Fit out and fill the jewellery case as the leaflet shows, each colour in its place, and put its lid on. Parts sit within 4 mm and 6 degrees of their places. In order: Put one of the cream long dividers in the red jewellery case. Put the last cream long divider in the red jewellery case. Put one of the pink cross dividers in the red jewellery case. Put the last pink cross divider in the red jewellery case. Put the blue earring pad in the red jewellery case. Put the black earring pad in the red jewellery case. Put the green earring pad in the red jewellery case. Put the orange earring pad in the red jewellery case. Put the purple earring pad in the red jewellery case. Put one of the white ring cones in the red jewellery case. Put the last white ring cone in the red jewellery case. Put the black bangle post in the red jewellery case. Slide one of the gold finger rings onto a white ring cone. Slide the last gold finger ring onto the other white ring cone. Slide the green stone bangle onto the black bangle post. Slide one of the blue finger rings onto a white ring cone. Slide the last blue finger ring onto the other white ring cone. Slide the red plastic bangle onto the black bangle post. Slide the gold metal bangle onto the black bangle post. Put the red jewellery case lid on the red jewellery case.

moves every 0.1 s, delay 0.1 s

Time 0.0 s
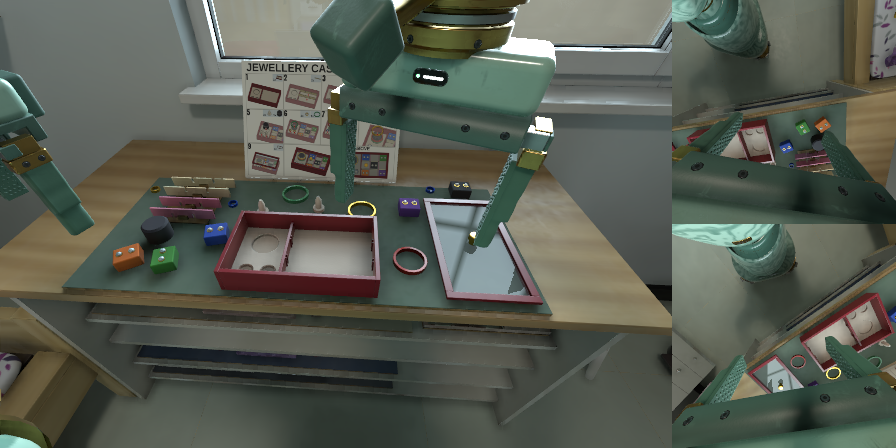C542 R519543300500600500412500547110e577497259 L427551312500600500411500546110e384493254 E527543

hold
B501500501
B504502505
R500500500 L500500500 B507504511
B511506516
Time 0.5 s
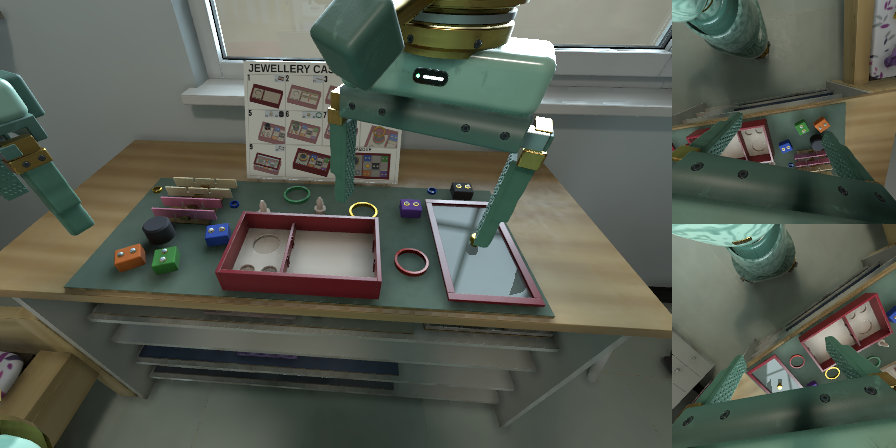C542 R519543300500600500412500547110e577497259 L427551312500600500411500546110e384493254 E527543

B515507521
B518508526
B521510530
B524512533
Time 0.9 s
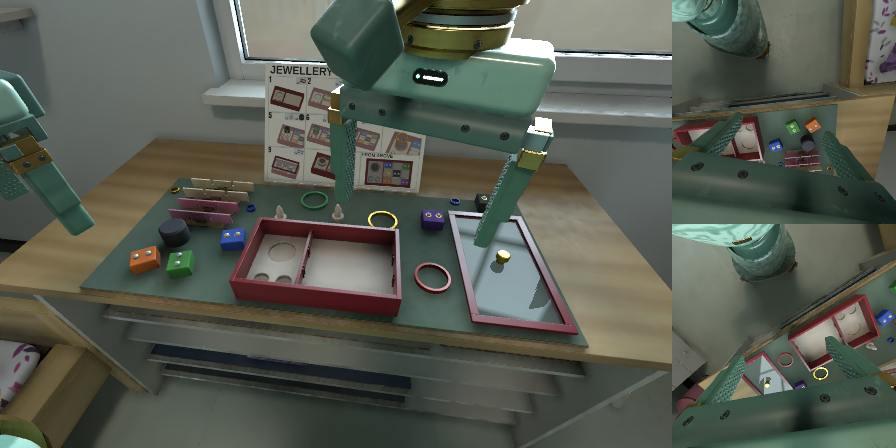C542 R519543300500600500412500547110e577497257 L427551312500600500411500546110e384493254 E527543

B526513536
B527514538
L500499499 B528514540
B528514541
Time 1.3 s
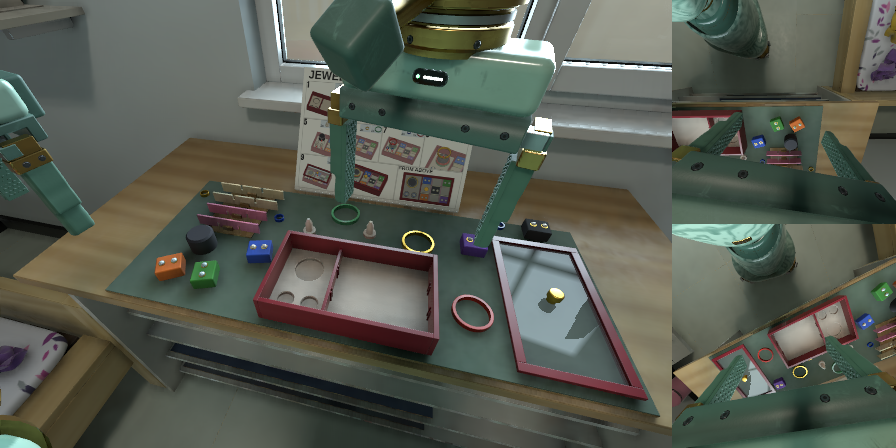C542 R519543300500600500412500547110e578497256 L427551312500600500411500546110e384493253 E527543

B527514540
B527514539
B526513536
B525512534
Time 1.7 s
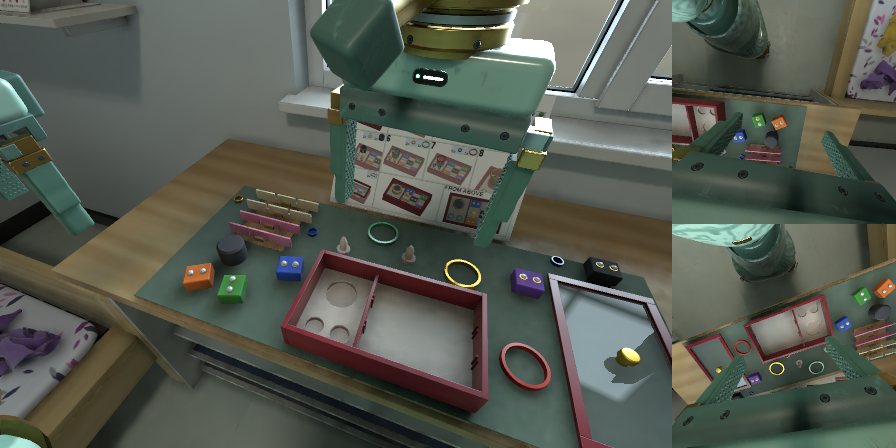C542 R519543300500600500412500547110e578497256 L427551312500600500411500546110e385493253 E527543

B522511531
B519509527
B516508523
B513506519
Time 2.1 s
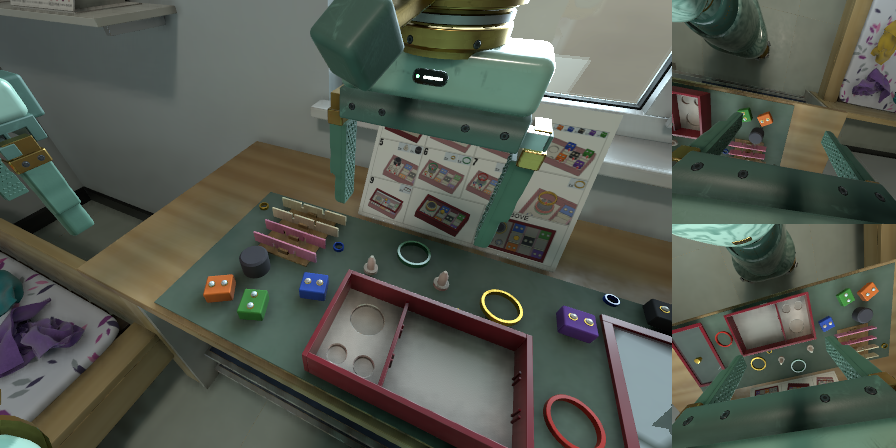C542 R519543300500600500412500547110e578497257 L427552312500600499411500546110e384493253 E527543

B509504513
B505502507
hold
hold
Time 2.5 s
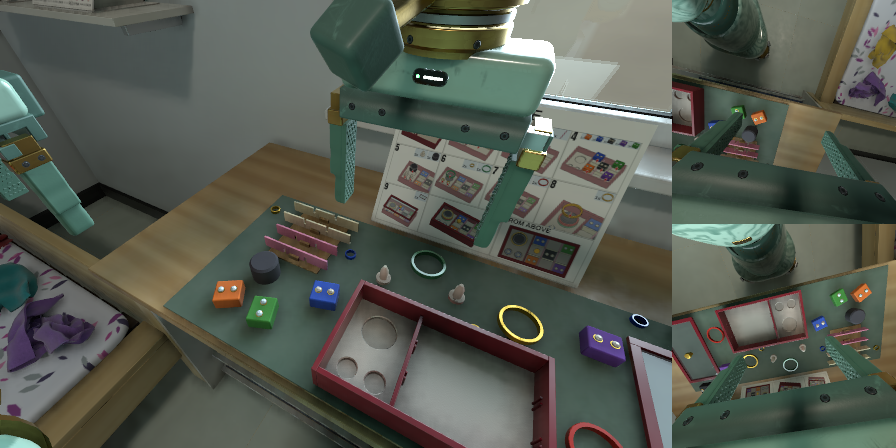C542 R519543300500600500412500547110e577497259 L427551312500600499411500546110e384493253 E527543

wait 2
E493503
E470513
E438527
E411539
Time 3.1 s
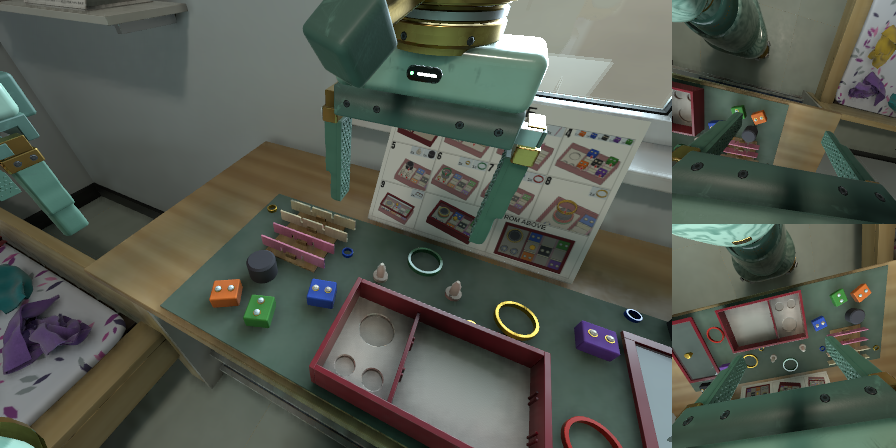C543 R517543301500600500410500544110e576497262 L425551309500600499410500543110e383492250 E525543

E403543
E417536
hold
hold
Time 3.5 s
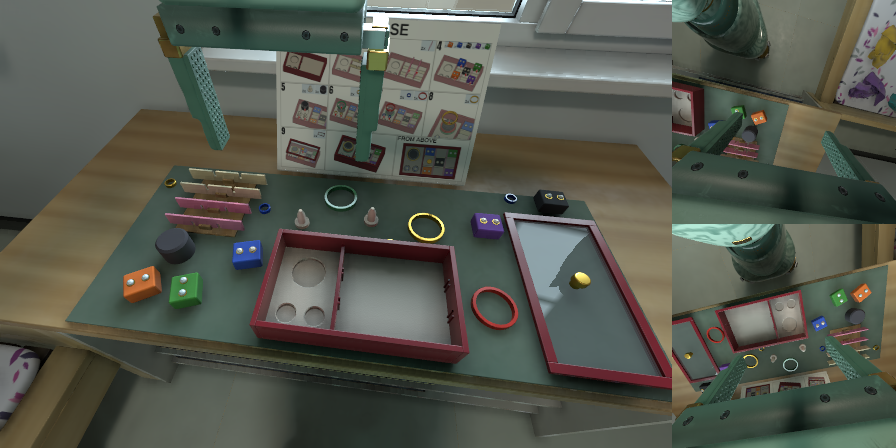C552 R490540303500600500400500509110e560494288 L402548278500600499400500508110e384489208 E504553

hold
hold
hold
hold
hold
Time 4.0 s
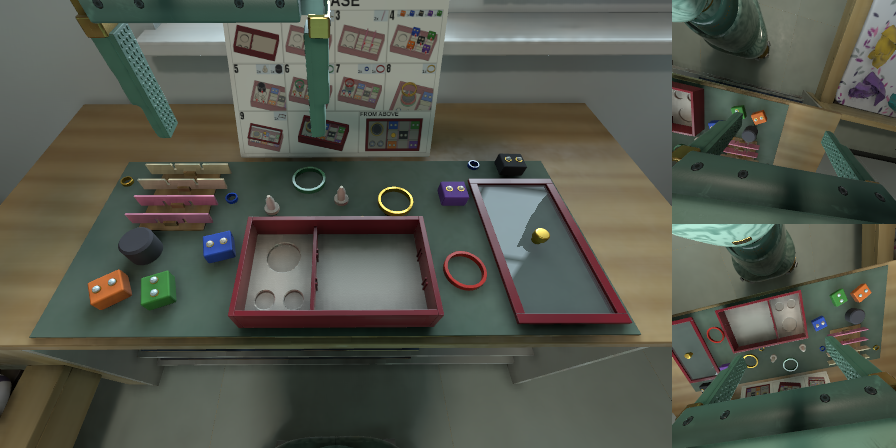C554 R484539303500600500400500500110e555493294 L398548270500600499400500499110e387489198 E499555

hold
L499500501500501500500
L497500503501502499500
L494501507502504498500e489511503
L491503510503506497500e483517506
L488505514503509497500e480522509
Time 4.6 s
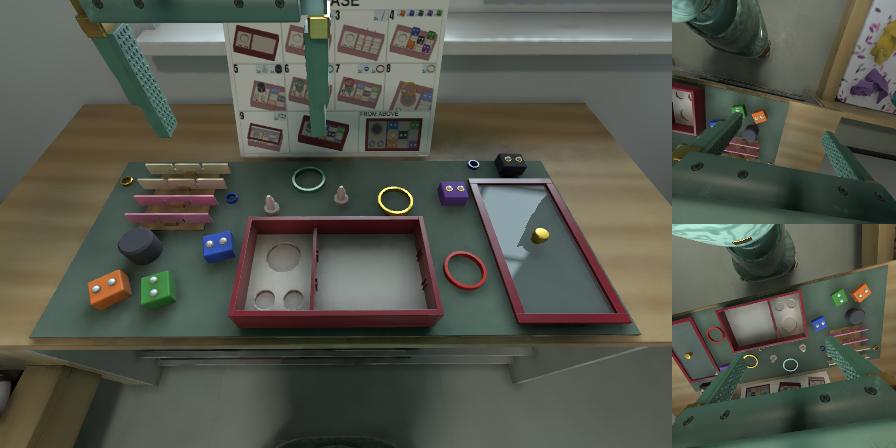C554 R484539303500600500400500500110e555493294 L397548272502600501400502502110e385491199 E499555

L486507517504510497500e478526513
L485510521504512497500e475531516
L485512525505514496500e474536521
L486516529505515496500e475540527
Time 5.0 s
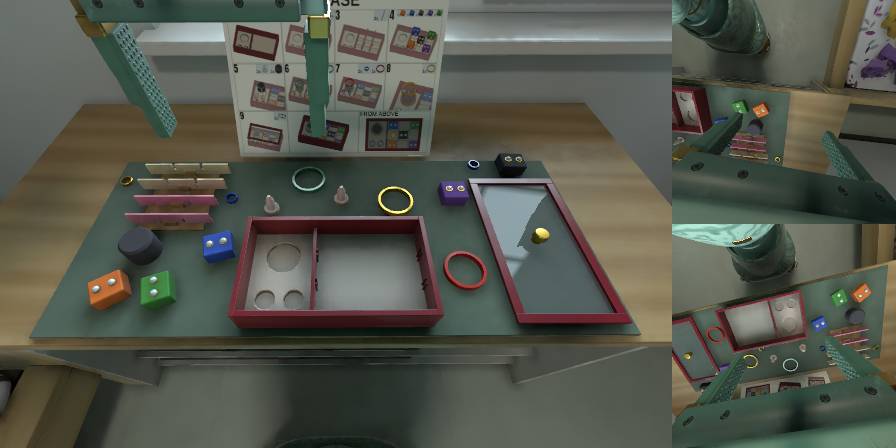C554 R484539303500600500400500500110e555493294 L391551279507600505402506517110e375502204 E499555

L487520534505516496500e477543532
L490523538504518497500e480544540
L494527541504519498500e484547544
L499529544504520499500e489547549
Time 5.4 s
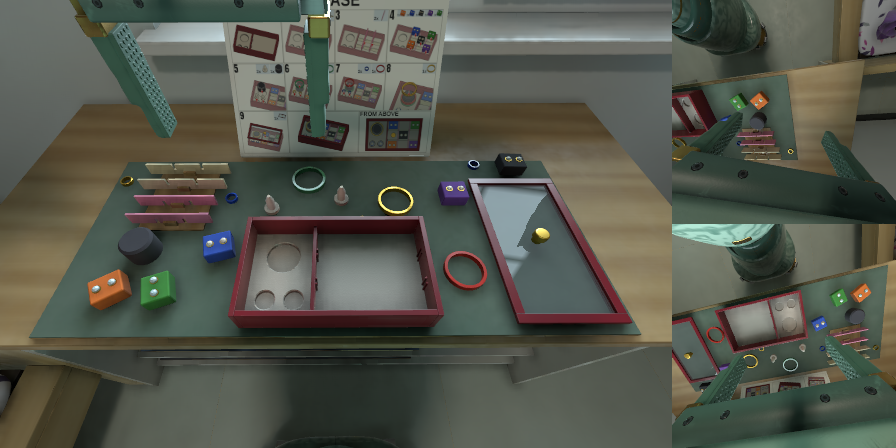C554 R484539303500600500400500500110e555493294 L386559293516598509409511541110e366519218 E499555

L506530547503522500500
L513529549503523500500
L520530550502523501500
L525527549502523503500e516532558
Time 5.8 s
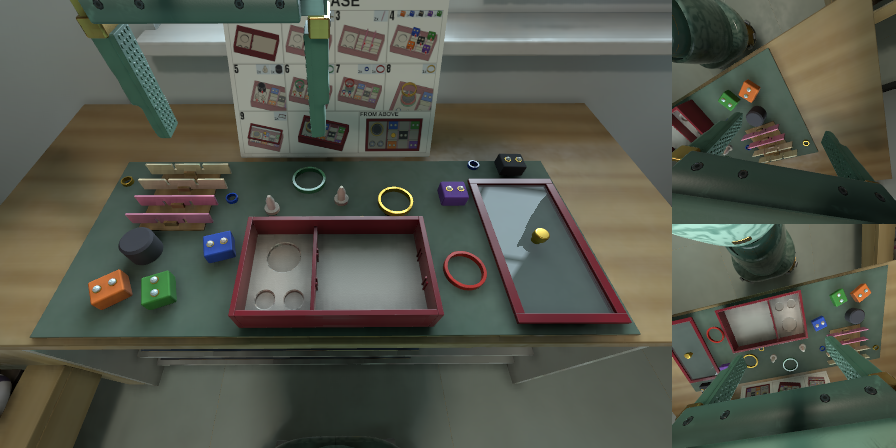C554 R484539303500600500400500500110e555493294 L388571312520598507427510567110e364538240 E499555

L531524547502523504500e522525558
L535520544502523505500e526520554
L538517541501523506500
L539513537501522507500
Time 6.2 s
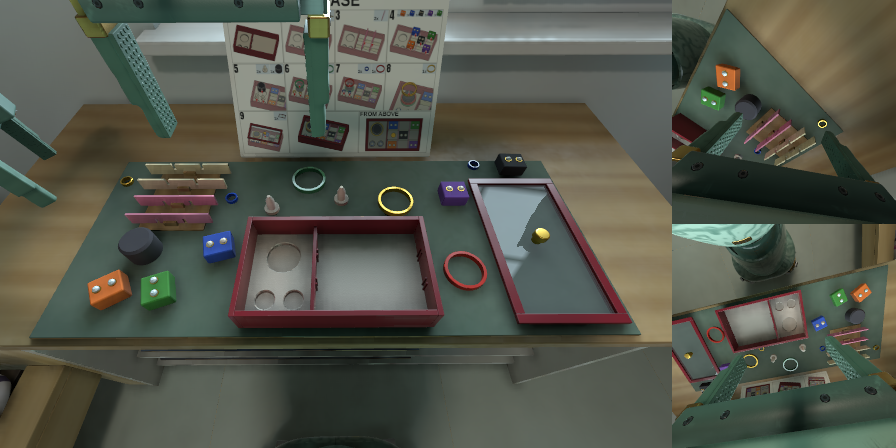C554 R484539303500600500400500500110e555493294 L400582332518598502453507588110e373549264 E499555

L538509533502520507500
L536506528502519507500
L533504523502516506500
L529502518501514506500
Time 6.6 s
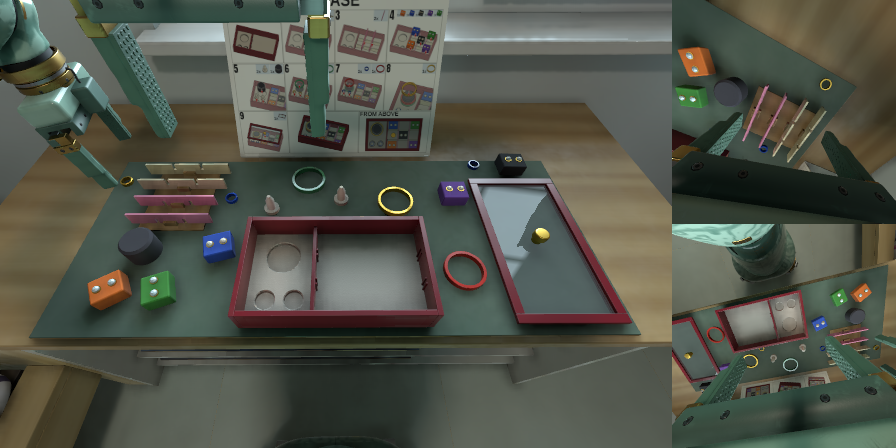C554 R484539303500600500400500500110e555493294 L416586346508600499481503598110e387553282 E499555

L523500514501511505500
L518499510501508504500
L512499506501506503500
L506499502
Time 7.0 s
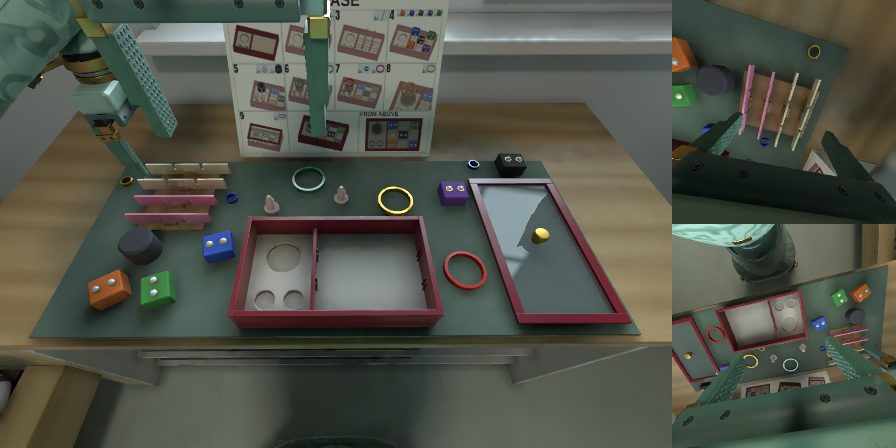C554 R484539303500600500400500500110e555493294 L426587352501600499497501600110e396553290 E499555

hold
hold
hold
hold
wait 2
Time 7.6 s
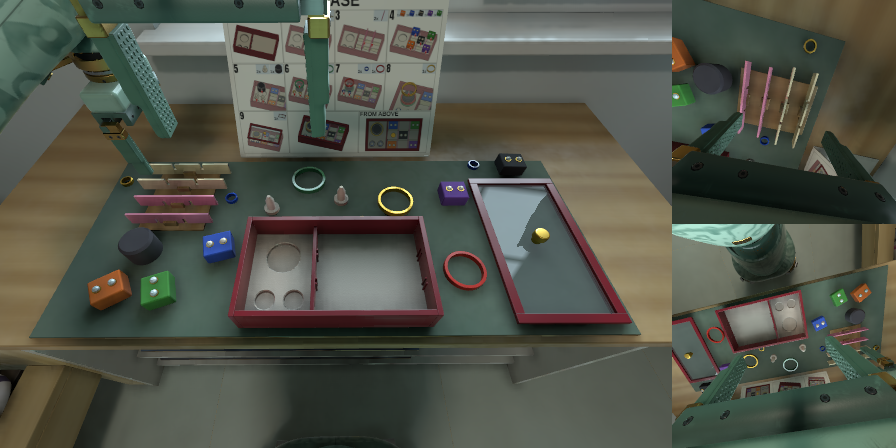C554 R484539303500600500400500500110e555493294 L428587353500600500500500600110e397553291 E499555

L500499499
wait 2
L502501500501500500460
L503505501501501500460
L502513500500501500460
L501520500500500500460
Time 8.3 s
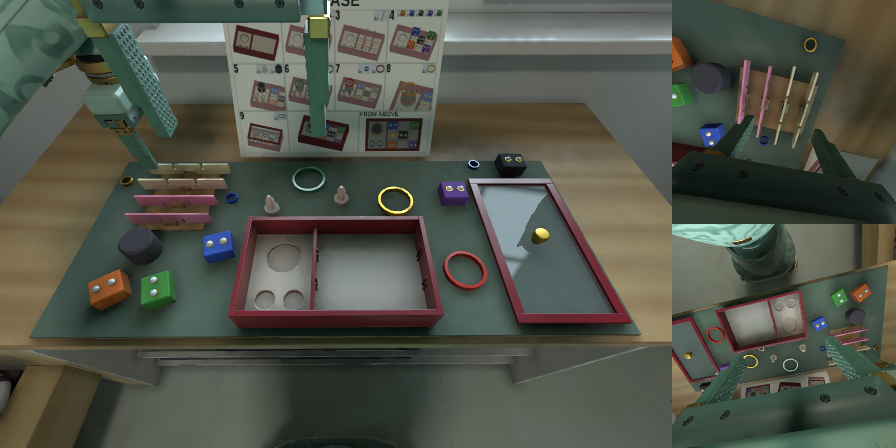C554 R484539303500600500400500500110e555493294 L428588353500600501500499600070e398554291 E499555

L500524499500500500467
L500524499
L500524499
L500524499
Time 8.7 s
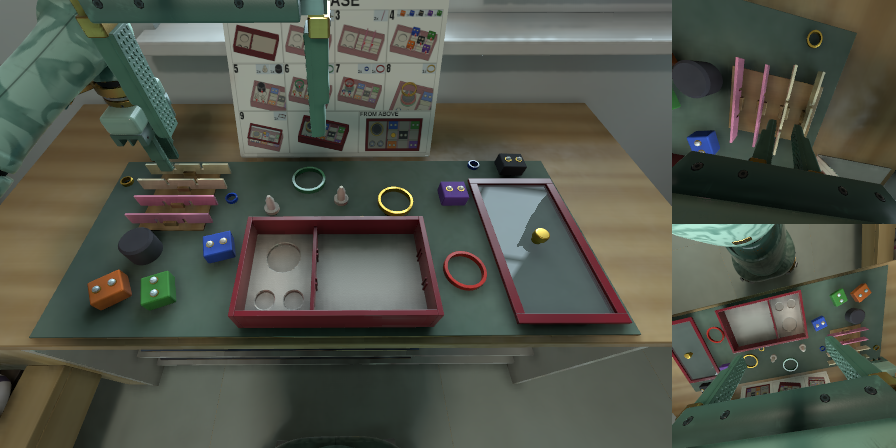C554 R484539303500600500400500500110e555493294 L429597353500600500501500600023e399560289 E499555

L500524500e506518496
L500522500
L500515499
L500506499
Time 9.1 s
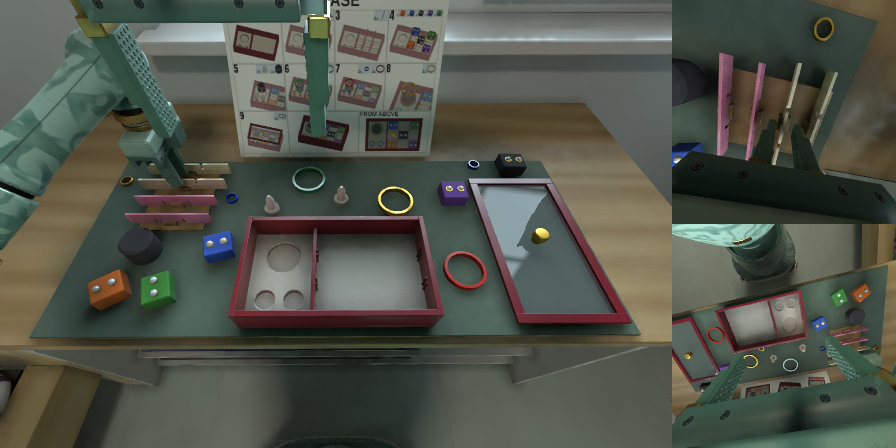C554 R484539303500600500400500500110e555493294 L429607353500600500501500600023e401567288 E499555

hold
hold
L500499500500500500478
hold
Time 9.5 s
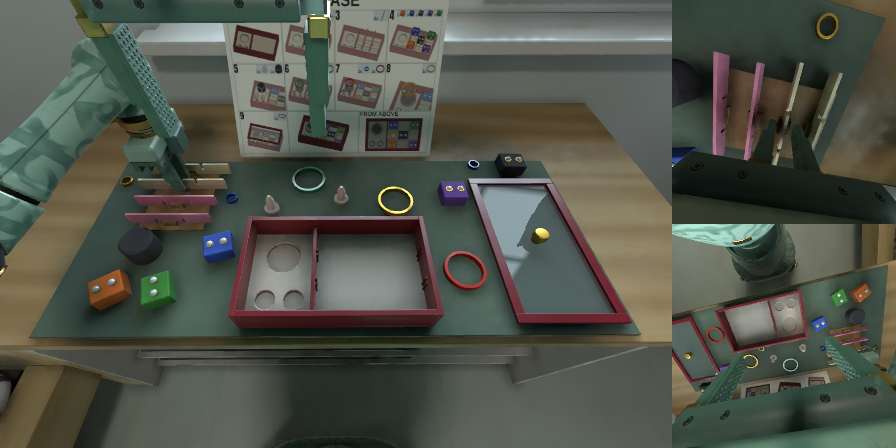C554 R484539303500600500400500500110e555493294 L429609353500600500501500600023e401568287 E499555

hold
L501500499
hold
hold
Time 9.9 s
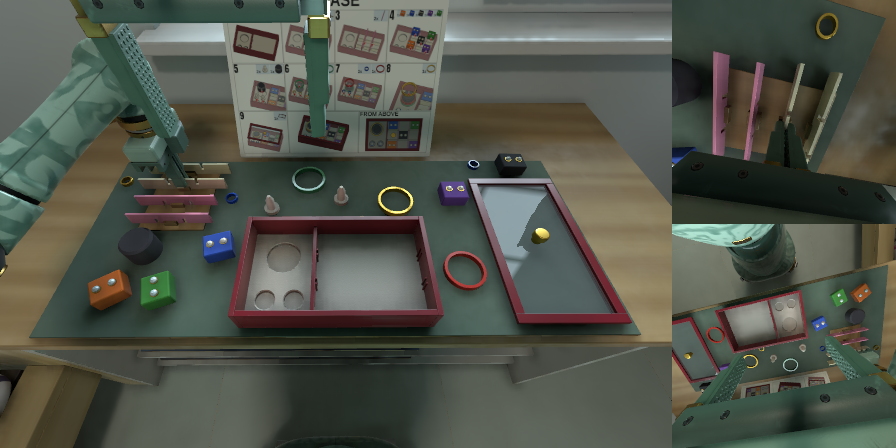C554 R484539303500600500400500500110e555493294 L429609353500600500501500600003e401568288 E499555

hold
R506502503500505500460 L500495499
R513506507500511500460 L500490499
R520509511500515500460 L500487500
R523510513500518500468 L501487500
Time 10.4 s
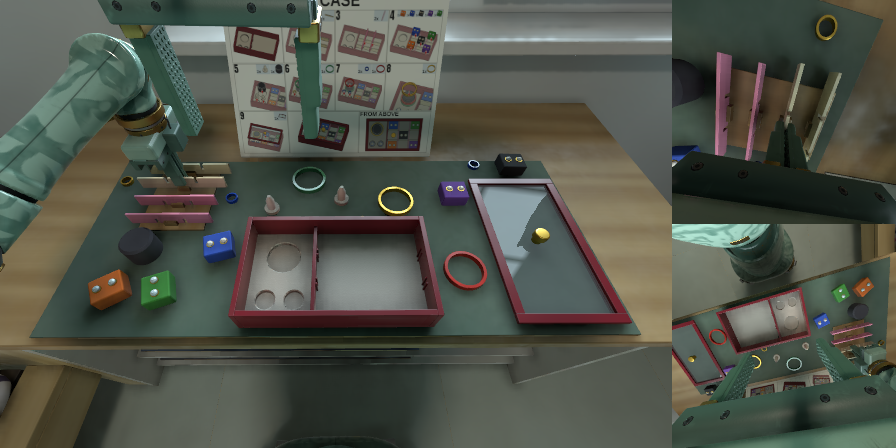C554 R487540304500600500400500507071e558494295 L429607353500600501501499600003e401567288 E499555

R524511514500520500500 L502485499
R524512514500520500500 L503482498
R525511514500520500500 L505480497
R525511514500520500500 L507479496
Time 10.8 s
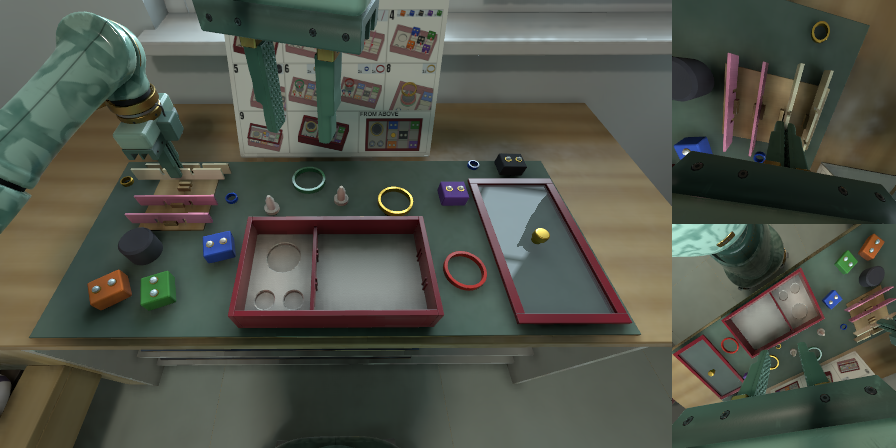C554 R496545310500600500406500534039e567497297 L429601353500600501501499600003e399563289 E499555

R524512514500520499500 L510482495
R524512514500520499500 L514486493
R525512514500520500500 L518490491
R525511514501520500500 L521493490
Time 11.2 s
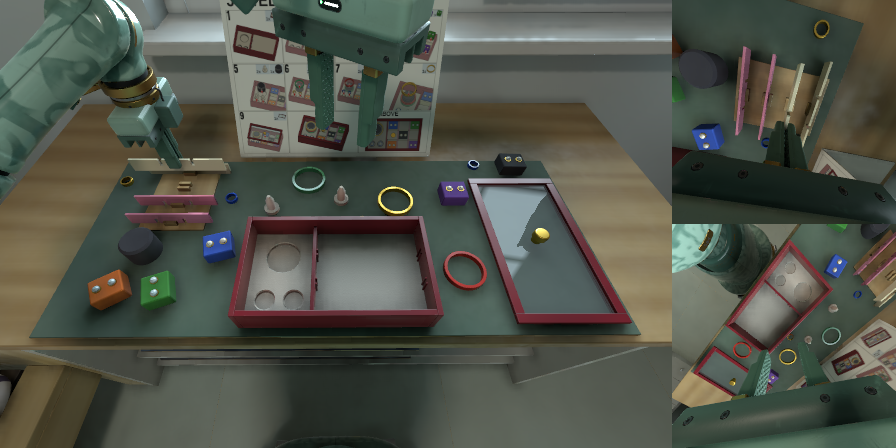C554 R507551316500600500420500560039e576501297 L433594351500600501501499600003e399559290 E499555

R525511515501520500500 L522494489
R524511514500520500500 L523496489
R524512514500520500500 L523498489
R524511514500520499500 L523499489e507501504
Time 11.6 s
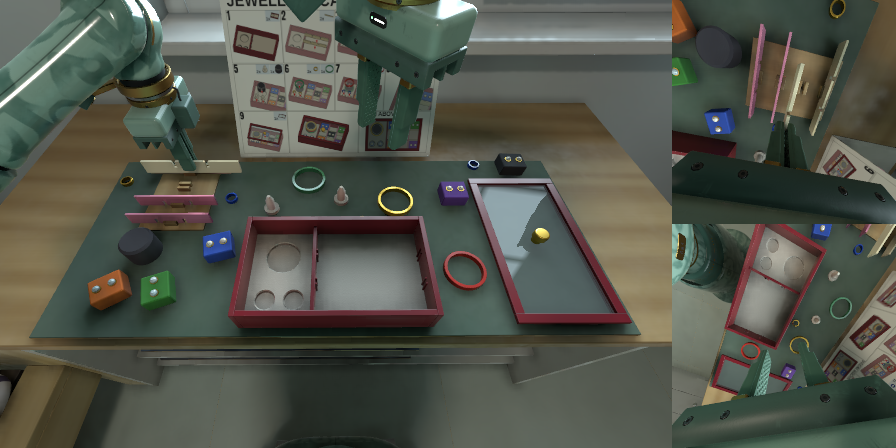C554 R517556322500600500441500581039e585505297 L442592346500600501501499600003e399557291 E499555

R525512514500520499500 L523499489e507502504
R525512514500520500500 L523499489
R525512514500520500500 L523499489
R524511514500519500500 L523499488
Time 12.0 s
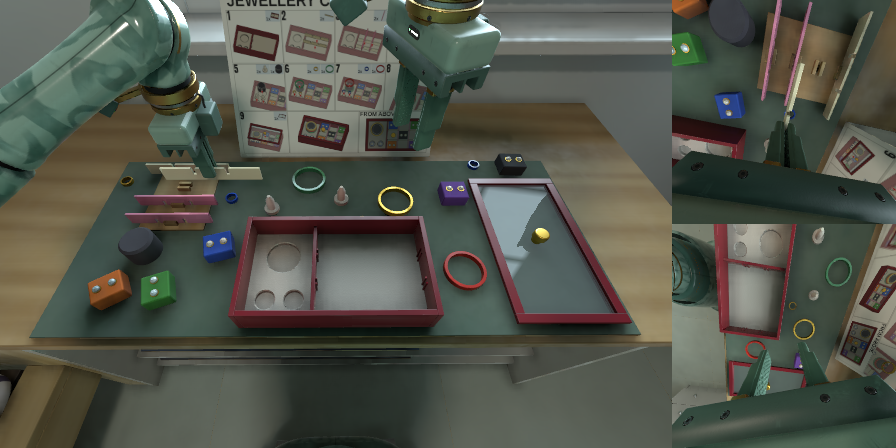C554 R528561328500600500467500594039e592509296 L452592342500600500501500600003e402557293 E499555

R524511514501519500500 L523499488
R524511514501520500500 L524499488
R524511514500520500500 L534499484
R524512514500520500500 L545500479e523499512
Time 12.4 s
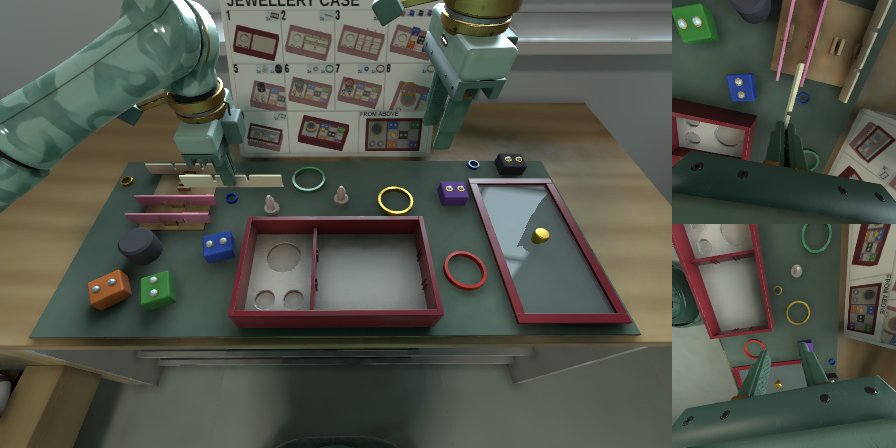C554 R538566334500600500495500600039e598513294 L462591337500600500501500600003e405556295 E499555

R525511514500520499500 L550500476e529499513
R525511514500520499500 L551499475e532497513
R524511514500520500500 L551499475500500500500e534496513
R524512514501520500500 L551500475e537496512
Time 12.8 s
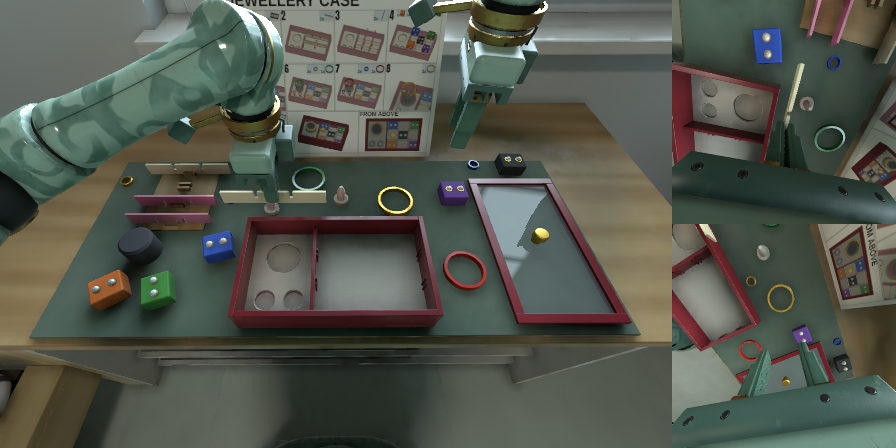C554 R548571340500600499524500597039e602517293 L481592327500600500501500600003e416555300 E499555

R525512514501520500500 L550500476e539496510
R524511514500520500500 L549500476e540497508
R524511514500520500500 L547501477e540499505
R524512514500519500500 L542504480e537501502
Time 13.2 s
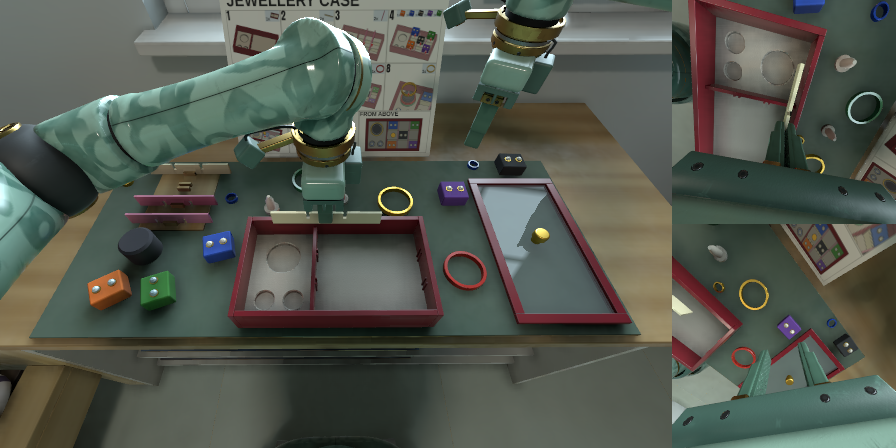C554 R559576346500600500551500586039e606521292 L502592317499600500501500600003e432553305 E499555

R524511514501519500500 L531507485e528505499
R524511514501520500500 L518509490
R523511514500520499500 L508506496
R524512514500520499500
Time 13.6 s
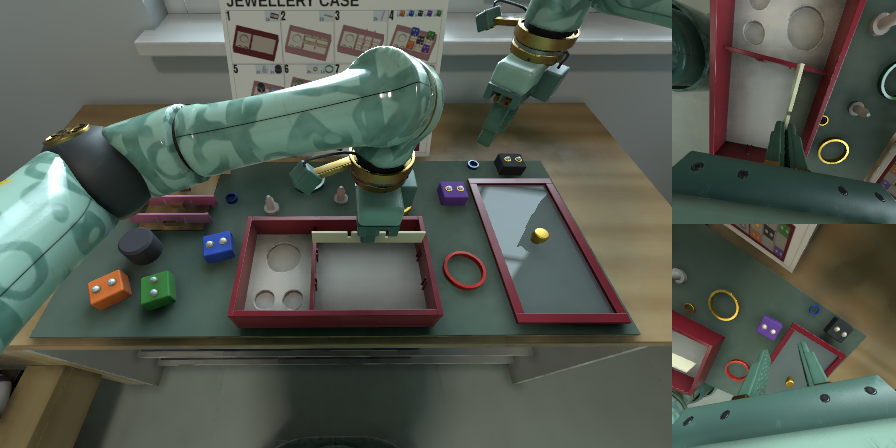C554 R569581352500600500574500568039e608524292 L515595310500600500501500600003e444554305 E499555

R524512514500520500500
R525511514501520500500
R524511514501520500500
R523512514500520500500
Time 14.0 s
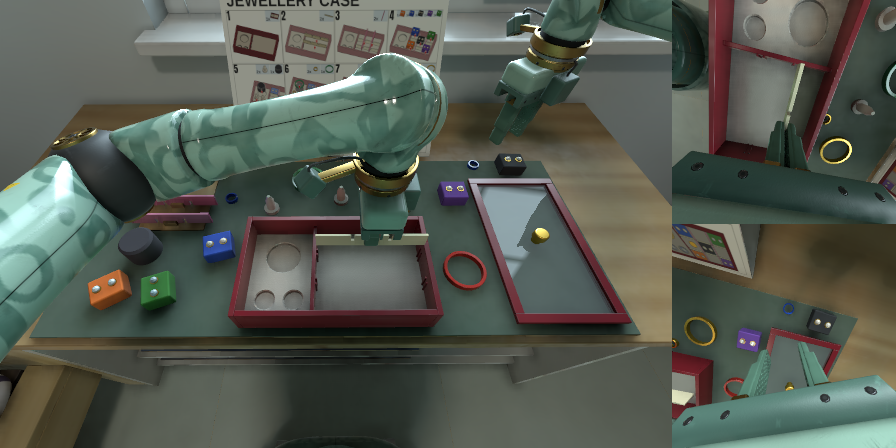C554 R579587358500600500590500543039e608528292 L516595310500600500501500600003e445555304 E499555

R523513514500520500500
R523513514500519499500
R522514512501519499500
R519515511501518500500
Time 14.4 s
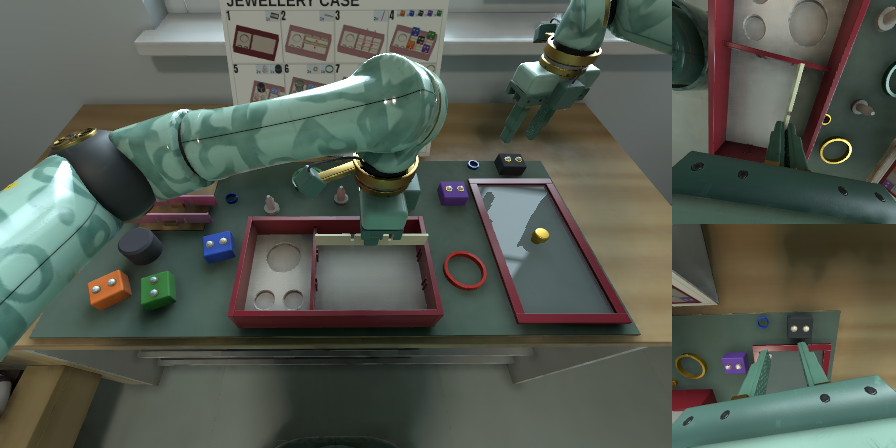C554 R589592364500600499599500516039e606532294 L516595310500600500501500600003e445555304 E499555

R513513507500513500500
R507510504500509500500
R502505502
R501501500501502499500
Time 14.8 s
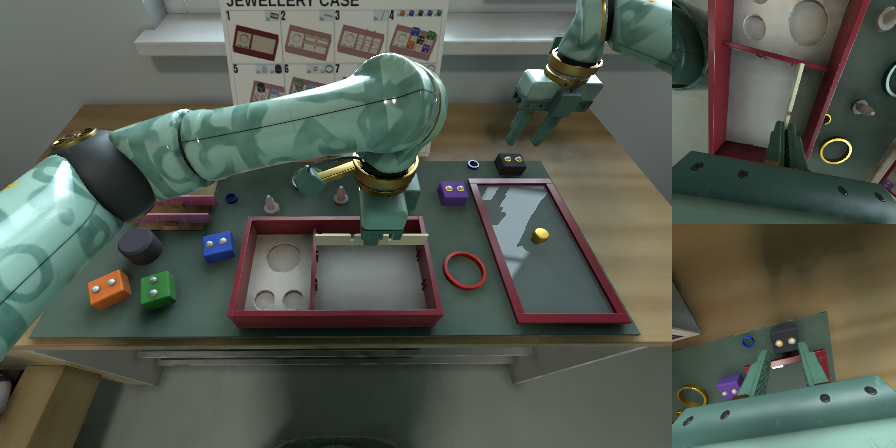C554 R595598367500600499600500496039e603536296 L516595310500600500501500600003e445555304 E499555

hold
R500499499500500500500
R500499500
hold
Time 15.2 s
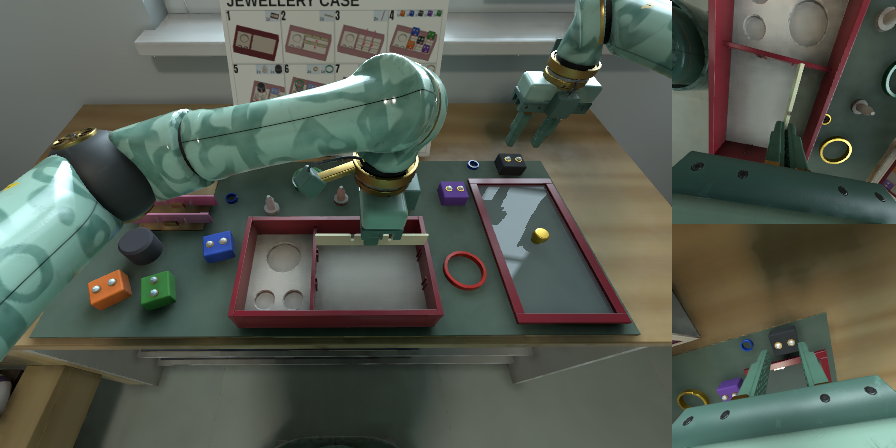C554 R595598367500600500600500494039e603536296 L516595310500600500501500600003e445555304 E499555

hold
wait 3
R499498499
hold
hold
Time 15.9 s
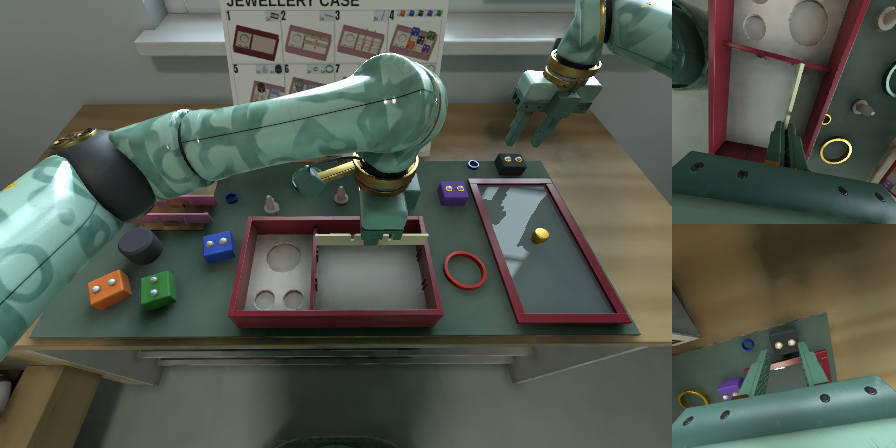C554 R595598367500600500600500494039e603536296 L516595310500600500501500600003e445555304 E499555

hold
L498499499500500499500
L497499498
L498504498500500499500
L500510499
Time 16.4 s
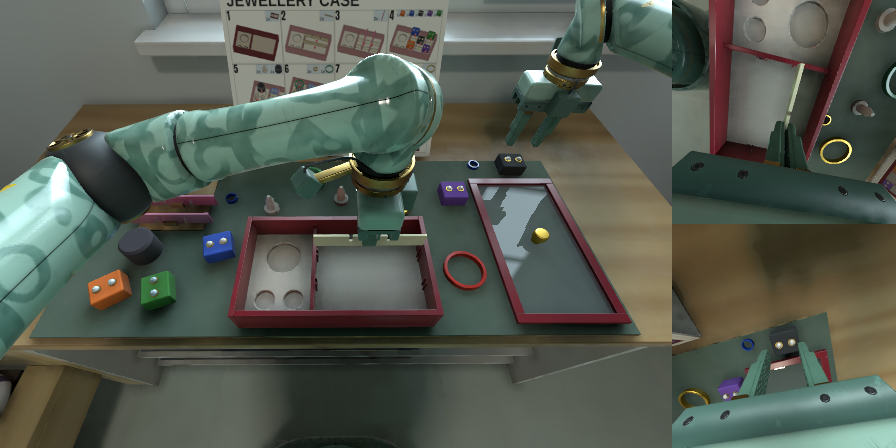C554 R595598367500600500600500494039e603536296 L515595310501600500501500600003e444555304 E499555

L502510500
L503507500
L502505499
L500506499
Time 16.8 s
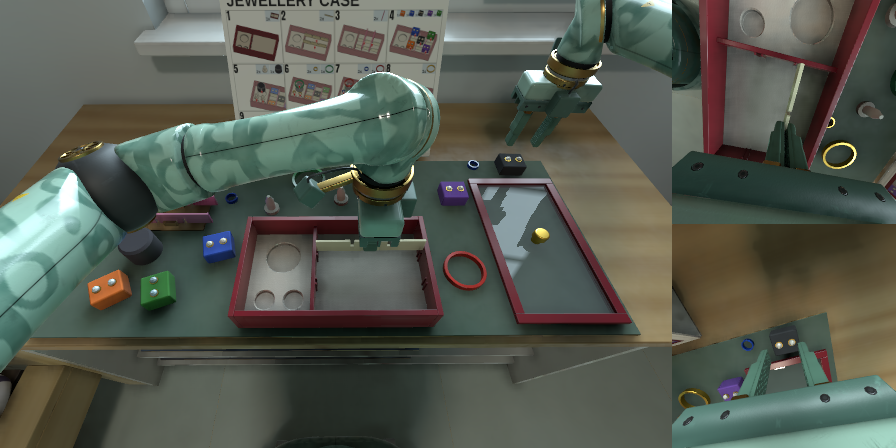C554 R595598367500600500600500494039e603536296 L516599310501600500501500600003e444558304 E499555

L499508499
L499507499
L499507499
L499508500
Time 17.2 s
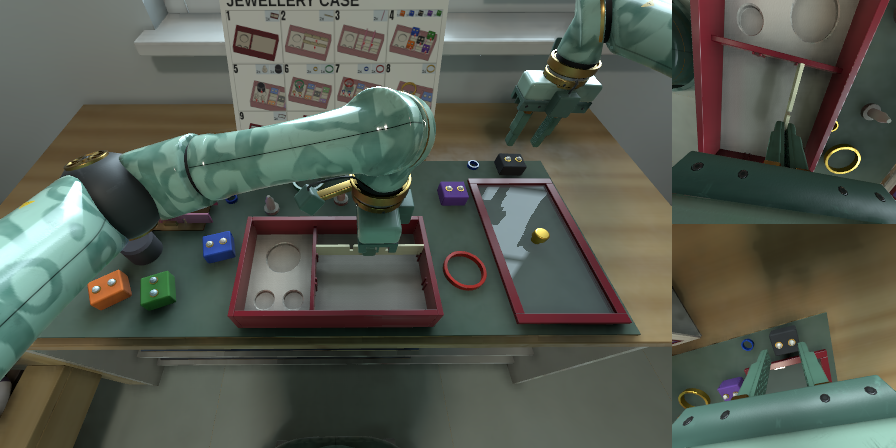C554 R595598367500600500600500494039e603536296 L516602310501600500501500600003e444560303 E499555

L500509500
L500508499
L500506499
L499504499
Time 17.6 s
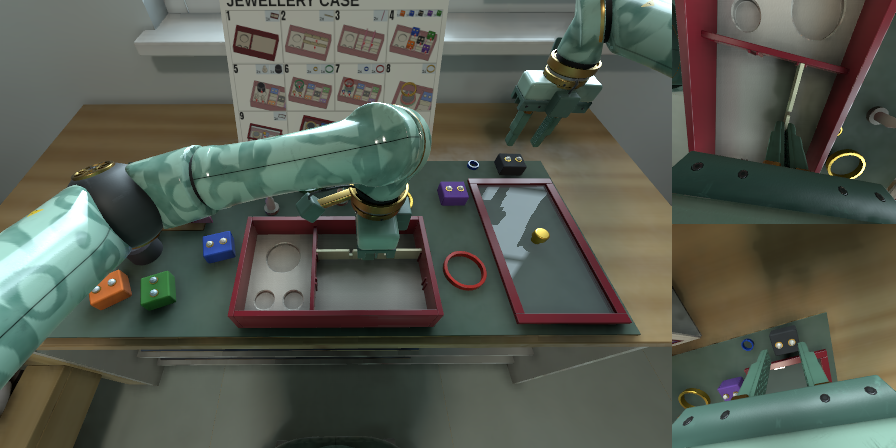C554 R595598367500600500600500494039e603536296 L516606310501600500501500600003e444563302 E499555

hold
L500501500
hold
hold
L500500500500500500500
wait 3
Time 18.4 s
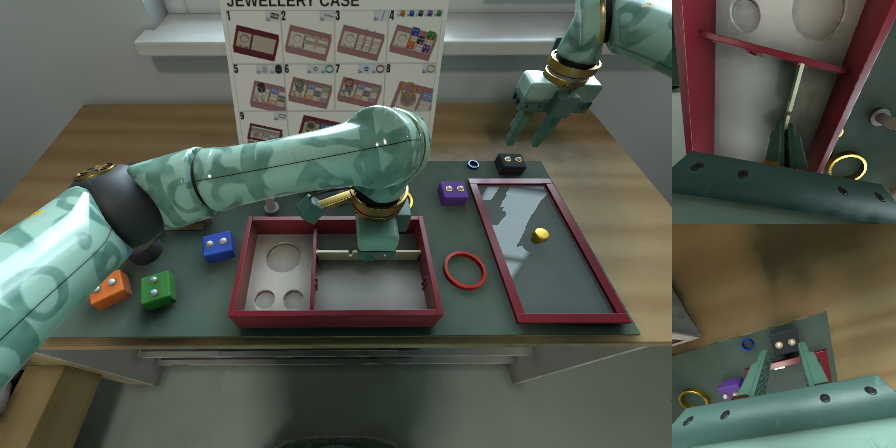C554 R595598367500600500600500494039e603536296 L516606310501600500501500600003e444563302 E499555

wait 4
L500499499500500500512
hold
hold
L500494500
L500484500500500499500
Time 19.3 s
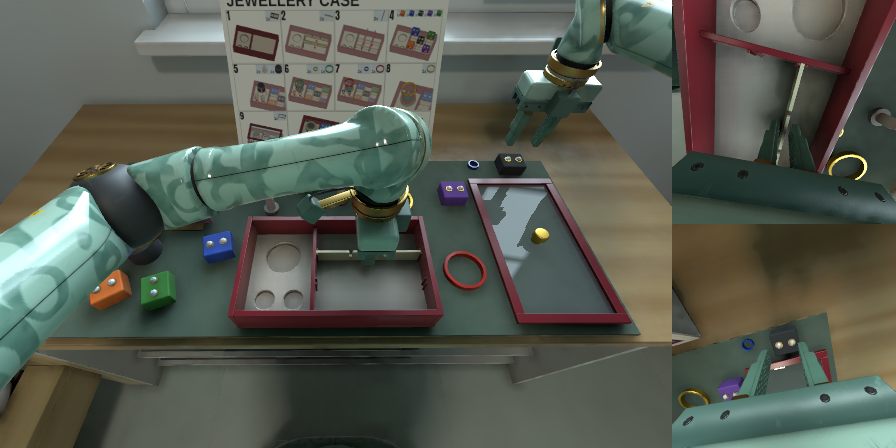C554 R595598367500600500600500494039e603536296 L516606310501600499501501600015e444563302 E499555

L493475504
L482472510
L469477517500499500500
L458488523500499500507e465495499
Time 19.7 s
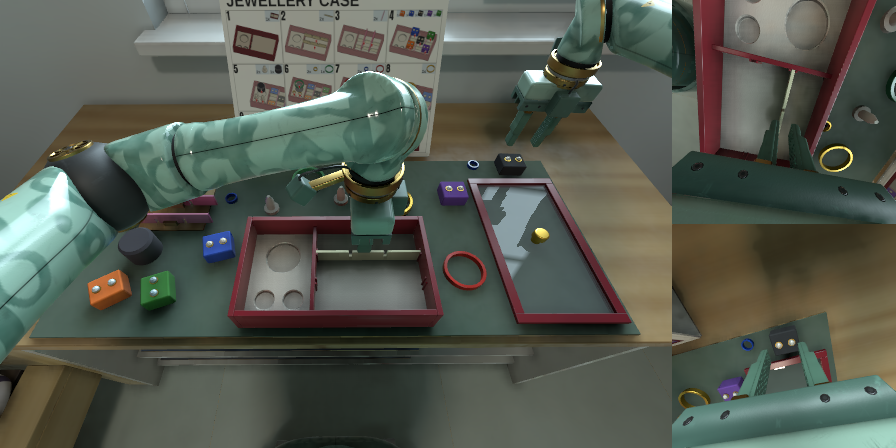C554 R595598367500600500600500494039e603536296 L513598312502600500501500600015e441557304 E499555

L452496527e462503495
L451500528e463505492
L451500528e466503491
L451500527e468503490
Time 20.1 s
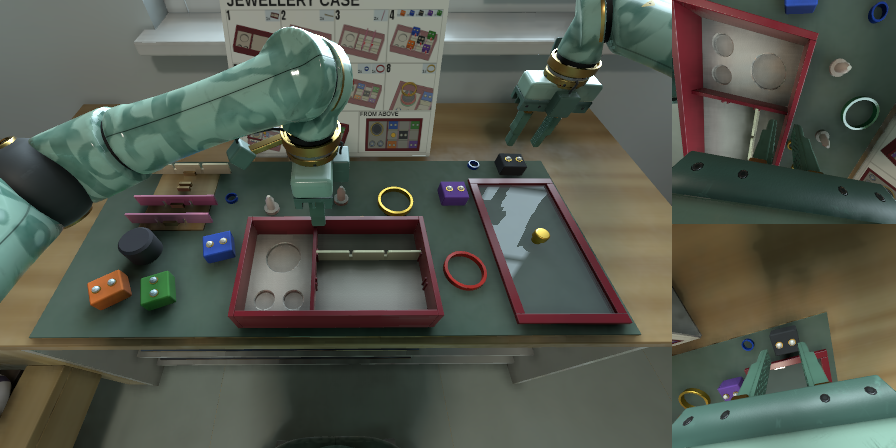C554 R595598367500600500600500494039e603536296 L494595323502600500500500600022e425556302 E499555

L451500527e472503490
L451500528e475503490
L450500528e478503490
L451500527e482502491
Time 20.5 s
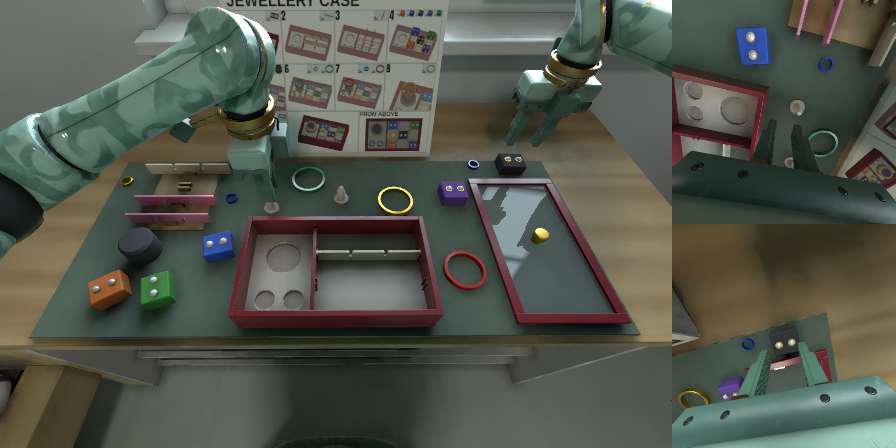C554 R595598367500600500600500494039e603536296 L474595335502600500500500600022e413557298 E499555

L451499527e485502492
L451500527
L451500528
L451500528
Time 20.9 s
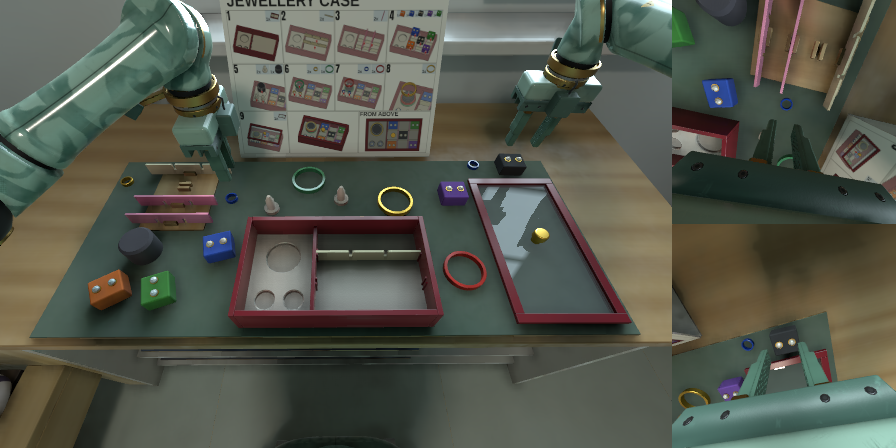C554 R595598367500600500600500494039e603536296 L454595347502600500500500600022e406558295 E499555

L453501527501499501500
L456503525
L466506520
L478509513
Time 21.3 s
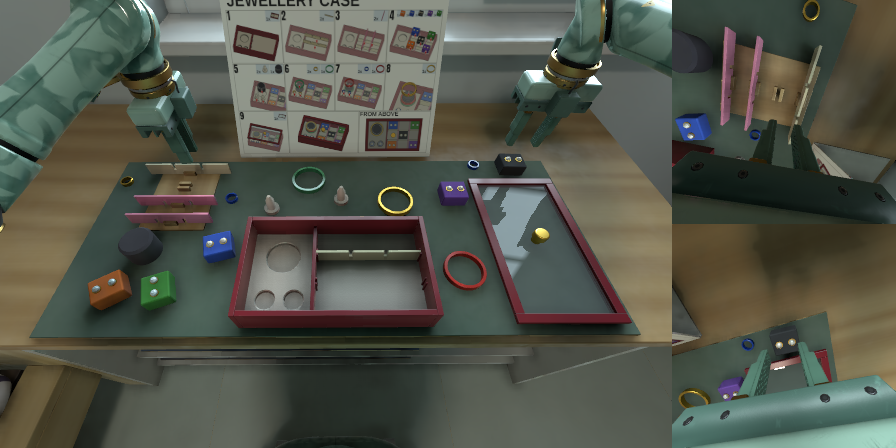C554 R595598367500600500600500494039e603536296 L434596359501600500499500600022e405558294 E499555

L489507506
L497503502
L500500500
L501500500500500500500
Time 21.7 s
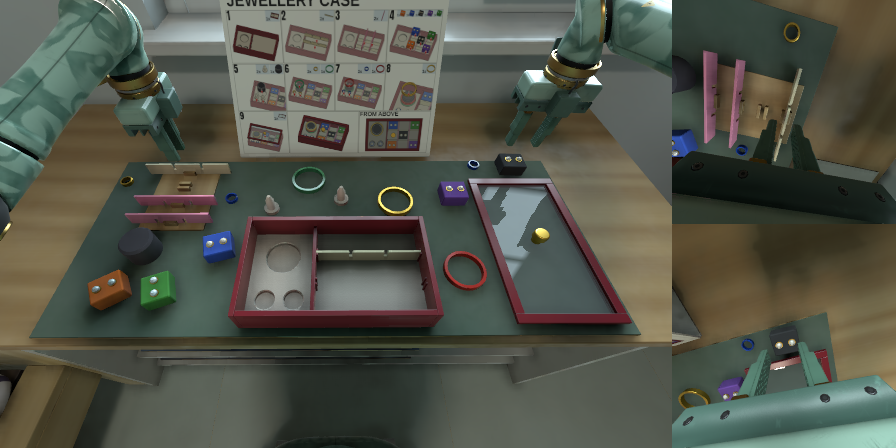C554 R595598367500600500600500494039e603536296 L428599363501600500499500600022e406558295 E499555

hold
hold
hold
L502501501500501501500
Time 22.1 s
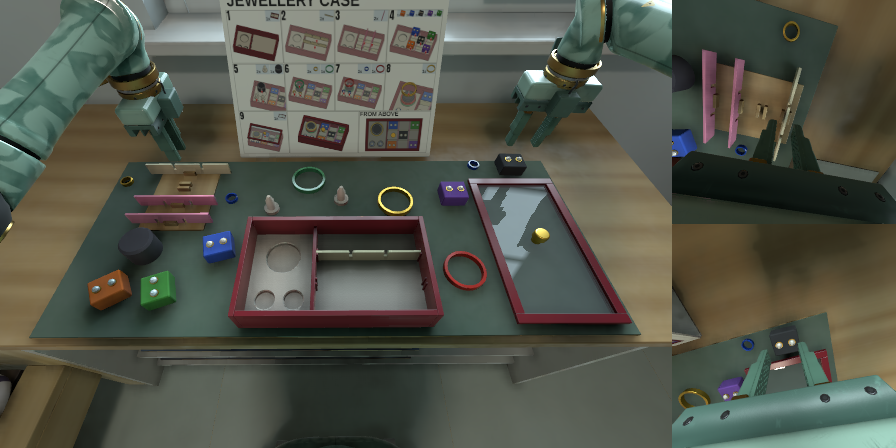C554 R595598367500600500600500494039e603536296 L428599363501600500499500600022e407558295 E499555

L503505502
L503511501500501501500
L501516500
L501519500
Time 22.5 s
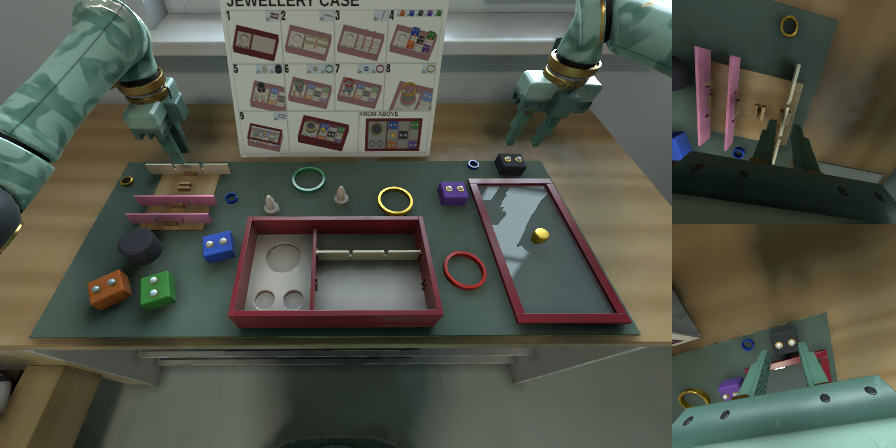C554 R595598367500600500600500494039e603536296 L429602364500600500500500600022e408559295 E499555

L500518500
L500512499
hold
L500500499
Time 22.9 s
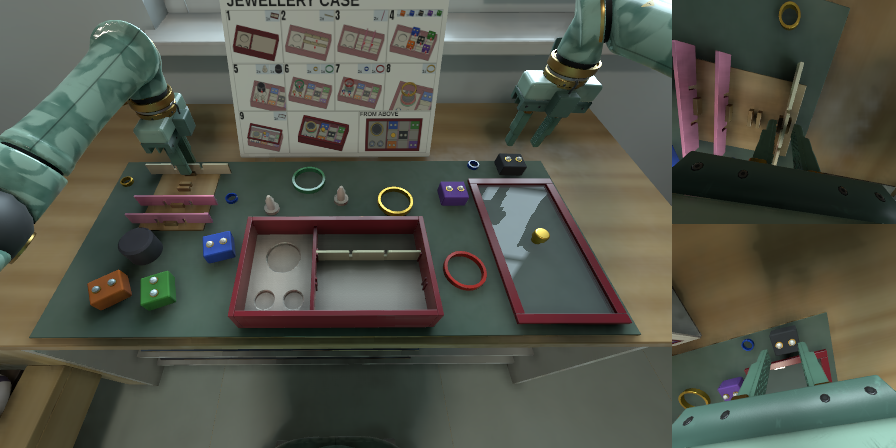C554 R595598367500600500600500494039e603536296 L429609364500600500500500600022e409563295 E499555

hold
L500500499500500500478
hold
hold
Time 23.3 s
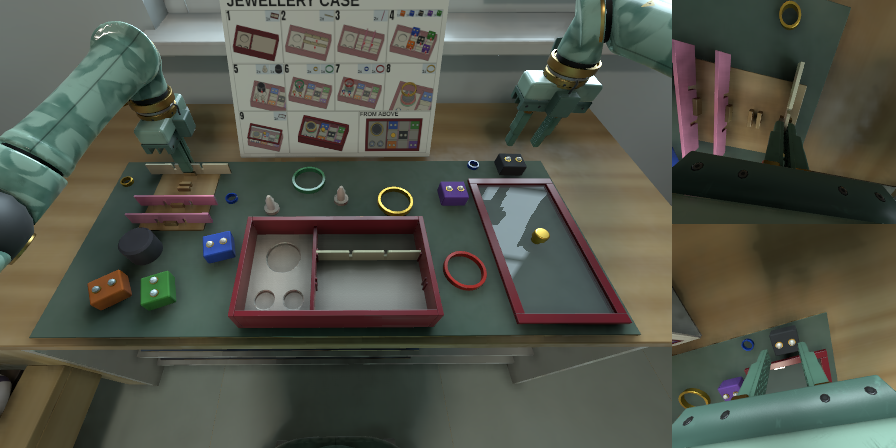C554 R595598367500600500600500494039e603536296 L429609364500600500500500600003e409563295 E499555

hold
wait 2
L500489500
L500477499
L504464497
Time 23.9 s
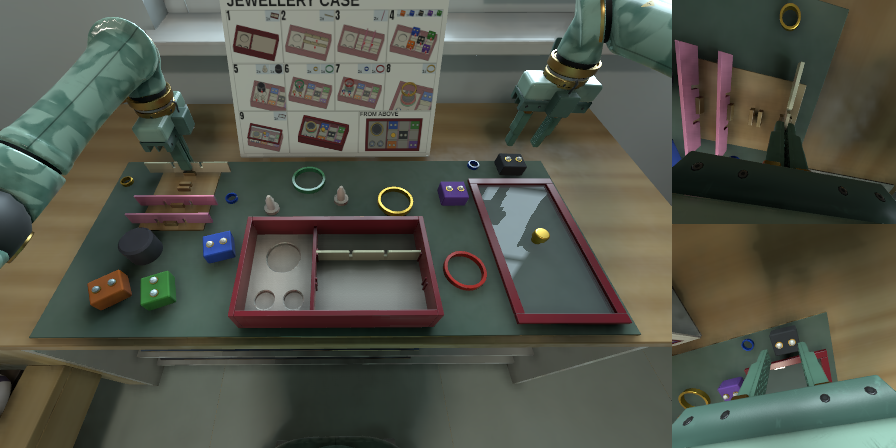C554 R595598367500600500600500494039e603536296 L429606364500600500500500600003e409562295 E499555

L510459492
L524465483
L536478473
L544490467
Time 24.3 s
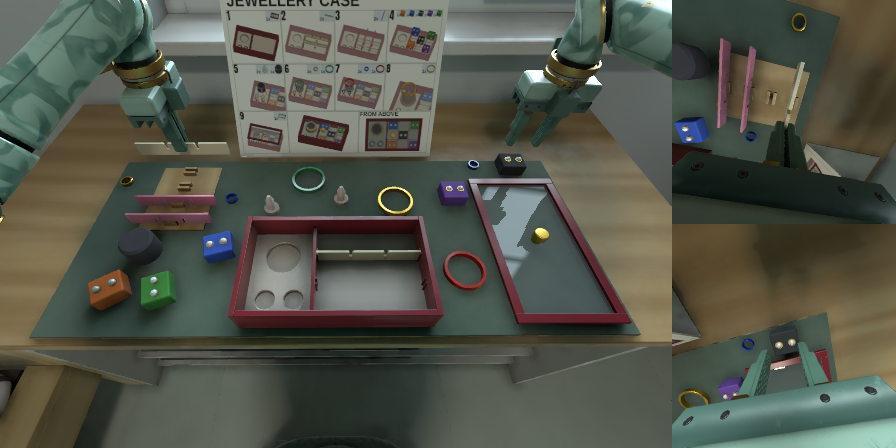C554 R595598367500600500600500494039e603536296 L436592359499600501500499600003e406556295 E499555

L545496466
L546499466499500499500e502501501
L547499466e506501503
L547500466e510499505
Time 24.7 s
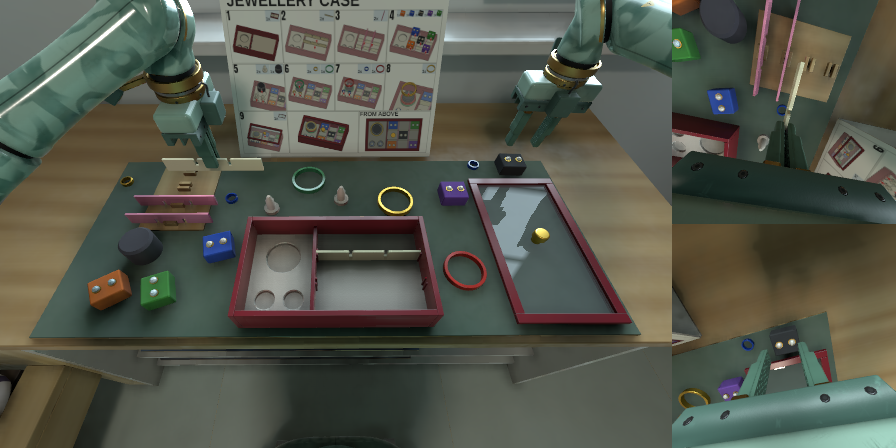C554 R595598367500600500600500494039e603536296 L454590345499600501500499600003e404555295 E499555

L547500465e513496507
L547500465e516496509
L547499465e520496511
L547499466
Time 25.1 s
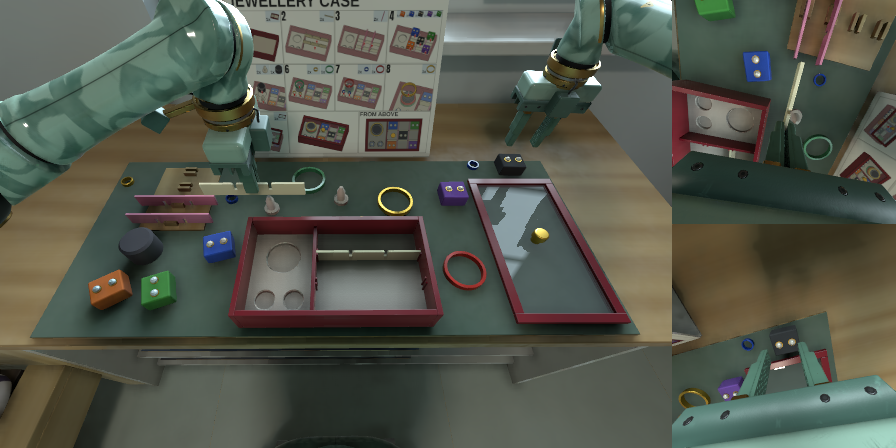C554 R595598367500600500600500494039e603536296 L473590330500600500500500600003e409554298 E499555

L547499466
L547500465
L547500465e534496510
L546500466e537497509
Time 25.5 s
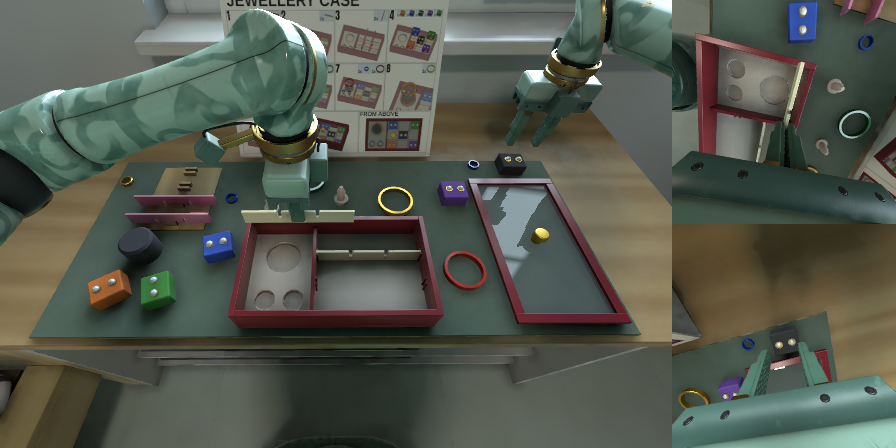C554 R595598367500600500600500494039e603536296 L492590316500600500500500600003e420551302 E499555

L546499466e540497507
L543501468e540498505
L539504471e537500502
L528507479e527504500
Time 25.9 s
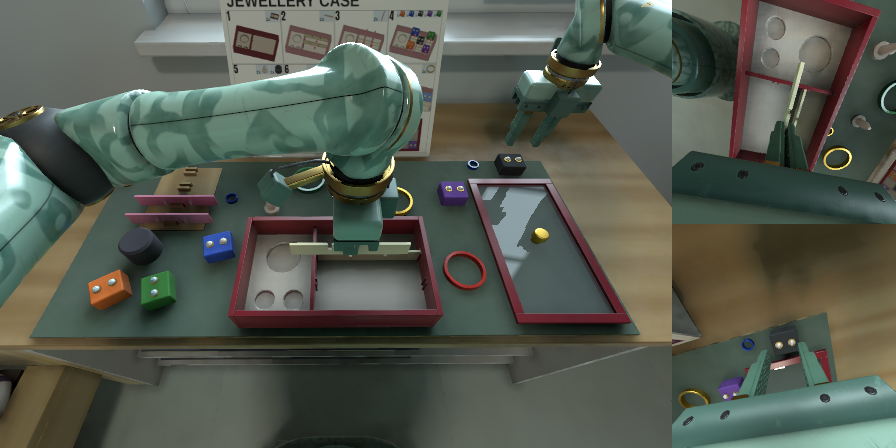C554 R595598367500600500600500494039e603536296 L510591302500600500500500600003e437549306 E499555

L517508487
L507506494
L502503498501500500500
L500500499
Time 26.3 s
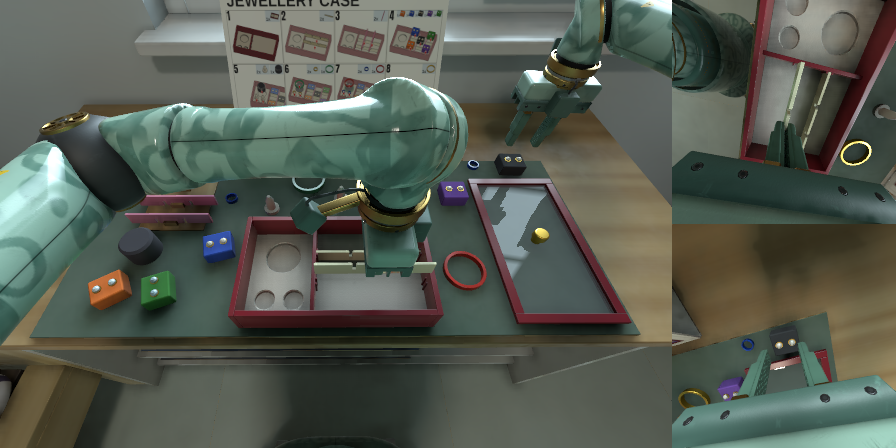C554 R595598367500600500600500494039e603536296 L516594297500600500500500600003e445551305 E499555

hold
hold
L498501500499500499500
L497503500
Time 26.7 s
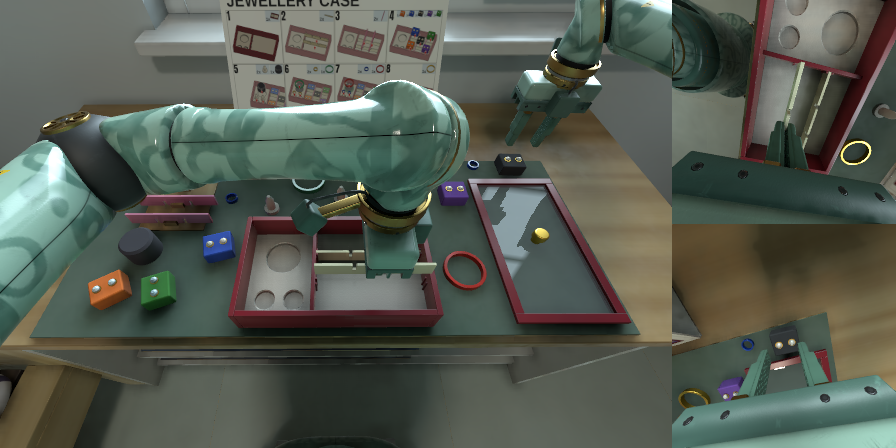C554 R595598367500600500600500494039e603536296 L516594297500600500501500600003e445551305 E499555

L497508499499500499500
L499512499
L501511499
L503506500
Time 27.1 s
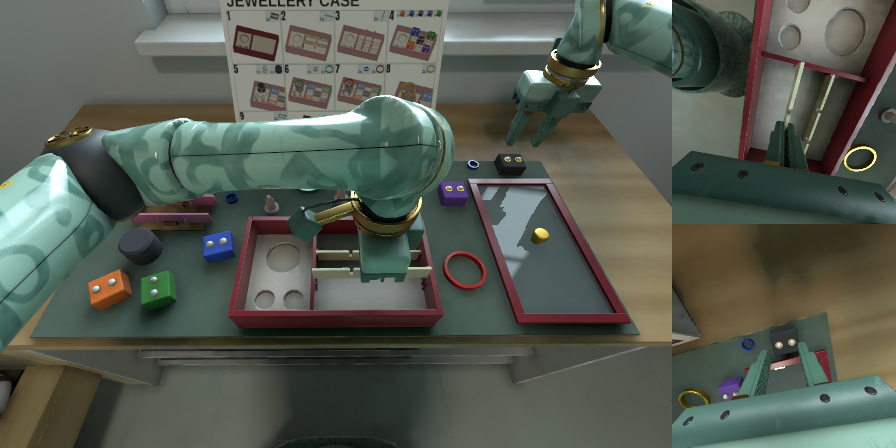C554 R595598367500600500600500494039e603536296 L516598297501600499501501600003e443554305 E499555

L503505499
L501506499
L499508499
L499507500
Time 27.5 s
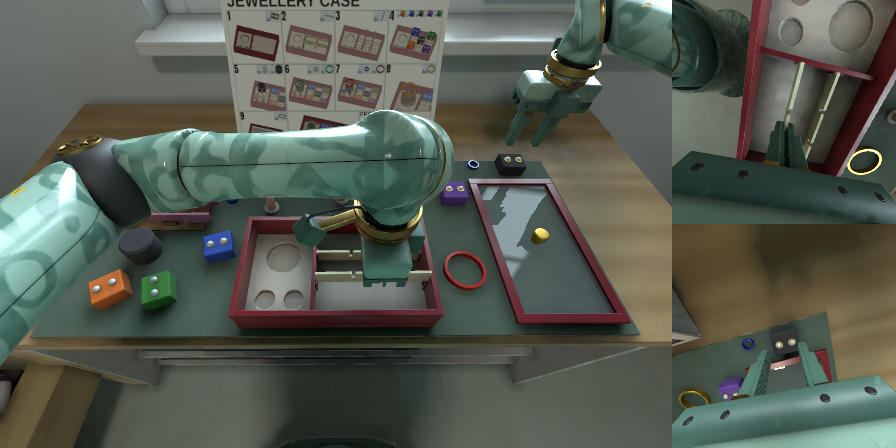C554 R595598367500600500600500494039e603536296 L516600297501600499501501600003e444557304 E499555

L499507499
L499508499
L500509500e500512497
L500508500
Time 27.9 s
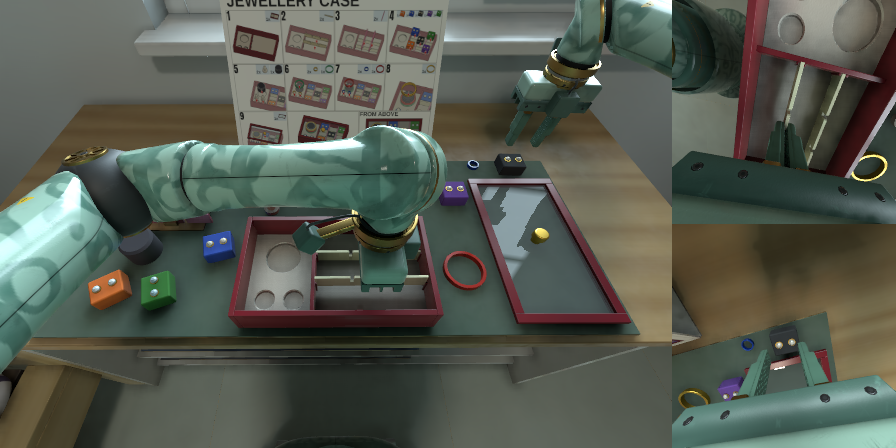C554 R595598367500600500600500494039e603536296 L516604297501600499501501600003e444559303 E499555

L500506499
L500504499
hold
L500501500
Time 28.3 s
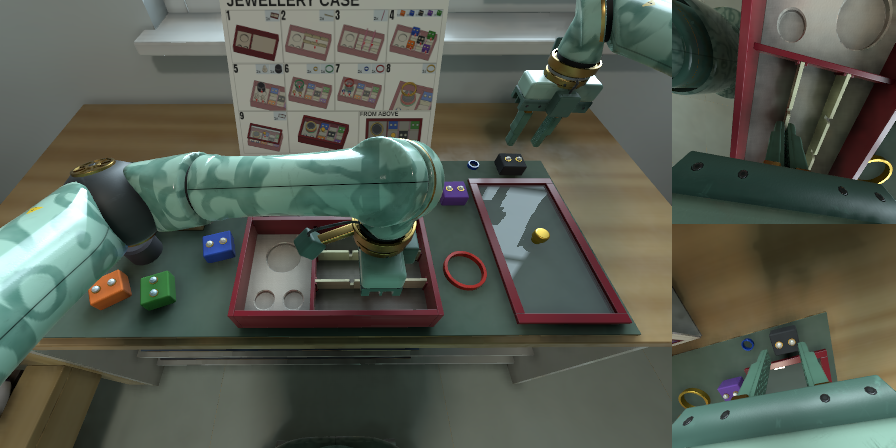C554 R595598367500600500600500494039e603536296 L516606297501600499501501600003e444562302 E499555

hold
hold
L500500500500500500500
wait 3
L500499499500500500512
hold
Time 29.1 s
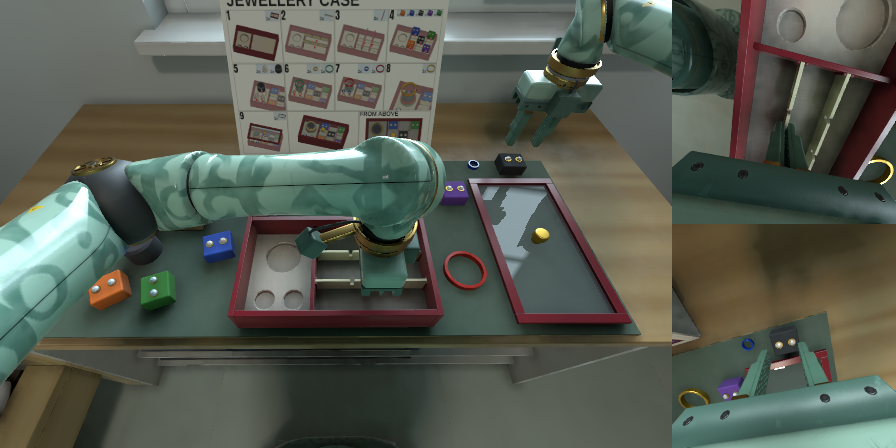C554 R595598367500600500600500494039e603536296 L516606297500600499501501600003e444562302 E499555

hold
hold
L500496500
L500487500500500499500
L495477501
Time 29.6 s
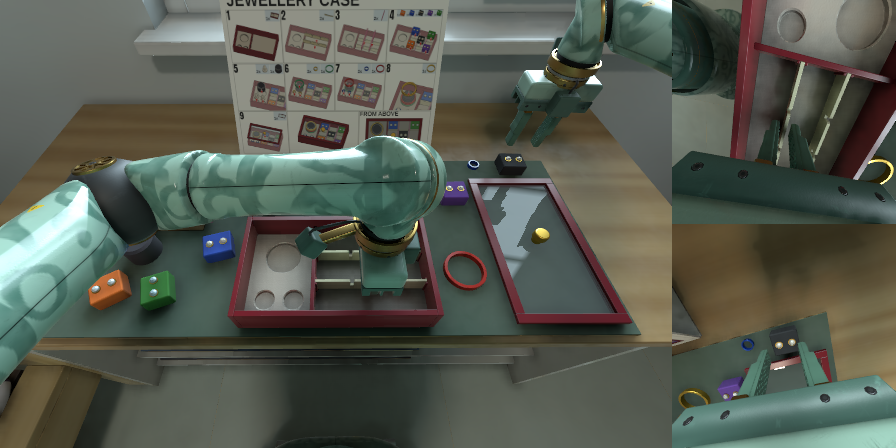C554 R595598367500600500600500494039e603536296 L516605297500600499501501600015e444562302 E499555

L482472506
L468475512
L456485516500500500500e457493498
L448494519500500500507e451502492
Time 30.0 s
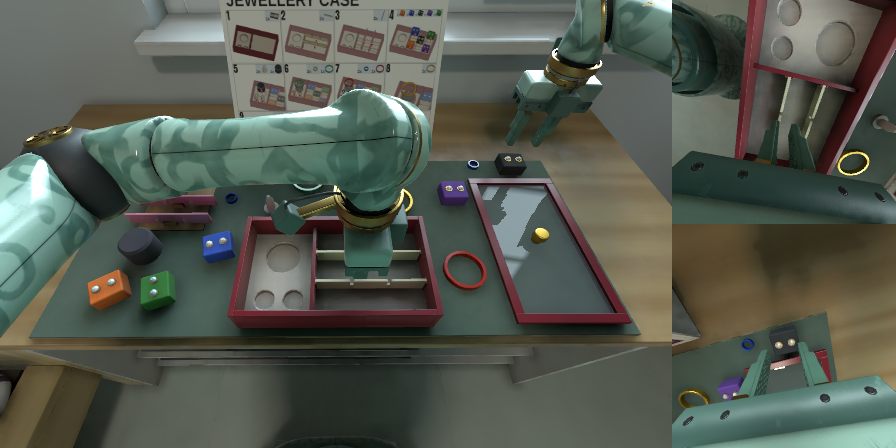C554 R595598367500600500600500494039e603536296 L509596300501600499501501600015e437553305 E499555

L445499520e449505488
L445500520e451503485
L444501520e453503482
L444500520e455503479
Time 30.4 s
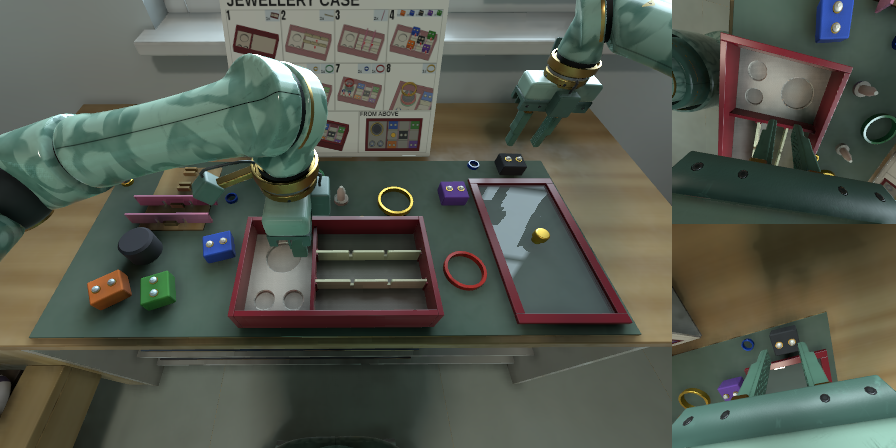C554 R595598367500600500600500494039e603536296 L488594308502600499501501600022e416555300 E499555

L444500520e459503477
L445500520501501501500e463503476
L444501520e467503475
L444501520e470502476
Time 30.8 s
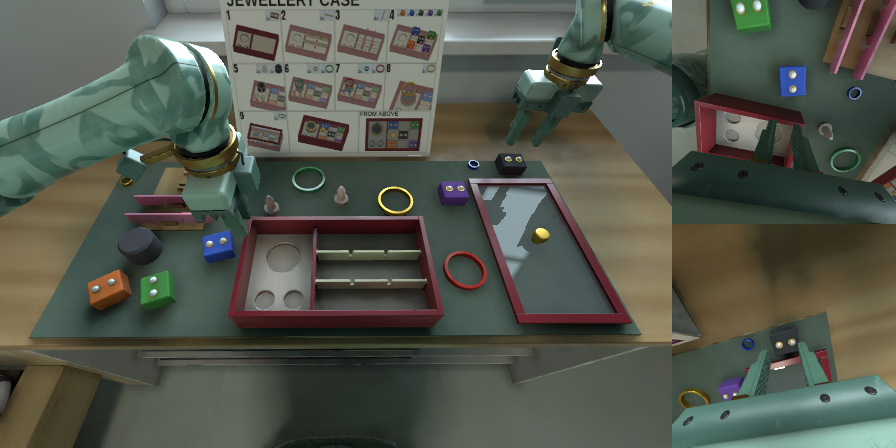C554 R595598367500600500600500494039e603536296 L465594317502600499501500600022e399556291 E499555

L445500519e475501477
L446501519e479502479
L448502519
L457506515
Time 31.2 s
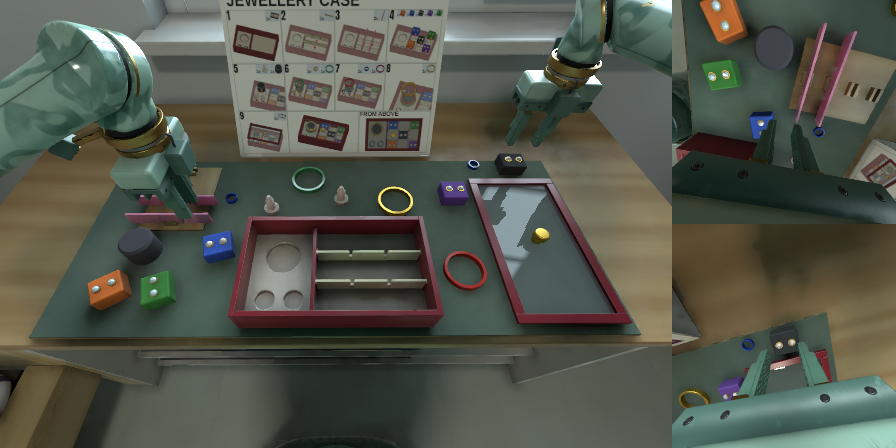C554 R595598367500600500600500494039e603536296 L442595327501600500502500600022e387557281 E499555

L469508511
L483508506
L493505502
hold
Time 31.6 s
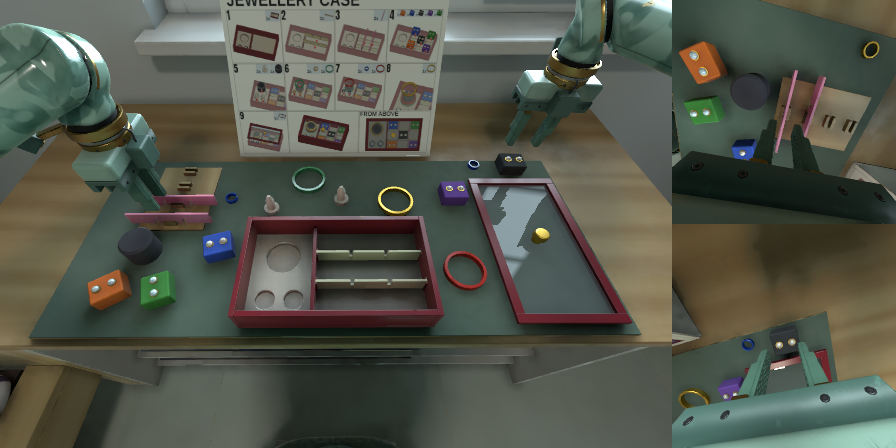C554 R595598367500600500600500494039e603536296 L428598332501600500502500600022e384559276 E499555

L500500500
hold
hold
L502502499500499501500
L502507500
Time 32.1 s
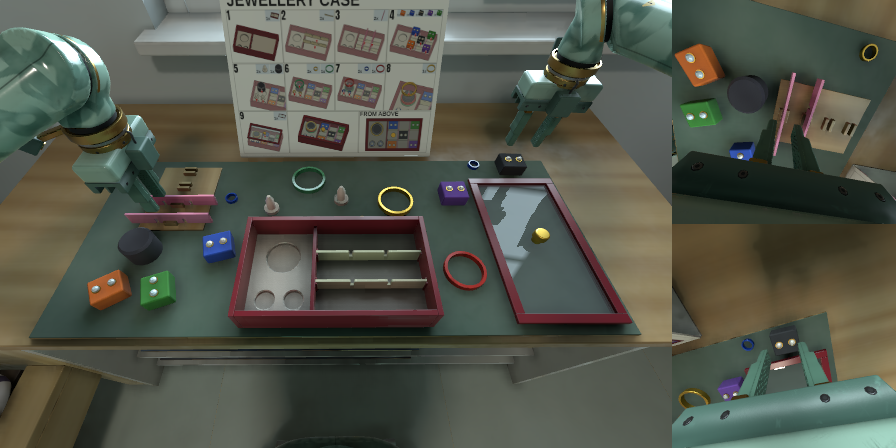C554 R595598367500600500600500494039e603536296 L428598332501600500501500600022e384559276 E499555

L501514500
L500518500
L500520499
L500518499
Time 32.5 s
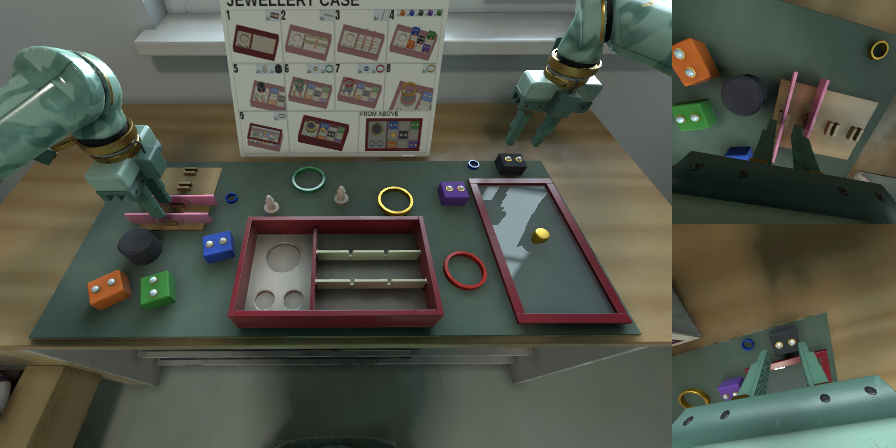C554 R595598367500600500600500494039e603536296 L428604332500600500501500600022e385562276 E499555

L500511499
hold
hold
L500499499500500501478
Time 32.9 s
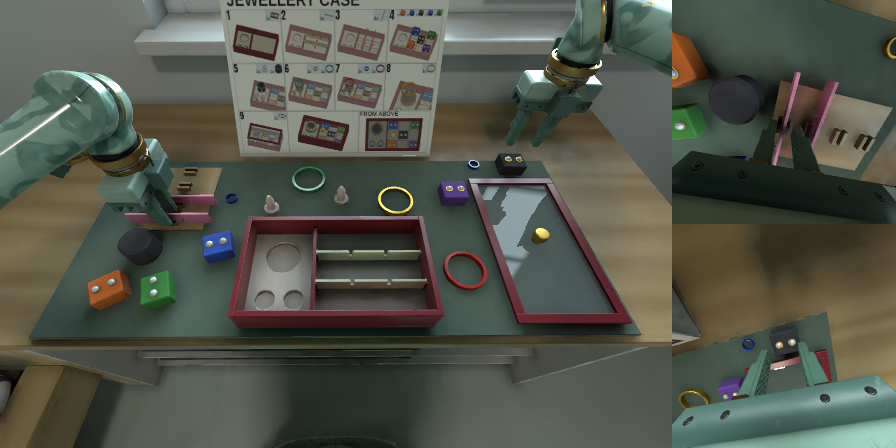C554 R595598367500600500600500494039e603536296 L429609332500600500500500600022e385565275 E499555

hold
hold
L500500500
hold
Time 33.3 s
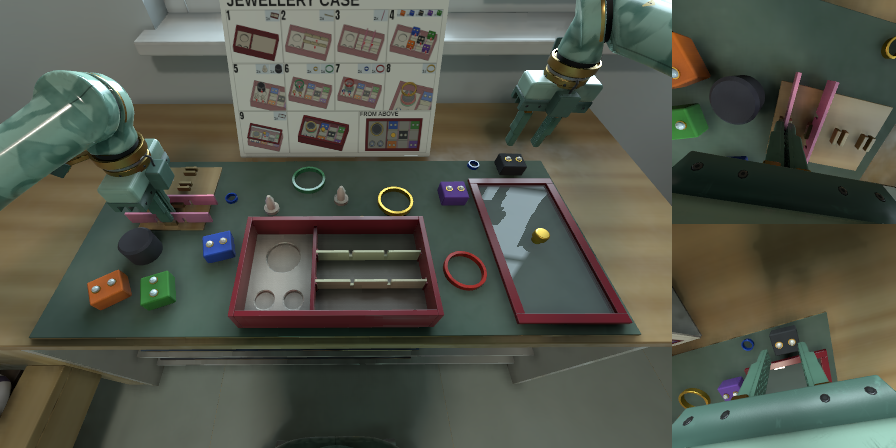C554 R595598367500600500600500494039e603536296 L429609332499600500500500600003e385565275 E499555

hold
hold
L500489499
L500478499
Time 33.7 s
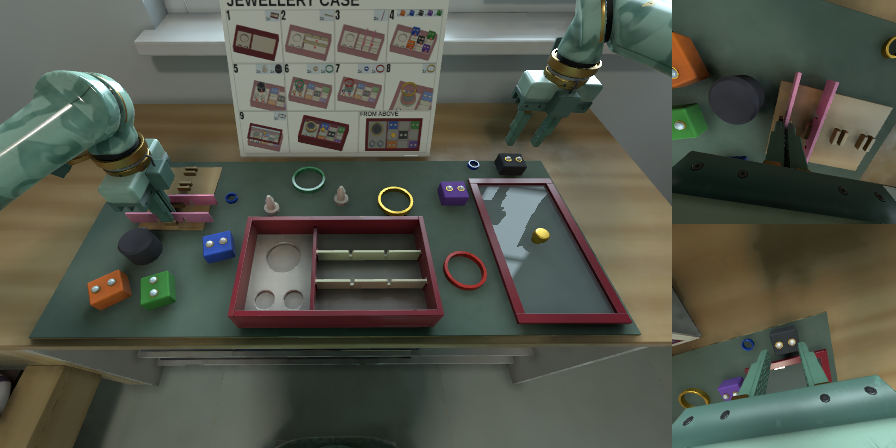C554 R595598367500600500600500494039e603536296 L429609332499600500501500600003e385565275 E499555

L501465499500501499500
L503459499500503499500e498479508
L513465495500509500500
L525479491500515500500
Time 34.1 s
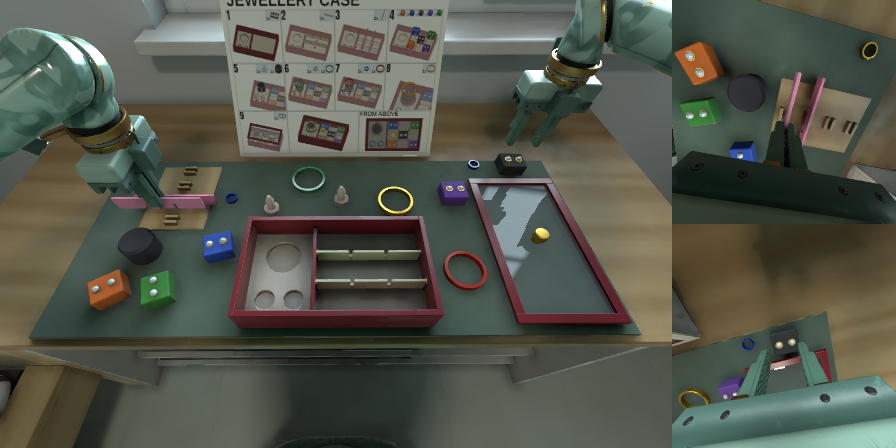C554 R595598367500600500600500494039e603536296 L429596332500600500502500600003e384558277 E499555

L533489488500518500500
L535494487500519500500
L535498487500519500500
L536499487500520500500
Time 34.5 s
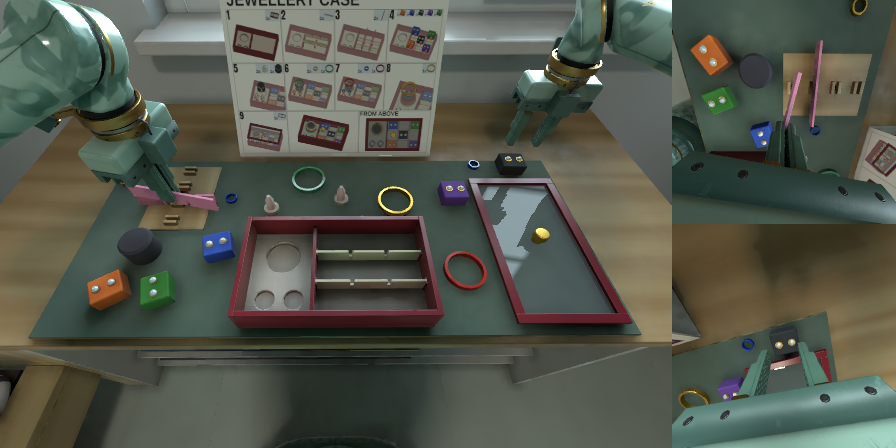C554 R595598367500600500600500494039e603536296 L441590327499600501526499597003e387555282 E499555

L536500487500519500500e519506515
L535499487499519500500
L536500487499519499500e519499515
L536499487500519499500
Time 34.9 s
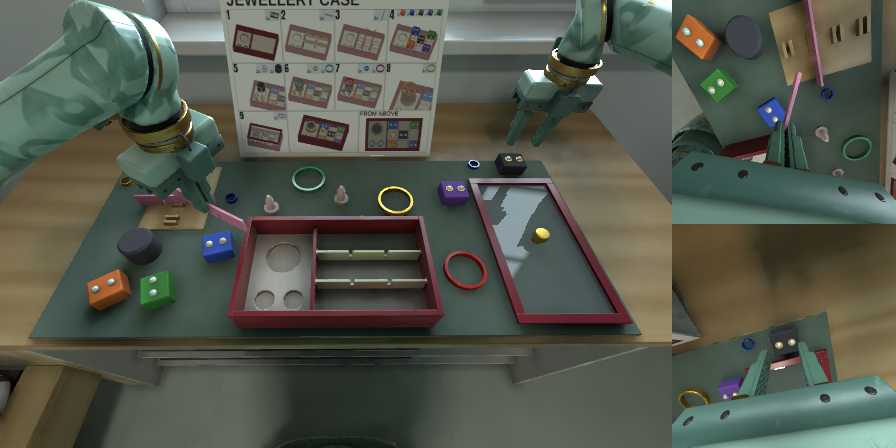C554 R595598367500600500600500494039e603536296 L456590322499600501552500585003e395556288 E499555

L535499487500519500500
L536499487500519500500
L536500487500519499500
L535500487500519499500e525498513
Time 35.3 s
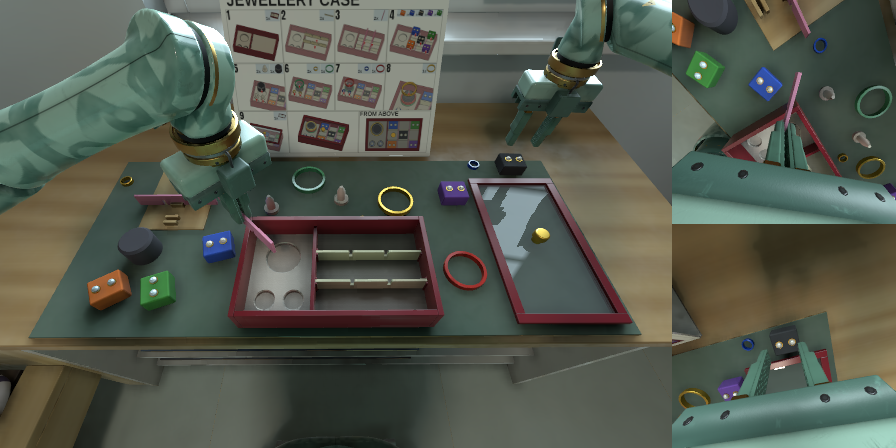C554 R595598367500600500600500494039e603536296 L470590316499600500573500568003e404555295 E499555

L535499487500519500500
L536499487500519500500
L536500487500519499500
L535500487500519499500
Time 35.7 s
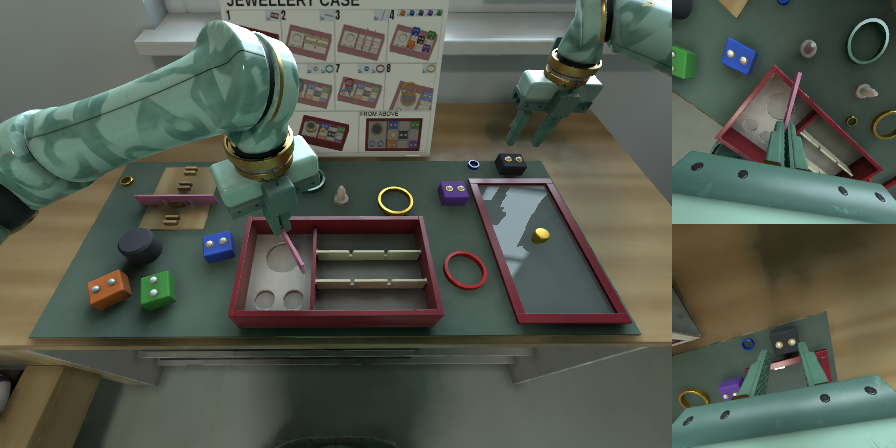C554 R595598367500600500600500494039e603536296 L485590311499600500589500545003e416555300 E499555

L535500486500519500500
L535500487500518500500e532499507
L533502488500518499500e530501504
L529505490500516499500e527506501
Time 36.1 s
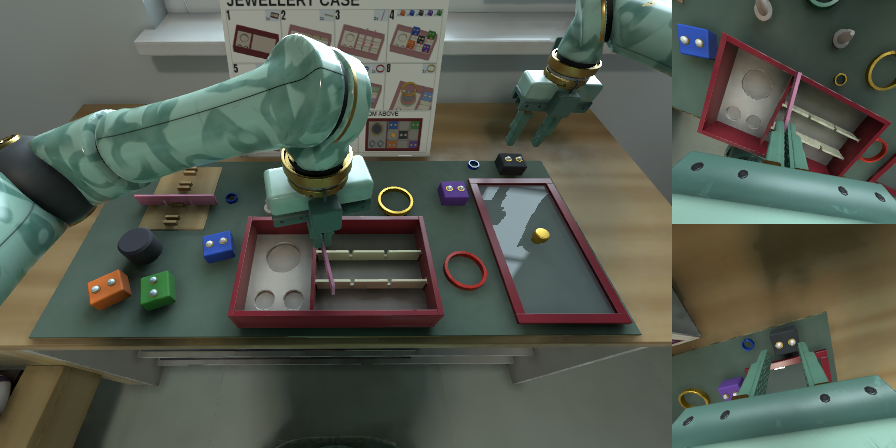C554 R595598367500600500600500494039e603536296 L500590305499600500598500519003e430555304 E499555

L520507491500512500500e521511499
L512507495500508500500e512511498
L505505498500504499500
hold
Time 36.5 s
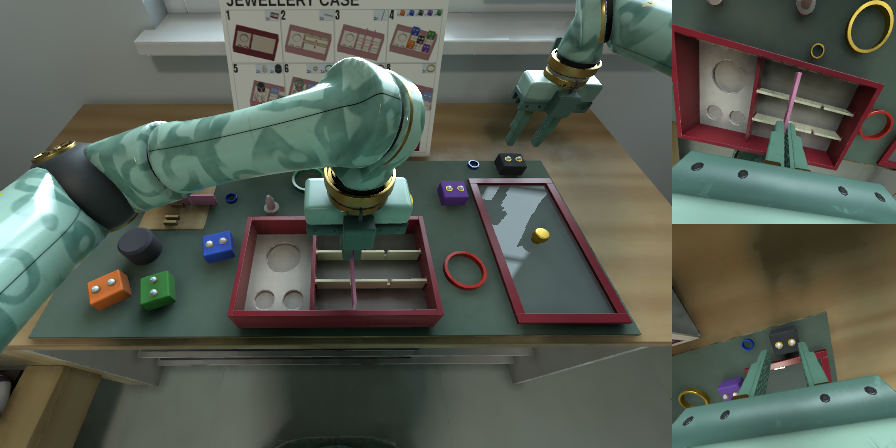C554 R595598367500600500600500494039e603536296 L509593302500600500600500500003e439558303 E499555

hold
L500499499
L500500499
L500501500497500500500
L499502502495500500500
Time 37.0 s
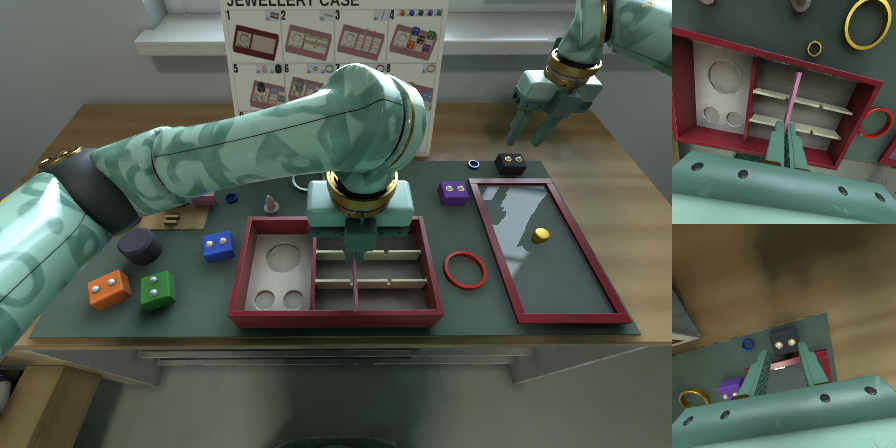C554 R595598367500600500600500494039e603536296 L509593302501600500600499499003e439559303 E499555

L499504502496500500500
L500506502
L500504502
L500502503
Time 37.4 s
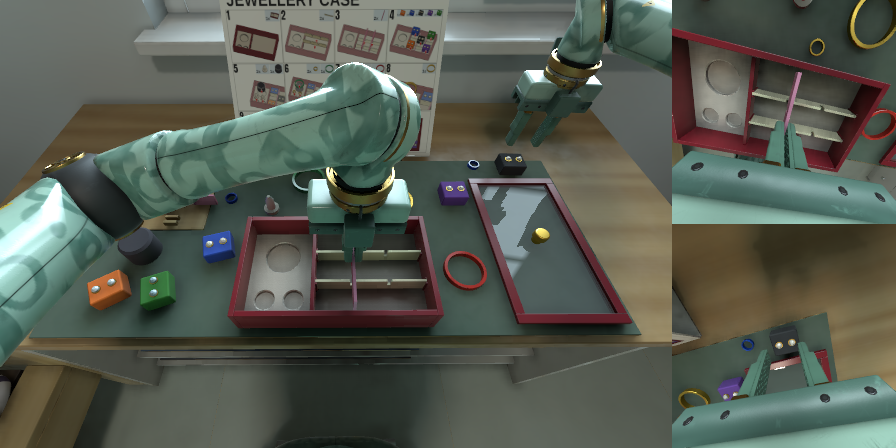C554 R595598367500600500600500494039e603536296 L509595303500600495600500499003e439561303 E499555

L500502502502500500500
L500503500504500500500
L500505498504500500500
L499508498503500500500
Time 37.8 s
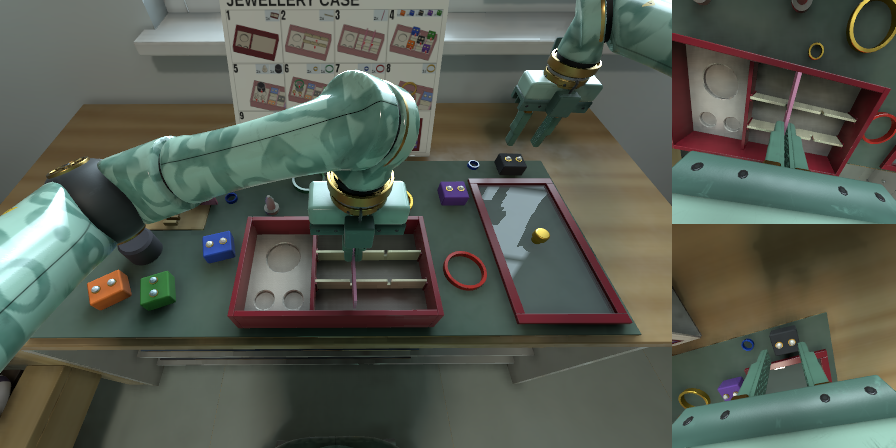C554 R595598367500600500600500494039e603536296 L509596304500600498600500499003e439562302 E499555

L499509499
L500510499
L500511499
L500511499
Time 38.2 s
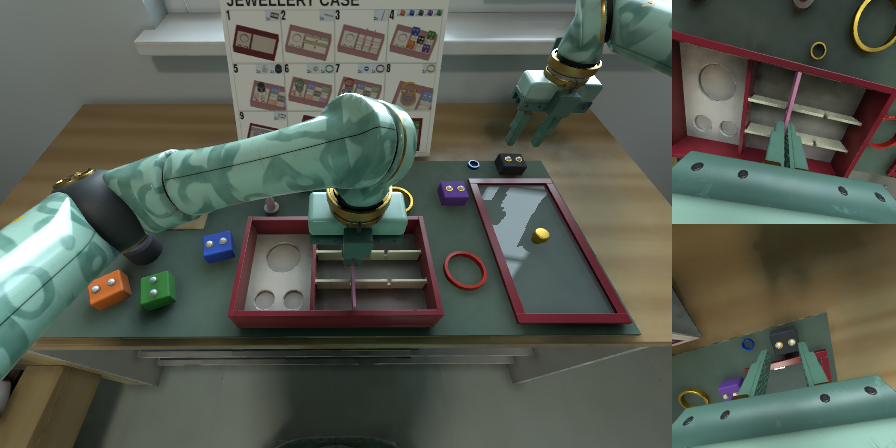C554 R595598367500600500600500494039e603536296 L509600304501600500600499499003e439565301 E499555

L500511499
L500509500
L500507499
L500504500
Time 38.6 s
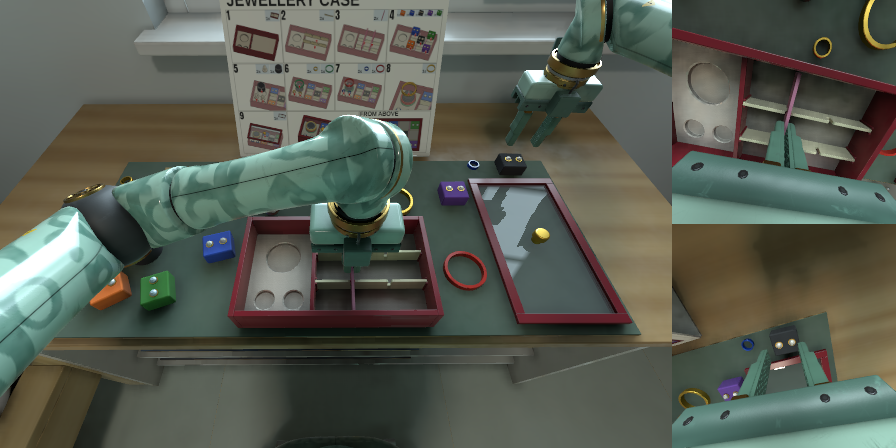C554 R595598367500600500600500494039e603536296 L509605303501600500600499499003e439569299 E499555

L499502499
hold
L500501499
hold
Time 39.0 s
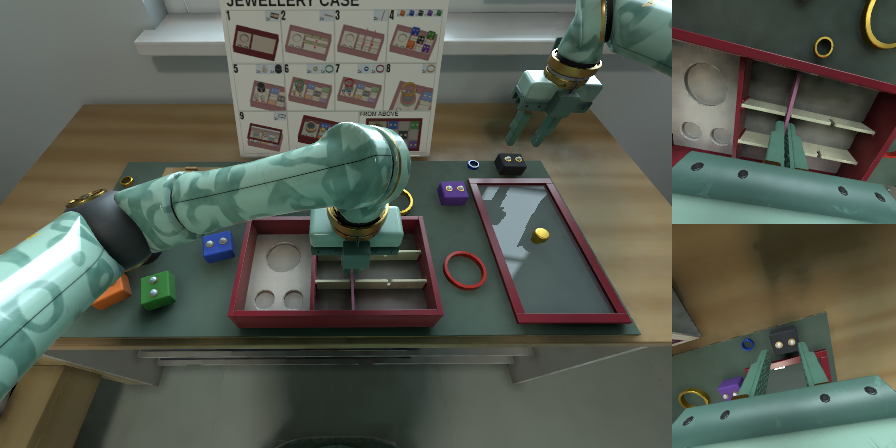C554 R595598367500600500600500494039e603536296 L509606304501600501600499499003e439570299 E499555

L500499499500500500500
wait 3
L500500500500500500512
hold
hold
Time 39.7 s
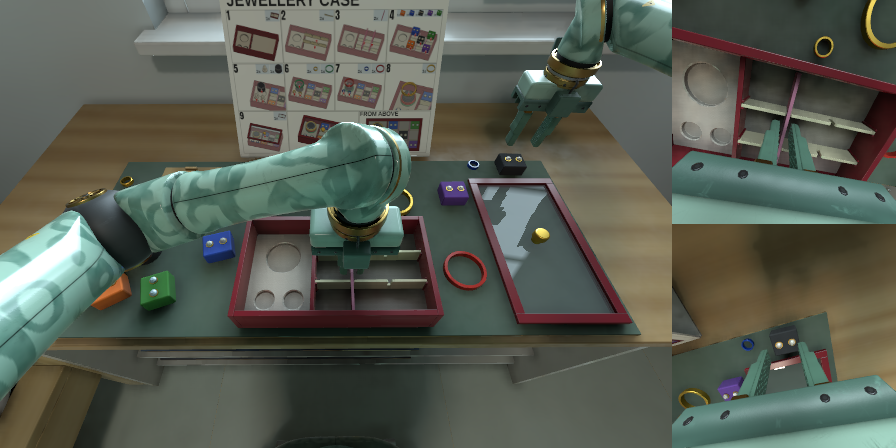C554 R595598367500600500600500494039e603536296 L509606304501600501600499499015e439570299 E499555

hold
L500498499
L500491499
L499482500
L493476503500495500500
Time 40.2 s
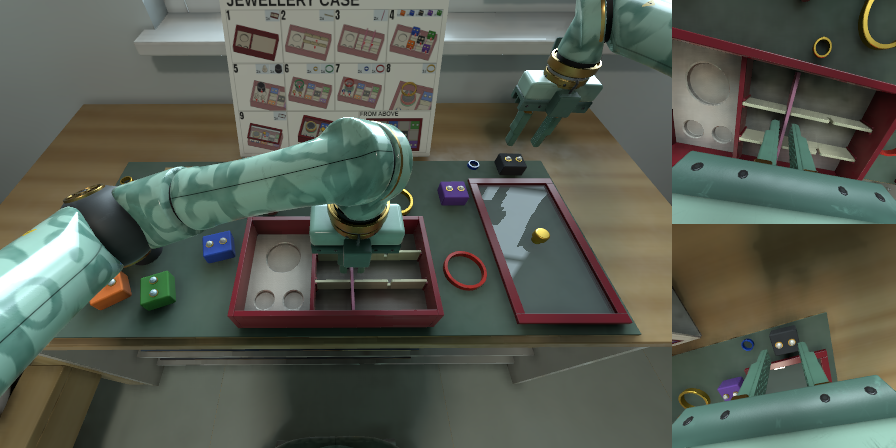C554 R595598367500600500600500494039e603536296 L509604303501600501600499499015e439569299 E499555

L485474506499490500500
L475480511499485500500
L468489514500482500507e469488500
L464496516500481500500e467495496
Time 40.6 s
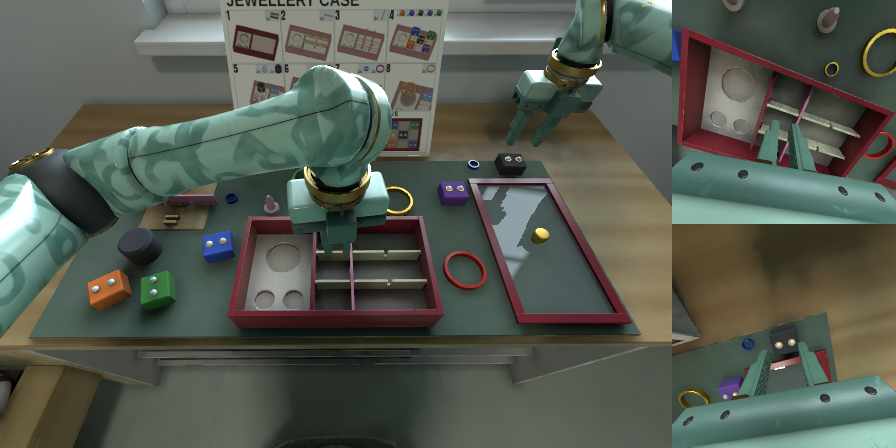C554 R595598367500600500600500494039e603536296 L502595307501600501599499516015e433559303 E499555

L463498516500480501500e467496494
L462498516500480501500
L463499515500480500500
L463500516500480500500
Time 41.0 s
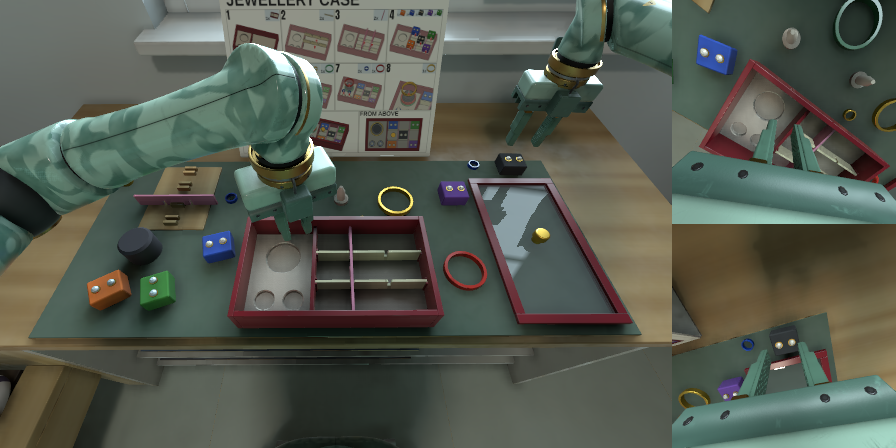C554 R595598367500600500600500494039e603536296 L486594314500600501590500543022e419557300 E499555

L463500516500480501500
L463499516500481501500
L463499516500481500500
L464499515500481500500e477499487
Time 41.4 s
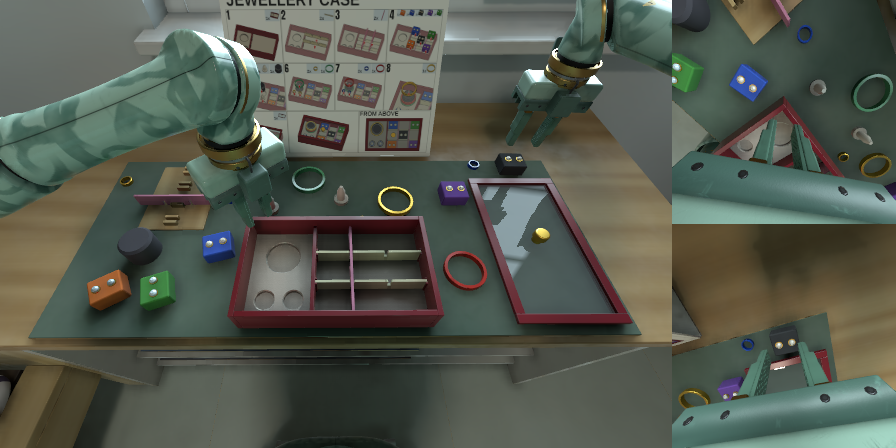C554 R595598367500600500600500494039e603536296 L471594321500600500574500567022e406555296 E499555

L463499515500480501500
L463500515500480501500
L463499516500480500500
L463499516500481500500
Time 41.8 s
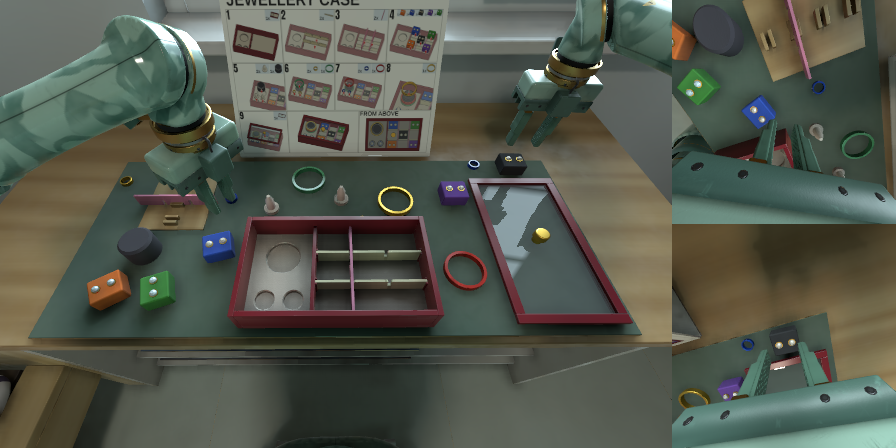C554 R595598367500600500600500494039e603536296 L456594328500600500552500585022e397553291 E499555

L463499516500481500500
L464500515500480500500
L464500515500480501500
L465502515500482501500
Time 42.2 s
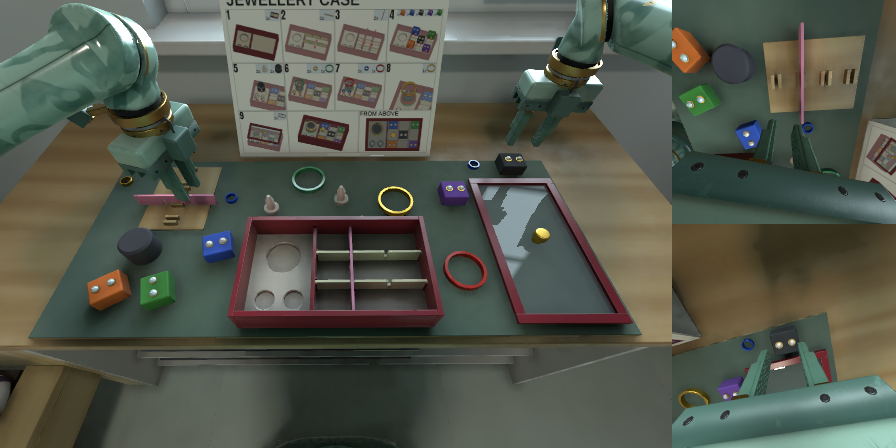C554 R595598367500600500600500494039e603536296 L441594335500600499526501597022e390552286 E499555

L468504513500483500500
L476507509501486500500
L484508506501490501500
L493505503500495501500
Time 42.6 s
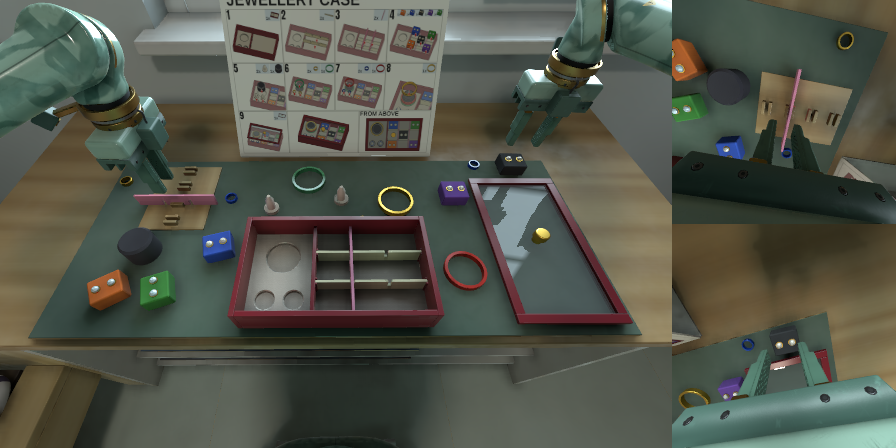C554 R595598367500600500600500494039e603536296 L429597341500600499503501600022e387551283 E499555

L498502501500498500500
hold
hold
hold
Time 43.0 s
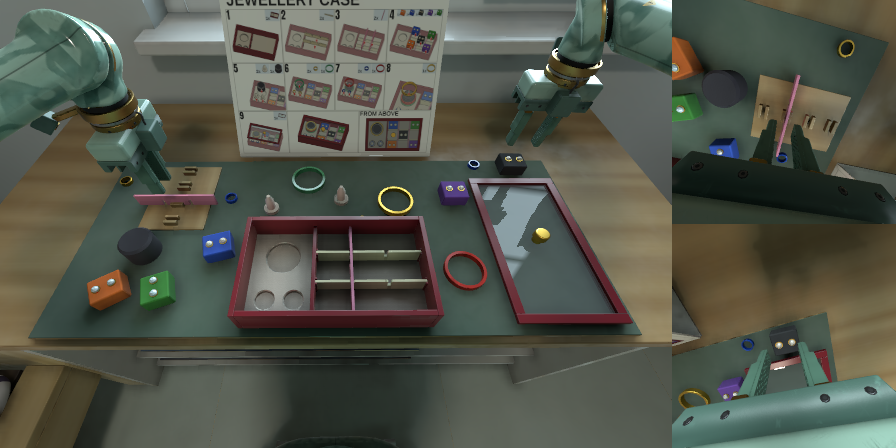C554 R595598367500600500600500494039e603536296 L428598341500600499500501600022e387552282 E499555

hold
hold
L501499499
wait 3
L501502502
L502505504501501500500e505508502
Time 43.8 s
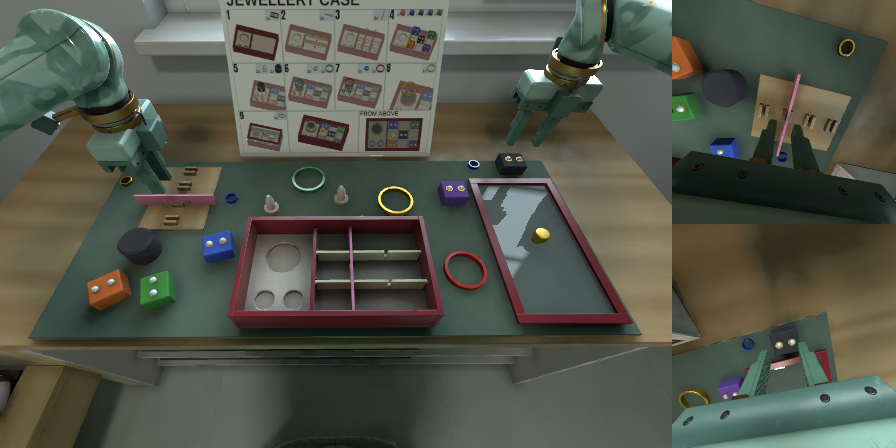C554 R595598367500600500600500494039e603536296 L428598341500600499500501600022e387552282 E499555

L502512503
L500518501
L500522500
L500520499
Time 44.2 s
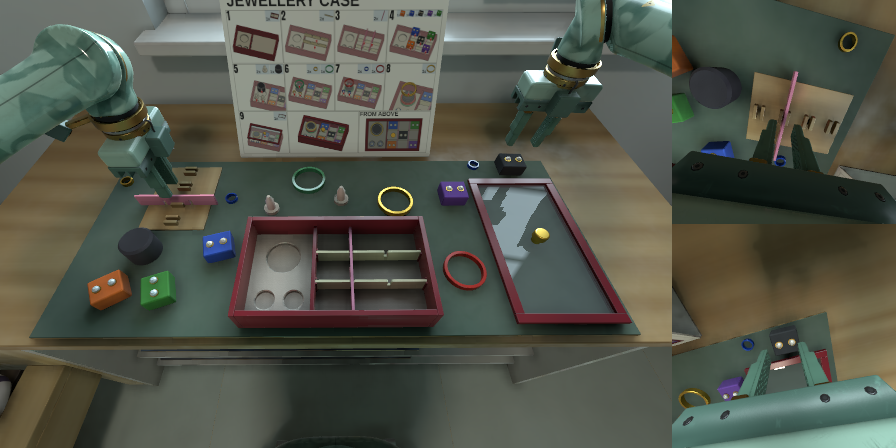C554 R595598367500600500600500494039e603536296 L429603343500600500501500600022e388556283 E499555

L500513499
hold
hold
hold
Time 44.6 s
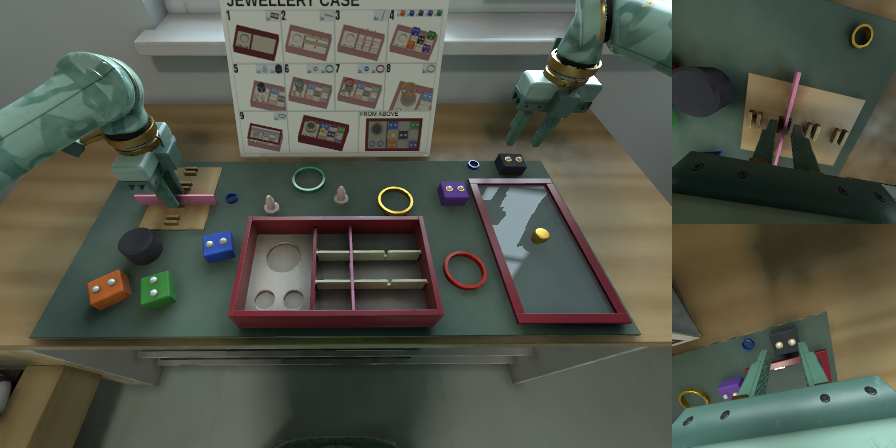C554 R595598367500600500600500494039e603536296 L429609343500600500501500600022e389559282 E499555

L500500499500500500478
hold
hold
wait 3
L500489500
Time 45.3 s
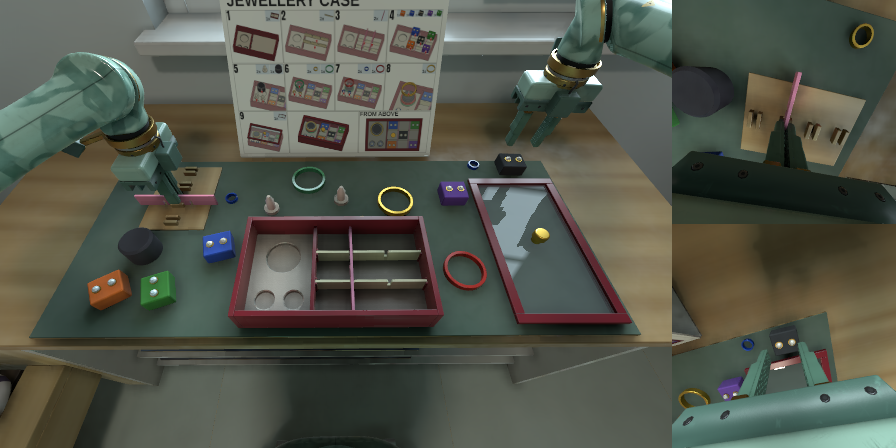C554 R595598367500600500600500494039e603536296 L429609343500600500501500600003e389559282 E499555

L501477500
L504465498500504500500
L510460495500509500500
L522466490500514500500
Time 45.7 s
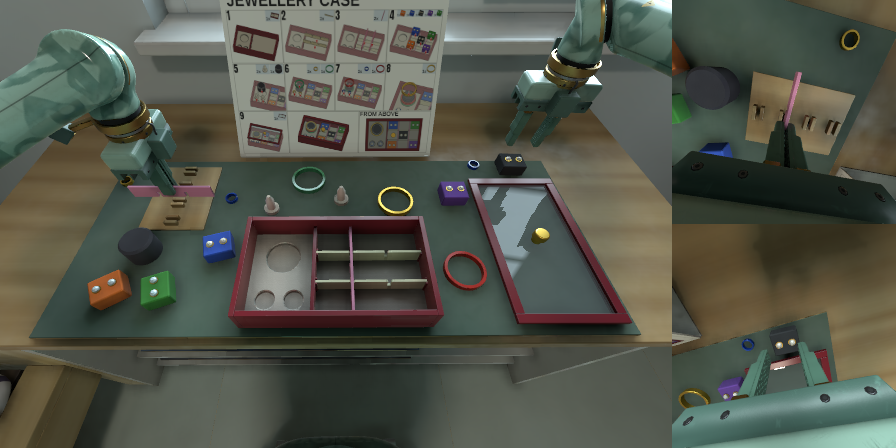C554 R595598367500600500600500494039e603536296 L429601342500600500503500600003e388555283 E499555

L535478486499518500500
L542489483499520500500
L545495482500520500500
L545498481500520500500
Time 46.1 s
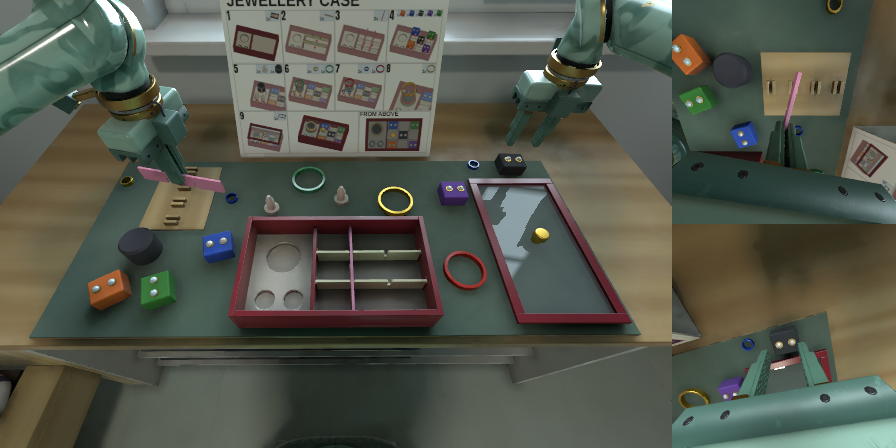C554 R595598367500600500600500494039e603536296 L442591337499600500527500596003e391550287 E499555

L545499481500520500500
L545500482499520499500
L544500482499520499500e525506515
L545500481500520500500e528507515
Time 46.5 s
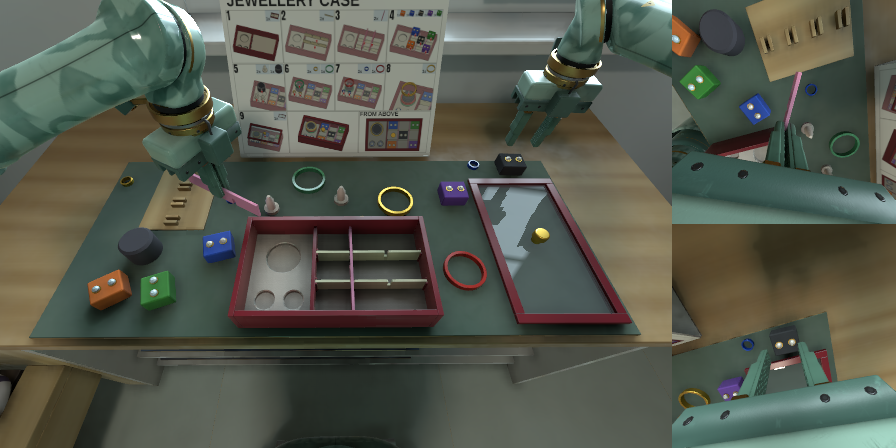C554 R595598367500600500600500494039e603536296 L460590329499600500553500585003e399550293 E499555

L544499481500519500500
L545499481500520500500
L545499482500520499500
L544500482500520499500
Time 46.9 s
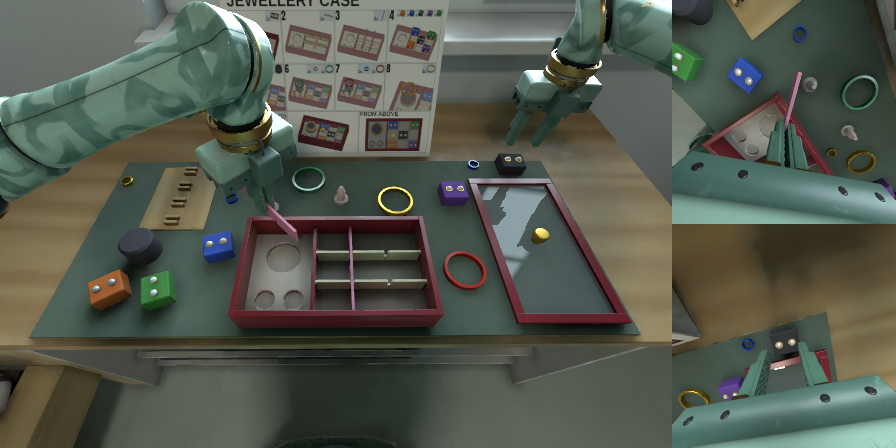C554 R595598367500600500600500494039e603536296 L479590321499600500575501566003e412552299 E499555

L544500482500519499500e537506510
L544500481500520500500e540506508
L544500481500520500500e541505506
L544500481500520500500e542505504
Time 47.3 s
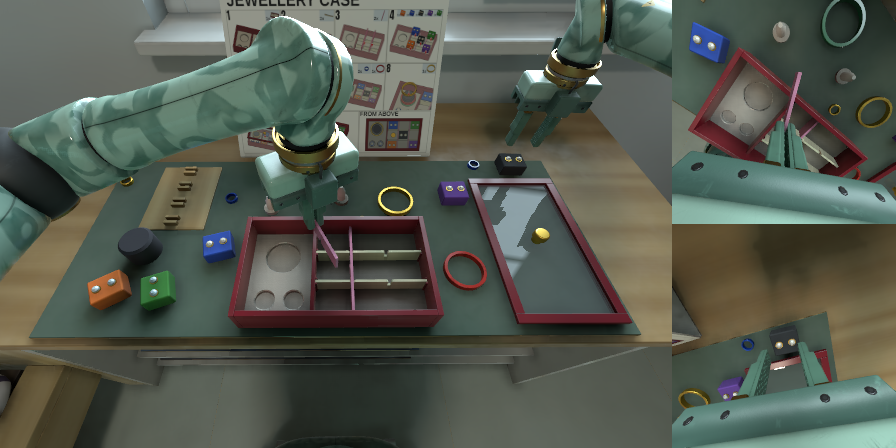C554 R595598367500600500600500494039e603536296 L497590314499600500591500541003e428553304 E499555

L544501481500519499500
L542502482500518499500
L538504484500517499500
L527507488500514500500
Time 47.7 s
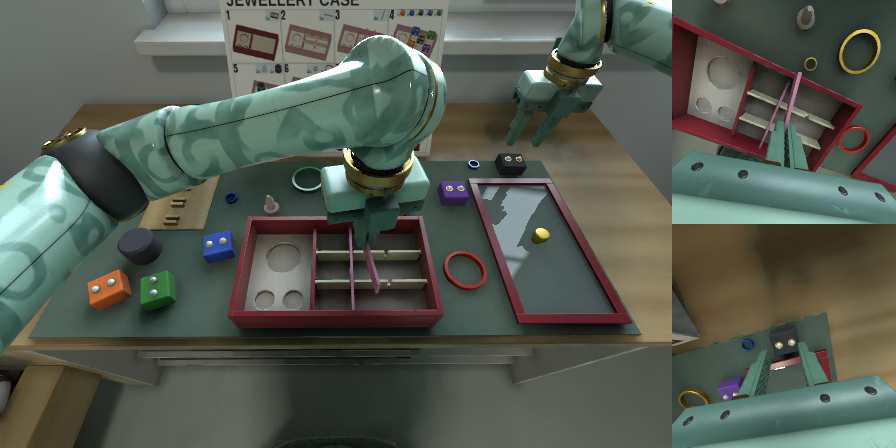C554 R595598367500600500600500494039e603536296 L515591306499600500599501515003e445555304 E499555

L516508493500509500500
L507506497500504499500
hold
hold
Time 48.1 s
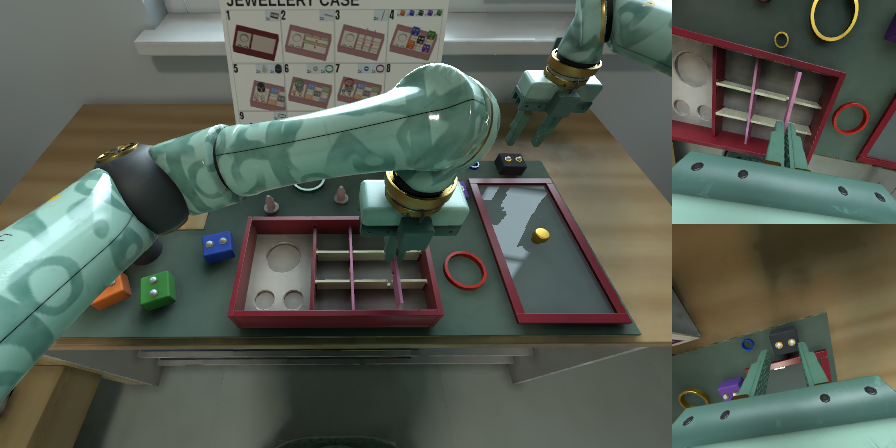C554 R595598367500600500600500494039e603536296 L524594302499600500600501500003e454558303 E499555

hold
hold
hold
L499500500
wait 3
L499499499498501500500
L499500499496501499500
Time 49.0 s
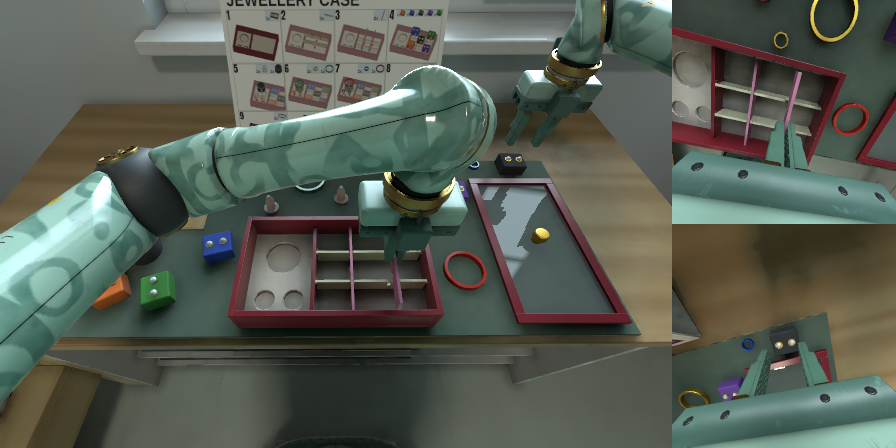C554 R595598367500600500600500494039e603536296 L523594302500600500600500500003e453558303 E499555

L499503500496500499500
L500506501e501509497
L500504502e502507497
L500502503
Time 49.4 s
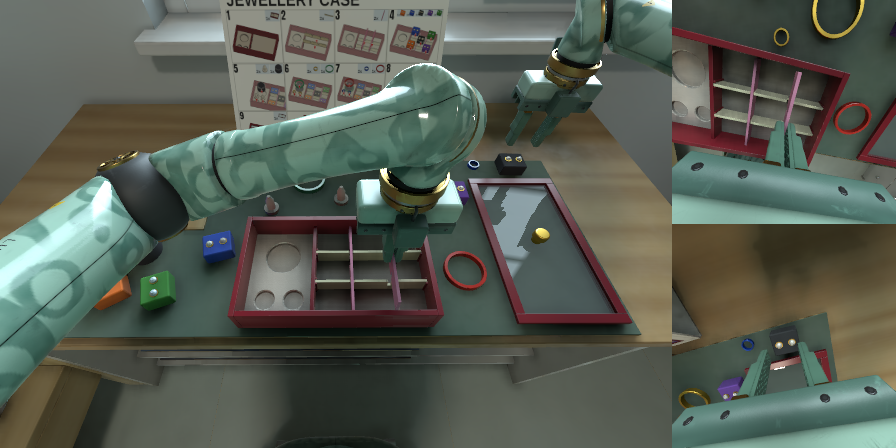C554 R595598367500600500600500494039e603536296 L523595303501600495600499500003e453561302 E499555

L500502502502500500500
L500503500504500500500
L500505498505500500500
L499508498
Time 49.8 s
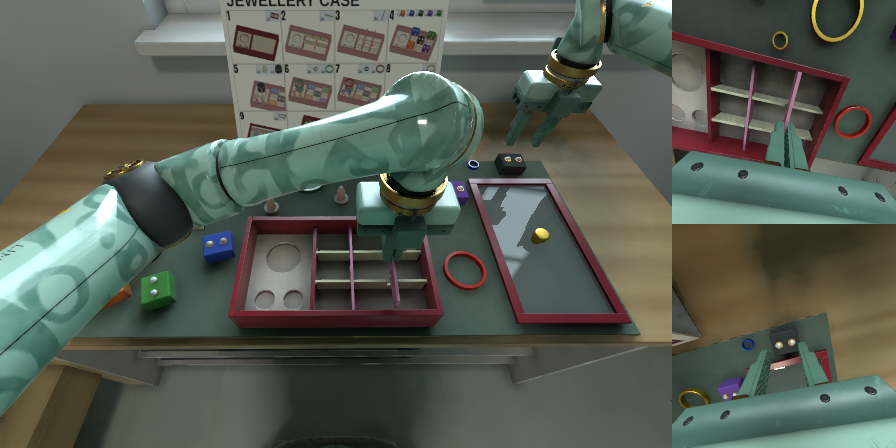C554 R595598367500600500600500494039e603536296 L523597304501600498600499500003e453562301 E499555

L499510498
L500510499
L500510499
L500511499
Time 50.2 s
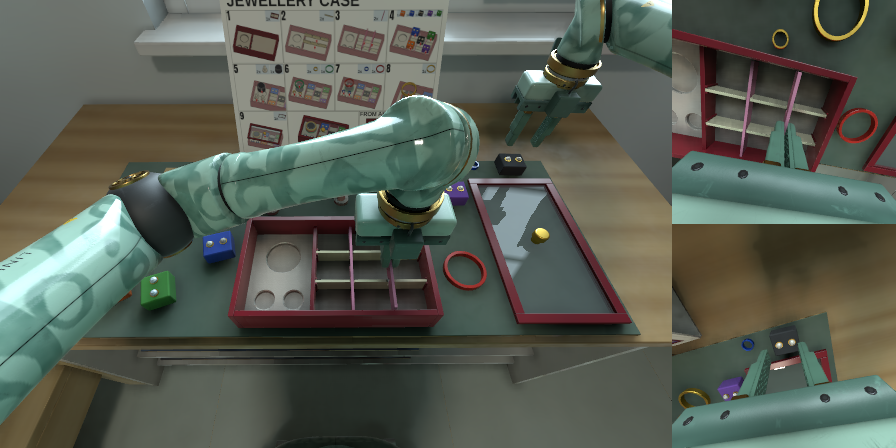C554 R595598367500600500600500494039e603536296 L523600303501600500600499500003e453565300 E499555

L500511499
L500510499
L500507499501500500500
L500505499
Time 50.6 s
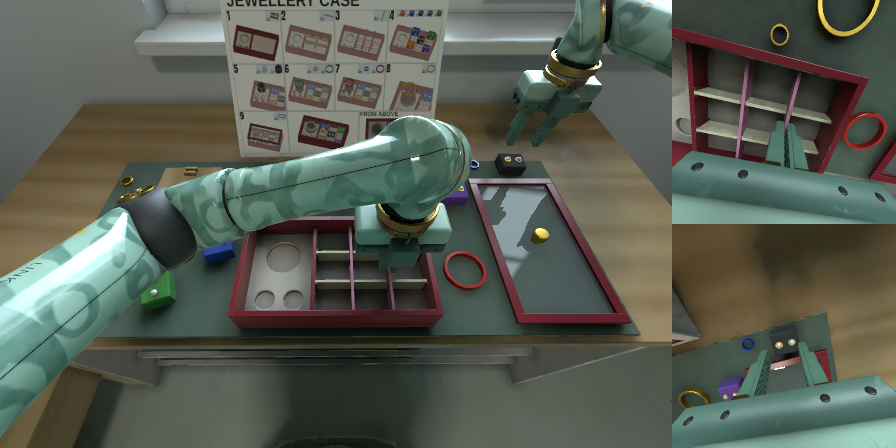C554 R595598367500600500600500494039e603536296 L523605303501600500600499500003e453569299 E499555

hold
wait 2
L500500500
hold
hold
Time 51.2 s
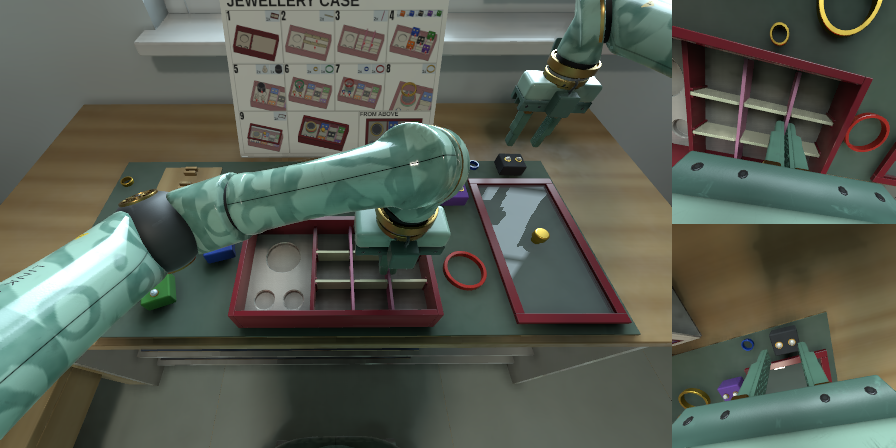C554 R595598367500600500600500494039e603536296 L523606303501600501600499500003e453570298 E499555

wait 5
L500500500500500500512
hold
L500499499
hold
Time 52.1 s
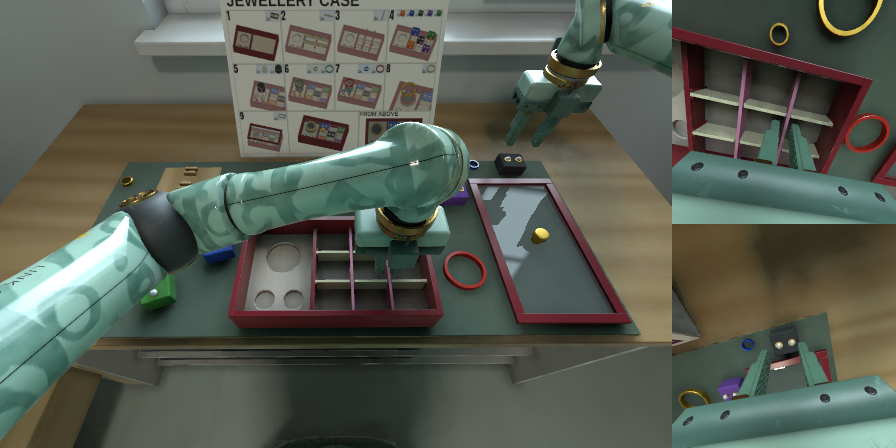C554 R595598367500600500600500494039e603536296 L523606303501600500600499500015e453570298 E499555

L500497499
L500491500
L498482500
L489475501500499500500
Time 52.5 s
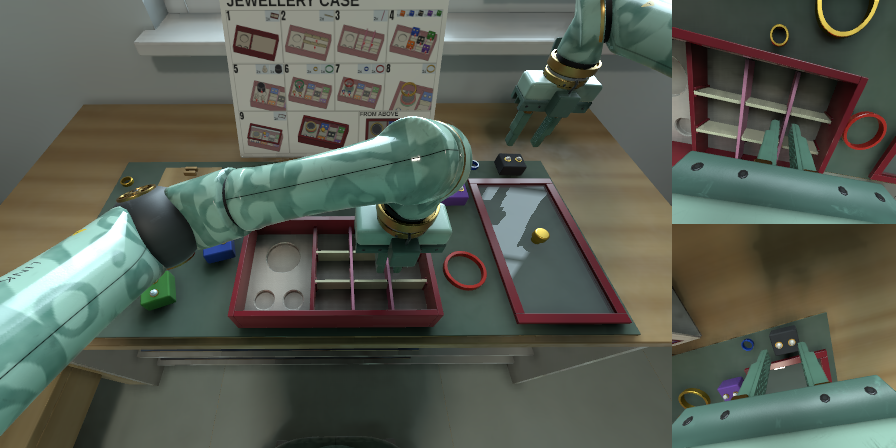C554 R595598367500600500600500494039e603536296 L523604303501600501600499500015e453569299 E499555

L478473503500497500500
L464481507500495500500
L454490508500495501524e456493503
L448497509499494501500
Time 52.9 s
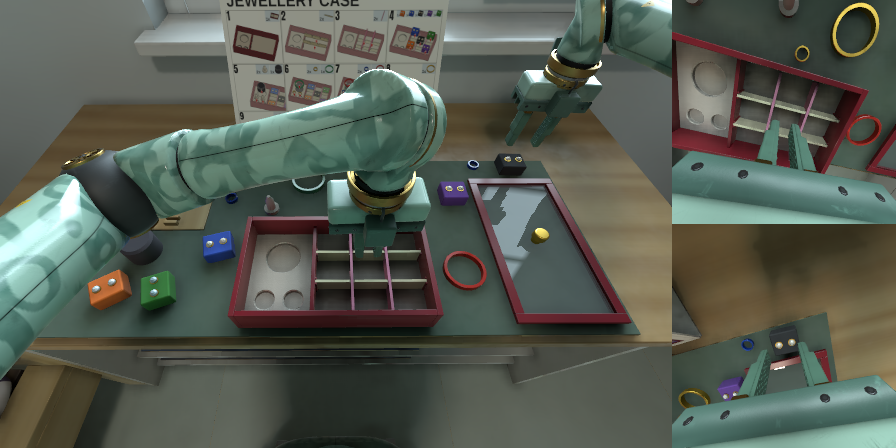C554 R595598367500600500600500494039e603536296 L512595306501600501600499504015e444560303 E499555

L447499509499494501500
L448499509499494500500
L448500508500494500500e452501487
L447500508500494501500e454502484
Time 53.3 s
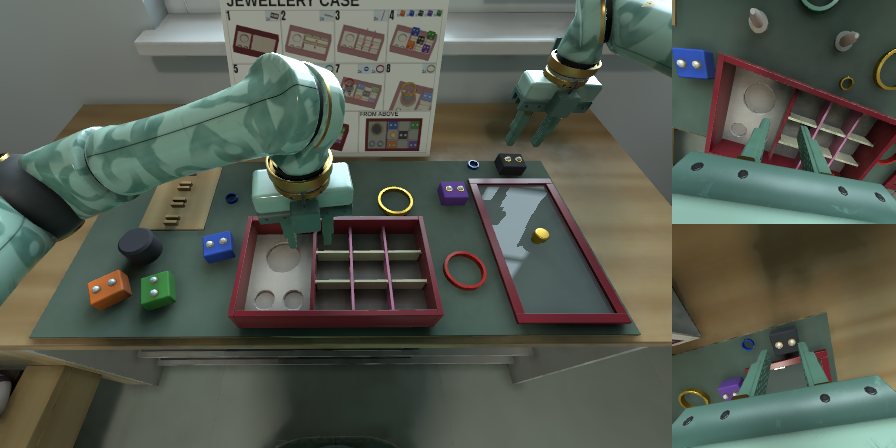C554 R595598367500600500600500494039e603536296 L491594310501600501599499512039e424559301 E499555

L446500509499494501500e456501481
L447500509499494501500e457500479
L448501508500494501500e460500477
L452503507500495501500e466502476
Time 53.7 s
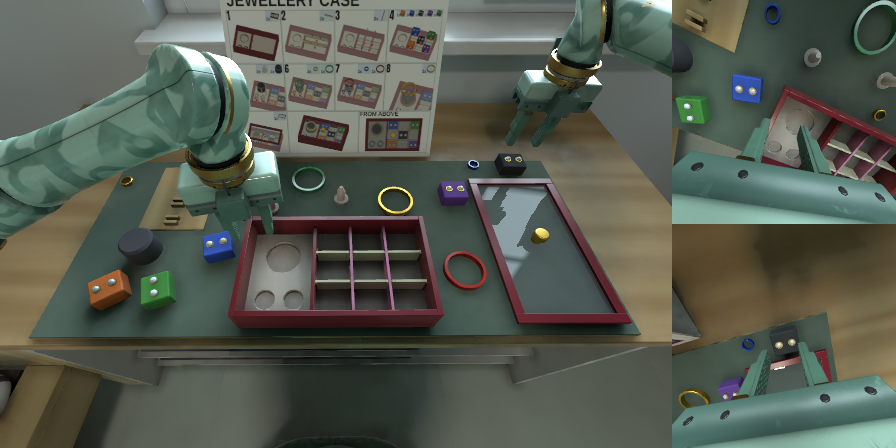C554 R595598367500600500600500494039e603536296 L470594314500600500598499521039e405560294 E499555

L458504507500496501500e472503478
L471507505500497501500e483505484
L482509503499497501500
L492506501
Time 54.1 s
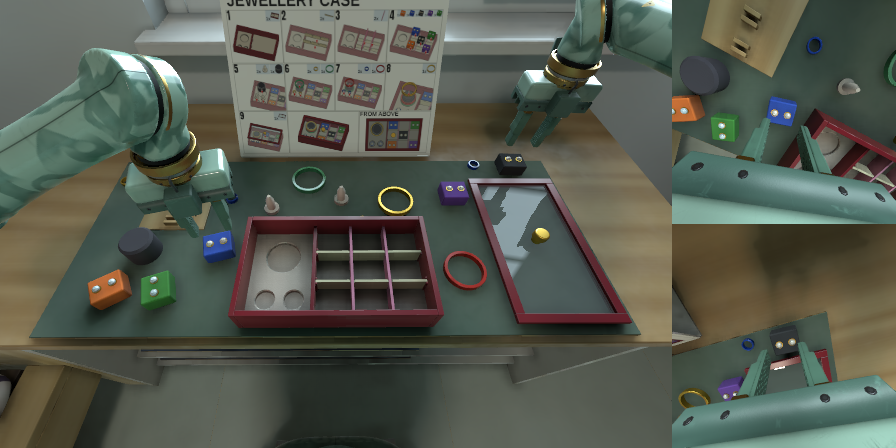C554 R595598367500600500600500494039e603536296 L455597317500600500597500526039e393562285 E499555

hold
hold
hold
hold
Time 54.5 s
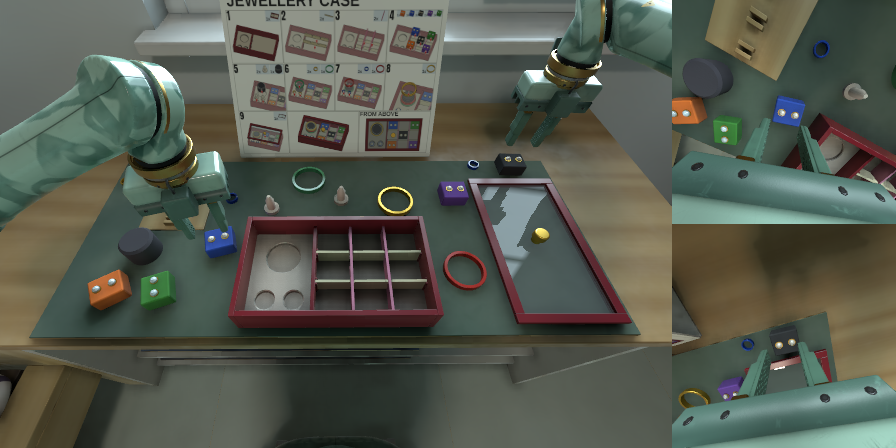C554 R595598367500600500600500494039e603536296 L453598317499600499596501527039e392562283 E499555

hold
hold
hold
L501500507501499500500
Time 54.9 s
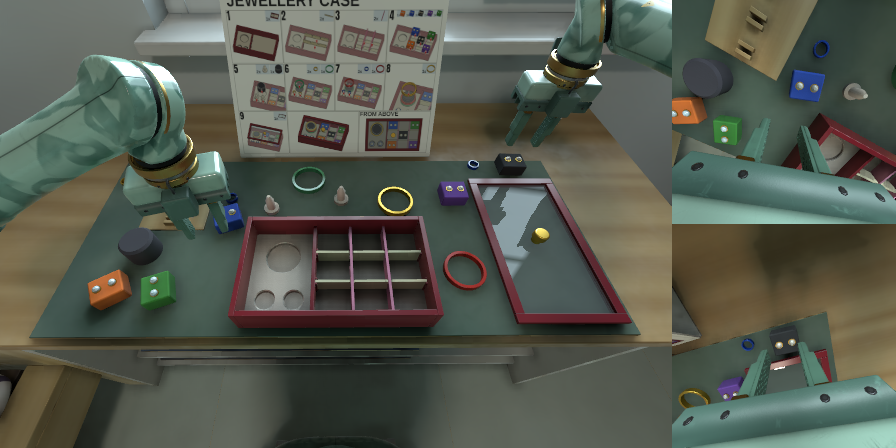C554 R595598367500600500600500494039e603536296 L453598317499600500596501527039e392562284 E499555

L502501514501497499500
L502503517500496499500
L502505516500497500500
L501513510
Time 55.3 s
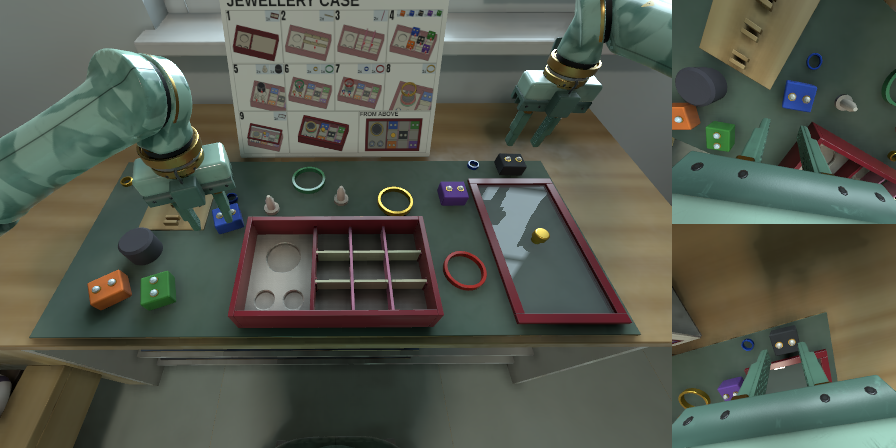C554 R595598367500600500600500494039e603536296 L454599323500600500595500531039e394563285 E499555

L500521503501499500500
L500520500
L500512500
L500506499
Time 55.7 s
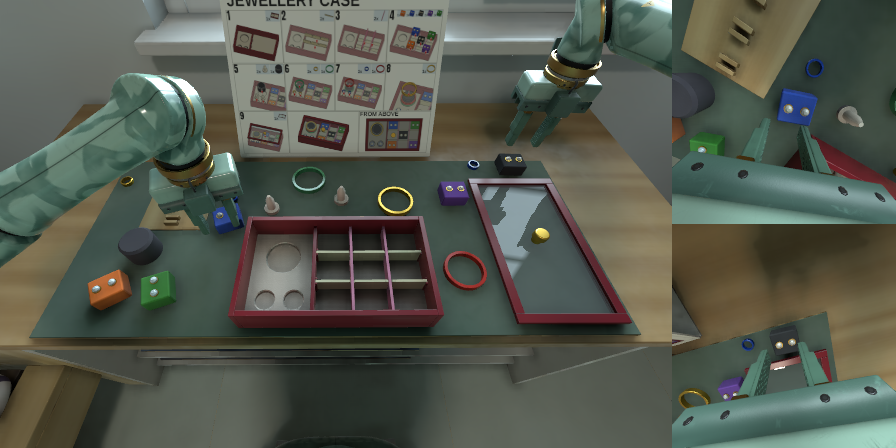C554 R595598367500600500600500494039e603536296 L455606325500600500595500532039e397569284 E499555

L500502499
hold
R500500500
L500502499500500500483
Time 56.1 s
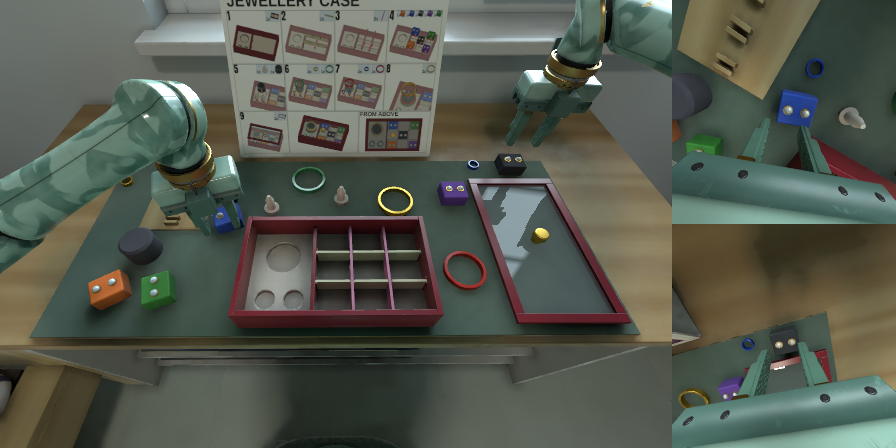C554 R595598367500600500600500494039e603536296 L455607325500600501595499532039e397570284 E499555

hold
hold
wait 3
L500492500499500500517
L500482501e500489506
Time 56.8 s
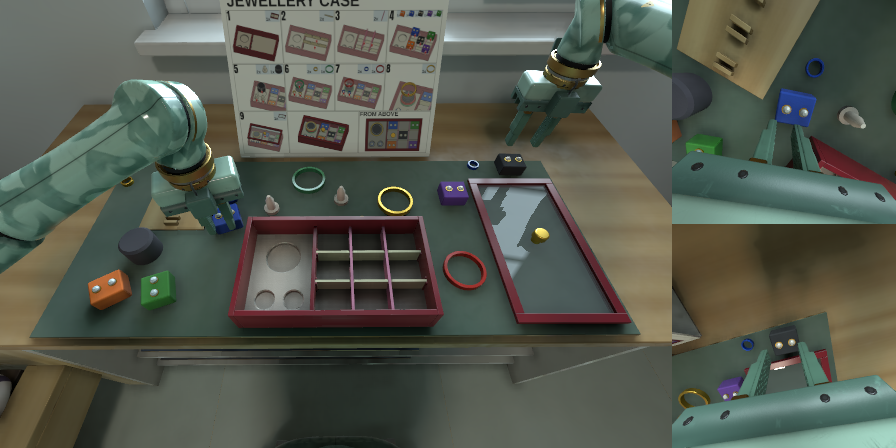C554 R595598367500600500600500494039e603536296 L455607325500600501595499532022e397570284 E499555

L499475508500499500500
L500476514500498500500
L500487517499498501500
L500498514499498501500
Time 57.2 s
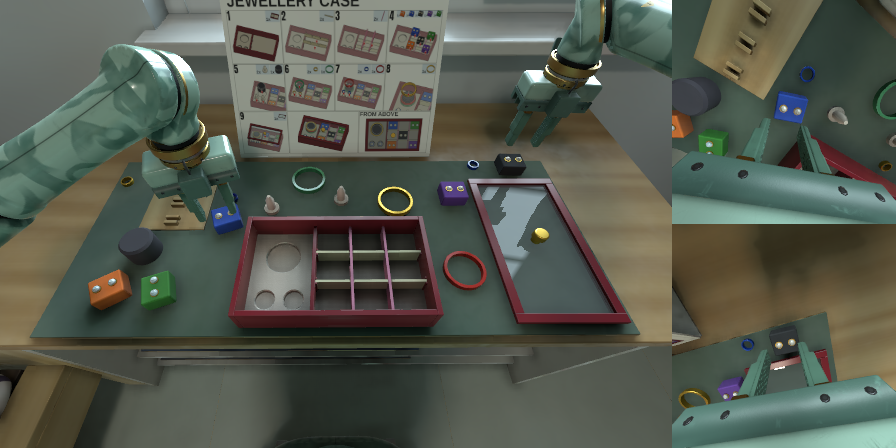C554 R595598367500600500600500494039e603536296 L454599328500600501594500534039e397564287 E499555

L499502508
hold
hold
hold
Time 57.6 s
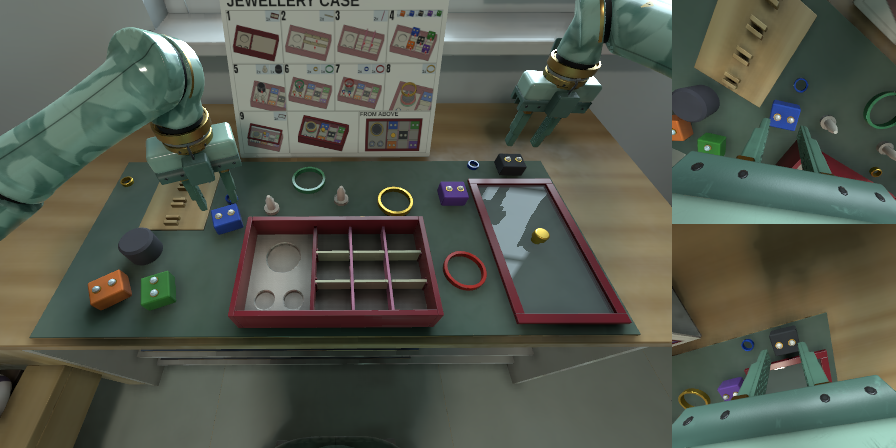C554 R595598367500600500600500494039e603536296 L454598332499600499594501535039e400563289 E499555

L501502500
L501506500501499499500
L500514499
L500520499
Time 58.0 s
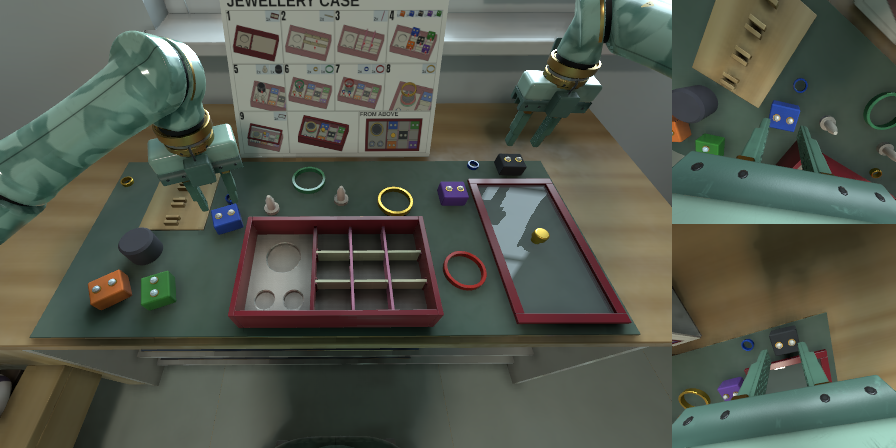C554 R595598367500600500600500494039e603536296 L454600332500600500593500536039e400564289 E499555

L500518499
L500512500
L500506499
L500503499
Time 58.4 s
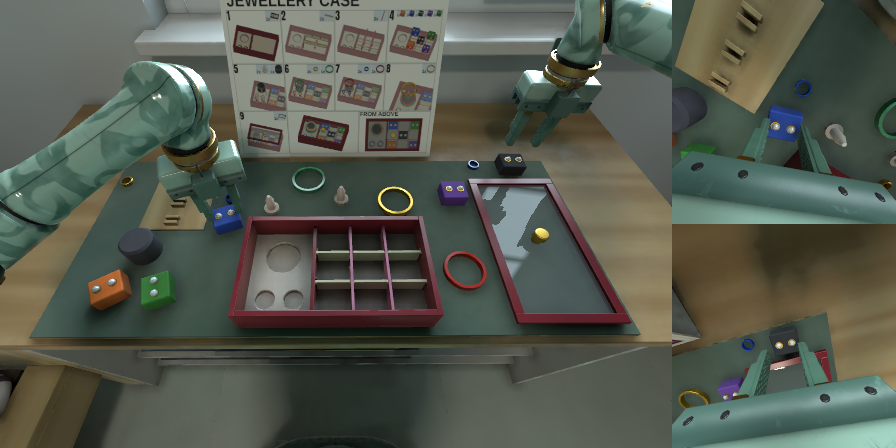C554 R595598367500600500600500494039e603536296 L454606332500600500593500536039e400570286 E499555

hold
hold
L500502499499500500483
hold
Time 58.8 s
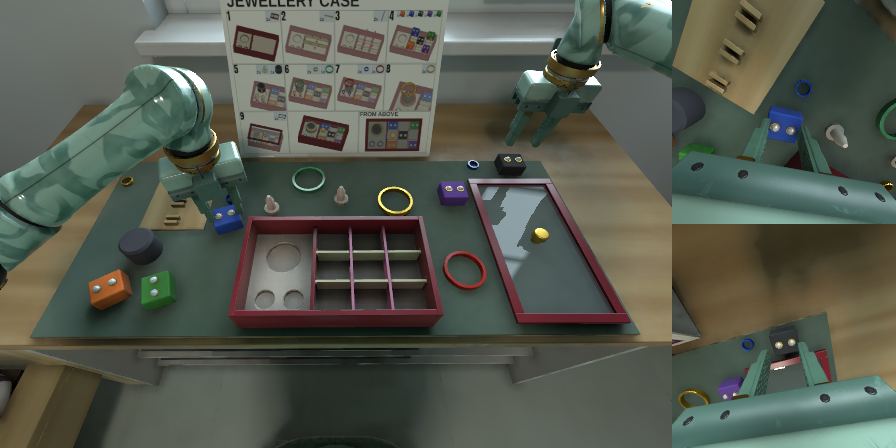C554 R595598367500600500600500494039e603536296 L455607332500600500593499536039e401570286 E499555

hold
hold
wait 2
L500492500
L500479500
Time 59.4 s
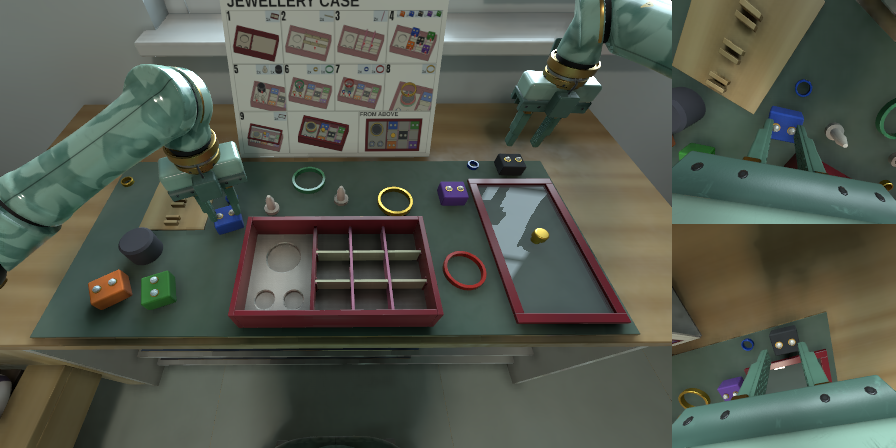C554 R595598367500600500600500494039e603536296 L455607332501600500593499536030e401570286 E499555

L501462500501501500500e496474510
L506453497500503500500e498468513
L524462492500506500500
L543478487499509500500
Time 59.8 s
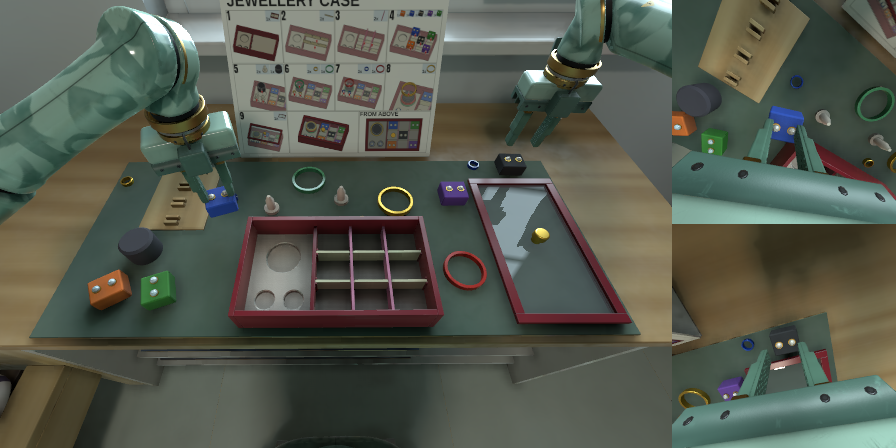C554 R595598367500600500600500494039e603536296 L456592331500600500594500533030e400560290 E499555

L553490483500511500500e529483521
L555496482500512500500
L555499482500512500500
L555500483500511500500
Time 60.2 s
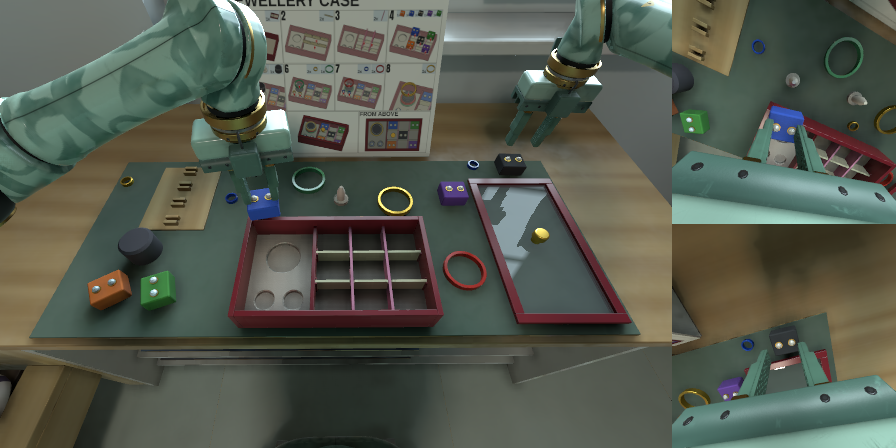C554 R595598367500600500600500494039e603536296 L478588324499600500598501518030e411553299 E499555

L552502483500511499500
L547504484500510499500e540507508
L534507488500508499500e531511503
L521509493500505500500
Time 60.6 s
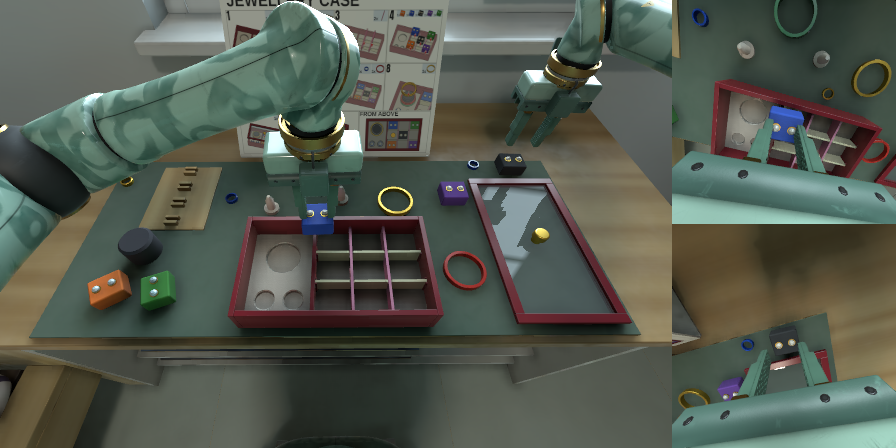C554 R595598367500600500600500494039e603536296 L498589317499600500600501503030e428553304 E499555

L509506497
hold
L500500499
hold
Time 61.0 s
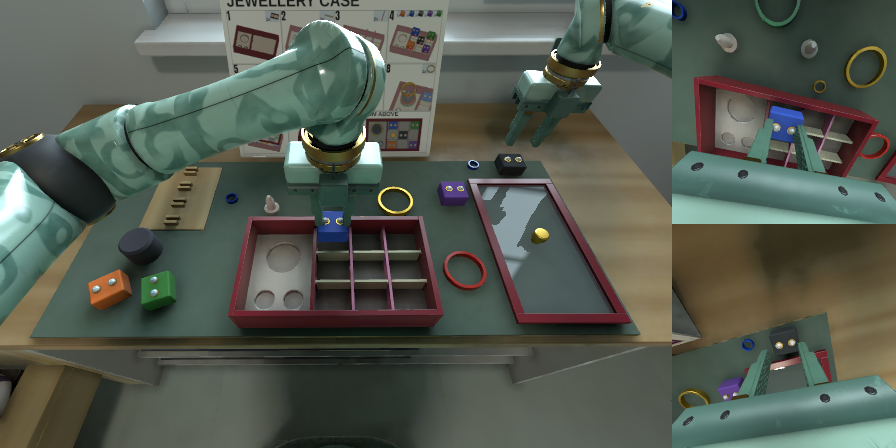C554 R595598367500600500600500494039e603536296 L502592316499600500600501500030e433556304 E499555

hold
L500499500500501500500
R500500498500499500500
R501503497500498500500 L502499501501500499500
R501510496501498500500 L502503501501500499500
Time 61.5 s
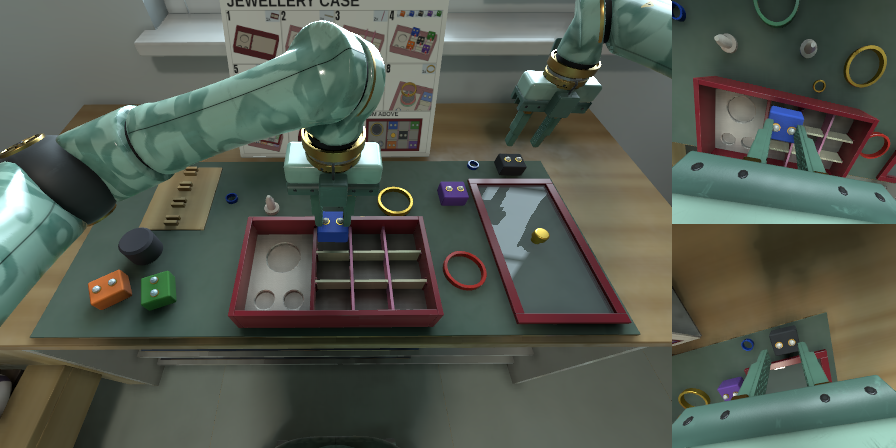C554 R595598367500600500600500494039e603536296 L502592316499600500600501499030e434556304 E499555

R500519498 L501511501
R500521499 L500516500
R500517500 L500517500
R499509500500500500500 L500515499
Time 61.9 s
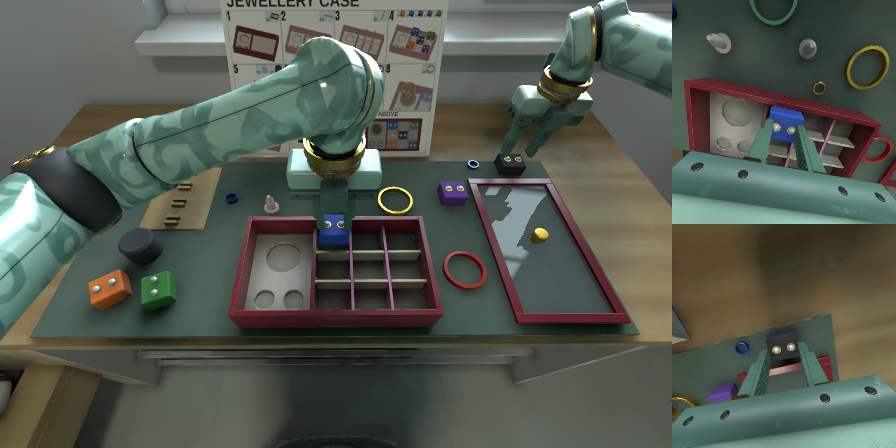C554 R596605366500600500600500496039e604539295 L503596317500600500600500499030e434559303 E499555

R499503499 L499514499
R500500499500500500483 L499512499
L499509499
R500500499 L500504499
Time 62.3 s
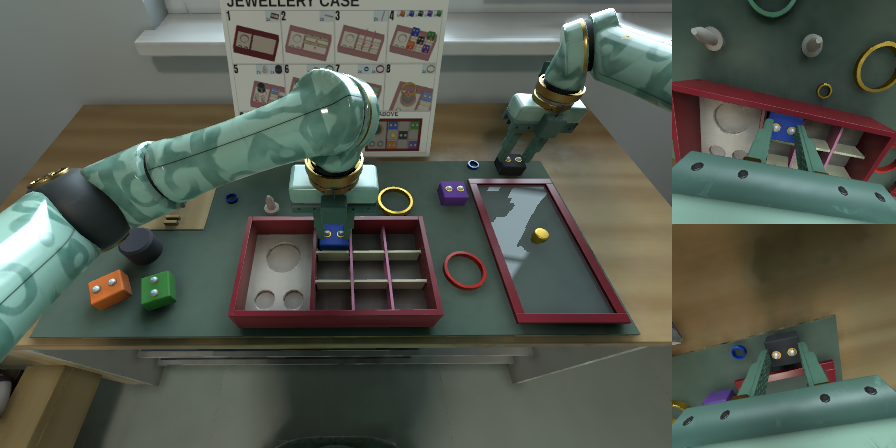C554 R596608366500600500600500496034e603541296 L503602317500600500600500499030e434565301 E499555

hold
L500500499
hold
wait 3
R500490500 L500499500500500500510
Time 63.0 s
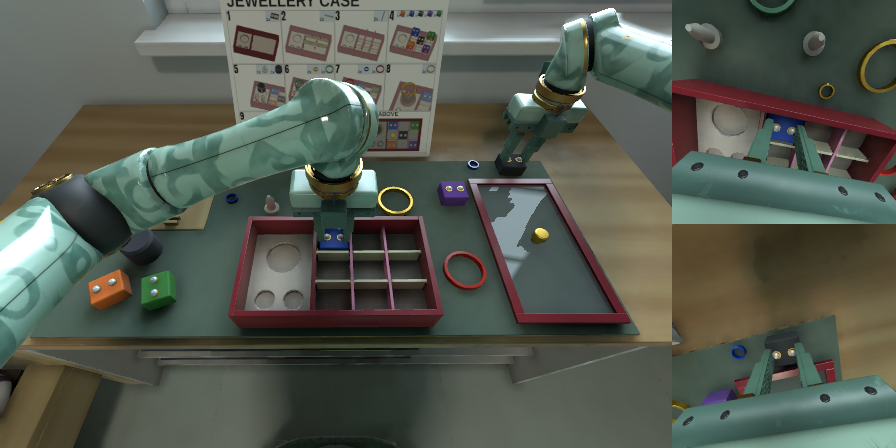C554 R596607366500600500600500496030e603541296 L503603317500600500600500499030e434566301 E499555

R499478499 L500498500500500500504
R494464495 L500490499e501496502
R487457489 L498482498500501500500
R476463479500499500500 L489479496500506500500
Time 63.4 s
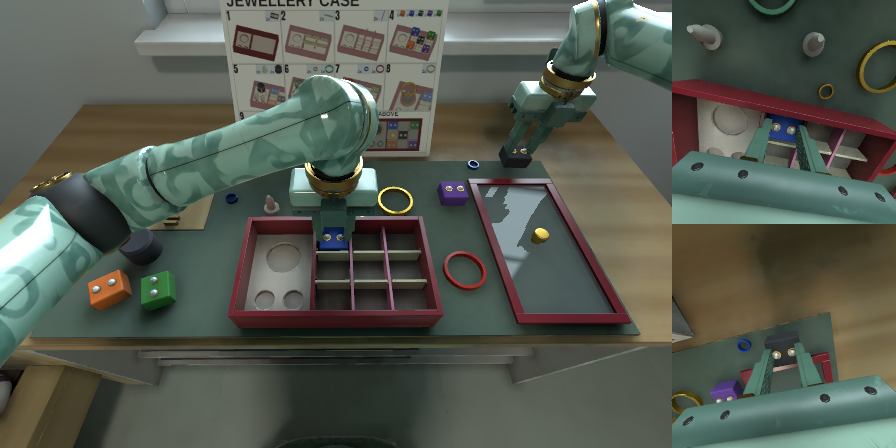C554 R594600366500600500600500496030e605536294 L503602317500600500600500499034e434565301 E499555

R465475471 L478482494500512500505
R458487466 L470489491500517500500
R455494464499500500500 L465494489500518500500
R454499463 L463498489499518500500e463497490
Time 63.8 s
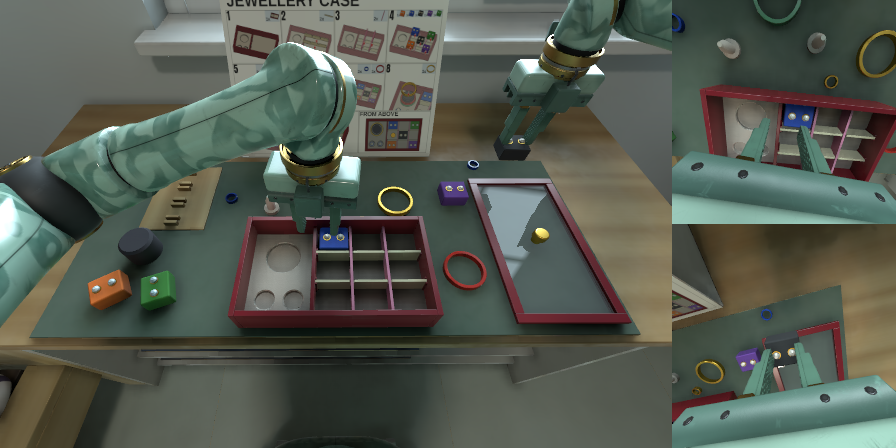C554 R581588356500600501600500497030e611530290 L495595315501600501599500484039e426561301 E499555

R454499463499499500500 L462499489499519500500
R455499464 L462500488499519501500
R455500463 L462500488500518501500e464498484
R454500463 L462500489500518500500e464497482
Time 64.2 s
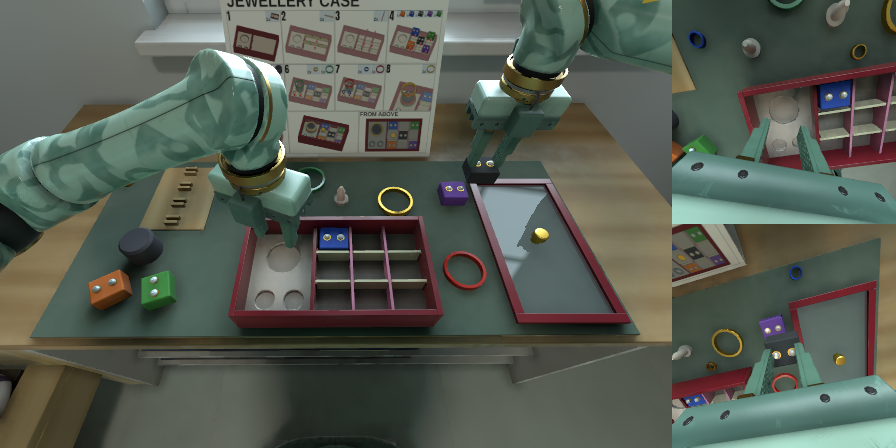C554 R563588341501600501600499498030e612530289 L479594310501600500591499458039e411561296 E499555

R454500463 L462500488499519500500e466501479
R454500464499499501500 L462500488499519501500e468501477
R453500463 L462500488500518501500e467497475
R454500463 L463500488500518500500e468497472
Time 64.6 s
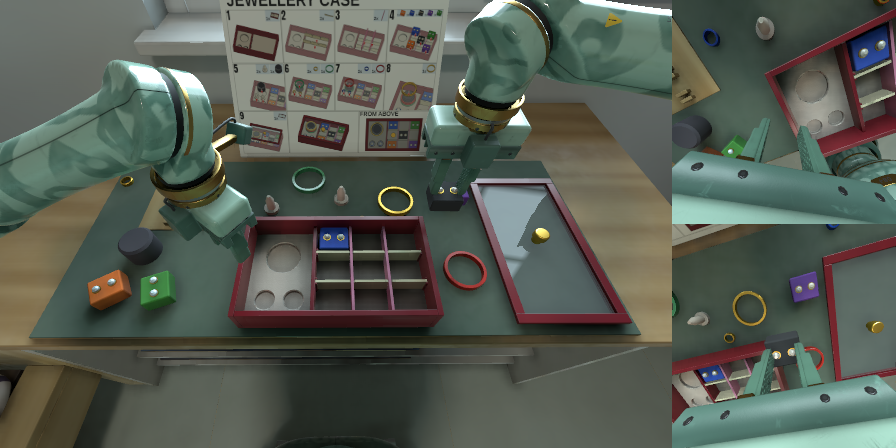C554 R544588326500600501600500498030e607531293 L464594306501600500576500435039e396561288 E499555

R455501464 L463500488499518500500e471500470
R457502466 L463500489499518501500
R461504469500499500500 L463501489500518501500
R472507477 L465503490500517501500
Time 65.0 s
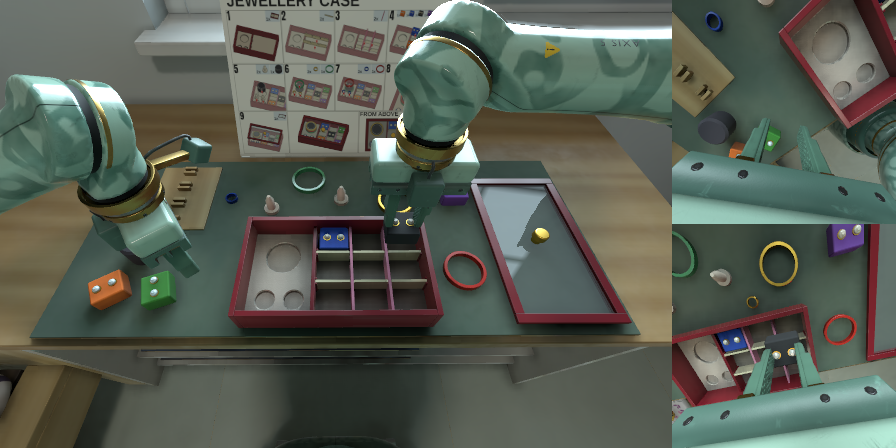C554 R525588312500600500600500499030e596533300 L448594301501600500557500418039e383560275 E499555

R483509486 L469505490500515501500
R493507494 L479507493499512500500
L488507496499508500500
L494505498500504501500
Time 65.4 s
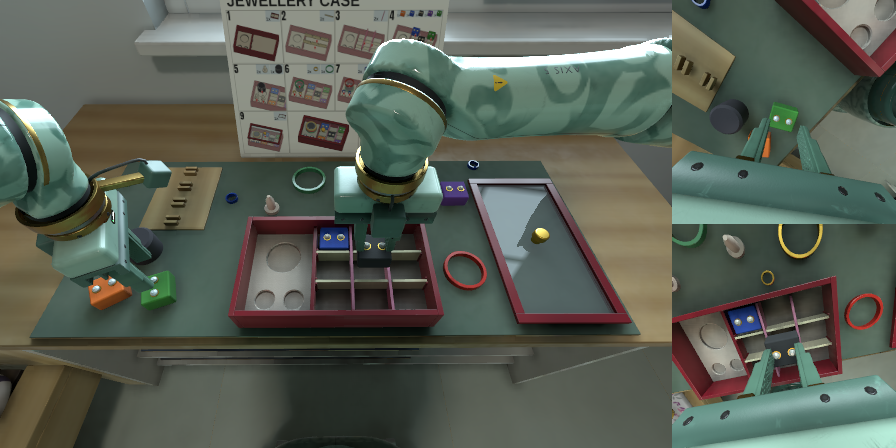C554 R516591306500600500600500499030e588535303 L436596298500600500537500407039e375561262 E499555

hold
hold
hold
hold
hold
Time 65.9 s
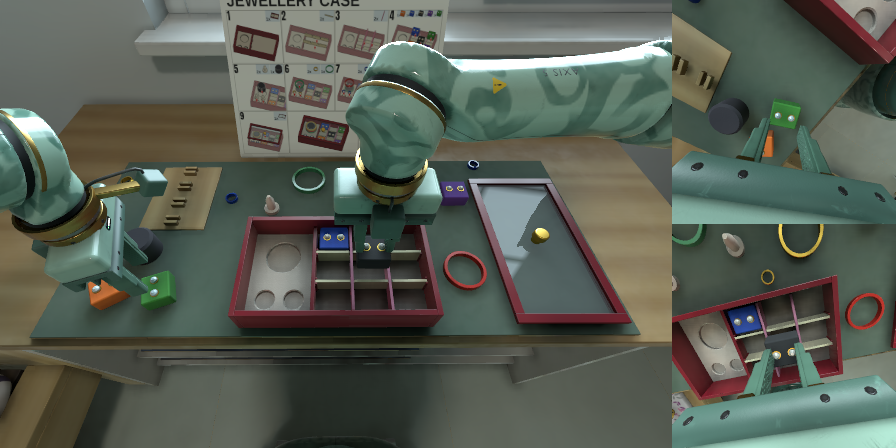C554 R516592306500600500600500499030e588535303 L434598297500600500534500406039e375562260 E499555

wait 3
R500501497 L501502500500500499500
R500504496 L502506500500501499500
R500510497 L502516499
R500515499 L501524499
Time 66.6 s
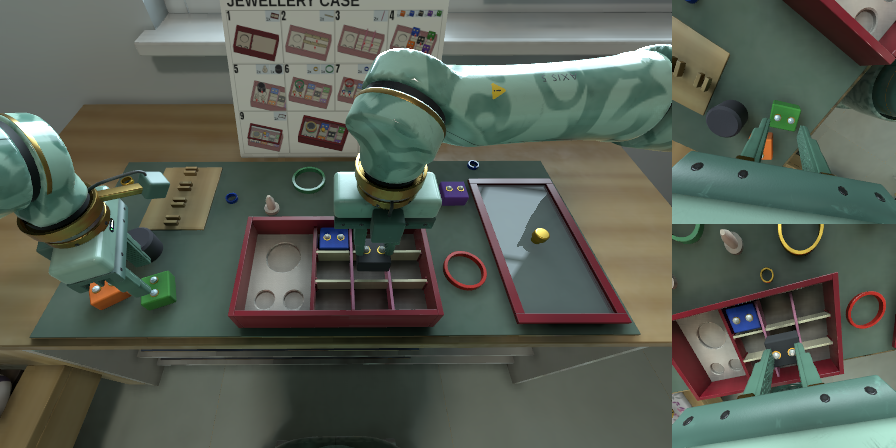C554 R516593305500600500600500499030e588536303 L434600298501600500534500406039e375563260 E499555

R500517499 L500521499
R500516499 L499513500e504512495
R500514500 L500506500
R500514500 L500503499500500500483
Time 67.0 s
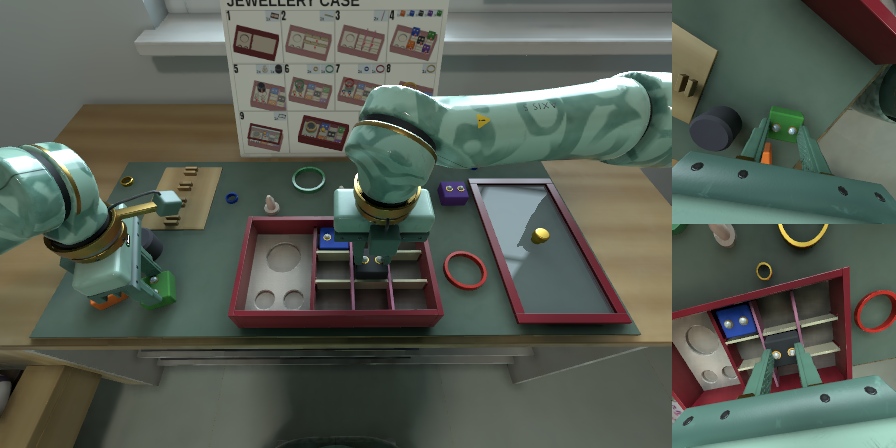C554 R516600305500600500600500500030e588540303 L434607298501600500533500406039e376569257 E499555

R500510500
R500507500 L500504499
hold
hold
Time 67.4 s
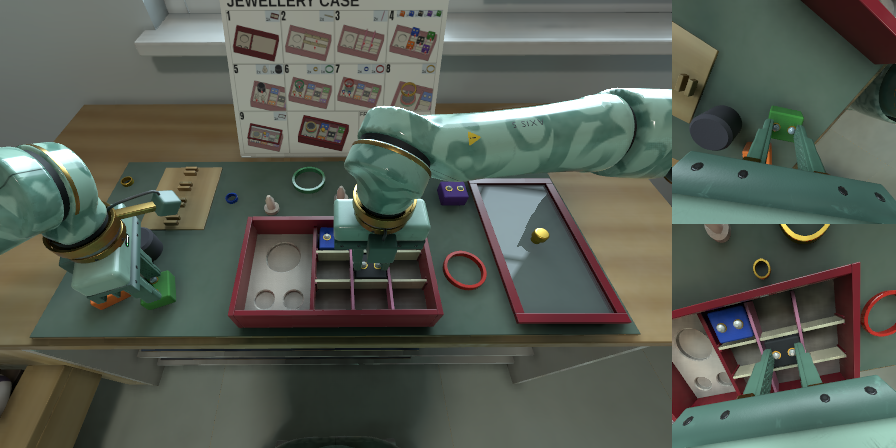C554 R516604305500600500600500500030e588543303 L434607298501600500533500406030e376569257 E499555

hold
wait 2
R500500500500500500510 L501494500
R500498500500500500504 L501482500500499500500
R500490500 L505465501500496500500
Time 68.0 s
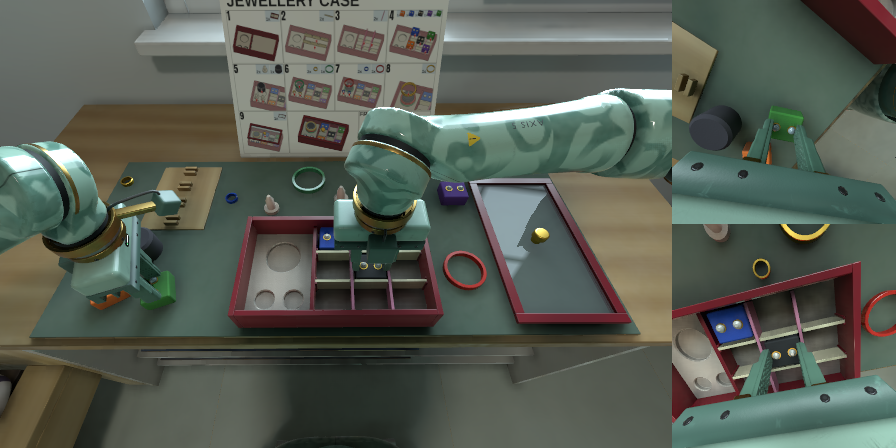C554 R516604304500600500600500500040e588543303 L435606297501600500533500406030e376568258 E499555

R501480500 L512456502500492500500
R509472507 L528463505500487500500
R519469516499499500505 L544476509500483500500
R530477527 L554488511500481500500
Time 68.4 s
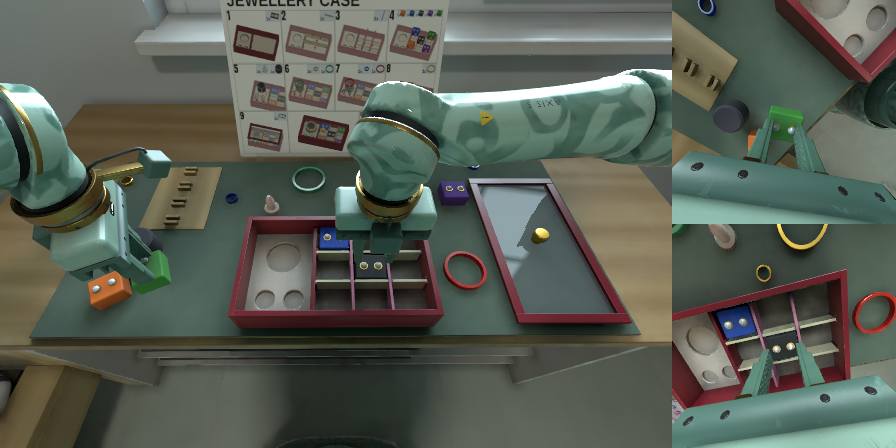C554 R518597306500600500600500500034e590538303 L440592299500600500544500410030e378558268 E499555

R538487533500499501500 L557495512500480500500
R541495535 L557499512500480499500
R542498536500499500500 L557499512501481499500
R541500536 L557500511501481499500
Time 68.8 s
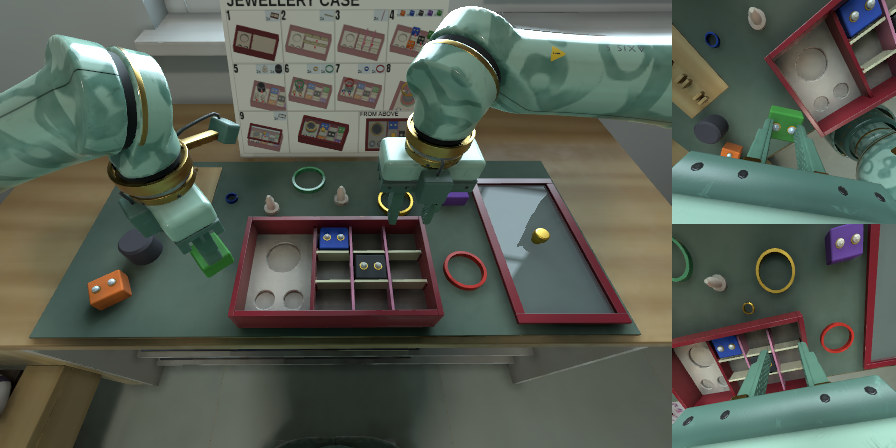C554 R532590318499600500600501501039e601533297 L462589303499600500567500426030e394553289 E499555

R541500536 L557500511501481499500
R541500536501499499500 L557500511500480499500e552495524
R541500536 L556499511501481499500e553496519
R541499536501499500500 L556499511501481499500e553495514
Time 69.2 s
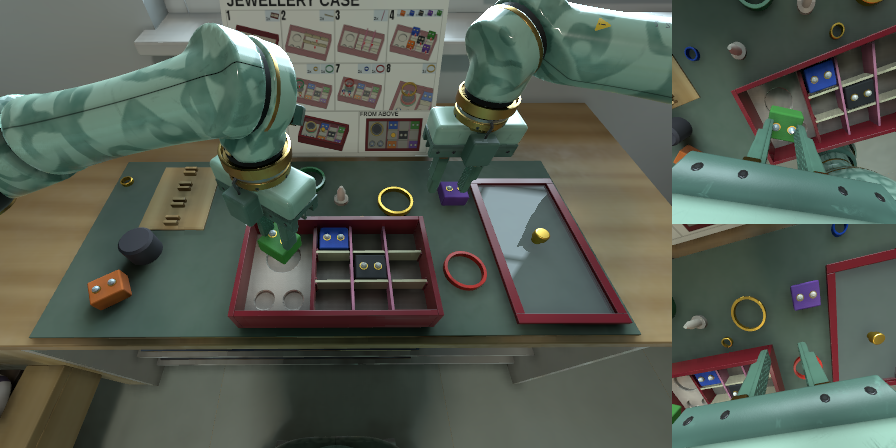C554 R550590333499600499600501502039e608531292 L486589308499600500585501447030e416549301 E499555

R541499536 L556500512501481499500e553494510
R541500536 L557500511500480499500e554494507
R540501536500499499500 L556501511501481499500e554495503
R537502534 L553502511501482499500e552497498
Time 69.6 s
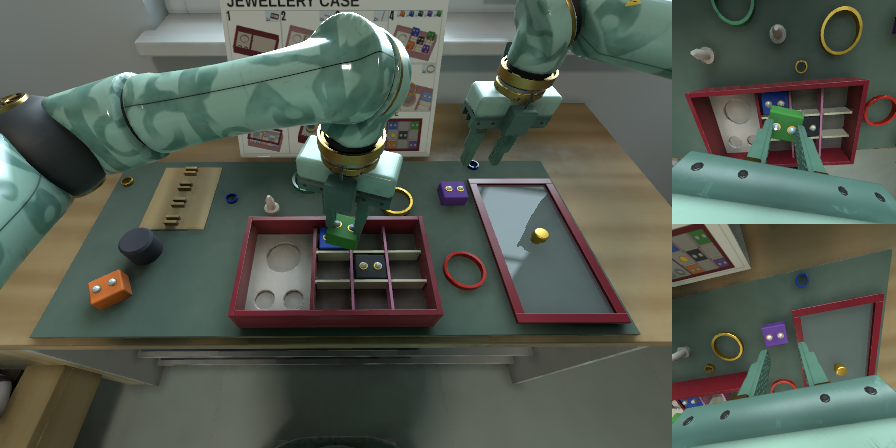C554 R567591348499600499600501503039e610531291 L509589312499600499596501473030e439546306 E499555

R533504530501499500500 L548504510501483499500
R524508521 L535507506501487498500
R514509513 L522509504501491499500
R505506506 L509507502
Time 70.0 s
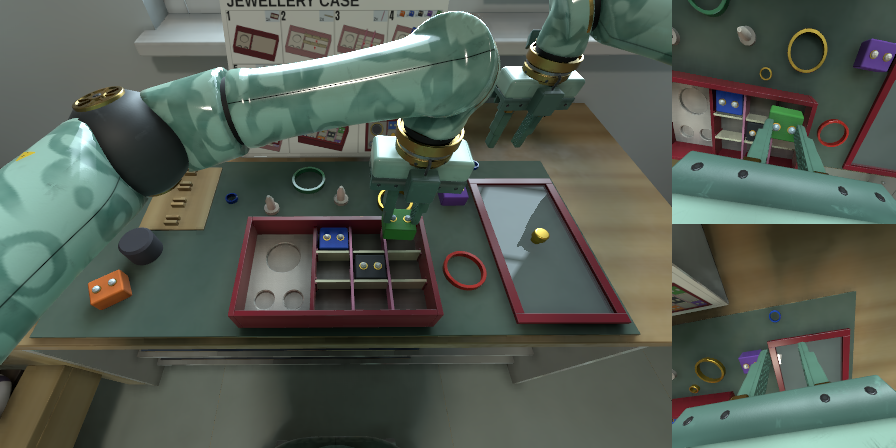C554 R581593360499600499600501504039e606532294 L528591316498600500600502496030e458545304 E499555

R501502502 L503502500500499499500
hold
hold
hold
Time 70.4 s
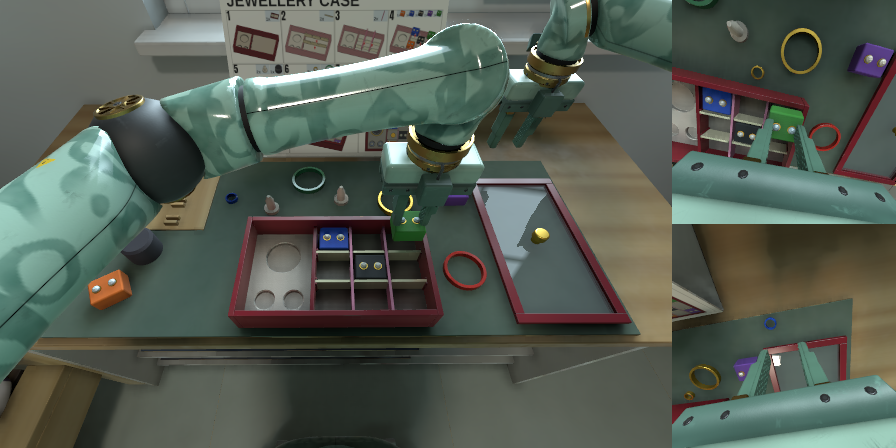C554 R583594362499600500600501505039e606533294 L531592317499600500600501499030e460546304 E499555

L500500500
R499499499
hold
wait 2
R492499494
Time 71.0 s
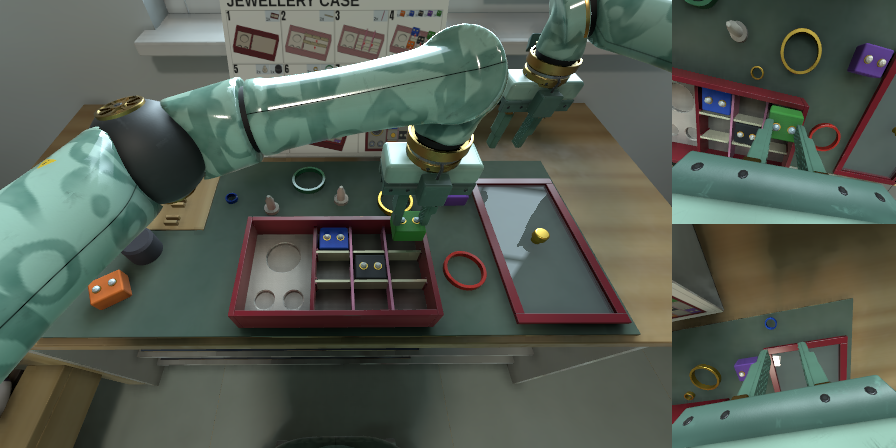C554 R583594362499600500600501505039e606533294 L531592317500600500600500499030e460546304 E499555

R483500487
R472500480
R465501475500500499500
R461503473
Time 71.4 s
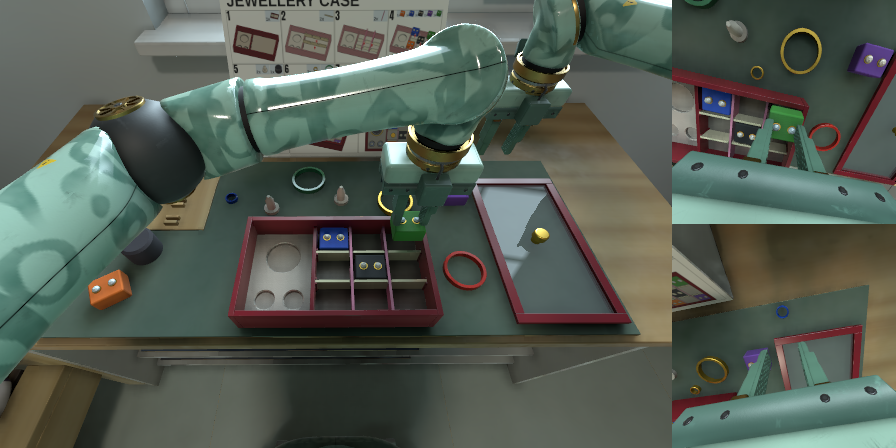C554 R574595356500600500600500504039e607533293 L531592317500600500600500499030e460546304 E499555

R463505474
R474508481
R484510489
R493507495
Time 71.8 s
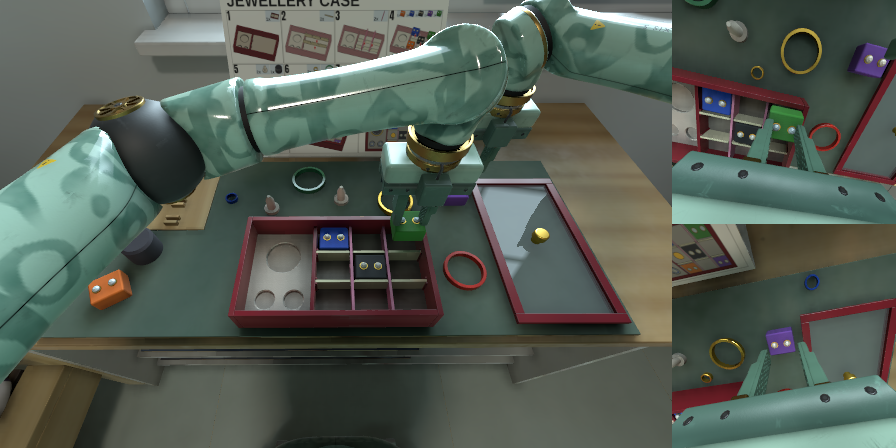C554 R561597348500600500600500504039e608534293 L531592317500600500600500499030e461546304 E499555

R498502498
hold
hold
L498500498
L496501497500500499500
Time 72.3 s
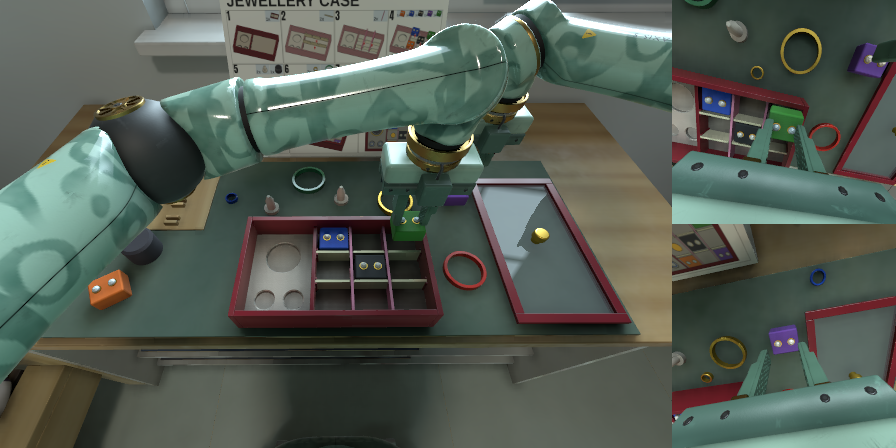C554 R560599347500600500600500505039e607535293 L531592317500600500600500499030e460546304 E499555

L496506498
L498512499
L500515500
L500515500
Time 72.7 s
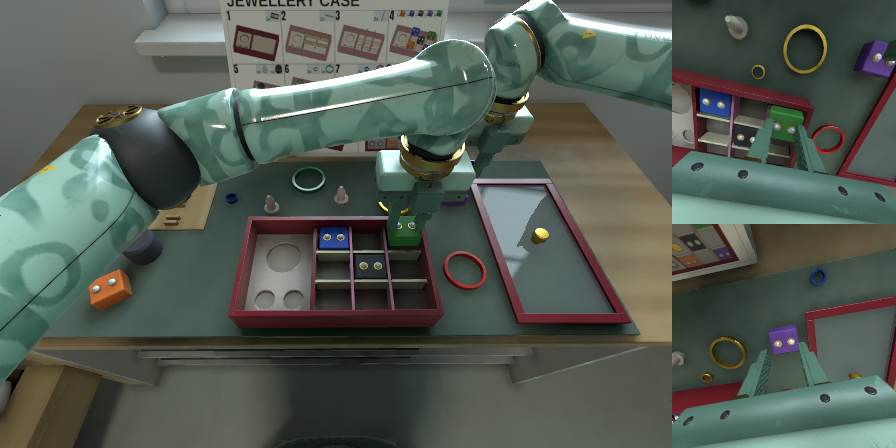C554 R560599347500600500600500505039e607535293 L530596316500600500600500499030e459548304 E499555

L500515499
L500514499
L500510499
L500506499
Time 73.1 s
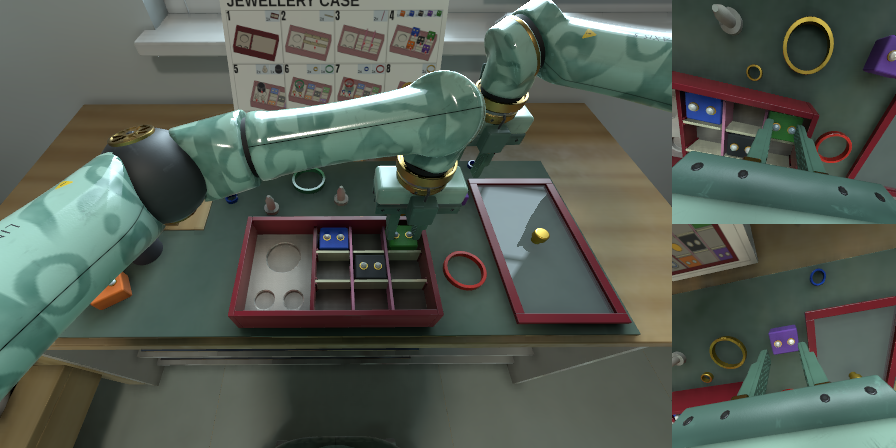C554 R560599347500600500600500505039e607535293 L530602316500600500600500499030e459553303 E499555

hold
L500500499500500500510
L500500500500500500504
hold
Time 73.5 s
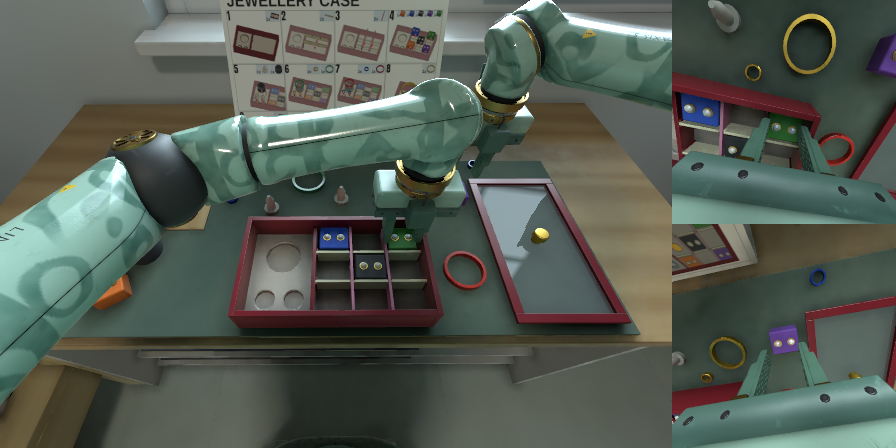C554 R560599347500600500600500505039e607535293 L530603316501600500600499499040e459554303 E499555

hold
L500497499
L500489499
L497480499500499500500
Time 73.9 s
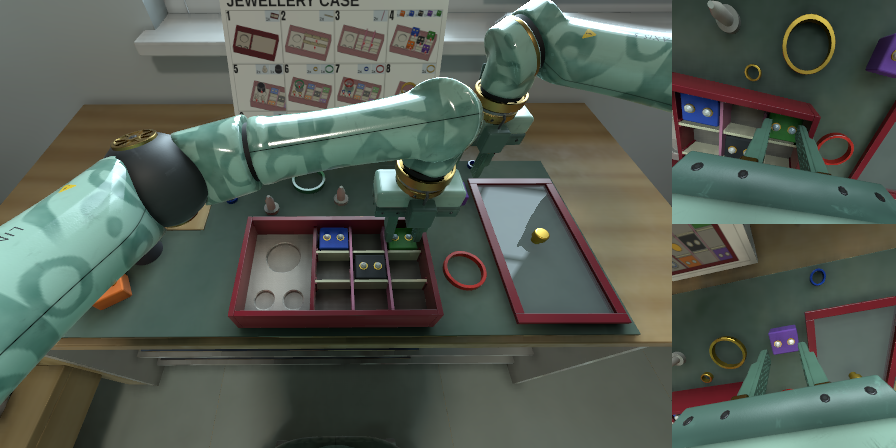C554 R560599347500600500600500505039e607535293 L530603316501600500600499499034e459554303 E499555

L482478496500497500500
L464483493500494500505
L451490491500493500500
L446495490499493501500
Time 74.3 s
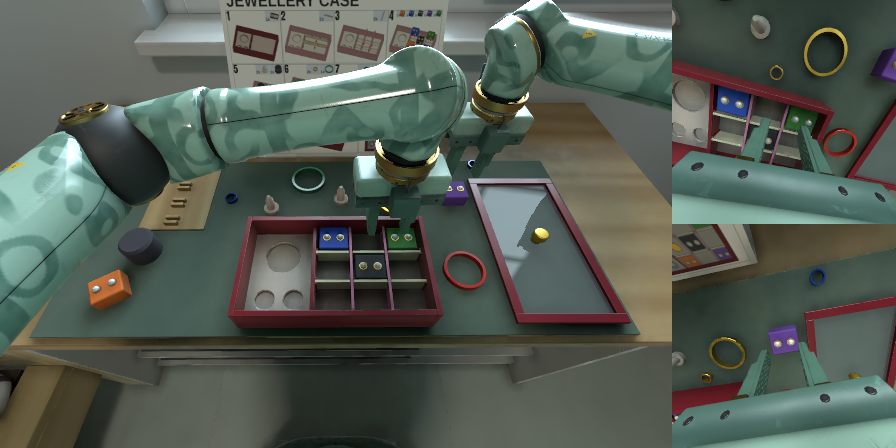C554 R560599347500600500600500505039e607535293 L521595314501600500600499505039e451549305 E499555

L444499489499493501500e445499498
L444500489499492501500e445501493
L443500490500492501500
L443500490500492501500
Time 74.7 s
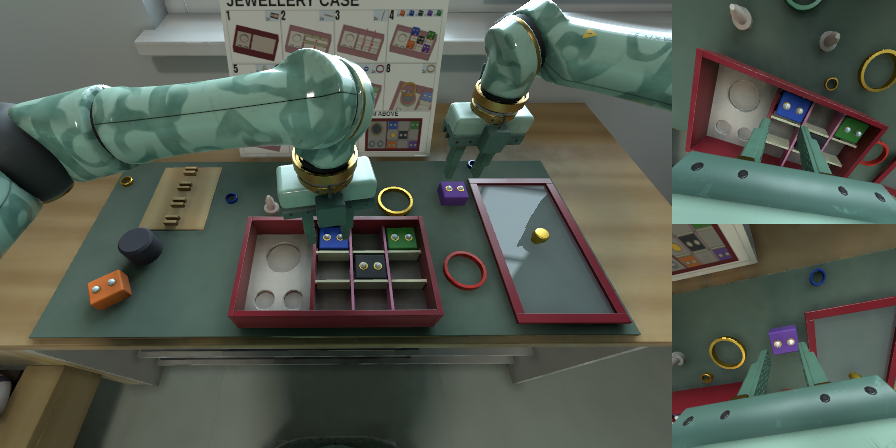C554 R560599347500600500600500505039e607535293 L497594311501600500599499516039e428548305 E499555

L444500489499493501500
L443500489499493501500
L444500489499492501500
L444500489499492501500
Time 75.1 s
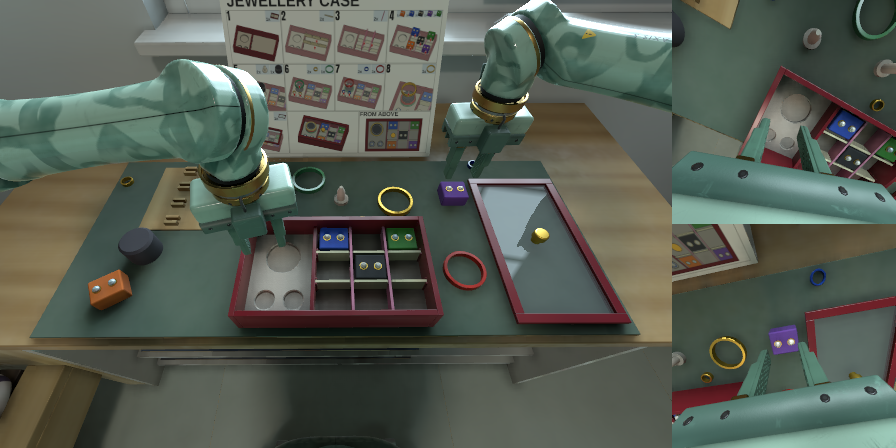C554 R560599347500600500600500505039e607535293 L474594307501600501597499526039e405546297 E499555

L444500489499493500500
L444500489499493500500
L443500489499492501500
L444500489500492501500
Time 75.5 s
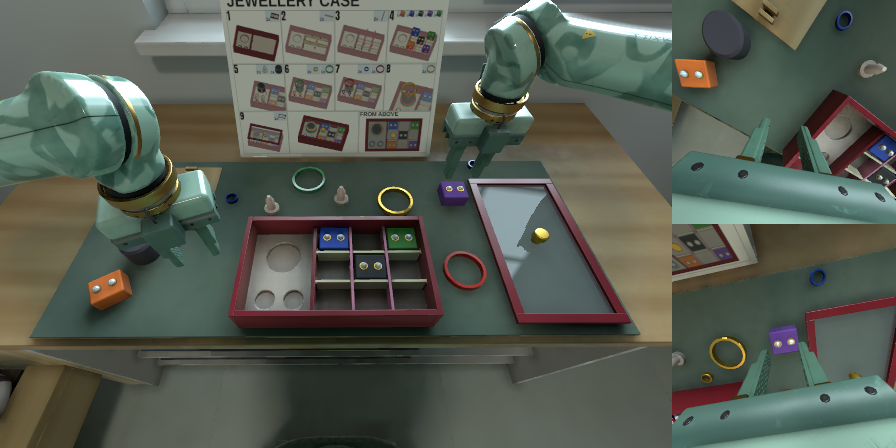C554 R560599347500600500600500505039e607535293 L451594303501600500593499537039e384545281 E499555

L443501489500492501500
L444501489500493501500
L447502489499493501500
L453504491500494501500
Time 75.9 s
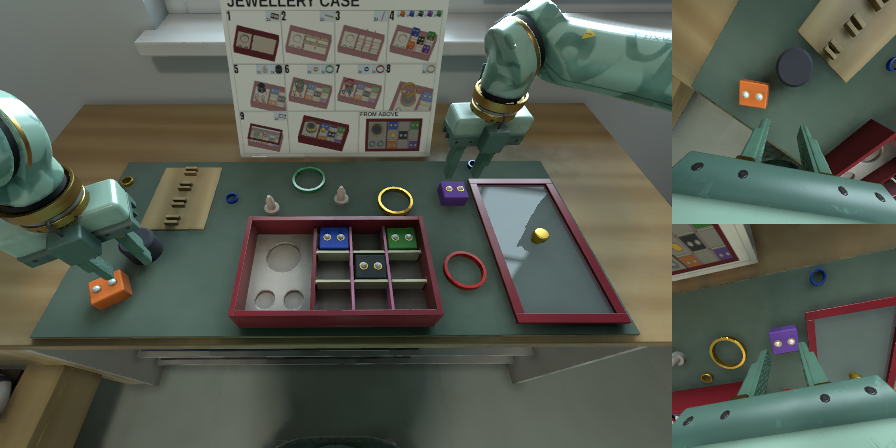C554 R560599347500600500600500505039e607535293 L428595299500600500589499547039e370543259 E499555

L465507494500495501500
L478509496500496500500
L490506498
hold
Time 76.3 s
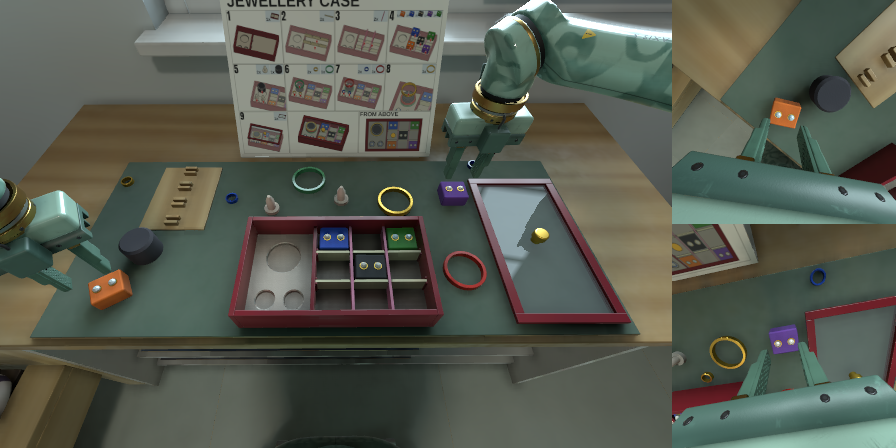C554 R560599347500600500600500505039e607535293 L415598297501600500585499552039e365540245 E499555

hold
hold
hold
L501502501500501501500
L502506503
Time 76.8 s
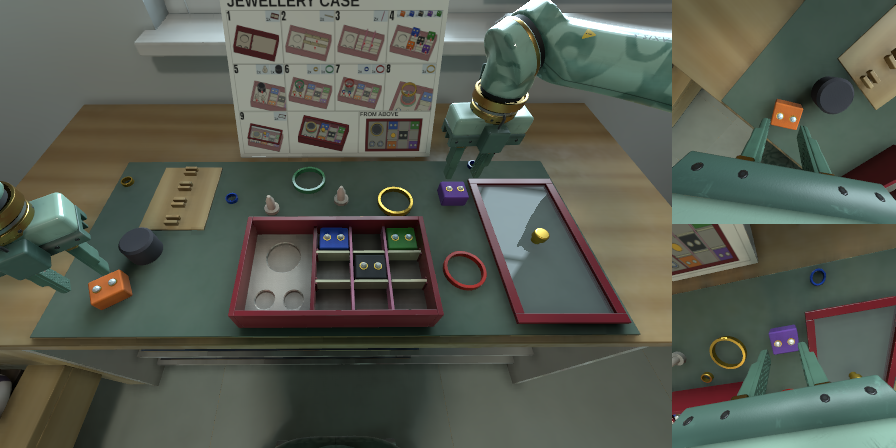C554 R560599347500600500600500505039e607535293 L415598297500600500585500552039e365540244 E499555

L502514502499501500500
L500520501
L500518500
L500512499
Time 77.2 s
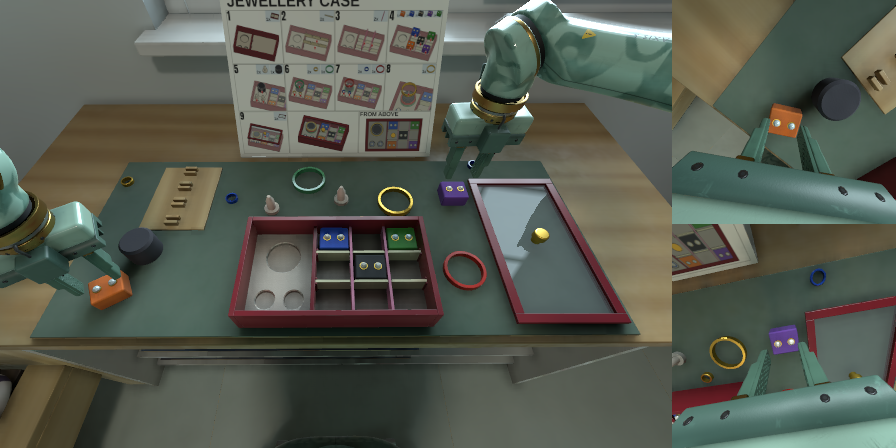C554 R560599347500600500600500505039e607535293 L415605298500600499586501551039e365542246 E499555

L500506499
hold
hold
L500500500501500500483
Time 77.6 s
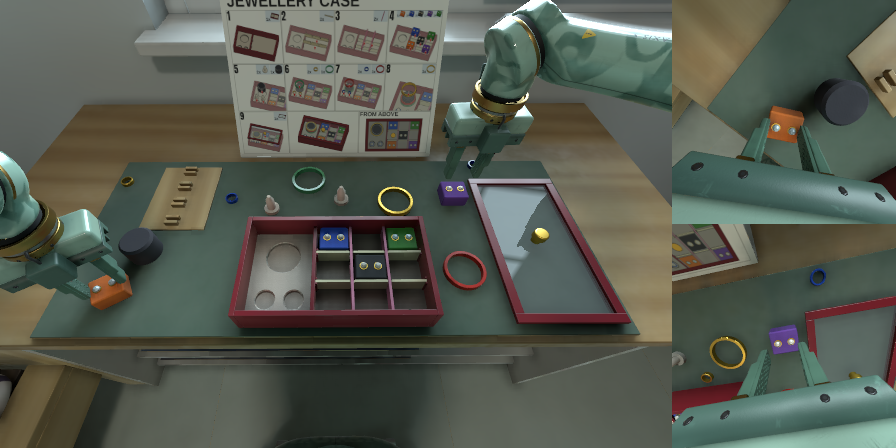C554 R560599347500600500600500505039e607535293 L415607298500600499586500551039e365543246 E499555

hold
hold
hold
L500500499
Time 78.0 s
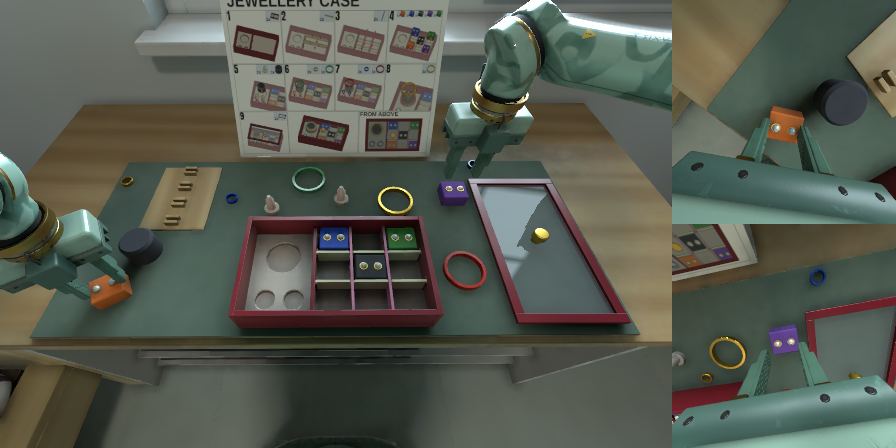C554 R560599347500600500600500505039e607535293 L415607298500600500586500551038e365543246 E499555

hold
hold
hold
L500490500
L501478500
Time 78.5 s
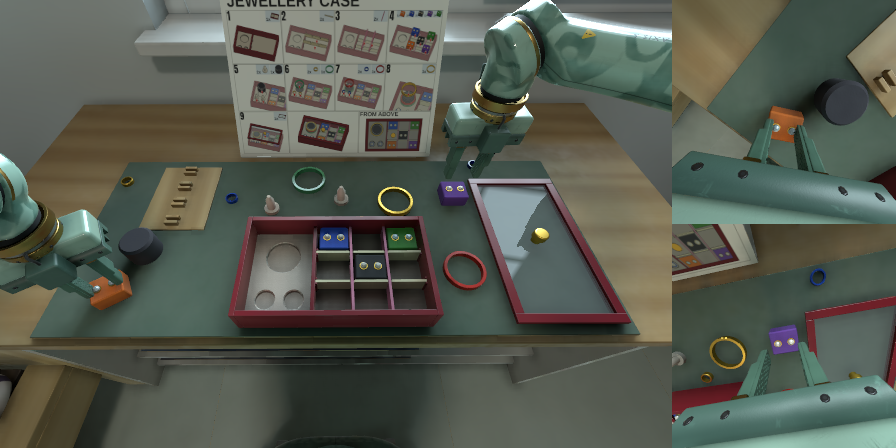C554 R560599347500600500600500505039e607535293 L415607298500600500586500551030e365543246 E499555

L505464499500502500500
L512457499499504500500
L528464498499507500500
L545477497499509500500
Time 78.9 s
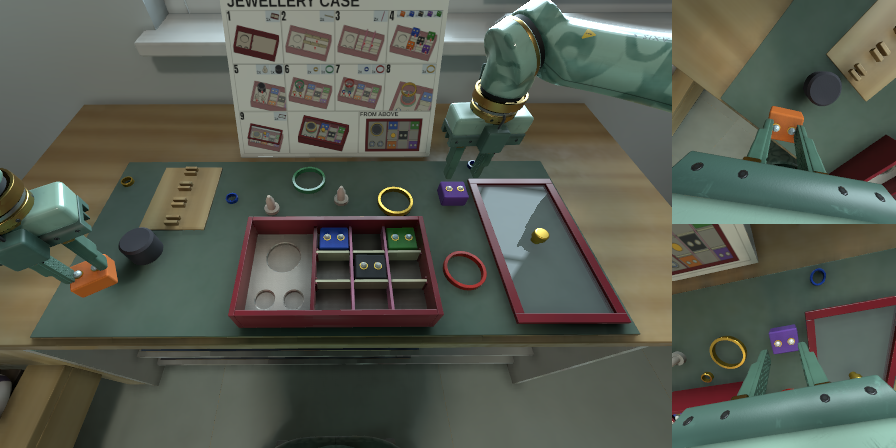C554 R560599347500600500600500505039e607535293 L419592298500600500588500548030e365540247 E499555

L555489496500509500500
L558496496500510500500
L559499496500510500500
L558500496500510499500
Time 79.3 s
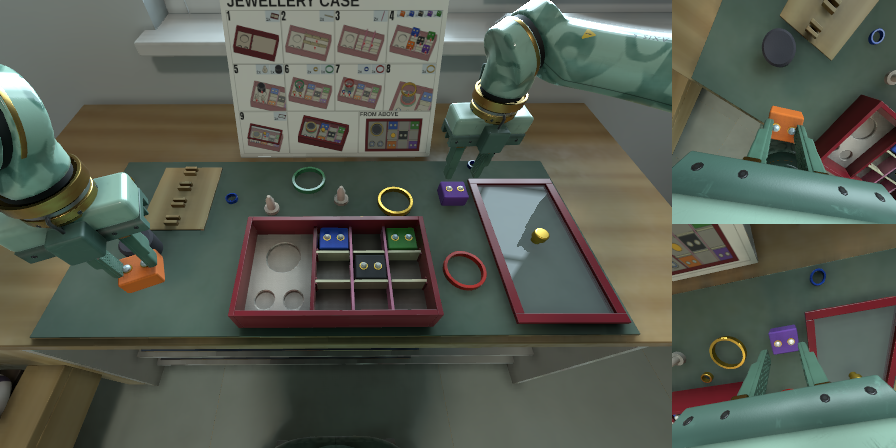C554 R560599347500600500600500505039e607535293 L441588296499600500594501535030e373542266 E499555

L559500496500510499500
L559500495500510499500
L559499495500510499500
L558500495500509499500
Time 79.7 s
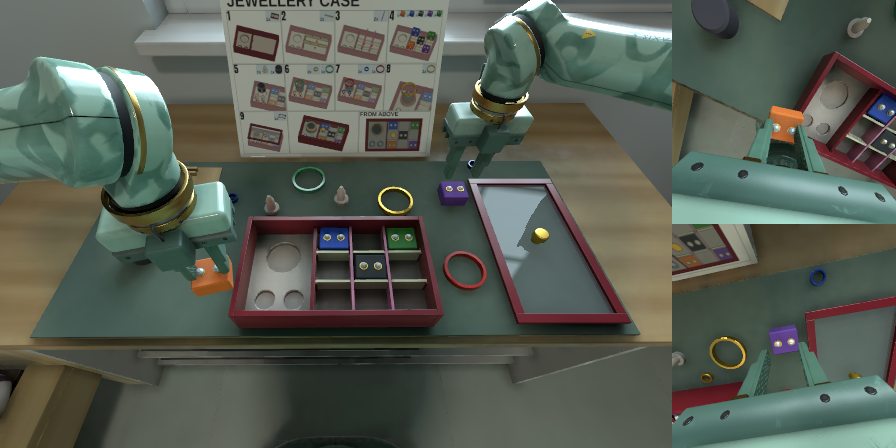C554 R560599347500600500600500505039e607535293 L465588294499600500598501522030e391542288 E499555

L558500496500509499500
L557500496500510499500
L555502496500510499500
L550505496500508499500e551508514
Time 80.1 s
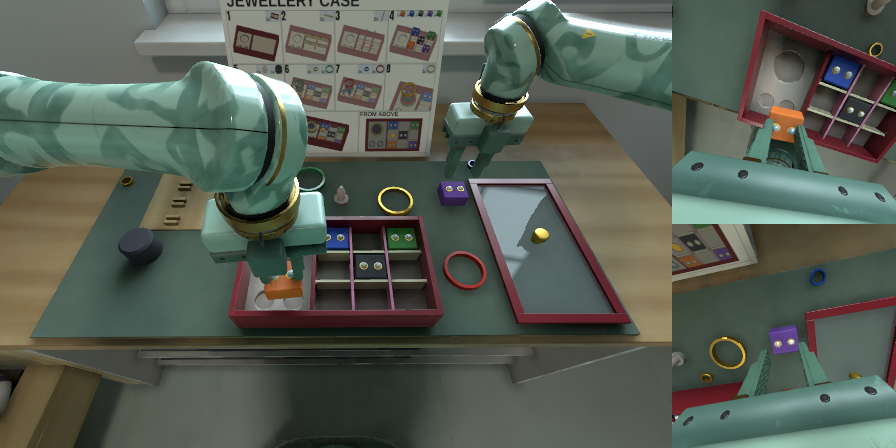C554 R560599347500600500600500505039e607535293 L488588292499600500600501508030e415541302 E499555

L537507497500506499500e536512508
L522509499500504499500
R499499499 L510506499
L503502499500501499500
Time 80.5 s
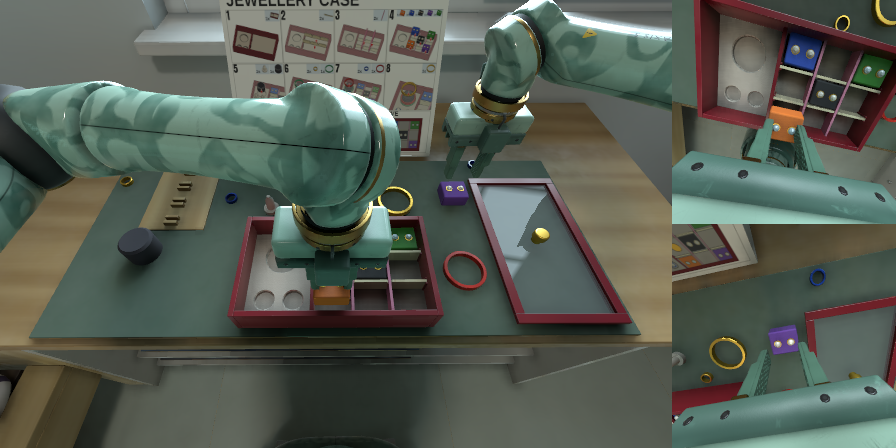C554 R560598347500600500600500505039e607535293 L502591291499600499600501500030e431544306 E499555

hold
hold
R500502499500503500500 L500500500
R501506498501505500500 L500501501500500499500
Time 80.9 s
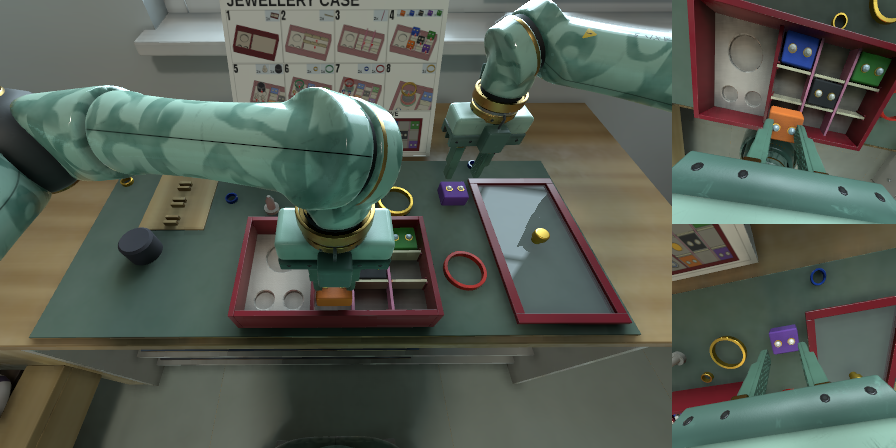C554 R560599347500600500600500504039e607535293 L502591291500600499600500499030e432545306 E499555

R501515499501504500500 L500508500
R500522499 L500515499
R499520500 L500517499
R500512500 L499516500
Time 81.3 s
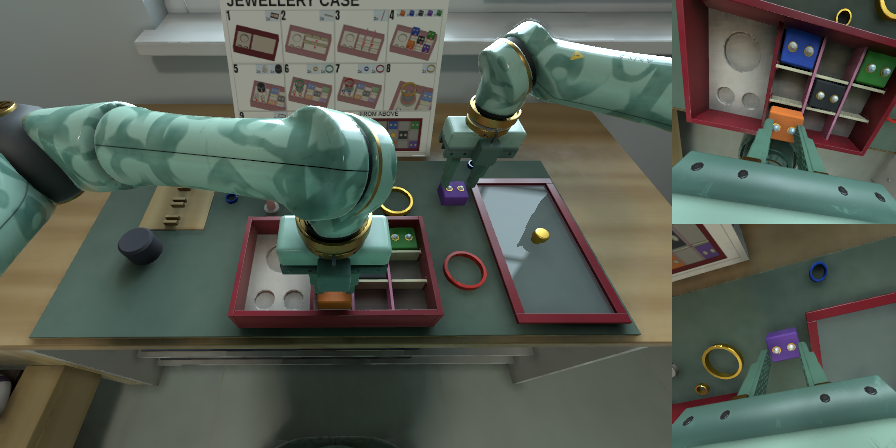C554 R560605346500600500600500499039e607538293 L502596291501600499600499499030e431548305 E499555

R500505500500500500500 L499515500
R500502499500500500483 L499514500501500500500
R500502499 L500510500
L500507499
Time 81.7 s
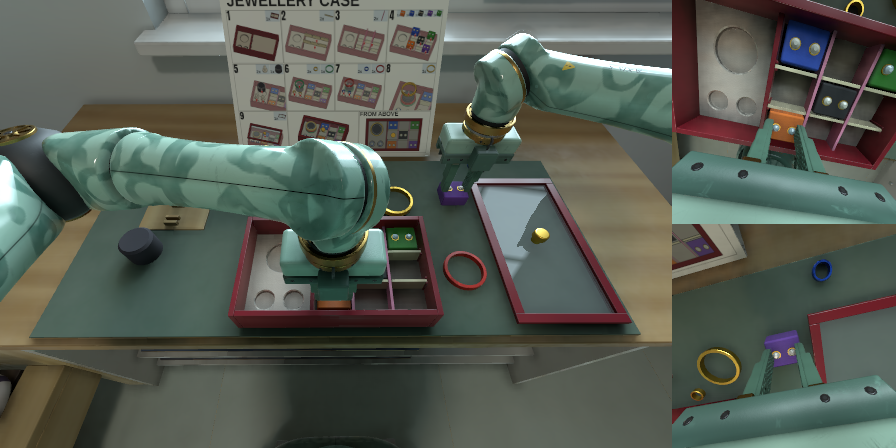C554 R560607347500600501600500500030e607540293 L502602291501600500600499499030e431554304 E499555

hold
L499501500
hold
hold
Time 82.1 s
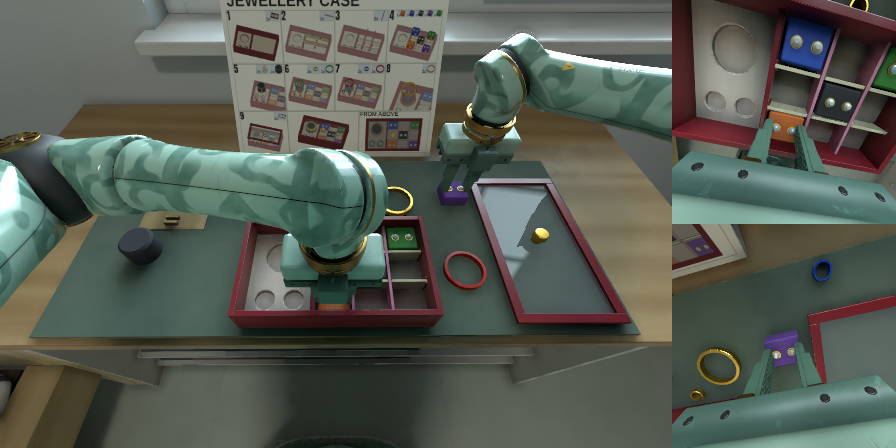C554 R560607347500600501600500500030e607540293 L502603291501600500600499499030e430555304 E499555

R500494499 L500500500500500500510
R500485498 L500498500500500500504
R498474496 L500490500
R496469491 L499481501500499500500e499487502
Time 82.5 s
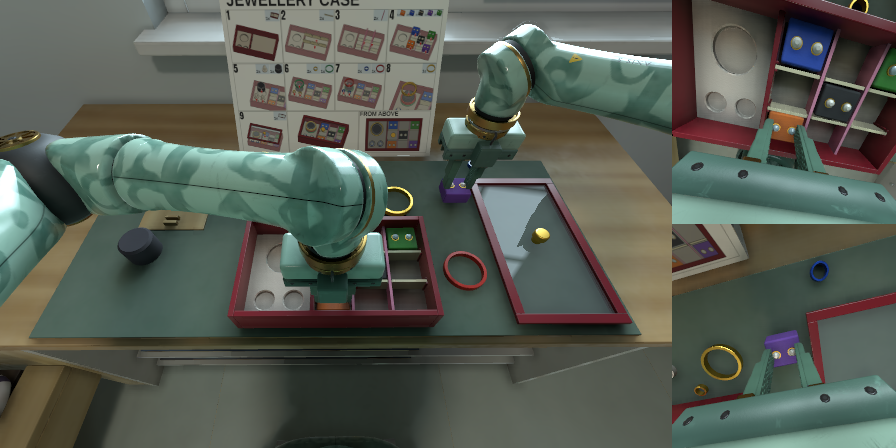C554 R560604346500600501600500499030e607539293 L502603291501600500600499499030e430555303 E499555

R492468484 L491478514500495500500e490485501
R488472477 L482481528500490500500
R484479471 L475489539500487500500
R482484466 L472495544500486500500
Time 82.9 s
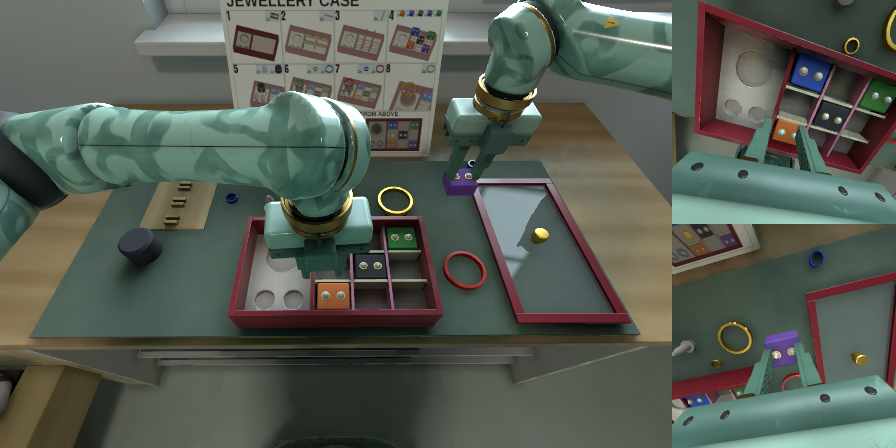C554 R556592339500600501600500499030e610532291 L497595299501600500600499509034e426549304 E499555

R481491462 L470498546500486500500
R479496460499500500500 L470499546500486500497
R476499455 L471500546500486501497e485503494
R474500451 L471501545501486501500
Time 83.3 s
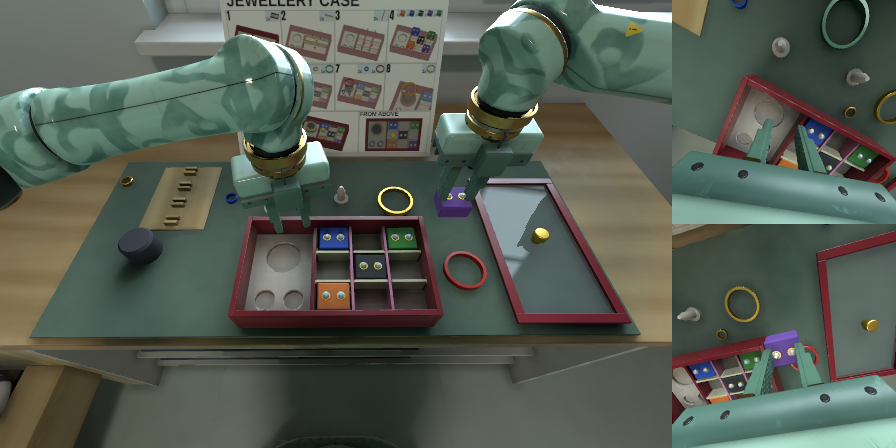C554 R548588323500600501600500499030e611531290 L485594319501600499596500529031e416548301 E499555

R474501449499500500500 L472502543501487501500
R474501451 L475504538501488500500
R475503453 L482507528501490500500
R477504457 L489509516501493500500
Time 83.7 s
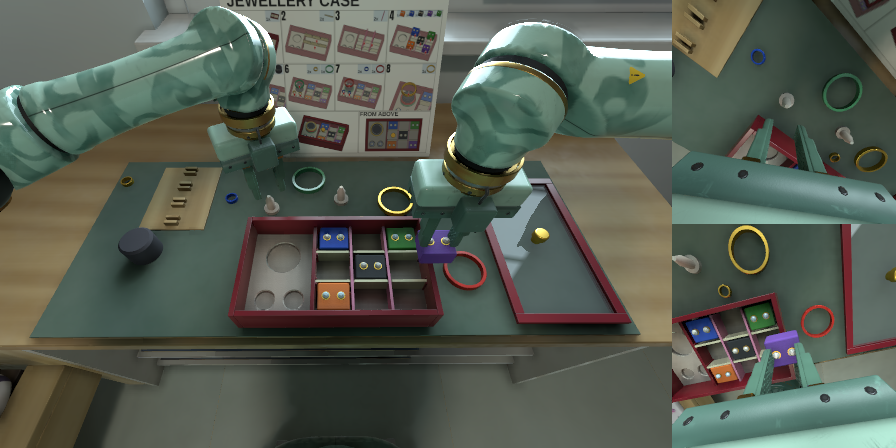C554 R537589303500600501600500499030e608532292 L475596336500600499589500546031e412549300 E499555

R484507468 L496506506
R490509480 L499502502
R495507490
hold
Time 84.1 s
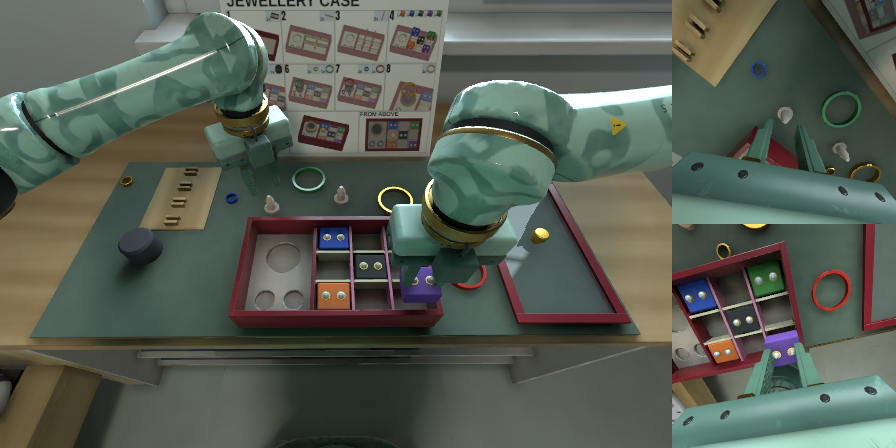C554 R531592292500600500600500500030e603536296 L473598339500600500587500550031e412551300 E499555

hold
hold
R498500501 L501502500
R497501501 L502506500
R498508500 L501514500500500501500
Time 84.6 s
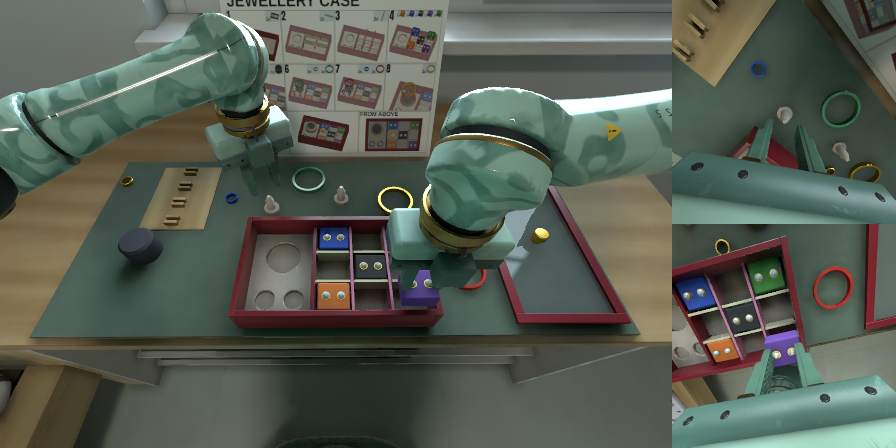C554 R530592292500600500600500499030e602536297 L473598339500600500587500549031e412551300 E499555

R500514499 L500521499
R500517499 L500524499
R500515500 L500523499
R500515500 L500515499
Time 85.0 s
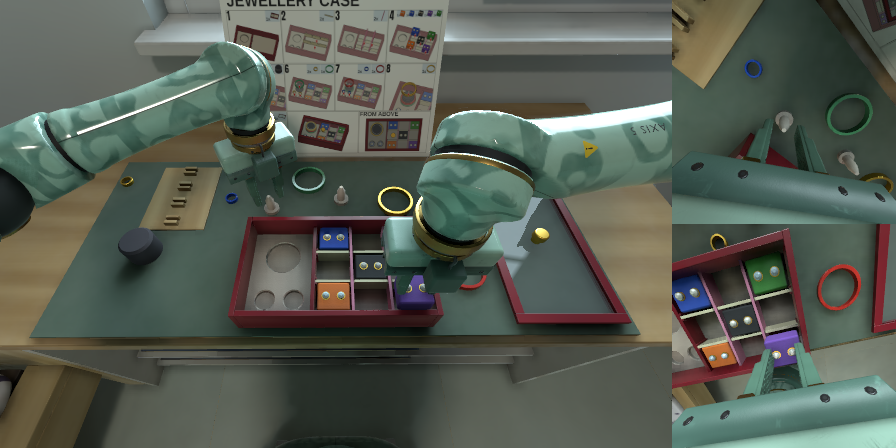C554 R530597292500600500600500500030e601539297 L473606339499600500587501549031e413556299 E499555

R500514500 L500506500500500500469
R500510500 L500501500
R500506500
hold
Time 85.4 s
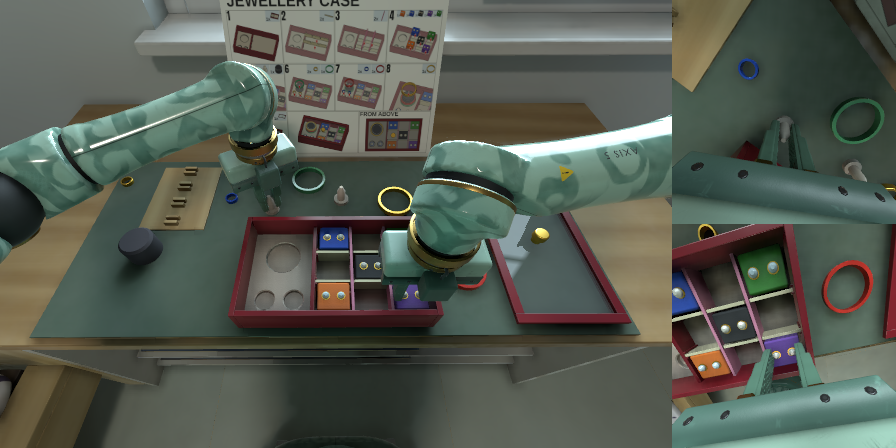C554 R530603292500600500600500500030e601543297 L473610339499600500587501549014e414558298 E499555

hold
hold
R500499499500500500510 L500490499
R500498499500500500504 L500478499
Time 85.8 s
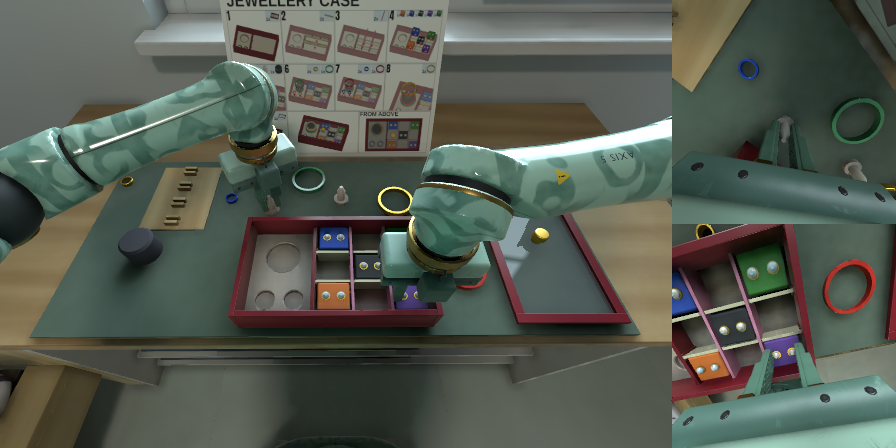C554 R530604292500600500600500500030e601543297 L473610339499600500587501549014e414558298 E499555

R501489499 L500463499
R502478501500498500500 L501456496500499500500
R505470512500494500500 L502463479500494499500
R510468525500489500500 L502477460500489500500
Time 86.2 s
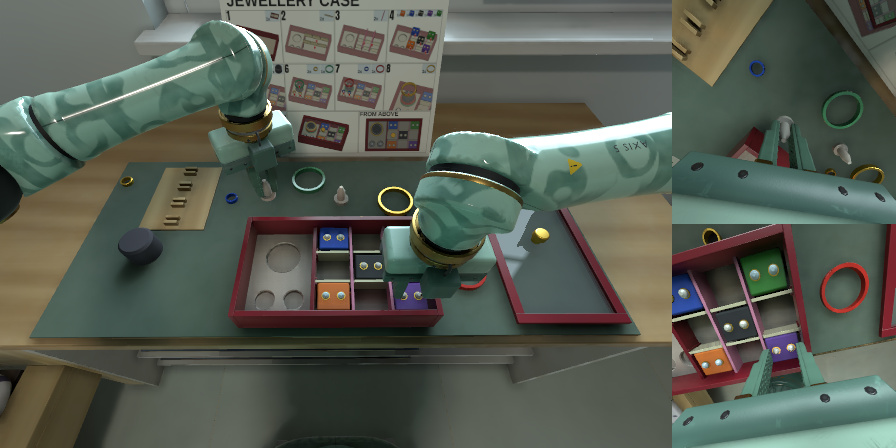C554 R530599292500600500600500500034e602540297 L473597339500600500587500550014e412550300 E499555

R516476539500486500500 L503489448500486500500
R520489547500485500497 L504495445499486500500
R521498549500485500500 L504499445498486500500e489492495
R519502546501487500500 L504501445499486500500
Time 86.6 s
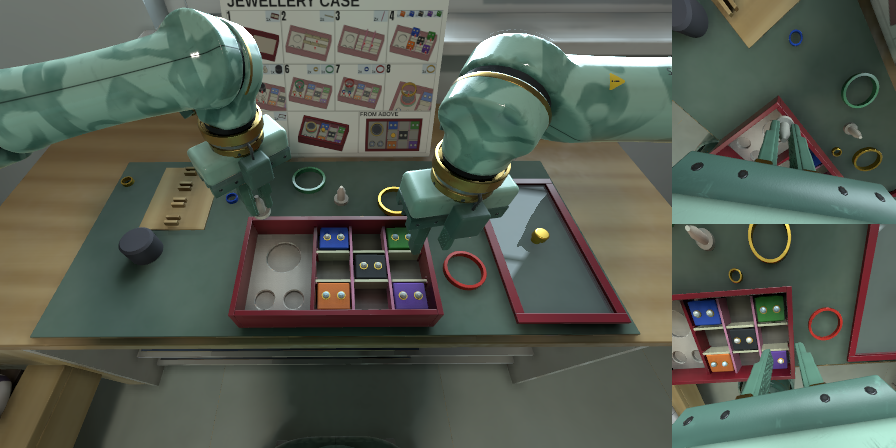C554 R536590307500600499598501519031e607532294 L474591320500600501576499565014e405542298 E499555

R514507533501490500500 L503503447499487500500
R508510519501493499500 L503504452499488500500
R504508508 L503507465499491500500
R501503503501499500500 L502509479499494500500
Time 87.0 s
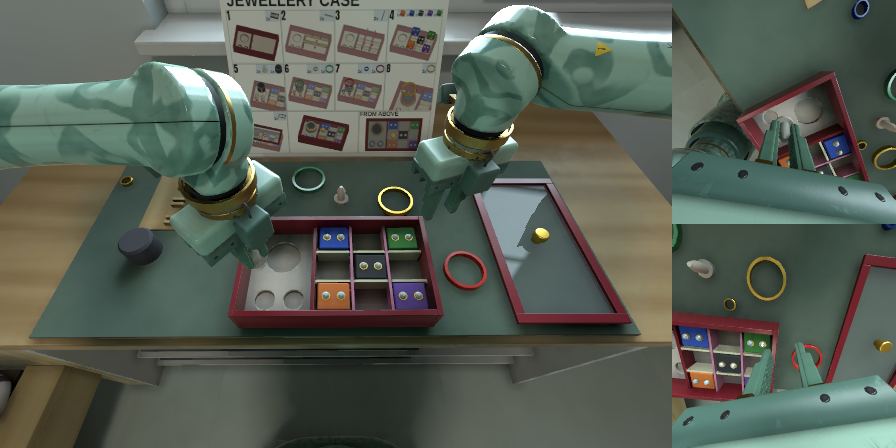C554 R542592321500600499594501534031e608531293 L475592298500600501563499578014e402539296 E499555

L501507490
hold
L500500499
hold
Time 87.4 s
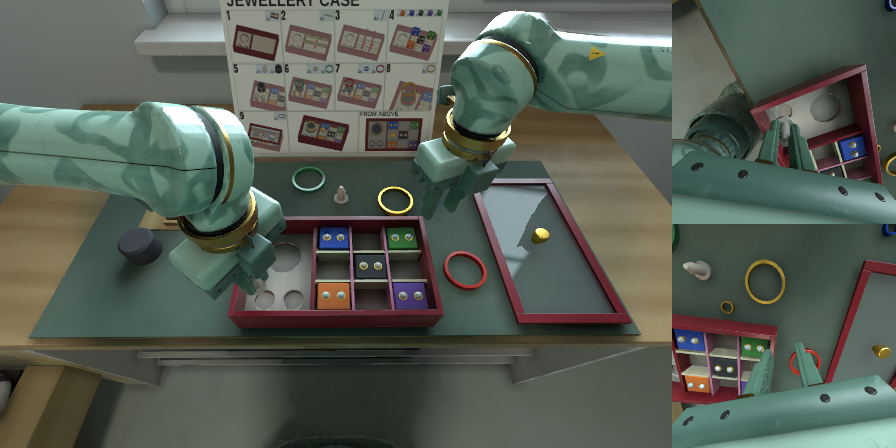C554 R543593322500600500594500534031e608532292 L476594293500600500559500581014e403540296 E499555

hold
L500501500500499499500
L500503500
L500512500
L500521499
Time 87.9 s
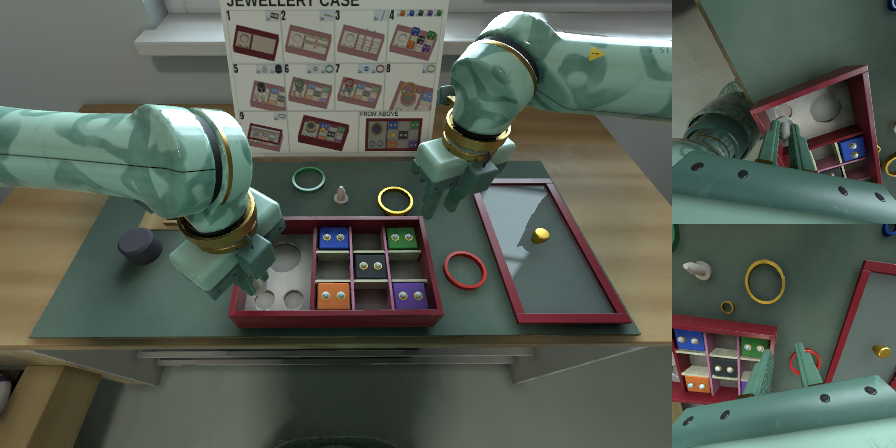C554 R543593322500600500594500534031e608532292 L476595293501600500558500581014e402541296 E499555

R500500499 L500525499
L500523499e500522496
L500517499
L500512499
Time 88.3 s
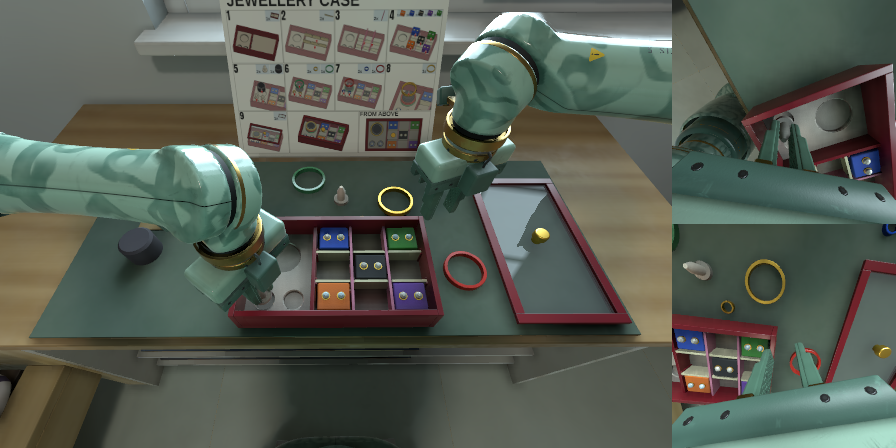C554 R543593322500600500594500534031e608532292 L476605293501600499558500581014e402549295 E499555

L500508500
L500505500
L500503499
hold
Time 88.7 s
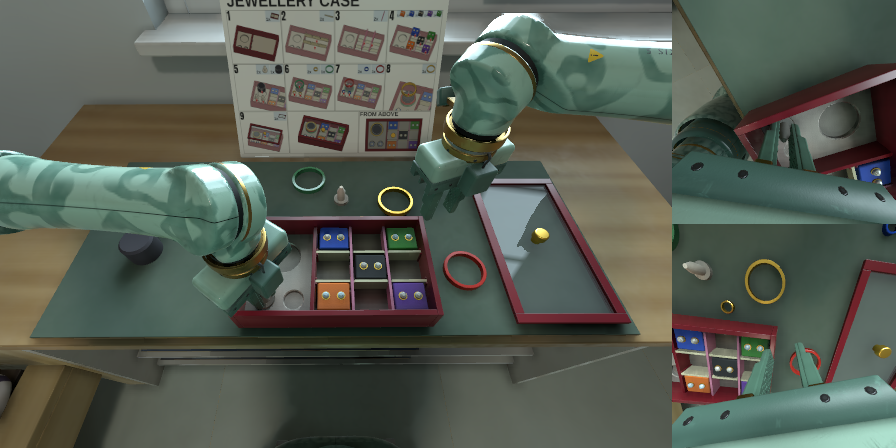C554 R543593322500600500594500534031e608532293 L476608293501600500558500581014e402552294 E499555

hold
L500500500
hold
hold
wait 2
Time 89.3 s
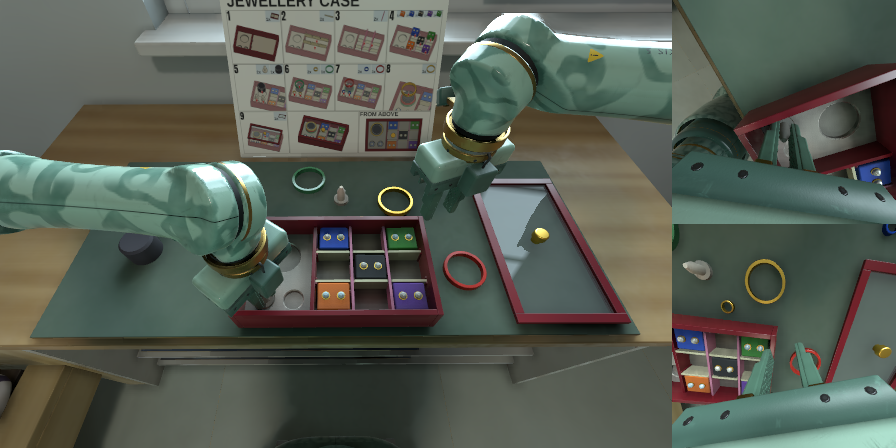C554 R543593322500600500594500534031e608532293 L476608293501600500558500581014e402552295 E499555

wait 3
R492500504500499500500 L500500500500500500510
R484500509500498500500 L500498500500500500508
R474501515500497500500 L500491499
R467501519500496500500 L499482499
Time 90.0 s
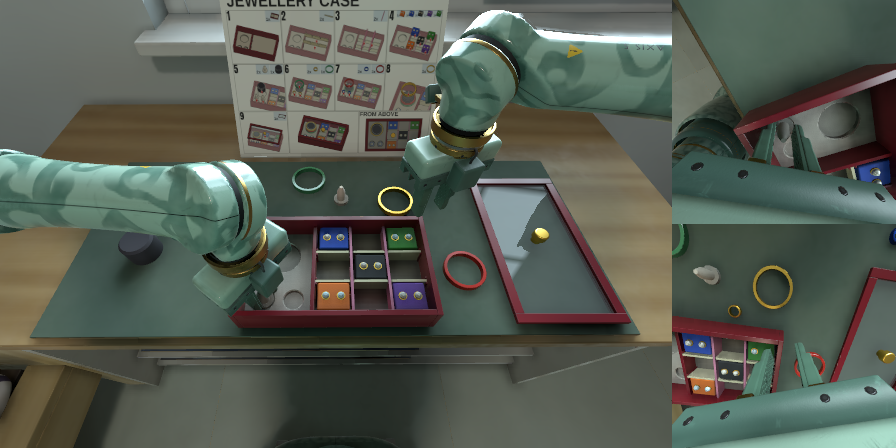C554 R538594325500600500593500536031e605532295 L476608293501600499558500581022e403552294 E499555

R461501522500495500500 L494472502
R459501524501494500500 L486467505500501500500
R458501524501494500500 L472476511500502500500
R458502524501495500500 L459487517500502500540
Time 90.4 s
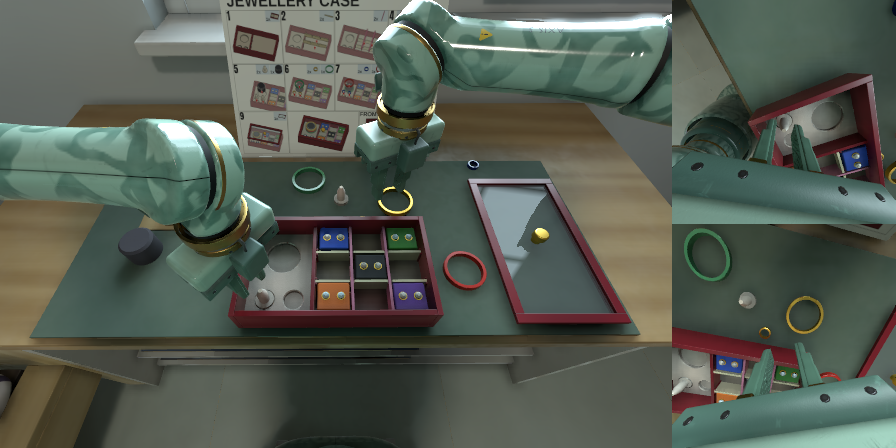C554 R525594333500600499591500542031e589532303 L473598294501600500558500581022e400544294 E499555

R461504523501495500500 L451496519500502500540
R466506520501496501500 L449499519500502500540
R477508513501497501500 L450500519500502501512
R487509507501498500500 L451500520500502501500
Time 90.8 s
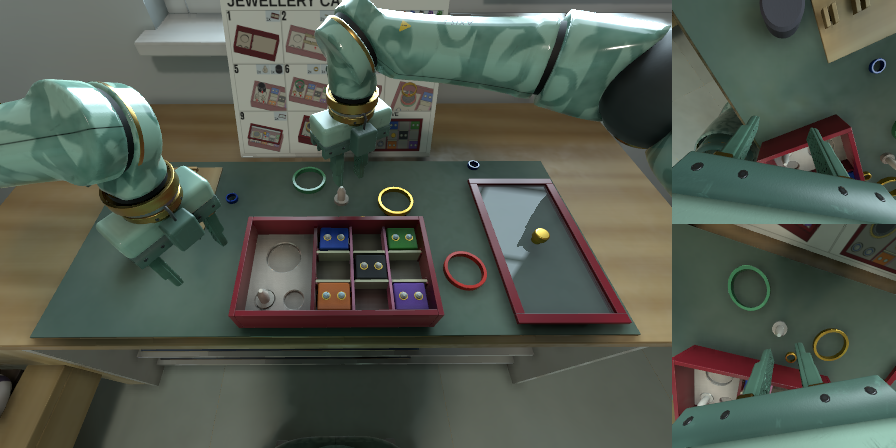C554 R508597344500600500587500549031e571533307 L452595303502600500561499579071e384542281 E499555

R494506504 L451500520500502501500
L451500519500502501500
L454502518500502501500
L460504516501502501500
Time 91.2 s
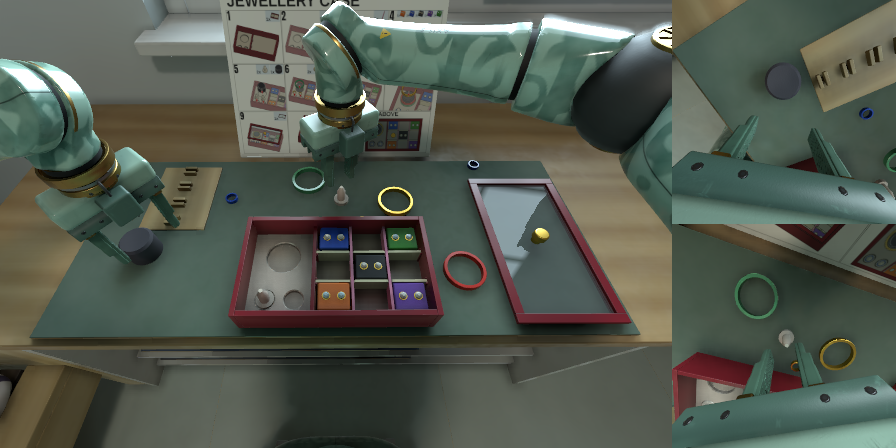C554 R505599345501600500587499550031e565535307 L432595312501600499564500577070e375543269 E499555

L472507511
L483508507
L492506503500500500500
hold
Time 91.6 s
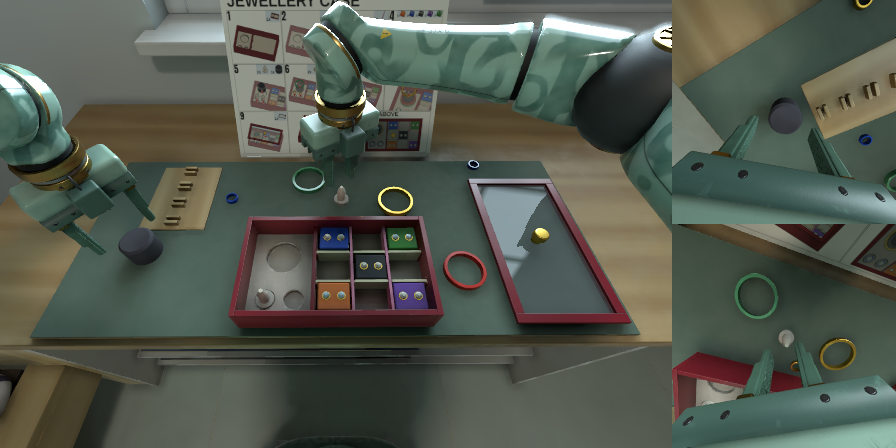C554 R505599345501600500587499550031e566535307 L421599317500600500565500576070e372544263 E499555

hold
hold
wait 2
R501500500 L502499499
hold
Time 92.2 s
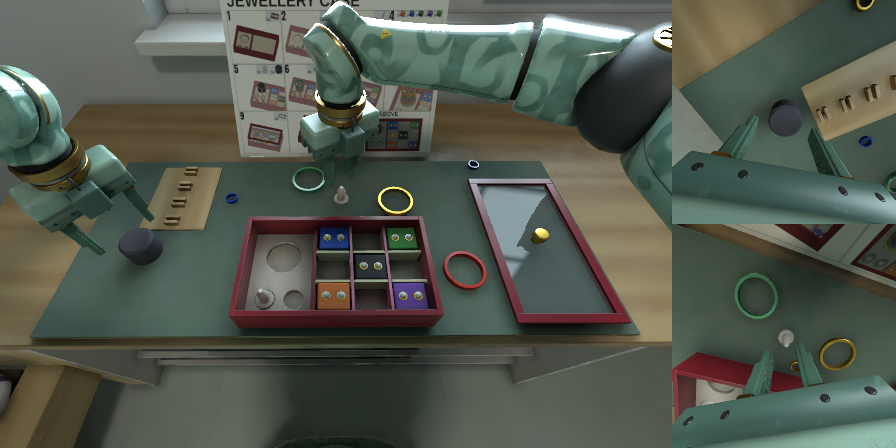C554 R505599345501600500587499550031e566535307 L421599317500600500565500576070e372544263 E499555

hold
hold
R502501500499499501500
R503505500
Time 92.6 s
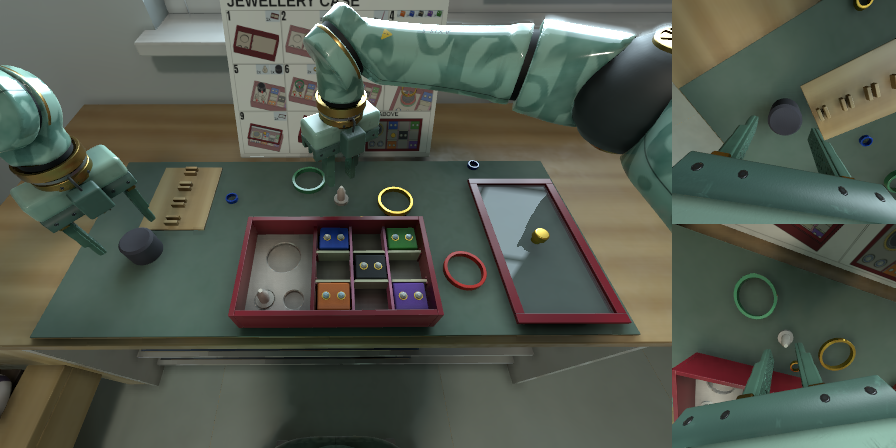C554 R506599346501600500587499550031e566535307 L421599316500600500565500576070e372544263 E499555

R502513500
R500520500
R500523500
R500523499
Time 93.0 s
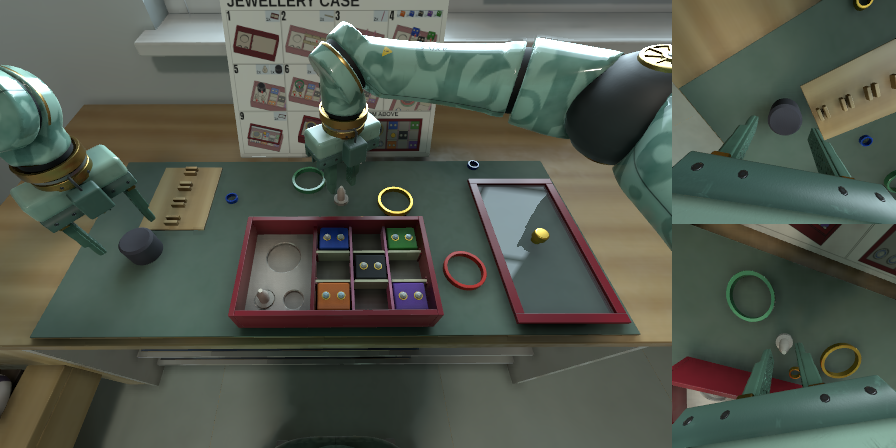C554 R506605346500600499586500551031e566538307 L421599316500600500565500576070e372544263 E499555

R500515500
hold
R500500500
R500499499501500500469
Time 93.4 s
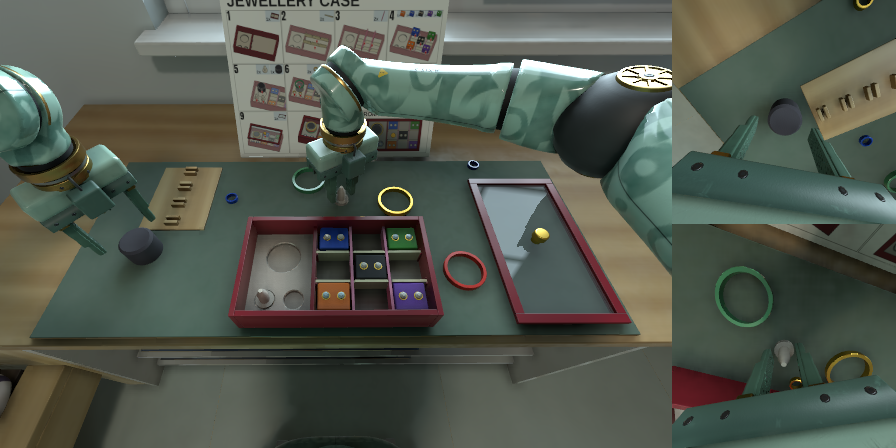C554 R506611346500600499586500551031e565542307 L421599316500600500565500576070e372544263 E499555

hold
hold
hold
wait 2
R501490499
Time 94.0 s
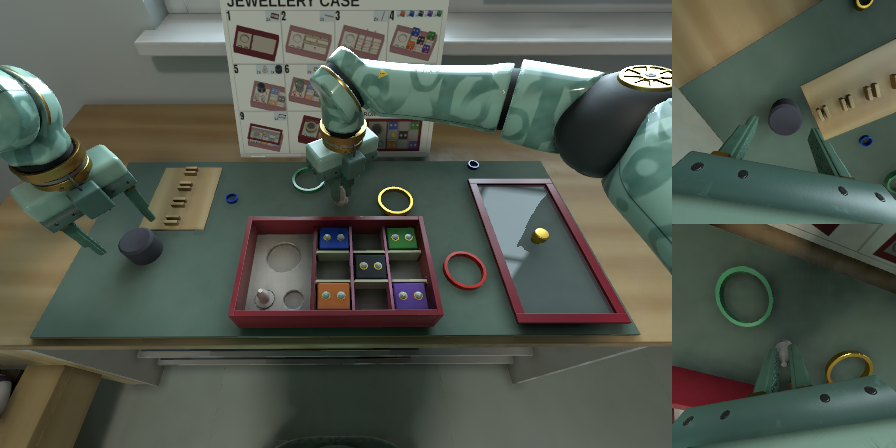C554 R506611346500600500586500551014e566542307 L421599316500600500565500576070e372544263 E499555

R501479499
R500466500
R498459496499499500500
R493464481499495500500
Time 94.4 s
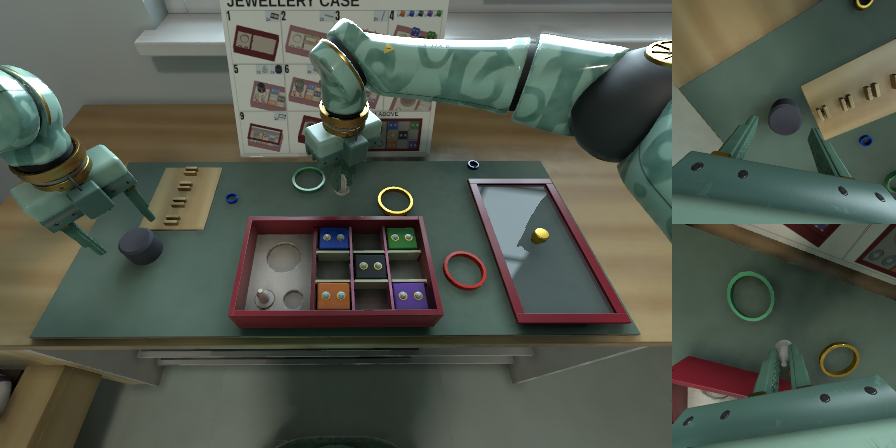C554 R506600346500600500586500551014e567537307 L421599316500600500565500576070e372544263 E499555

R488476464500491500500
R484488454500489500500
R482494450500489500500
R481499449499489500500
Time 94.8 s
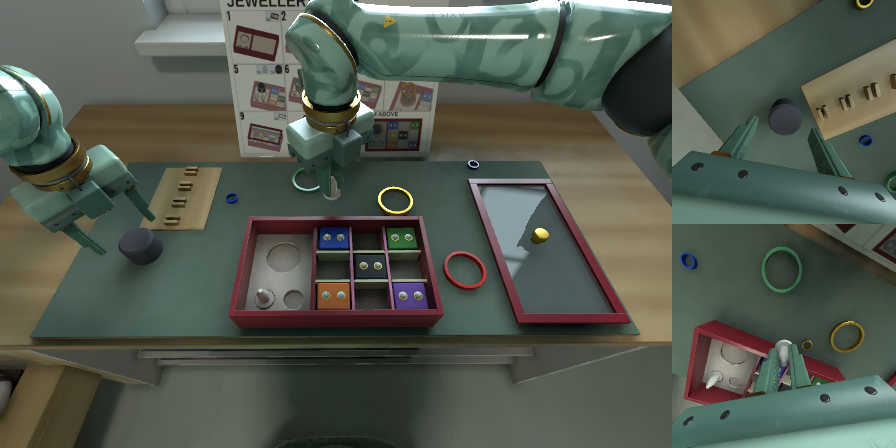C554 R501592331499600500579500561014e569530307 L421599317500600500565500576070e372544263 E499555

R481500449499489500500
R482500448499488500500e487504501
R482501448500488500500
R483502452500490500500
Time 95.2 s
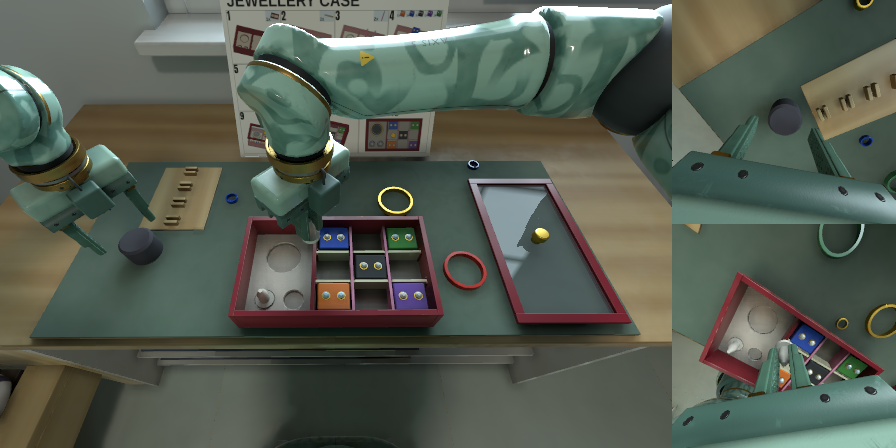C554 R493591310500600500568500573014e565530307 L421599316500600500565500576070e372544263 E499555

R484505458499491500500
R489507469499493500500
R494509481499495500500
R497506492
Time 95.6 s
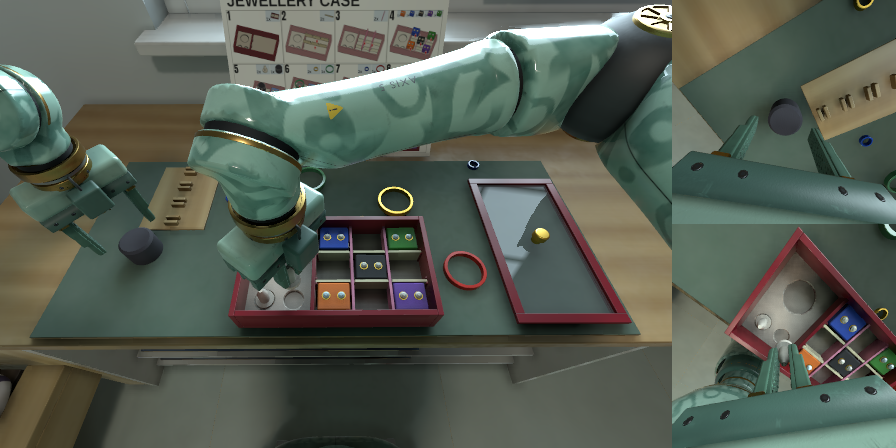C554 R487594295500600500559500581014e558532307 L421599316500600500565500576070e372544263 E499555

R499502497500499500500
hold
hold
R501501501 L500502500
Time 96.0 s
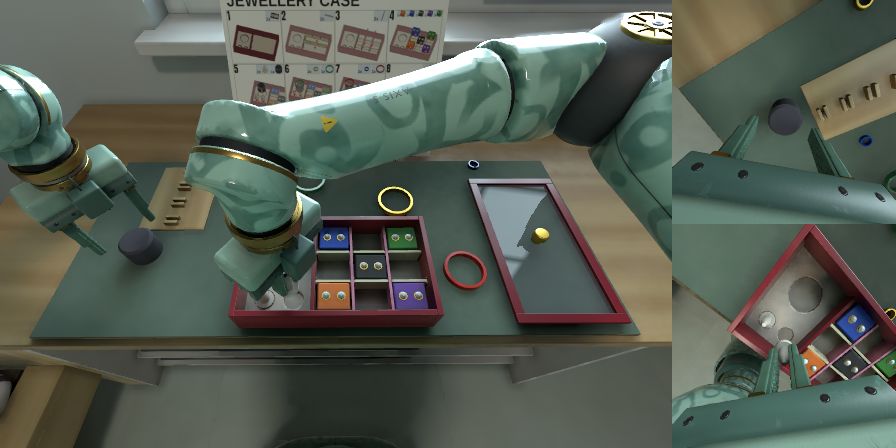C554 R486595294500600500558500582014e557533307 L421599316500600500565500576070e372544263 E499555

R501504502 L500506501
R500512501 L501511501
R500520500 L500516500
R500524500 L500519499
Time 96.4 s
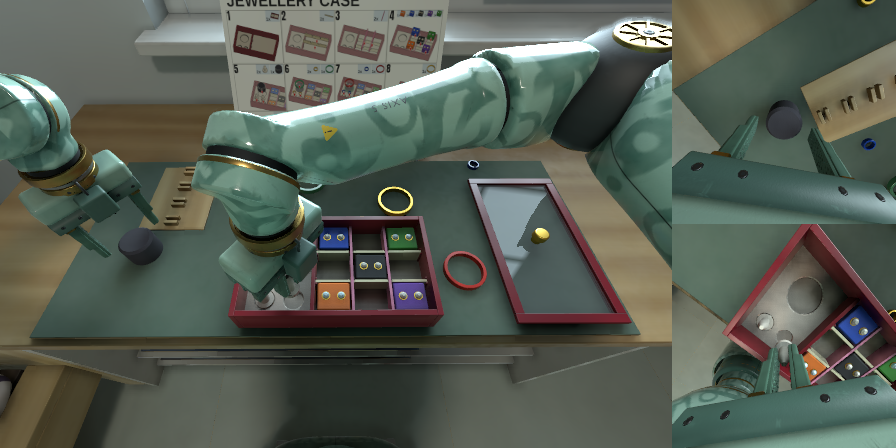C554 R487598294500600499558501582014e557534307 L421602317500600500565500576070e372545263 E499555

R500523500 L500518499
R500517500 L500511500501500501500
R500511499 L500505500501500501475
R501507499
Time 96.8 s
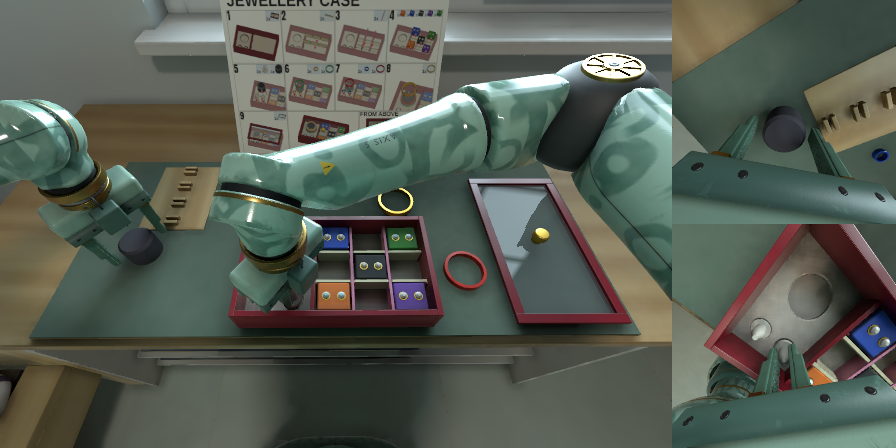C554 R487607294500600499558501582014e556540307 L421608317500600500565500576065e372548263 E499555

R501506499
hold
R500501500 L500500499500500500492
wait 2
R500500500
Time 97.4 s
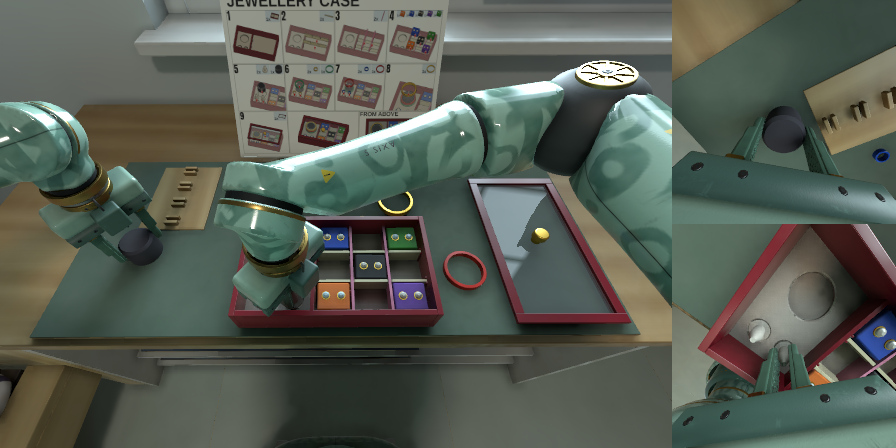C554 R487609294500600499558501582014e556541307 L421608317500600500565500576053e372548263 E499555

hold
hold
hold
L500500500
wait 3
R500500500500500500510 L500494500
R500498500500500500508 L501487500
R500490499 L503480499500501500500
R501480499 L505476499
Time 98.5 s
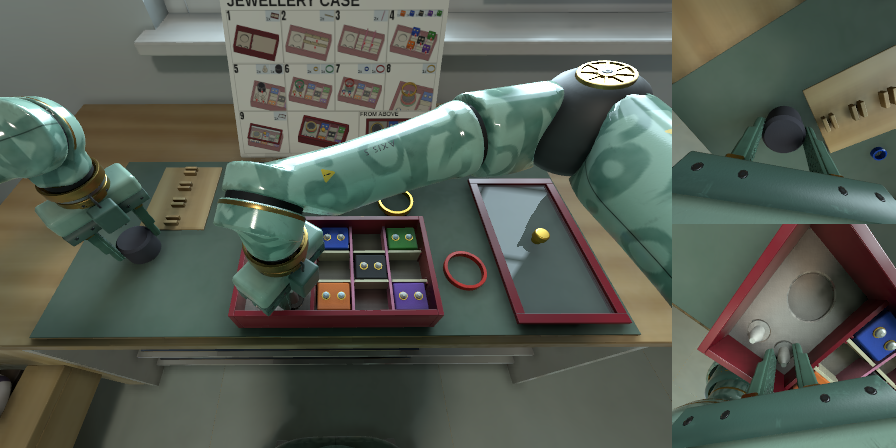C554 R487609294500600499558501582022e556541307 L421606317500600500565500576053e372547263 E499555

R504467501501502500500 L508473499
R509459505501505499500 L512472499500501499500
R522465514500508499500 L520475498
R536477523500511500515 L528481498499501500500
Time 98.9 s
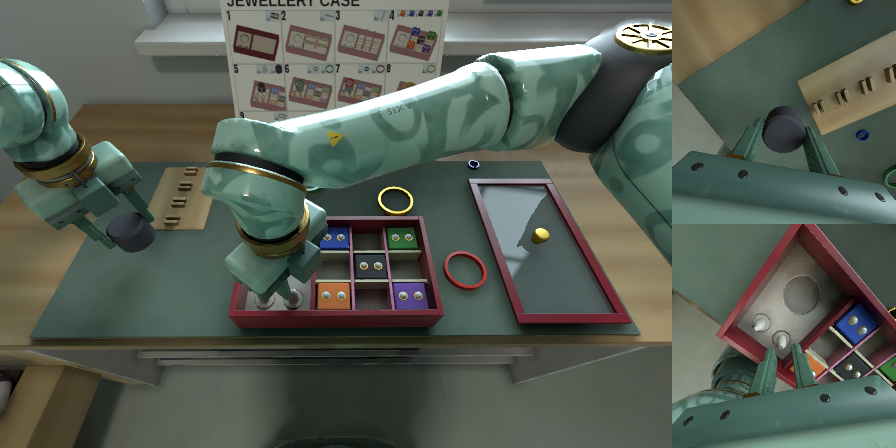C554 R488597295500600500560500580022e559533307 L424596317500600501566500575053e373543265 E499555

R545489528500513500500 L533488498499502500500
R548496530500513500500 L535491497
R547499530500512500500 L536494496500501500500
R546499530500512499500 L537497497500501500500
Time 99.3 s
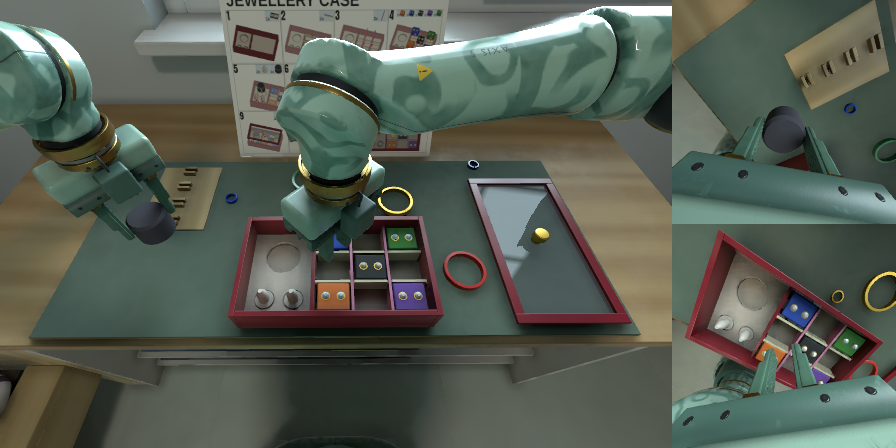C554 R505590306500600500573500568022e577529306 L437590315500600500567500574053e378541273 E499555

R547499530500513499500 L544498497500502500500
R547499530500513499500 L551499496500502500500
R548500529500512500500 L555499495500502500500
R547500529500512500500 L554500495500502499500
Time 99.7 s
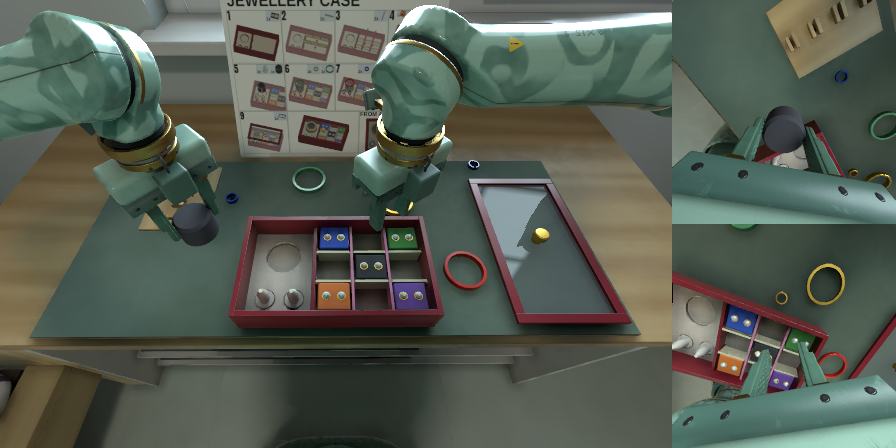C554 R525590318500600500584500554037e594529300 L455589314499600500569501572053e389540286 E499555

R543501527501512499500 L551502495500502499500
R539503525501511499500 L545504496
R528507518501508499500 L533507497500501499500
R517509511500506500500 L520508498500501499500
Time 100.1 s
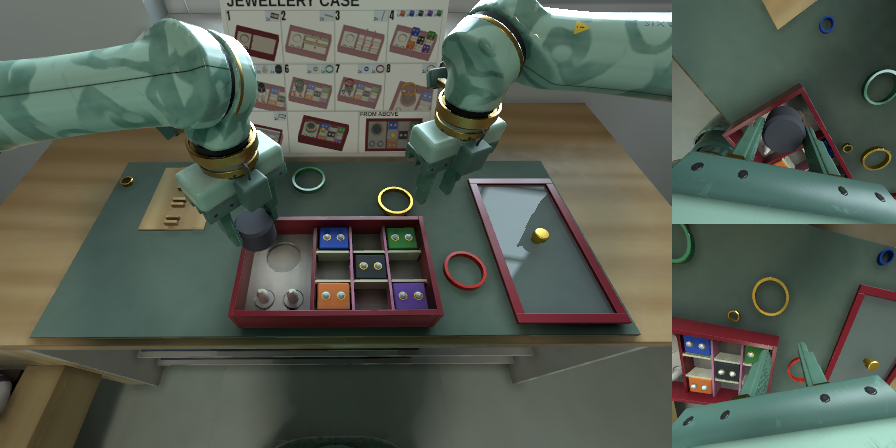C554 R543591329500600500592500539037e605529294 L476590312499600499571501571053e405539298 E499555

R507506504 L508506499
hold
L500500499
hold
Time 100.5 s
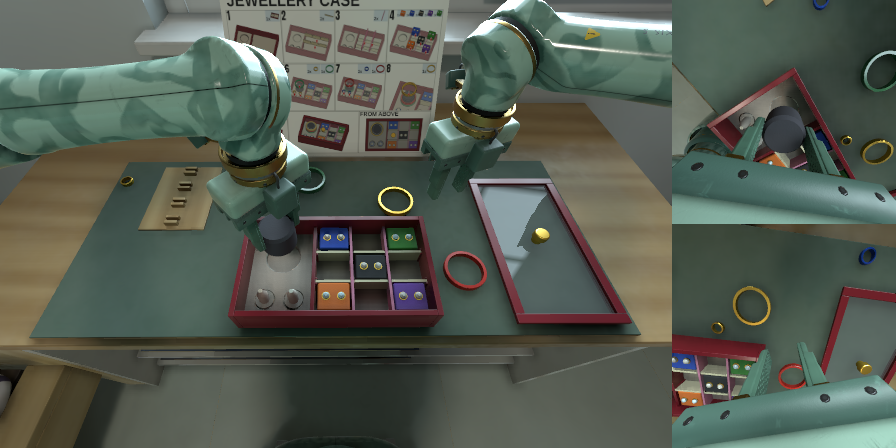C554 R548594332500600500594500534037e608531293 L481592311500600499571500570053e410540300 E499555

hold
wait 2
R499499499 L499499499
hold
hold
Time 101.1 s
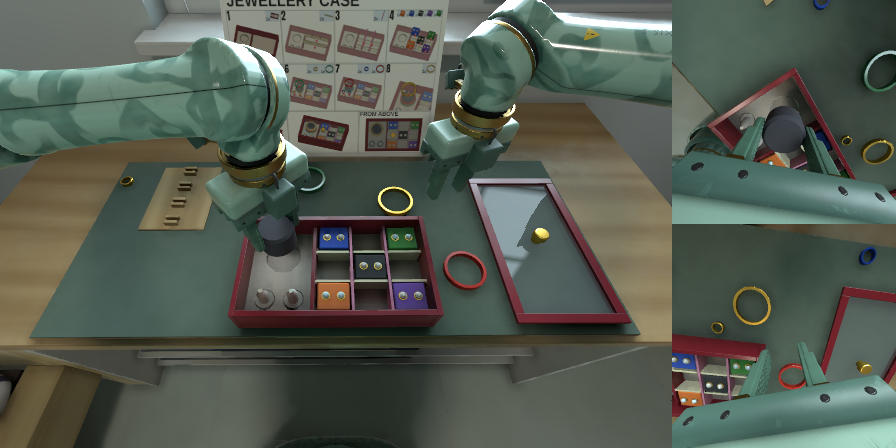C554 R548593332500600500594500534037e607531293 L481593311500600499571500570053e409540300 E499555

hold
L500501500
L500505501501500500500
L500513501
L500521500
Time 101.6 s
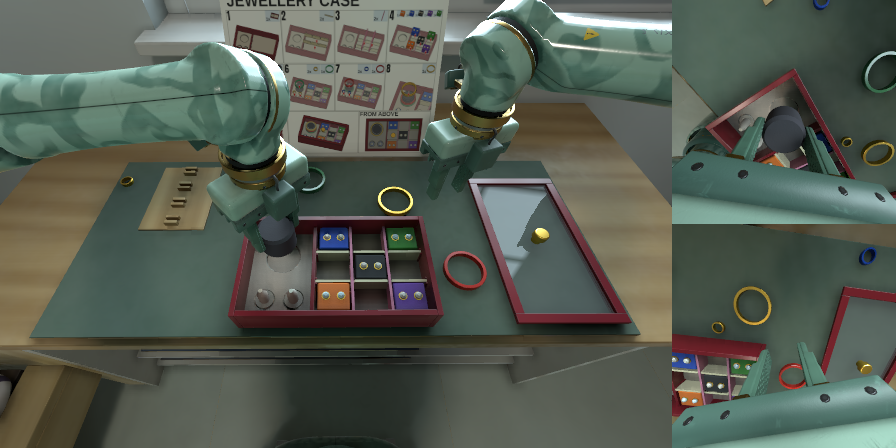C554 R548593332500600500594500534037e607531293 L481593311500600500571500570053e409541300 E499555

L500524500
L500523499
L500517499
L500512499
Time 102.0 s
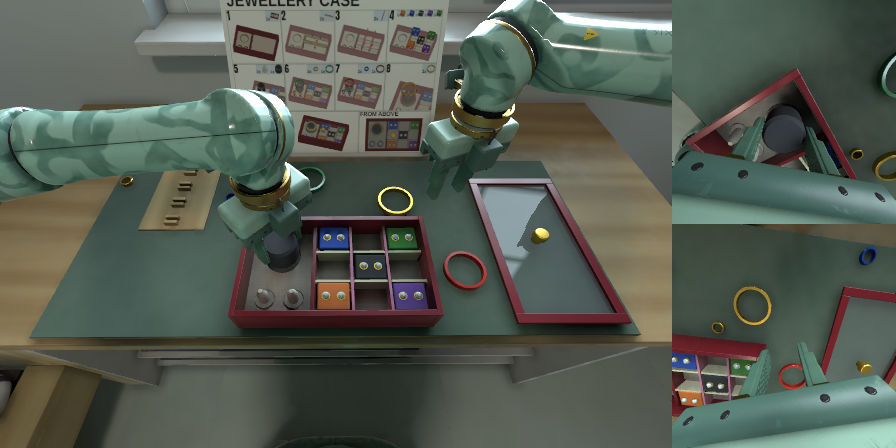C554 R548593332500600500594500534037e607531293 L481604311500600500571500570053e409548299 E499555

L500507500
L500505500
L500503499
hold
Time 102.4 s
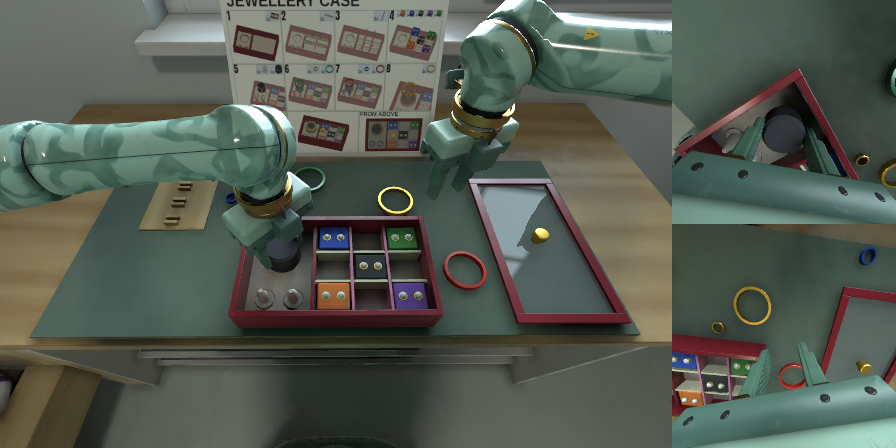C554 R548593332500600500594500534037e607531293 L481607312500600500571500570053e410551299 E499555

hold
L500500500
hold
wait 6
R496500500 L500500500500500500510
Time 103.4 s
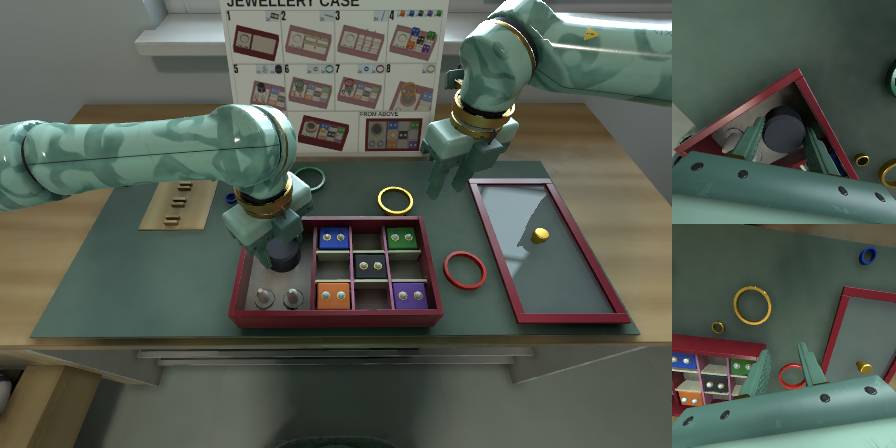C554 R548593332500600500594500534037e607531293 L481607312500600500572500570053e410551299 E499555

R492500500 L500498500500500500507
R490500499 L500491499
R489500499 L499482499
R486500499 L491475503
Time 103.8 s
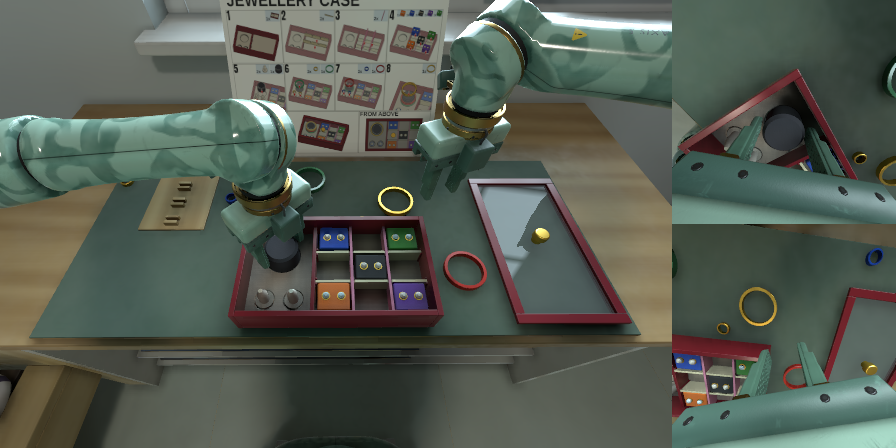C554 R545594332500600500594500534037e606531294 L481605312500600500571500570060e410550299 E499555

R482500499 L481473509500499500500
R479500499 L468480517
R477500499 L458490522500499500477
R468502500 L453497523
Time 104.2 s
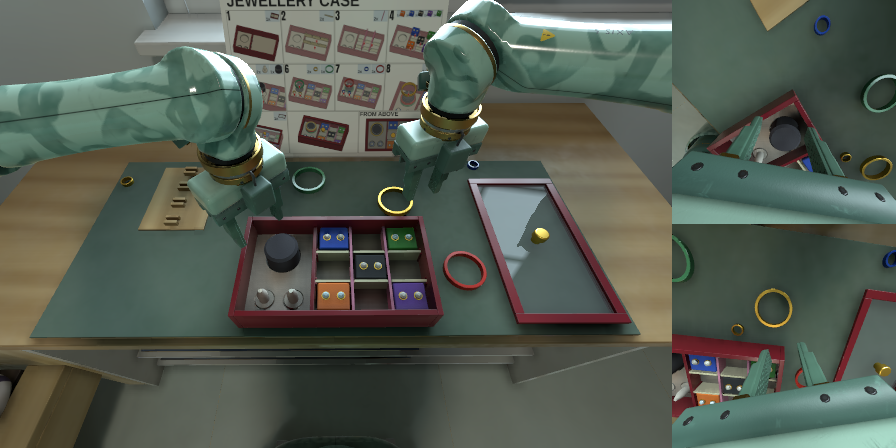C554 R537594332500600500594500534037e600531297 L472595317500600500571500571060e404543297 E499555

R459503499 L453499523500498500500
R458505499 L452500524
R464506499 L453500524500498500500
R474508499 L453500524
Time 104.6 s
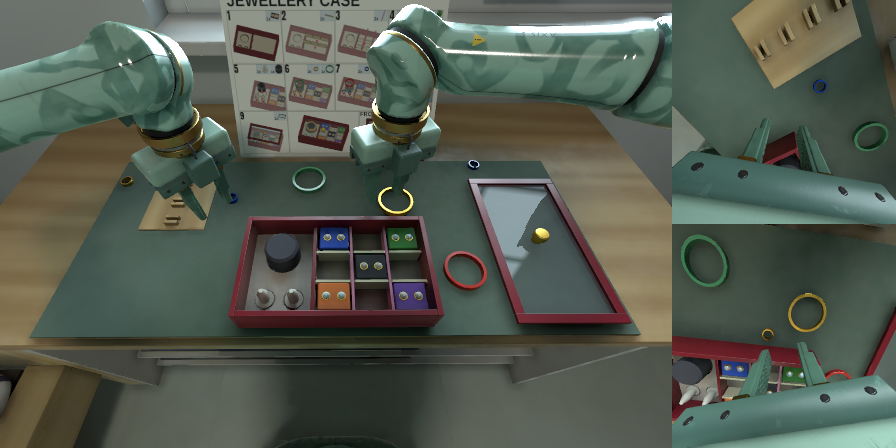C554 R521596333501600500594499534037e588532303 L452595327500600500569500572037e392544289 E499555

R485508499 L453499524
R494506499 L453499524501498501500
L454499524
L453499524500498500500
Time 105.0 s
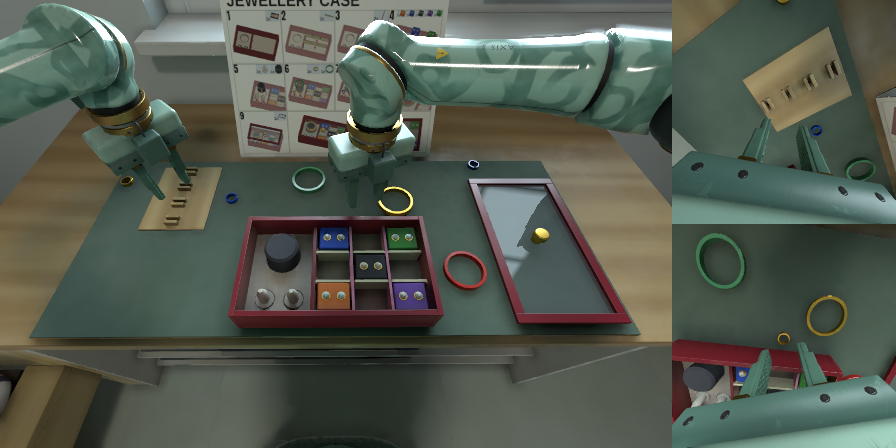C554 R516599332500600500594500534037e581535305 L433595338500600500568500574037e386544283 E499555

L453499524
L454500524
L454500524501498501500
L457502522
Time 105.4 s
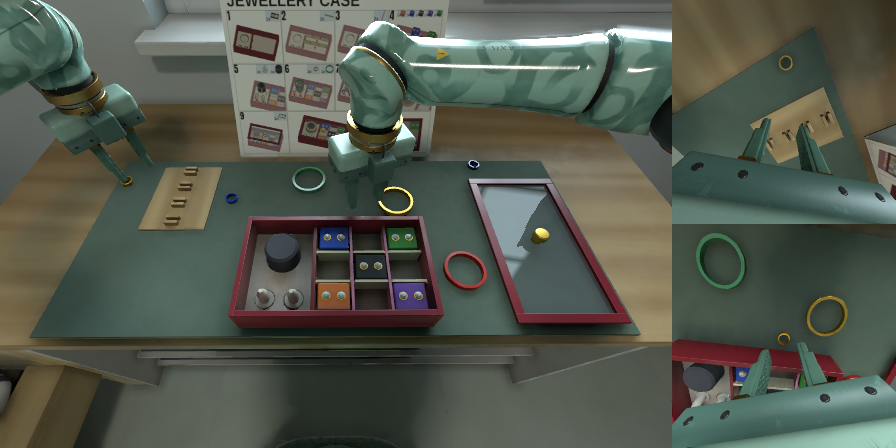C554 R516599332500600500594500534037e581535305 L413595349501600499567500575037e385545282 E499555

L462505519
L473508514
L485508509501499501500
L494505504
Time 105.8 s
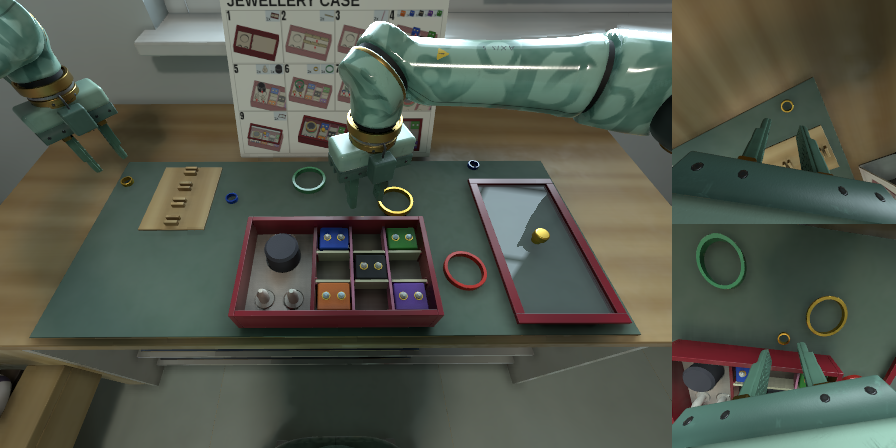C554 R516599332500600500594500534037e582535305 L399598356501600499566500576037e388546284 E499555

hold
hold
L501499500500500500500
hold
hold
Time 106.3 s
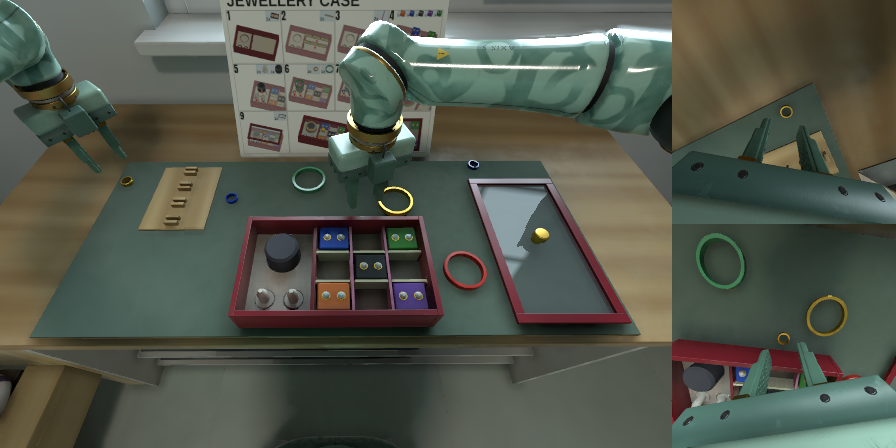C554 R516599332500600500594500534037e581535305 L398599357500600500565500576037e388547285 E499555

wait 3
L501499499
hold
hold
L500499500
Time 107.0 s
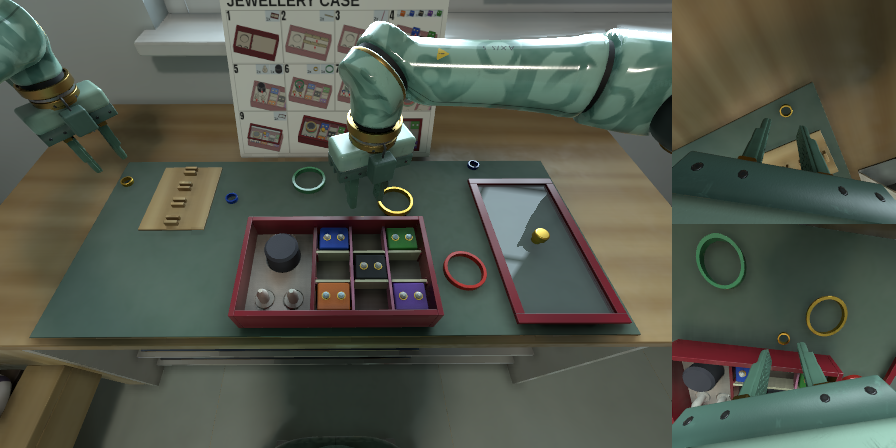C554 R516599332500600500594500534037e581535305 L398599357500600500565500576037e388547285 E499555

hold
R500501498
R500503497
R500508496
R500515498
R500520499
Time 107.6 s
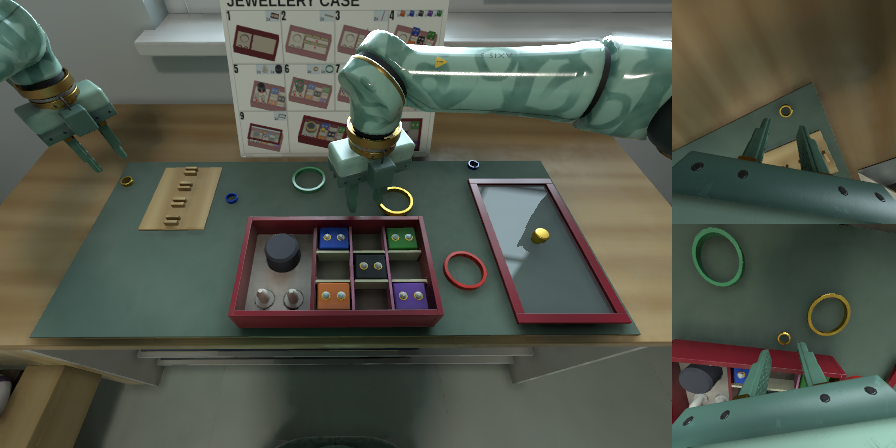C554 R516601331500600500594500534037e582536305 L398599357500600500565500576037e389547285 E499555

R500521499
R500522499
R500521500
R500517500
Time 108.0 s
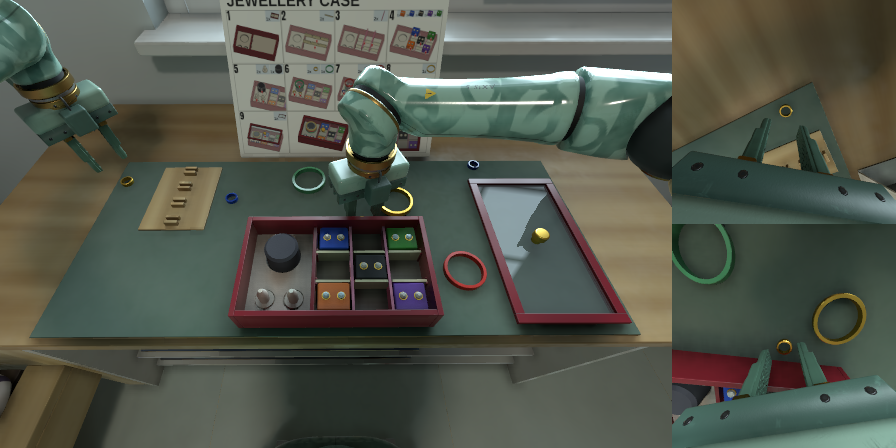C554 R516610331500600500594500534037e581541305 L398599357500600500565500576037e389547285 E499555

R500509500
hold
hold
R501499499500500500477
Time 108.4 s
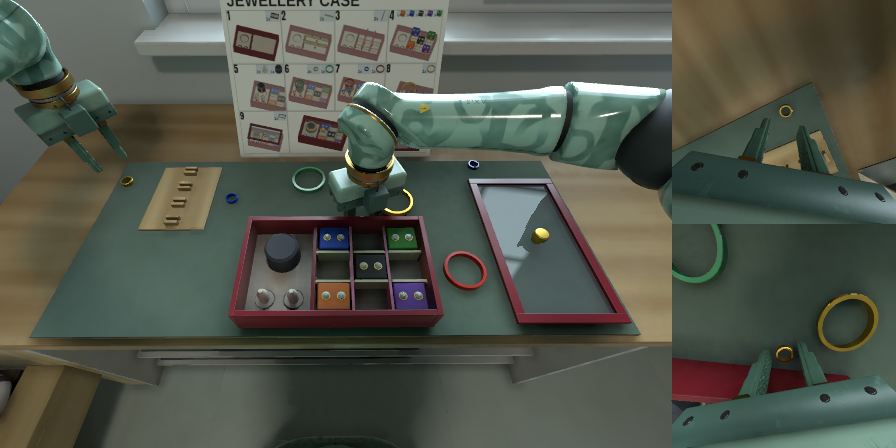C554 R515614331500600500594500534037e580544305 L398599357500600500565500576037e389547285 E499555

hold
R500500500
hold
hold
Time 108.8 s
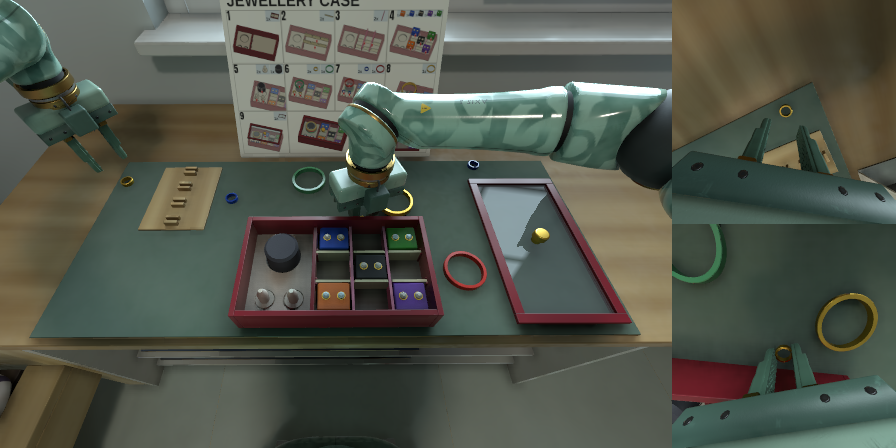C554 R516614332500600500594500534022e581544305 L398599357500600500565500576037e389547285 E499555

R500500499500500500492
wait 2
R500490499
R500478499
R500463499
R498456496500498500500
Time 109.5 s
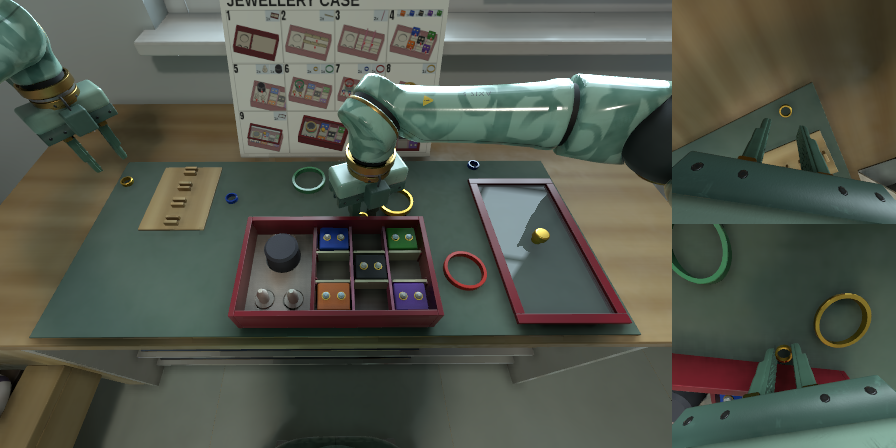C554 R516610331500600500594500534022e581541305 L398599357500600500565500576037e389547285 E499555

R487461482500492500500
R476475467499486500500
R469487458500484500500
R467495456500484500500
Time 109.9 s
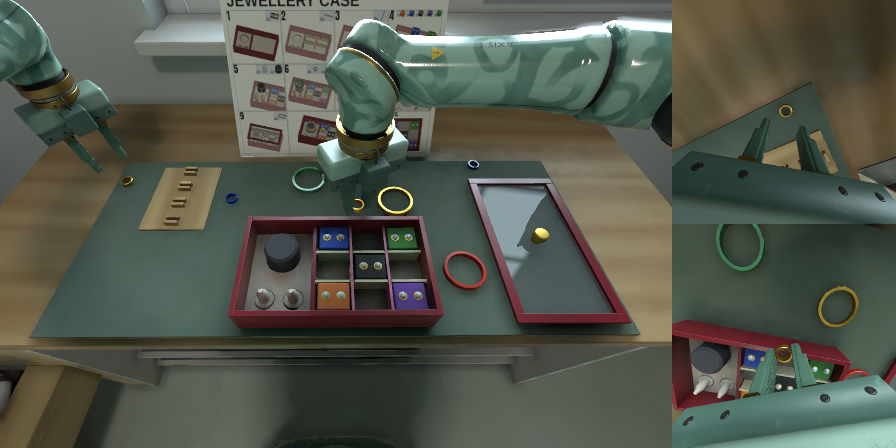C554 R510595325500600500590500544022e579532305 L398599357500600500565500576037e389547285 E499555

R467499455500483500500
R467500455499483500500
R468501456499484501500
R472504461499486501500
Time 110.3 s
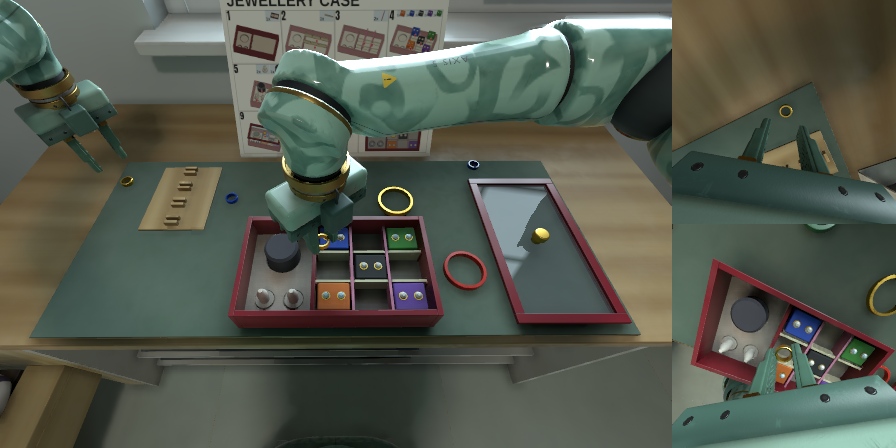C554 R496594306500600501577499564022e568531307 L398599357500600500565500576037e389547285 E499555

R480507472500489501500
R488509484500493500500
R495506492
hold
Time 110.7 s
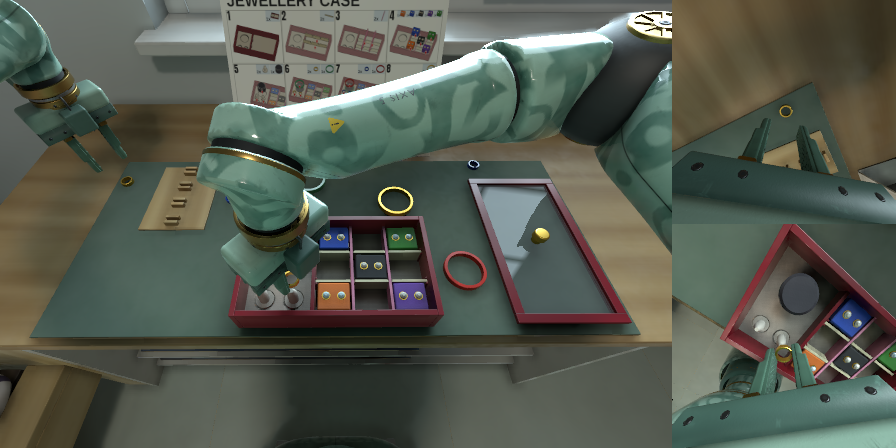C554 R487597295500600500565500576022e558533307 L398599357500600500565500576037e389547285 E499555

R500500499
hold
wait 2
R500501500 L499502501
R500504501499500500500 L498505503
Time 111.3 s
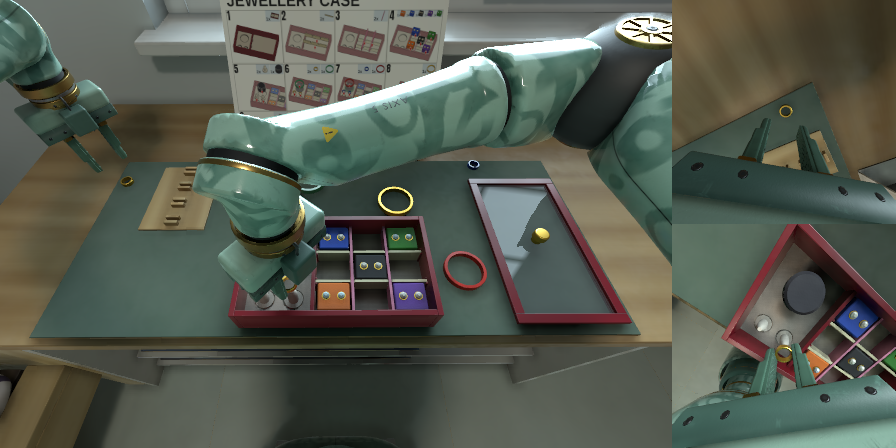C554 R487597294500600500565500576022e557533307 L398599357500600500565500576037e389547285 E499555

R500508501 L499512503
R500511500 L500517501501500500500
R500512499 L499520499
R500512499 L499520499
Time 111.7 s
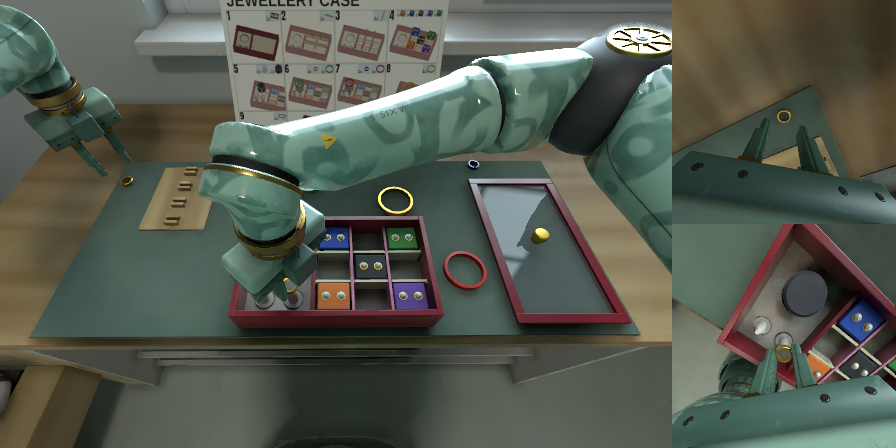C554 R487601294500600499565501576022e557536307 L398603358500600500565500576037e390549286 E499555

R500512500 L500521500
R500512500 L501519500
R500512499 L500512499
R500511499 L500505499500500500477
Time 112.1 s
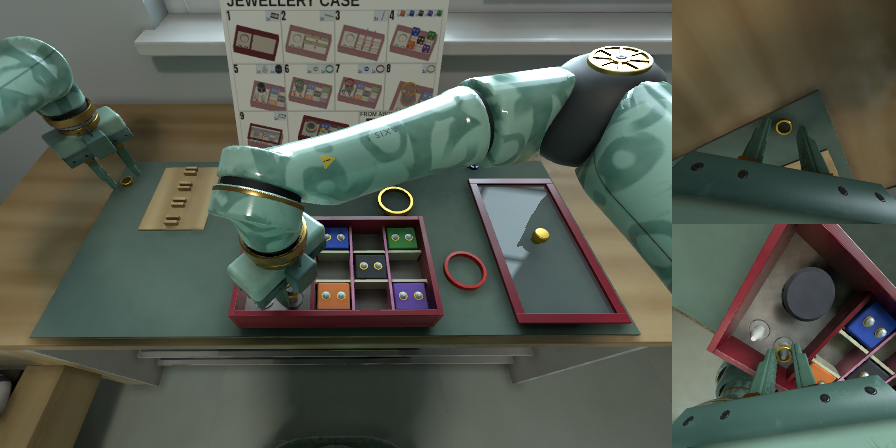C554 R487606294500600499565501576022e556539307 L398612358500600500565500576037e391553286 E499555

R500508499
R500505500
hold
hold
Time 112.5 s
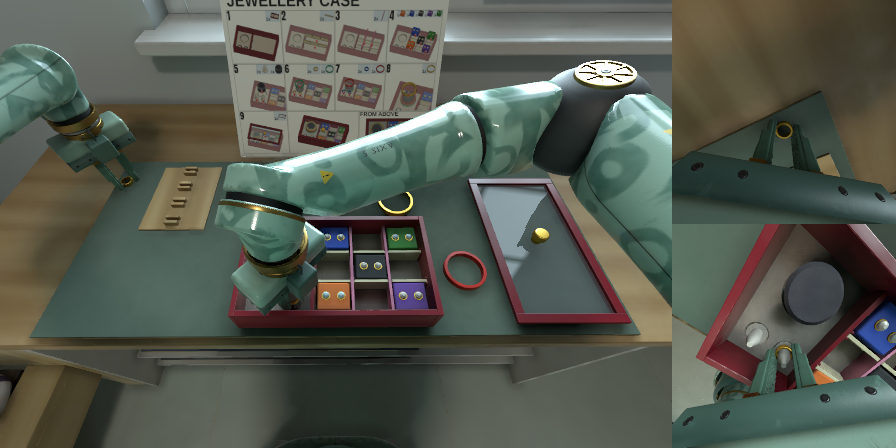C554 R487610294500600499565501576022e556541307 L398614358500600500565500576022e391554286 E499555

hold
hold
R501499499500500500510 L500489499
R501498499500500500505 L501477499
R500490499 L507463495
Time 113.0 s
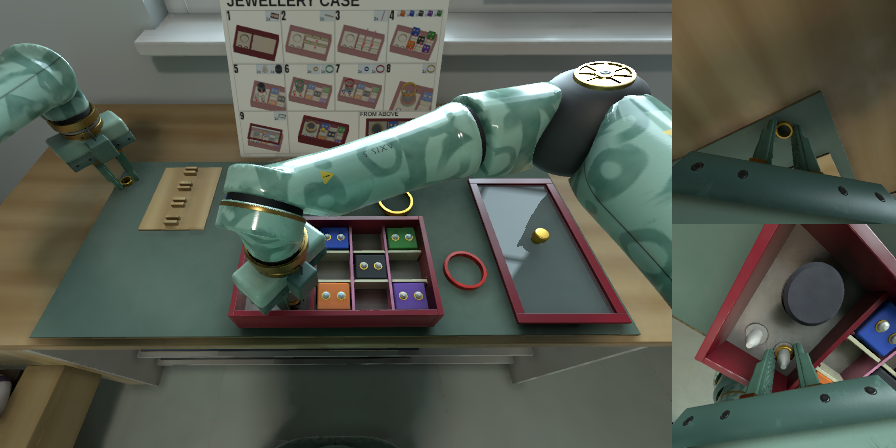C554 R487610294500600499565501576032e556541307 L398612358500600500565500576022e391553286 E499555

R500480500 L514457489
R504469502 L525462479
R510463506 L536473470
R522472518e525484500 L543487465
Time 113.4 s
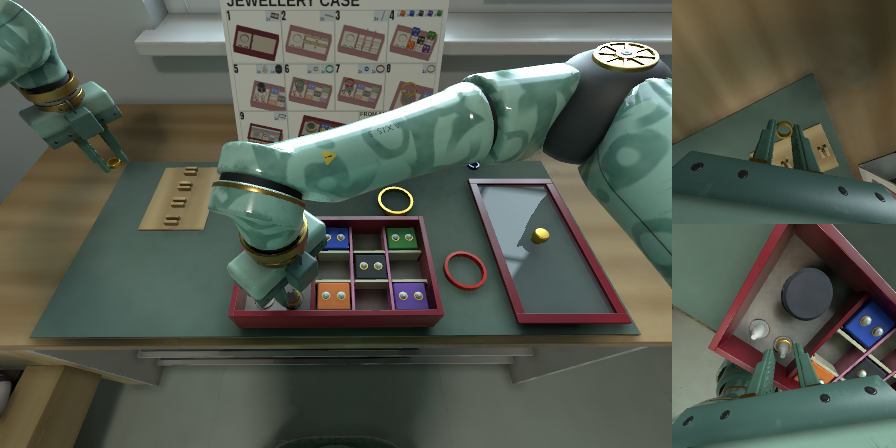C554 R487602295500600499565501576027e558536307 L403597354500600501565499576022e386547283 E499555

R534486529500500500510 L545495464
R541496534500500500500 L547500463
R542499535 L547500463
R541499535 L546500463
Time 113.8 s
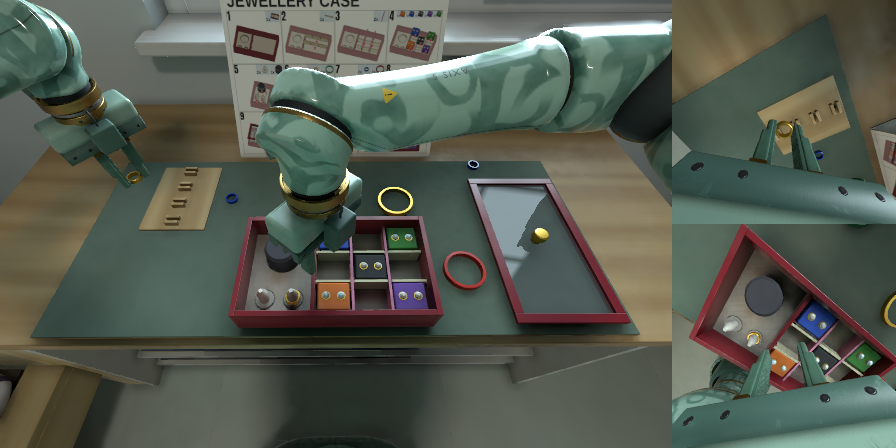C554 R500595305499600499565501576037e571532307 L421594339500600501565499576022e381545278 E499555

R541499535 L546500463
R542500534 L547500463499499500500
R542500534501500500500 L547500463
R541499535 L547500463
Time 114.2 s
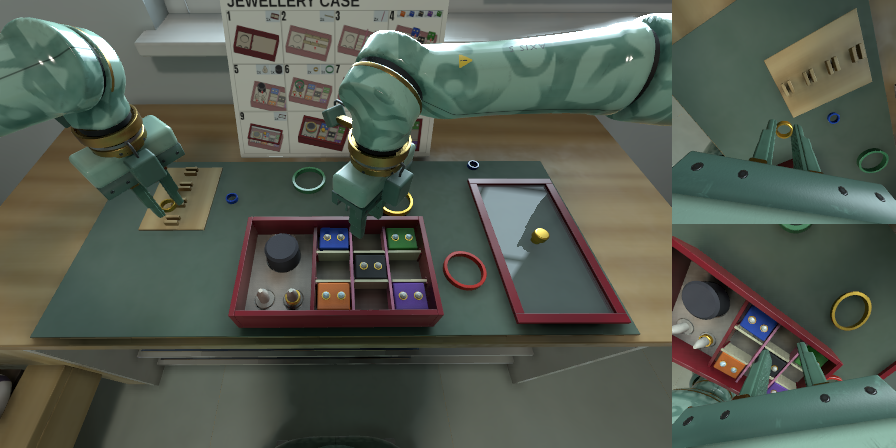C554 R517595319499600499565501576037e587530303 L440594324500600501564500576022e382544279 E499555

R541499535 L547500462
R541499534 L547500463
R541499534 L546500464
R541499534 L544502465
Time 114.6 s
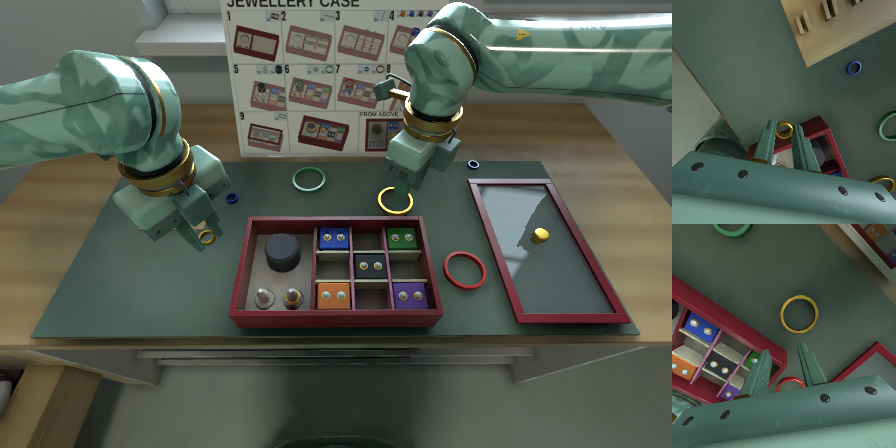C554 R535595334499600499565501576037e597529299 L459594308500600501564500577022e389543287 E499555

R540499534 L540504468
R541500535 L530508476
R541500535 L519509484
R540499534 L508506492
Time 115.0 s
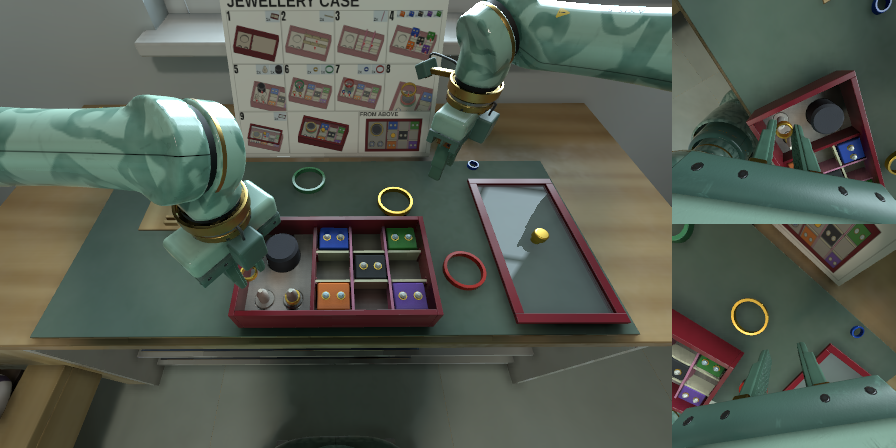C554 R552595348499600499564501576037e601529297 L474596295500600500564500577022e401542296 E499555

R540500534 L503502497
R538502532
R533505529
R523507521
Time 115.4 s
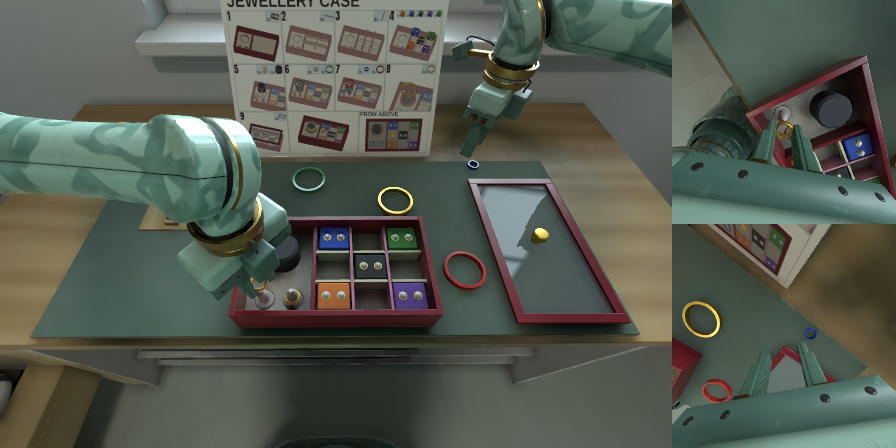C554 R569595362499600499565501576037e599530298 L476597293500600500564500577022e404543297 E499555

R513509512
R506506505
R502502501501499500500
hold
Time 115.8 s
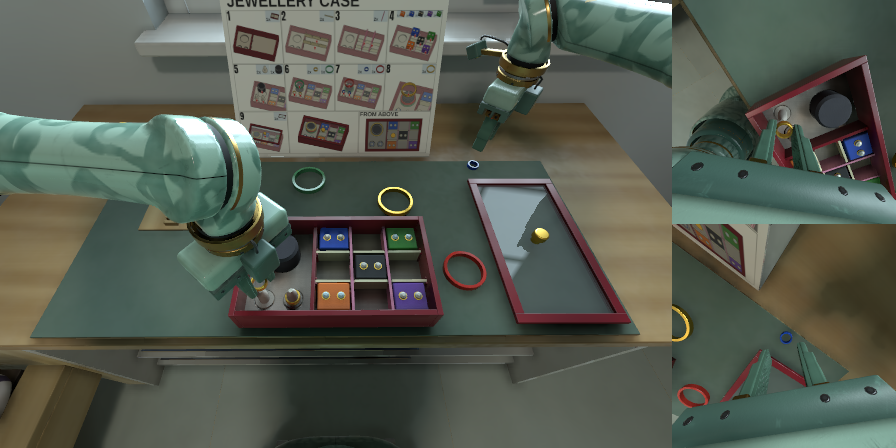C554 R577599368500600499565501576037e596533300 L476597293500600500564500577022e404543297 E499555

R499499500501500500500
hold
hold
L498501499
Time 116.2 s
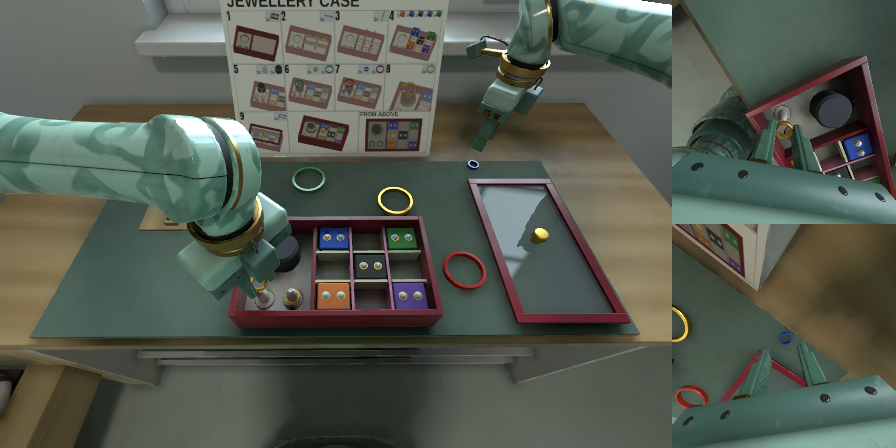C554 R577599369499600500564500577037e596533300 L476597293500600500564500577022e404543297 E499555

L496503498
L497506498
L499510499
L500512500501500500500
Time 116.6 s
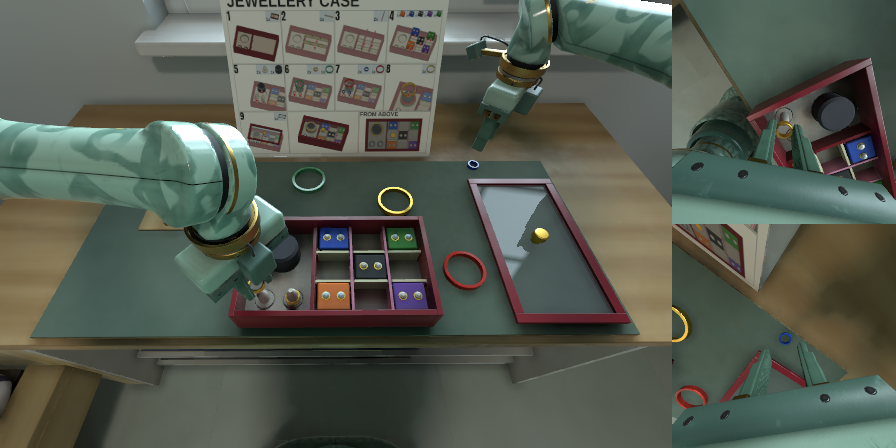C554 R577599369499600500564500577037e596533300 L475599293500600500564500577022e403544296 E499555

L500513500
L499512499
L499512499
L500512499
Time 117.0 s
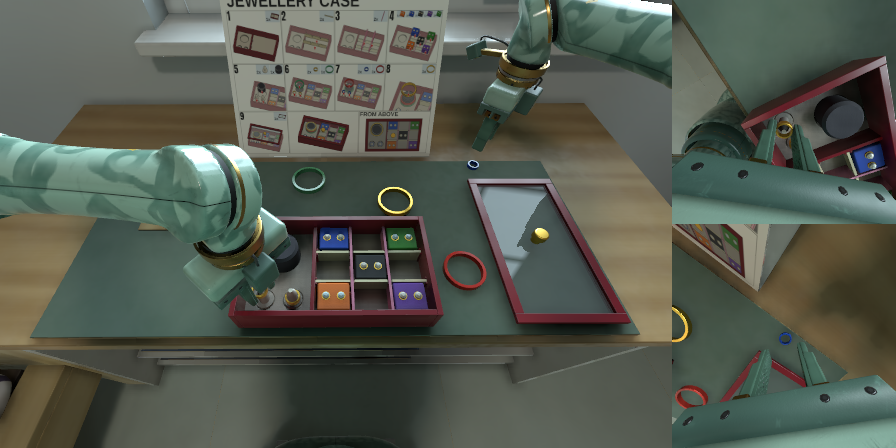C554 R577599369499600500564500577037e596533300 L475604293500600500564500577022e402549295 E499555

L500512500
L500509500
L500505500
hold
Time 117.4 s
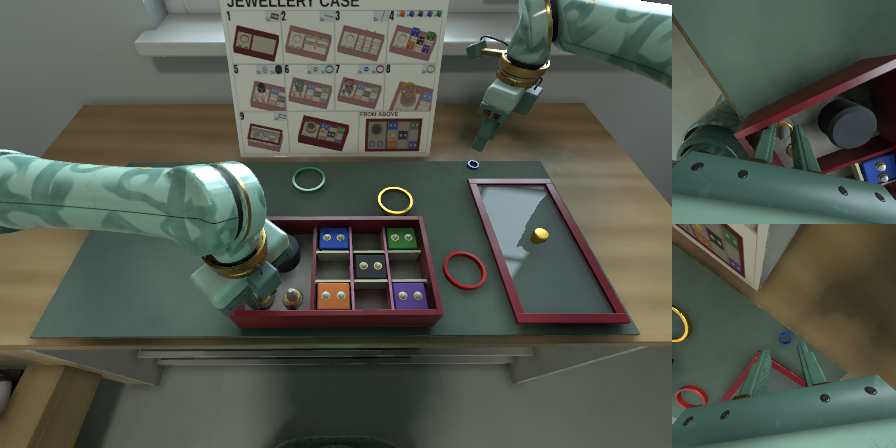C554 R577599369499600500564500577037e596533300 L475609293501600500564499577022e402552294 E499555

L500500500500500500510
L499499500500500500505
hold
L499500499
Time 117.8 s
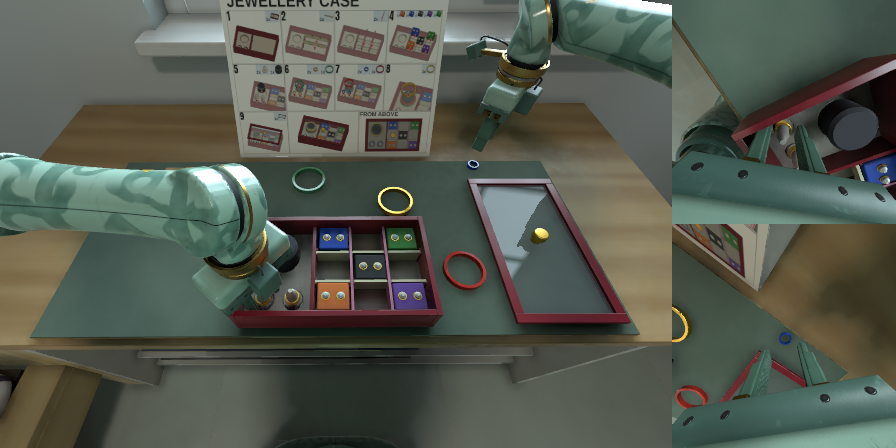C554 R577599369499600500564500577037e596533300 L475609293501600500564500577032e402553294 E499555

R500499499
hold
hold
hold
L500497499
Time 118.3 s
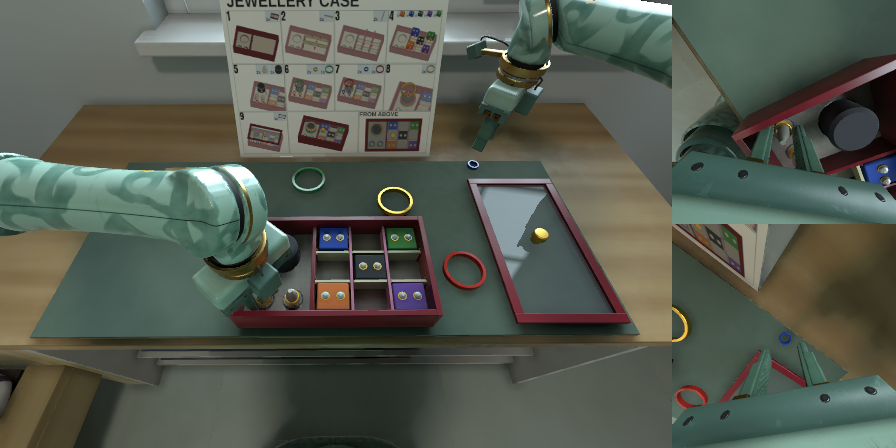C554 R577599369499600500564500577037e596533300 L475609293501600500564500577027e402553294 E499555

L500488499
L501478501
L502468507500501500500
L504464517500502500500
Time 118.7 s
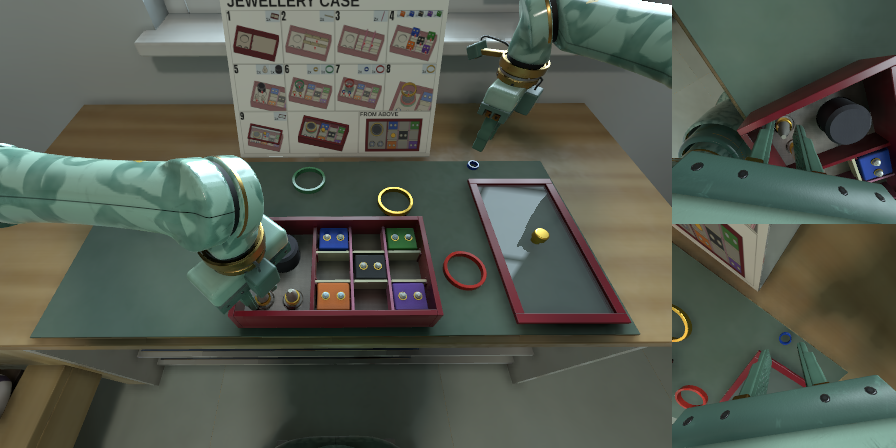C554 R577599369499600500564500577037e596533300 L475606293501600500564499577027e402549295 E499555

L508474533500503500500
L511487547500504500540
L511496555499504500540
L511499556500504500540e522509510
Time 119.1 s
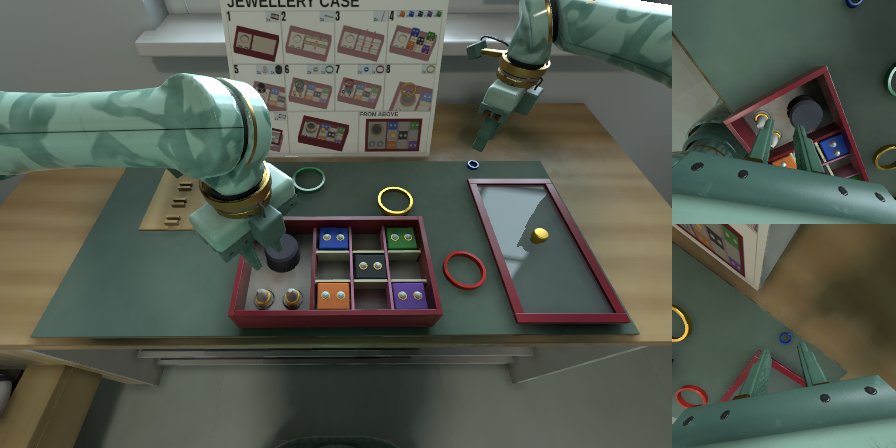C554 R577599369500600500564500577037e596533300 L479595306500600500567500574042e406542298 E499555

L511500555501505500500
L512500555501505500500
L512500555501504500500
L512500555501504500500
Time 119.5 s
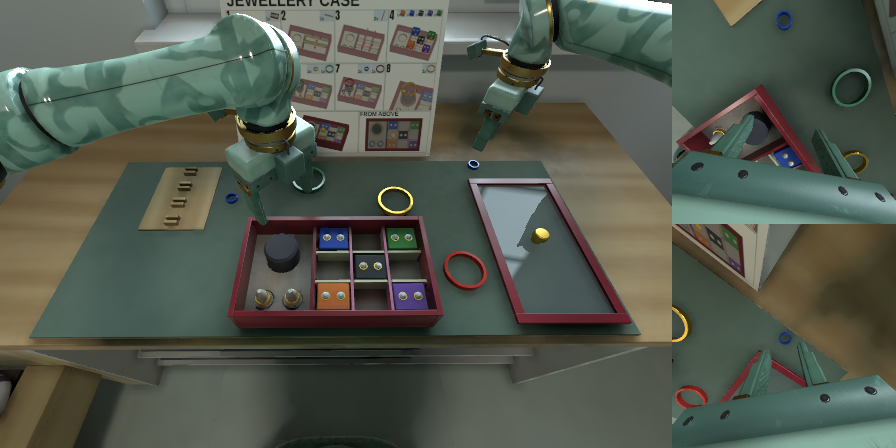C554 R577598369500600500564500577037e596533299 L484594329500600499572501569082e417544302 E499555

L511502553502504500500
L509505547502504500500
L506508534502503500500
L504510521
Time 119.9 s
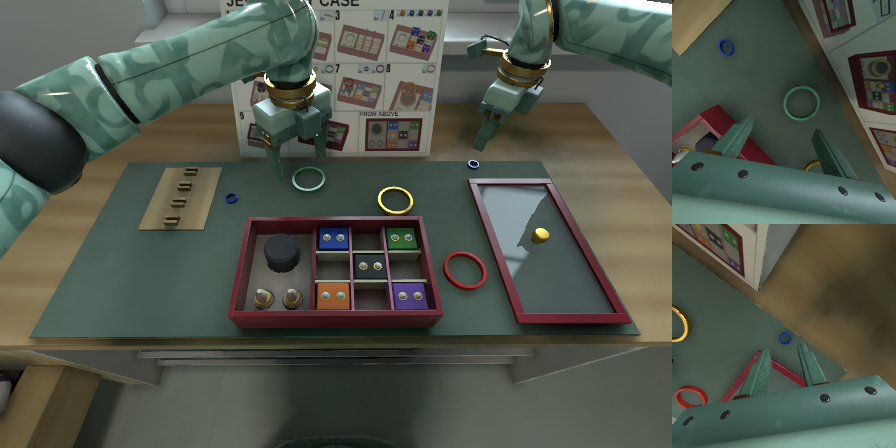C554 R577598369500600500564500577037e596533299 L489595351500600499576501565082e433545306 E499555

L502507509
hold
L500500500
L500500500
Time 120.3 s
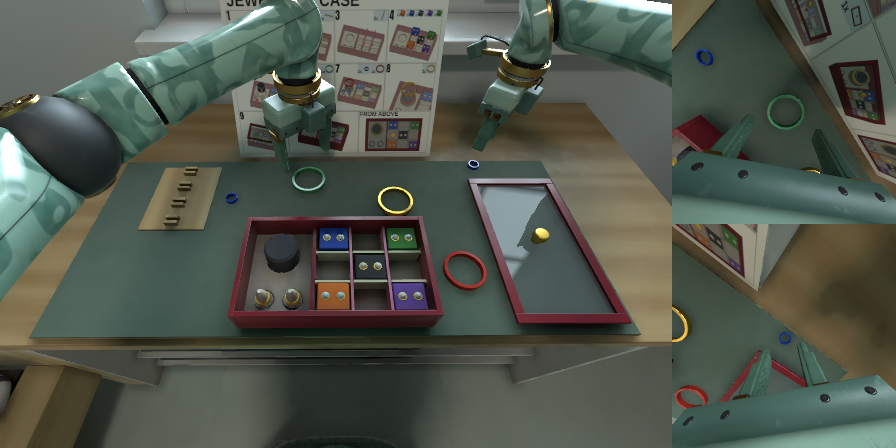C554 R577598369499600500564500577037e596533299 L490597357500600500577500564082e438547306 E499555

hold
L500500500500501500500
L501502500
L502505501499500500500
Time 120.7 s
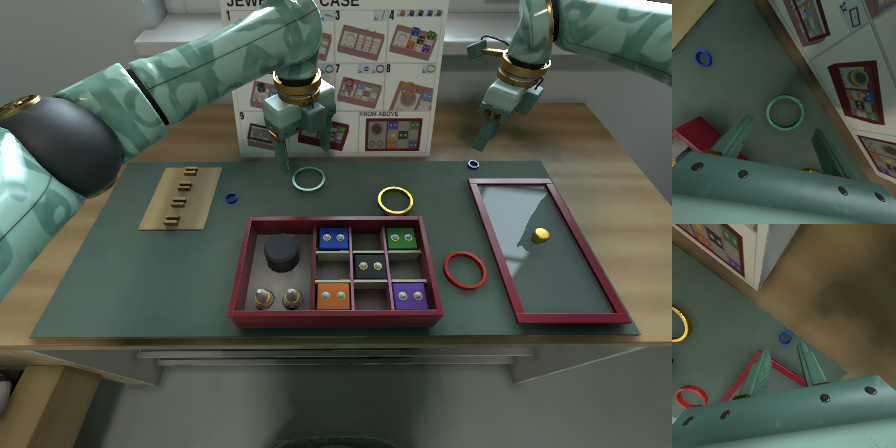C554 R577598369499600500564500577037e596533300 L490598357500600501577500563082e438547306 E499555

L501512501
L500518500
L499522500
L500521500
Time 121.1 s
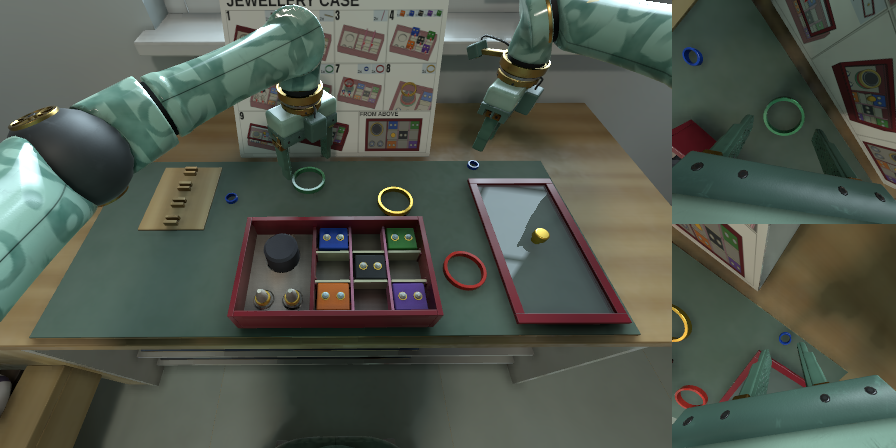C554 R577598369499600500564500577037e596533300 L490604358500600499577500564082e440550305 E499555

L500521499
L500520499
L500513499
L500505499
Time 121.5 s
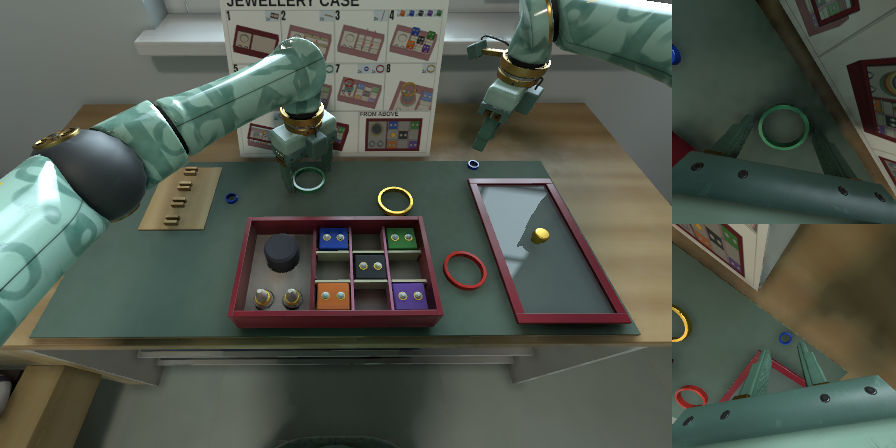C554 R577598369499600500564500577037e596533299 L491612358500600499577500563082e441555304 E499555

hold
hold
L500499500500500500477
L500500500
hold
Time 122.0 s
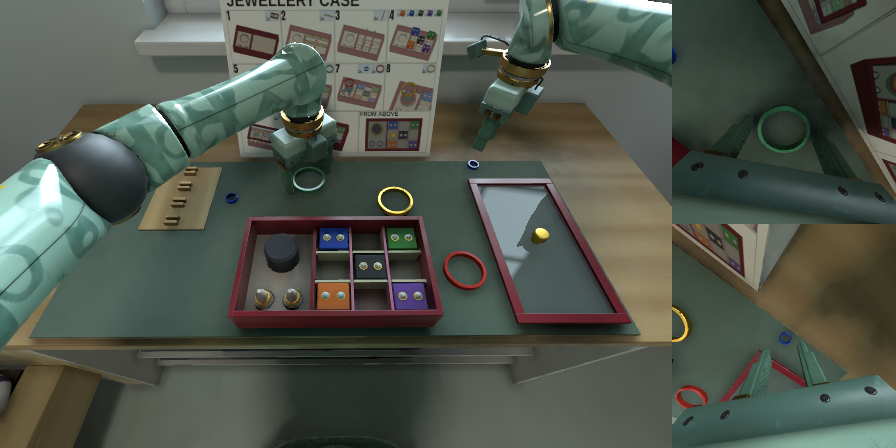C554 R577598369499600500564500577037e596533300 L490613358500600500577500563070e441555304 E499555

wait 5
L499500499
hold
hold
hold
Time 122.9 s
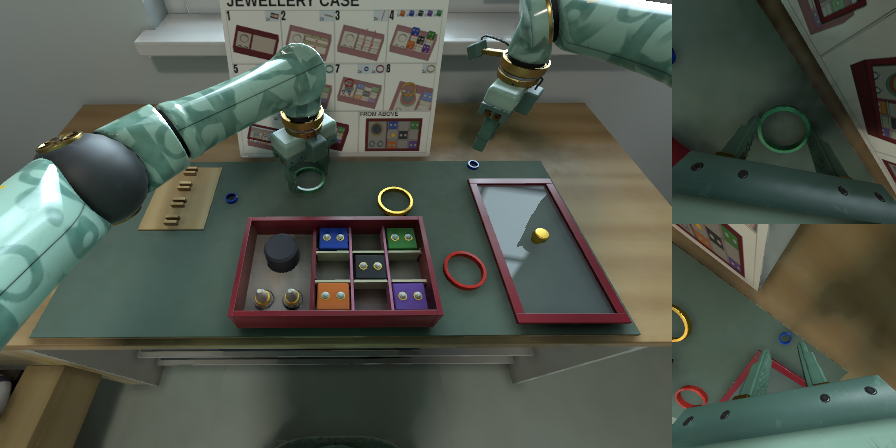C554 R577598369499600500564500577037e596533300 L490613358500600500577500563066e441555304 E499555

L500491499
L500479498
L499466494
L498459487
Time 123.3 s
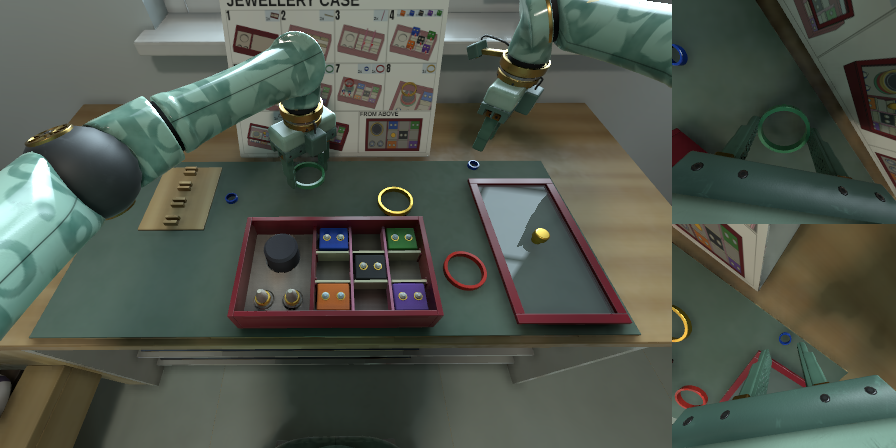C554 R577598368499600500564500577037e596533299 L490608357500600500577500564066e440554305 E499555

L496462474500500500500
L494471461
L491483451
L490493447
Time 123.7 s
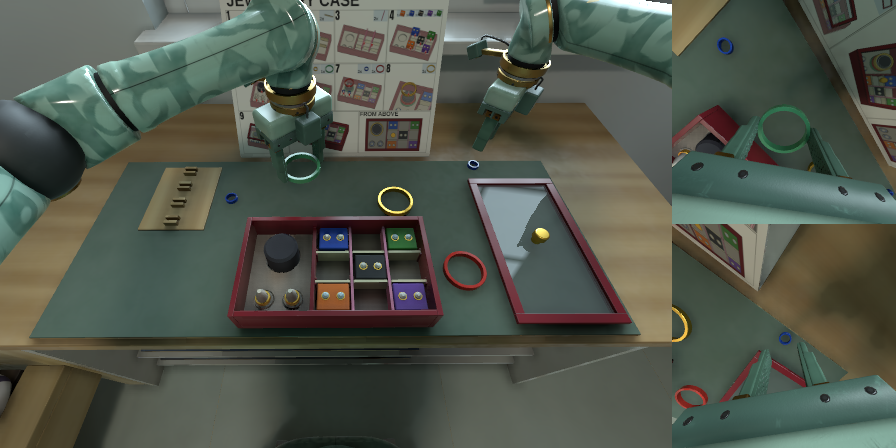C554 R577598369499600500564500577037e596533300 L488594345500600501577499564066e429547305 E499555

L490498446
L491500447
L491502449499500501500
L492505454
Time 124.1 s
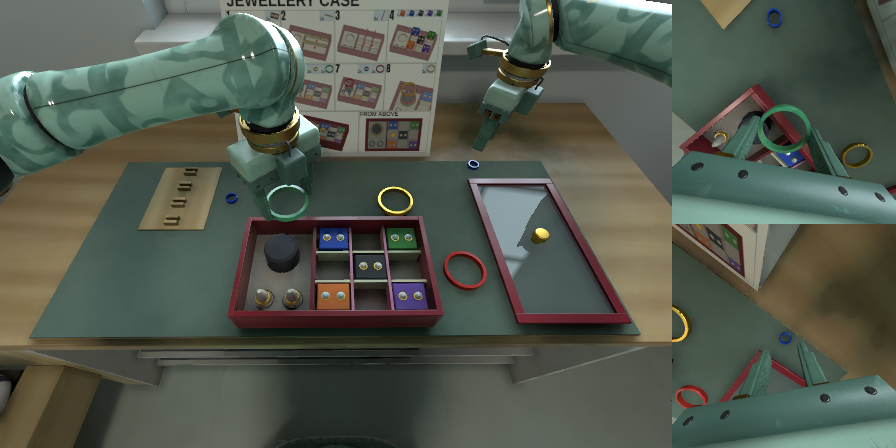C554 R577598369499600500564500577037e596533300 L484594323500600501577499564066e416545302 E499555

L494508467499500500500
L497509479
L499506490
hold
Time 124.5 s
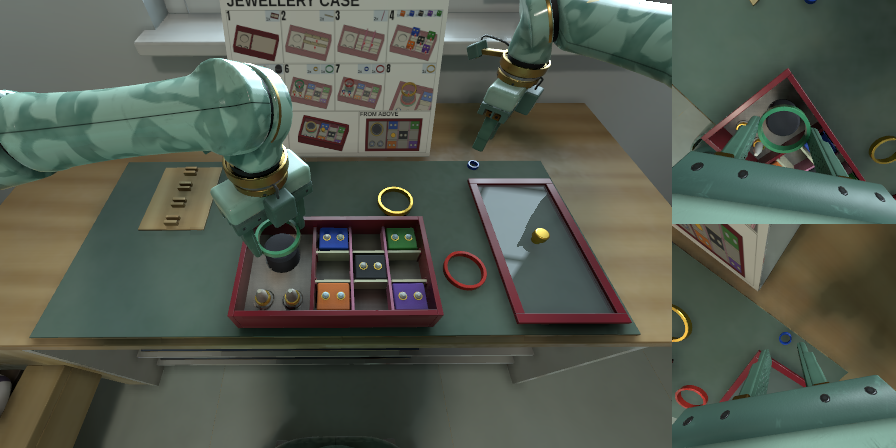C554 R577598369499600500564500577037e596533300 L481597311500600500577500564066e410545299 E499555

L500500499
hold
R500500499
R501502499 L500501500
R503505498499501499500 L500504500
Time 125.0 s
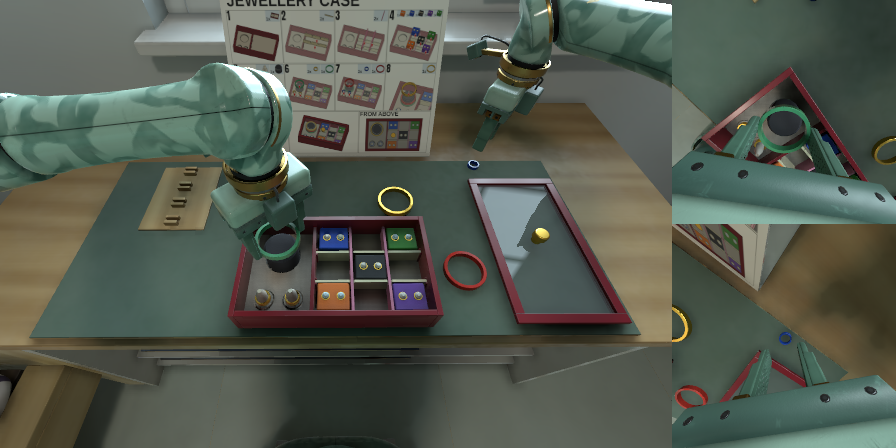C554 R577599368499600500564500577037e596533299 L481597311500600500577500564066e410546299 E499555

R503511499 L500508500
R501518499500500500500 L500511499
R500521500 L500513499
R500521499 L500513499
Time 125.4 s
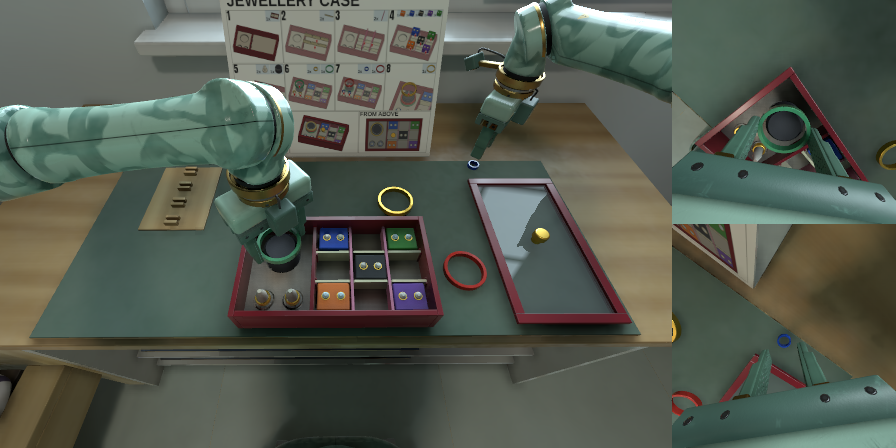C554 R578604368500600500565500576037e596535300 L481601311500600500577500564066e410548299 E499555

R499520500 L500512500
R499520499 L500512500
R500513499 L500512499
R501505500500500500477 L500512499
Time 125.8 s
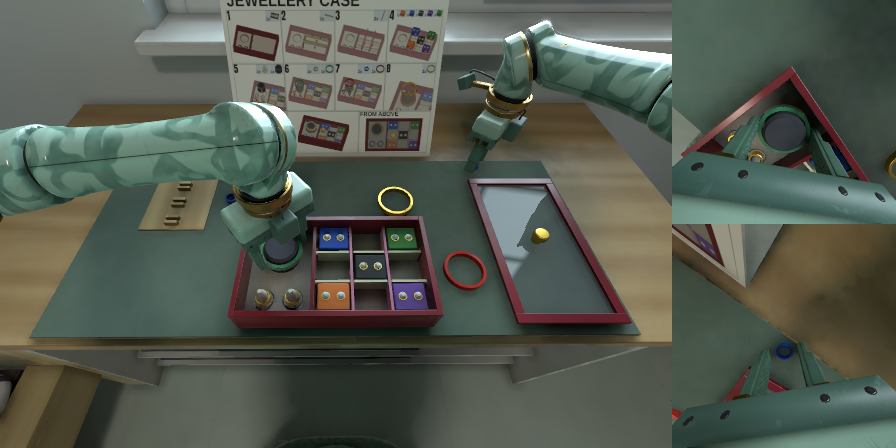C554 R577613368500600499564500576037e595540300 L481606311500600500577500564066e410552298 E499555

R500500500 L500508499
L500505499
hold
L500500500
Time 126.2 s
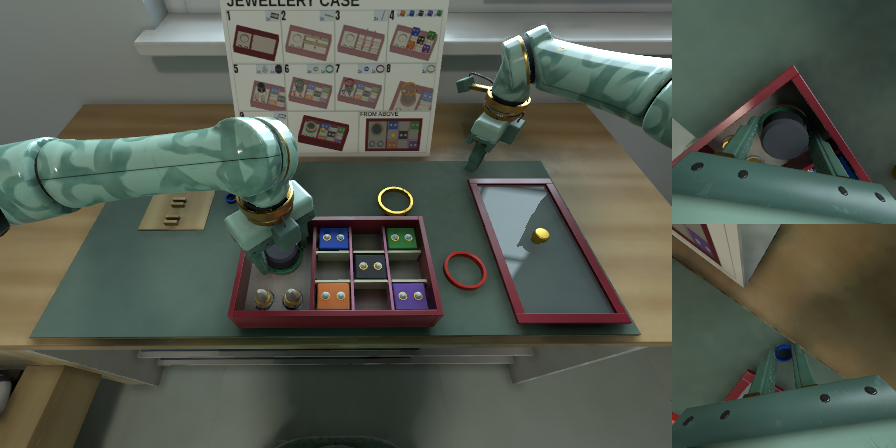C554 R577614368500600499564500577022e594541300 L481610311500600500577500564066e410555298 E499555

hold
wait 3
R500490499 L500500500500500499510
R499479499 L500498500500500499506
R496466495 L500489499
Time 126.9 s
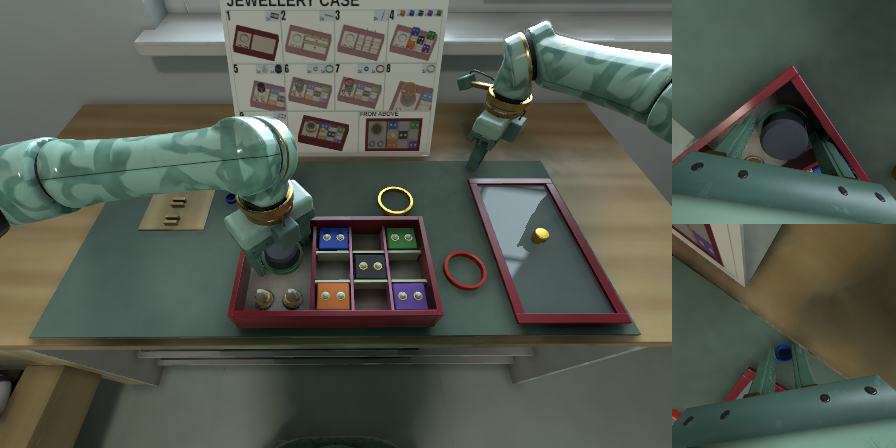C554 R577611368500600500564500576022e595540300 L481610311501600500577500564074e410555297 E499555

R490459490500501500500 L500477499
R479461481 L498463502
R468472473500501500500 L493455507
R461484467 L482461521
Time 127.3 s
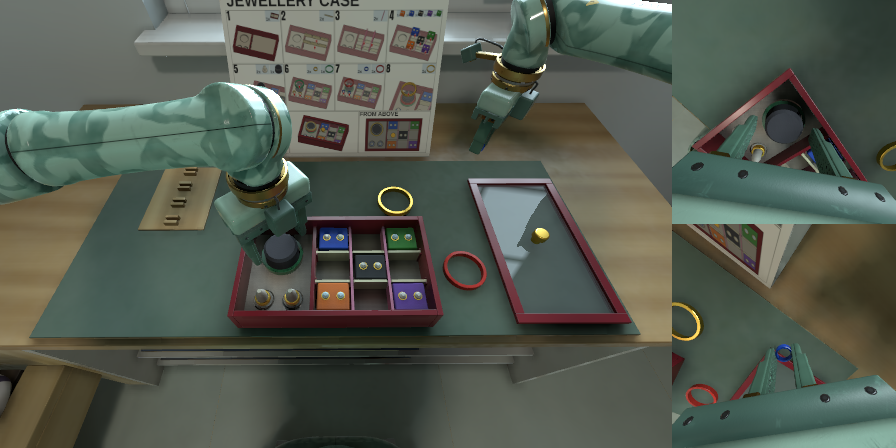C554 R571596363500600501565500576022e599532298 L481599312501600500577499564072e409549299 E499555

R459494464499501500500 L471475533500500500465e485489493
R458499464499502500500 L464489541e485501492
R457500464 L462496543
R457500464 L461499544
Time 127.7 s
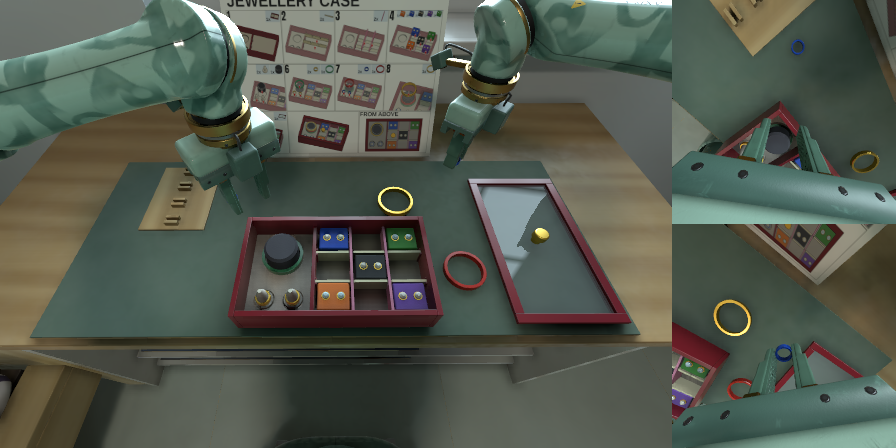C554 R554594349501600501567499574022e602528296 L469590326501600500577499564037e403542297 E499555

R457500464499501500500 L461500544
R457500463 L463503542
R457501463499501501500 L467505538
R458500464500501501500 L476508527
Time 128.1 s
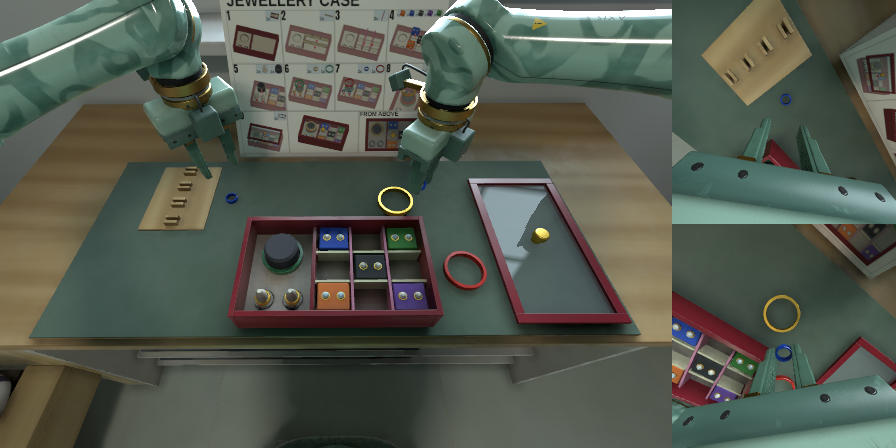C554 R536594334501600500568499574022e598528298 L454590345501600499577500564037e401544295 E499555

R458500464 L485510517
R457500463499501500500 L493507508
R457500464499501500500
R458500464500501500500
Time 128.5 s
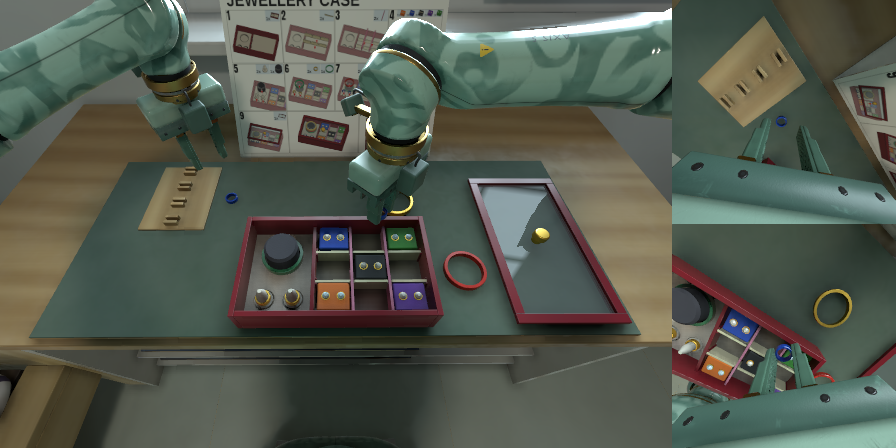C554 R518594320501600500569500572022e589529302 L448593351501600500577499563037e402547295 E499555

R458500464500501501500
R458500464500501501500 L500500499
R459500465
R461502466500501500500
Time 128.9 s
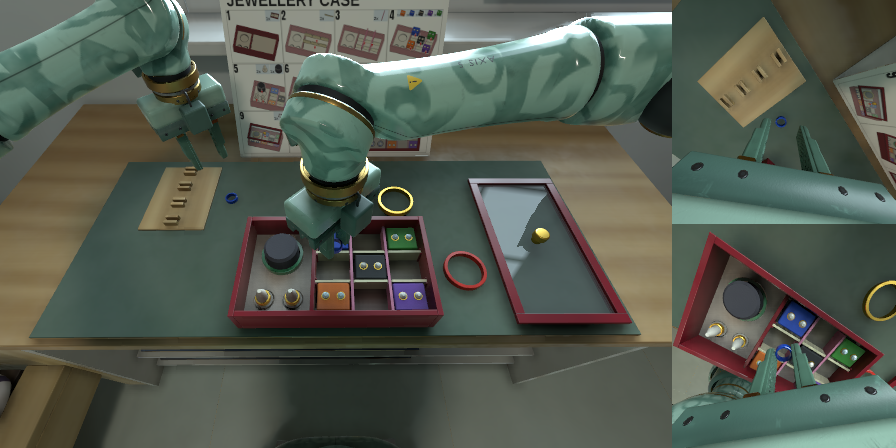C554 R501594305500600501570499571022e574530306 L448593351501600500577499564037e402547295 E499555

R465505470
R475507479
R485508487
R493506494
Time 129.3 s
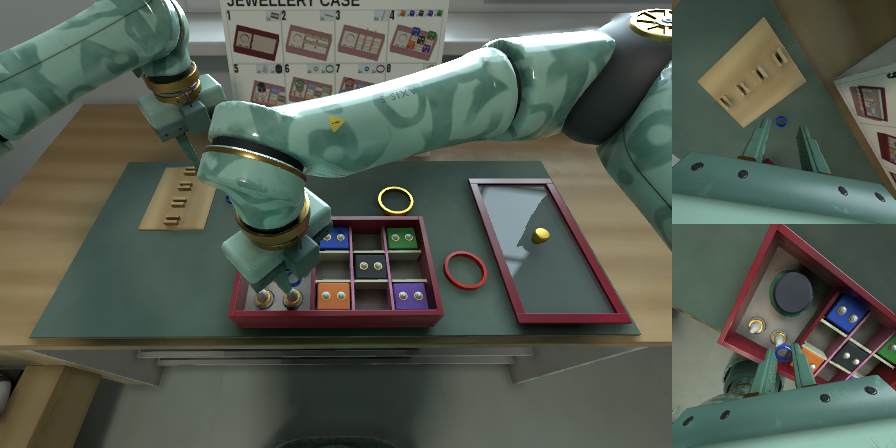C554 R488596295501600501571499571022e558532307 L448593351501600500577499564037e402547295 E499555

hold
hold
R501499499500501500500
hold
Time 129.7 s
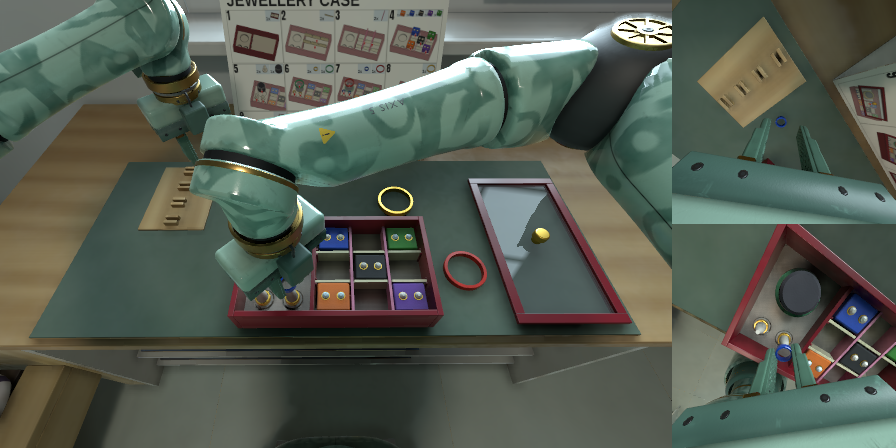C554 R486598294500600500571500571022e556534307 L448593351501600500577499564037e402547295 E499555

hold
R501501500499500500500 L501500499
R501503500 L501500498
R501507499 L502501497
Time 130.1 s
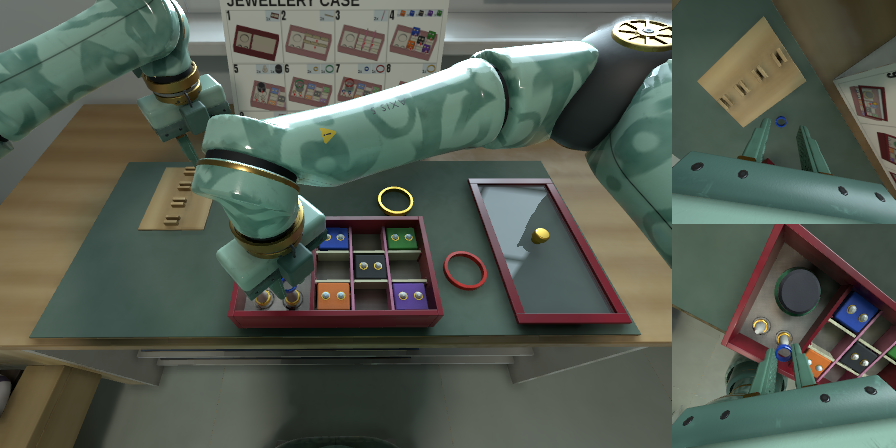C554 R487598294500600500571500570022e557534307 L449593351501600500577499564037e402547295 E499555

R500511499 L502501497
R500513499 L502501497
R500513500500500501500 L501500497
R500513500 L501500497
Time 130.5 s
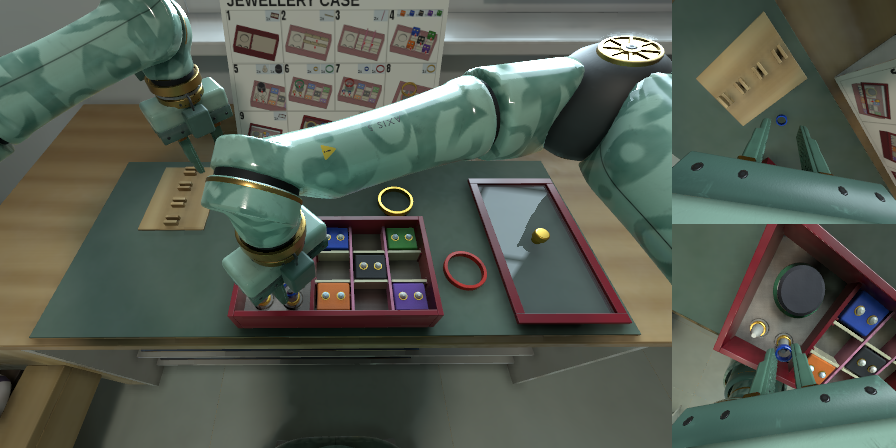C554 R487603294500600499571500570022e557537307 L449594350501600500577499564037e402547295 E499555

R500512499 L502501497
R499509499 L502501497
R500505500 L502501497
hold
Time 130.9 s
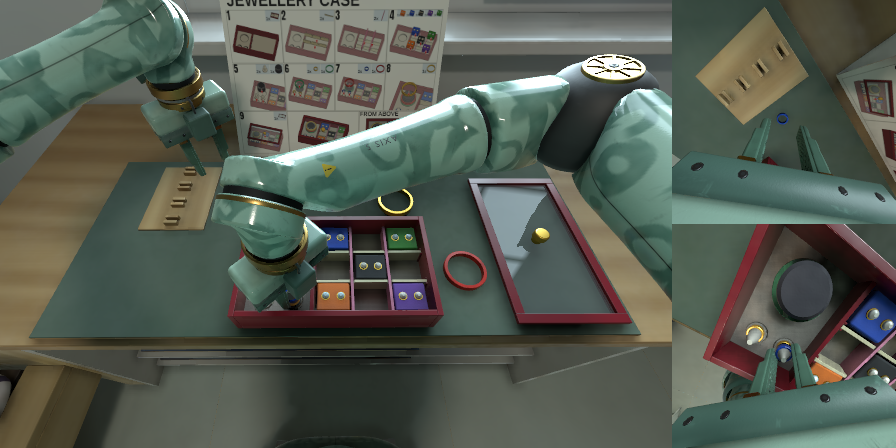C554 R487607294500600499571501570022e557540307 L450594349501600500577499563037e402548295 E499555

R500500499500500500510 L502501498
R500500499500500500506 L502501497
R500498499 L502501497
R501490499 L501500497
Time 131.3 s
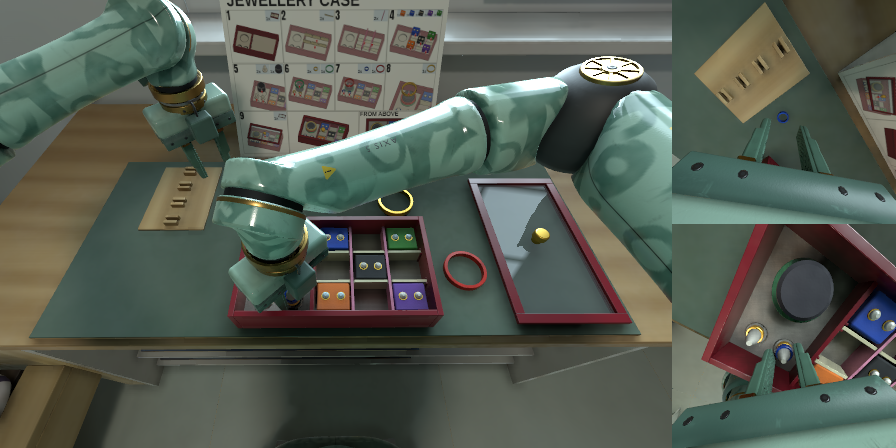C554 R487608294500600499571501570028e557540307 L451595348501600500577499564037e401548295 E499555

R502481500 L502501496499499501500
R508473501 L504505493
R516469503 L507508492
R532477506500501499500 L505506494
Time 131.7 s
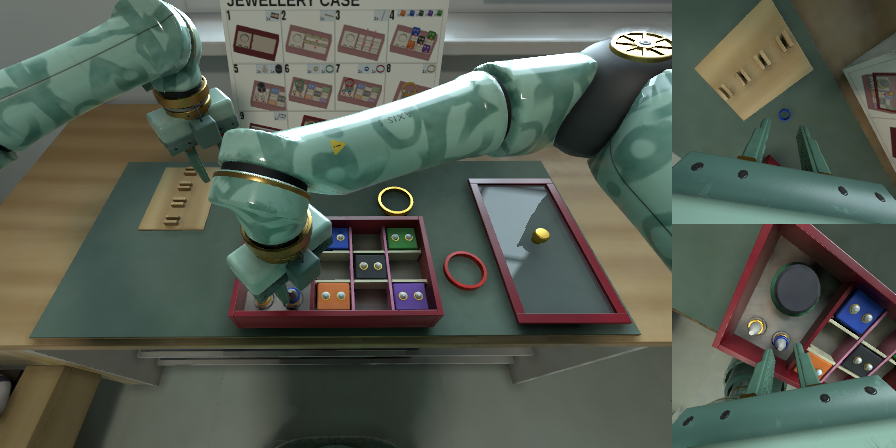C554 R489599294499600499571501570028e558536307 L452597346500600500577500564037e402548295 E499555

R545489509500502499540
R552497510500502500540
R553499510500502500537e555501490
R552500510 L500499499
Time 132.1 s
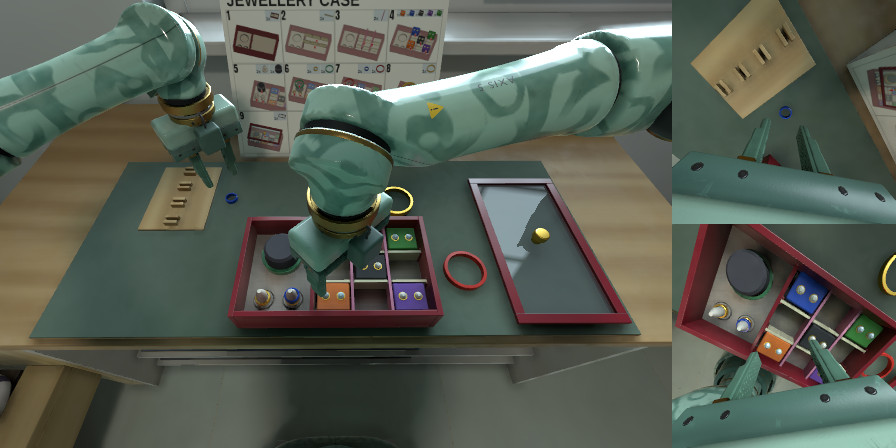C554 R507595298499600500573501569081e576531306 L453598345500600500577500564037e401549294 E499555

R552501510500502499500
R553501510
R553500511500502499500
R553500510500502499500
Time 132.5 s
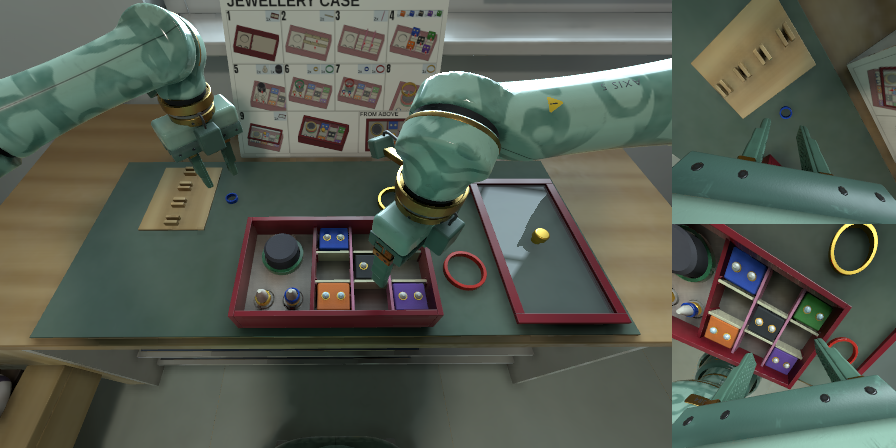C554 R529595302499600500574501567082e598531299 L453598345500600500577500564037e401549294 E499555

R552501510500502499500
R549503509
R544505509500501499500
R531507506
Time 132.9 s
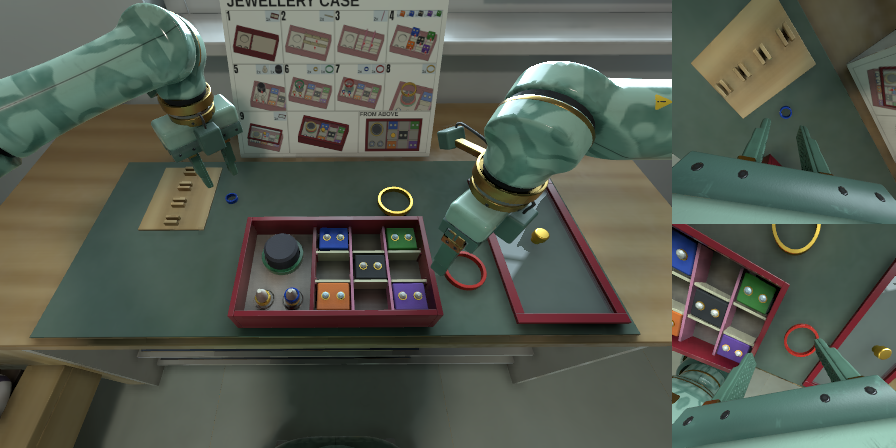C554 R549596306499600500576501565082e616531286 L453598345500600500577500564037e401549294 E499555

R519509504500501499500
R508506501
hold
R500500500
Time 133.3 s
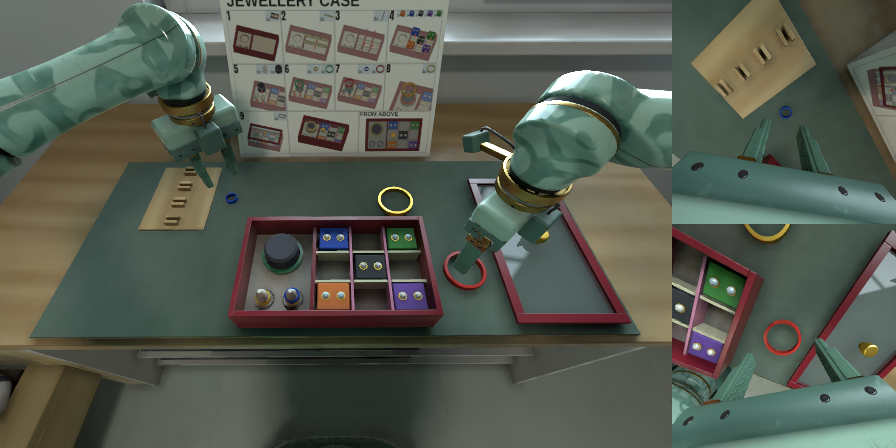C554 R556598307500600499577500564082e622532280 L453598345500600499577501564037e401549294 E499555

hold
L500500500
L501502501
R500499499 L501505501501501500500
L501512501
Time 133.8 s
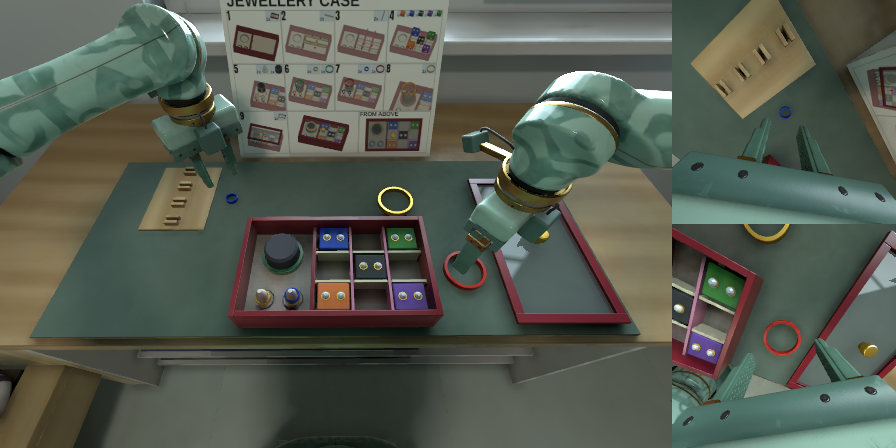C554 R556599307500600499577500564082e622532280 L453598346500600499577501564037e402549295 E499555

L500518500
L500521499
L500522499
L500521500
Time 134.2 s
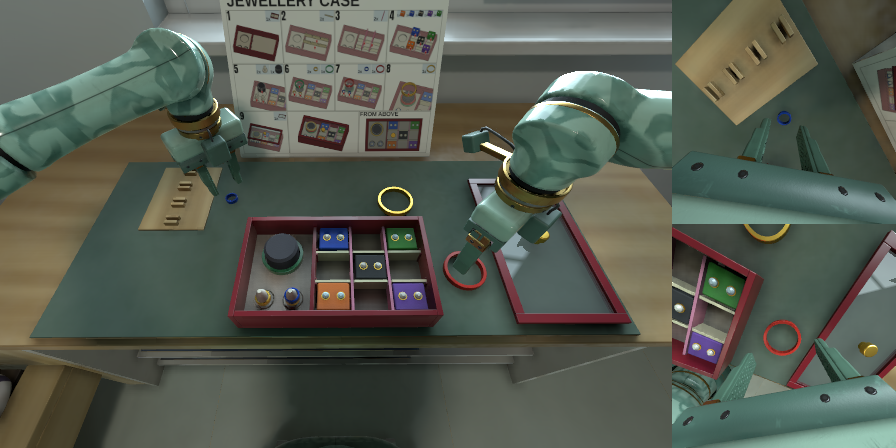C554 R556598307500600499577500564082e622532280 L453605346500600500577500564037e402554294 E499555

L500520500
L500513499
L500505499
hold
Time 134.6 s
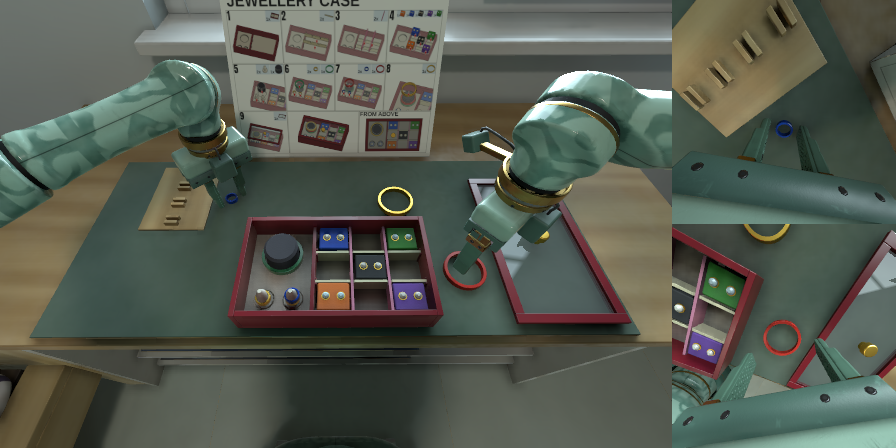C554 R556598307500600499577500564082e622532280 L453613346500600500577500564037e403558293 E499555

hold
L500499500500500500477
hold
hold
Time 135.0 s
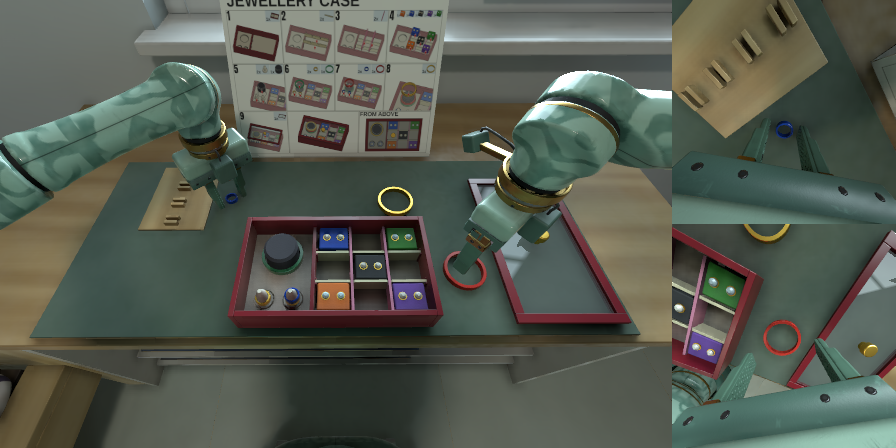C554 R556598307500600499577500564082e622532280 L453613346500600500577500564032e403558293 E499555

L500500499
hold
L500500499500500500492
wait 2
L500490500
L500478500
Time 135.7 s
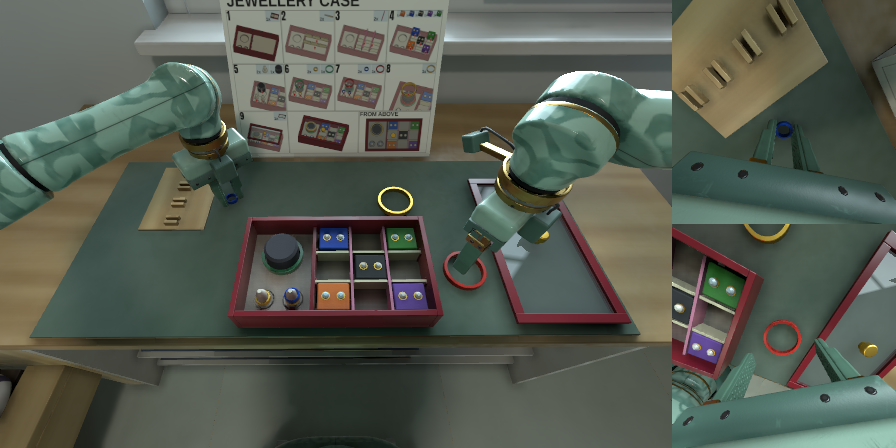C554 R556598307500600499577500564082e622532280 L453613346500600500577500564022e403558293 E499555

L501463500
L502456496
L508463481500498500500
L515476464499496500500
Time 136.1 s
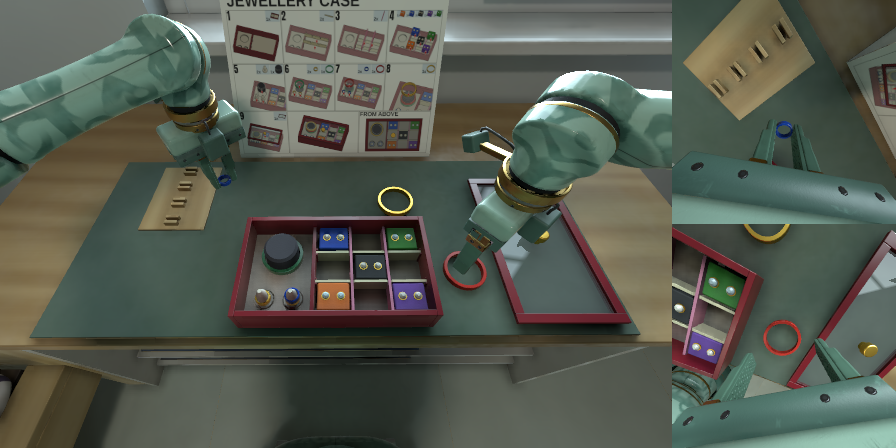C554 R556598307500600499577500564082e622532280 L454598345500600501577500564022e402551294 E499555

L521487454499495500500
L523494450499495500500
L523499449499495500500
L523500449499495499500
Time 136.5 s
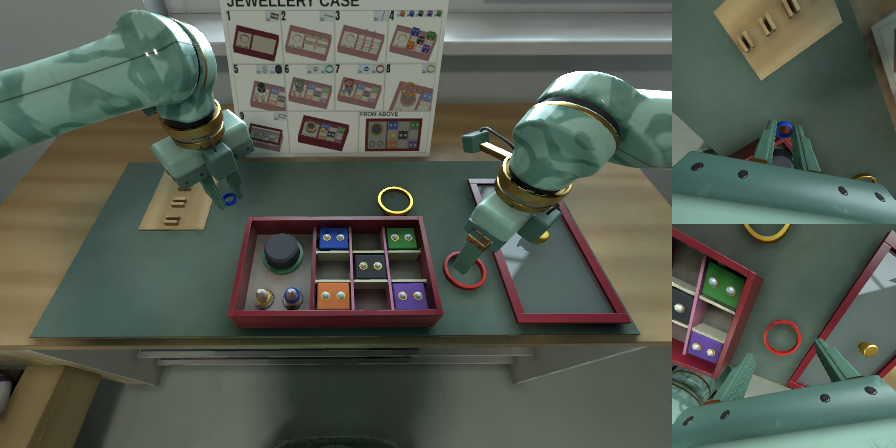C554 R556598307500600499577500564082e622532280 L462593326500600501572499569022e397545293 E499555

L523500448499496499500
L523501448499496500500e506497505
L522502451499496500500e512498508
L520504457499496500500
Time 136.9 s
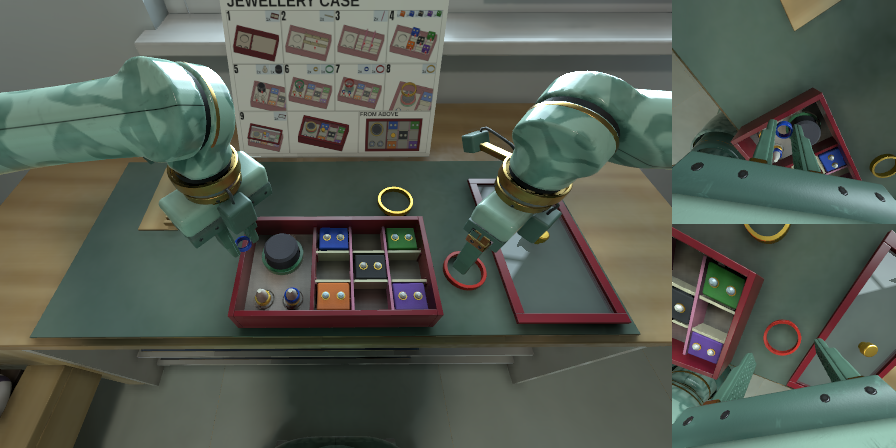C554 R556598307500600499577500564082e622532280 L471594305500600501568499573022e398543293 E499555

L515508468499497500500
L509509480499498500500
L504506491
L502502496
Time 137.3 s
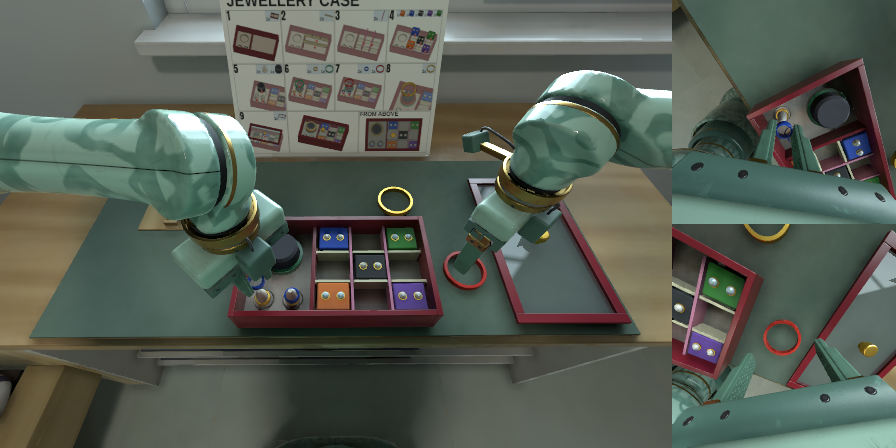C554 R556598307500600499577500564082e622532280 L476596293500600500565500576022e403543296 E499555

hold
hold
R499502497501501500500 L499502501
R499506496 L498504501499500499500
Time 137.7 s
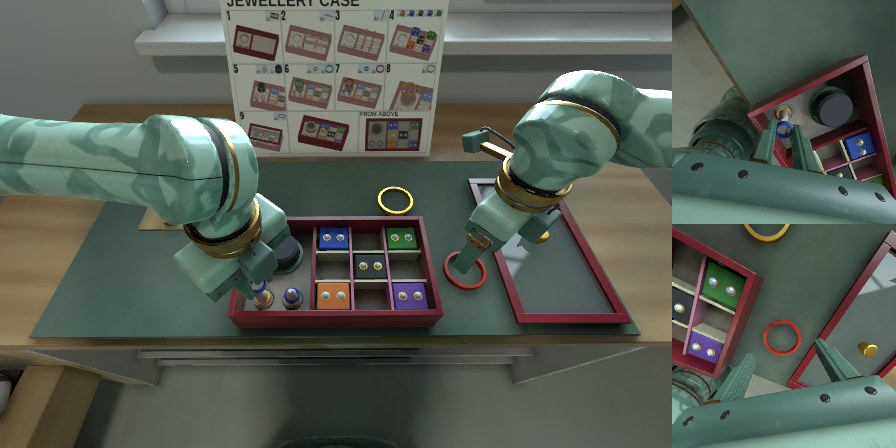C554 R556598307500600500577500564082e622532280 L476597293500600500565500576022e403543296 E499555

R499512496 L498508500
R499517498 L499511500
R500520500 L500513499
R500522500 L500513499
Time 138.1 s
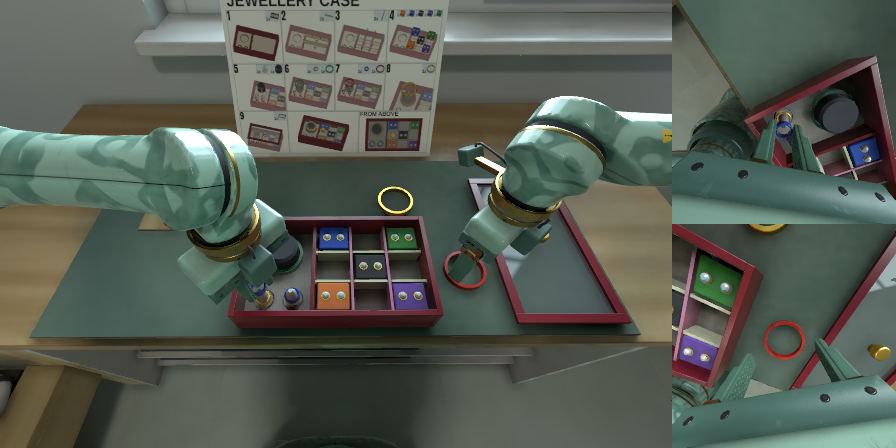C554 R556604306500600500577500564082e622534280 L475601293501600499565500576022e402546295 E499555

R500521500 L500513499
R500519499 L499513500
R500512500 L499510500
R500505500 L500505500
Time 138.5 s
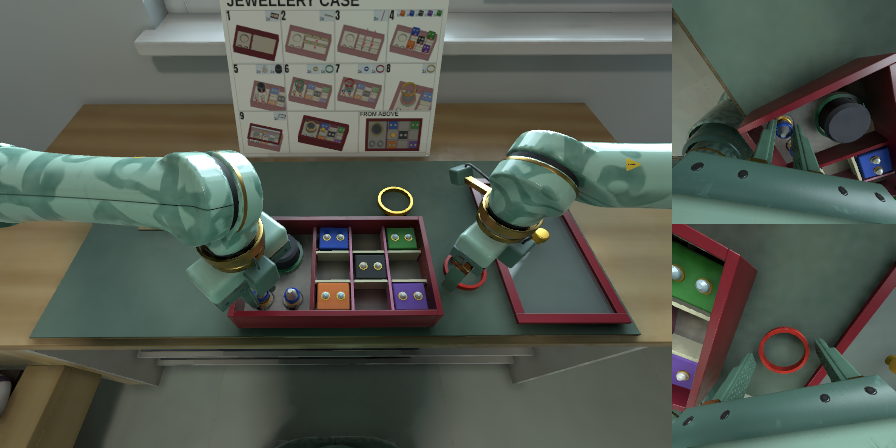C554 R556613306500600500577500564082e621539281 L475606293501600499565500576022e402551295 E499555

hold
R500500499 L500500499
R500500499500500501477
hold
hold
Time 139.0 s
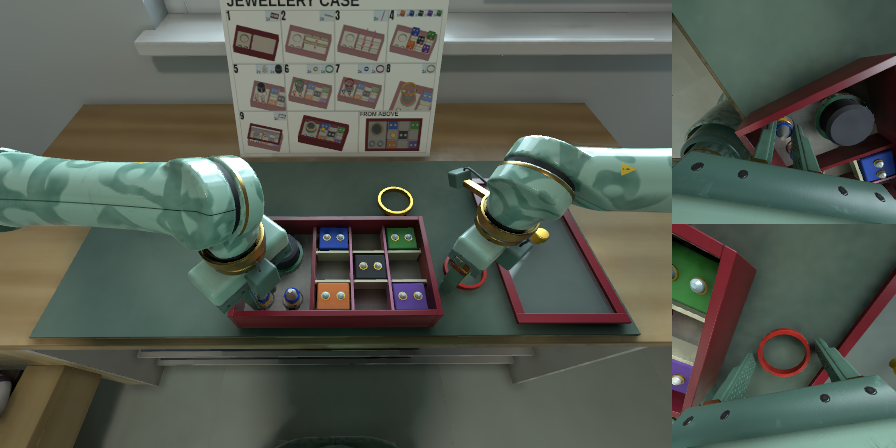C554 R556613306500600500577500564082e621540281 L475607293501600499565500576022e402552294 E499555

hold
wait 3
R500499500500500500492
hold
hold
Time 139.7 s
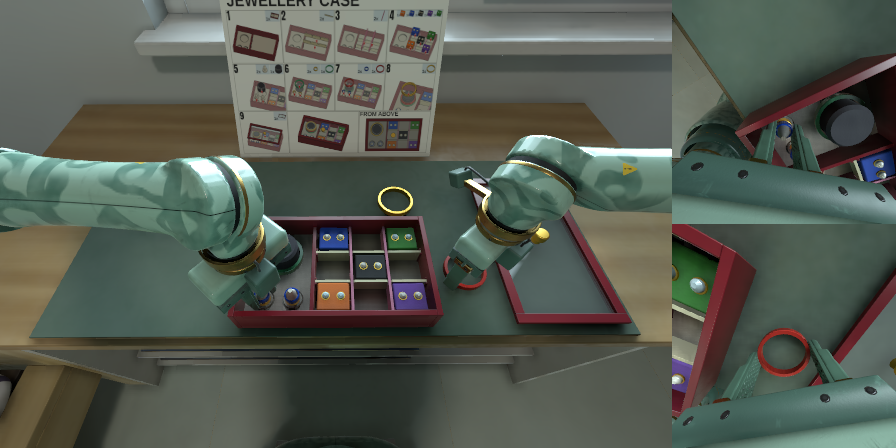C554 R556613306499600500577501564067e621540281 L475607293501600499565500576022e402552294 E499555

hold
R499489499 L500500499501500500510
R499476499 L500498499501500500505
R498461499 L500489499
R494454499e496475502 L499478499
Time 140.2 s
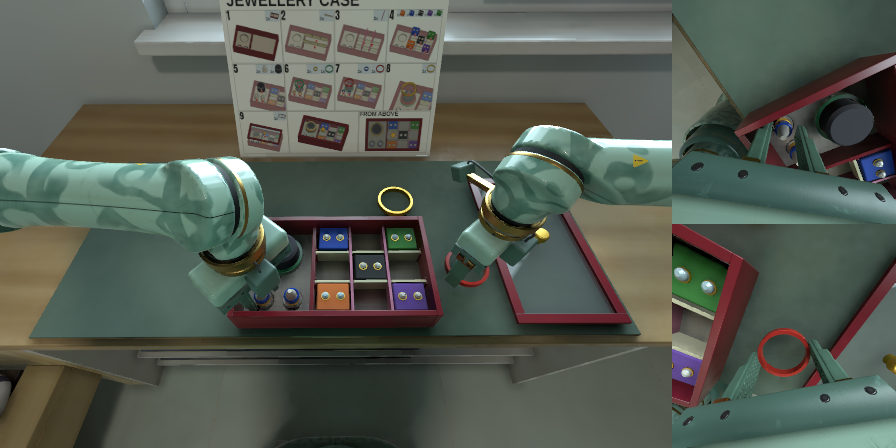C554 R556609306499600500577500564067e621538280 L475607293501600500565500576027e402552294 E499555

R476463501 L495466500
R456478502 L487460500e487471496
R444491504 L470468501e472479483
R440496504 L454479502499500500513e458488468
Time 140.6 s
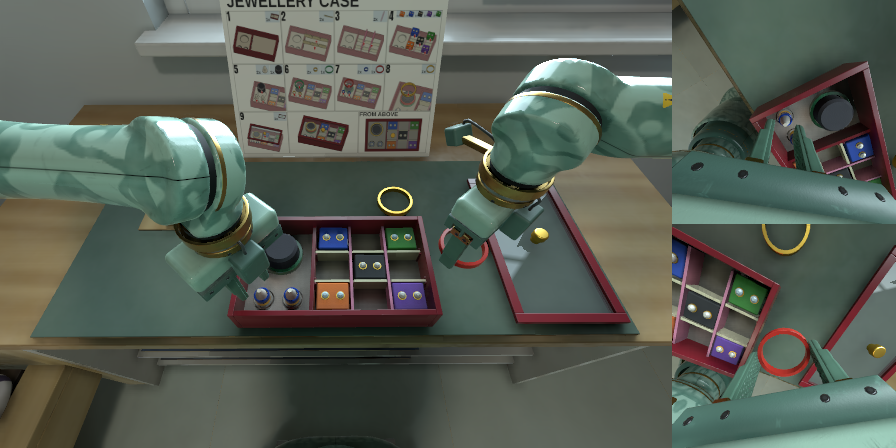C554 R546595307500600500577500564067e615530287 L473595293501600500565499576027e399542295 E499555

R440499503500500500500 L445490501e452496457
R440500502 L443496501500500501500e454500452
R441500503 L443499502
R442500504 L443500502
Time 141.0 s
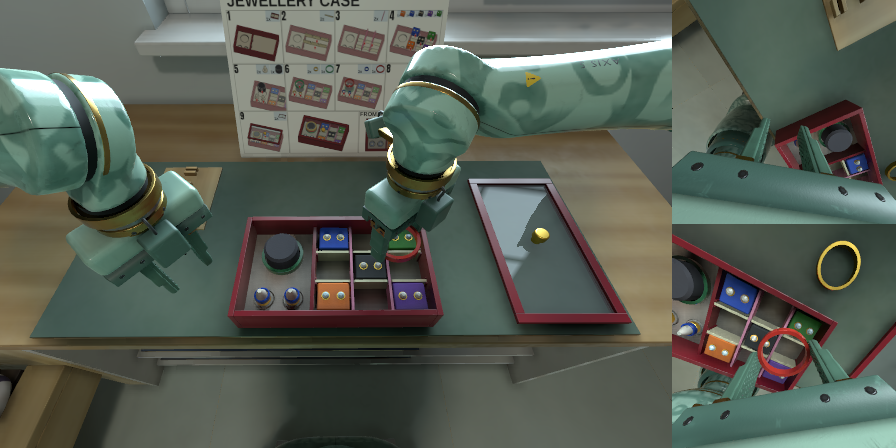C554 R522594309501600500577500564067e593530301 L452589294501600500565499576040e381539278 E499555

R441500504 L442500501
R442500504 L443501500
R444502504 L446502501
R449505503 L452504501
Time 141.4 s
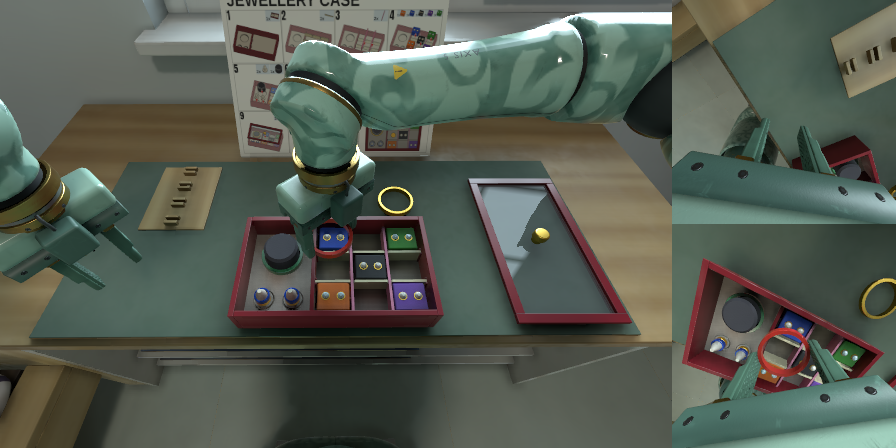C554 R498594311501600500577499564067e569531307 L429589295501600500565500576040e368539256 E499555

R463508502 L465507501
R478510502 L479508500
R490507502 L490506500
hold
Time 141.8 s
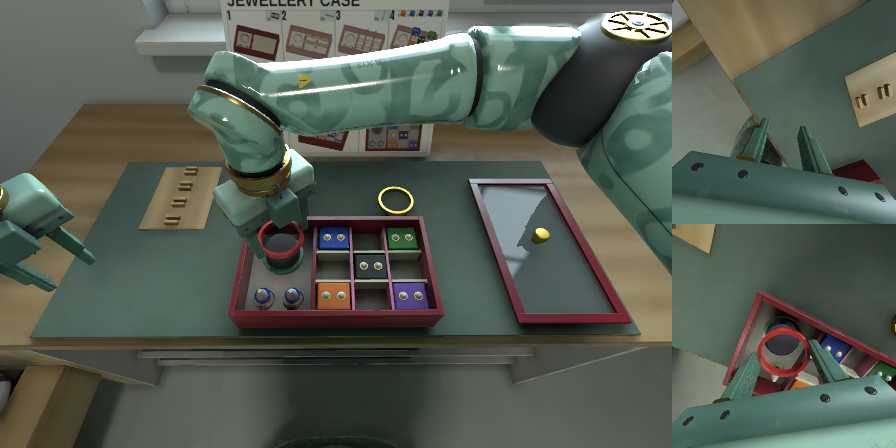C554 R482597312501600500577499564067e553533307 L414592296501600500565500576040e365538243 E499555

L500500500501500501500
hold
hold
hold
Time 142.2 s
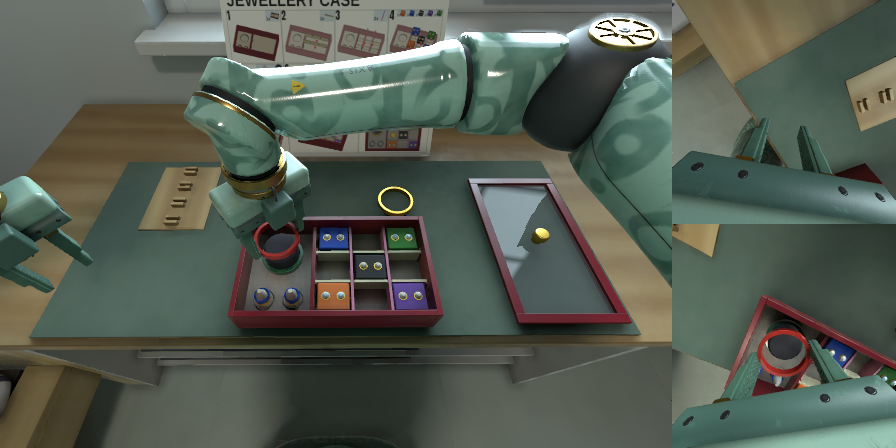C554 R481597313500600500577500564067e552533307 L413593296500600501565500576040e364538242 E499555

hold
L501499499
hold
L501499500
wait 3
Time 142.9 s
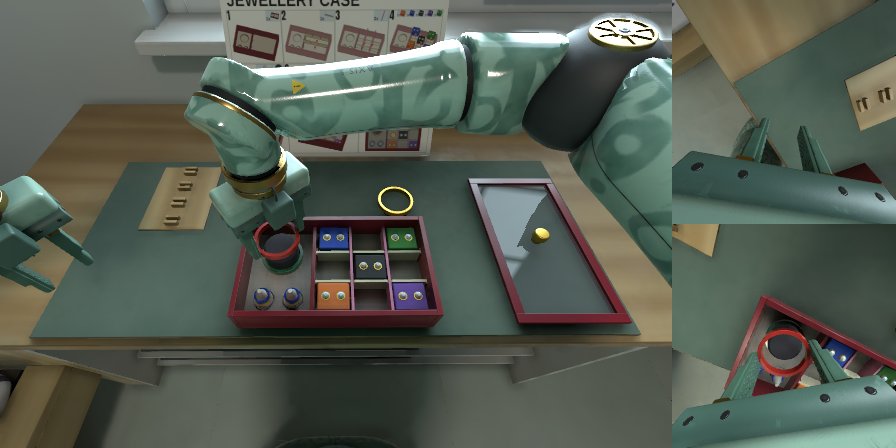C554 R481597313500600500577500564067e552533307 L413592296500600501565500576040e364538242 E499555

R501502499
R502505499
R501508499
R500511500
R500513500
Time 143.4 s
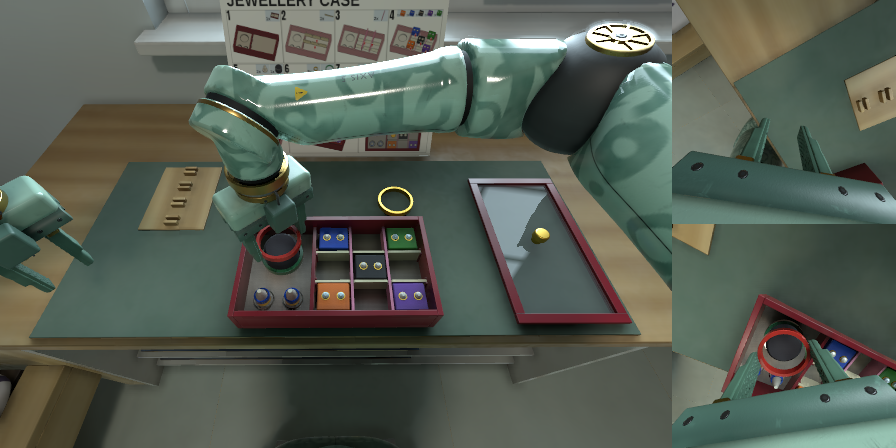C554 R481599312500600500577500564067e552535307 L413592296500600501565500576040e364538242 E499555

R501513499
R501513499
R500512500500500500500
R500508500
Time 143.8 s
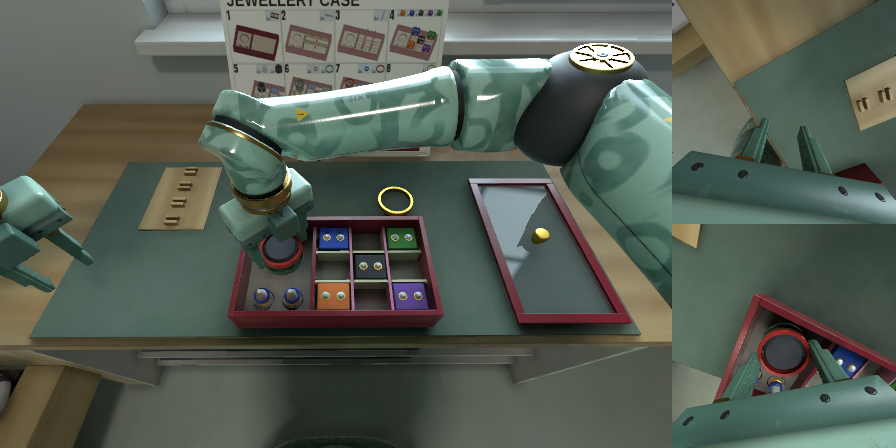C554 R482605312500600500577500564067e552538307 L413592296500600501565500576040e364538242 E499555

R500504500
hold
R500501499500500500510
R500500499500500500505
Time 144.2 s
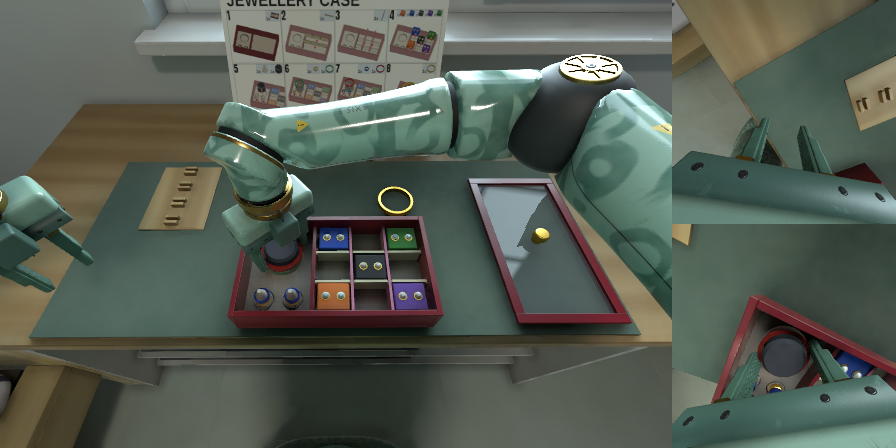C554 R481608313500600500577500564067e552540307 L413592296500600501565500576040e364538242 E499555

R500498499
R500490499
R502481500
R507473504
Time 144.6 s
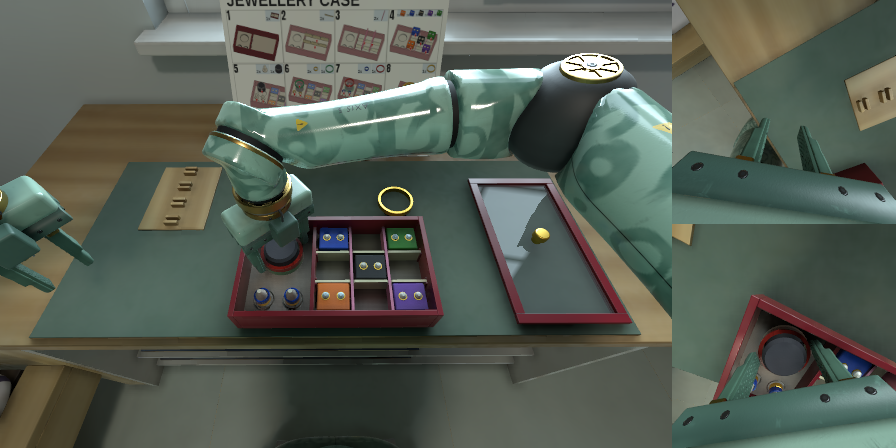C554 R481606312500600500577500564072e552539307 L413592296500600501565500576040e364538242 E499555

R515470510
R528478518
R539489524500500500510
R544496528
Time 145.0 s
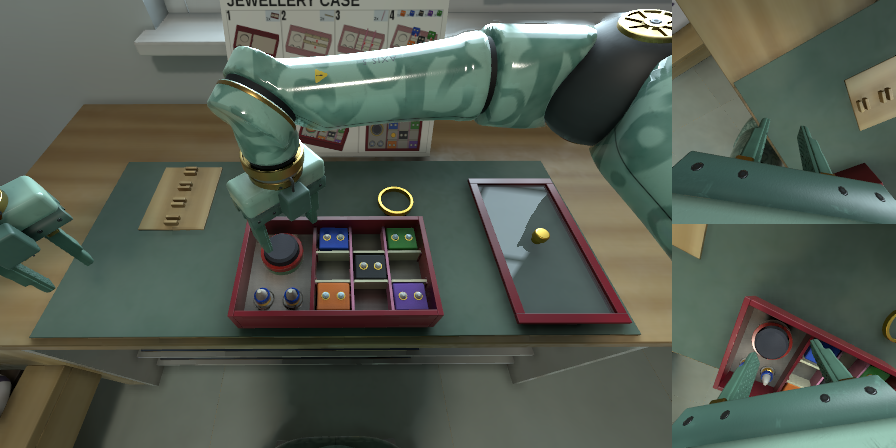C554 R488596316500600500577500564072e558532307 L413593297500600501565500576040e365538242 E499555

R544499528
R544500528
R544499528
R544499528500499500500
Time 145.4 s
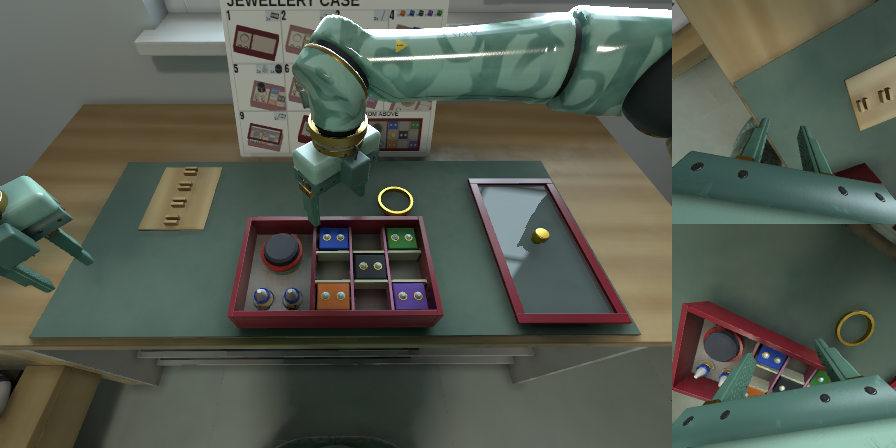C554 R506595328500600500577500564082e574530306 L413593296500600501565500576040e364538242 E499555

R544500528
R541502526
R536504523
R526507516
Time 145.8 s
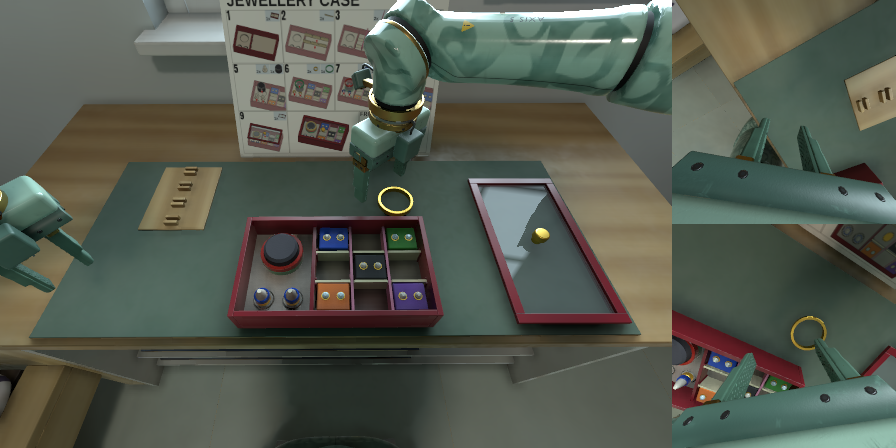C554 R524595339500600500576500564082e586530303 L413592296500600501565500576040e364538242 E499555

R516509510
R506506504
R502501501
hold
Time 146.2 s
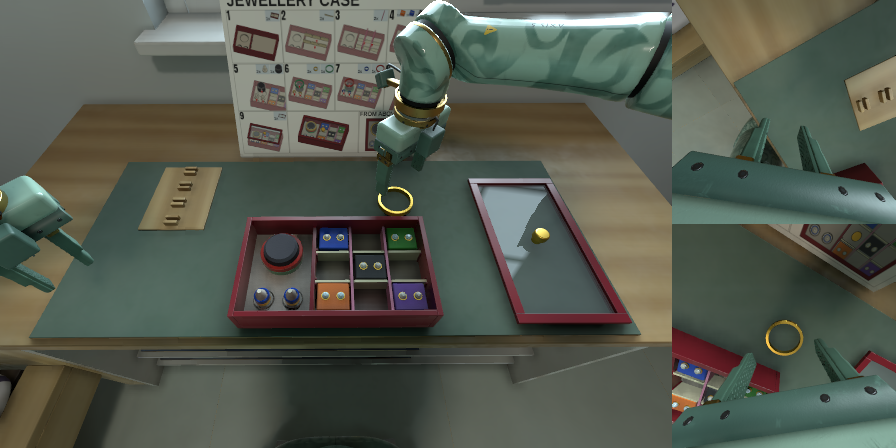C554 R532599344500600500576500564082e589531302 L413592296500600501565500576040e364538242 E499555

hold
R500502498
R501506497
R501512497
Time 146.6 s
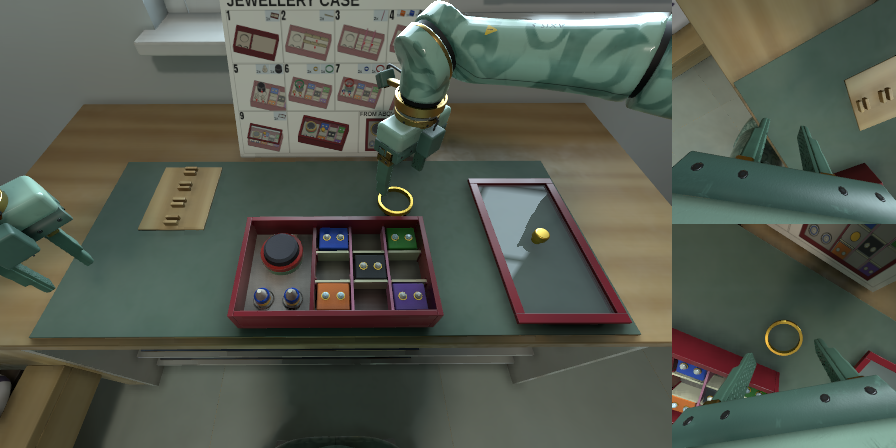C554 R532599344500600500577500564082e589531302 L413592296500600501565500576040e364538242 E499555

R501518498
R500521499
R500521500
R500520500
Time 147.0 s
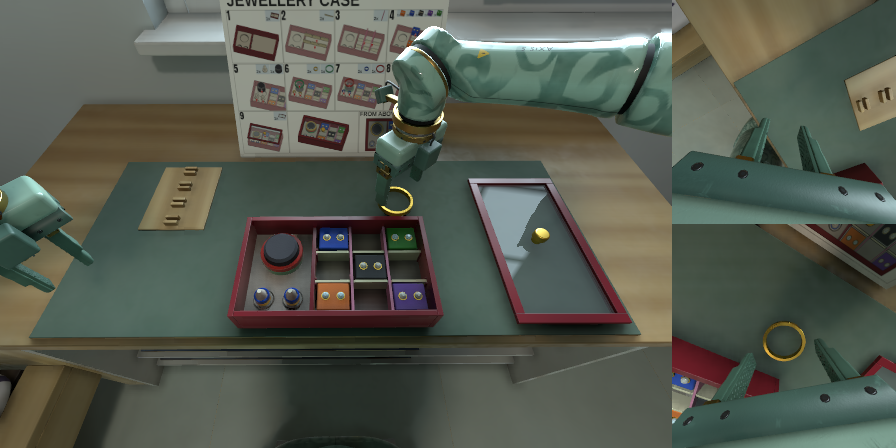C554 R532606343500600500576500564082e589535303 L413592296500600501565500576040e364538242 E499555

R500519500
R500513500
hold
R500500499
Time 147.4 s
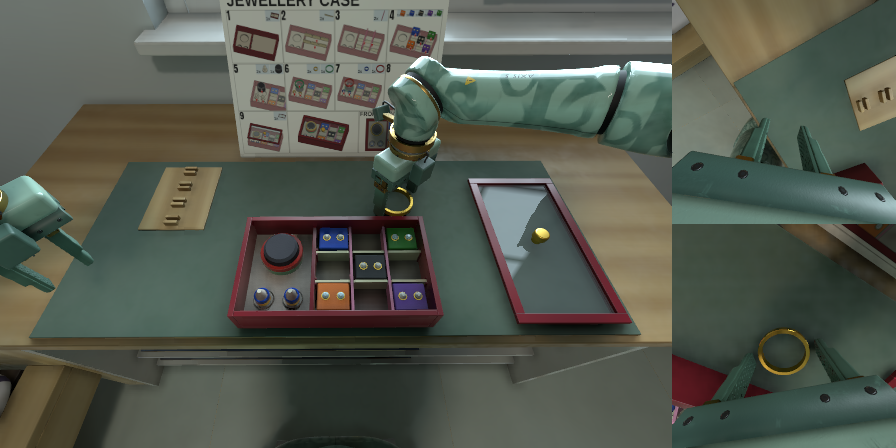C554 R532613343500600500576500564082e589540303 L413592296500600501565500576040e364538242 E499555

R500499499500500500477
R500500500
hold
hold
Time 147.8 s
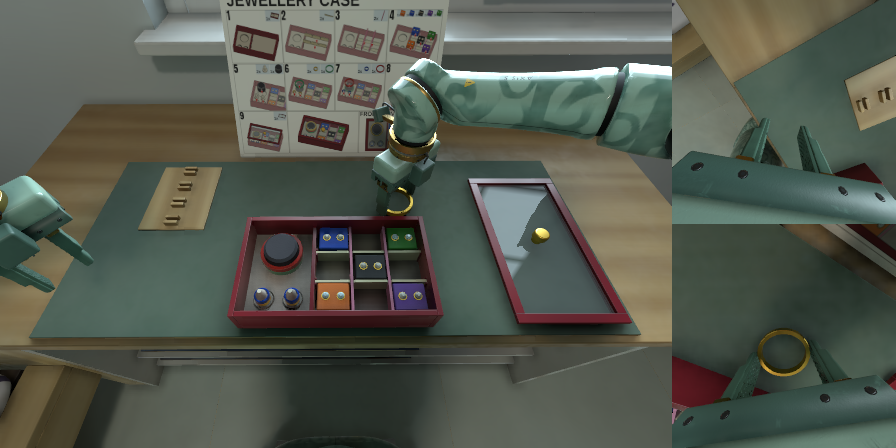C554 R532613343500600500577500564066e589540303 L413592296500600501565500576040e364538242 E499555

hold
hold
R500490499
R500478499
R500463499
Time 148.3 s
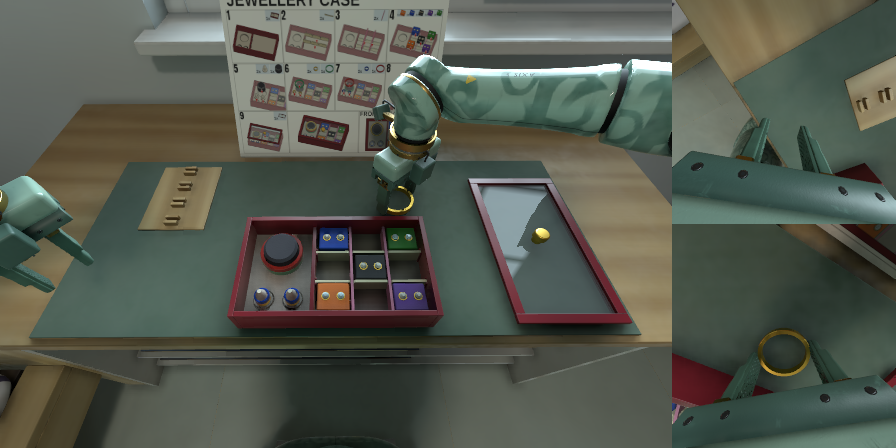C554 R532611343500600500576500564066e589539303 L413593296500600501565500576040e364538242 E499555

R496455496
R481462487
R465476478
R455489471
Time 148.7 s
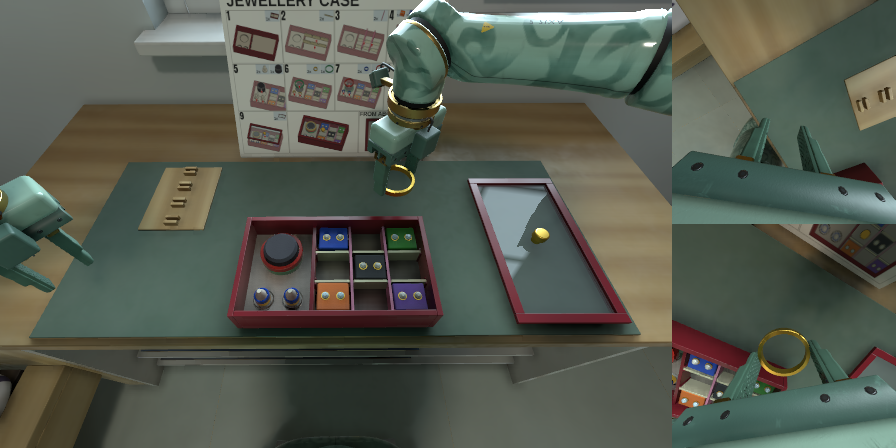C554 R527596340500600500577500564066e589530303 L413592297500600501565500576040e364538242 E499555

R453496470500500500500
R452499469
R452500469
R453500470e463507505
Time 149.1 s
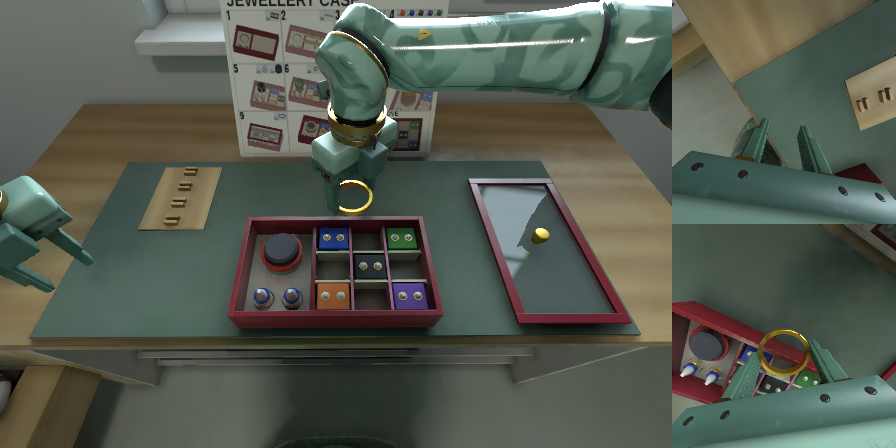C554 R507594328500600500577500564066e577529306 L413592296500600501565500576040e364538242 E499555

R453500470
R455502471
R459505474
R471507481
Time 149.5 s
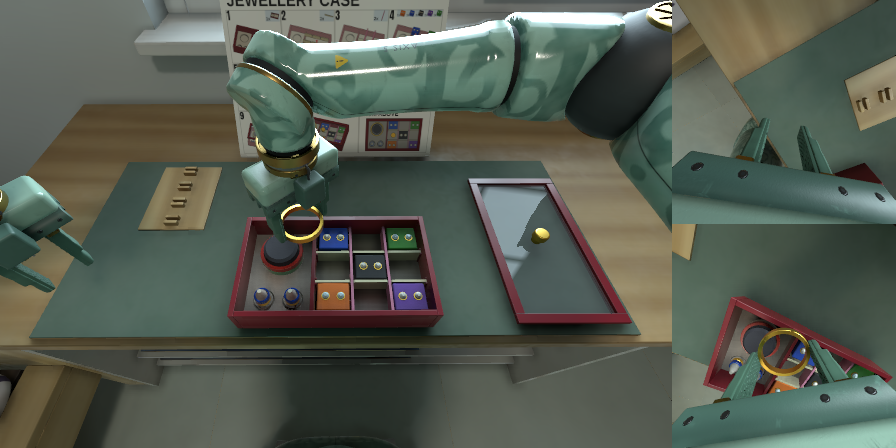C554 R488595316501600500577499564066e560531307 L413593296500600501565500576040e364538242 E499555

R482508488
R492506494
R498502498
hold
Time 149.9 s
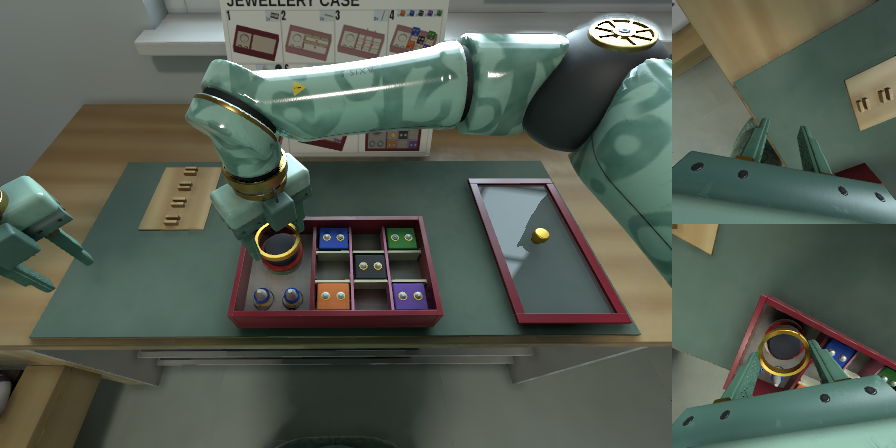C554 R481598312500600500577500564066e552534307 L413593296500600501565500576040e364538242 E499555

hold
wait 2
R501500500501500499500
R501502499
R500507499
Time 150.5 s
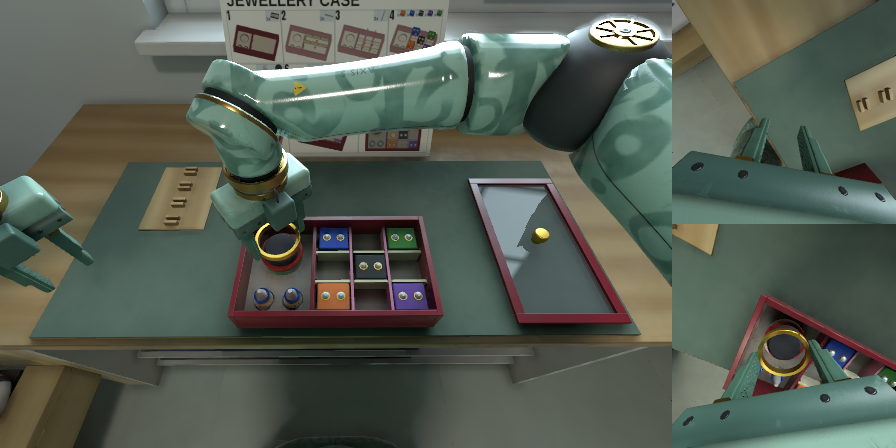C554 R481598312500600501577499564066e552533307 L413593296500600501565500576040e364538242 E499555

R500512499
R500514500
R501512500
R501509500
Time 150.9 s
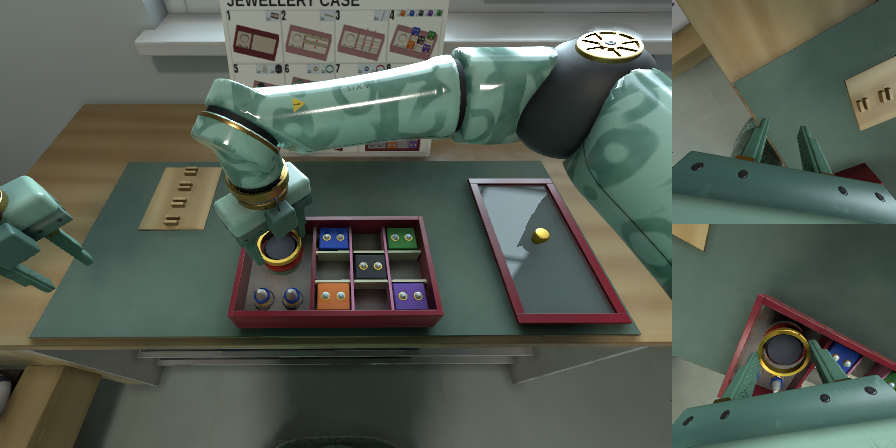C554 R481602312501600501577499564066e552536307 L413593296500600501565500576040e364538242 E499555

R500505500
hold
R500500499500500500510
R500500500500500500506
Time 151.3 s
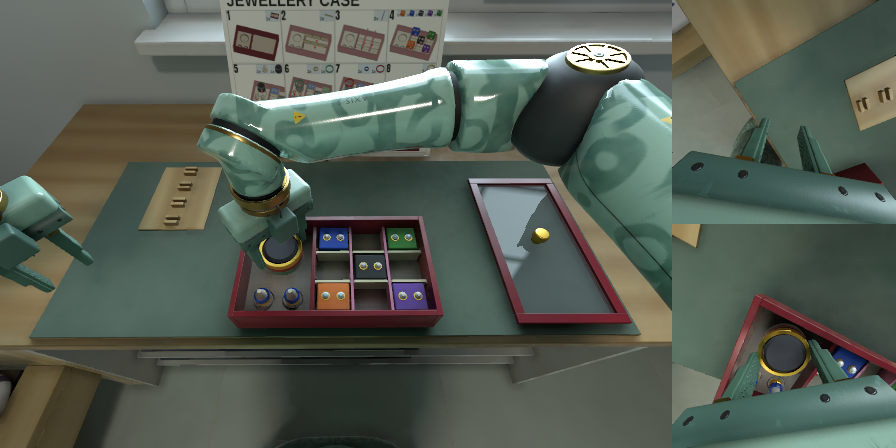C554 R481605312501600501576499564066e551538307 L413592296500600501565500576040e364538242 E499555

hold
hold
R501498499
R501490499
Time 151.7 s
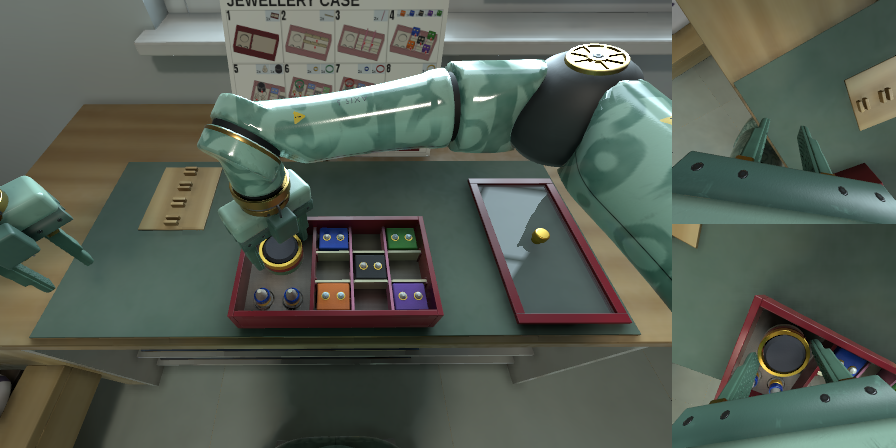C554 R481605312501600501576499564072e551538307 L413593296500600501565500576040e364538242 E499555

R503481499
R514477501500499500500
R529479502500497500500
R543486504500496500500
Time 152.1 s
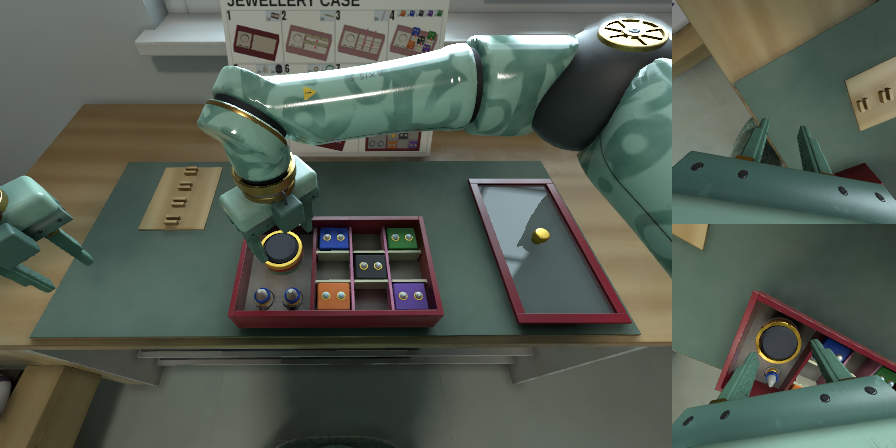C554 R485598313501600501576499565072e554534307 L413593297500600501565500576040e365538242 E499555

R550493504500495500470
R554498505500495500500
R555499505500495499500
R555500504499496499500
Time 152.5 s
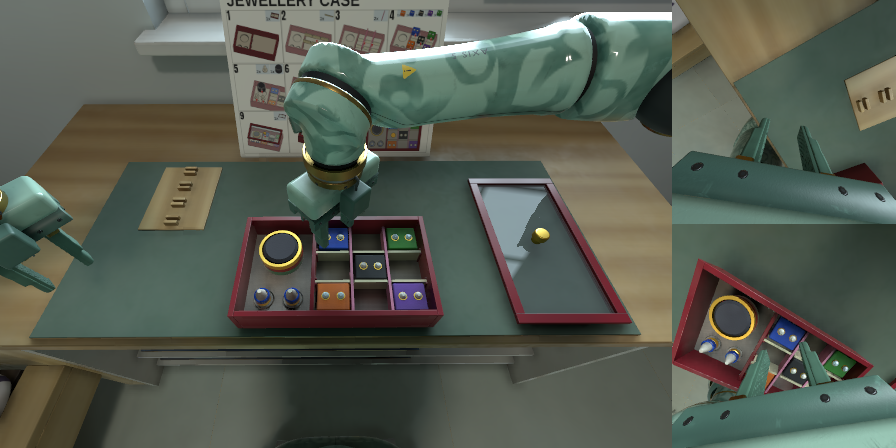C554 R506595314500600501571499570042e574530306 L413593296500600501565500576040e364538242 E499555

R554500504499496499500
R554500504500495499500
R555500505500495499500
R555500504499495500500
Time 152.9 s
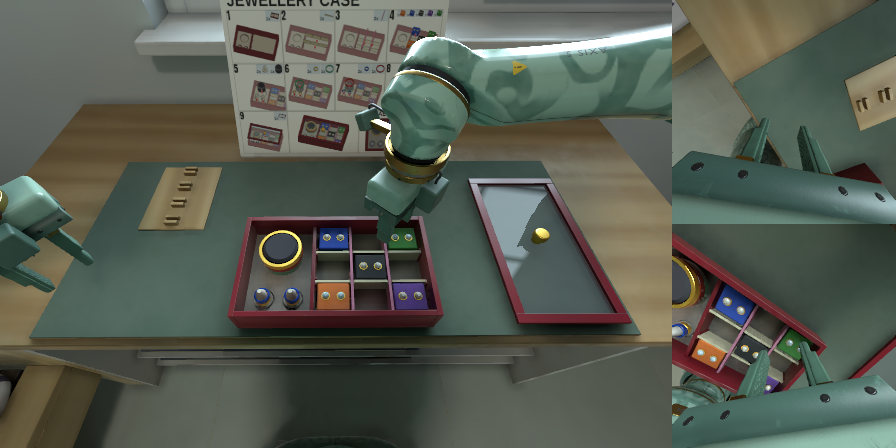C554 R528595316500600501566499575042e594528300 L413593296500600501565500576040e364538242 E499555

R555500504499495500500
R555499505500495499500
R555499505500495499500
R555500504500495499500
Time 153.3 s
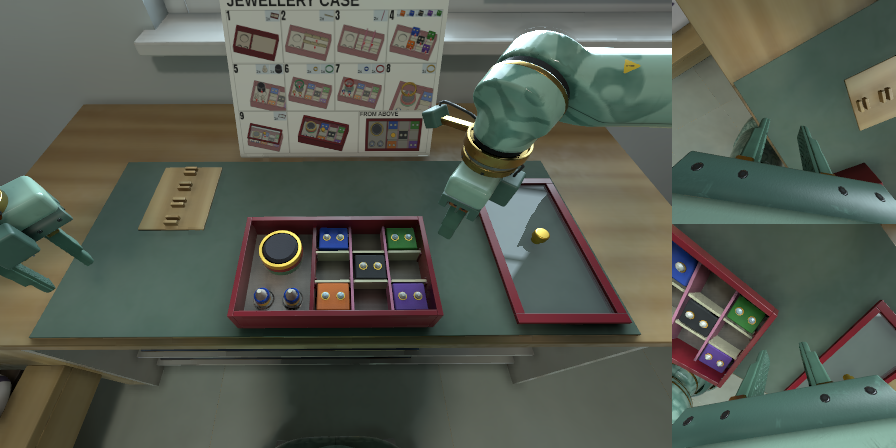C554 R551595318500600501561499579042e613527288 L413593296500600501565500576040e364538242 E499555

R554500504500496499500
R554500504500496499500
R554500505500495499500
R551502504500495499500
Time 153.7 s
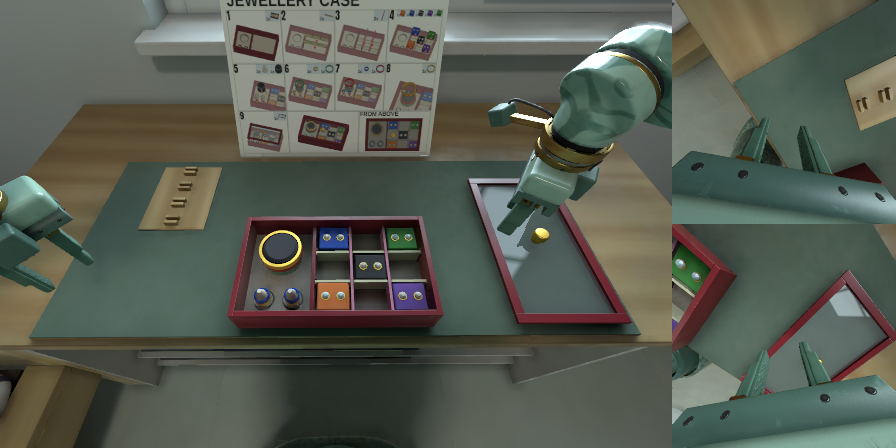C554 R573595319500600501555499583042e626528274 L413593296500600501565500576040e364538242 E499555

R545504504499496500500
R533507503
R520509502500498499500
R509506500
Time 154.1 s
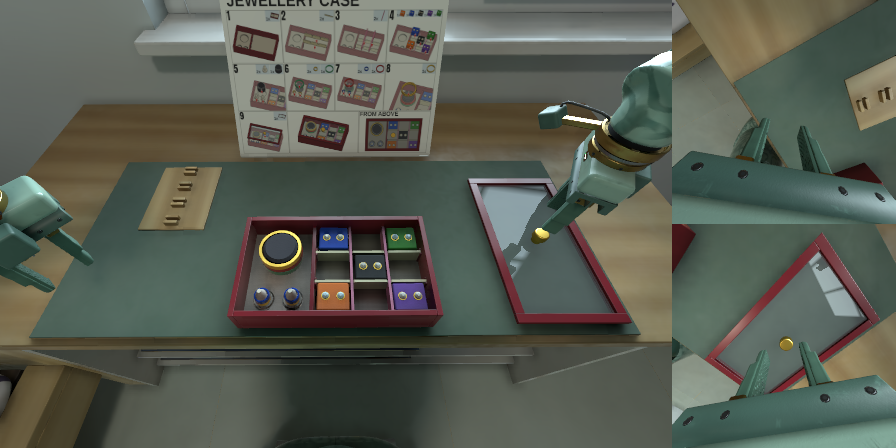C554 R589597320499600500551500586042e632530264 L413592296500600501565500576040e364538242 E499555

hold
hold
R500500500
hold
R500502499
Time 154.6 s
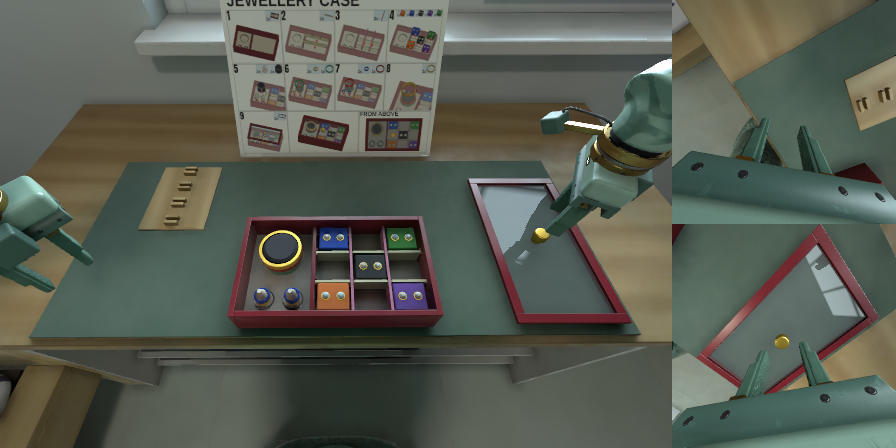C554 R591598320500600500550499587042e633530263 L413592296500600501565500576040e364538242 E499555

R499505498
R499513498500501501500
R500520499
R500524500500500500500
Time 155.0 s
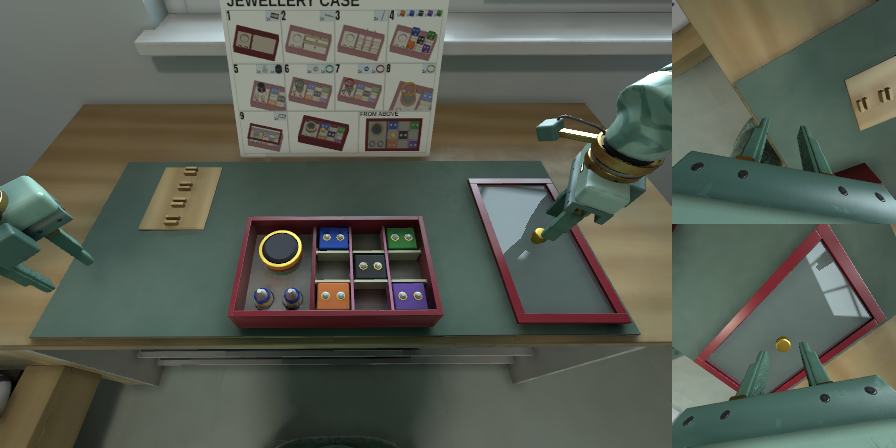C554 R591602320500600500551500586042e633531263 L413592297500600501565500576040e364538242 E499555

R500523500
R500515499
R500505499
R500500500
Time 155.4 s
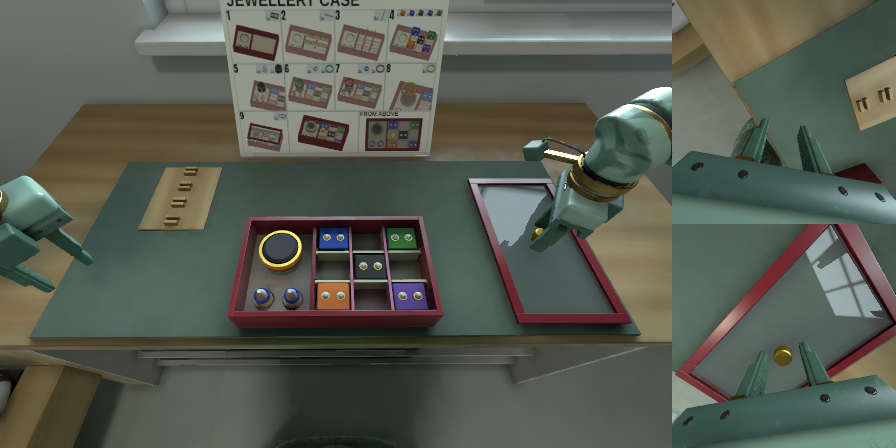C554 R591610320500600500550500586042e632535265 L413592296500600501565500576040e364538242 E499555

hold
R500499500500500500473
hold
hold
R500500500
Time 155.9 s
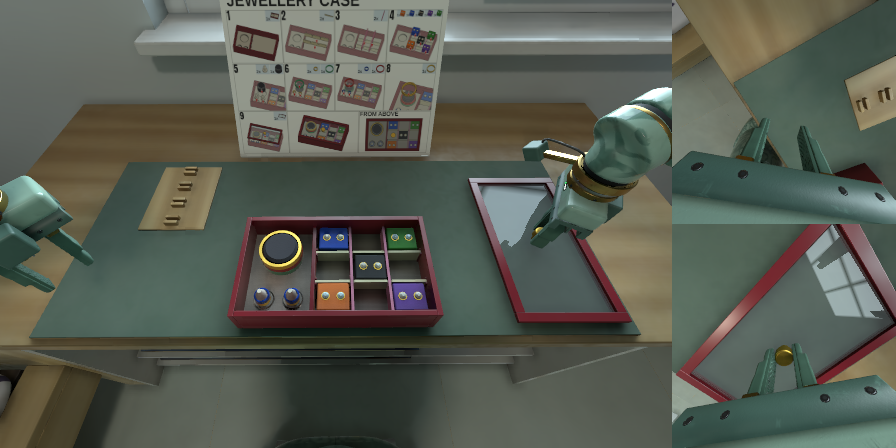C554 R591610320500600500550500586023e632535265 L413592296500600501565500576040e364538242 E499555

hold
R500500500500500500492
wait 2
R500490499
R500478499
R499463500
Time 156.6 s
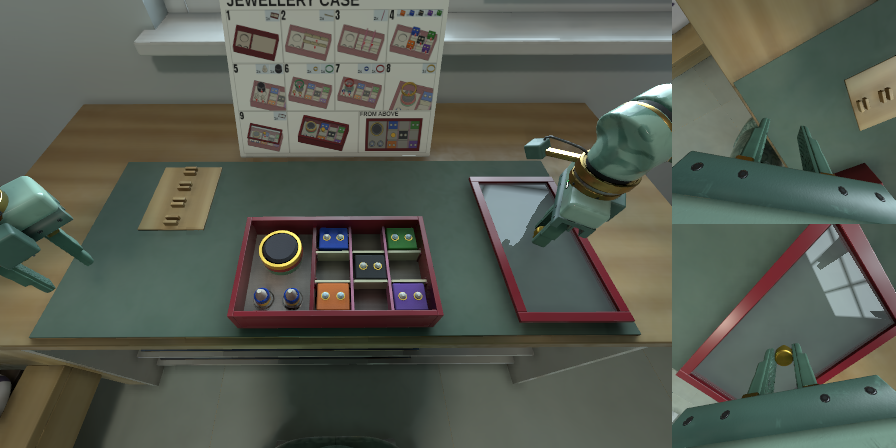C554 R591608320500600500550500586023e632534264 L413592296500600501565500576040e364538242 E499555

R497455499500502500500
R489459496500509500500
R479469494500515500500e497487504
R470481492500518500500e493488511
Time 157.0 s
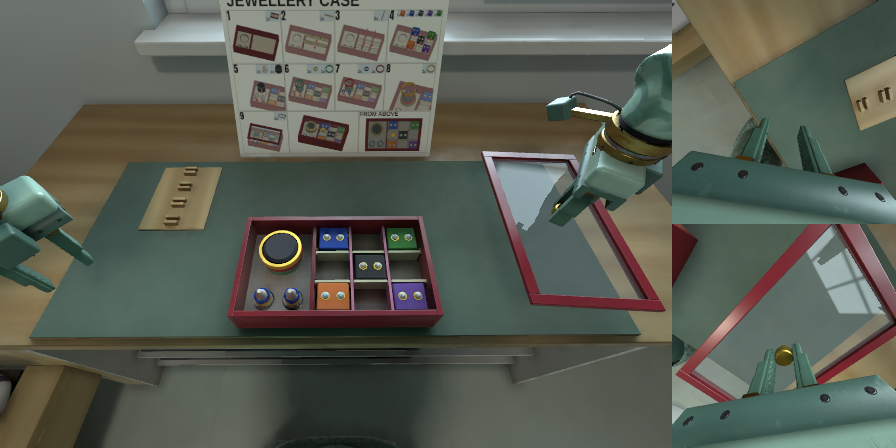C554 R588592319500600500558500582023e632530263 L413592297500600501565500576040e364538242 E499555

R464488491500519500500
R462495489500519500500
R461497489500518501500
R461499489500518501500
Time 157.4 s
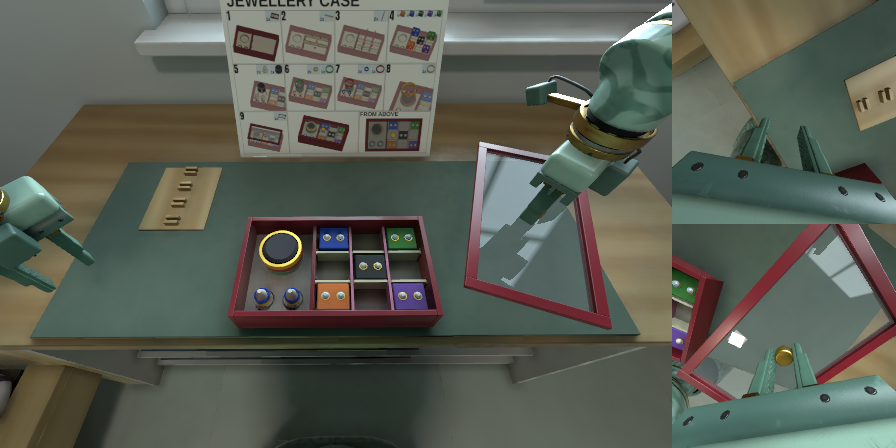C554 R573588316501600501578499562023e629526269 L413593297500600501565500576040e364538242 E499555

R461499490499518501500
R461500490499518500500
R461499489500518500500
R461499489501519501500
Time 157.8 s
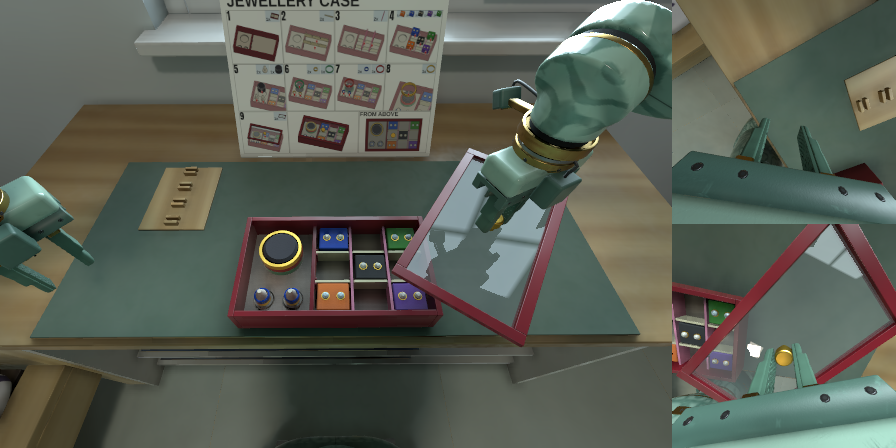C554 R556588312501600500592500539023e622526279 L413593297500600501565500576040e364538242 E499555

R461499489500519501500
R460499490500518501500
R460499490500518500500
R461499489500519500500
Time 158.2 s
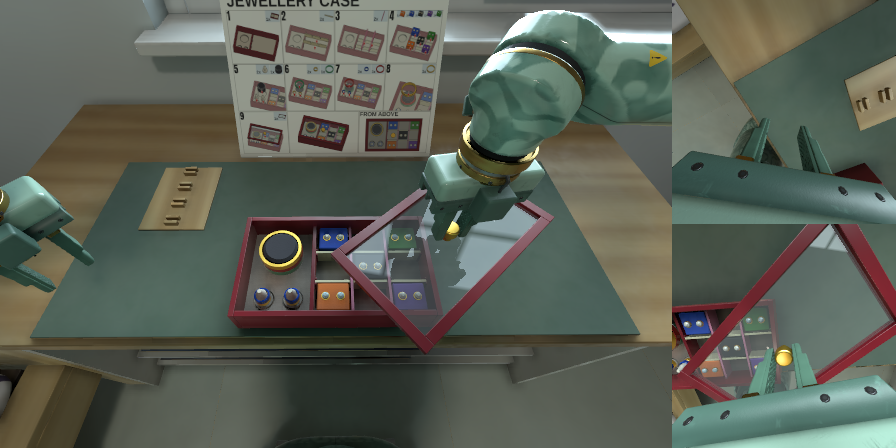C554 R540588308500600500599500512023e611528290 L413593297500600501565500576040e364538242 E499555

R461499489500519501500
R461499490500518501500
R461499490500518501500e463504518
R461499490500519501500e463504516
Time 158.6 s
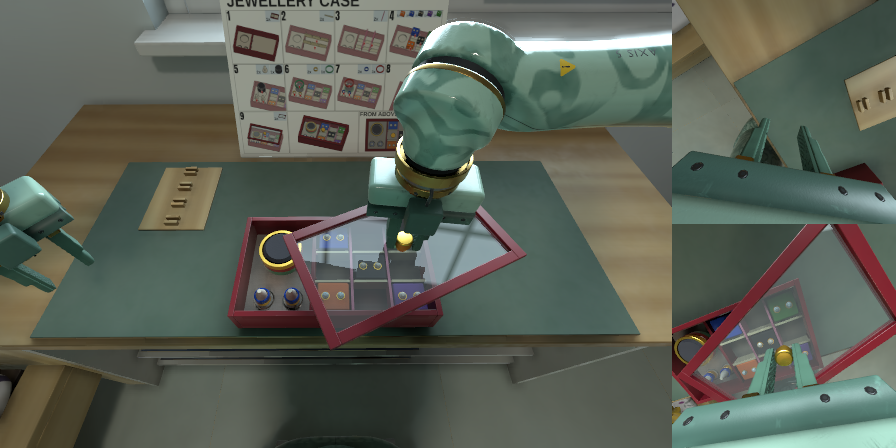C554 R524588304500600500599500484023e597530299 L413593297500600501565500576040e364538242 E499555

R462500489500518501500e463505513
R464502490500517500500
R468504491500515500500
R477506494500512501500
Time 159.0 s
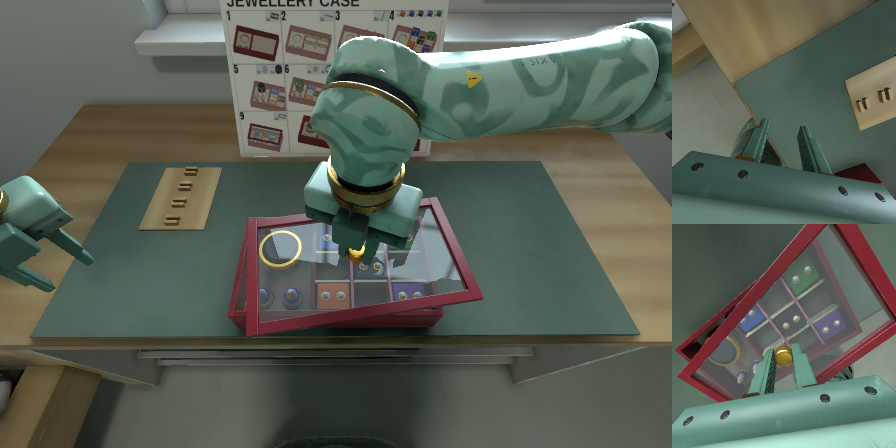C554 R508589300501600500591500459023e581532305 L413593297500600501565500576040e364538242 E499555

R487507496500508501500
R495504498500504500500
hold
hold
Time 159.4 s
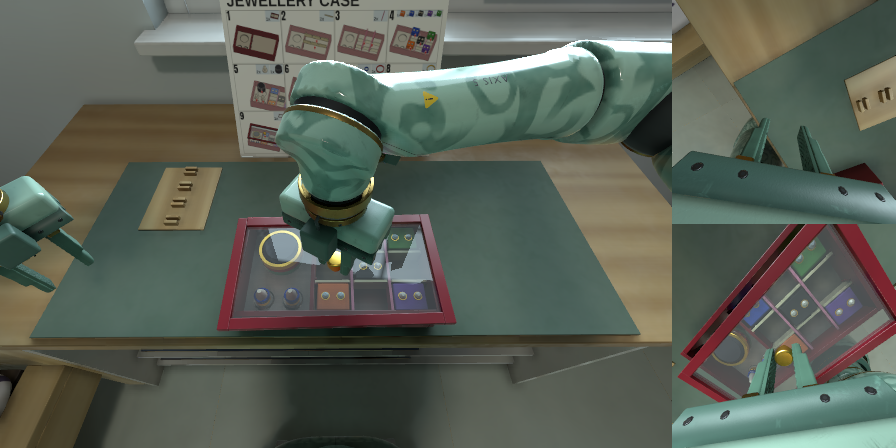C554 R503591299500600500586500450023e574535307 L413593297500600501565500576040e364538242 E499555

R500499499
R500499501
R501502510497501499500
R502506519495503498500
R501508515
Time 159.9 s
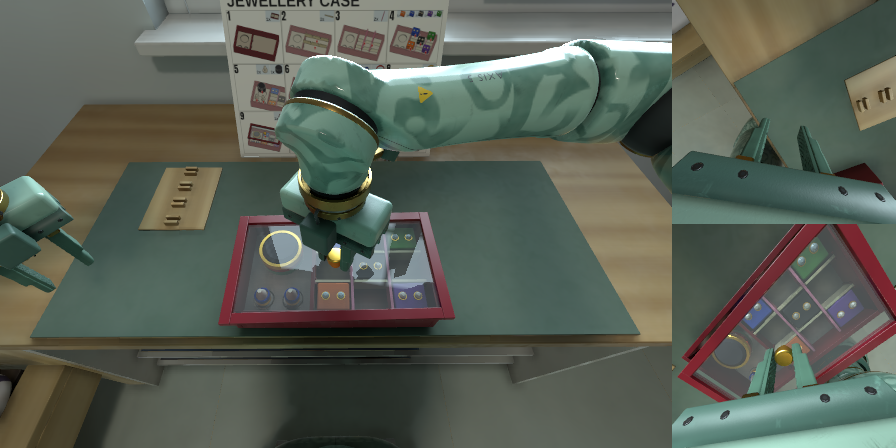C554 R503592302501600497586497449023e574535307 L413593297500600501565500576040e364538242 E499555

R500506506
R499503500
R499502500
R499501501
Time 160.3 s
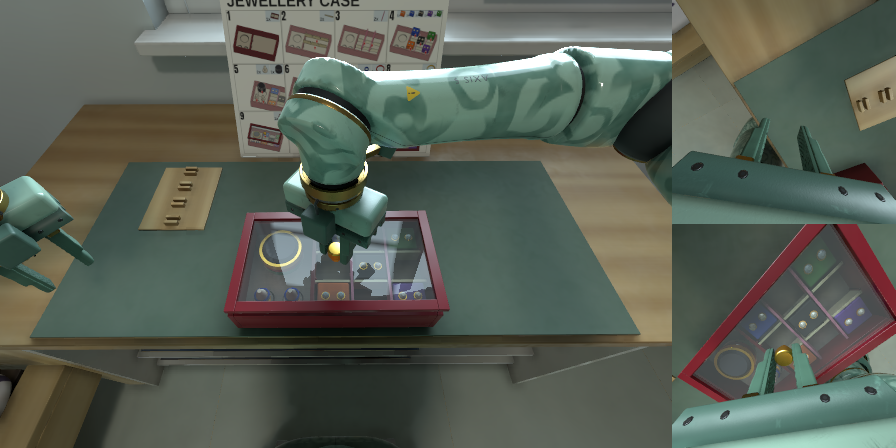C554 R503595305502600496585496448023e574537307 L413593297500600501565500576040e364538242 E499555

R499500501
R499500500501500501500
R500502500502500501500
R500504500502500501500
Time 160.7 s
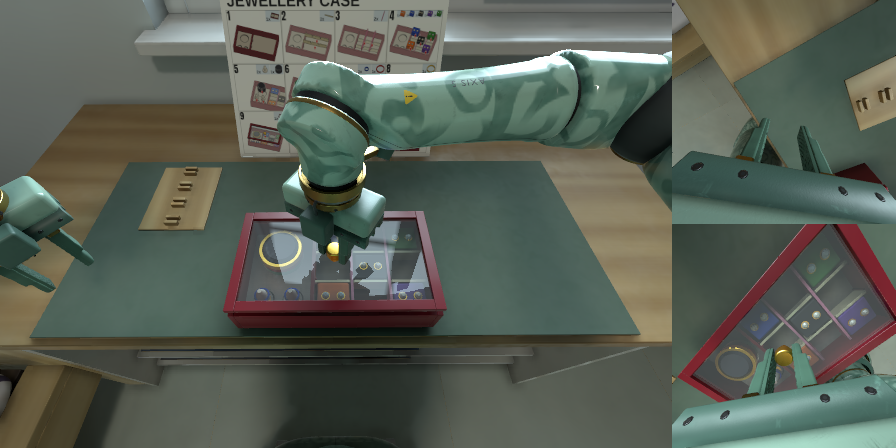C554 R503596305501600497585497448023e574538307 L413593297500600501565500576040e364538242 E499555

R500505499502500501500
R501503499502500501500
hold
R500499500
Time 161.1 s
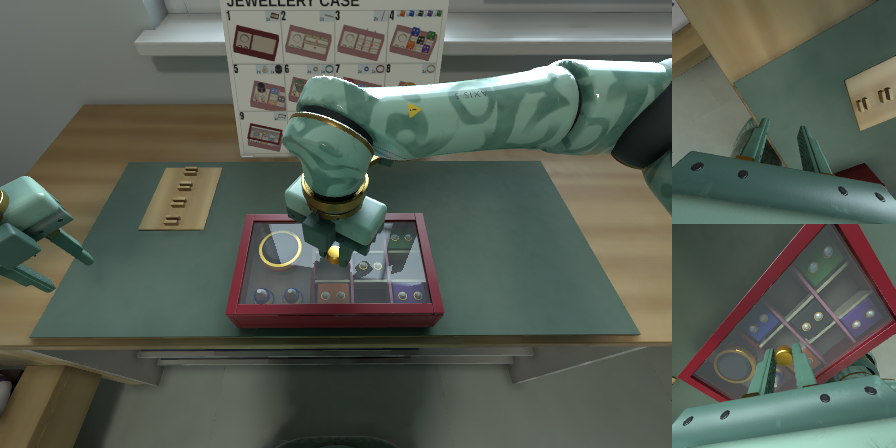C554 R503598305500600499585500448023e574539306 L413593297500600501565500576040e364538242 E499555

hold
R500500500500500500517
hold
hold
hold
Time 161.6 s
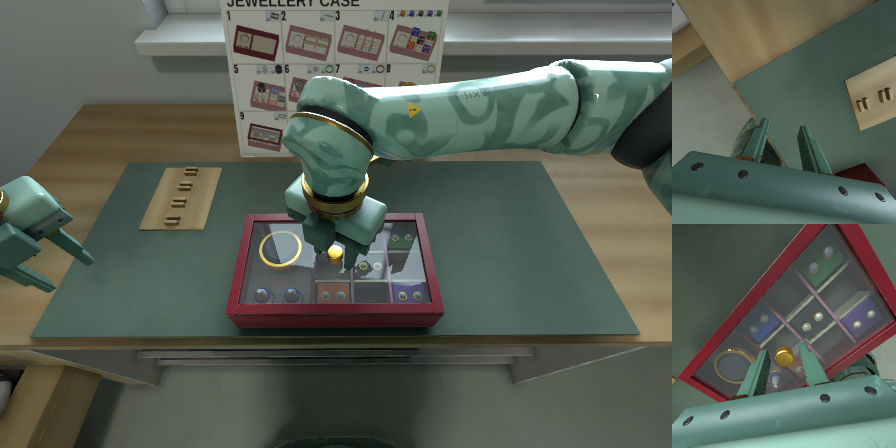C554 R503598305500600499585499448040e574539306 L413593297500600501565500576040e364538242 E499555

R500498499
R500490499
R501479499
R502465500
R504455499
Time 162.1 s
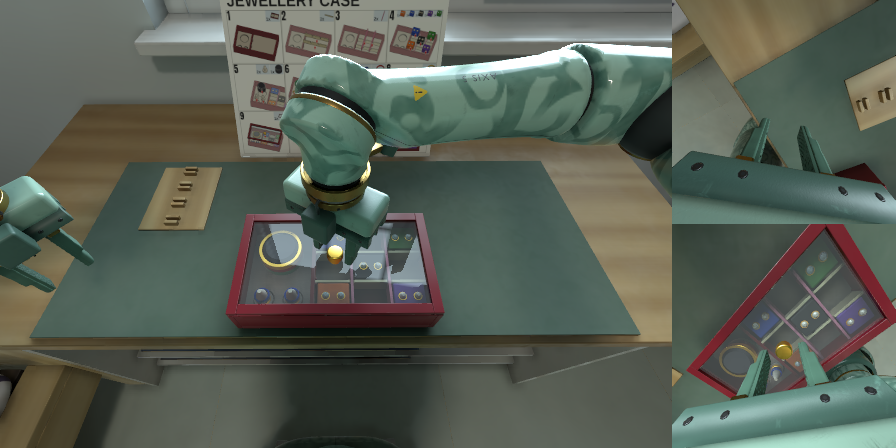C554 R503592305500600499585500448040e575536306 L413593297500600501565500576040e364538242 E499555

R510450500
R519452501
R532463503500500500500
R544477504
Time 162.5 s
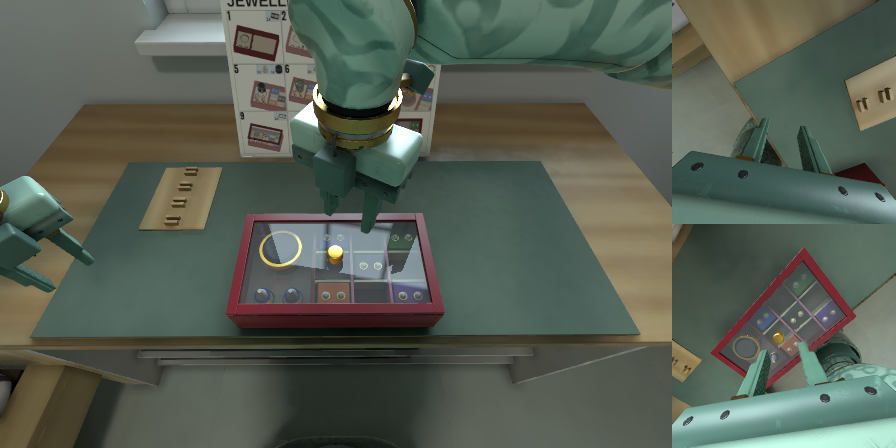C554 R509572306500600500585500448040e579524305 L413593297500600501565500576040e364538242 E499555

R549491504500500500500
R546500504
R533507503
R519511502500500499500
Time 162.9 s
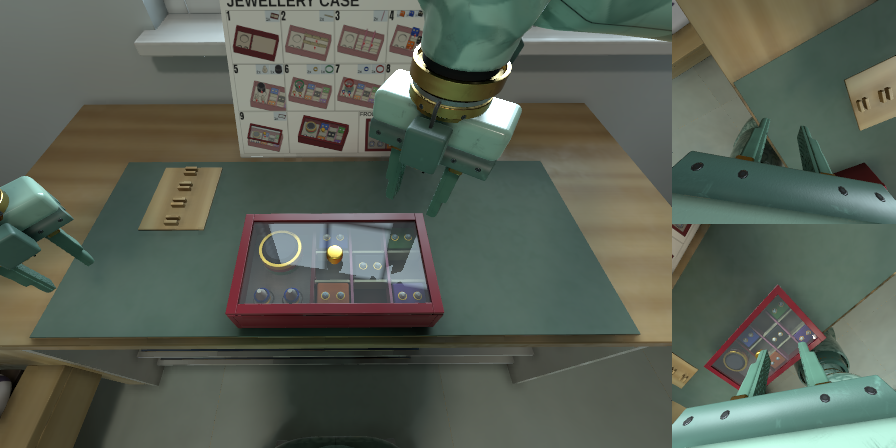C554 R527569307499600500585501447040e597521298 L413593297500600501565500576040e364538242 E499555

R508508501
R503503500
hold
hold
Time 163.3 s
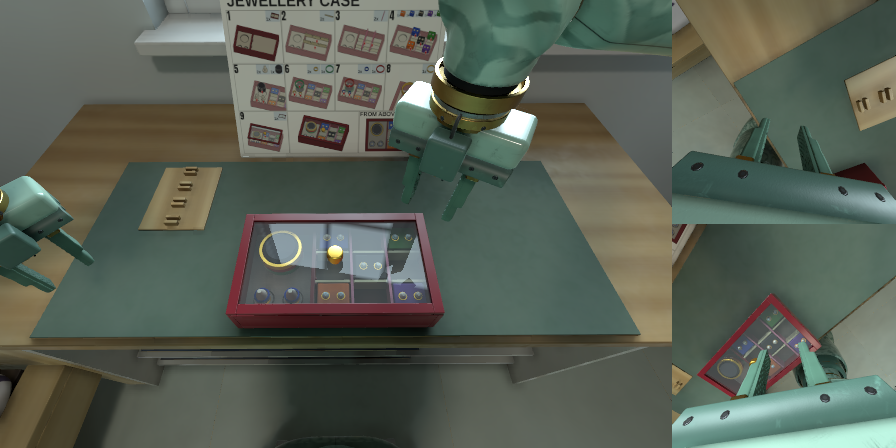C554 R531572308500600500585500448040e601523296 L413593297500600501565500576040e364538242 E499555

hold
hold
hold
hold
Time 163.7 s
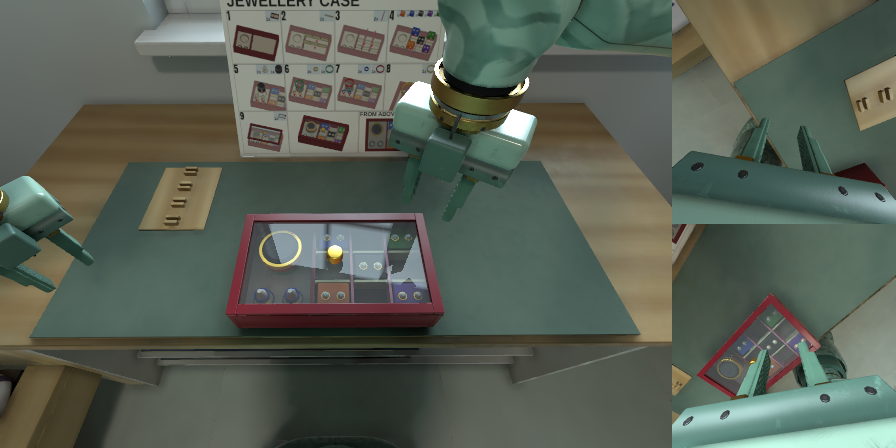C554 R531572308500600500585500448040e601523296 L413593297500600501565500576040e364538242 E499555

hold
hold
hold
hold
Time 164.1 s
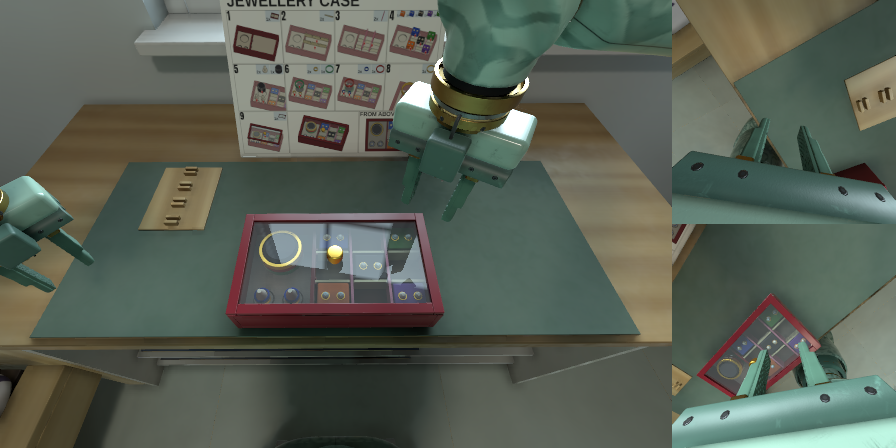C554 R531572308500600500585500448040e601523296 L413593297500600501565500576040e364538242 E499555

done
